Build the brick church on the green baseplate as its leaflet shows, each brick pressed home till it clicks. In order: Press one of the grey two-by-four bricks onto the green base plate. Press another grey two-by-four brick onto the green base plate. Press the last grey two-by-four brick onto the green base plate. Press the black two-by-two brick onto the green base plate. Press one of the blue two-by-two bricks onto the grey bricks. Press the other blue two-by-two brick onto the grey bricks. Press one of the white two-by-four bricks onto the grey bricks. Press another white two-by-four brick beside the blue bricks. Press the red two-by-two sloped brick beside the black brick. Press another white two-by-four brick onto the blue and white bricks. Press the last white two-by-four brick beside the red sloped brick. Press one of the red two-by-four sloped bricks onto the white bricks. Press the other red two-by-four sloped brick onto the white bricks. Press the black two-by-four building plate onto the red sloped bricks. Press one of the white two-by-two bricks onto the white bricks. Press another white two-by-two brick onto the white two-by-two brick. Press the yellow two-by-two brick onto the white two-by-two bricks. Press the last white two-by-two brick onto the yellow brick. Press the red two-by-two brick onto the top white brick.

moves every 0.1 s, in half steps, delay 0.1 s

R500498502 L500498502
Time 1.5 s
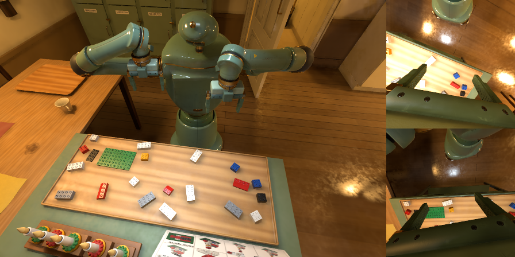C551 R454623409500600499600500502110e390600418 L532627379500600499600500502110e599586403

R500494502 L500494502e497488506
R499482504e499480510 L499482504e498466518
R501468506498500500500e500462518 L501464506498500500500e496446530
R501454508e501450524 L501450506e492436533
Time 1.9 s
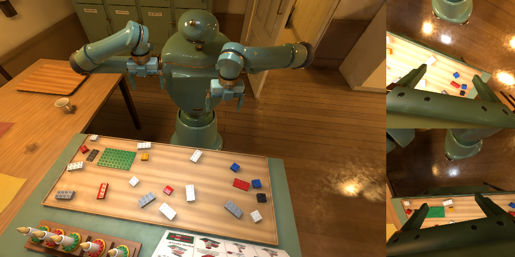C551 R454620409500600499600500502110e390598419 L532625379500600499600500502110e599583405

R499446504e503446523 L499444504e490436531
R500446500e503446521 L500448500e491440527
R500454500e502450518 L500454502e493448521
R500456502e502450518 L500456502e494450519
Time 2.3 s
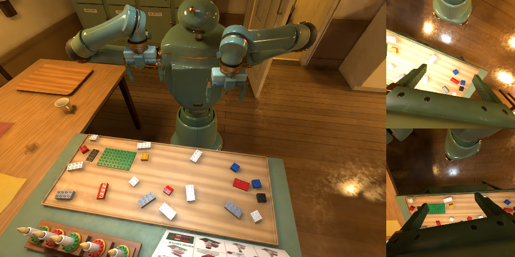C551 R454610410500600499600500502110e390587424 L532614380500600498600500501110e597569411

R500454502e501450520 L500454500498500500500e492450519
R500458500e502454516 L500458500e494456515
R500460500e502454516 L500458500e494456515
R500458498e502452516 L500458498e492454515
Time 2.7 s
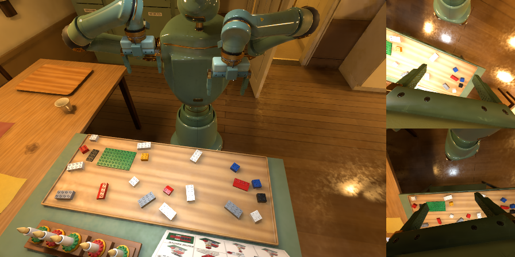C551 R454601410500600499600500502110e391577428 L532605380500600498600500501110e595559415

R500460500e502454514 L500460498e492456513
R500466498e500458512 L502468498502500500500e495460509
R500478498e501466510 L502480498e495470505
R500492498 L500494498
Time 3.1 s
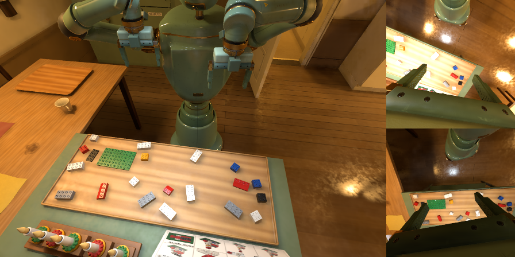C551 R454593409500600499600500502110e391567431 L532597379500600499600500501110e593550418

hold
hold
R500496500500500500500
hold
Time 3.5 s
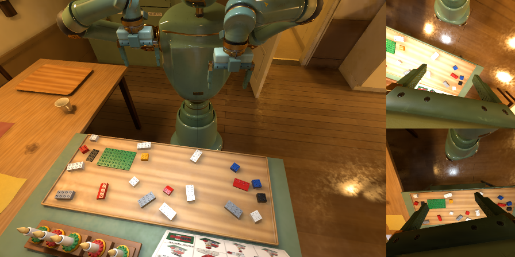C551 R454593409500600499600500502110e391566431 L532597379500600499600500501110e593549418

hold
R500498502 B503499504
B507497509
B511495515
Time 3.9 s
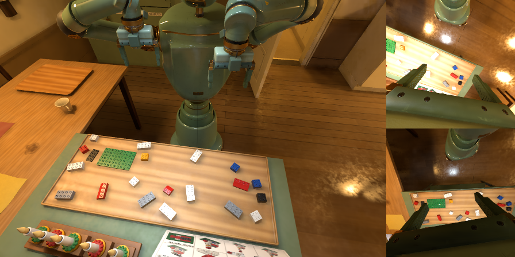C551 R455593408500600499600500503110e391565430 L533597379500600499600500502110e593549418

B514494521
B518493526
B521492530
B523491533
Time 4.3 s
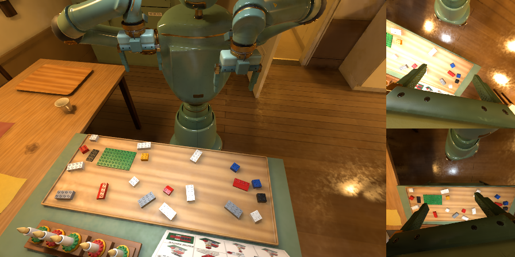C551 R458593398500600499600500509110e393565418 L538597374500600499600500509110e595549417

B525490536
B526490537
B526490537
B526490536
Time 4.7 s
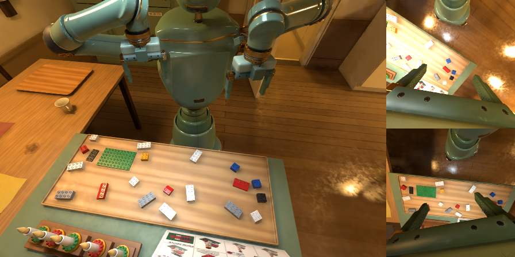C551 R464593383500600499598500519110e398565397 L546597366500600499598500519110e599549416

B524491534
B522491531
B519492528
B516494523
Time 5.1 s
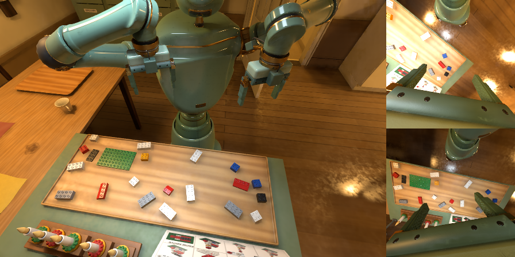C551 R472593369500600499596500528110e404565376 L555597361500600499596500528110e603549415

B513495518
B509496512
hold
hold
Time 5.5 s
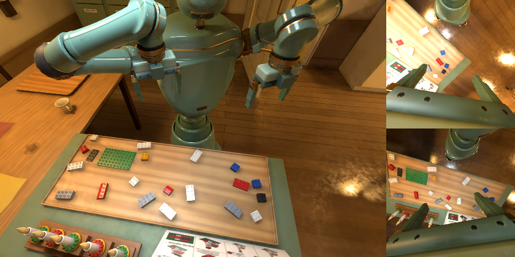C551 R476593362500600499594500533110e409565365 L560597358500600499595500532110e605549414

hold
hold
hold
hold
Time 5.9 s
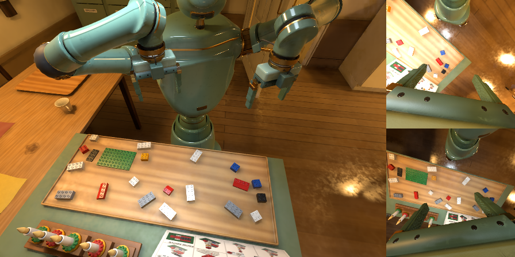C551 R476593363500600499594500533110e409565364 L559597358500600499595500532110e606549414

hold
R483504494500508500495 L514512516
R464510485500518500487 L528526530
R448522477500526500500 L543538544
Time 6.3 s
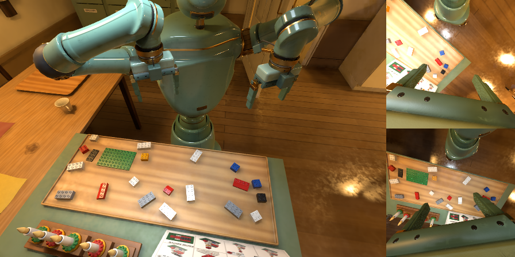C551 R474594362500600499596500529097e408566365 L561599360500600499595500532110e607549415

R439534474500532500492 L550544553
R431542469500536502500 L557550558
R427546469500536502491 L561554560
R427548469500536502500 L561554562
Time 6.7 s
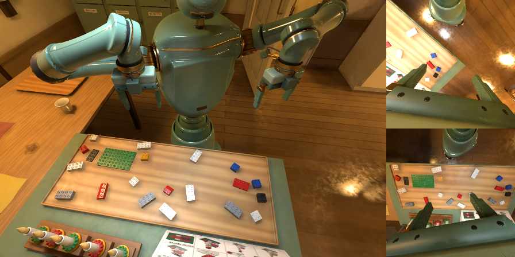C551 R461601356500600499600500506080e398573371 L572609371500600498595500532110e619554423

R427550469500538502491 L560554564
R429550469500538502500 L561554562
R429550469498538502492 L563556562
R429550469498538502500 L563556562
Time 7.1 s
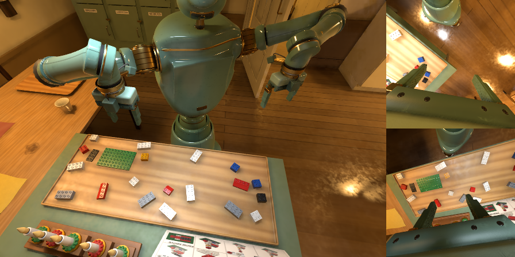C551 R446611349500600500598500480063e388583379 L585620383500600498595501532110e632563436

R429550469500538502491 L561554562
R429550469500538502500 L557550558
R429552469500538502494 L554546553
R429552469498538502500 L545538544
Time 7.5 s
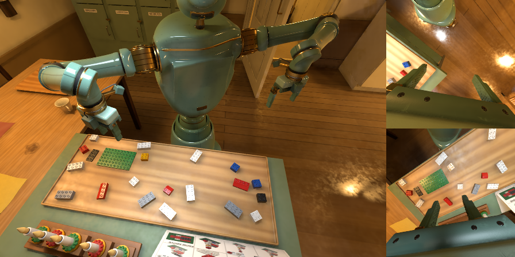C551 R432622343500600500589500454048e382591387 L597631395500600498595501532110e641575452

R429554469498538502500 L534530535
R428554467498538502500 L518516518
R430552467500538500500 L505506507
R430552467500538500500 L500500500
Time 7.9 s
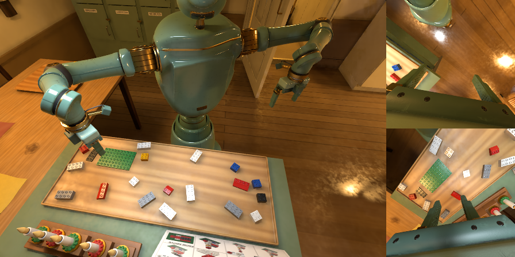C551 R417633336500600500573500432048e379597394 L603637401500600498595500532110e643583462

R431554469498538502500
R431554469498538502500
R431554469498538502500
R430554467498538502500
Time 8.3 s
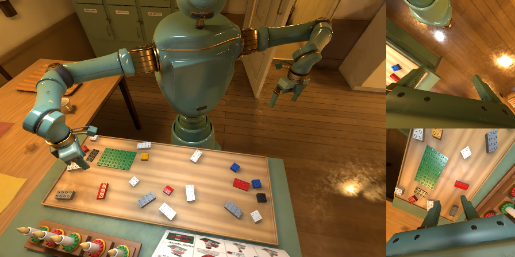C551 R403644330500600501552501415048e378598397 L603637401500600498595500532110e643583462

R432554467498538502500
R432554467498538502500
R431554469498538502500
R431556469498540500500
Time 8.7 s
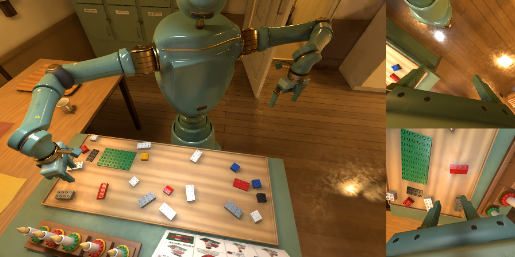C551 R389656324500600501527501404048e378598395 L603637401500600498595500533110e643583462

R435556470498538500500
R437554470498536502500
R443550473498532502500
R454544478498522502500
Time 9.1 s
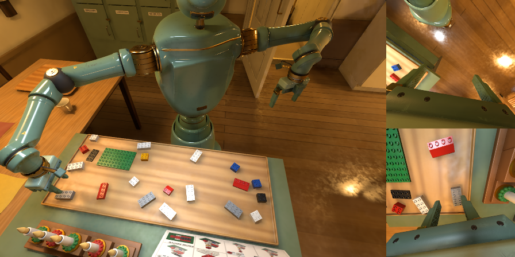C551 R376668318500600501501501400048e381598389 L603637401500600498595500533110e643583462

R466538482498510502500
R481524488498504502500
hold
hold
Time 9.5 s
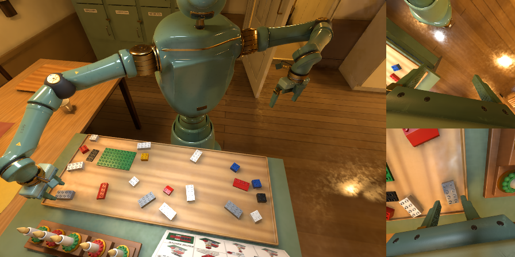C551 R370675315500600501493501400048e384599382 L603637401500600498595500533110e643583462

hold
hold
hold
R508518499500494500500
R514534500498490500500
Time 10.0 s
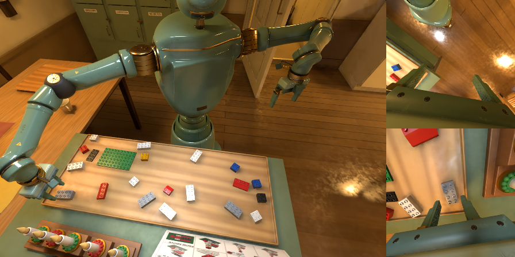C551 R370675315500600500493500400048e384599382 L603637401500600498595500533110e643583462

R512536500500492498500e509498489
R504524501500496498500
R500516498
R500516502
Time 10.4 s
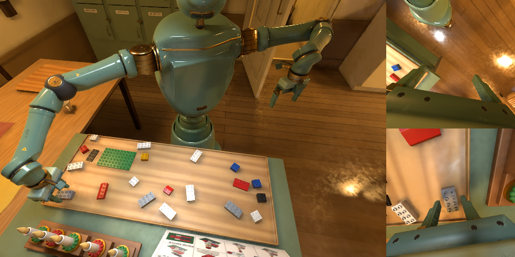C551 R372681314500600500498500400048e386599380 L603637401500600498595500533110e643583462

R500510502
R500504500
hold
hold
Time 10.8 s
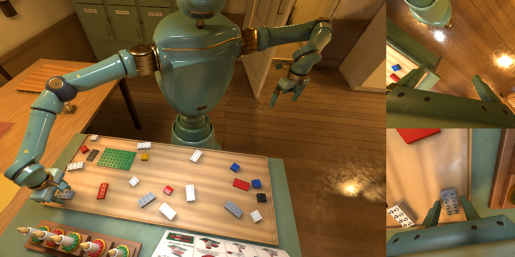C551 R372683314501600500498500400048e387600379 L603637401500600498595500532110e643583462

hold
R500500502500500500460
R500500502500500500460
R500498502500500500464
R500498500
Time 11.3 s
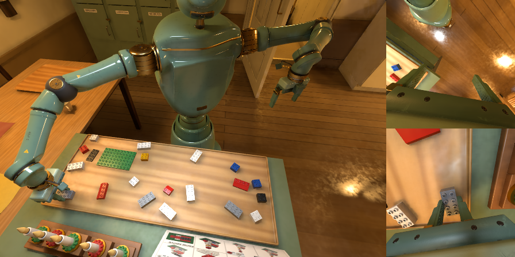C551 R372684314501600500498500400030e387600379 L603637401500600498595500533110e643583462

R504488502
R509470509500502500500
R521460529500504500500
R540464553500506500500
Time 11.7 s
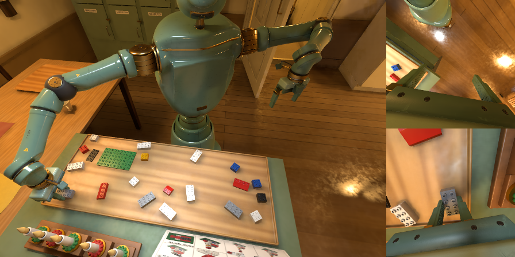C551 R373681315500600500498500400030e385599381 L603637401500600499595500533110e643583462

R555476574500508500500
R564484583500508498500
R566488587502510498500
R567492589502510498500
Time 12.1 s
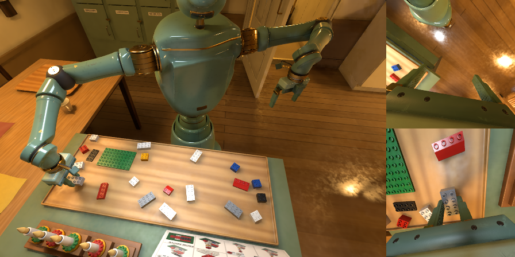C551 R383675328500600499493499400030e377600398 L603637401500600499595500533110e643583462

R567496591502510498500
R567500591502508498500
R562506582502508498500
R552514569502506498500
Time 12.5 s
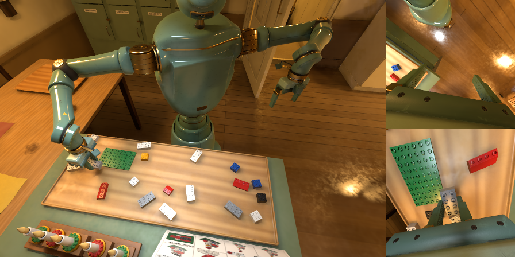C551 R396674346500600499486499401030e374602413 L603637401500600499595500533110e643583462

R534518547502504498500e499510524
R517520522e498508512
R505516507
R500508502500500500500
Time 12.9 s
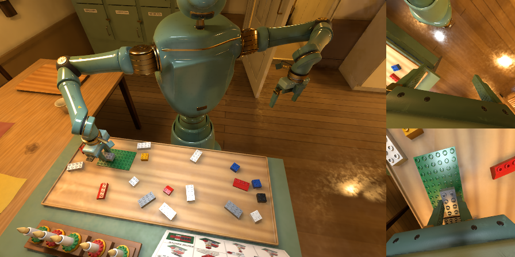C551 R404678356500600500483500401030e374603419 L603637401500600498595500533110e643583462

hold
hold
hold
R499500496
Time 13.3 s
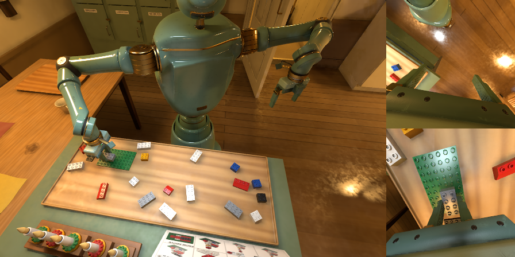C551 R404679356500600500483500401030e374603419 L603637401500600498595500533110e643583462

R499504492
R499506494
R498508498
hold
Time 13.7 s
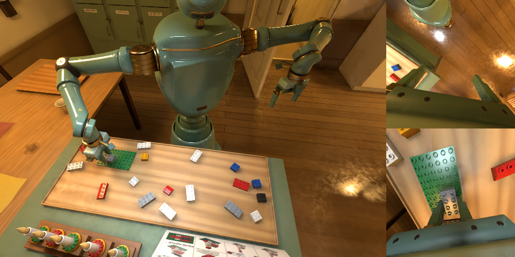C551 R404680355500600500483500401030e374603417 L603637401500600498595500533110e643583462

hold
hold
R500502500500500502500
R500504500
R500506502
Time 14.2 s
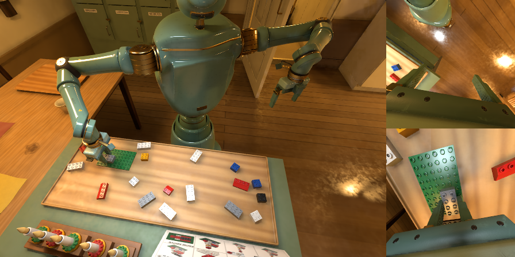C551 R404680355500600500483500401030e374603417 L603637401500600498595500533110e643583462

R500506502
R500510502
R500514500
R500522500
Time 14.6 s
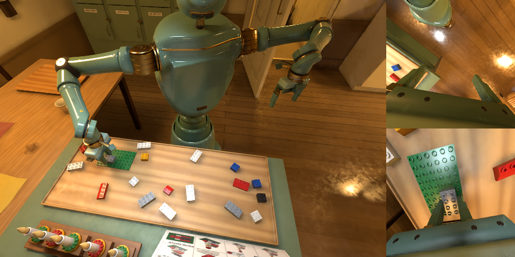C551 R404681355499600499483499401030e374603417 L603637401500600498595500533110e643583462

R500528502
R500528502
R500522502
R500514502
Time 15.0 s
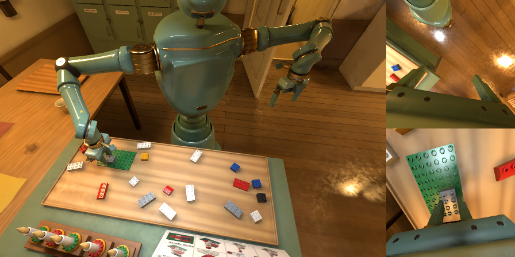C551 R404682355499600499483499402030e374603416 L603637401500600498595500532110e643583462

R500504502
R500502502
hold
hold
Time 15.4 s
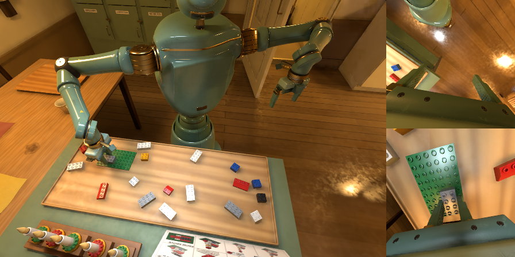C551 R404682355499600499483499402030e374603416 L603637401500600498595500533110e643583462

hold
R500502500500500500512
hold
hold
hold
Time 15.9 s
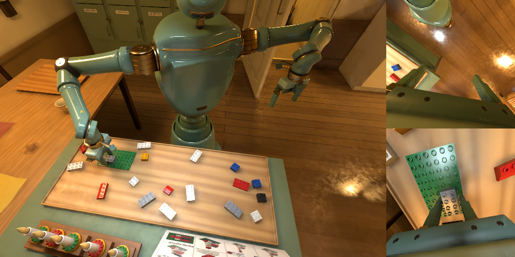C551 R404682355499600499483499402042e374603416 L603637401500600498595500533110e643583462

R502494500
R502474500e499504510
R504456497500502500511
R527454477500514500500
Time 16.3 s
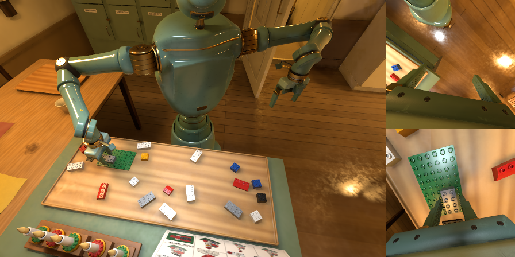C551 R404679355499600499483499402042e374603417 L603637401500600498595500533110e643583462

R554464454500524500522
R573476437502532500500
R579486431502534498512
R583492432500534498500
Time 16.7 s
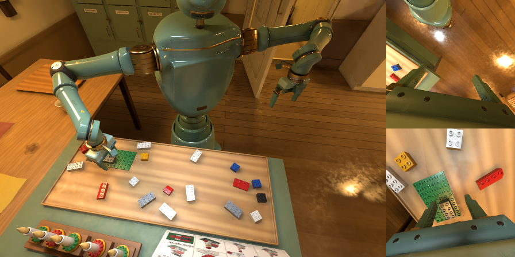C551 R415672345499600500465500406078e375601406 L603637401500600499595500533110e643583462

R583494432498534500500
R583498432498536500500
R584502430498536500500
R584504430500534498500e566482406
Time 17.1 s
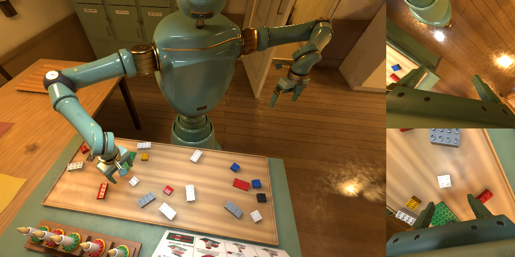C551 R432671331499600500443500418078e383597384 L603637401501600498595500532110e643583462

R581506432498534498500
R577508435498532500500
R570512442498530500500
R554518452498522500500
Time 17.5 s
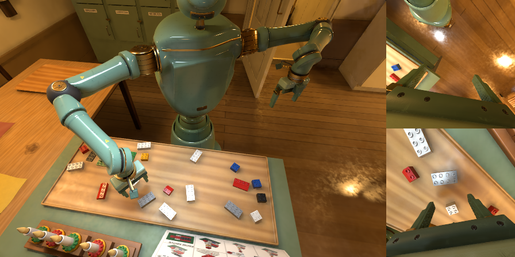C551 R449673317500600501425500434078e398595366 L603637401501600498595500533110e643583462

R539522467498514498500
R520516482
hold
hold
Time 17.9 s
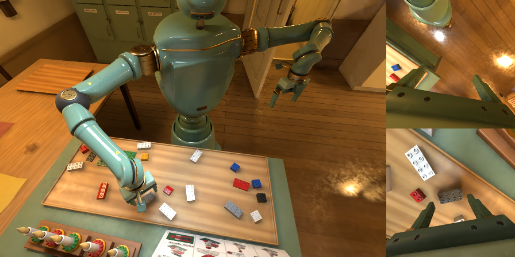C551 R456676310500600501419501441078e407597358 L603637401500600498595500532110e643583462

hold
hold
R501510496500498502500
R501518494
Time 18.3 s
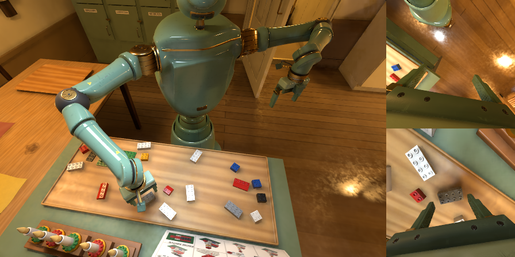C551 R456676310501600500419501441078e407597358 L603637401500600498595500533110e643583462

R501524496
R500524498
R500522500
R500516500
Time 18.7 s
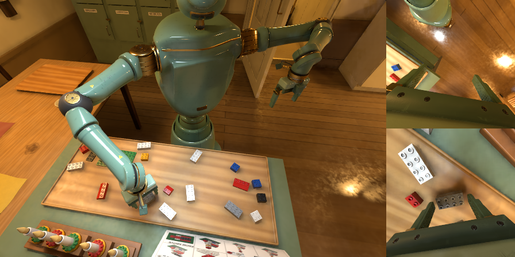C551 R456682309500600500420500440078e409599357 L603637401500600498595500533110e643583462

R500510502
hold
hold
R500500500498500500460
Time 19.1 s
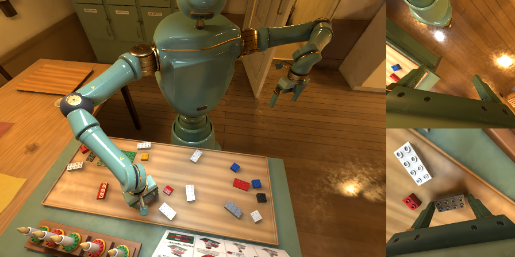C551 R456683309500600500420500440078e409600357 L603637401500600498595500533110e643583462

R500500500500500500460
R500500502500500500460
R500498500500500500490
R498494502500500500490
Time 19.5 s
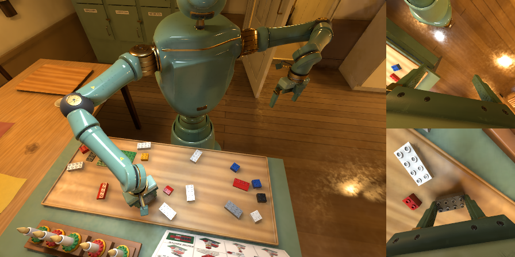C551 R456684309500600500420500440062e409600357 L603637401500600498595500533110e643583462

R500474500500500500490
R496454503
R477448525500510500500
R454458549500522500500
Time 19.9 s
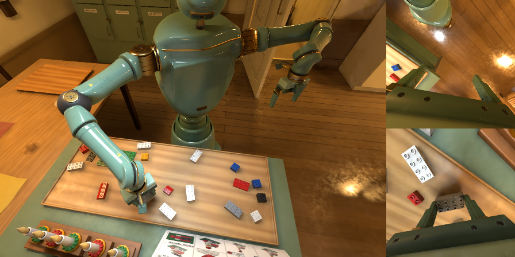C551 R455677310500600500420500441062e408598357 L603637401500600499595500533110e643583462

R435472568500532500500
R426482577502536500500
R423488583502536500500
R421490583502536500500
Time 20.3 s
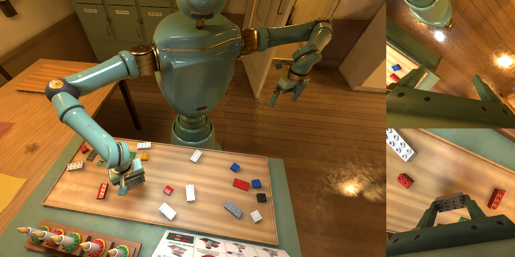C551 R442672324500600499408500460062e394596370 L603637401500600498595500533110e643583462

R421492583500538500500
R421494585502538502500
R421496585502536502500
R421496583502536500500e463520620
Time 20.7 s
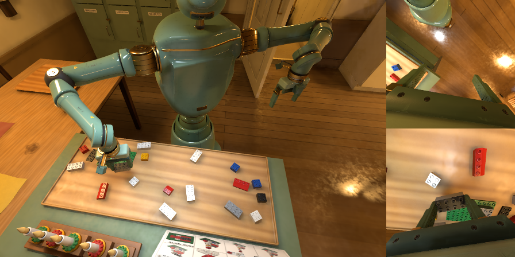C551 R426671341500600499401500485062e380599391 L603637401500600498595500533110e643583462

R419498582500538500500e468522625
R421502581500536500500e485520621
R433506570502528502500e490512608
R447512556502520502500
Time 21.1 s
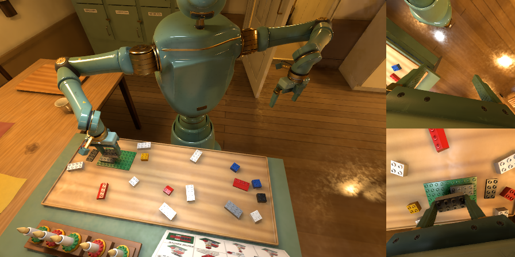C551 R410671358500600499401501511062e374603417 L603637401500600498595500533110e643583462

R470516532
R488518513500504500500
hold
hold
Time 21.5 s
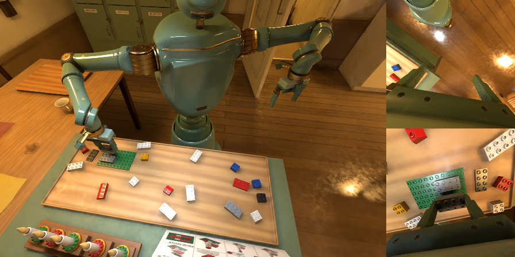C551 R405674363500600499402500517062e374604427 L603637401500600498595500533110e643583462

hold
R500500500
R498502500
R498512500
R500522500502500500500
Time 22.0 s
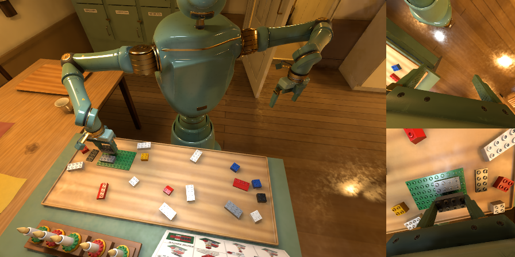C551 R405675363500600499402500517062e374604427 L603637401500600498595500532110e643583462

R500526500
R500522500
R500518500
R500512498
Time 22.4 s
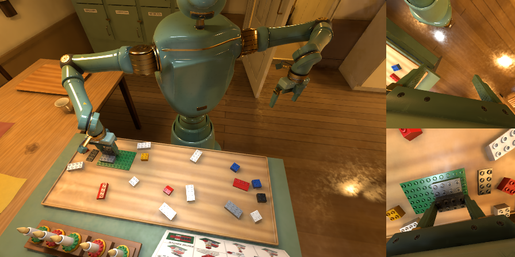C551 R405680363500600500402500517062e374604425 L603637401500600498595500532110e643583462

R498506498
hold
hold
hold
R502502502498502500500
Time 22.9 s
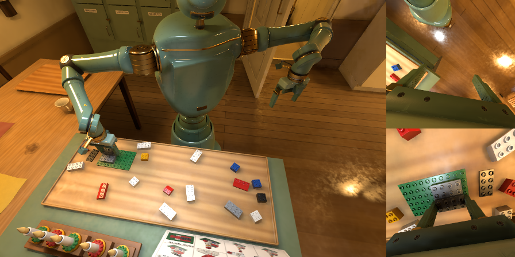C551 R405681363500600500402500517062e374604425 L603637401500600498595500533110e643583462

R502504502
R502506500
R500506500
R500512500e500510498
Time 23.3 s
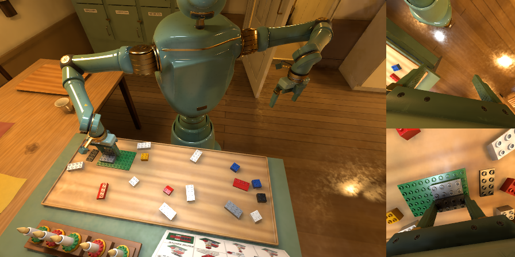C551 R405682363500600499402500518062e374605425 L603637401500600498595500533110e643583462

R500516500
R500524502
R500530502500500500500e499496490
R500526502
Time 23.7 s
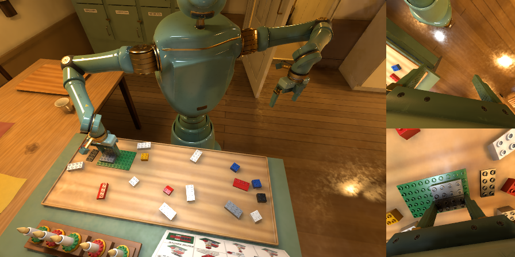C551 R405683363500600499402500518062e374606425 L603637401500600498595500532110e643583462

hold
R498516502
R500506502
R500504502e501492494
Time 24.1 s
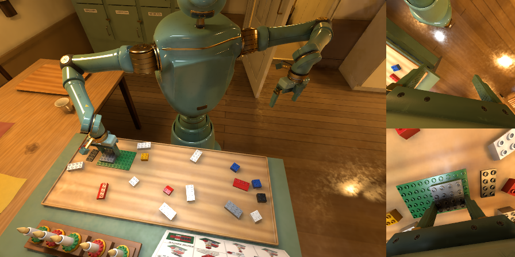C551 R405683363499600498402500518062e374605424 L603637401500600498595500533110e643583462

hold
hold
hold
R500504502500500500512
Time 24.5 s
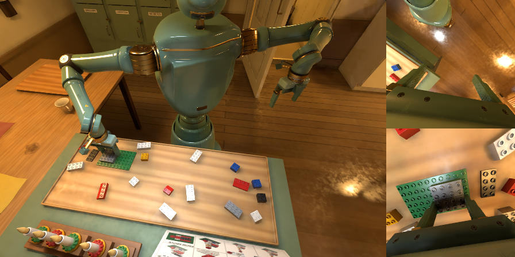C551 R405683363499600498402500518062e374603424 L603637401500600498595500533110e643583462

hold
hold
R500498500
R500496500
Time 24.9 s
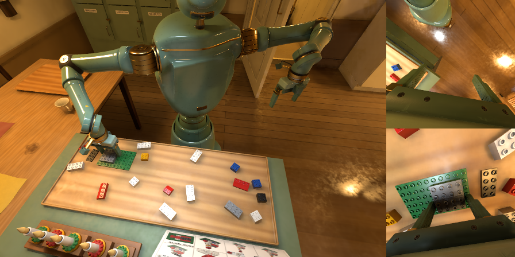C551 R405683363500600498402500518074e374604424 L603637401500600498595500533110e643583462

R500482500
R500466500
R500460500
R500462500
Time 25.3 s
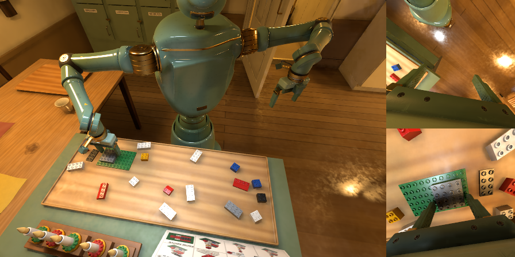C551 R405680363500600498402500518074e374603425 L603637401500600498595500533110e643583462

R500476500
hold
hold
hold
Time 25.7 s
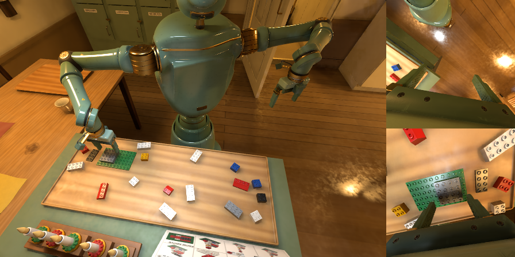C551 R405675363499600498402500518074e374601426 L603637401500600498595500533110e643583462

B502503500
B506510500
B513521500
B519533500
B524542500
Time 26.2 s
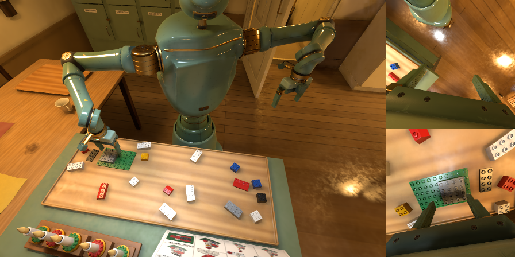C551 R409675362500600498402500518074e378601425 L607636400501600498595500533110e648583461

B528548500
B530551500
B529550501
B527547501
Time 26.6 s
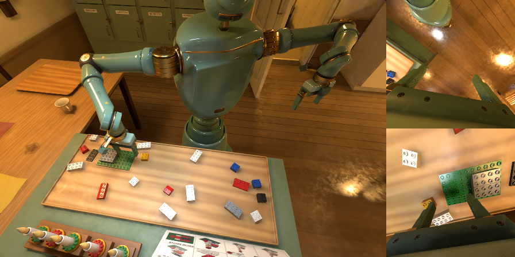C551 R431675358499600498402500518074e400601421 L629637396500600498595500533110e669583457

B524541500
B519532500
B513521500
B506510500
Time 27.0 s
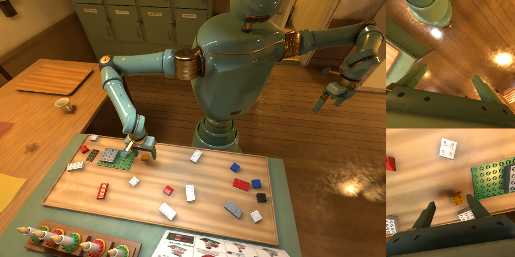C551 R451674354499600499402499518074e419601417 L649637392500600498595500533110e688583453

hold
hold
hold
hold
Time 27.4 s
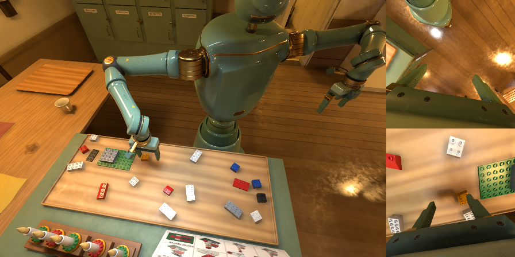C551 R453675353499600498402500518074e422601417 L652636391500600498595500533110e691583453

hold
hold
R519490490500504500500
R541482477500508500503
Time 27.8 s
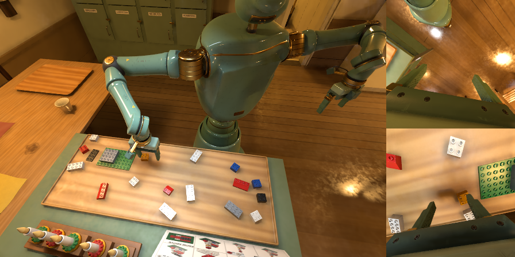C551 R454675353499600499402500518074e422601417 L652637391500600498595500533110e691583453

R565482462500514500500
R579488452500516500500
R592490445500518500500
R596492444500518500500
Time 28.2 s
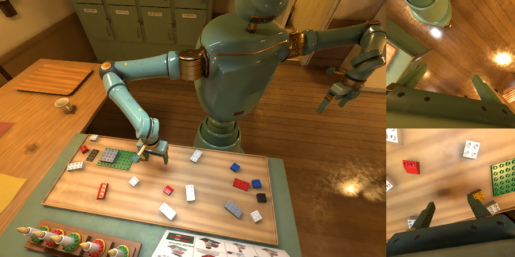C551 R465672346499600499404500526077e423601403 L652637391500600498595500533110e691583453

R598496444500518498500
R598498442500518498500
R596498442500518498503
R596500442500518500500e568478394
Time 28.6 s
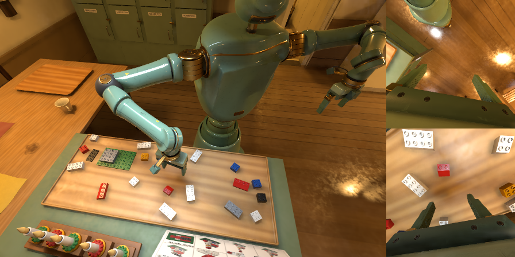C551 R485670334499600499408499539077e430598377 L652637391501600498595500533110e691583453

R598502442500520500500e577482401
R598500442498520498500e584492412
R598504444500518498500e582500424
R596506444500518498500e587502430
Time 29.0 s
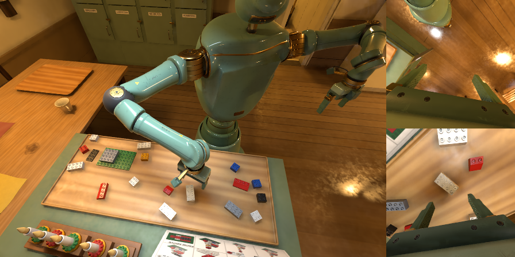C551 R506671322499600500414499551080e446595356 L652637391501600498595500533110e691583453

R596508442498518498500
R596508442498518498500
R590510445498518500500
R583512450498516500500
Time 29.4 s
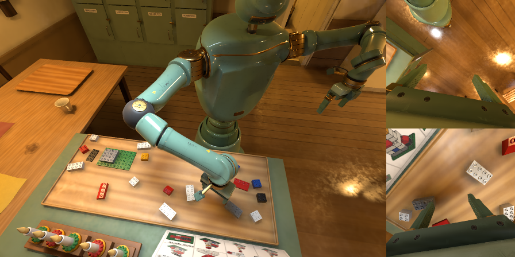C551 R526672310500600501422499562080e465596343 L652637391501600498595500533110e691583453

R566518460498510498500
R546520470498506498500
R522514485
R507504495
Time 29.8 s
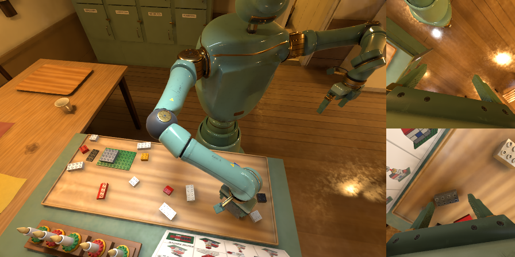C551 R540676301500600501427499569080e481600337 L652637391500600498595500533110e691583453

hold
hold
R502508500500494500500
R504518501500490500500
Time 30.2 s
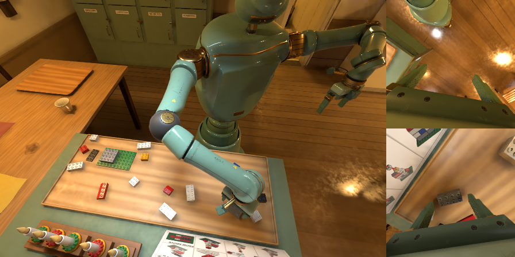C551 R541676300500600500427500569080e482600337 L652637391500600498595500533110e691583453

R504524501500492500500
R500524500
R500522500
R500518500
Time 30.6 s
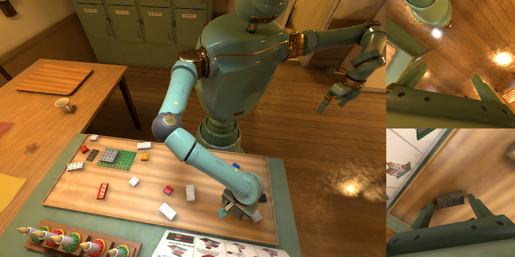C551 R542681300500600500424500565080e483603336 L652637391500600498595500533110e691583453

R500510500498500500500
hold
hold
hold
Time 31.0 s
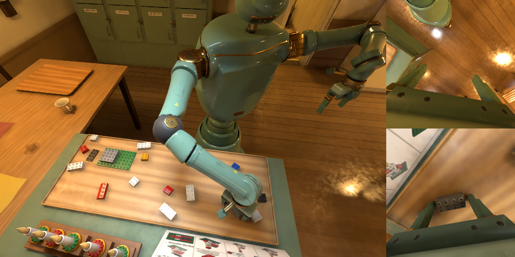C551 R542683300500600500424500565080e484604336 L652637391500600498595500533110e691583453

R500498500500500500460
R500498500500500500460
R500498502500500500460
R500500502500500500490
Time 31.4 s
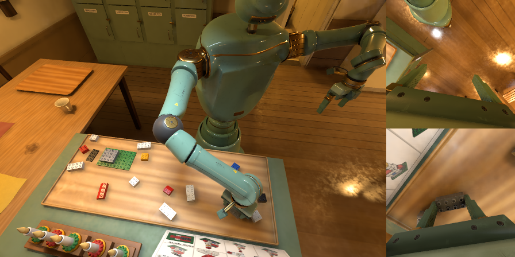C551 R542683300500600500424500565062e484604336 L652637391500600498595500533110e691583453

R500486500500500500490
R500460500500500500490
R481448508500504500500
R449456524500512500500
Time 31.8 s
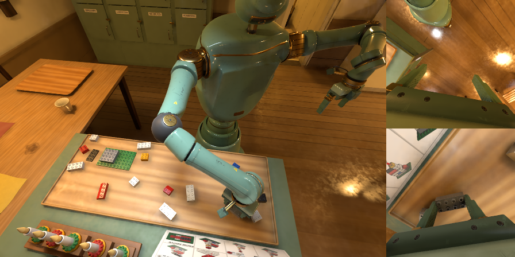C551 R542678300500600499424501565062e483603336 L652637391500600499595500533110e691583453

R419472536500520500500
R402482544502524500500
R395488547502526500500
R393492549502526500500
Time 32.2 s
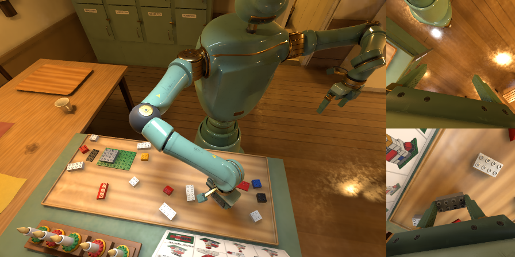C551 R525673308500600499434501575062e467598342 L652637391500600498595500533110e691583453

R393492549502526500500
R391494549502526500500
R391494549502526502500
R391496549502526502500
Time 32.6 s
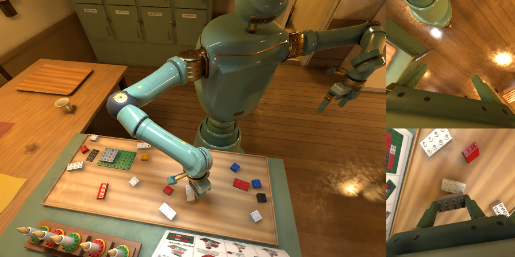C551 R503671317501600499449501586062e447598355 L652637391500600498595500533110e691583453

R393496549500526502500
R393496549500526500500
R393496547502526500500
R391496547502526502500
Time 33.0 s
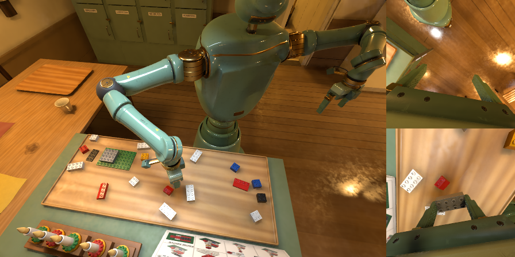C551 R481671328501600499466501594062e432598375 L652637391500600498595500533110e691583453

R391496549500526502500
R393498549500526502500e469510605
R393498549502526500500e477512604
R393498547502526500500e488512593
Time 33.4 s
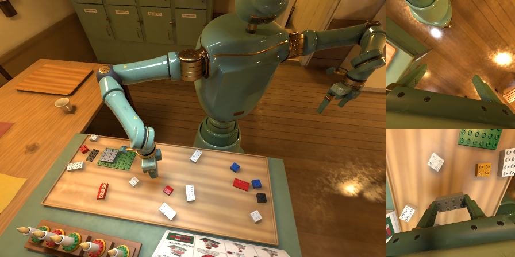C551 R459670338500600499484501599062e423600397 L652637391500600498595500533110e691583453

R391498547500526502500
R393500547500526502500
R393500547500526502500
R393502547500526502500e504498561
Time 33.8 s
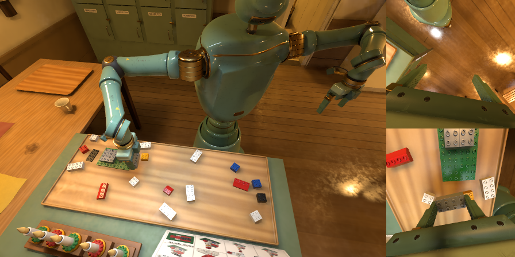C551 R437670347500600499503501600062e422601416 L652637391500600498595500533110e691583453

R400504544500522502500e506504551
R417508538500516502500
R444512525500508502500
R474516511502504500500
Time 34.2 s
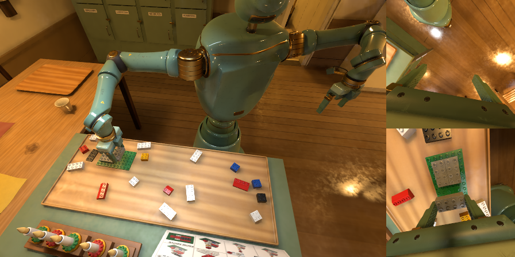C551 R418672356500600499517501599062e423601427 L652637391500600498595500533110e691583453

R494514503
hold
hold
hold
hold
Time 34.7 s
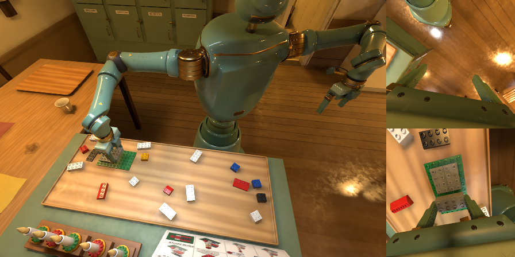C551 R416674357500600500518500598062e423601427 L652637391500600498595500533110e691583453

R500512500500500502500
R502524500
R502528500
R500522502
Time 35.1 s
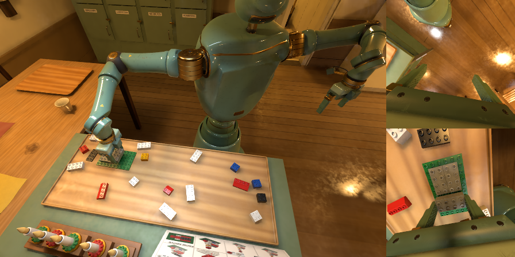C551 R417677357499600500518500598062e423602426 L652637391500600498595500533110e691583453

R498516502
R498512502
R498508500
hold
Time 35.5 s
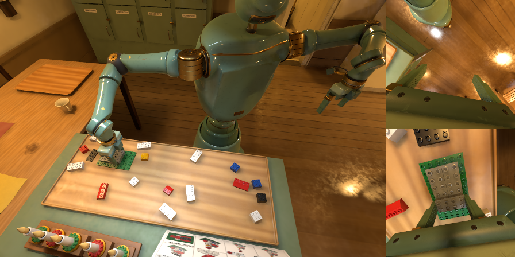C551 R416681357499600500518501598062e423603426 L652637391500600498595500533110e691583453

hold
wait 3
R500502500500498498500
R500504500
R500506500
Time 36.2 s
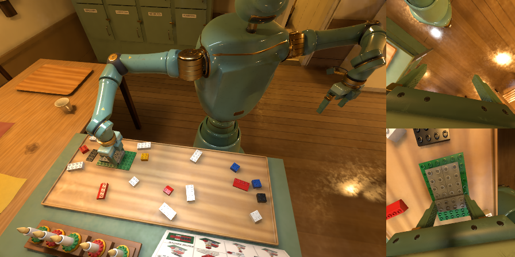C551 R416681357500600500517500598062e423603426 L652637391500600498595500533110e691583453

R500510502e502514502
R500516502e502514502
R500522502
R500530502
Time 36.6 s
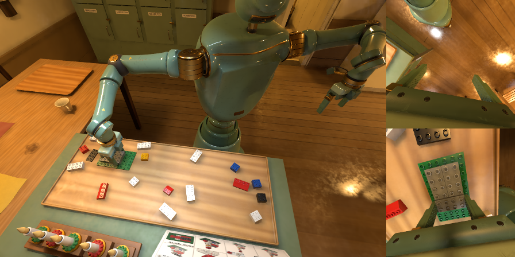C551 R416682357500600499517501599062e423605426 L652637392500600498595500533110e691583453

hold
hold
R500514502
R500504502
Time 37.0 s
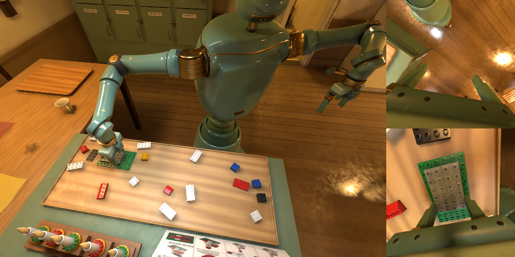C551 R416683357500600499517501599062e423605425 L652637392500600498595500533110e691583453

R500502502
hold
hold
hold
R500502502500500500512
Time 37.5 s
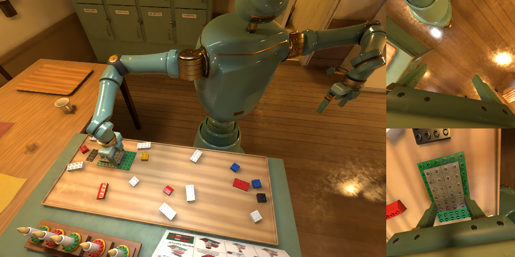C551 R416683357500600499517501599062e423605426 L652637391500600498595500533110e691583453

hold
hold
hold
R500496500
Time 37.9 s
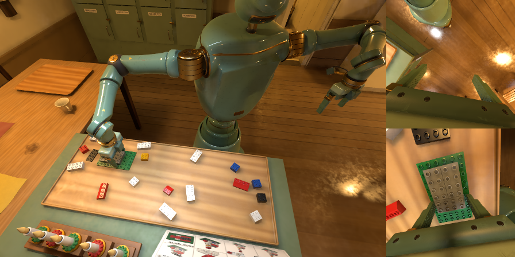C551 R416683357500600499517501599074e423605426 L652637391500600498595500533110e691583453

R500474500
R506454497500500500497
R535454490
R569468481502500500496e498496488
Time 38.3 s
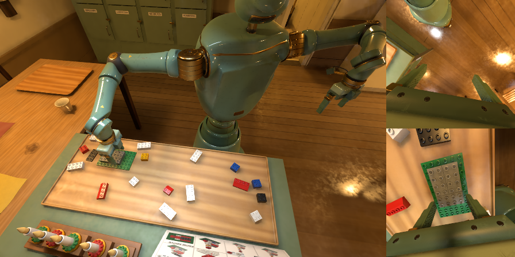C551 R417677356500600499517501599071e423603427 L652637391500600498595500533110e691583453

R592480473502498500500e497506475
R603488469500498498496
R607492469500498498500
R606494471500498498496
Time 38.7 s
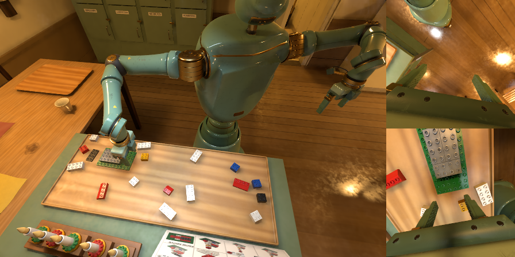C551 R436673351500600500516501599063e423603422 L652637391500600498595500533110e691584453

R606494471
R607496469500498498496
R607498469500496500500
R606498471500496500496
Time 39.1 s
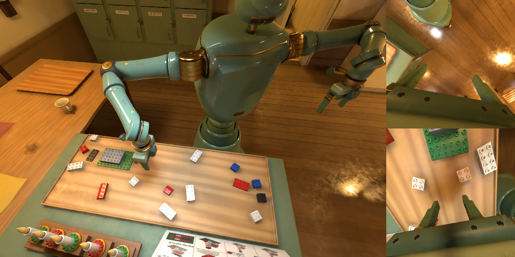C551 R458672344500600500515500599055e422602408 L652637391500600498595500533110e691583453

R606498471500498498500
R606498471500498498496
R607498469
R607498469500498498500e548476391
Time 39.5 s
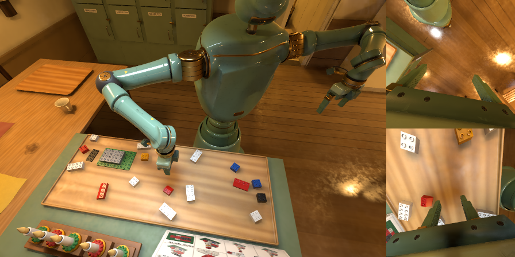C551 R480672338499600500513500599047e426600387 L652637391501600498595500533110e691583453

R607498469e562472393
R605498469500498498500
R606502471
R607502469500498498500
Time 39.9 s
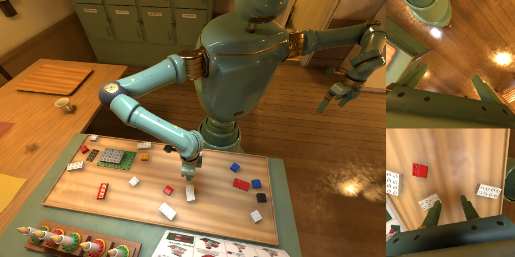C551 R502671332499600501512500599047e438595364 L652637391501600499595500533110e691583453

R607502469498498498500
R607500469
R607502469500498500500
R607502469500496500500e600500446
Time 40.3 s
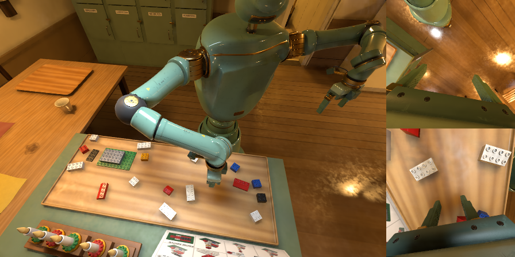C551 R524672325500600500511500599047e456595348 L652637391501600498595500533110e691583453

R607504467e603502455
R607504467498498498500e599506464
R605506469e600512472
R605506469498498498500e599512480
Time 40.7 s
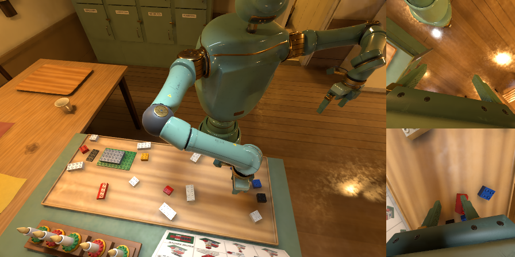C551 R546673319499600501509499600047e478595338 L652637391501600498595500533110e691583453

R601508470
R590510473498498498500
R573512477
R553514483
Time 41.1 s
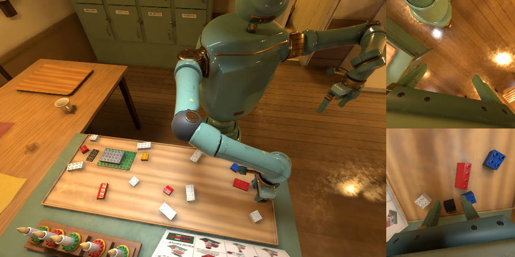C551 R566675313500600501507499600047e498598334 L652637391500600499595500533110e691583453

R528510489
R509504495
hold
hold
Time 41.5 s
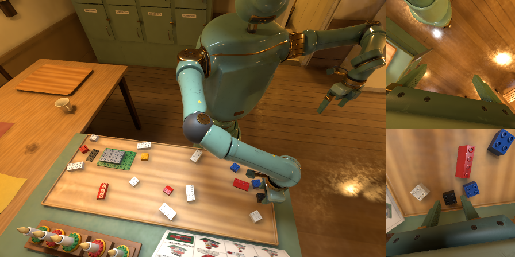C551 R571676312500600500507500600047e506601335 L652637391500600498595500533110e691583453

R500518498500494500500
R502534496500492500500
R502536498500494500500
R500524500
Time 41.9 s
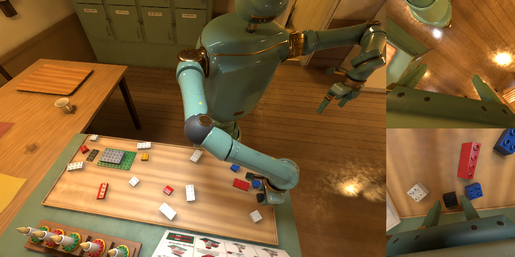C551 R572681311500600500504500600047e507603335 L652637391500600498595500533110e691583453

hold
R500502500
R500500500
R500500500500500500460
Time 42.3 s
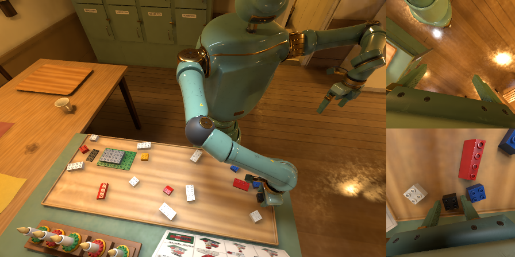C551 R572683311500600500503500600047e508605335 L652637391500600498595500533110e691583453

R498500500500500500460
R498500500498500500469
hold
R500484502
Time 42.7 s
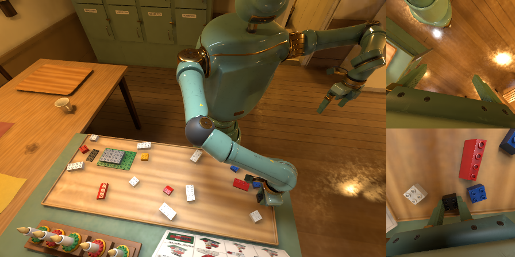C551 R572683311500600500503500600030e508605335 L652637391500600498595500533110e691583453

R500462502
R483450506
R452456514
R423470522502502500500
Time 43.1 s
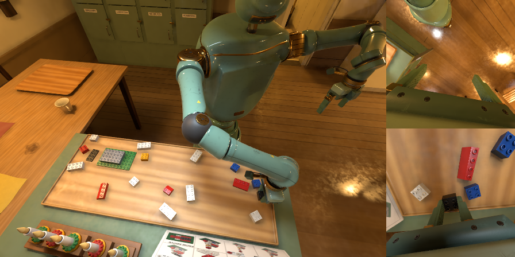C551 R569676312500600499503501600030e505601335 L652637391500600498595500533110e691583453

R404482528
R395488531502504500500
R393492533
R391492533
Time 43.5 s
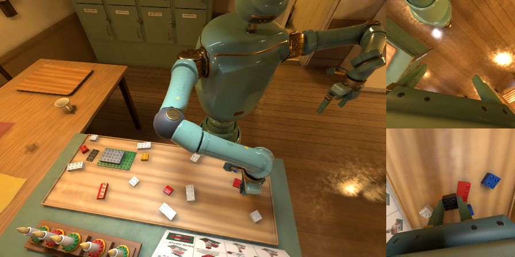C551 R550673317501600499505501600030e486597336 L652637391500600498595500533110e691583453

R391494533502502502500
R391496533502504502500e402486542
R393496533
R393494533502504500500
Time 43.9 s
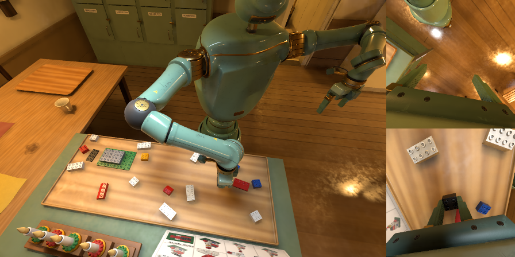C551 R528672324500600499507501600030e464595343 L652637391500600498595500533110e691583453

R391496534
R391496533
R391498533500502502500
R391496531500504502500
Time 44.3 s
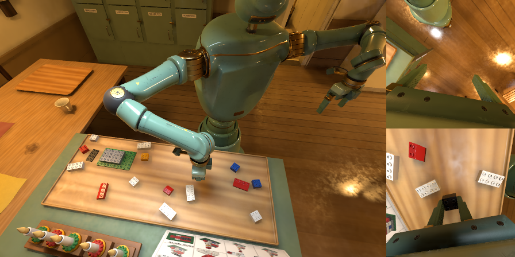C551 R506671331501600500509500600030e445595357 L652637391500600498595500533110e691583453

R391498533
R391498533502504502500
R391498533
R391498533
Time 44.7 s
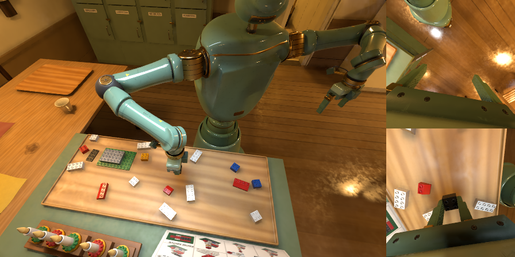C551 R484670337501600500511500599030e430598378 L652637391500600498595500533110e691583453

R391498533500502502500e469526613
R391498533500504502500
R393500533
R391500533502504502500
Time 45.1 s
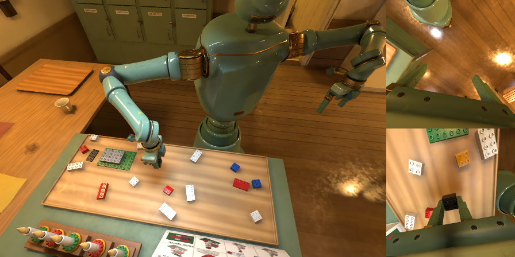C551 R462670344501600499513501599030e423603402 L652637391500600498595500533110e691583453

R389500530
R389500532500504502500e503504571
R389502532
R399504530
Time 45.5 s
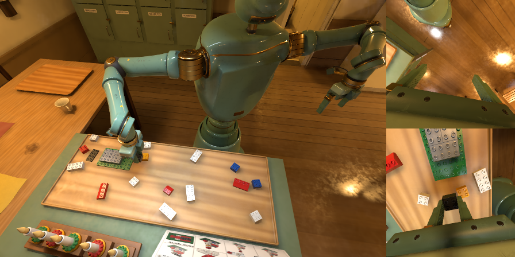C551 R440670351501600500516500599030e422604418 L652637391500600498595500533110e691583453

R414508525
R441512517500502500500
R471516508
R492514503
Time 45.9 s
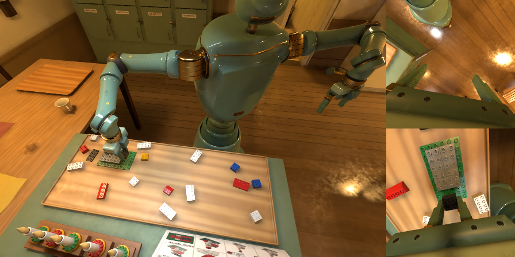C551 R425672355501600500516500599030e423603426 L652637391500600498595500533110e691583453

hold
hold
hold
hold
R502514500500500502500e500510498
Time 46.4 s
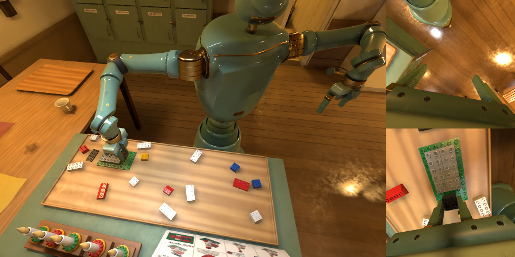C551 R425674355501600499516500599030e423603426 L652637391500600498595500533110e691583453

R502526502e501514496
R500528500e501512496
R500524502e501508496
R500518500e501508496
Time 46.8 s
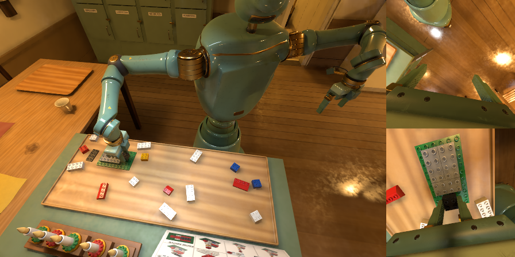C551 R425679355500600500517500599030e423605426 L652637391500600499595500533110e691583453

R498512502
R498506502
hold
hold
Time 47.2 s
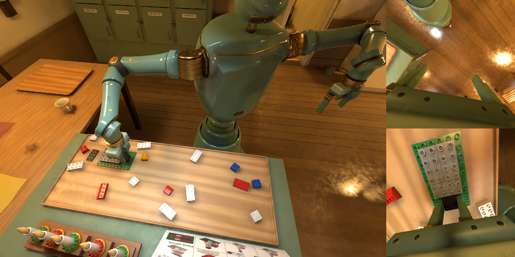C551 R424681355500600499516501599030e423606425 L652637391500600498595500533110e691583453

hold
R498502500
R498504500
R500506500
R502506502
R500512502
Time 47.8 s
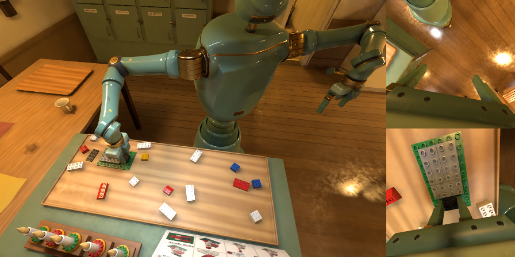C551 R424682355500600500517501599030e423606425 L652637391500600498595500533110e691583453

R500518500
R500522500502500498500
R500522500
hold
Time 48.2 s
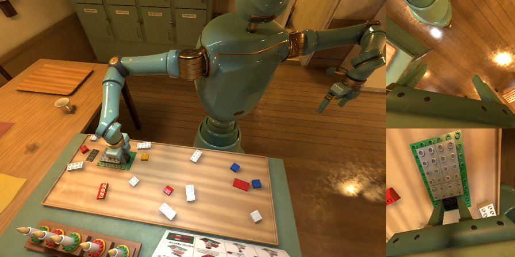C551 R424683355500600500516500599030e423607424 L652637392500600498595500533110e691583453

hold
R500514502
R500506502
R500506500500500500500
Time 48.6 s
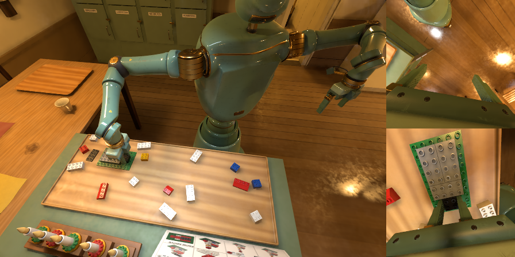C551 R424683355500600500516500599030e423606424 L652637392500600498595500533110e691583453

R500504500
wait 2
R500504500500500500512
hold
R500504500
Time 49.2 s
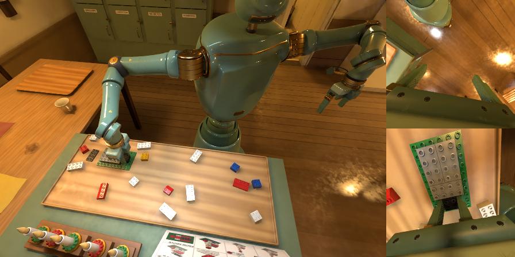C551 R424683355500600500516500599042e423606425 L652637391500600498595500533110e691583453

hold
R500486502
R500462500
R518452498500496500500e499488504
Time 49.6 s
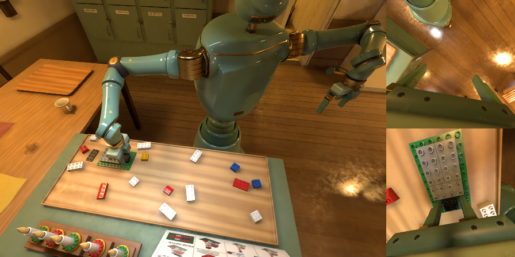C551 R424682355500600500516500599042e423606425 L652637391500600498595500533110e691583453

R553458493500488500500e499492494
R584472489500480500503e498498482
R600482487502476498500
R607488485500474498500
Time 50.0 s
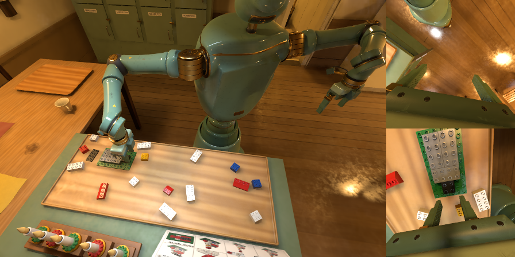C551 R434674354500600500509500600042e423604424 L652637391500600498595500533110e691583453

R610492488500476498500
R610496490500476498500
R610496488500476498500e500502423
R610496488500474498500e505500412
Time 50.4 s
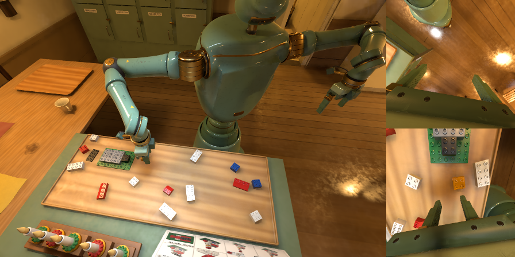C551 R456672351500600500492500600045e422603413 L652637391500600498595500533110e691584453

R610496488500474498500e515492401
R610500492502474498503
R612498490500476498500
R610500494500476498500
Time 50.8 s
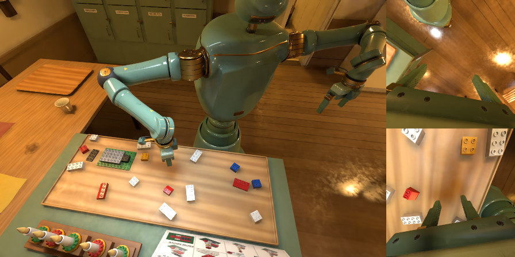C551 R479672348500600500473500596048e424601393 L652637391501600499595500533110e691583453

R610500494500476498500
R612502494500474498500e574476378
R612502494500474498500
R609502496500476498500
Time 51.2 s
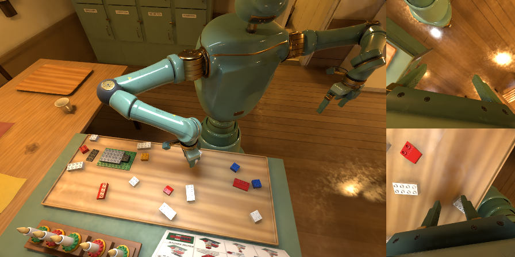C551 R501672347500600500457499590048e436597368 L652637391501600498595500533110e691583453

R611504498500476498500
R611506498500476498500
R613506496500474498500e610498427
R609508498500476498500e606502441
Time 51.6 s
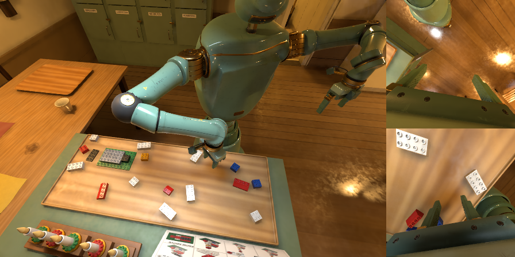C551 R524673346499600501442499581048e456595348 L652637391501600499595500533110e691583453

R601508499498478498500e603504455
R587512499498482498500
R569518499500488498500
R544516500
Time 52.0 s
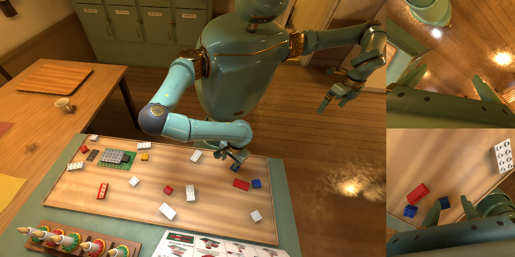C551 R544675345499600500430499571048e477596338 L652637391501600498595500533110e691583453

R520508501
hold
hold
hold
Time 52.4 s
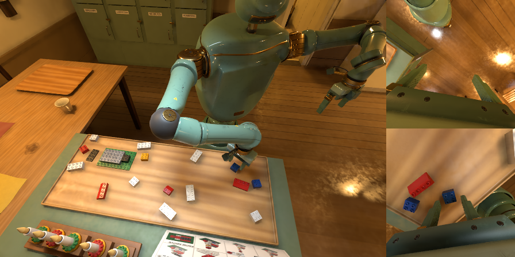C551 R550677345500600500428499570048e483598336 L652637391500600498595500533110e691583453

R501518496498494498500
R499534494498490498500
R498534498
R500522500
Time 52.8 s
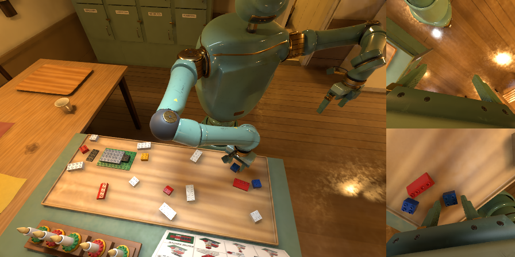C551 R550680345501600500426500567048e483600336 L652637391500600498595500533110e691583453

R500512502
hold
hold
R500500500500500500460
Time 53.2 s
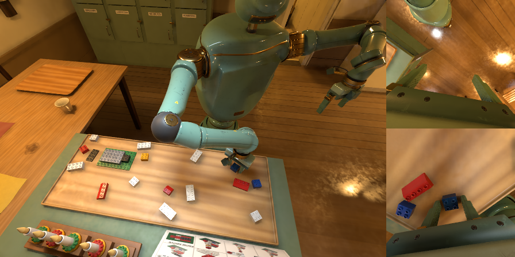C551 R550683345501600500425501566048e483602337 L652637391500600498595500533110e691583453

R500500500500500500460
R500498500500500500463
hold
R500494500
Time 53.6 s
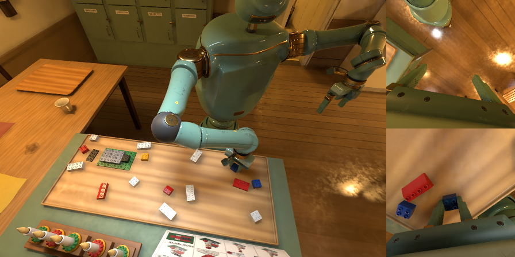C551 R550684344501600500425501566030e483602337 L652637391500600498595500533110e691583453

R500476500
R494454501
R467452502500506500500
R435462502500514500500
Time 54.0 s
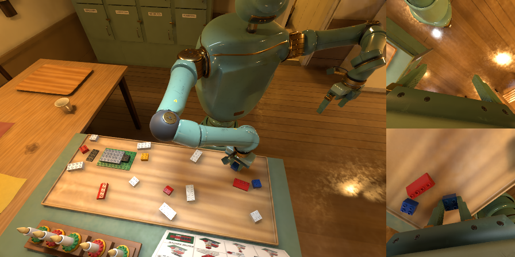C551 R550679344501600500425501566030e482599337 L652637391500600499595500533110e691583453

R407476500500520500500e409476533
R393486501502522502500e395482545
R389490502502524502500
R389492502500524502500
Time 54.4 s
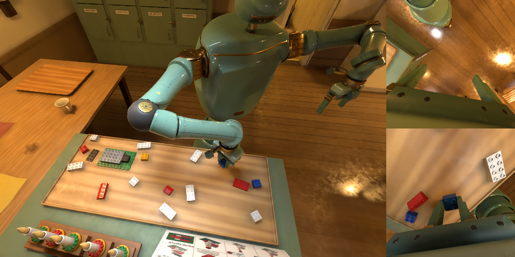C551 R533673345501600499434501575030e464595343 L652637391500600498595500533110e691583453

R387494502500524502500
R387496502500524502500
R387496504500522502500
R388496506500522502500
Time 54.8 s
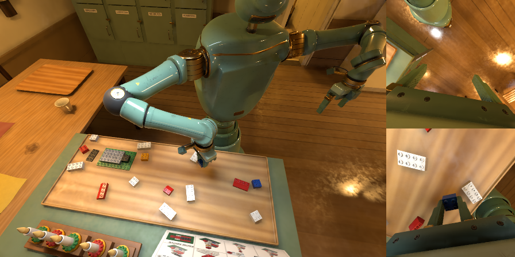C551 R510672345501600499448501585030e442596361 L652637391500600498595500533110e691583453

R386496506500524502500
R387496504500524502500
R386496506500524502500e459526618
R386498508502524502500e469530613
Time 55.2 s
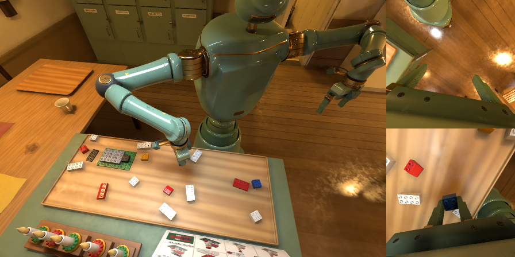C551 R487671346501600499462501593030e427599385 L652637391500600498595500533110e691583453

R386498508502524502500
R386498508500522502500
R386498508500524502500
R386498510500524502500
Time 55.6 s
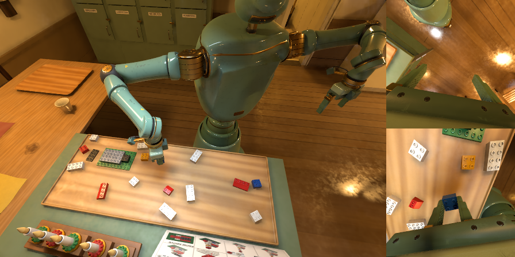C551 R464670348501600499478501598030e422604407 L652637391500600498595500533110e691583453

R384500509500524502500e503506559
R384500509500522502500e504508549
R386500510500524502500
R386498512500524502500
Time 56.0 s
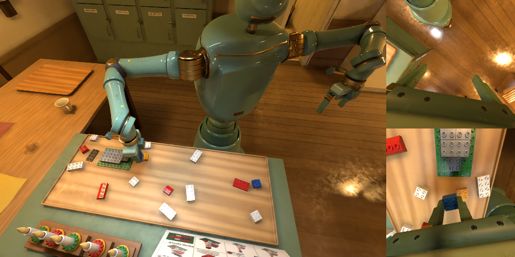C551 R441670350501600499495501600030e423605420 L652637391500600498595500533110e691583453

R385502514499524504500
R388504512502522502500e501502508
R402506510502516502500
R422508508500510502500
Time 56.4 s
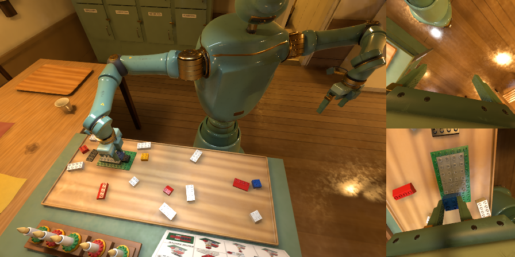C551 R418671353501600499512501599030e423605425 L652637391500600498595500533110e691583453

R455514506
R481516504
hold
R500502500
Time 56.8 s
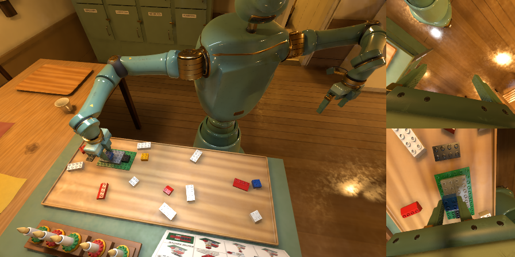C551 R408673354501600499516501599030e423605424 L652637391500600498595500533110e691583453

R500500500
R500500500
R500500500
R500506500
R500512502500502500500
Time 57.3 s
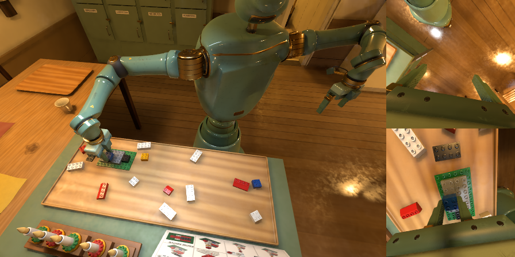C551 R408674354500600499516501599030e423605424 L652637391500600498595500533110e691583453

R500512502
R500510502
R500508500
R500508500
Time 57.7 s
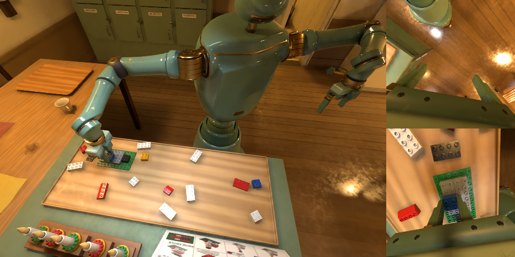C551 R408677354500600499517501599030e423606424 L652637391500600498595500533110e691583453

R500510500
R500516500
R500520502
R500520502
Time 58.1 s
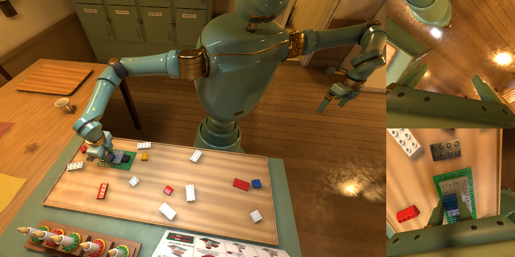C551 R408678354500600499517501599030e423607423 L652637391500600498595500533110e691583453

R500522502
R500520502
R500514502e502512502
R500506500
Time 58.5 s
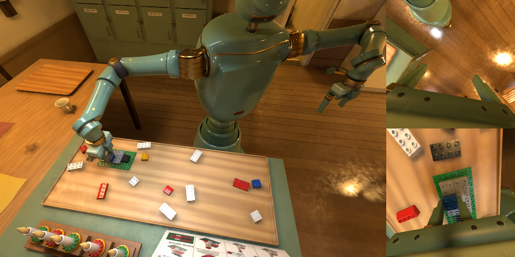C551 R408678354501600499517501599030e423606423 L652637392500600498595500533110e691583453

R500504500
hold
hold
R500504500502500500512
hold
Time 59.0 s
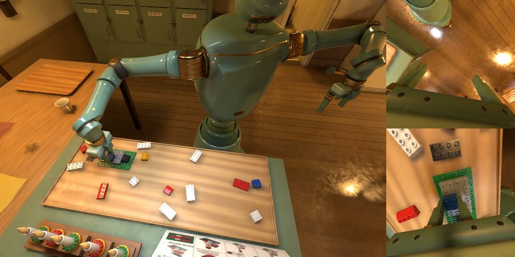C551 R408678354501600499517501599030e423607424 L652637391500600498595500533110e691583453

hold
hold
R500494502
R500474500
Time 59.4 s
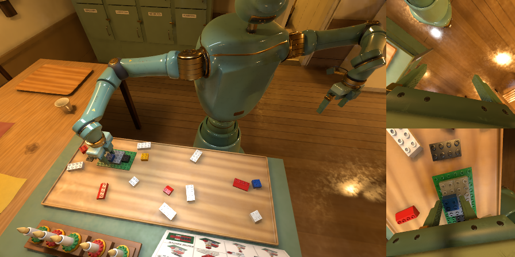C551 R408678354501600500517500599042e423607423 L652637391500600498595500533110e691583453

R506454499
R539456495500498500500
R574470489500496500500e500496502
R599484482500494500500e499502492
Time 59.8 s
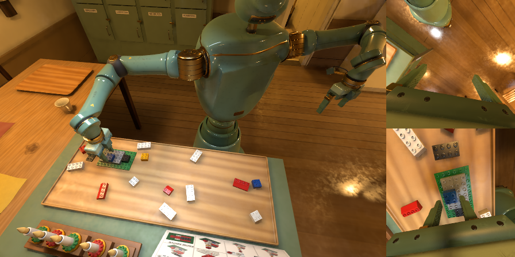C551 R411671354500600500516500599042e423604424 L652637391500600498595500533110e691583453

R609490482500494500503e498502482
R613496482500494498500e497502473
R613498482500494498500e499510462
R611498482500494498500
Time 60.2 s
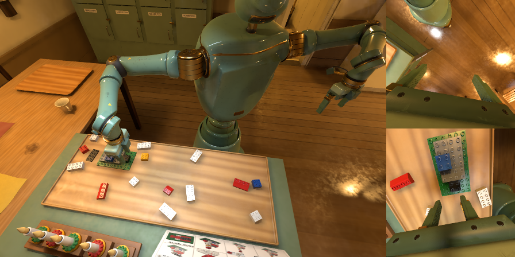C551 R432669350500600499512501599045e423605421 L652637391500600499595500533110e691583453

R611498482
R613498480500494498500
R615502482500494498500
R615502482500494498500
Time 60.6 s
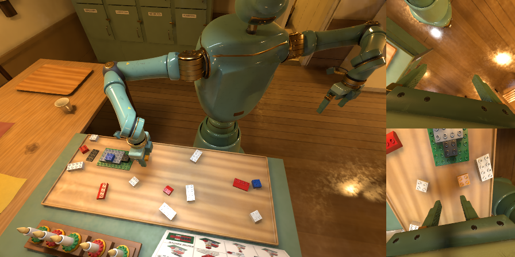C551 R455668346500600500509500600045e422605410 L652637391500600498595500533110e691583453

R613502482500494498503
R613502482500494498500
R613502482500494498500
R611502480500494498500e549466381
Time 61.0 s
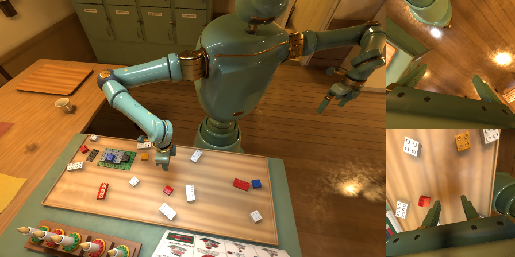C551 R478669342500600500504500600048e425601390 L652637391501600498595500533110e691583453

R613504480500494498500e564460381
R613502480500496498500
R613504482500496500500
R613504482500494498500
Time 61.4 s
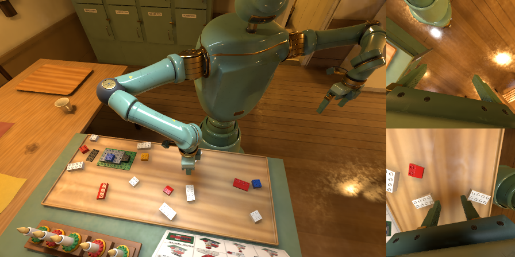C551 R501670338499600500501500600048e438594365 L652637391501600499595500533110e691583453

R613506482500494498500
R611506482500494498500e602494426
R613506480500494498500e607496435
R613506480500494498500
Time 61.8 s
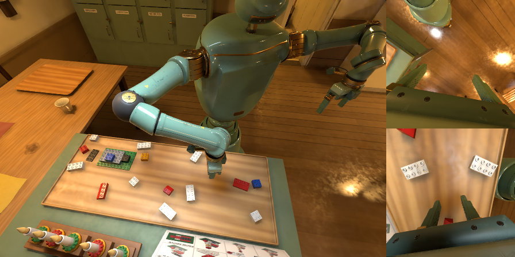C551 R524671334499600501497499600048e458592347 L652637391501600498595500533110e691583453

R613508480500494498500
R613508480498494498500
R613510480498494498500
R605512483
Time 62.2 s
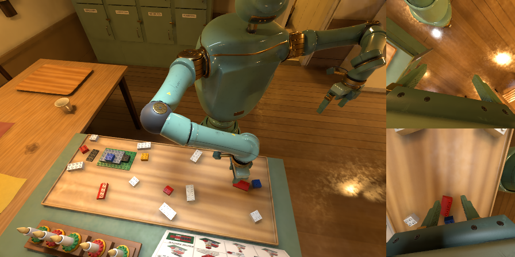C551 R547672330499600501492499600048e480593337 L652637391501600498595500533110e691583453

R597514484498496500500
R578514486
R558516489498498498500
R531512494
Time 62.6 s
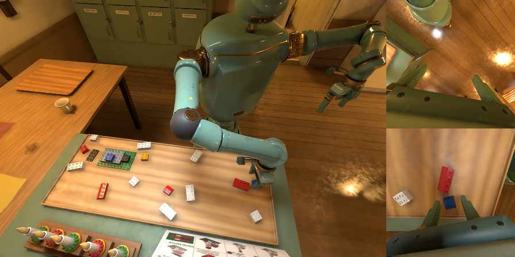C551 R567675327499600501490499599048e499597334 L652637391501600498595500533110e691583453

R512504498
hold
hold
hold
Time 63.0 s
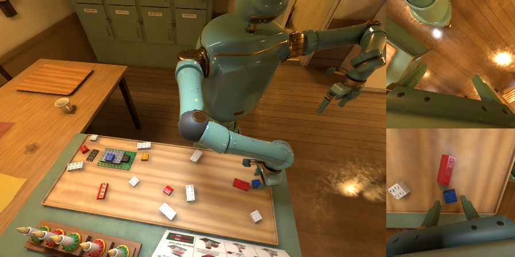C551 R571676326500600501489499599048e503599335 L652637391500600498595500533110e691583453

hold
R496518499
R494534499
R496536499
R498522502
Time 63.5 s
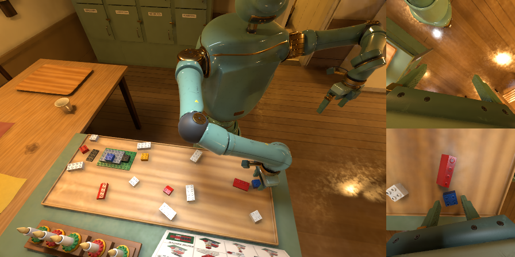C551 R570680326500600501489499599048e503601335 L652637391500600498595500533110e691583453

R500510502
hold
hold
R500500502500500500460
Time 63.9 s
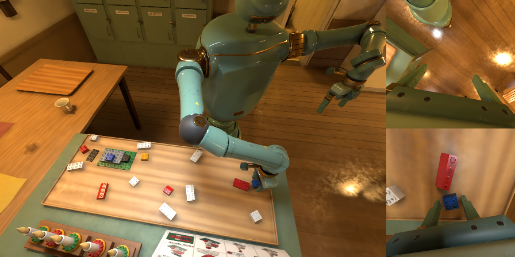C551 R570683326500600500489500599048e503603335 L652637391500600498595500533110e691583453

R500500502500500500460
R500500500500500500463
hold
R500494500e502490500
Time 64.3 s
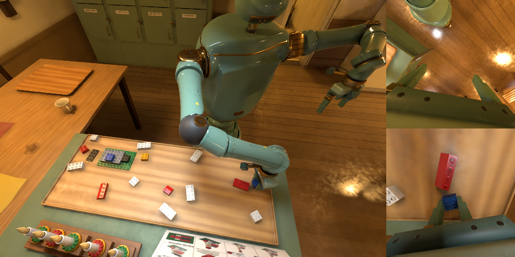C551 R570683326500600500489500599030e503603335 L652637391500600498595500533110e691583453

R500474502
R494452503498498500500
R467450508500492500500
R436462514500484500500
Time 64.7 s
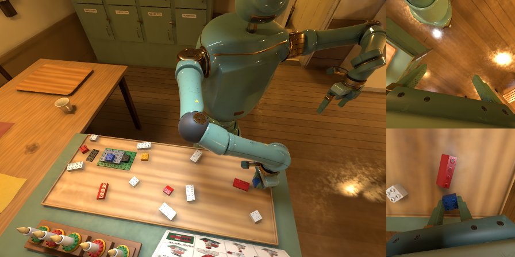C551 R570679326500600500489500599030e503599335 L652637391500600499595500533110e691583453

R409476519502478500500
R396482523502476500500
R392488525502476500500
R390490526500474502500
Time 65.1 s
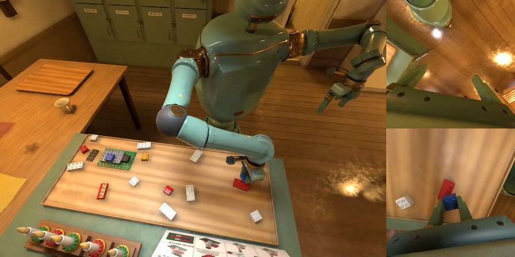C551 R553673329501600500475500597030e485593336 L652637391500600498595500533110e691583453

R390490524500474502500
R390490524502474502500e402482544
R390492524502474502500e398482554
R390492524500474500500e399496566
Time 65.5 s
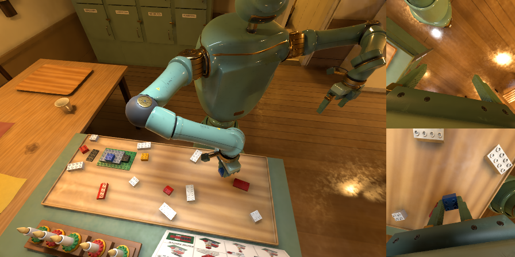C551 R531671334500600500458501591030e464590344 L652637391500600498595500533110e691583453

R390492524500474500500e395516579
R390494526500474502500e400528590
R390494526500474502500e408534601
R390494524500474502500
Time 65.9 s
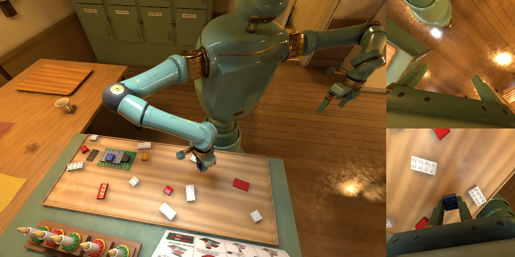C551 R509669340501600499442501581030e442592360 L652637391500600498595500533110e691583453

R388494524500474502500
R388494524502474502500
R390494524502474502500
R390496524500474502500
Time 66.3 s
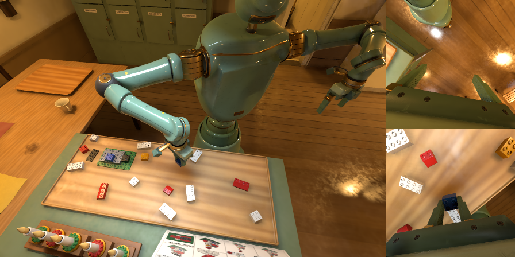C551 R486668345501600499428501569030e427600385 L652637391500600498595500533110e691583453

R388496524500474502500
R388496524500474502500e488514607
R388496524500474502500e498508596
R388496524500474502500e501498585
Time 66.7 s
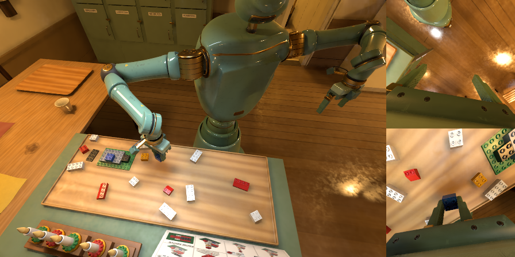C551 R464667350501600499416501555030e422605409 L652637391500600498595500533110e691583453

R388496526502474502500e503488575
R386496526502474502500e504482561
R386496524500474502500e506480549
R386498524500474502500e507484543
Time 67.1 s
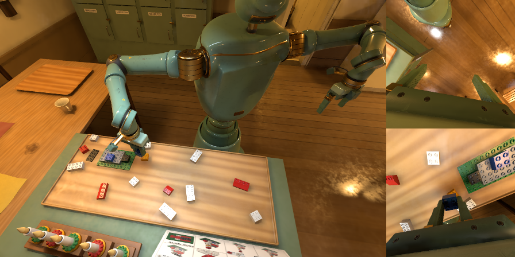C551 R442666355501600500408501538030e423603425 L652637391500600498595500533110e691583453

R388498524500474502500
R392498525500476502500
R404502522500484502500
R423508518500490502500e501498506
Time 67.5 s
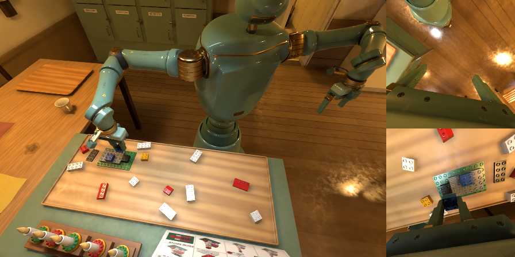C551 R420666360501600500402501521030e424600432 L652637391500600498595500533110e691583453

R454512510
R483516504
hold
hold
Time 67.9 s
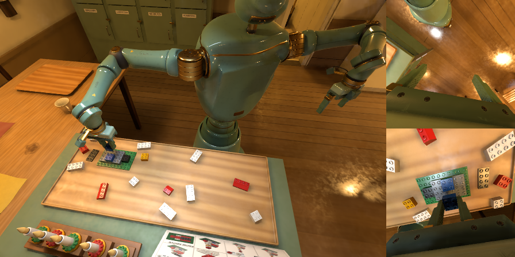C551 R409669362501600499401501516030e424600432 L652637391500600498595500533110e691583453

hold
R500514502
R500526502
R500528500
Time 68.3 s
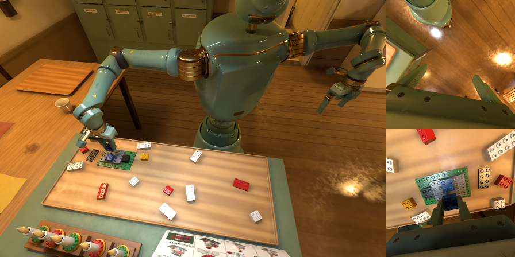C551 R409670362500600500401500516030e424600432 L652637391500600498595500533110e691583453

R500524500
R500518498
R498512498
R500506498
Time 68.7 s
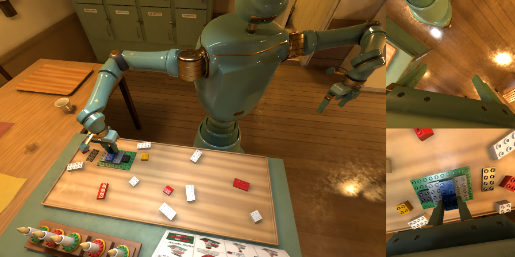C551 R409675362500600499401500516030e424602431 L652637391500600498595500533110e691583453

hold
hold
hold
hold
R500502502500500502500
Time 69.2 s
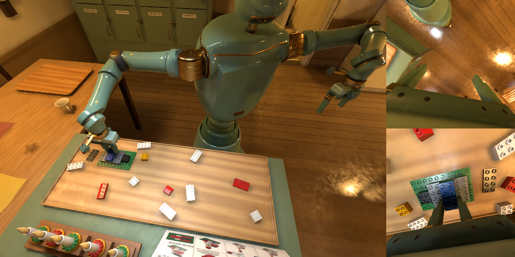C551 R409676362500600499401500516030e424602431 L652637391500600498595500533110e691583453

R500504502
R500506502
R500508500
R500512500
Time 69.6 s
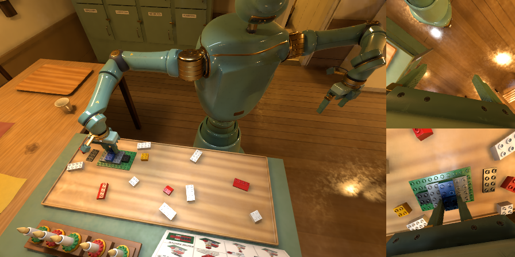C551 R409677362499600499401499516030e424602431 L652637391500600498595500533110e691583453

R500520500e500512498
R500526500e501516496
R500530500
hold
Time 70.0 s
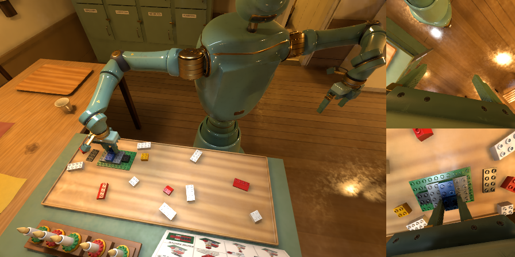C551 R409677362499600498401499517030e424603431 L652637392500600498595500533110e691583453

hold
R496504498500500500500
hold
L498498498
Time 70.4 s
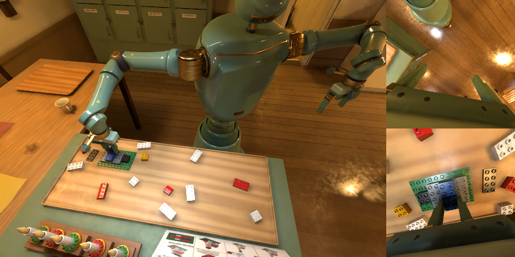C551 R409677362499600498401499517030e424603431 L652637391500600498595500533110e691583453

hold
R498504498
R498500498 L498500500
R498494498
R500490498
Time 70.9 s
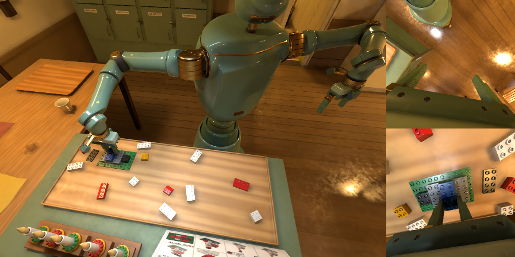C551 R409677362499600498401499516030e424603431 L652637391500600498595500533110e691583453

hold
R500498502
hold
hold
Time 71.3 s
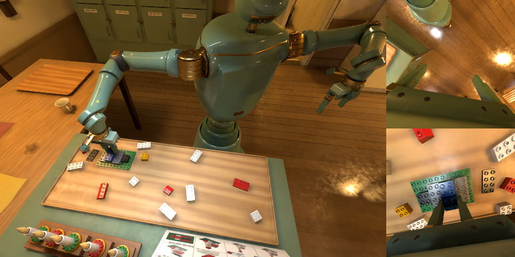C551 R409676361499600498401499516030e424603431 L652637391500600498595500533110e691583453

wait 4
R500498502
hold
hold
hold
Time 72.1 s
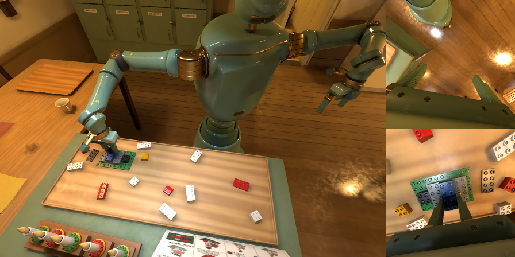C551 R409676362499600498401499516030e424603432 L652637391500600498595500533110e691583453

R500504500502500498500
R500506500
R502508500502500498500
R502508500
R500510500
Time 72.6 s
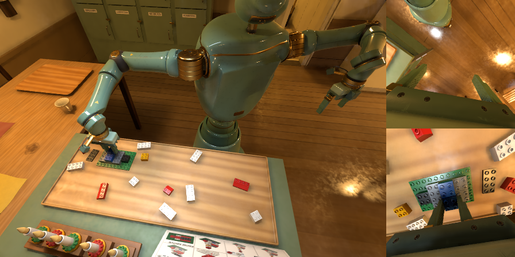C551 R409677362500600499401500516030e424603431 L652637391500600498595500533110e691583453

R500516502
R500522502
R500522502
hold
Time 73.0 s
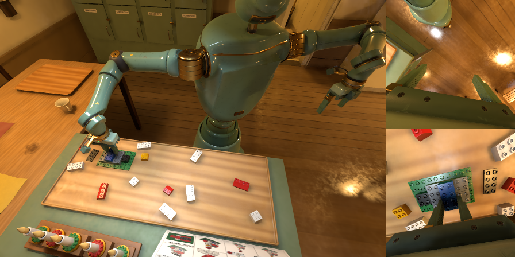C551 R409678362499600499401500516030e424603430 L652637391500600498595500533110e691583453

hold
R500514502
R500506502e501508504
hold
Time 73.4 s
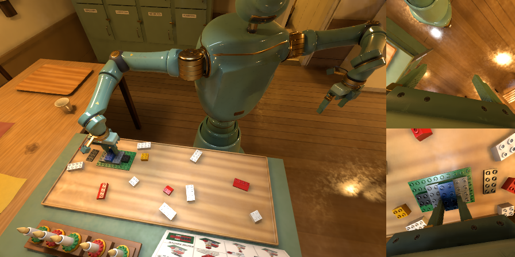C551 R409678362499600499401500516030e424603430 L652637391500600498595500533110e691583453

hold
hold
hold
R500504500500500498512
hold
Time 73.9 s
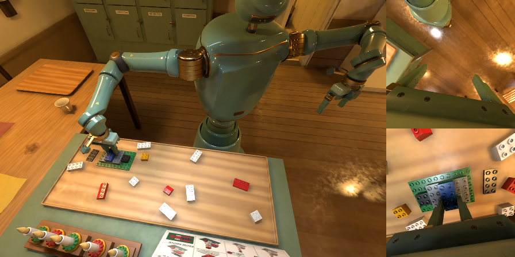C551 R409678362500600499401500516030e424604430 L652637391500600498595500533110e691583453

R500504500
hold
R502494502
R500474502
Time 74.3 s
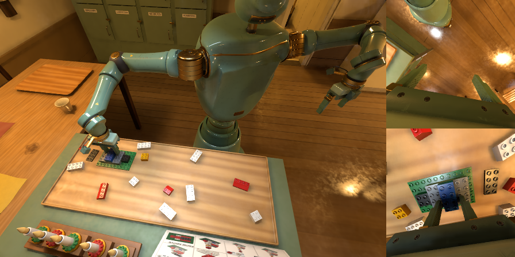C551 R409679362500600499401501516042e424604430 L652637391500600498595500533110e691583453

R506454503500498500521
R535450512500490500500
R567462525502484500522e508482533
R590484534502480500500e511494540
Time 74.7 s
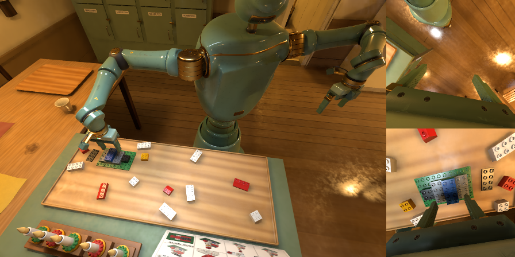C551 R412671363500600499401500514063e424600433 L652637391500600498595500533110e691583453

R602504537502476498500e511500538
R602518537500476498500e510502530
R592524534500480498500e508502519
R571530527500484498500e505508511
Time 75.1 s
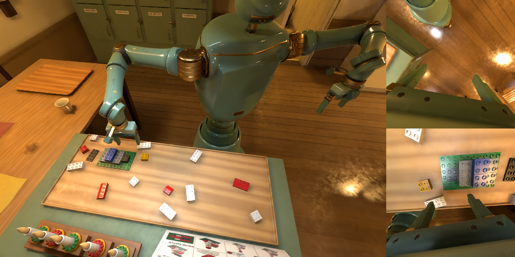C551 R431671370500600500400500498079e427599440 L652637391500600498595500533110e691583453

R548534518502488498500e500510502
R525522509e500512500
R510508503500498498500e500504500
hold
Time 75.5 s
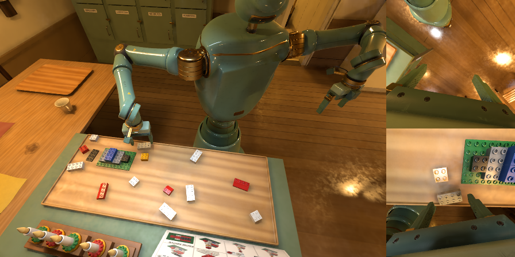C551 R442676373500600501401500489079e427601441 L652637391500600498595500533110e691583453

hold
R499520504500502500500
R499538506
R499538504e495498489
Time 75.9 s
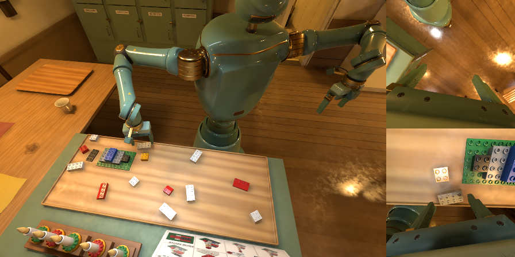C551 R442678374500600500401500490079e427601441 L652637391500600498595500533110e691583453

R498524502e495492489
R500512500e497494494
hold
hold
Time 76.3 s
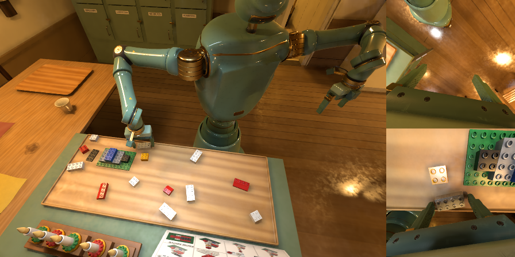C551 R442684374500600500400500490079e426601439 L652637391500600498595500533110e691583453

hold
R500500502500502500460
R500500502500502500460
R500498500500500500460
R500498500500500500490
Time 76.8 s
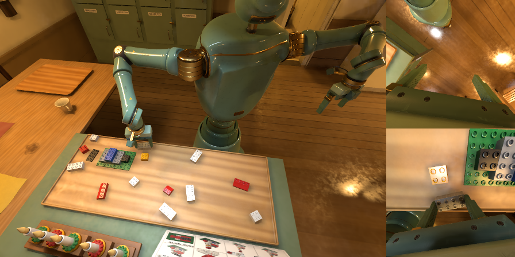C551 R442684374500600500400500491062e426601439 L652637391500600498595500533110e691583453

R500486500500500500490
R500462500500500500490
R494448497500492500500
R487450494500482500500
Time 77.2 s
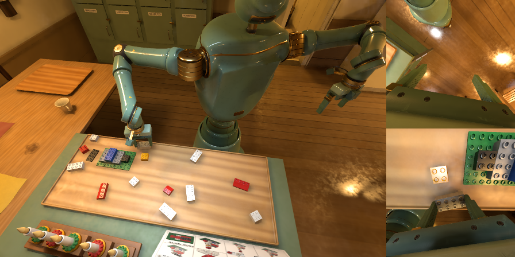C551 R442680374500600500400500491062e427599440 L652637391500600498595500533110e691583453

R475460491500472500500e501480504
R465472488500466500500
R459480487500462500500
R458486485500460500500
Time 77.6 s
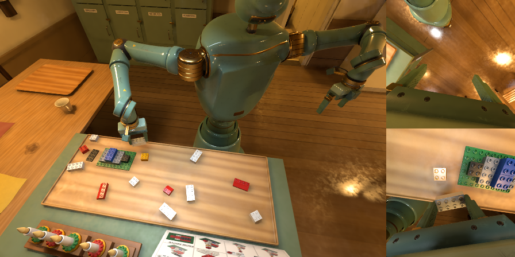C551 R438672372500600500404500473062e427594441 L652637391500600498595500533110e691583452

R456488484500462500500
R456488484500462500500
R456488484500462500500e496490487
R456488484500460502500e496494487
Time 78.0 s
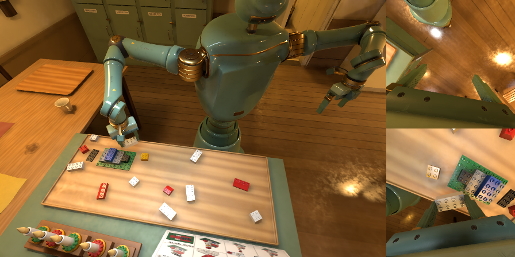C551 R429669369500600500415501447062e426590437 L652637391500600498595500533110e691583453

R456490484500460502500
R455492486500462500500
R456492484500462500500
R454492484500462500500
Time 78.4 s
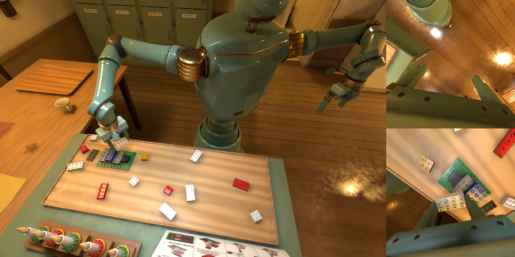C551 R419667366500600500433500425062e425588434 L652637391500600498595500533110e691583453

R454494484498460500500
R456496484498460500500
R456496484500462502500e496502481
R456498484500462502500e495506477
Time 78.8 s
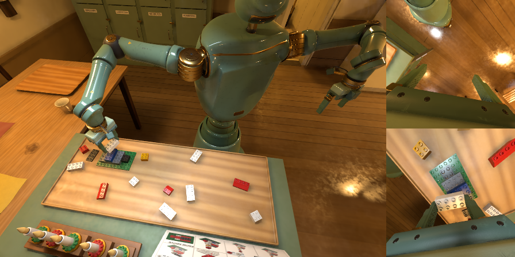C551 R410666363501600500457500410062e424586430 L652637391500600498595500533110e691583453

R457502487500466500500
R463508487500472500500
R473512492500482502500
R488516497
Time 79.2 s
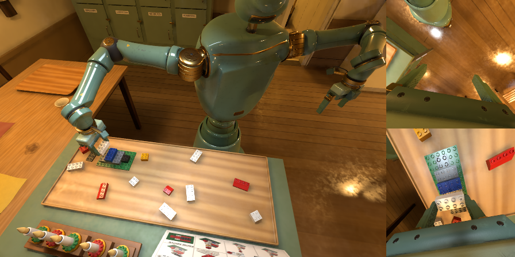C551 R401666360500600500480500402062e423587424 L652637391500600498595500533110e691583453

R496514499
R500506500500500500500
hold
hold
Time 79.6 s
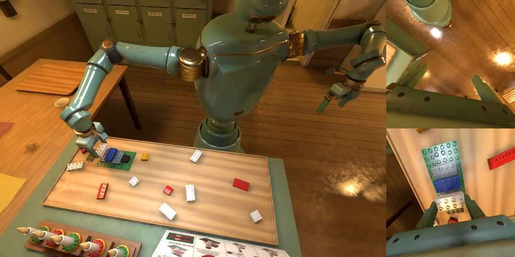C551 R400669359500600500483500401062e423588423 L652637391500600498595500533110e691583453

R500510500500498500500
R502522500
R502526500
R500522502498500500500
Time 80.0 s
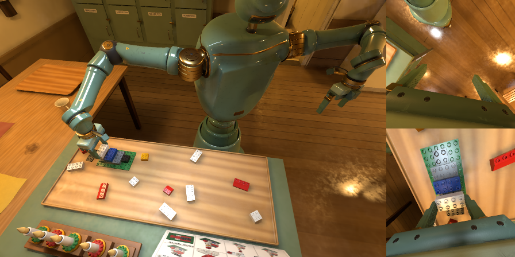C551 R400672359500600500485500401062e423589422 L652637391500600498595500533110e691583453

R500516500
R504512501
R504506501
hold
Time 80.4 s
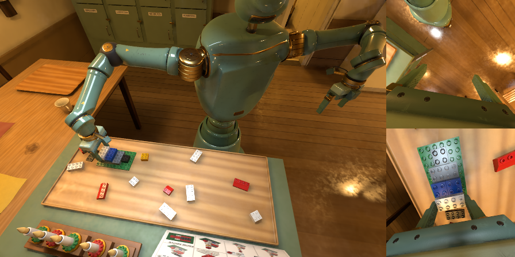C551 R400676359500600499485499401062e422590422 L652637391500600498595500533110e691583453

R500500502
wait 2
R500500500
R500502500
R500506500e500510502
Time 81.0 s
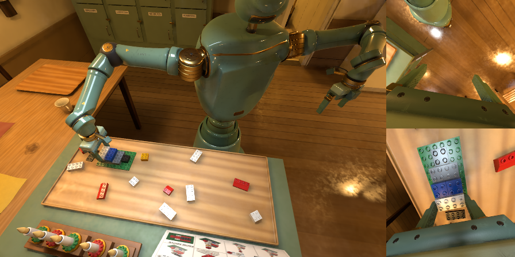C551 R400676359500600499485499401062e422590422 L652637391500600498595500533110e691583453

R500508500
R500510500
R500514500
R500522500
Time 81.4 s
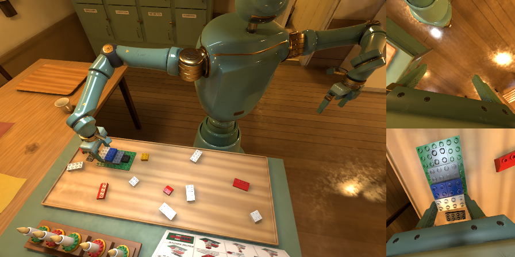C551 R400677359500600499484499401062e422592422 L652637391500600498595500533110e691583453

R500528500
R500526500
hold
R500514502
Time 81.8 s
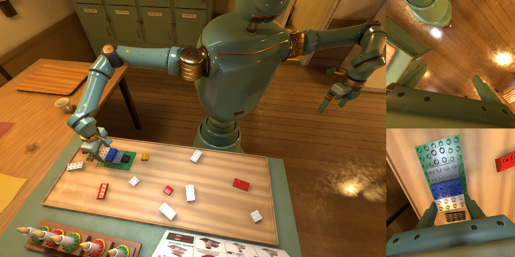C551 R400678359499600499484499401062e422592421 L652637392500600498595500533110e691583453

R500504500
R500502500
hold
hold
hold
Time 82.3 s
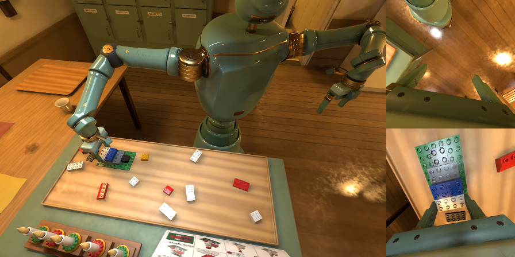C551 R400678359500600499484499401062e422592421 L652637391500600498595500533110e691583453

R500502500502500500512
hold
hold
hold
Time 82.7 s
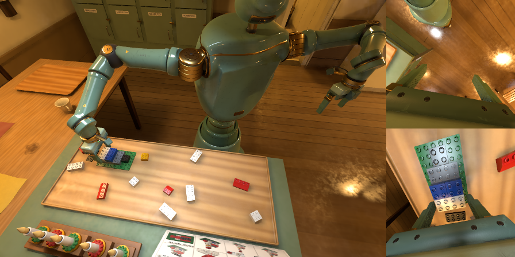C551 R400678359499600500484500401074e422592421 L652637391500600498595500533110e691583453

R500490502
R500474500
R500462500
R502460500
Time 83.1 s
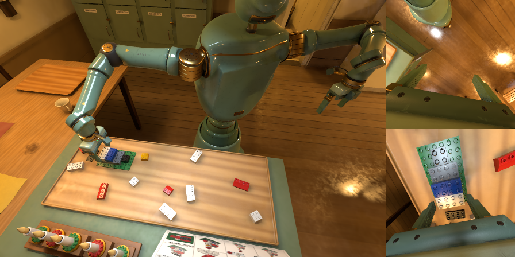C551 R400675359499600500484500401074e422590421 L652637391500600498595500533110e691583453

R500470502
R500486500e501502506
R500496500500500498500
hold
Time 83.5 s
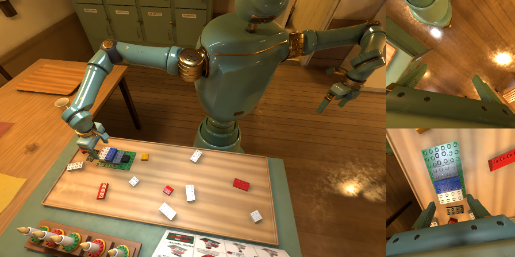C551 R400670359499600500484500401074e423588423 L652637391500600498595500533110e691583453

hold
B499498500
B495492500
B490483500
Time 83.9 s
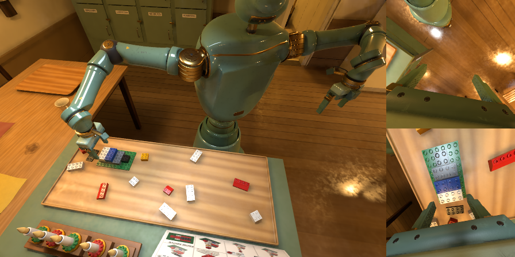C551 R400669359500600500484500401074e423589423 L651637391500600498595500533110e691583453

B486474500
B482469499
B480465499
B480465500
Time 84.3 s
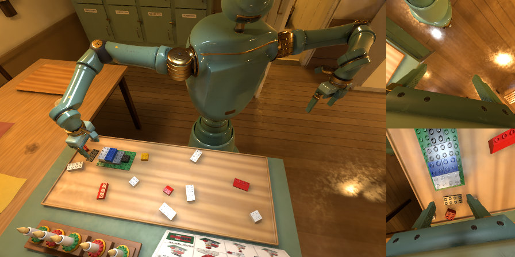C551 R387670362500600500484500401074e412589425 L638637393500600499595500532110e680583454

B482467500
B484472500
B488480500
B494489500
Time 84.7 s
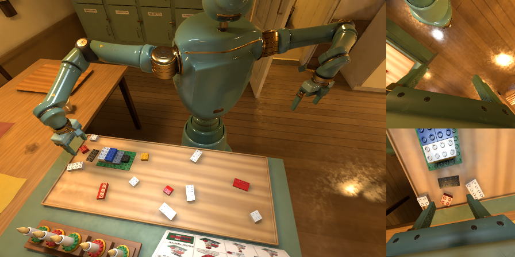C551 R373670364500600500484500401074e397589428 L624637396501600498595500533110e665583457

hold
hold
hold
hold
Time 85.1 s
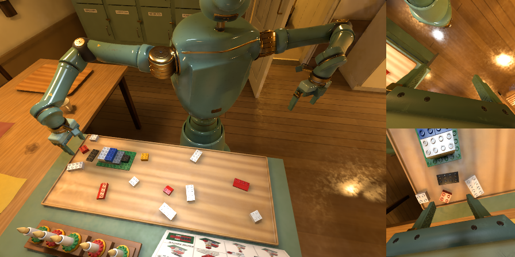C551 R371670364500600500484500401074e394589429 L623637396500600499595500532110e662583458

hold
hold
hold
hold
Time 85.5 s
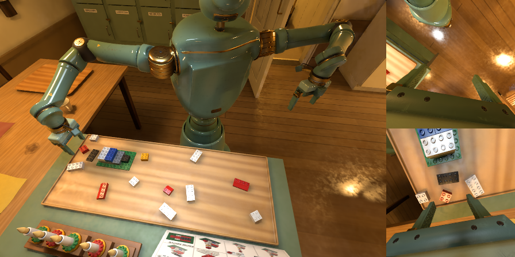C551 R371670364500600500484500401074e394589429 L622637396500600498595500532110e662583458

R500498500500502500500
R500494498500508500500
R501490496500516500503
R499488492500526500500
R498488484500532500500
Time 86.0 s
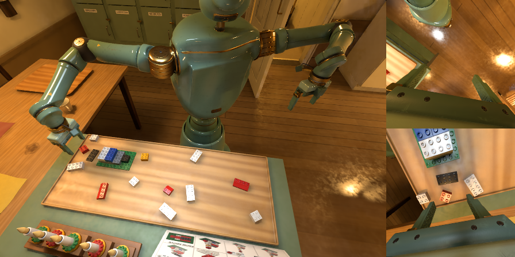C551 R371669364500600500478500402078e394589428 L622637396500600498595500532110e662583458

R499492478500536500500
R499496478500538500500
R497500475500538502500e498512484
R497502475500538502503
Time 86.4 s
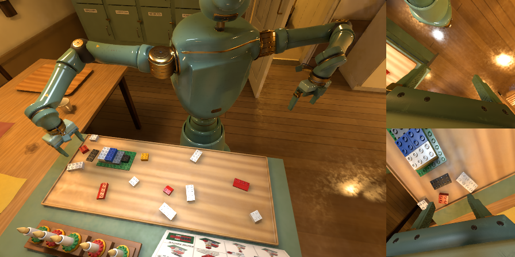C551 R371667360500600500455500411077e393589425 L622637396500600498595500532110e662583458

R497506475500538500500
R499508476500538500500
R499508476500538502500
R499510478498538502500
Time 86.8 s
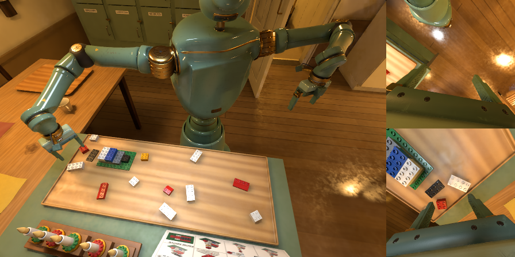C551 R370668355500600500432500427080e393591420 L622637396500600498595500532110e662583458

R499512480498538500500
R497512479500538500500
R499512480500538500500e501516480
R499514480500538502500
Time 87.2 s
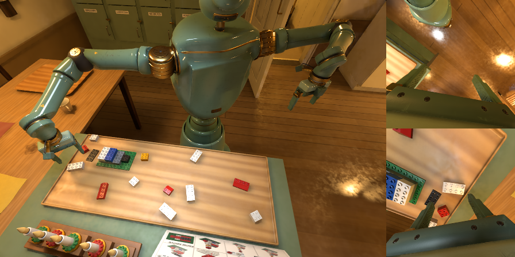C551 R370670350500600500414500448080e393593415 L622637396500600498595500532110e662583458

R498516484500536502500
R500518488500532500500
R499518492498526500500
R499514494498518500500
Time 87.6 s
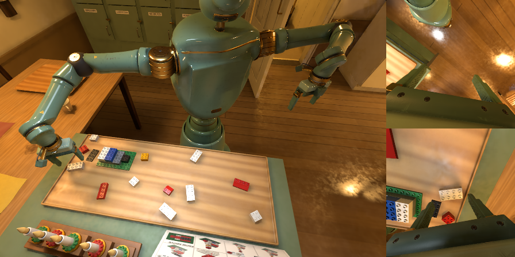C551 R370674347500600501404500472080e393595411 L622637396500600498595500532110e662583458

R500508498500510500500
hold
hold
hold
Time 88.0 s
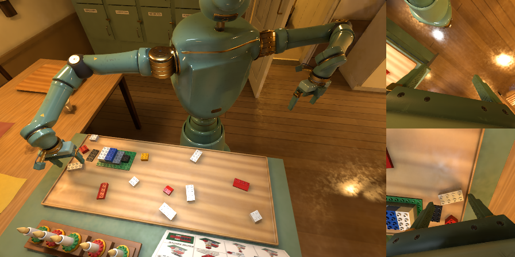C551 R370676346500600500402500481080e393596409 L622637396500600498595500532110e662583458

R498522504500498502500
R498540504500496502500
R498538502
R500524502498498500500
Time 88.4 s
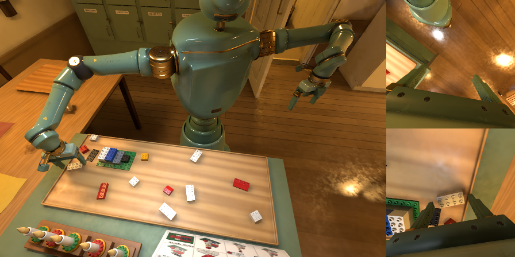C551 R369681346499600500402500479080e393597408 L622637396500600498595500532110e662583458

R500510502
hold
R500500500
R500500500500500500460
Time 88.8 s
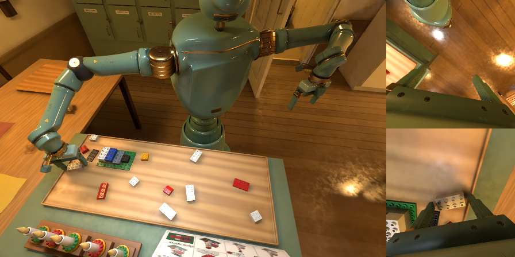C551 R369684346500600500402499479080e393597407 L622637396500600498595500532110e662583458

R500500500500500500460
R500500500500500500460
R500500500500500500490
R500494500500500500490
R500474500500500500490
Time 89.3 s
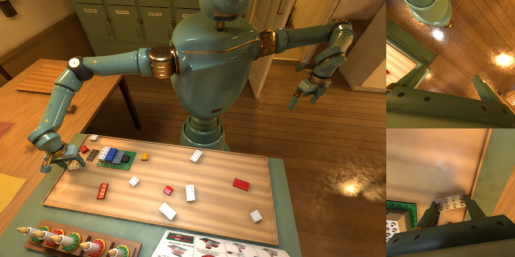C551 R369684346500600500402500479062e393597407 L622637396500600498595500532110e662583458

R502452500500498500500e497496522
R512444503500488500500
R524450505500476500500
R537462509502466500500
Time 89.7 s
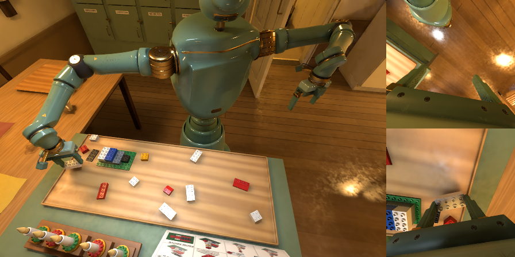C551 R370676346499600499403499475062e393596411 L622637396500600498595500532110e662583458

R549472510502462498500
R553480513500460498500
R555484513500460498500
R555488513500460498500
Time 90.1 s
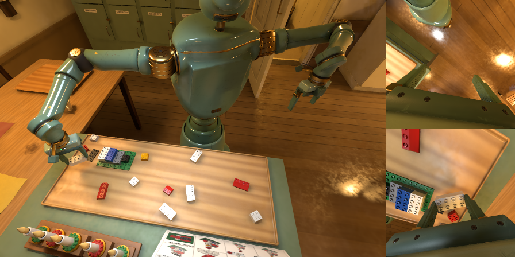C551 R379669348499600499413499451062e393593417 L622637396500600499595500532110e662583458

R557488513500460498500e500498516
R557490513500460498500
R557490513500460500500
R557492513500462500500
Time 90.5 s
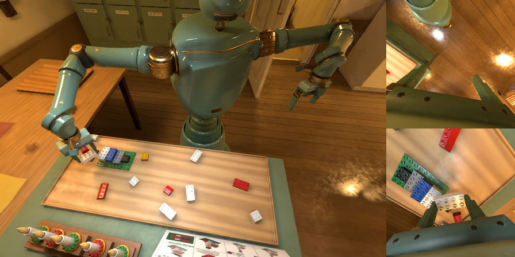C551 R391667351499600499431499428062e393591421 L622637396500600498595500532110e662583458

R557494511500462498500
R557496513500460498500
R557496513500460498500e501496504
R557498513500460500500e500500502
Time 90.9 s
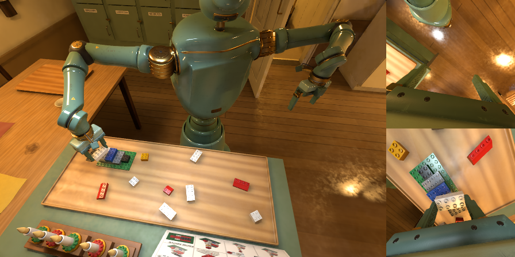C551 R403666353500600499454499411062e393589422 L622637396500600499595500532110e662583458

R557500513500462500500e500500498
R549506512500468498500e501500492
R541512509500476498500
R524516505500488498500
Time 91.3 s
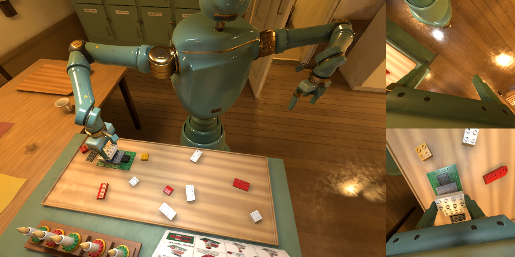C551 R414666356500600498479498402062e393589422 L622637396500600498595500532110e662583458

R508516503500496500500
R500512502
hold
hold
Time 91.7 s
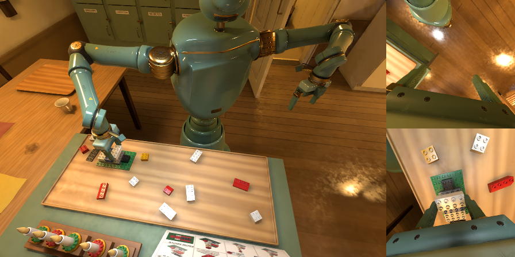C551 R417669356500600498484499401062e393589421 L622637396500600498595500532110e662583458

R500498500
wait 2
R498510502
R496520501502500498500
R498522502
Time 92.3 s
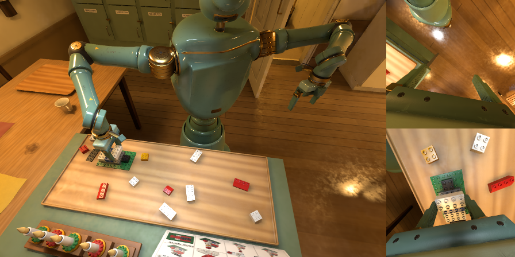C551 R417670356500600498484498401062e393589421 L622637396500600498595500532110e662583458

R498520502
R498516502
R496514501
hold
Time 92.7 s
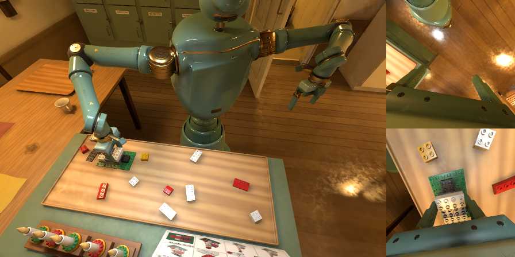C551 R416674357501600500484500401062e393590419 L622637396500600498595500532110e662583458

hold
hold
R500500502500500502500
R500504500
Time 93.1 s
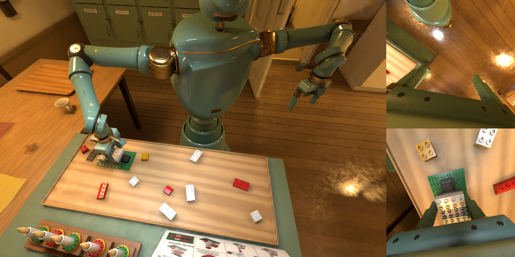C551 R416675357501600499484500401062e393590419 L622637396500600498595500532110e662583458

R500506500
R500508500
R500510502
R500516502
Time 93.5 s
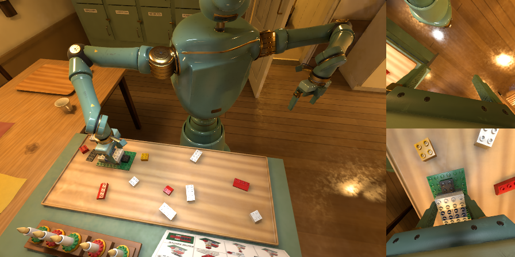C551 R416676357500600499484499401062e393590418 L622637396500600498595500532110e662583458

R500522502500502500500
R500528502
R500524502
hold
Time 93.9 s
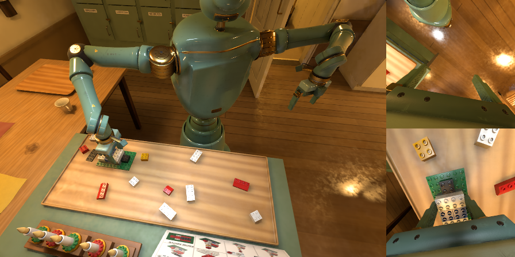C551 R416677357500600498484498401062e393590418 L623637397500600498595500532110e662583458

R500514502e500512498
R500504502
R500502502
hold
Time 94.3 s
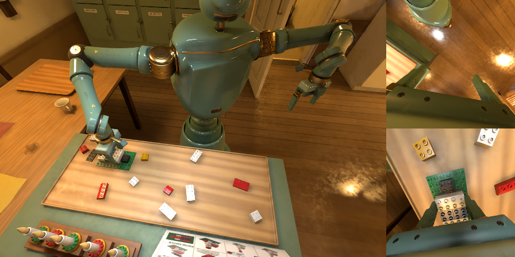C551 R416677357500600498484498401062e393591418 L622637396500600499595500532110e662583458

hold
R500502502502500500512
hold
hold
hold
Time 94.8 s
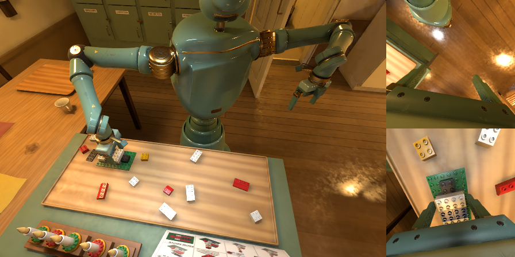C551 R416678357499600499484499401074e393591418 L622637396500600498595500532110e662583458

R502486500
R502464498
R515454490500492498494
R537462477500478498500
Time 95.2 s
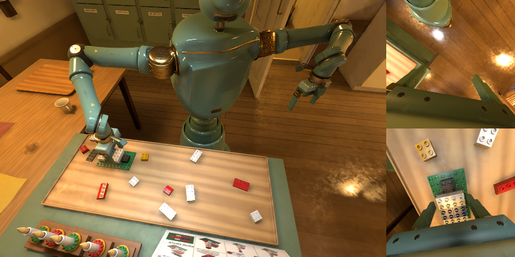C551 R416674357499600499484499401074e393590419 L622637396500600498595500532110e662583458

R557478465500466500487
R570490458500462500500
R574496457500462500493
R574500457500462500500
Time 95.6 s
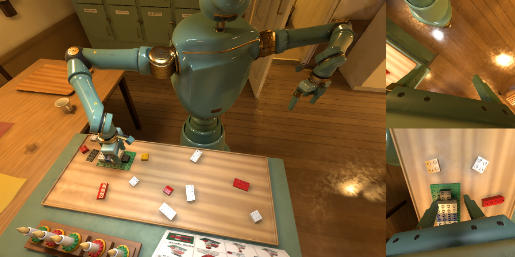C551 R426669350500600499505499400061e393591411 L622637396500600498595500532110e662583458

R572502457500462498494
R572502455500460498500
R572504457502460500500
R572506457500462500500
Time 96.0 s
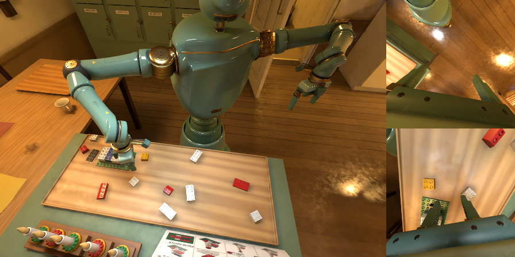C551 R441669341500600500532500405048e396595395 L622637396500600498595500532110e662583458

R574506457500462500500
R572508457500462500500
R572510457500462500500e546518427
R572512457500462500500e549516432
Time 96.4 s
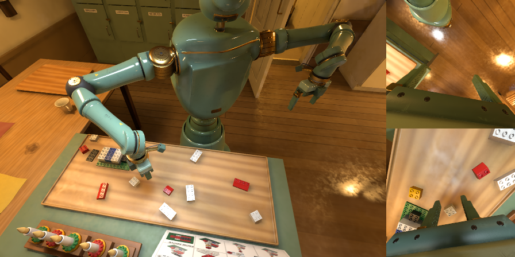C551 R456670332500600501557501418048e403602379 L622637396501600498595500532110e662583458

R570512458498462500500e550516438
R563516464500464500500
R555518467500472498500
R543522475500480498500
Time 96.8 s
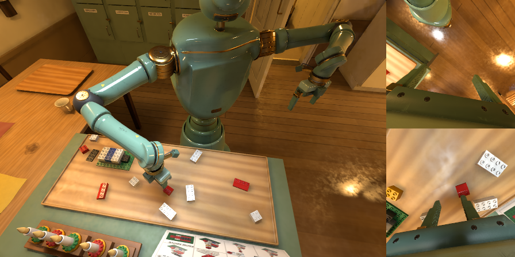C551 R471673323499600501577501436048e414605365 L622637396500600499595500532110e662583458

R526520485498488500500
hold
R502500500
R500498502
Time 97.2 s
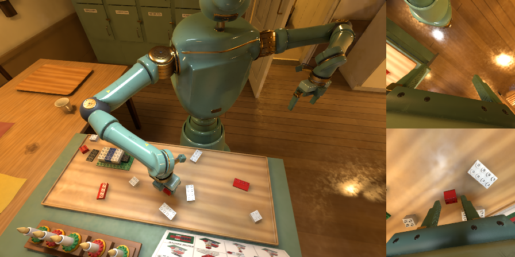C551 R477677319499600501583501444048e419608360 L622637396500600498595500532110e662583458

hold
R500510500
R500528502
R500536502500502498500
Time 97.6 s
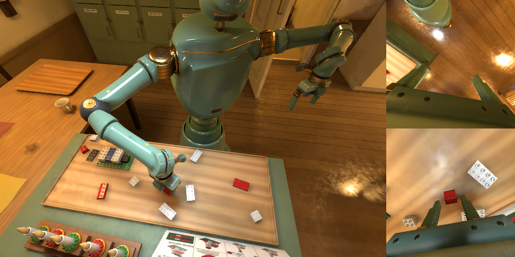C551 R477677319500600500583501444048e419608360 L622637396500600498595500532110e662583458

R500528502
R500514500498500500500
R500506500
hold
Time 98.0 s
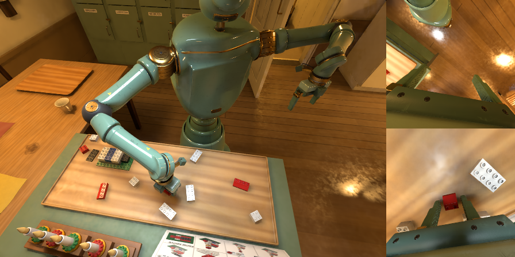C551 R477683319500600500582500443048e420610360 L622637396500600498595500532110e662583458

hold
R498500502500500500460
R498500502500500500460
R500498502500500500463
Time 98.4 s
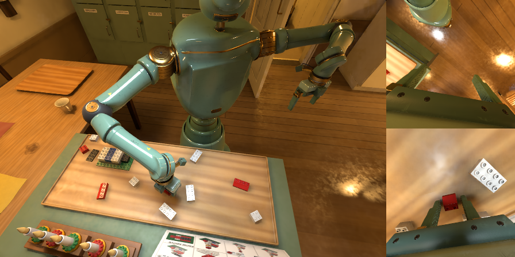C551 R477684319500600500583500444037e420610360 L622637396500600498595500532110e662583458

R500498500
R500494500
R500474500
R498454502500502500500
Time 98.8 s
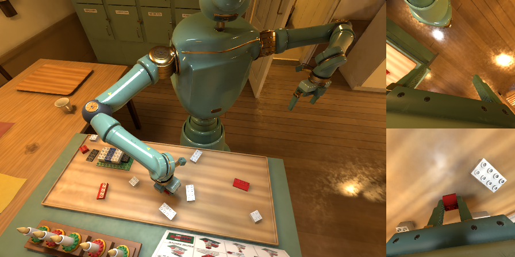C551 R477683319500600500583500444030e420610360 L622637396500600498595500532110e662583458

R484450512500512500500
R467458524500524500500
R452470532500532500500
R443478537502536500500
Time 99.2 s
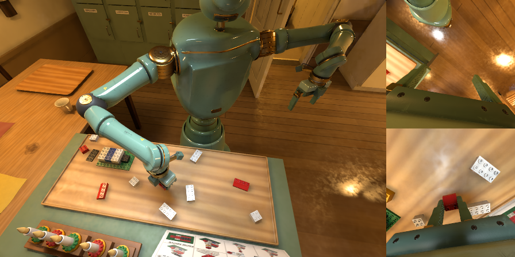C551 R472673322500600499576499435030e416606363 L622637396500600498595500532110e662583458

R440484541502538500500
R440486541500538500500
R440486543500538500500
R438488543500538500500
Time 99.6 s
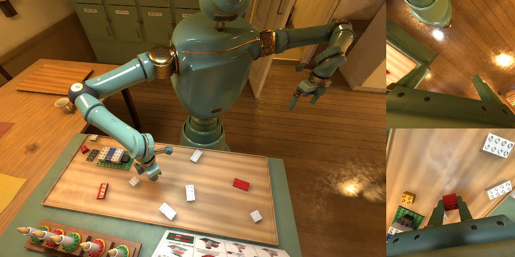C551 R460670330500600499555499417030e406603374 L622637396500600498595500532110e662583458

R438488541500538500500
R438490541500538500500
R440490541502538500500
R440490541502538500500
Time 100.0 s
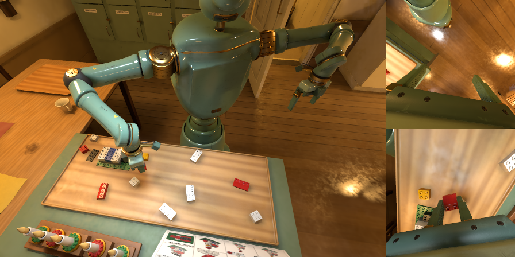C551 R448668339501600499531499405030e398598388 L622637396500600498595500532110e662583458

R438492543500538500500
R438492543500536500500e483480572
R438494543500536500500e487484573
R441496539500536500500
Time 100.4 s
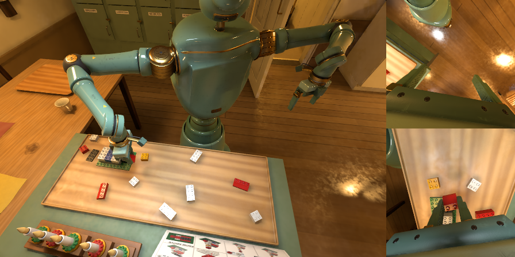C551 R435667348501600499504499400030e394593403 L622637396500600498595500532110e662583458

R447502536500530502500
R456506531500522502500
R473512519502512500500
R489516507
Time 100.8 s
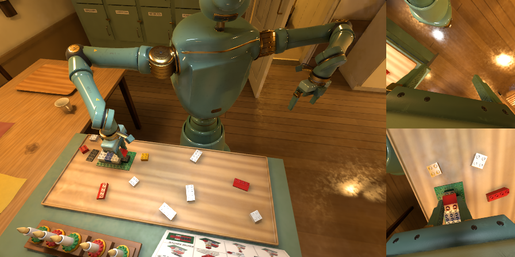C551 R425668355500600499484499401030e393589415 L622637396500600498595500532110e662583458

hold
R500504500
hold
hold
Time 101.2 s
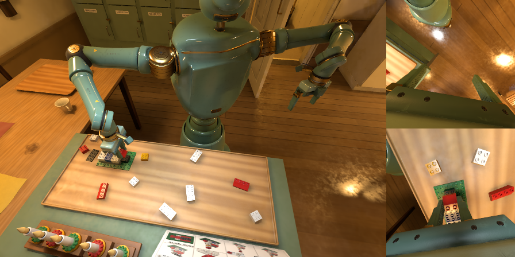C551 R424669355500600500484500401030e393589416 L622637396500600498595500532110e662583458

R502510500498500502500
R502520500
R500524502
R498522502
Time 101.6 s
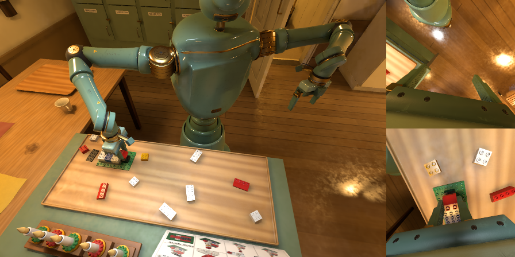C551 R425672355500600499484499401030e393590415 L622637396500600498595500532110e662583458

R498518502
R498514502
hold
hold
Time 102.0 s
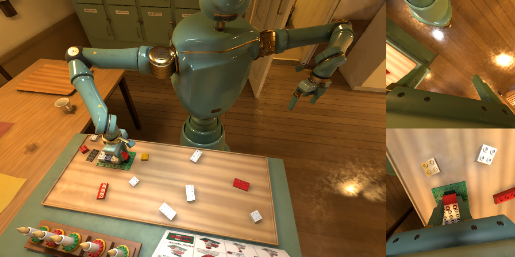C551 R424676355500600499484499401030e393590414 L622637396500600498595500532110e662583458

hold
R500500500
R500504500502498500500
R500506502
R500508502
R498510500
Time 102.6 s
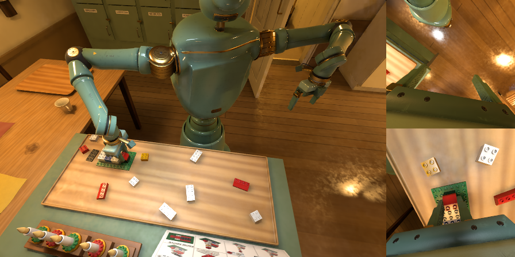C551 R424677355500600500485500401030e393590413 L622637396500600498595500532110e662583458

R498516500
R498522500e498512498
R498526500e498512498
R498528500
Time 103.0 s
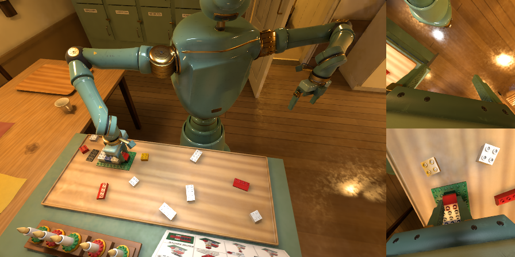C551 R424677355499600499485499401030e393591413 L623637397500600498595500532110e662583458

R498526502
R498518502
R498502498
hold
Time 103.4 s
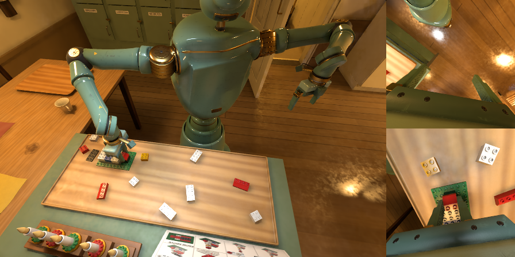C551 R424677355500600499485499401030e393591413 L623637397500600498595500532110e662583458

hold
L500500502
hold
R498500500
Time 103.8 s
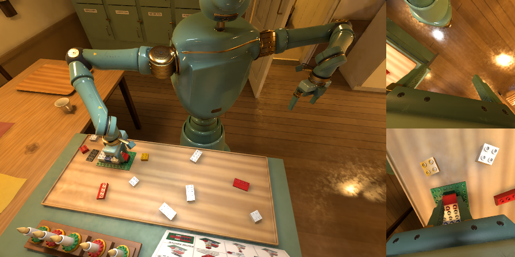C551 R424677355500600500485499401030e393591413 L622637397500600498595500532110e662583458

R500494500
R500490500 L500500500
R500494500
hold
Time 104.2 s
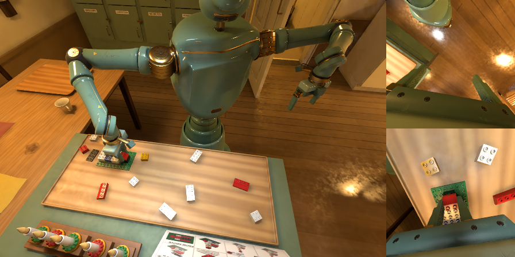C551 R424676355499600499485499401030e393591413 L622637396500600498595500532110e662583458

hold
hold
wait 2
R502500502
R502502502498502500500
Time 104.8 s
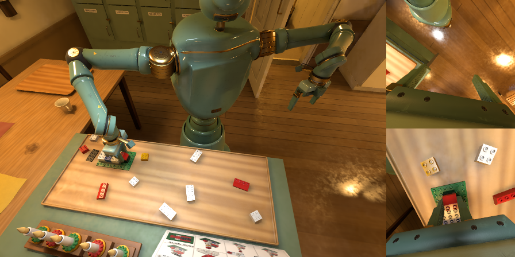C551 R424676355500600500485499401030e393591413 L622637396500600498595500532110e662583458

R500504502
R500504502
R500506502
R500512502
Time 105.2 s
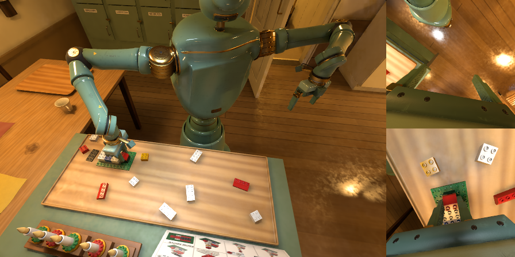C551 R424677355500600499484499401030e393591414 L622637396500600498595500532110e662583458

R500516500
R500518500
R500520500
hold
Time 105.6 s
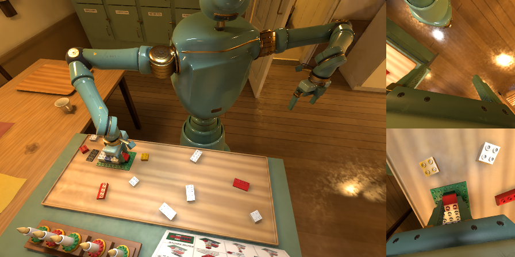C551 R424678355500600499484499401030e393591413 L622637397500600498595500532110e662583458

hold
R500512502
R500504502
R500502500
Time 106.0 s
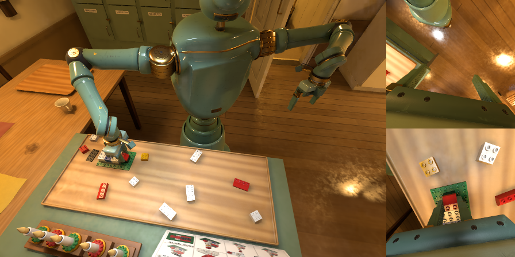C551 R424678355500600499484499401030e393591413 L622637397500600498595500532110e662583458

hold
hold
hold
R500502500500500500512
hold
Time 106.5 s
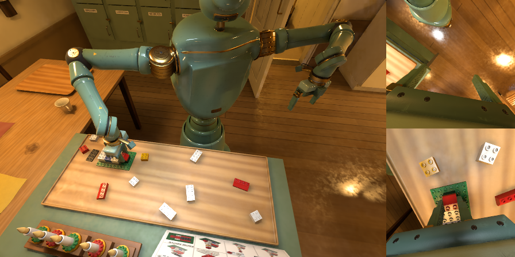C551 R424678355500600499484499401030e393591413 L622637396500600498595500532110e662583458

hold
hold
R500494502
R500476502
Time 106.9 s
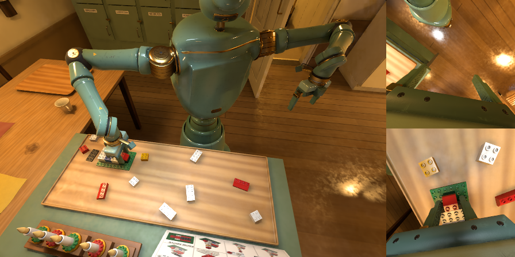C551 R424678355500600499484499401042e393591413 L622637396500600498595500532110e662583458

R504456497
R523454475500506500500
R546466451502514500503e503520448
R565482432502518500500e511530413
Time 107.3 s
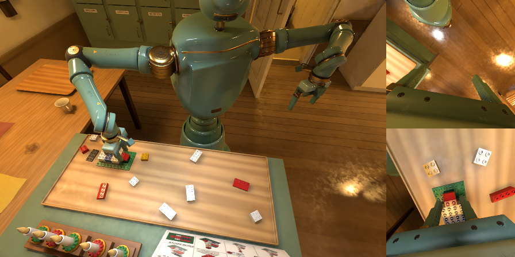C551 R426671353500600499482499402042e393590413 L622637397500600498595500532110e662583458

R574492423500520500500e519532400
R576498423500520500500
R576500423500520500500
R576504425500520500500
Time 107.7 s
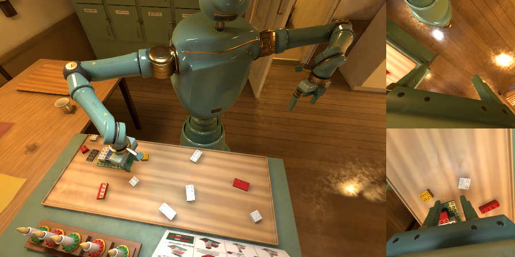C551 R440669338500600500469500405045e396596394 L622637396500600498595500532110e662583458

R576506425498520500503
R574508423498520500500
R574508423498520500500
R574510423498520500500
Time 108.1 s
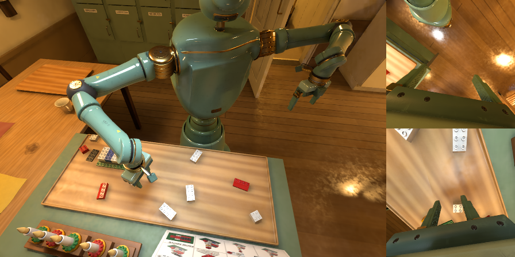C551 R456670322500600500455500411048e406602374 L622637396501600498595500532110e662583458

R574514425498520500500e572516428
R570516428498518500500e575514435
R563518435498516500500
R549522450498512500500
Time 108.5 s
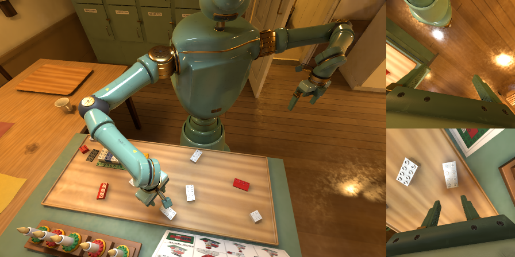C551 R471672306500600501443500418048e422606358 L622637396501600498595500532110e662583458

R533524464498508500500
R516516482
hold
R498500500
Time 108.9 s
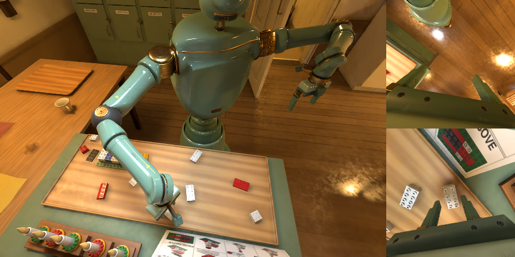C551 R479677299500600501437501422048e431609352 L622637396500600499595500532110e662583458

hold
hold
hold
R498516500
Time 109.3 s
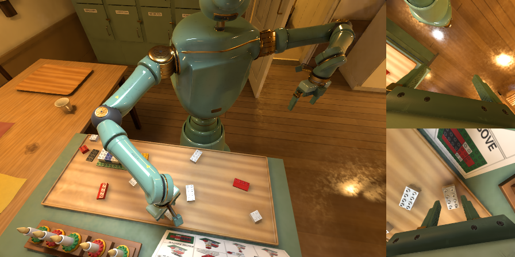C551 R479677298500600500438500422048e431609352 L622637396500600498595500532110e662583458

R496534499500498500500
R496536499
R498524500
R500510500
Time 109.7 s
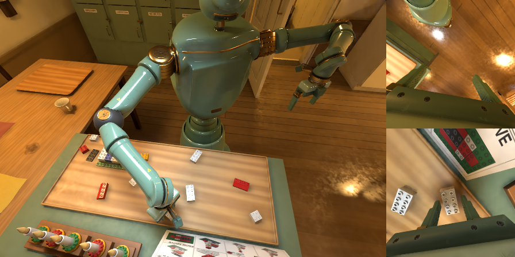C551 R478682298500600500438500421048e432611352 L622637396500600499595500532110e662583458

hold
hold
R500498502500500500460
R500498502500500500460
R500500502500500500463
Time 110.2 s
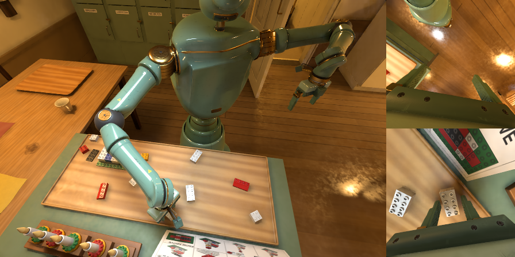C551 R478683298500600500438500421037e432612352 L622637396500600498595500532110e662583458

hold
R498496502
R489482507500498500500
R476466517500494500500
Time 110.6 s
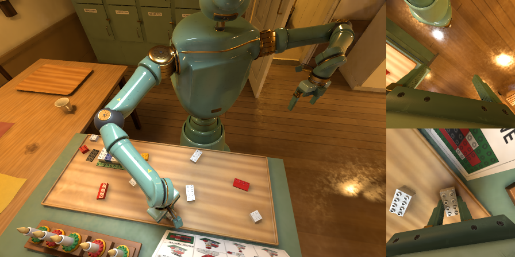C551 R478683298500600500438500421030e432612352 L622637396500600499595500532110e662583458

R451464536500490500500
R429468553500486500500
R415474564500484500500
R409478569502482500500
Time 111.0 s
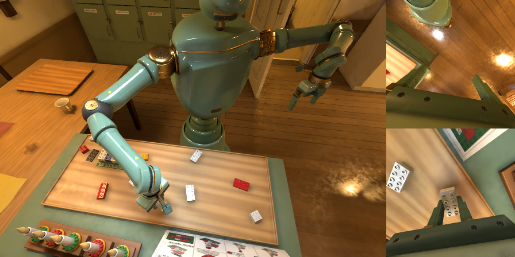C551 R467676306500600499445499417030e422608358 L622637396500600498595500532110e662583458

R406480571502482500500
R406480571502482500500
R406480571502482500500
R406482571502480500500
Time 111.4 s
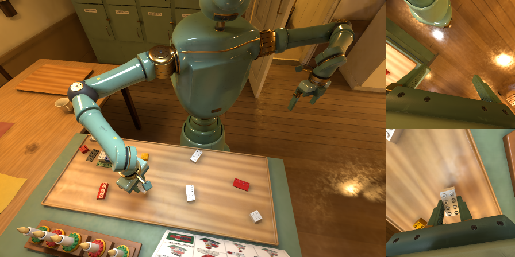C551 R448672321500600499456499410030e406602375 L622637396500600498595500532110e662583458

R407482569500480500500
R407484569500482500500
R406484571502482500500e469472599
R404484570502482500500e477474600
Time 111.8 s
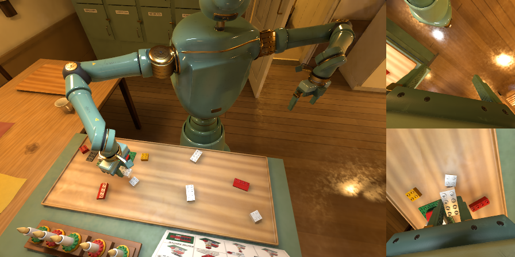C551 R429669335500600499469499405030e396595395 L622637396500600498595500532110e662583458

R407488569502482500500e483474599
R409490569500484500500e493474590
R420496560500486500500
R435502548500490500500
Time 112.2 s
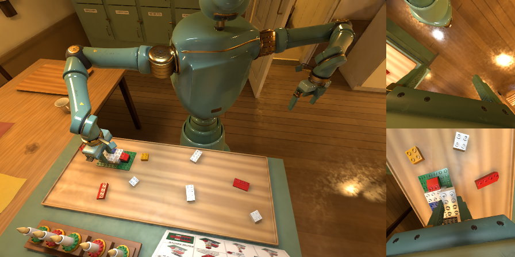C551 R410667350500600499481499402030e393590415 L622637396500600498595500532110e662583458

R464510526
R487514510
R498512502
R500504500
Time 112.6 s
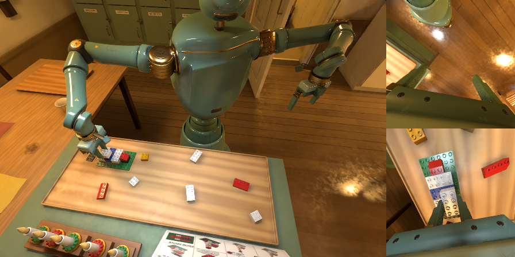C551 R404669354500600499484499401030e393588422 L622637396500600498595500532110e662583458

hold
hold
R502506500
R502510500502500502500
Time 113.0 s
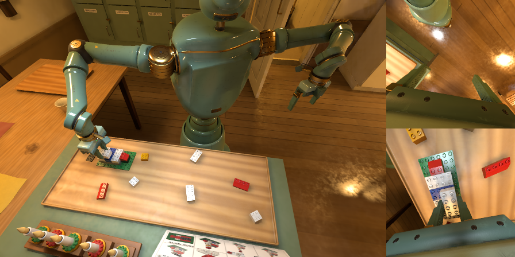C551 R404669354500600499484499401030e393588422 L622637396500600498595500532110e662583458

R502510500
R500508500
R500508500
R500508502
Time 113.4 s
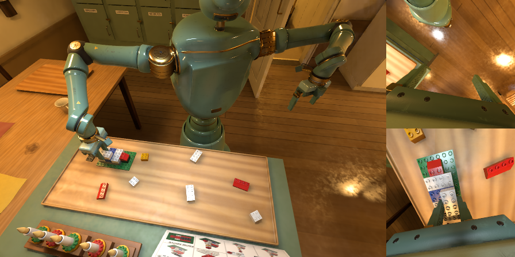C551 R404672354499600500484500401030e393588420 L622637396500600498595500532110e662583458

R500510502
R500514500
R500522500
R500528500
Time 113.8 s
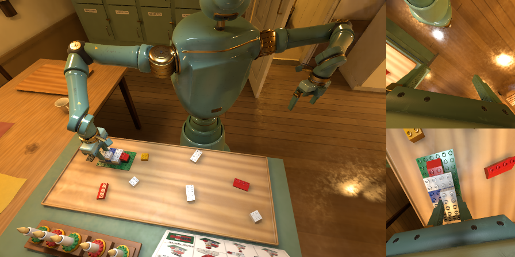C551 R404672354499600499484499401030e393588420 L623637397500600498595500532110e662583458

R500526500
hold
R500514502e500510502
R500504502
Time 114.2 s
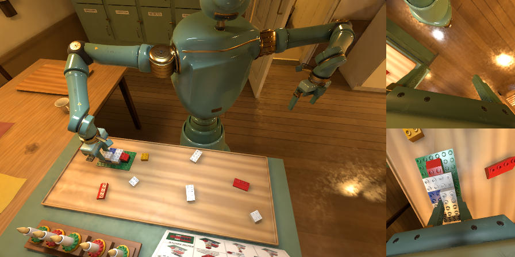C551 R404673354499600499484499401030e393589419 L623637397500600498595500532110e662583458

R500502500
hold
hold
hold
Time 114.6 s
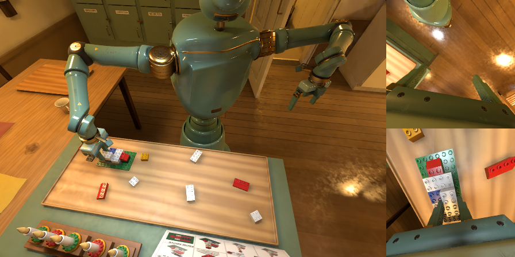C551 R404673354499600499484499401030e393589420 L622637397500600498595500532110e662583458

R500502500500500498512
hold
hold
hold
R500494502
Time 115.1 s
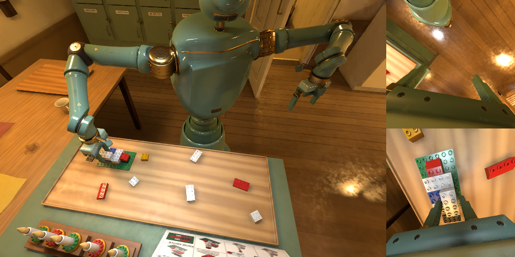C551 R404673354500600500484500401042e393589420 L622637396500600498595500532110e662583458

R500474500
R506456499500500500508
R537456495500504500500
R572470489500510500508
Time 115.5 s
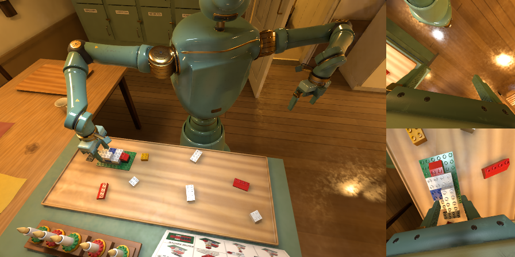C551 R405667354500600499483499401050e393588421 L622637396500600498595500532110e662583458

R597486484500512500500e499516462
R607496483502512500508e499524447
R609502486500512498500
R610504488500514498508
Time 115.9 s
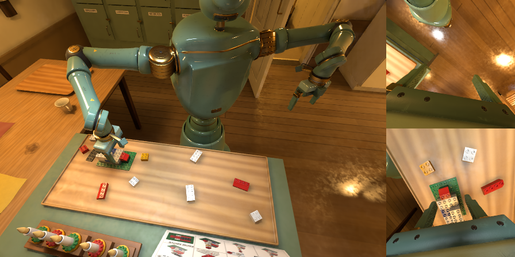C551 R425665351499600500475500403066e393590415 L622637396500600498595500532110e662583458

R610506492500514498500
R612506494500514498505
R611508500500512498500
R610510504500512500500
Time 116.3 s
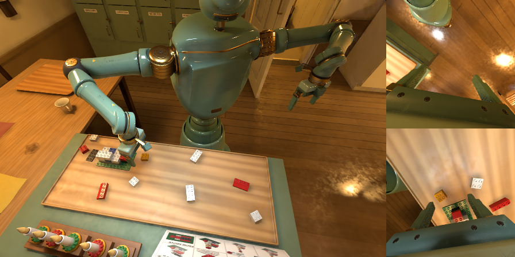C551 R448666349500600500466500406079e395594399 L622637396500600498595500532110e662583458

R610510508500514500500
R609510512500514498500
R609512516500512498500
R608514520500512498500e566530410
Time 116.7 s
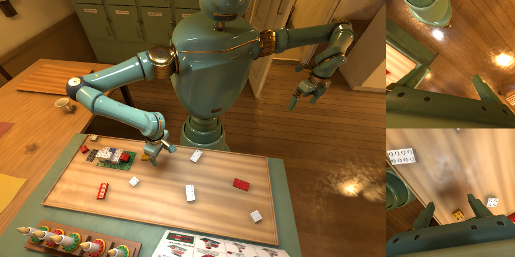C551 R470668350500600500457500410079e403601380 L622637396501600498595500532110e662583458

R606516524500514498500
R606516526500514500500
R599518527500512500500
R589520525500510498500
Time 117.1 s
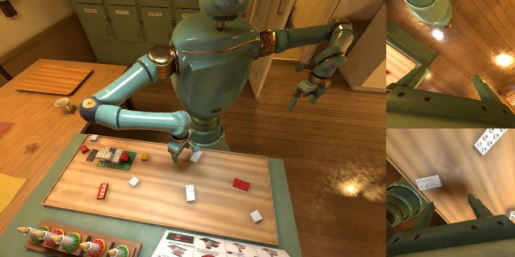C551 R493672355500600500448500414079e418608361 L622637396501600498595500532110e662583458

R570522521500508498500
R550522516
R527514509
hold
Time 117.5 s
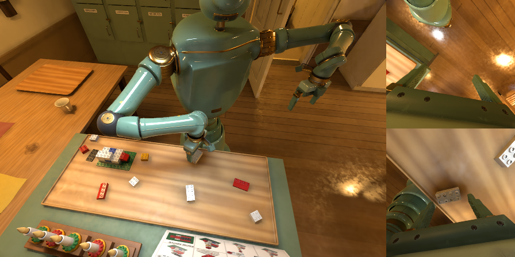C551 R506676359500600500444500417079e433615352 L622637396500600498595500532110e662583458

hold
hold
hold
R498520500
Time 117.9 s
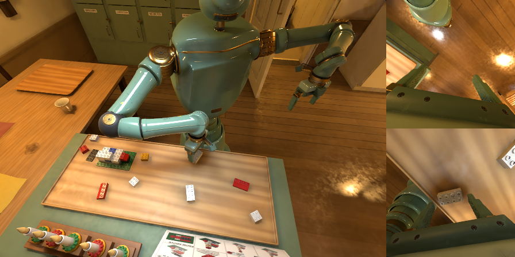C551 R506676359501600500445500417079e434616351 L622637396500600498595500532110e662583458

R498538502500498500500
R498536504
R500522502
hold
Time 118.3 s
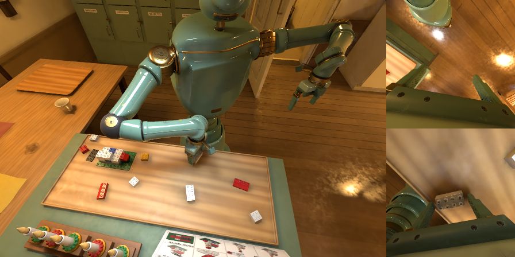C551 R506682359500600500445500416079e434618352 L622637396500600498595500532110e662583458

R500504500
hold
R500500500500500500460
R500498502500500500460
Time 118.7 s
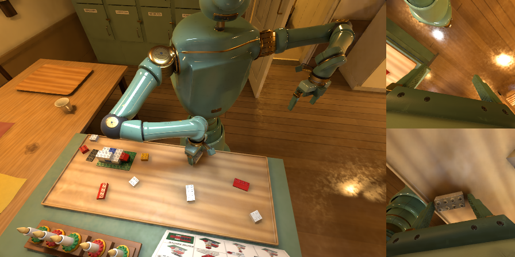C551 R506684359500600500445500416077e434619353 L622637396500600498595500532110e662583458

R500498502500500500460
R500500500500500500490
R494490497500502500490
R482472496500506500490
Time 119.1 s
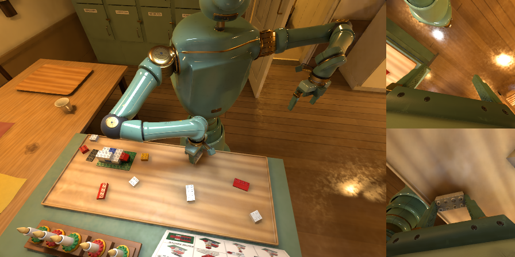C551 R506683359500600500445500416062e434619353 L622637396500600498595500532110e662583458

R459462491498514500500
R430464483500524500500
R408472476500532502500
R395474472500536502500
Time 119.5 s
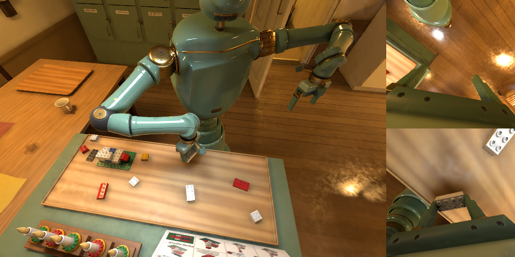C551 R496676356501600500435500424062e426614357 L622637396500600498595500532110e662583458

R390476476500538502500
R387476482500538500500
R389476486500538500500
R388478490500536502500
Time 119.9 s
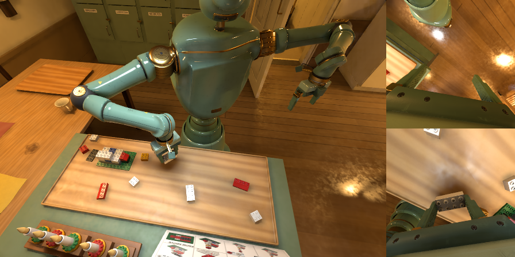C551 R473672352501600499417500444062e407605373 L622637396500600498595500532110e662583458

R386478494500536502500
R387480500500538502500
R388480508500538500500e469462601
R387480514500536500500
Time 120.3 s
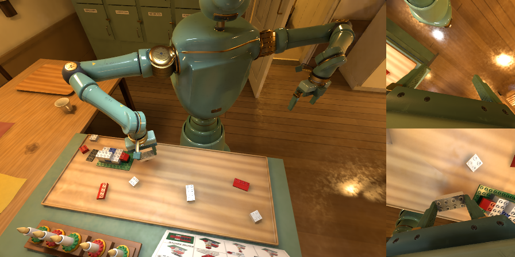C551 R450667351500600499405500468062e396595394 L622637396500600498595500532110e662583458

R387480520500536502500
R388482526500538502500
R389484530500538502500
R389484532500538502500e504480583
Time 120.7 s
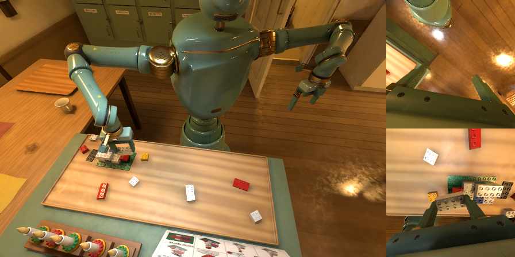C551 R426664356501600499400501495062e393588415 L622637396500600498595500532110e662583458

R397490531500532502500
R414496527500524500500
R441504521500514502500
R473512509
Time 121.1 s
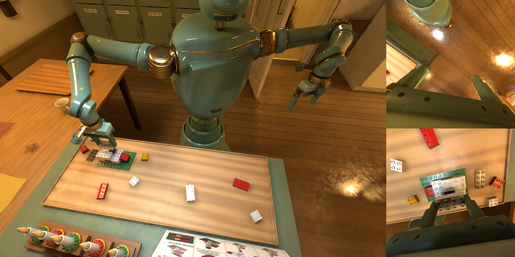C551 R407662362501600499401501515062e394584429 L622637396500600498595500532110e662583458

R494514503
hold
hold
hold
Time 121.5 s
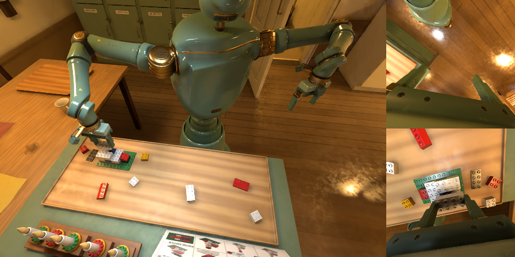C551 R405664363499600499401500516062e395584430 L622637396500600498595500532110e662583458

R500512502500500498500
R500524502
R500526502
R502520500500498500500
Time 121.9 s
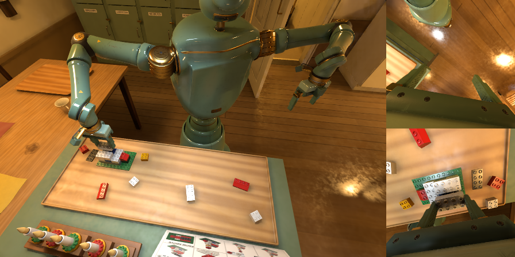C551 R405667363500600499401501516062e394584430 L622637396500600498595500532110e662583458

R502516498
R500514498
hold
hold
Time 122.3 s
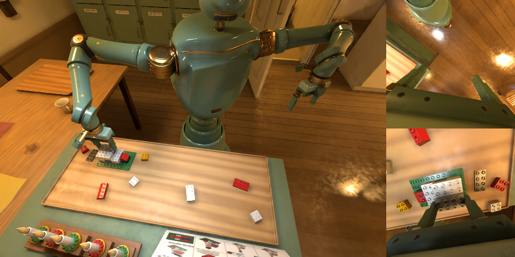C551 R405671363500600499401501516062e394585428 L622637396500600498595500532110e662583458

hold
R498500500502502500500
R498502498
R500506498e498508498
R502508500
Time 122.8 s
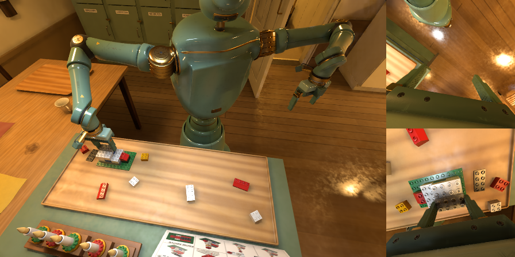C551 R405671362500600500401500516062e394586427 L622637396500600498595500532110e662583458

R500510502500500502500
R500514502
R500522502
R500528502
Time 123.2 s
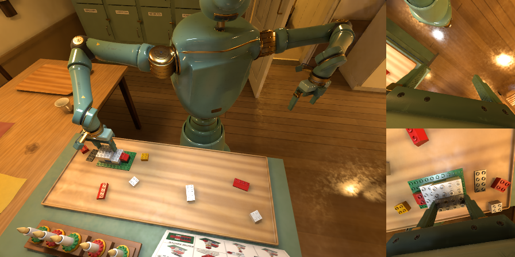C551 R405672362499600499401500516062e394587427 L623637397500600498595500532110e662583458

R500526502
R500524502
R500514502
R500504502
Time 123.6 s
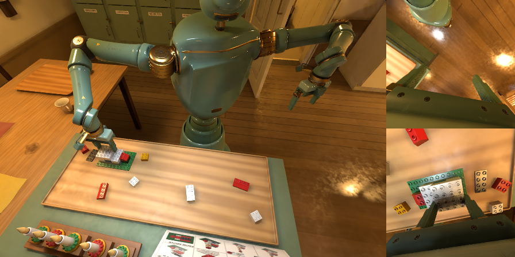C551 R405673362500600499401500516062e394587427 L623637397500600498595500532110e662583458

R500502502
hold
hold
hold
R500502502502500500512
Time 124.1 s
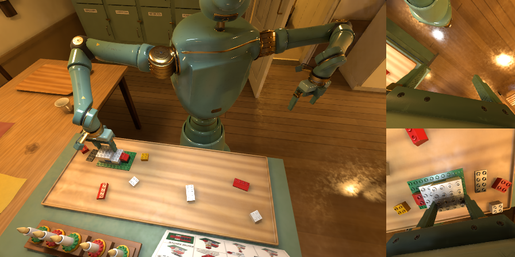C551 R405673362500600499401500516062e394587427 L622637396500600498595500532110e662583458

hold
hold
hold
R500494500
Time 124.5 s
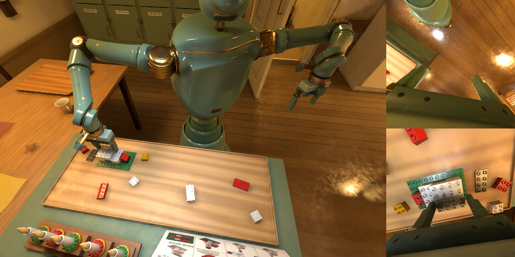C551 R405673362500600500401500516074e394587427 L622637396500600498595500532110e662583458

R500474498
R506454497500504500500
R536456484500516500500e499502494
R569472466500528500503
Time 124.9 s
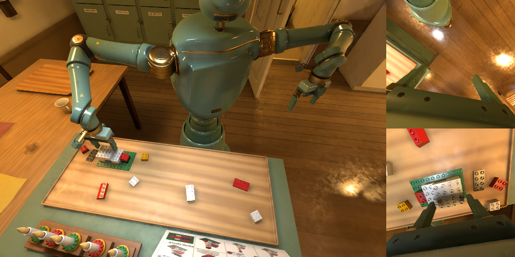C551 R405668362500600500401500517074e394585428 L622637396500600498595500532110e662583458

R590490455500536500500
R599500452500538500500
R603502453500540500500
R603504453500540500500
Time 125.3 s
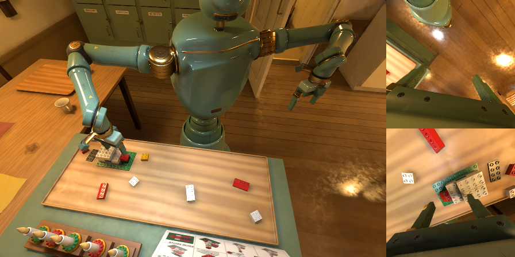C551 R422665354500600500408500540077e393589417 L622637396500600499595500532110e662583458

R601506452500540500500
R601508452500540500503
R601508452500540498500
R601510452500540498500
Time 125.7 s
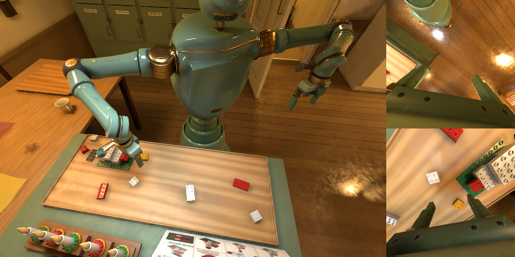C551 R443666344499600501423499564079e396595396 L622637396501600498595500532110e662583458

R599510452498540500500
R601512454498540500500
R601512454500540500500e564522409
R601514452500540500500
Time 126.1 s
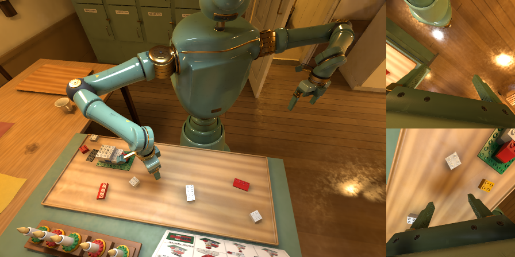C551 R464668334500600500445500584080e406602375 L622637396501600498595500532110e662583458

R599514452498538500500
R597518454498538500500
R592518457498538500500
R583520462498534498500
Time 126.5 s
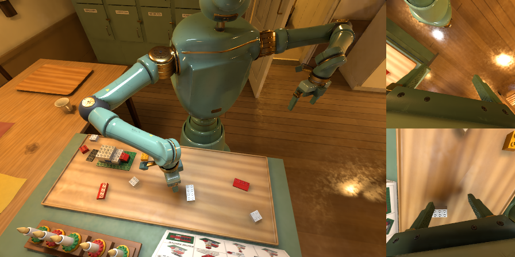C551 R484671323500600501471499596080e422607358 L622637396501600498595500532110e662583458

R567522468498524498500
R547524476498514500500
R526516487
hold
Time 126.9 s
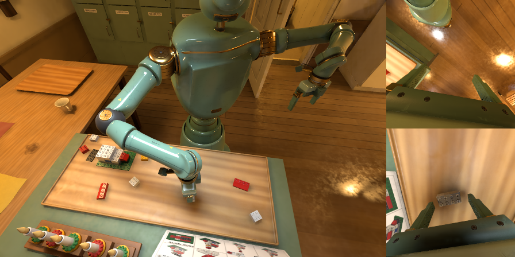C551 R499676316500600500489500599080e435612350 L622637396500600498595500532110e662583458

hold
R498500502500500498500
hold
hold
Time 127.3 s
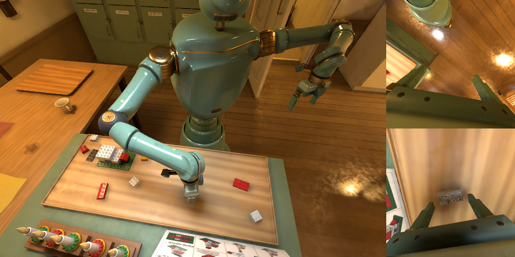C551 R500677316500600500489500599080e436612349 L622637396500600498595500532110e662583458

R498516500
R496534499498500502500
R496536499
R498522500
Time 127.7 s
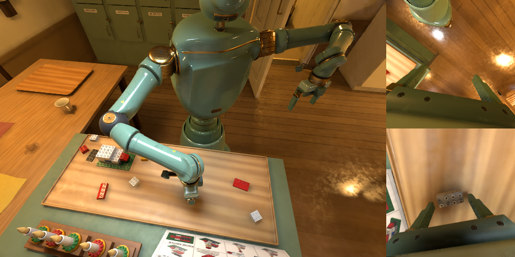C551 R500680316500600500489500599080e437614350 L622637396500600498595500532110e662583458

R500510502
R500504502
hold
R500500500500500500460
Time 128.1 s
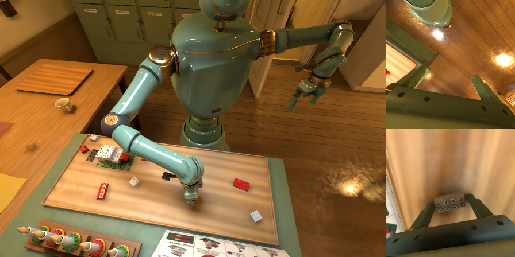C551 R500683316500600500489500599080e437616350 L622637396500600498595500532110e662583458

R500498500500500500460
R500498500500500500460
R500498500500500500490
R498496502500500500490
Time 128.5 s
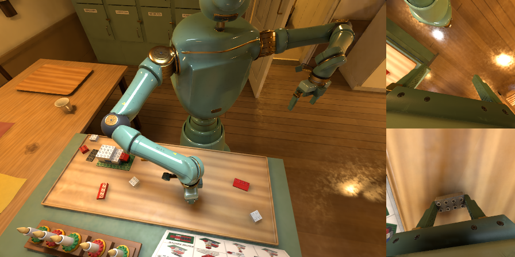C551 R500683316500600500489500599062e437616350 L622637396500600498595500532110e662583458

R489482507500500500490
R474466513500502500500
R446460525500506500500
R423464539500508500500
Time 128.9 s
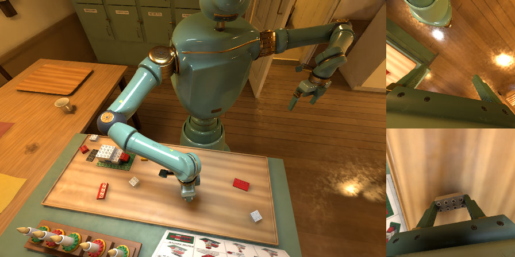C551 R496679317500600499490501600062e434614351 L622637396500600498595500532110e662583458

R405470546502508500500
R399472550502510500500
R397472549502510500500
R397474549502510500500
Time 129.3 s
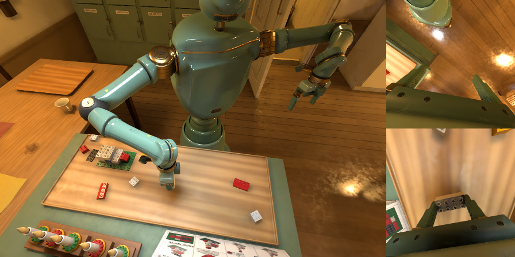C551 R477673327500600499497501600062e417608362 L622637396500600498595500532110e662583458

R395476549502510500500
R395476551500510502500
R395476551500510502500
R397478549502510500500
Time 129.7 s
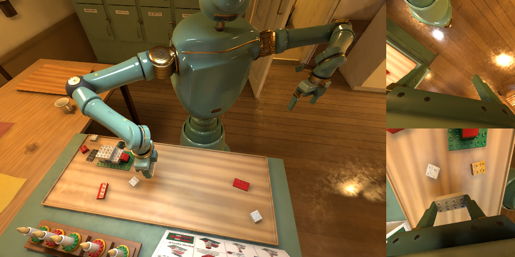C551 R456668337500600499504501600062e402601381 L622637396500600498595500532110e662583458

R395480549502510500500
R395480549500510500500e472464607
R397480549500510502500
R399484550500508502500
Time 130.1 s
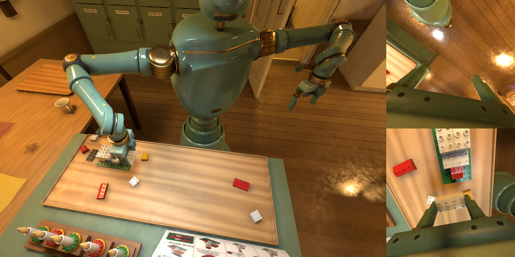C551 R434664347500600499511501599062e394592403 L622637396500600498595500532110e662583458

R410492545502506500500
R429498533500506500500
R459508519
R485514508
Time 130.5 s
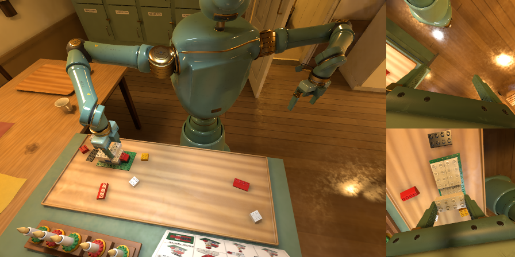C551 R417663356500600499516501599062e393586420 L622637396500600498595500532110e662583458

hold
hold
R500500500
hold
R500502500
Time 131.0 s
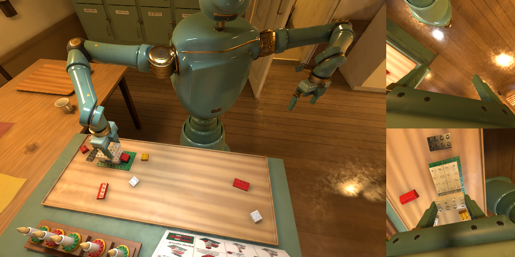C551 R417664356500600499516501599062e393586421 L622637396500600498595500532110e662583458

R500512502502500500500
R500522502
R500524502
R500522502
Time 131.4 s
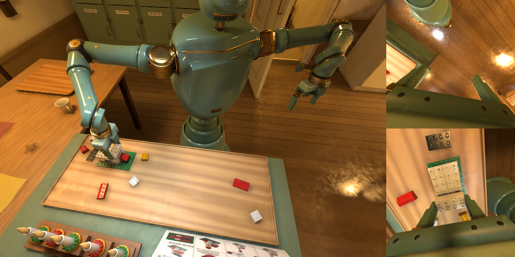C551 R417668356500600500516500599062e393587420 L622637396500600498595500532110e662583458

R498518502
R496514501e498510500
hold
hold
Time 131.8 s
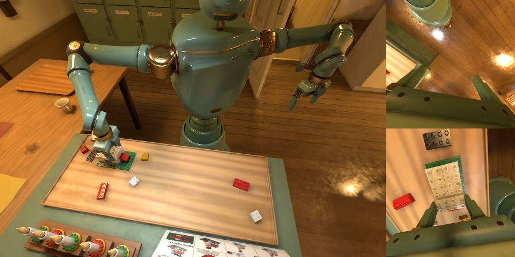C551 R416671356500600500516500599062e393588419 L622637396500600498595500532110e662583458

hold
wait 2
R500502500
R500504500500500502500
R500504500
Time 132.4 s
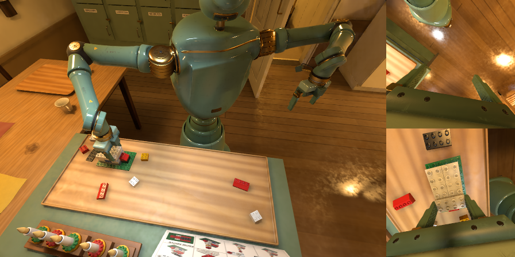C551 R416671356500600500516500599062e393588419 L622637396500600498595500532110e662583458

R500506502
R500510502
R500516502
R500524502
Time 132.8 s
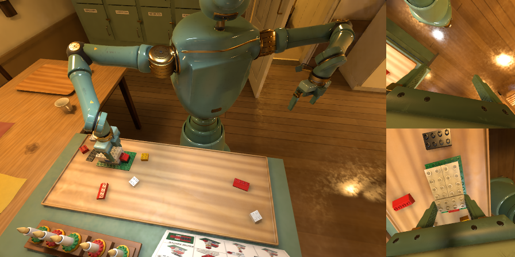C551 R416672356499600499516501599062e393588418 L622637396500600498595500532110e662583458

R500530502
R500526502
R500524502
R500514502
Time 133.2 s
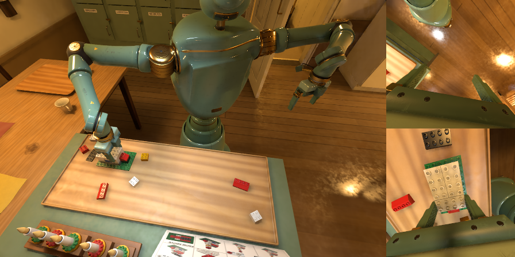C551 R416673356499600499516501599062e393589418 L623637397500600498595500532110e662583458

R500506502
R500502502
hold
hold
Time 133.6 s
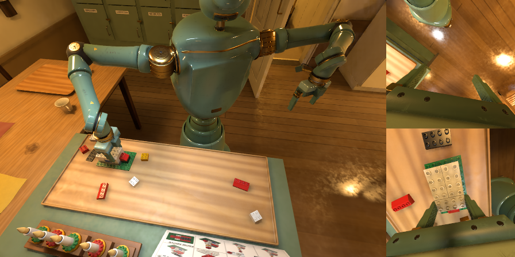C551 R416673356499600500516501599062e393588418 L622637396500600499595500532110e662583458

R500502502500500500512
hold
hold
R500500500
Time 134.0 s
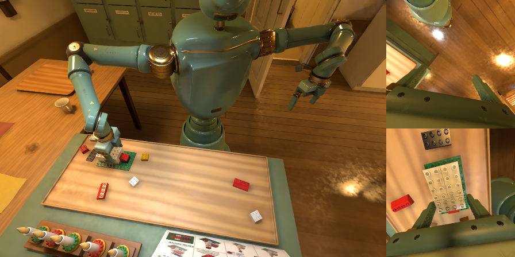C551 R416673356499600500516501599074e393588418 L622637396500600498595500532110e662583458

R500496500
R500478500
R499458496500498500500
R494454471500496500503
R489464442502492498505
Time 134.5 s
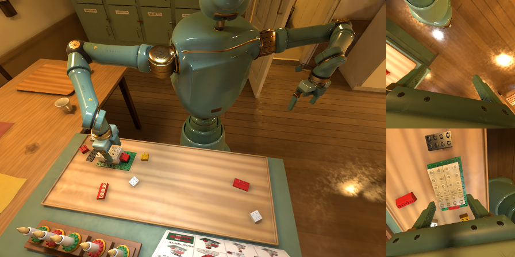C551 R416668356499600499515501599074e393587419 L622637396500600498595500532110e662583458

R484486419502488498500
R482504407500488500500
R480518405500488500500
R482526405500488500500
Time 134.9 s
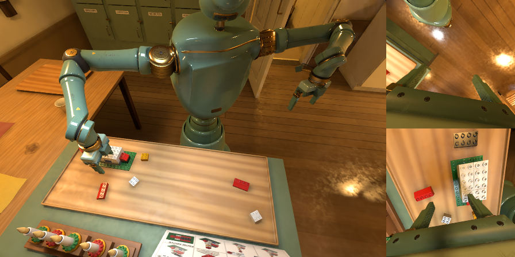C551 R412665339500600500508500600079e393589408 L622637396500600498595500532110e662583458

R481534413500488500500
R484538423498490502500
R487540444498492502500
R492538465498494502500
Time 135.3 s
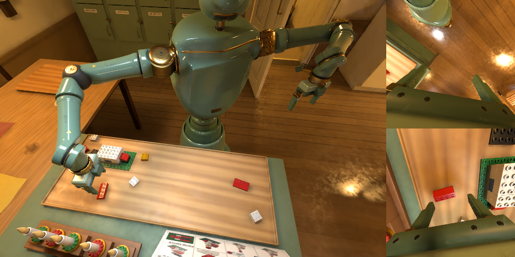C551 R409672321501600501500499600079e397596391 L622637396500600498595500532110e662583458

R494524485
R497508496
hold
hold
hold
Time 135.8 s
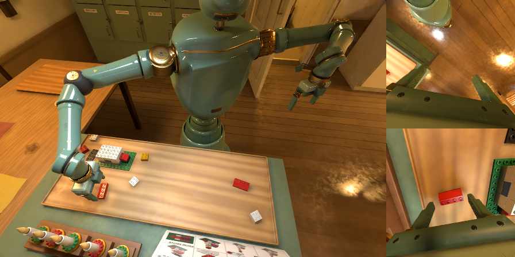C551 R408676318500600500498500600079e399599386 L622637396500600498595500532110e662583458

hold
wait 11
R500518502500498500500
R500538502500496500500
R500538502
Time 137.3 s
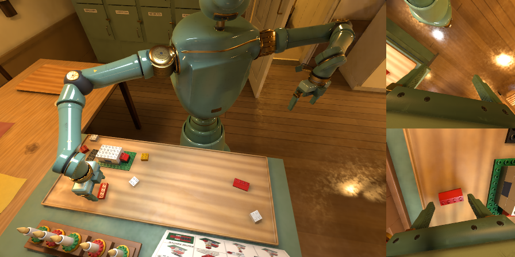C551 R408678318500600500497500600079e399599386 L622637396500600498595500532110e662583458

R500524500
R500510500
hold
hold
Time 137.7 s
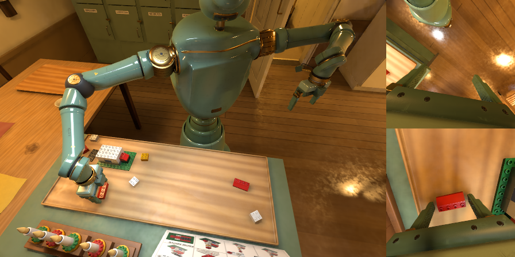C551 R408684318500600500496500600079e400600384 L622637396500600498595500532110e662583458

R500500502500500500460
R500498502500500500460
R500498500500500500460
R500498500500500500490
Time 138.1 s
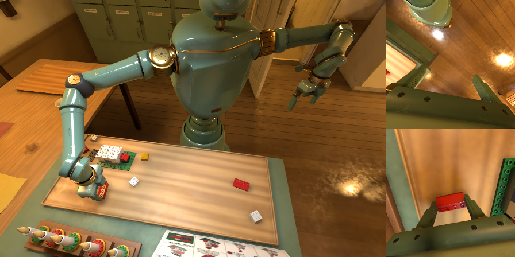C551 R408684318500600500496500600062e400600384 L622637396500600498595500532110e662583458

R500496500500498500490
R500482502500494500490
R500468502500490500500
R499460508500480500500
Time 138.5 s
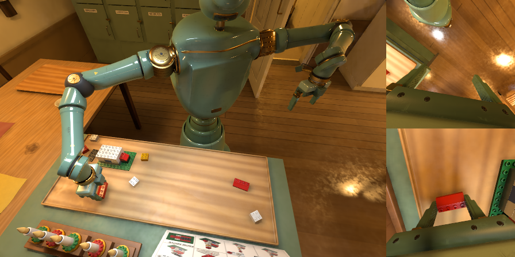C551 R408681318500600500493500600062e400600385 L622637396500600499595500532110e662583458

R498460514500470500500
R499464520500464498500
R497466526500462498500
R496468530500462500500
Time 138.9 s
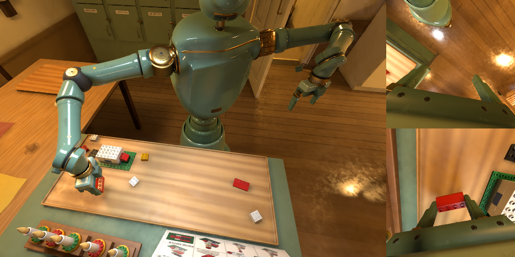C551 R408674322500600500472500596062e398597389 L622637396500600498595500532110e662583458

R494468533500462500500
R495472536500462500500
R495474538500462498500
R495476538502460500500
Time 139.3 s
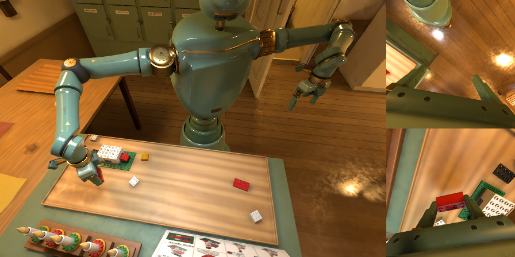C551 R407668329500600499447500585062e396593396 L622637396500600498595500532110e662583458

R493476539502460500500
R493478539500462500500e493486539
R493480541500462498500
R495482542500462498500
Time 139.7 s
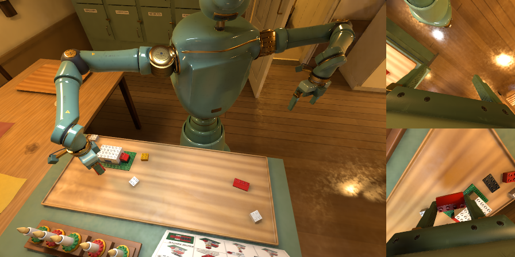C551 R406663337500600499425500566062e394589404 L622637396500600499595500532110e662583458

R495484542500462500500
R495486542500462500500
R494490544502462500500
R494494544502462498500
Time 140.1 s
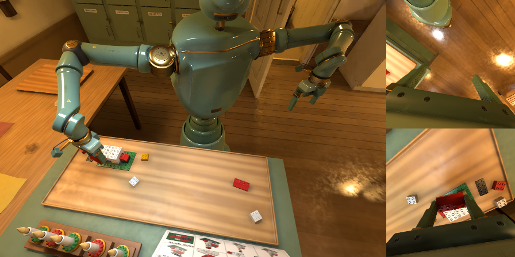C551 R405660345500600499410500543062e393585413 L622637396500600498595500532110e662583458

R494500544500462498500
R493510535500468500500e500494530
R495520526500478500500
R498522514500488500500
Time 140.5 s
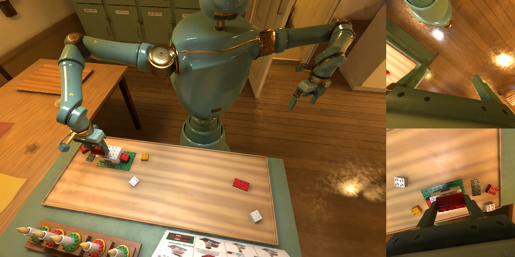C551 R404661353500600500402500519062e394581420 L622637396500600498595500533110e662583458

R499520506
hold
R500504500
hold
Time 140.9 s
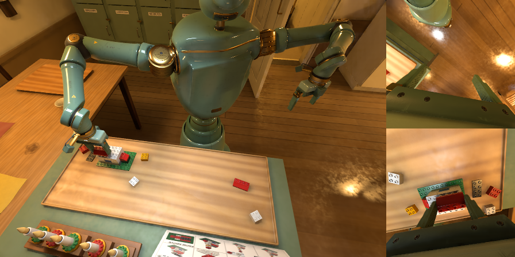C551 R404664354500600500401500516062e394582421 L622637396500600498595500532110e662583458

hold
R500504500
R502510500
R502510500
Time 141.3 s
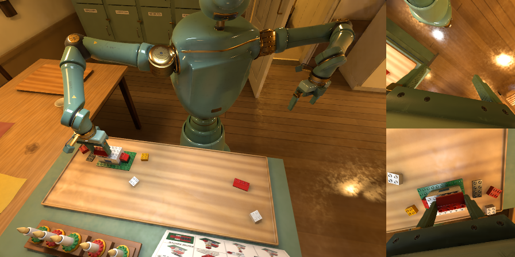C551 R404665354500600500401500516062e394582421 L622637396500600498595500532110e662583458

R500508500
R500506502
R500508502
R500510502
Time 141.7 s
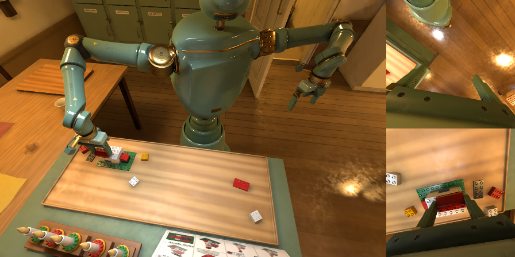C551 R404667354500600499401500516062e394583420 L622637396500600498595500532110e662583458

R500516502
R500524502
R500528502
R500526502
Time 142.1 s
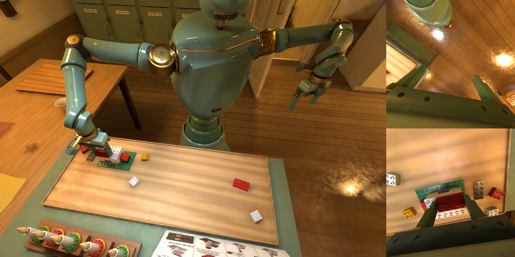C551 R404668354499600499401499516062e394583419 L623637397500600498595500532110e662583458

R500524502
R500514502
R500504502
R500502502
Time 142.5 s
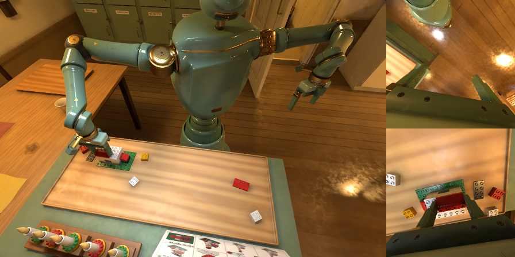C551 R404668354499600499401499516062e394583419 L623637397500600498595500532110e662583458

hold
hold
R500502502502500498512
hold
hold
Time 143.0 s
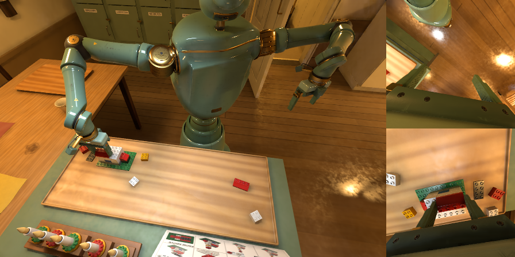C551 R404668354499600499401500516064e394583420 L622637396500600498595500532110e662583458

hold
R500494500
R500474498
R504454499500498500500e502494514
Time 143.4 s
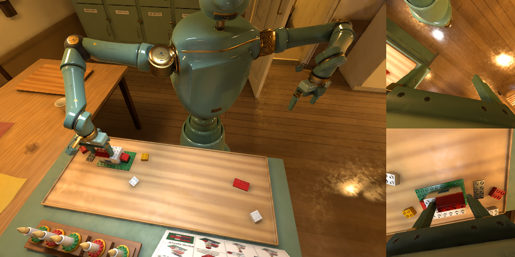C551 R404668354500600500401500516074e394583419 L622637396500600498595500532110e662583458

R525458495500486500500
R549474492500472500500
R566490488500462500500
R570498487500460498500
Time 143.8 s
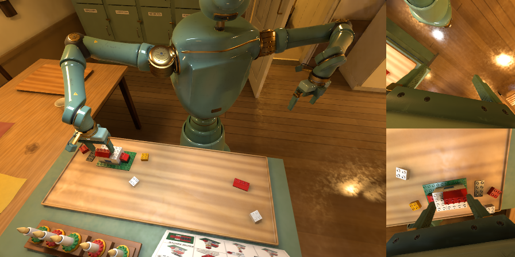C551 R409661353500600500400500506074e394581420 L622637397500600498595500532110e662583458

R570500487500460498500
R572500487500460500503
R572502487500460500500
R572504487502460498500
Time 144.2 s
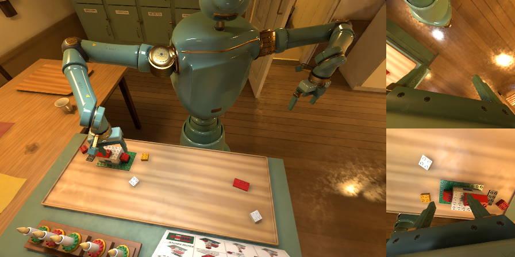C551 R423660350500600499403500477076e394583413 L622637396500600498595500532110e662583458

R572504487500460498500
R572504489500460498500
R570504487500460500500
R570504487500460500500
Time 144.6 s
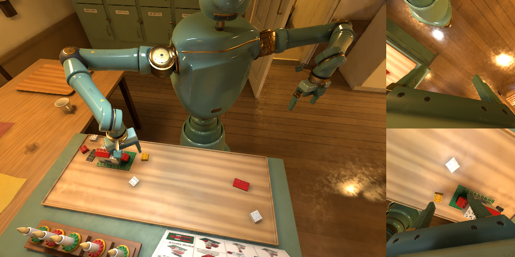C551 R438661348500600500413500451077e395587402 L622637396500600498595500532110e662583458

R572504487500460500500
R572504489500460498500
R572506489500460498500
R570506487500460500500
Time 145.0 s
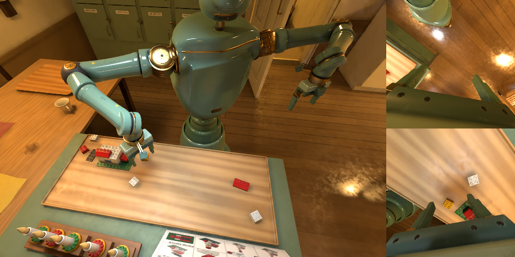C551 R453662345500600500431500428077e398595390 L622637396500600498595500532110e662583458

R570506487500460500500
R572504487500462500503e540536437
R572506487500460498500
R570506487500460500500
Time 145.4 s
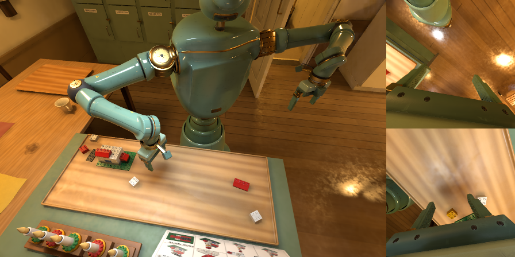C551 R467663342500600500454500411081e405604377 L622637396500600498595500532110e662583458

R570508489500460500500
R570506487500460500500
R570506487500460498500
R570506487500460498500
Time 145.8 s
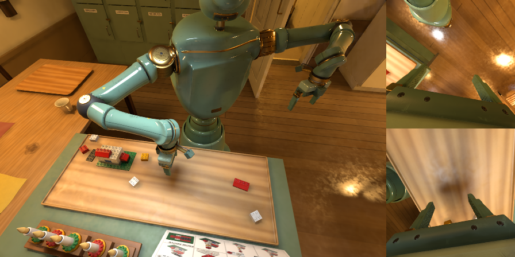C551 R482665339499600500482500402080e415610365 L622637396500600498595500532110e662583458

R570506489500460500500
R570506487498460500500
R570508487498462498500
R570508489500462498500
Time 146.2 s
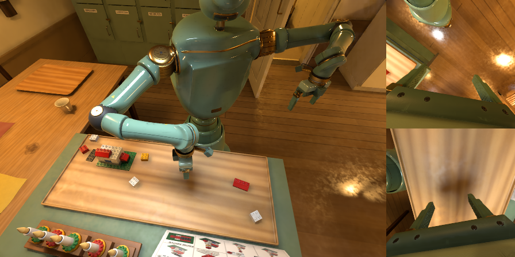C551 R497666336499600500511500401080e428613355 L622637396500600498595500532110e662583458

R570508489500460500500
R570508487500460500500
R570508487498460500500
R570508487498460498500
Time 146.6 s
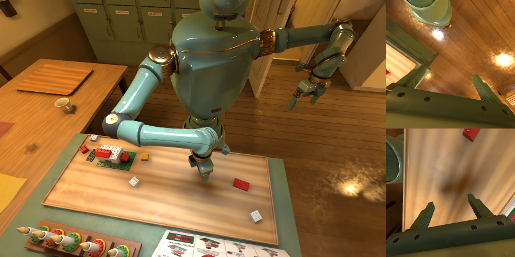C551 R512668333499600501539501408080e441614348 L622637396501600498595500532110e662583458

R570508489500460498500
R570508489500460498500
R570508487498460500500
R570510487498462500500
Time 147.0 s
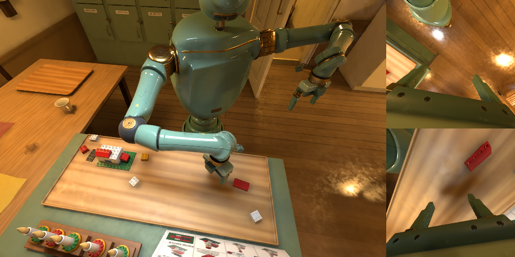C551 R526670330499600500564501423080e456613343 L622637396501600498595500532110e662583458

R570510487500462498500
R568512488500460498500
R564512488498462498500
R560512489498468500500
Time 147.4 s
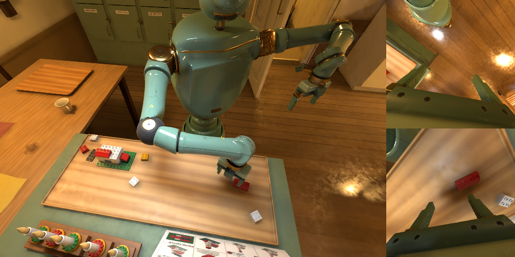C551 R541672327499600500583501444080e471613342 L622637396500600498595500532110e662583458

R554516491498478500500
R545518494498488498500
R527514495
hold
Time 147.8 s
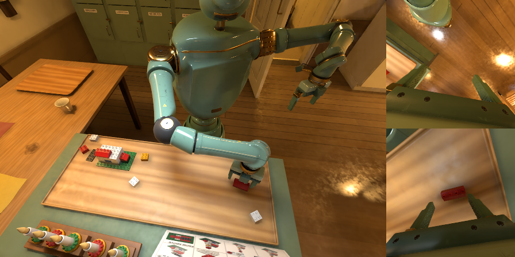C551 R552676325499600500591501459080e483613343 L622637396500600498595500532110e662583458

R500500500500500500500
hold
hold
R500516502500498498500
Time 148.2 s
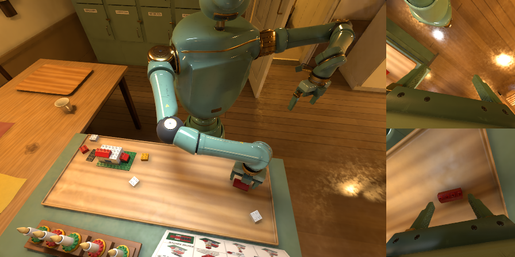C551 R554677325499600500591501460080e484613343 L622637396500600498595500532110e662583458

R500534502500496498500e499528506
R500536502
R500524502
R500510500
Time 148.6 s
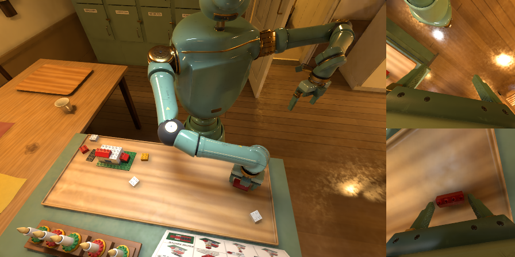C551 R554682325500600500592500461080e485617344 L622637396500600499595500532110e662583458

hold
hold
R500498500500500500460
R500498500500500500460
R500498502500500500460
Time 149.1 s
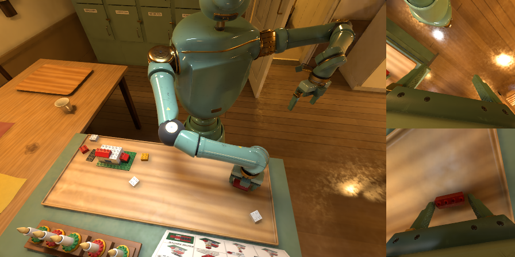C551 R554683325500600500592500461075e485618344 L622637396500600498595500532110e662583458

R498500502500500500490
R498498502500500500490
R492484501500504500490
R483470504500510500500
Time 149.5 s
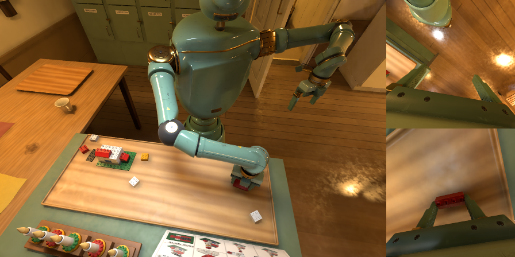C551 R554683325500600500592500461062e485618344 L622637396500600498595500532110e662583458

R465470510500522500500
R448478514500530500500
R437482516500536500500
R433484518502538500500
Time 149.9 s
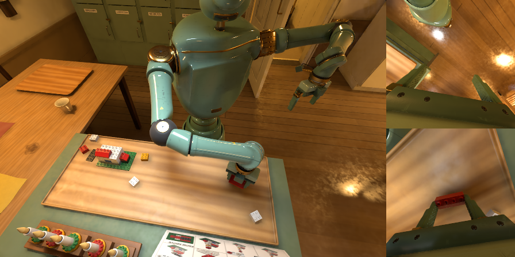C551 R547678326500600499586499449062e477616343 L622637396500600498595500532110e662583458

R431486517502540500500
R431488517502540500500
R431488517502540502500e432508512
R431486517500540502500
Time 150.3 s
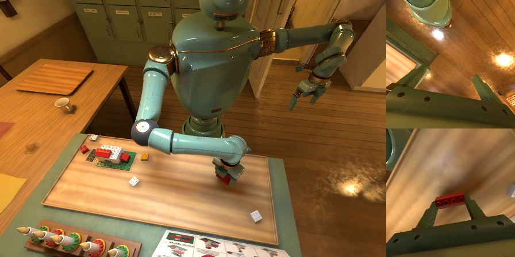C551 R533675330501600500568499427062e462616343 L622637396500600498595500532110e662583458

R433486518500538502500
R431488517500538500500
R431488517502540500500
R431488517502540500500
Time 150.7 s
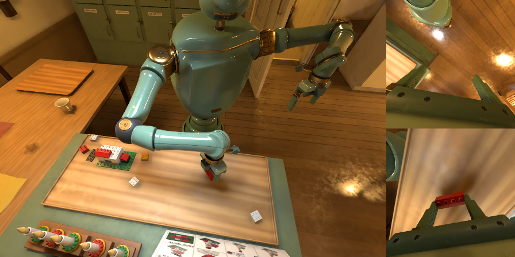C551 R519672333500600499546499411062e448617346 L622637396500600498595500532110e662583458

R433488518502538502500
R433488518500538502500
R431488517500540502500
R431488517502540500500
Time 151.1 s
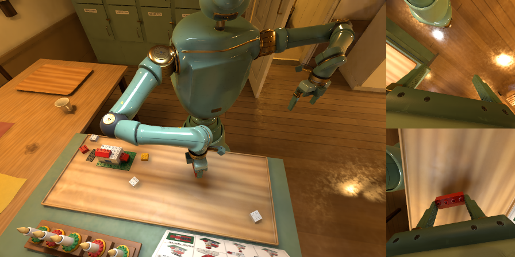C551 R505670337500600499519499402062e434616352 L622637396500600498595500532110e662583458

R431488517502538500500
R431488517500538500500
R433488518500540502500
R433488518502540502500
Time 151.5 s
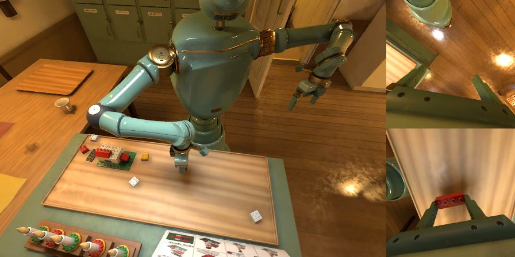C551 R491668341500600499490499400062e421613360 L622637396500600498595500532110e662583458

R431488515502538500500
R431488515500538500500
R431490517500538500500
R431490517500540502500
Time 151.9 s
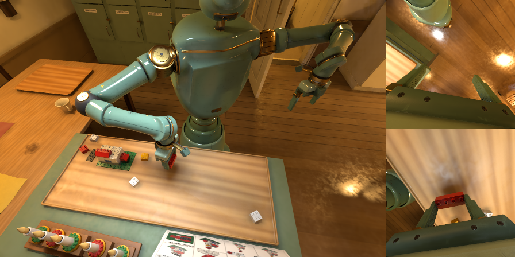C551 R477666344500600500463500407062e409608371 L622637396500600498595500532110e662583458

R431488517500540502500
R433488518500538500500
R431488517500538500500
R431490517502540500500
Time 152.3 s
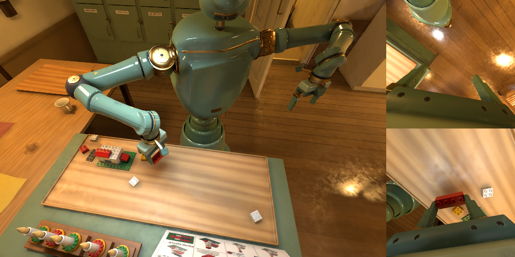C551 R463663348500600499438499421062e400599384 L622637396500600498595500532110e662583458

R431490517502540500500
R431490517500538500500
R431490517500538502500
R431488517500538502500
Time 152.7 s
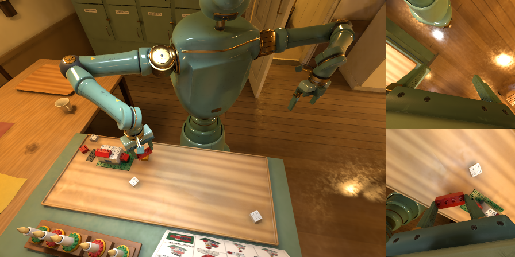C551 R448662352500600500419500442062e395589398 L622637396500600498595500532110e662583458

R431490515500540502500
R431490515500540500500
R431490517500538500500e498478560
R431490519500538502500
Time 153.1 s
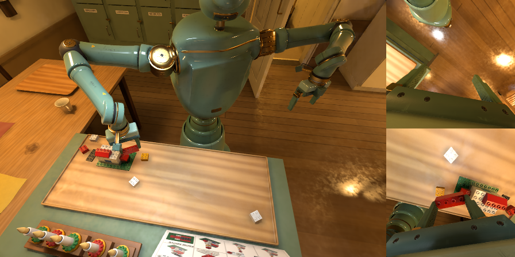C551 R434660355500600500406500467062e394581410 L622637396500600498595500532110e662583458

R431492517500540502500
R431492517500540502500
R431492517500538500500
R431492517500536500500
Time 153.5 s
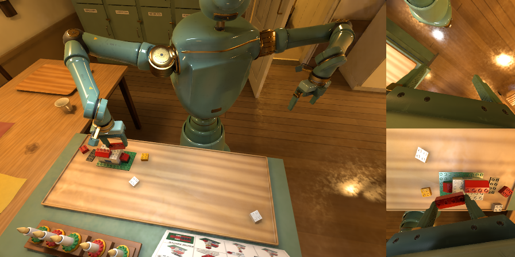C551 R420658359500600500400500495062e395577421 L622637396500600498595500532110e662583458

R433496516500528502500
R442502515500516502500
R463508509500508502500e500504514
R487514504500502500500
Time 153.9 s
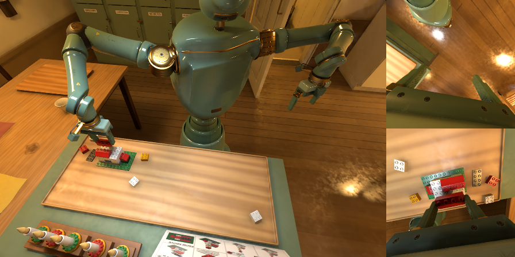C551 R407658362500600500401500515062e396575428 L622637396500600498595500532110e662583458

R498510500
hold
hold
hold
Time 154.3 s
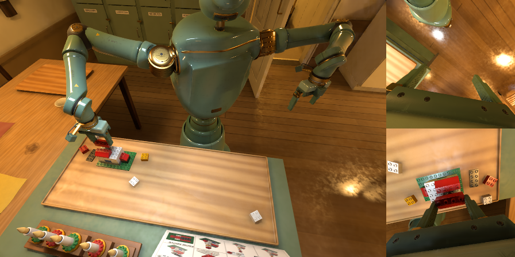C551 R405660363500600500401500516062e396576429 L622637396500600498595500532110e662583458

R502512502498500500500
R502526502
R502528502498500500500
R500522500
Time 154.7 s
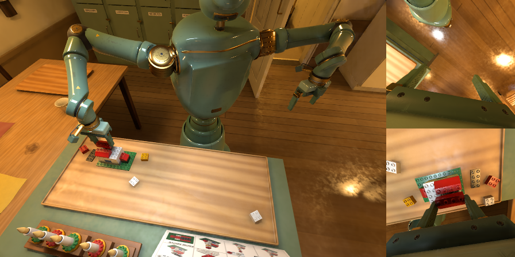C551 R405663363500600499401500516062e396577428 L622637396500600498595500532110e662583458

R500516500
R498512498
hold
R500502500
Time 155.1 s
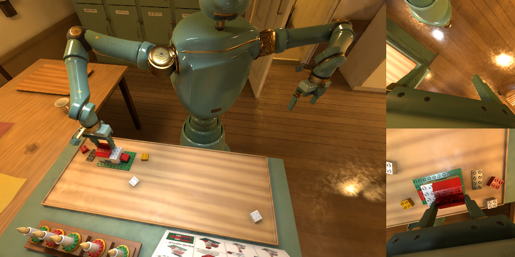C551 R405666362500600499401500516062e395578427 L622637396500600498595500532110e662583458

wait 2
R500500500
R500504500
R500506500
R500506500
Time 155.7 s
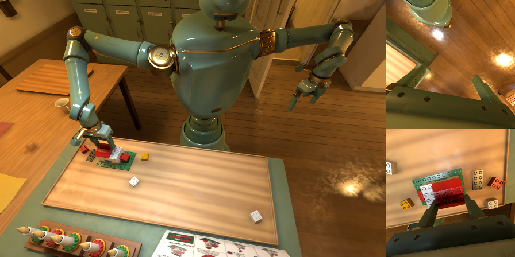C551 R405667362500600499401500516062e395578426 L622637396500600498595500532110e662583458

R500510500
R500516500498498500500
R500522500
R498530502
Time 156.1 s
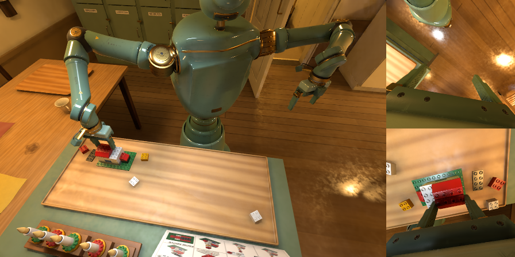C551 R405668362499600497401500516062e395579426 L623637397500600498595500532110e662583458

hold
hold
R500514500
R500504500
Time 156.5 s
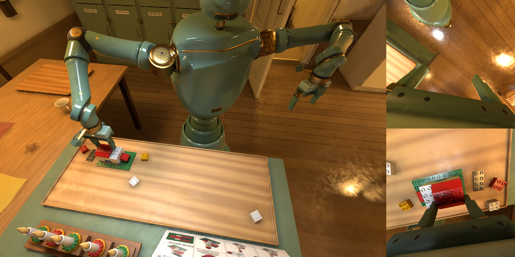C551 R405668362500600497401501516062e395579426 L623637397500600498595500532110e662583458

R500502500
hold
hold
R500502500502500500512
hold
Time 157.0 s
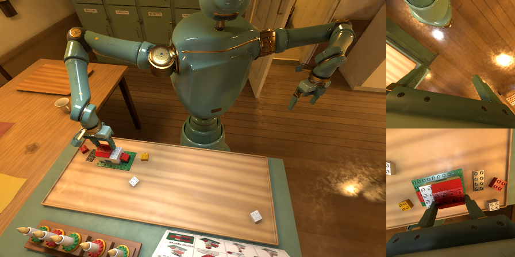C551 R405668362500600498401501516062e395579426 L622637396500600498595500532110e662583458

hold
hold
R500486502e501500510
R500462502e504492519
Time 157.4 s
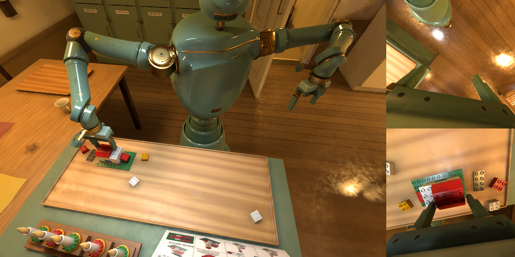C551 R405669362500600499401500516074e395579426 L622637396500600498595500532110e662583458

R496452499500492500500e506484519
R494464499500478500500e505486511
R488480500500468500503
R484488500500462500500
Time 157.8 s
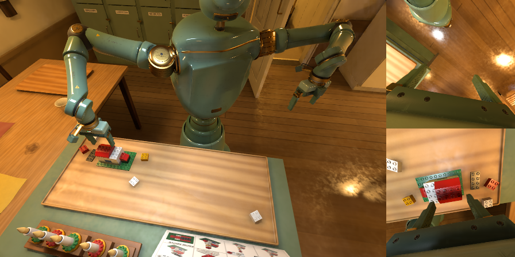C551 R404661362500600498400500509074e396577429 L622637396500600498595500532110e662583458

R480492499500462500500
R478492499502462500500
R478494499502460500500
R478496499500460500500
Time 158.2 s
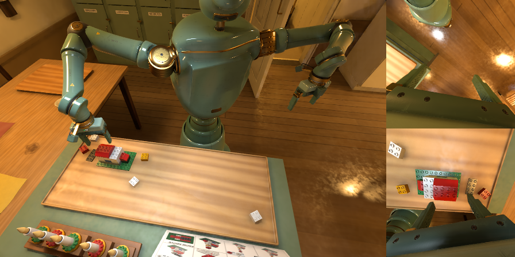C551 R401659362500600499402500482077e396574429 L622637396500600498595500532110e662583458

R478496501500462500503
R478496501500462500500e500500502
R478496501500462500500e498502500
R478496499500462500500e500500498
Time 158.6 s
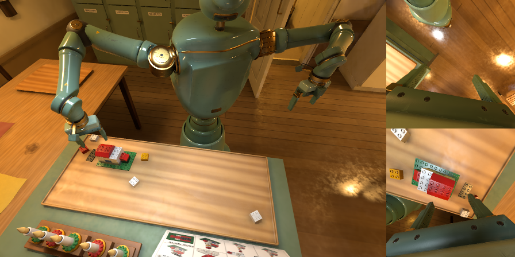C551 R396658362501600499411500455080e397573429 L622637396500600498595500532110e662583458

R478498499500460502500e501498496
R478498499500460502500
R478498501502462500500
R478500501502462500500
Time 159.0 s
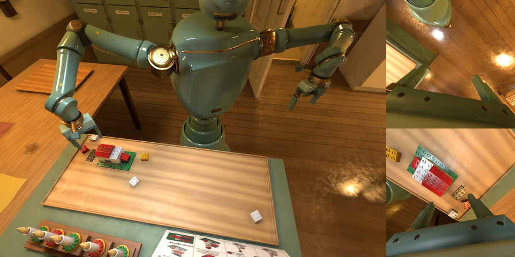C551 R392658362500600499427499431080e397573428 L622637396500600498595500532110e662583458

R478500499500460500500
R478500499500460500500
R478502501500462500500
R478504501500462502500
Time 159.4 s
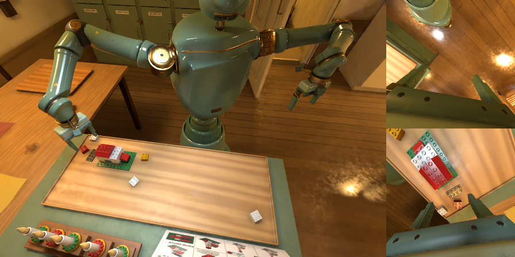C551 R387658362500600500449500414080e397572427 L622637396500600498595500532110e662583458

R480506499500464502500e498506500
R484508500500470500500
R488514500500480500500
R494516501
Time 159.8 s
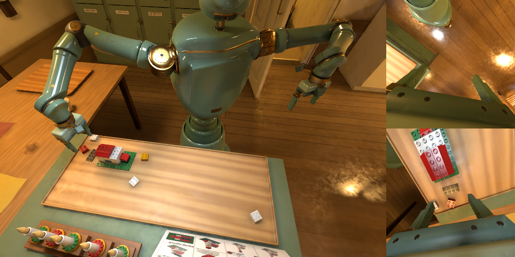C551 R383659362500600500473500404080e396573426 L622637396500600498595500532110e662583458

R500514500
hold
hold
hold
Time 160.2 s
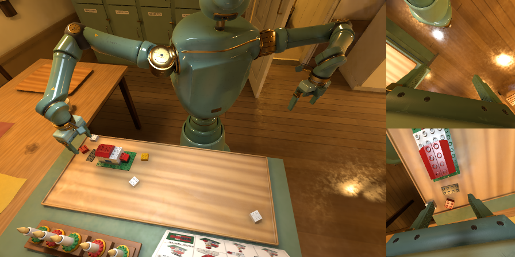C551 R382662362500600500476500403080e396574425 L622637396500600498595500532110e662583458

R500526502
R498552502
R498564500
R498564500
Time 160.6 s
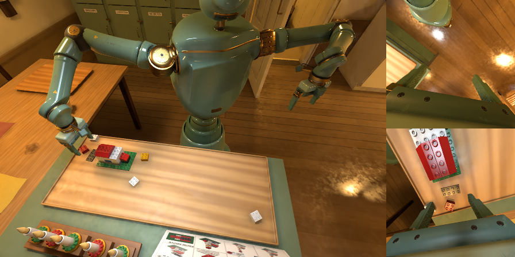C551 R382667362500600500476500403080e395576424 L622637396500600498595500532110e662583458

R500564502e493532479
R500560502500498500500
R500540502
R500518502
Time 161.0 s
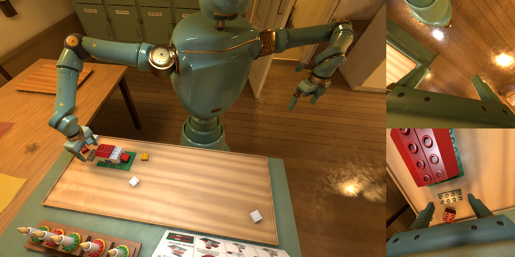C551 R382681362500600500477500403080e394582419 L622637396500600498595500532110e662583458

R500510502
R500512500
R500510500
hold
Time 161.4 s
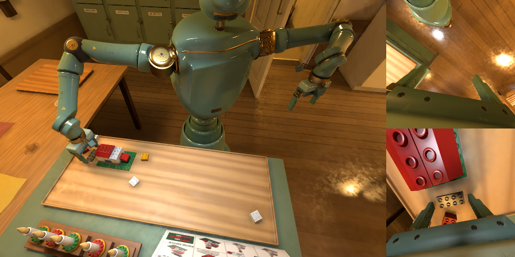C551 R382684362500600500477500403080e393584417 L622637396500600498595500532110e662583458

hold
R500498500500500500460
R500500500500500500460
R500500500500500500460
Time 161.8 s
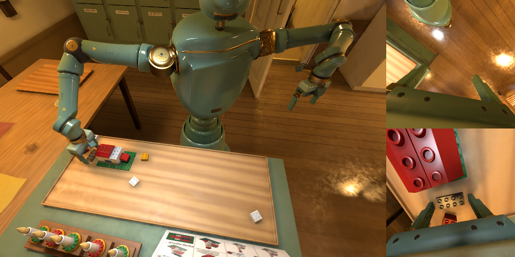C551 R382685362500600500477500403080e393584417 L622637396500600498595500532110e662583458

R500500502500500500490
R500494502500500500490
R500474500500500500490
R500450500
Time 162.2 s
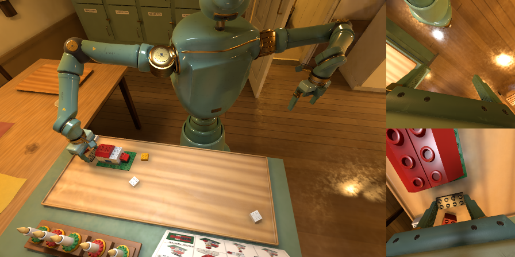C551 R382685362500600500477500403062e393584417 L622637396500600498595500532110e662583458

R500424500
R500410500502502500500e508468533
R502410498502506500500
R504422499500512498500
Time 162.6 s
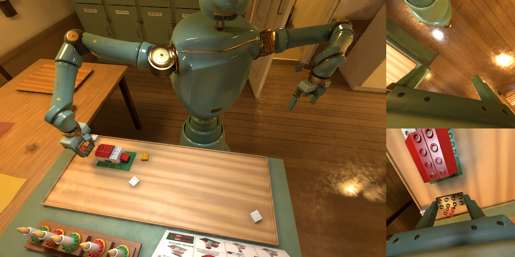C551 R382671362499600500477500403062e395578423 L622637396500600498595500532110e662583458

R508450499500522498500
R514474498500532500500
R519488496500538500500
R519492496500538500500
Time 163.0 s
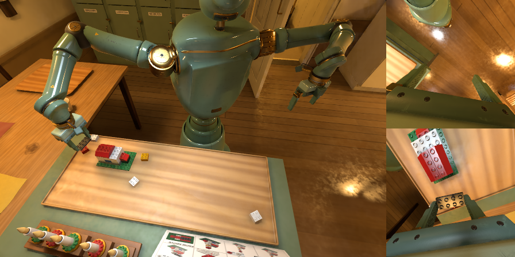C551 R384659362500600500463500407062e396573426 L622637396500600498595500532110e662583458

R518494498500538500500
R520494499500538500500e499504506
R521496497500538500500
R521496497500536500500
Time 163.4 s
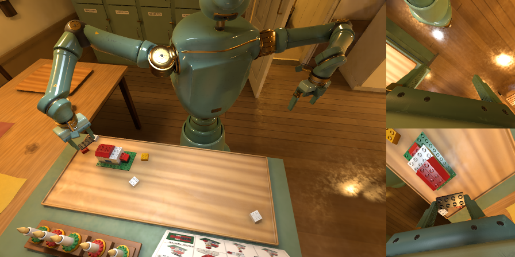C551 R388658361500600500438500421062e396573426 L622637396500600498595500532110e662583458

R521496497500536500500
R523496497498538500500
R521498497498538500500
R520498499500538500500
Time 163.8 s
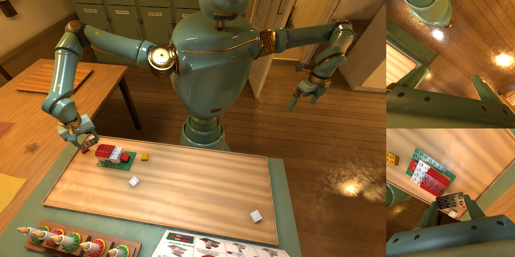C551 R392657360500600500420500441062e396573426 L622637396500600498595500532110e662583458

R520498499500536500500e498508500
R521498497500536500500
R523500497500538500500
R521500497500538500500
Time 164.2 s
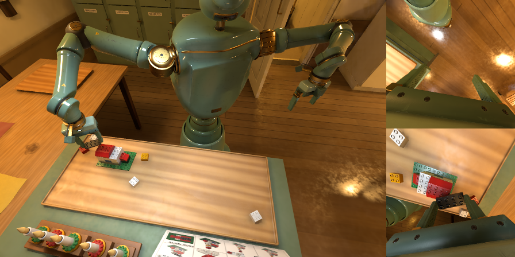C551 R396657360500600500407500464062e396574427 L622637396500600498595500532110e662583458

R520500499500538500500
R520500499500538500500
R521502497500536500500
R521504497498536500500
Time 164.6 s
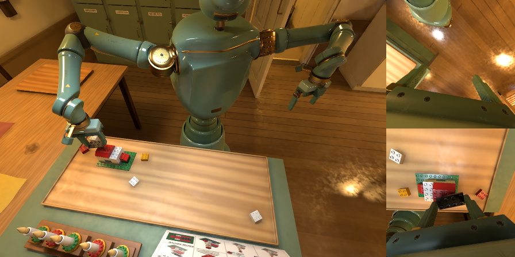C551 R400657359500600500400500491062e396574426 L622637396500600498595500532110e662583458

R518508498498532500500e496514499
R514512500500524500500
R508516499500514500500
R502516500
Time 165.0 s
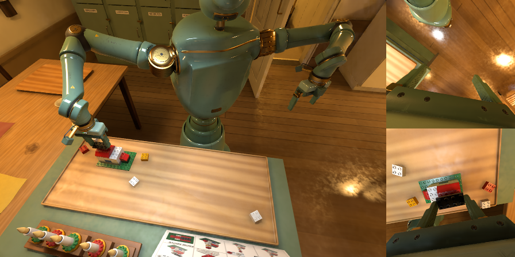C551 R404659358500600500401500514062e395577425 L622637396500600498595500532110e662583458

R500510500
hold
hold
hold
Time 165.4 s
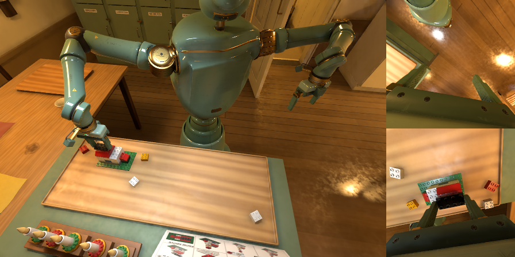C551 R404661358500600500401500516062e395577424 L622637396500600498595500532110e662583458

R500504502
R500508502
hold
hold
hold
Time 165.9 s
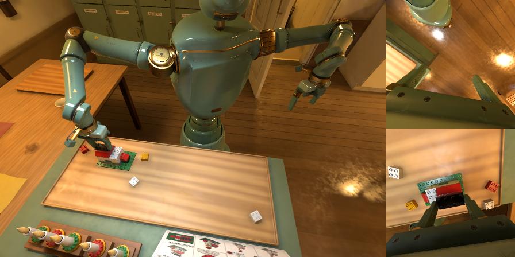C551 R404662358500600500401500516062e395578424 L622637396500600498595500532110e662583458

R500502500500498502500
hold
R500506500
R500506500
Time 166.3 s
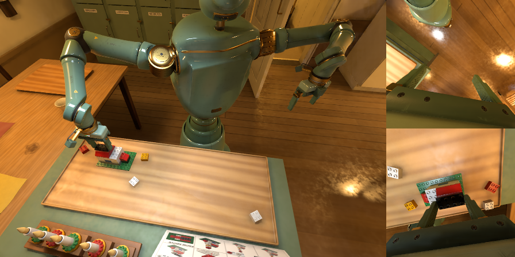C551 R404663358499600500401499515062e395578424 L622637396500600498595500532110e662583458

R500510500
R500514500
R500522500
R500528502
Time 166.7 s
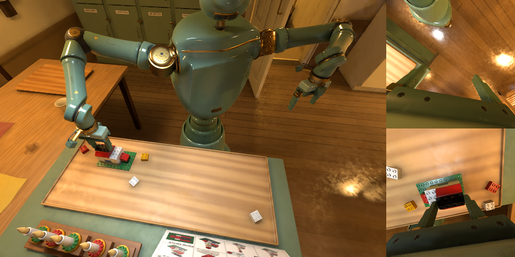C551 R404663358499600499401499516062e395578423 L623637397500600498595500532110e662583458

R500526502
R498522502
R500514500
R500504500
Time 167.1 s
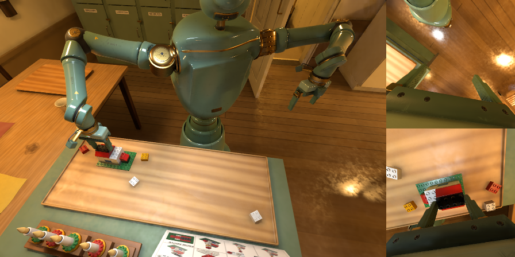C551 R404664358499600499401500516062e395578423 L623637397500600498595500532110e662583458

R500502500
hold
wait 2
R500502502500500500512
hold
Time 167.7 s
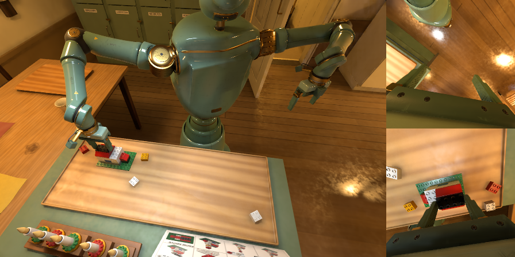C551 R404664358499600499401500516062e395578423 L622637396500600498595500532110e662583458

hold
hold
R500486500500498500500
R502466498500494500500
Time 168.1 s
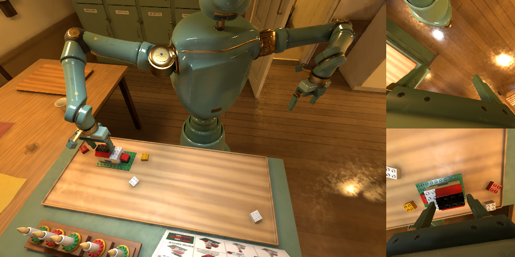C551 R404665358500600499401500516074e395578423 L622637396500600498595500532110e662583458

R511460489500486500492
R527468475500474500500e498502484
R541484465500466500493e496512465
R550496458500462500500e496518453
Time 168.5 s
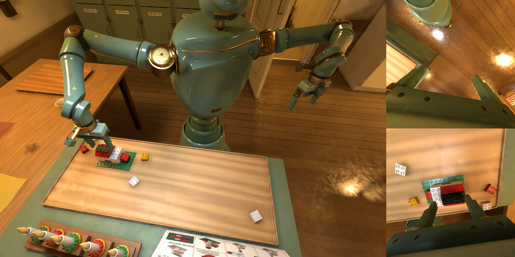C551 R407658356499600499400499505066e395576423 L622637397500600498595500532110e662583458

R552508456500462500492
R554512456500462498500
R552518456500460498496
R552520458500460500500
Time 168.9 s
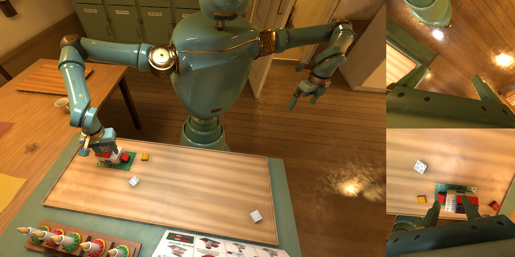C551 R417658347500600499402499478051e394581412 L622637396500600498595500532110e662583458

R550524458500460500500
R549526460500462500500
R547530460500460500500
R545532461500460500500
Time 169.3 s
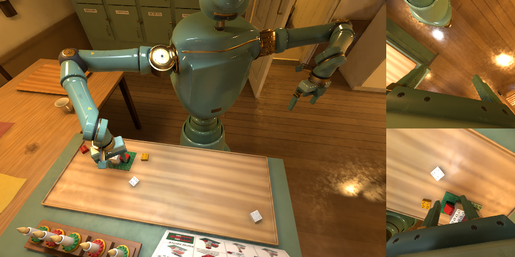C551 R428663338500600500413500451047e395587399 L622637396500600498595500532110e662583458

R543536463500462500500
R538538469498466500500
R529538476498470500500
R520538484500478500500
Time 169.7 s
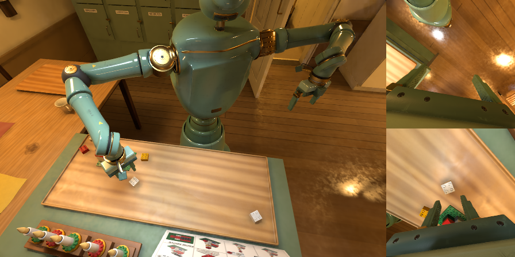C551 R437671330500600500429500430047e398596389 L622637396500600498595500532110e662583458

R511528491500486500500
R504514499
hold
hold
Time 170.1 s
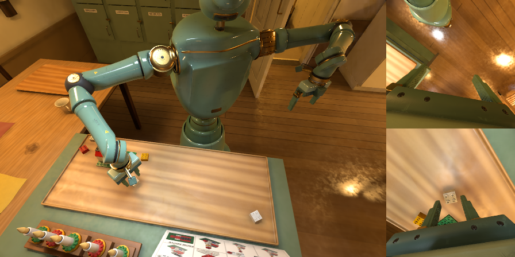C551 R440676328500600500438500422047e400600385 L622637396500600498595500532110e662583458

R500500500
R500510500
R502530502500498498500
R502538502
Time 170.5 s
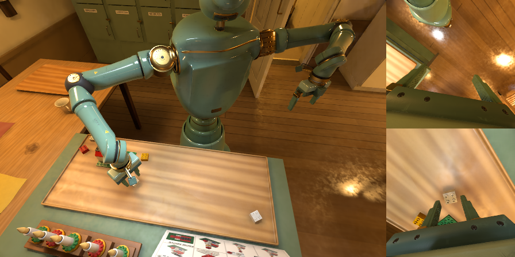C551 R439677328500600500438500422047e400600385 L622637396500600498595500532110e662583458

R500530500500498500500
R500516500
R500506502
hold
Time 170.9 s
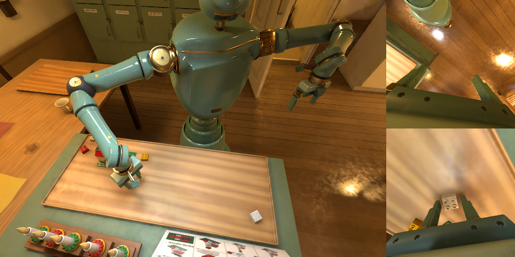C551 R440683328500600500439500421047e401603383 L622637396500600498595500532110e662583458

hold
hold
R500498500500500500460
R500498500500500500460
R500500500500500500461
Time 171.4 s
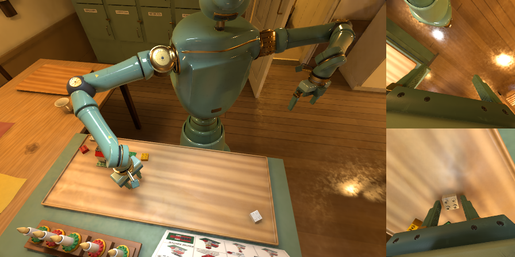C551 R440684328500600500439500421039e401603383 L622637396500600498595500532110e662583458

R500500500
R500488502500498500500
R498466504500496500500
R490446513500490500500
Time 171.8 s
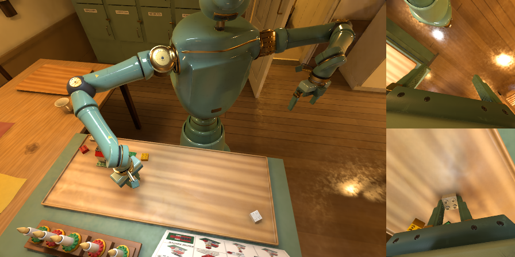C551 R440683328500600500439500421030e401602384 L622637396500600498595500532110e662583458

R479436526500482500500
R467432540500474500500
R457432551500472498500
R452434556500470498500e480438578
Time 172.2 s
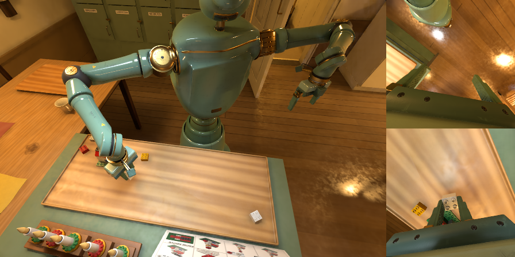C551 R436671333500600499449499414030e397594391 L622637396500600499595500532110e662583458

R450438560502470500500e486444581
R448446564502470500500
R445452568502470500500
R448470562500474500500
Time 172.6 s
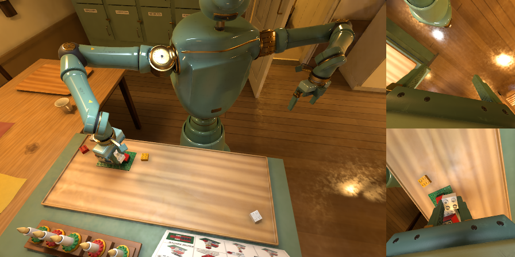C551 R426658345500600499469499405030e395581407 L622637396500600499595500532110e662583458

R457496551500480500500
R472514533502488500500
R488520517502494500500
R497516506
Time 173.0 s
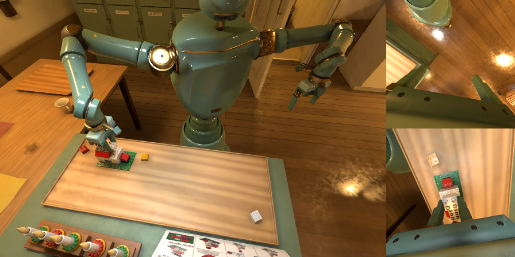C551 R417656356500600499483499401030e396574419 L622637397500600498595500532110e662583458

hold
hold
hold
R500510500
R498522502
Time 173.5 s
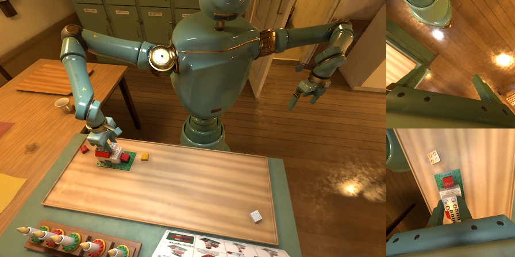C551 R417658356500600500484500401030e396574419 L622637396500600498595500532110e662583458

R498526502e495514495
R500522500
R498522500
R498524502
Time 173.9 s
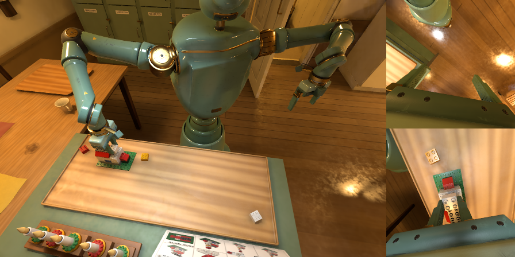C551 R417663356500600500484500401030e395576418 L622637396500600498595500532110e662583458

R498516502
hold
hold
hold
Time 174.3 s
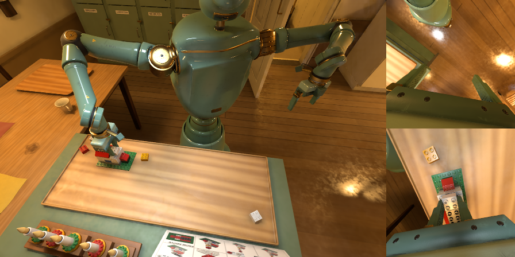C551 R416666356500600500484500401030e395577417 L622637396500600498595500532110e662583458

R498500500498498500500
R498502500
R500504500
R500508500
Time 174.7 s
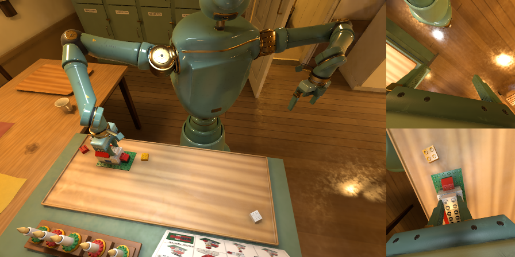C551 R416667356500600499485499401030e395577417 L622637396500600498595500532110e662583458

R500512500
R500516500
R500520500
R500520500
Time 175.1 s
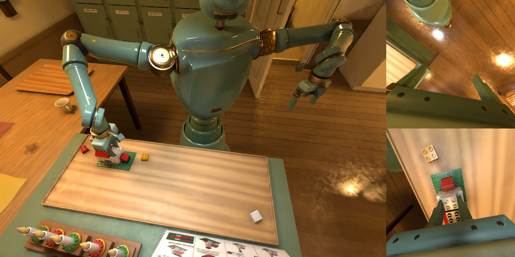C551 R416668356500600499484499401030e395578416 L623637397500600498595500532110e662583458

R500520500
R500518500
R500512500
R500504500
R500502500
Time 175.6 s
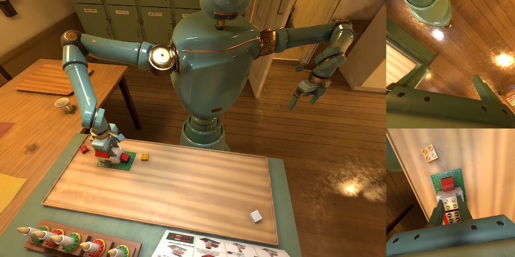C551 R416668356500600499484499401030e395578416 L623637397500600498595500532110e662583458

hold
hold
R500502500500500500512
hold
hold
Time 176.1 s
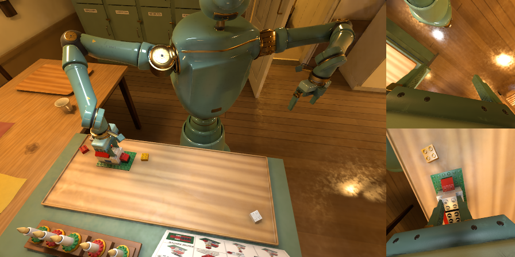C551 R416668356500600499484499401042e395577416 L622637396500600498595500532110e662583458

hold
R502494500
R500474500
R496452503
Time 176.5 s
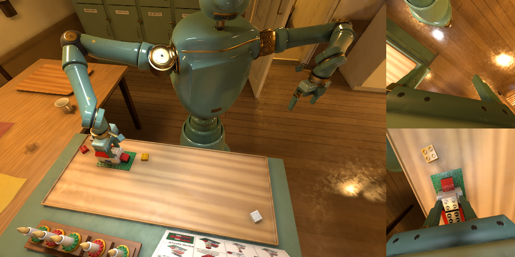C551 R416668356500600499484499401042e395577416 L622637396500600498595500532110e662583458

R478440517e509474543
R456444533500500500504e510474562
R431466550
R416490560
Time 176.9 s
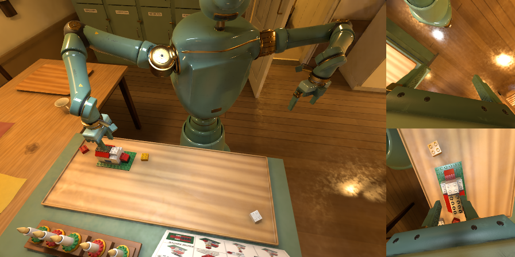C551 R410656361500600499484499401046e396573424 L622637396500600498595500532110e662583458

R409510565
R411522565
R413534566e507508539
R418542562e502518529
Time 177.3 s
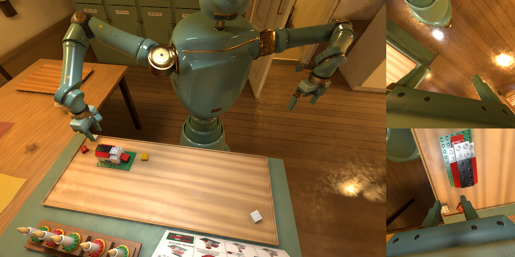C551 R392659374500600499484499401046e400569436 L622637396500600498595500532110e662583458

R427552553502500500500e496526516
R440560543
R462560527
R480552516
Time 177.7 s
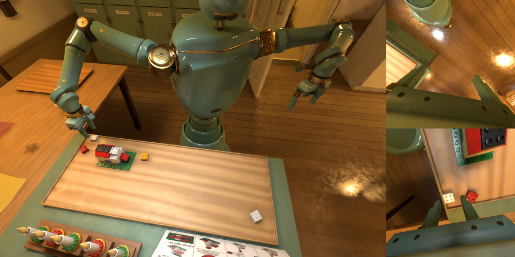C551 R378671384501600500484500401046e399574441 L622637396500600498595500532110e662583458

R493530507
R498510502
hold
hold
R498512502500494502500
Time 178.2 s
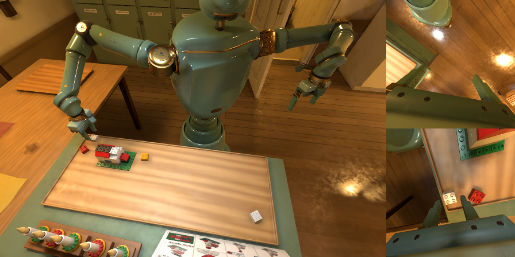C551 R376676386500600500484500401046e398577439 L622637396500600498595500532110e662583458

R495524505502490502500
R495528505
R498522502500498500500
R500518500
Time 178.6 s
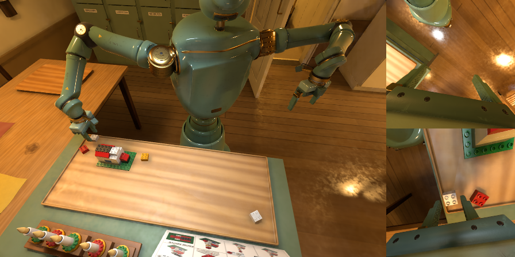C551 R376680386500600500489500401046e397579438 L622637396500600498595500532110e662583458

R500516500
R500512502
Re499508504
hold
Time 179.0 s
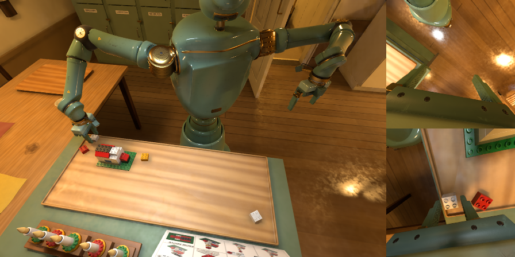C551 R376684386500600500489500401046e396581437 L622637396500600498595500532110e662583458

hold
hold
R500498500500500500460
R500498500500500500460
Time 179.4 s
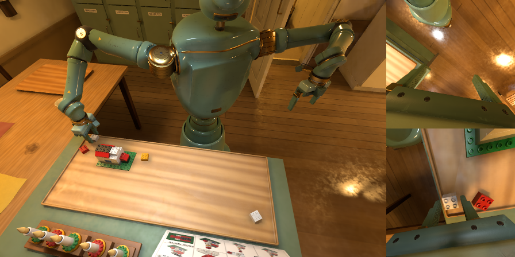C551 R376684386500600500489500401046e396581437 L622637396500600498595500532110e662583458

R500500500500500500460
hold
R500486500
R500462500
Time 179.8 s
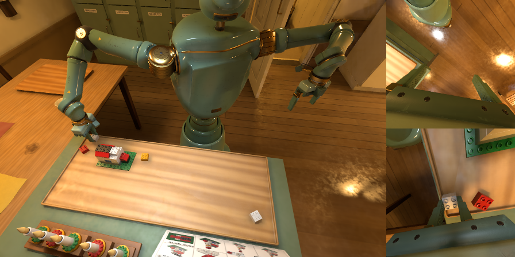C551 R376684386500600500489500401030e396581437 L622637396500600498595500532110e662583458

R506436497
R513418492e517458522
R529414479500502500500e516458516
R549420464e514462504
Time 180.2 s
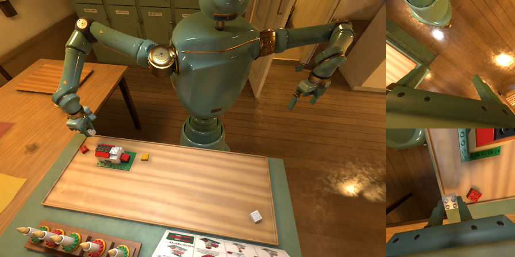C551 R377670385499600500489500401030e399575440 L622637396500600498595500532110e662583458

R567432450500502498500
R580444444500502498500
R586456438498502498500
R589468437498502498500e491498463
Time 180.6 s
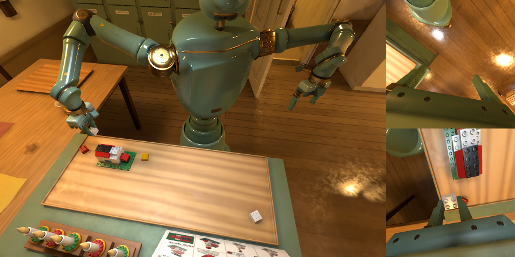C551 R391656375499600500487500401030e401568439 L622637396500600499595500532110e662583458

R589480435e486510452
R591490433500502500500e482518439
R582504442500504500500
R564520454
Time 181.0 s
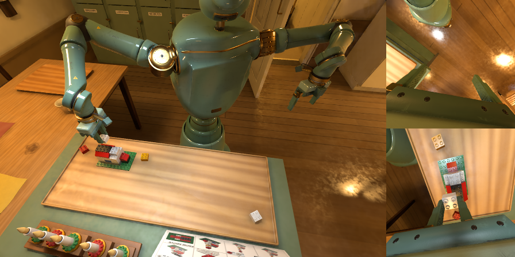C551 R410652361499600500486500401030e398568429 L622637396500600498595500532110e662583458

R542528471
R518526488
R504516499
R500506502
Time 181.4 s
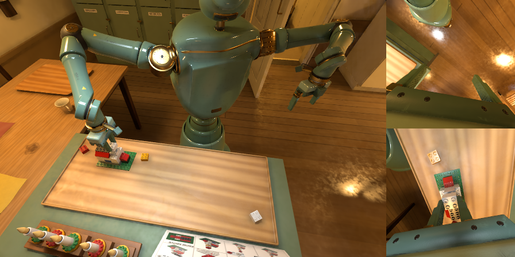C551 R417658356499600500485500401030e396573419 L622637396500600498595500532110e662583458

hold
hold
R498508502498500498500
R496518501
R496518501
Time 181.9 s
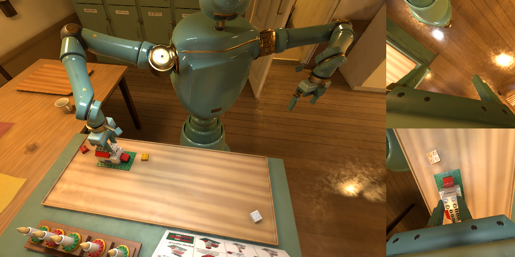C551 R417659356500600499485499401030e396573419 L622637396500600498595500532110e662583458

R498512500
R500506502
R500504502
R498502502
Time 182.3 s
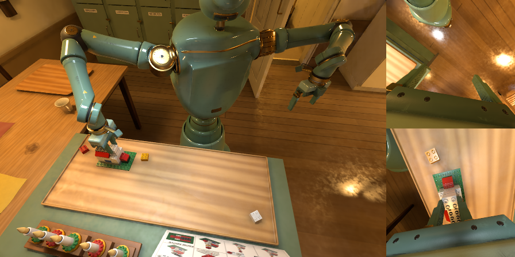C551 R416662356500600499485499401030e396574418 L622637396500600498595500532110e662583458

R498504500
R500510500
R500514500
R500520500
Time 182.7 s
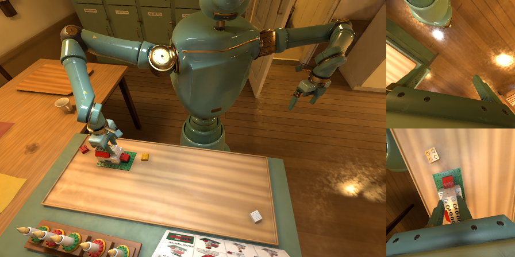C551 R416662356500600499485499401030e396574418 L622637397500600498595500532110e662583458

R500520500
R500520500
hold
R500512500
R500504500
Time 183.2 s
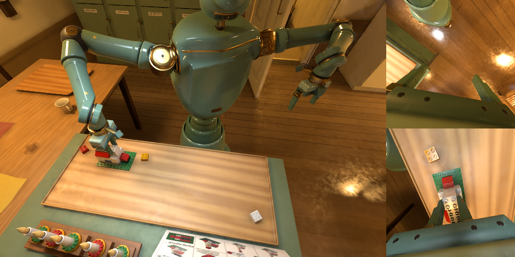C551 R416663356499600499484499401030e396574417 L623637397500600498595500532110e662583458

R500502500
hold
hold
R500502500500500498512
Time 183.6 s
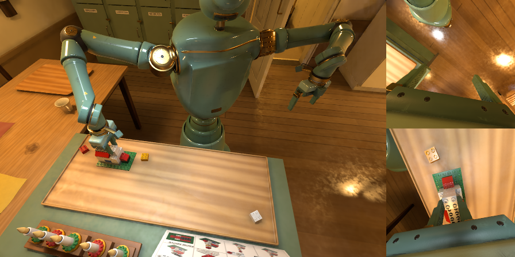C551 R416663356500600499485499401030e396574417 L622637396500600498595500532110e662583458

hold
R500502500498500500500
hold
R500496502
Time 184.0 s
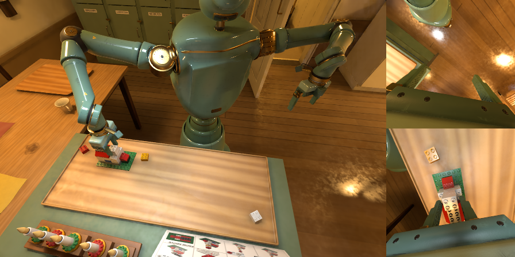C551 R416663356500600499485499401042e396574417 L622637396500600498595500532110e662583458

R500484500
R500470500
R500464500e502494514
R500466500
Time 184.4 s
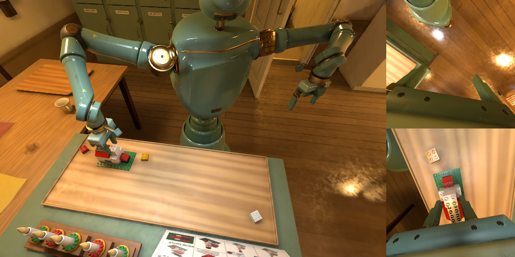C551 R416659357500600499485499401042e396573419 L622637396500600498595500532110e662583458

R500478500
hold
hold
hold
B502504500
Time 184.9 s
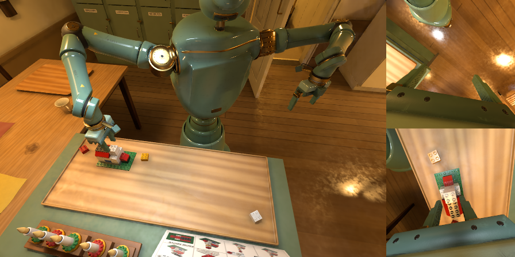C551 R416656356500600499485499401042e396572421 L622637396500600498595500532110e662583458

B507514500
B515528500
B521539500
B524545500
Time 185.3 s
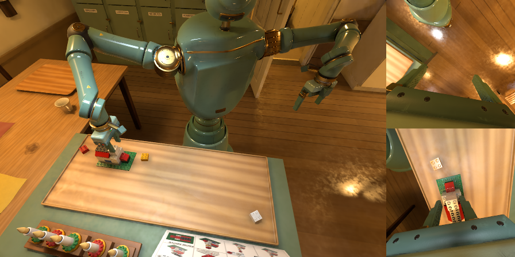C551 R424656355500600499485499401042e403572420 L630637395501600498595500532110e668583457

B524545499
B521539499
B515527500
B507513500
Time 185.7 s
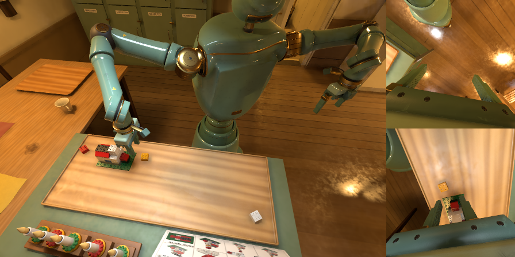C551 R444655352500600499484499401042e422572417 L651637392500600498595500532110e688583453

hold
hold
hold
hold
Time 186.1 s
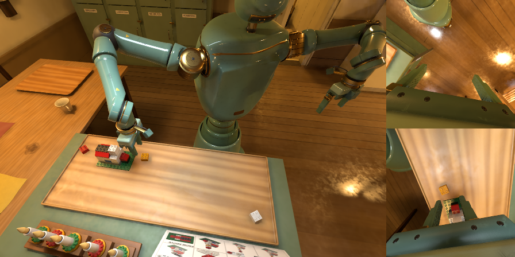C551 R445656352500600499484499401042e426572416 L652637392501600498595500532110e692583453

hold
hold
R499522510500494500503
R499544520500488500505
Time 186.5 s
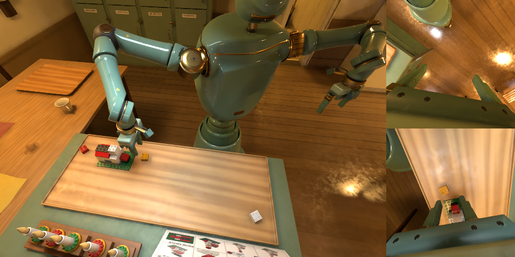C551 R445656352500600499485499401042e426572416 L652637392500600498595500532110e692583453

R499568526502482500500
R498580528502480500500
R499574522502482500500
R500558516500488500500
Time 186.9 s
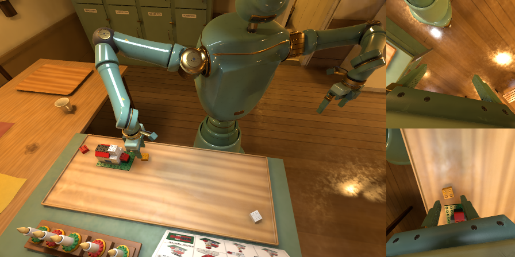C551 R445671357500600500497500400047e425574414 L652637391500600498595500532110e692583453

R499532510500494500500
hold
hold
hold
hold
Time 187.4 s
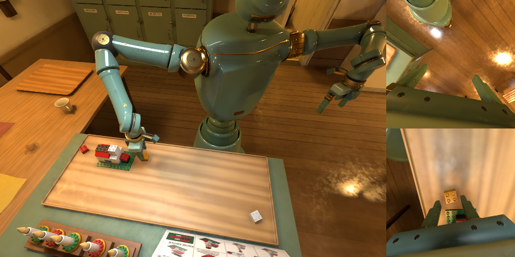C551 R445677359500600500501500400047e425576411 L652637391500600498595500532110e692583453

hold
R500498498e498506504
hold
hold
R502500500
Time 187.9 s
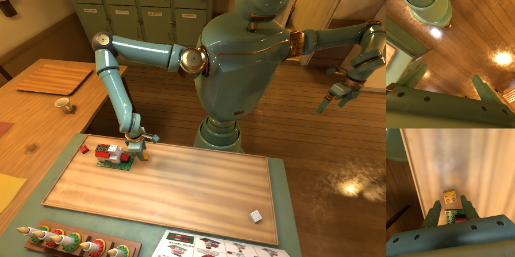C551 R445676358500600500501500400047e425577411 L652637392500600498595500532110e692583453

R502500500
R500504500
R500522502
R502540502500504500500
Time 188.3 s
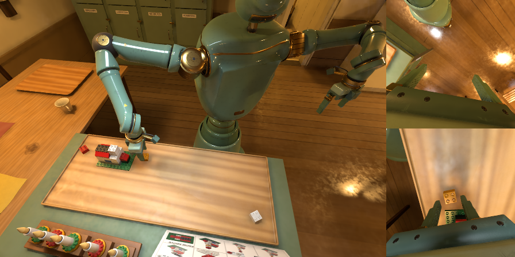C551 R445677358500600500501500400047e424577411 L652637392500600498595500532110e692583453

R502538502
R500524502
R500510502
hold
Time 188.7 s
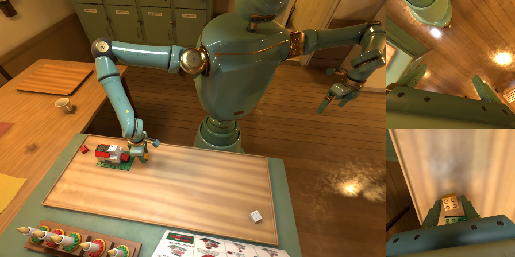C551 R446684358500600500499500400047e424580407 L652637391500600498595500532110e692583453

R500500500
R500500500498500500460
R500500500498500500460
R500500500500500500460
R500500500500500500490
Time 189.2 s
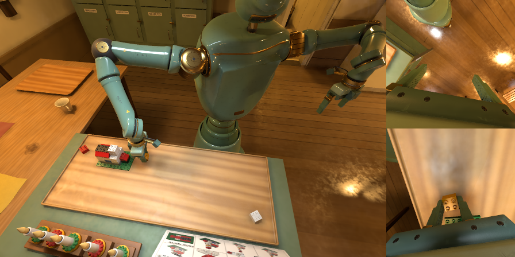C551 R446684358500600499500499400030e424580407 L652637391500600498595500532110e692583453

R500494500500500500490
R500474502500500500490
R500452502
R494428499500502500500e505472541
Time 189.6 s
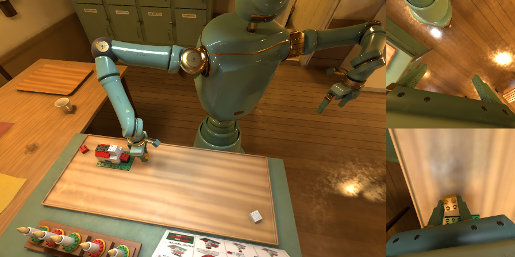C551 R446682358500600500500500400030e424579408 L652637391500600499595500532110e692583453

R488414498500506500500
R474406497500510500500
R460406497500510500500
R440416494500510500500
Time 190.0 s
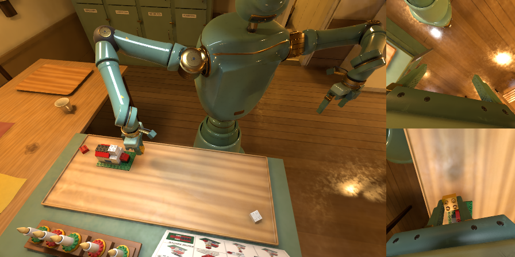C551 R443666358500600499496499400030e426572417 L652637392500600498595500532110e692583453

R424428492500510500500e512480532
R410448493500510500500e506492519
R406468494500510500500
R422502496500508500500
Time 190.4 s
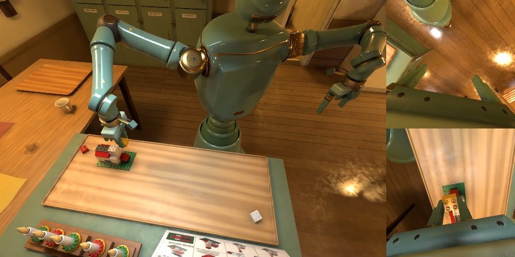C551 R429651357500600499489499401030e429567424 L652637392500600499595500532110e692583453

R446528497
R472534498500502502500
R490524499
R500512502
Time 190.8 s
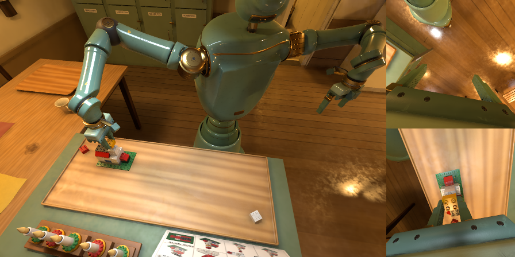C551 R416654356501600499485499401030e427569422 L652637391500600498595500532110e692583453

hold
hold
hold
R500504500
R502510500500502500500
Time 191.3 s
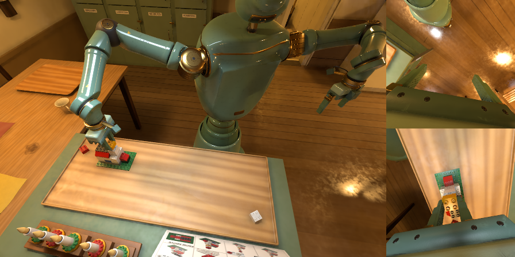C551 R416656356500600499485499401030e427570422 L652637391500600498595500532110e692583453

R502510500
R500508500
R500506500
R500508500
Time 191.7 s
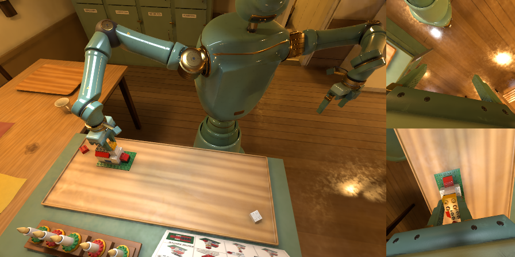C551 R417657356500600499484499401030e427570421 L652637391500600498595500532110e692583453

R500510500
R500514500
R500520500
R500522500
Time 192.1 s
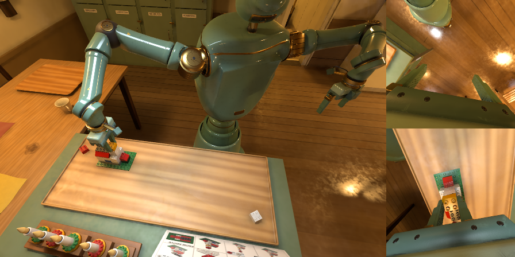C551 R417659356500600499484499401030e427571420 L652637392500600498595500532110e692583453

hold
hold
R500512500
R500504500
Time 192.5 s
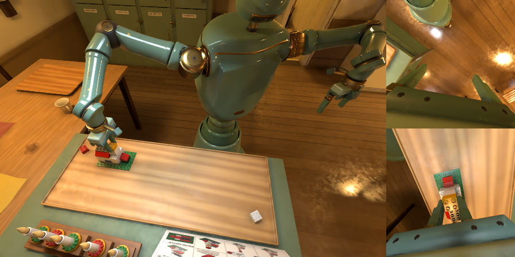C551 R417659356500600499484499401030e426571420 L652637392500600498595500532110e692583453

R500502500
hold
hold
R500502500500500500512
hold
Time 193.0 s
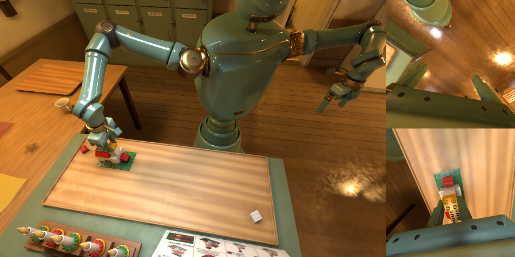C551 R417659356500600499484499401030e427571420 L652637392500600498595500532110e692583453

hold
hold
R500486500
R500460500e504490513
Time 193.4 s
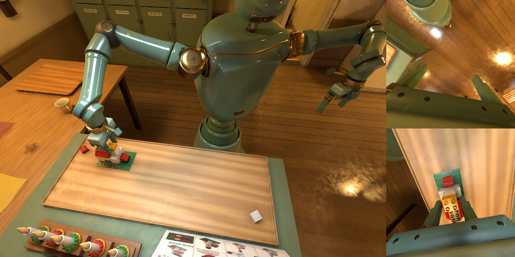C551 R417659356500600499484499401042e427571420 L652637392500600498595500532110e692583453

R521454491500504500500e505488509
R559470477500512500500e501494490
R589492463502518500500e496504469
R605504455500522500500e493514457
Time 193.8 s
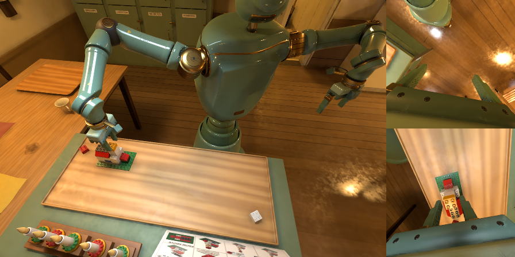C551 R422652354500600499480499402042e427569421 L652637392500600498595500532110e692583453

R609510455500522498503e493524447
R609510455500522498500e492532438
R609512455500522500500e493540431
R609514455500524500500
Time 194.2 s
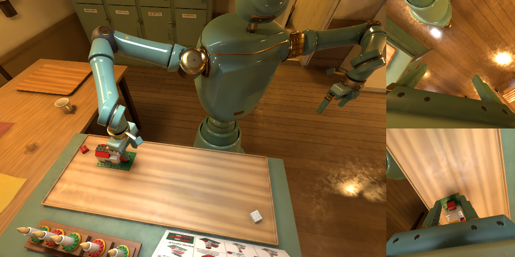C551 R443653345500600500465500406045e426573410 L652637392500600498595500532110e692583453

R609516455500524498500
R607514455500522498500
R607516455500522500500
R606516457498522500500
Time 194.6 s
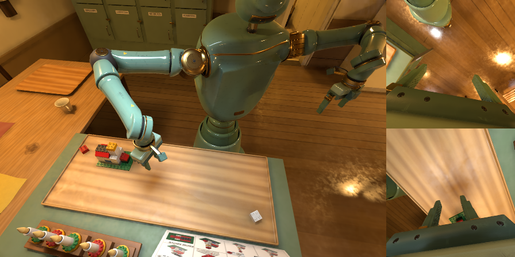C551 R466656335500600500450500413045e426585393 L652637391500600498595500532110e692583453

R609518455498522500500
R609518455500522500500
R607518455500522500500e568584412
R607518455500522500500e577562415
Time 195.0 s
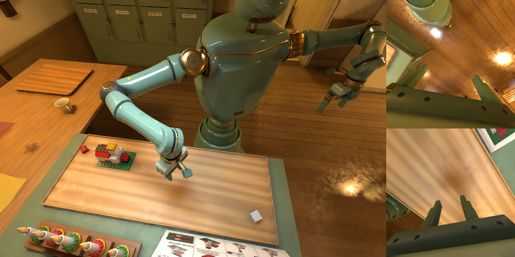C551 R488660325500600500437500423045e434606374 L652637391501600498595500532110e692583453

R606518457498520500500e585552422
R606520457498520500500
R606520457498522500500
R606520457500522500500e593510437
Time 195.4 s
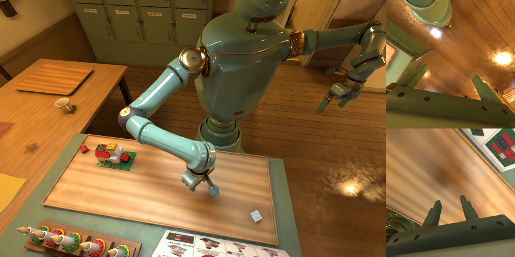C551 R510664316500600500425500433045e451618357 L652637391501600498595500532110e692583453

R606520457498522500500e594496443
R605520455498522500500e597494450
R604524457498522500500e600496458
R603526455498522500500e605496465
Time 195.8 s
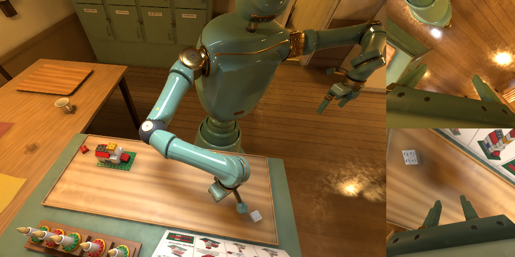C551 R532668307499600501415500447045e471619345 L652637391501600498595500532110e692583453

R600524456498520498500e606494475
R594524460498520498500e605496483
R579526466496516498500e594500492
R560528473e577506500
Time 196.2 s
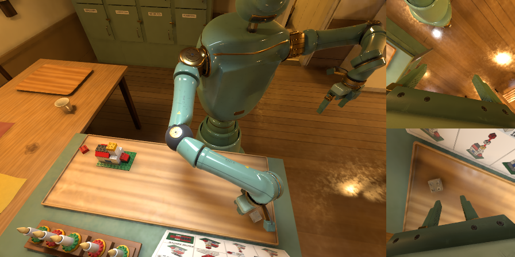C551 R553673298500600501408500460045e494618339 L652637391501600498595500532110e692583453

R539520481498502500500e552504505
R515512492
hold
R496500499498500498500
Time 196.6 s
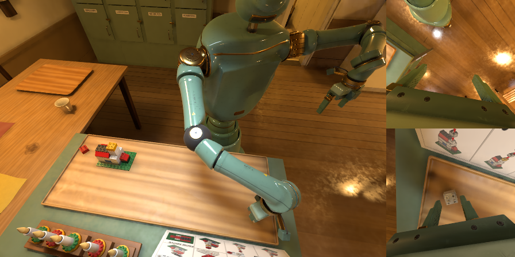C551 R562677294499600501407500464045e506618339 L652637391500600499595500532110e692583453

hold
hold
R500518502500496500500
R500532502498492500500
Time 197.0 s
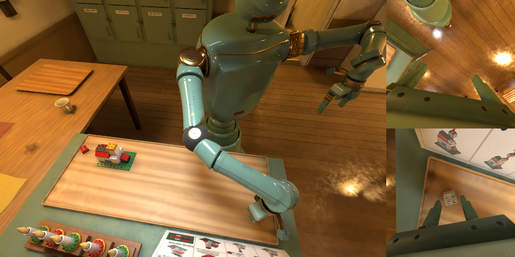C551 R562677294500600500407500464045e505618339 L652637391500600498595500532110e692583453

R500534502
R498522502
R498510502
hold
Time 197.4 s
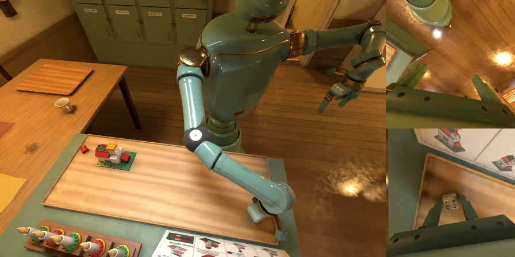C551 R562683294500600500408500460045e506621340 L652637391500600498595500532110e692583453

R500500500
R500500500500500500460
R500500502500500500460
R500498502500500500460
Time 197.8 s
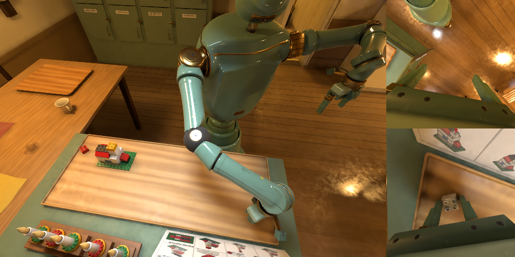C551 R562683294500600500408500461031e506622340 L652637391500600498595500532110e692583453

R498498500500500500490
R498496500500500500490
R487484506500502500490
R472468513500504500500
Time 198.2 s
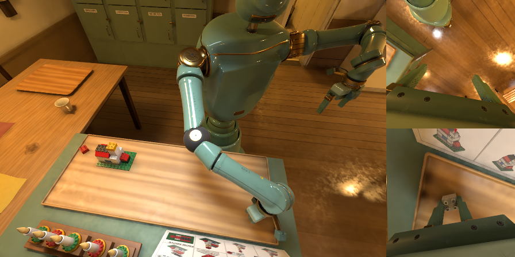C551 R562683294500600500408500461030e506622340 L652637391500600498595500532110e692583453

R447464523500506498500
R423468533502508498500
R406470540502510500500
R400470544502512500500
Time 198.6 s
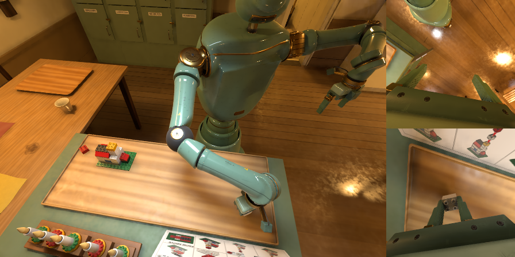C551 R550676299501600499406500465030e491620339 L652637391500600498595500532110e692583453

R397472545502512500500
R396474543502512500500
R396474543502512500500
R398474543502512500500
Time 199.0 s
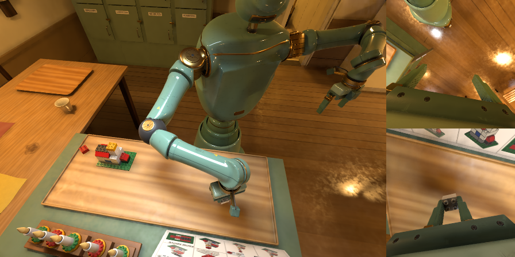C551 R529671308501600498404500473030e469617345 L652637391500600498595500532110e692583453

R397474545502512500500
R398474543502512502500
R396474543502512502500
R398476543502512500500
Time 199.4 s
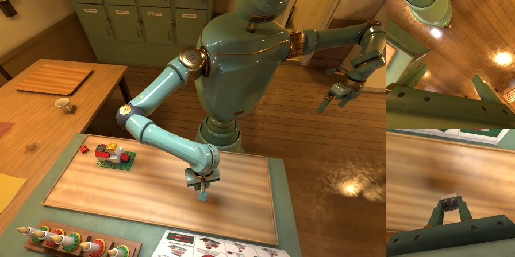C551 R508666317500600498402500481030e449612356 L652637391500600498595500532110e692583453

R397476545502512500500
R396476543502512500500
R396476543502512500500
R398476543500512500500
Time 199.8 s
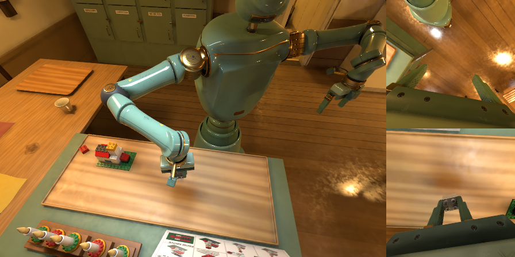C551 R487661326500600499401500490030e434603373 L652637391500600498595500532110e692583453

R398476543500512500500
R398476543500512500500
R398476543500512500500
R396476543500512500500
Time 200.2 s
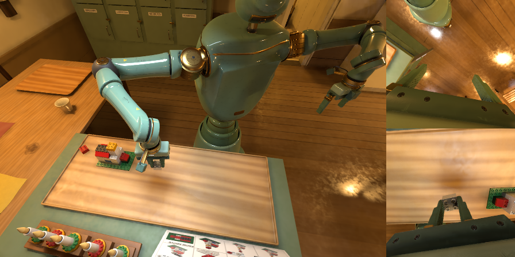C551 R466657335501600499400501498030e425590392 L652637391500600498595500532110e692583453

R396478543502512500500
R398478543502512502500
R398478543500512502500
R396478543500512502500e506474567
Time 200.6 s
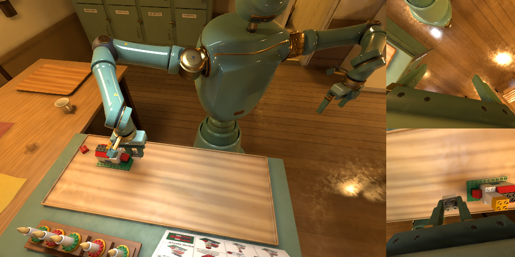C551 R444652344500600499400500507030e424580410 L652637391500600498595500532110e692583453

R396480543500512500500e507482559
R400484542500510500500e508484549
R413490537500508502500e508488535
R429496531
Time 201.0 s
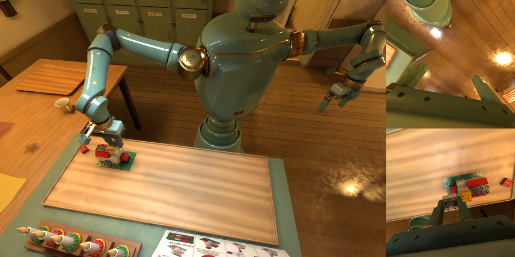C551 R424649353501600499401501514030e426575423 L652637392500600498595500532110e692583453

R460504517
R485512506
hold
R502504500
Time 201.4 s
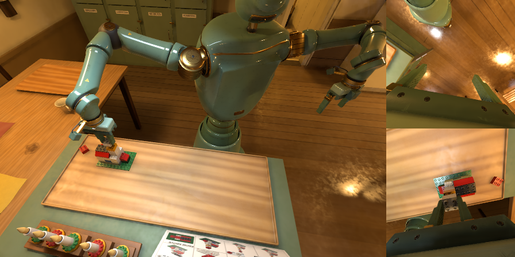C551 R416650356500600499401500515030e426574426 L652637392500600498595500532110e692583453

hold
hold
R500506500
R500512500502502498500
R500514500
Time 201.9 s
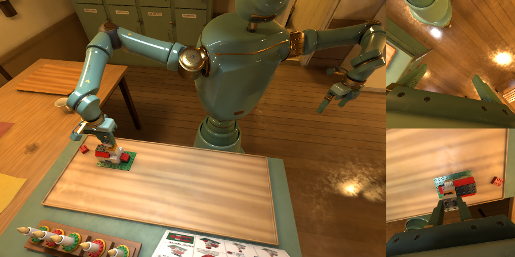C551 R416651356500600499401500515030e426575425 L652637391500600498595500532110e692583453

R500510502500500500500
R500506502
R500506502
R500510500
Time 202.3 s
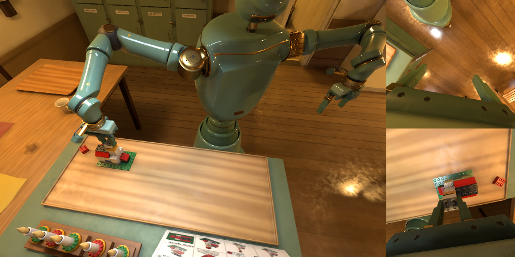C551 R416653356500600499401500516030e426575425 L652637391500600498595500532110e692583453

R500514500
R500520500
R500522500
R500520500
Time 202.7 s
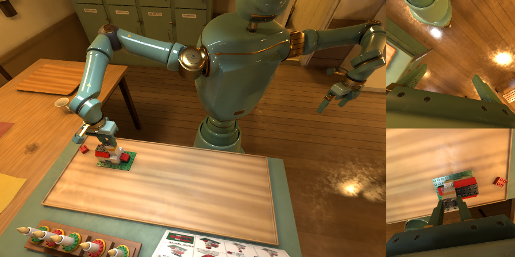C551 R416654356500600499401500516030e426576424 L652637392500600498595500532110e692583453

hold
R500512500
R500504500
R500502500
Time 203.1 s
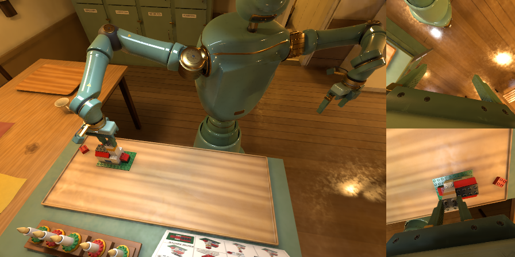C551 R416654356500600499401500516030e426576424 L652637392500600498595500532110e692583453

hold
hold
R500502500500500500512
hold
hold
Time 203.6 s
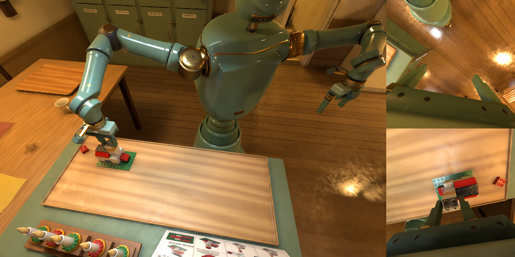C551 R416654356500600499401500516042e426575424 L652637392500600498595500532110e692583453

hold
R500490502
R500474500
R500462500e503492506
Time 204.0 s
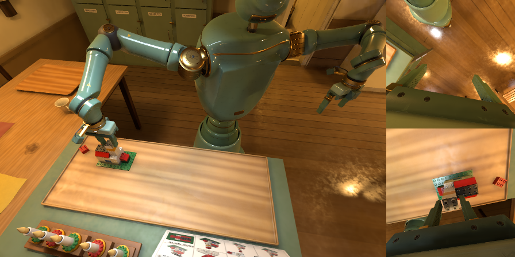C551 R416653356500600499401500516042e426575424 L652637391500600498595500532110e692583453

R500458500e503492506
R500466500
hold
hold
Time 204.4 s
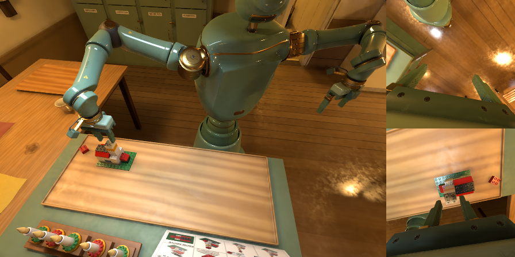C551 R416646356500600499401500516042e427573426 L652637392500600498595500532110e692583453

hold
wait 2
B497495500
B492486500
B487478500
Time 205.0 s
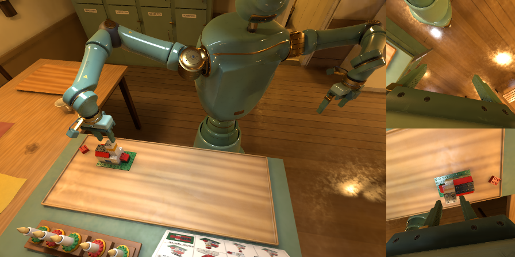C551 R416646356500600499401500516042e426573426 L652637392500600498595500532110e691583453

R494502503500500498500 B486476499
R498500502 B489480499
B494489500
hold
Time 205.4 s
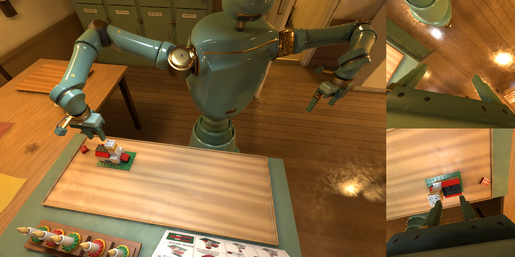C551 R405646359501600499401501516042e416573428 L640637394501600498595500532110e681583454

hold
hold
hold
hold
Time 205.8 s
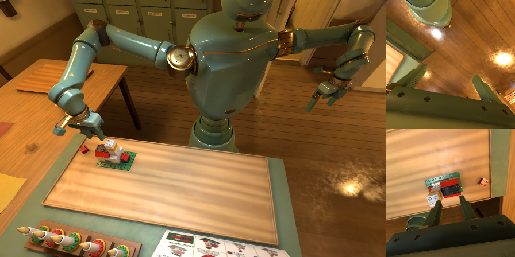C551 R405646359500600499401500516042e415573428 L640637394500600498595500532110e680583455

hold
R483498506500508500500
R462502511500516500503
R443518519500524500500
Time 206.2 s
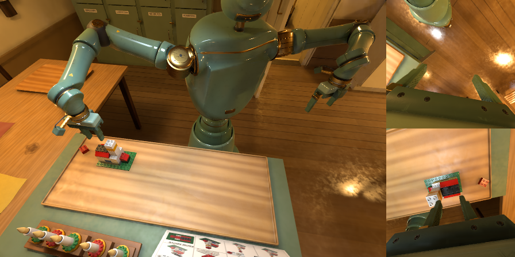C551 R404646359500600499402500518042e415573428 L640637394500600498595500532110e680583455

R433538522500530502500
R427552523500534502500
R425560523500536502500
R427564523500536502500e488542486
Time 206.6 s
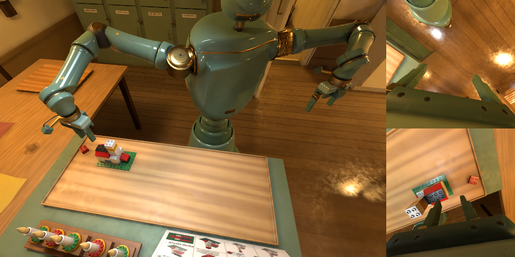C551 R391653363500600500407501537045e414576428 L640637394500600498595500532110e680583455

R430566523500536502503
R437566520500534502500
R445564517502530502500
R460556513502524502500
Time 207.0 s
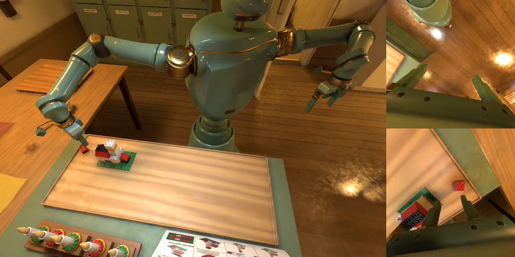C551 R376666368501600500420501560048e412584425 L640637394500600498595500532110e680583455

R473546509500516502500
R487526504500508502500
R496510501
hold
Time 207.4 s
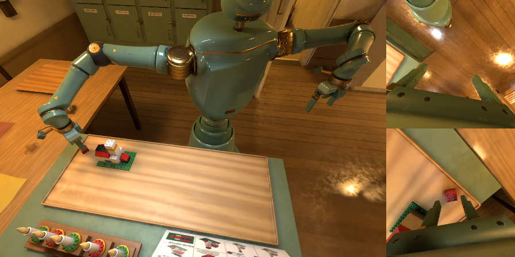C551 R370676369500600500428500569048e411589420 L640637394500600498595500532110e680583455

hold
hold
R500498500
R500510500498502500500
R498530500
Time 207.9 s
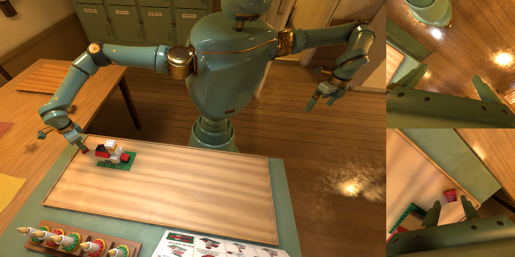C551 R370676369500600500428500569048e411589420 L640637394500600498595500532110e680583455

R496540499500504500500
R498530500500502500500
R500516502
R500506500
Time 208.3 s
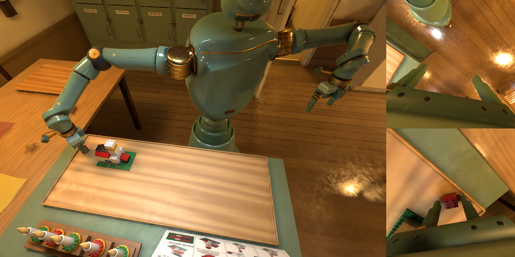C551 R370683369500600500429500571048e411592418 L640637394500600498595500532110e680583455

R500502500
hold
R500500502500500500460
R500498502500500500460
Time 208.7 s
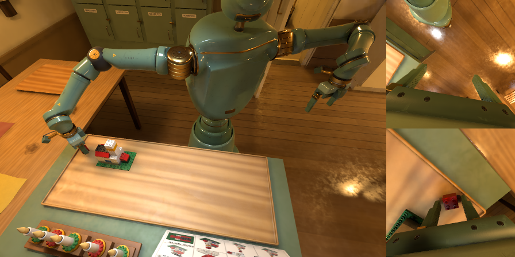C551 R370684369500600500429500570048e411593417 L640637394500600498595500532110e680583455

R500498500500500500460
hold
R500496500
R502474500500496500500e500494514
R506448499500492500500
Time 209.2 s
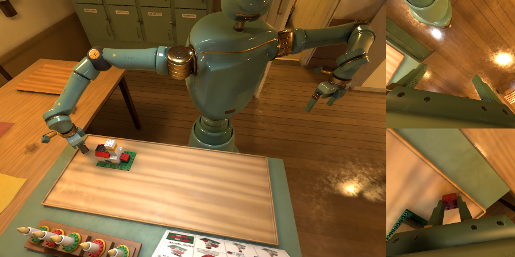C551 R370683369500600500429500570030e411593417 L640637394500600498595500532110e680583455

R519424496500484500500
R534412490500478498500
R552410486500472498500
R567412482500470498500e512454532
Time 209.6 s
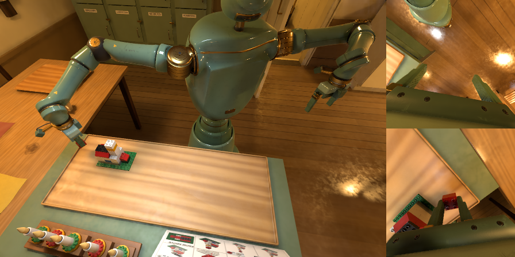C551 R375667368500600499421500561030e411585423 L640637394500600498595500532110e680583455

R577416480500470498500
R584422476500470498500
R590430475500468498500
R596438476500468498500
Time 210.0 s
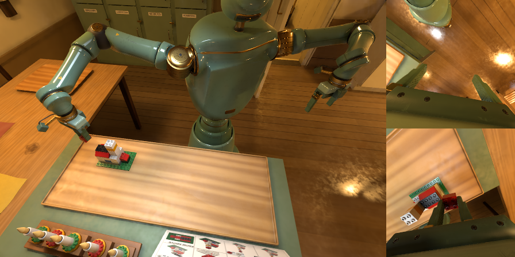C551 R390650363499600499409499542030e414576429 L640637394501600499595500532110e680583455

R602448475501468496500e506480501
R602460473501470496500e503490494
R586490477500476498500e498502486
R563520484500482498500
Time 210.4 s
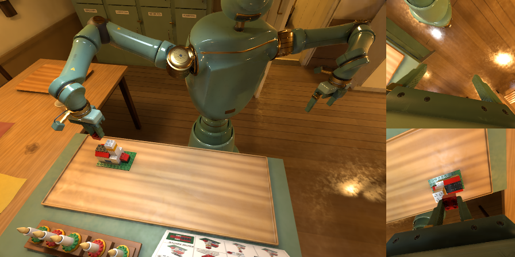C551 R410640358499600499402500522030e416571429 L640637394500600499595500532110e680583455

R535528490
R512522498
hold
R500504500
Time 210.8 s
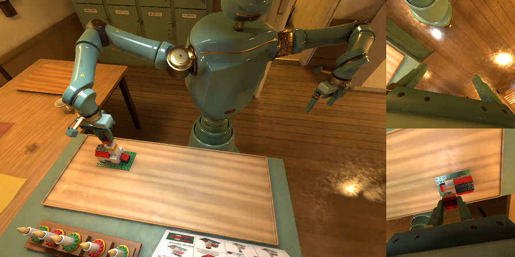C551 R417645356500600499401500516030e415572427 L640637394500600498595500532110e680583455

R500500500
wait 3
R500500502
R498500504
hold
hold
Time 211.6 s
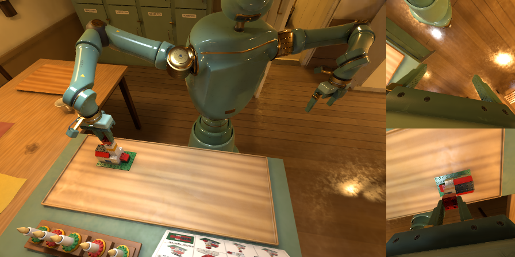C551 R416645357500600499401500516030e415573427 L640637394500600498595500532110e680583455

hold
R500504500
R502508500500498500500
R500508500
R500506500
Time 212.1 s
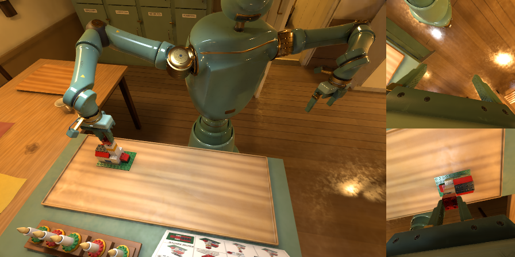C551 R416646357500600499401501516030e415573427 L640637394500600498595500532110e680583455

R500506500
R500508500
R500510502
R500516502
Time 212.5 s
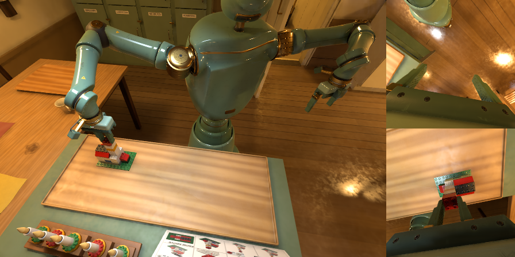C551 R416648357500600499401500515030e415573427 L640637394500600498595500532110e680583455

R500520502
R500522502502500500500
R500522502
R500520502
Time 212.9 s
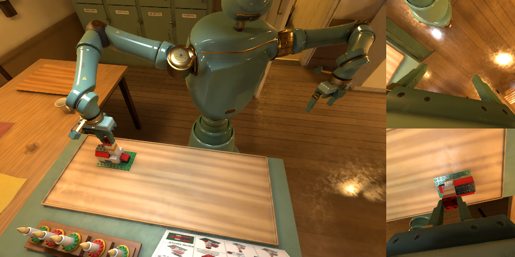C551 R416648357499600499401500516030e415573426 L641637394500600498595500532110e680583455

R500512502
R500506502
R500504502
hold
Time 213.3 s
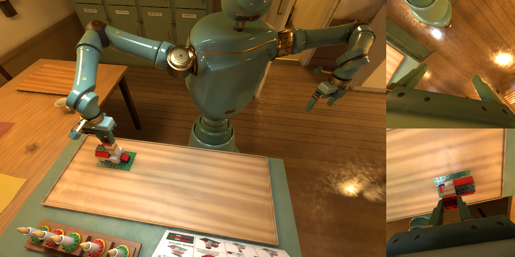C551 R416648357499600499401500516030e415573426 L640637394500600498595500532110e680583455

hold
R500504502502500498512
hold
hold
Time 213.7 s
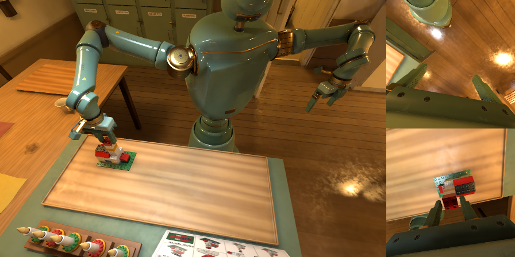C551 R416649357500600500401500516042e415573426 L640637394500600498595500532110e680583455

hold
R500486500
R500464500
R515448492500500500538
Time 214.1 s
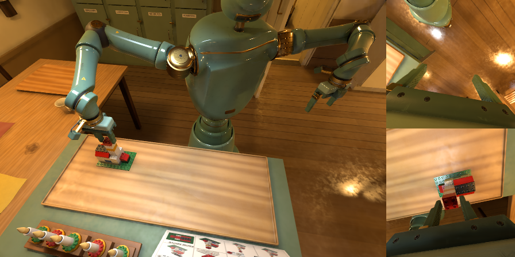C551 R416647357500600500401500516042e415573426 L640637394500600498595500532110e680583455

R541446479e500494488
R567454464500500500540
R580462456500500500538
R584470454
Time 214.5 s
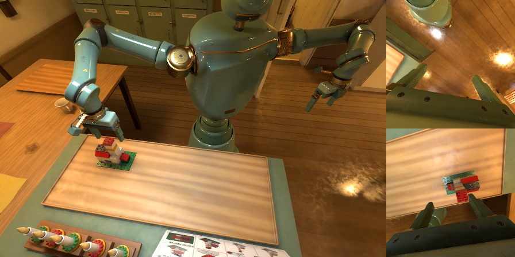C551 R426637351500600500401500516097e415571424 L640637394500600498595500532110e680583455

R582474456
R571484463
R556494469
R537500480
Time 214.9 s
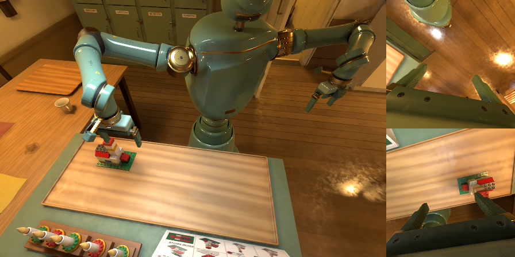C551 R442632343499600500401499516110e414573411 L640637394500600498595500532110e680583455

R517500492
hold
hold
hold
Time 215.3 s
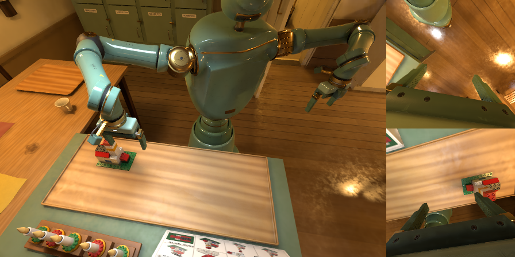C551 R445632341500600500401500516110e414575406 L640637394500600498595500532110e680583455

hold
hold
hold
hold
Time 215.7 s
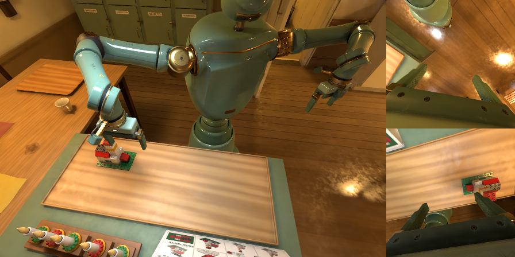C551 R445632341500600500401500516110e414575406 L640637394500600498595500532110e680583455

hold
hold
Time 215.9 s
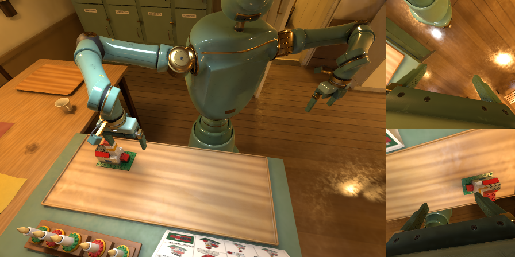C551 R445632341500600500401500516110e414575406 L640637394500600498595500532110e680583455

hold
hold
R500500500
done
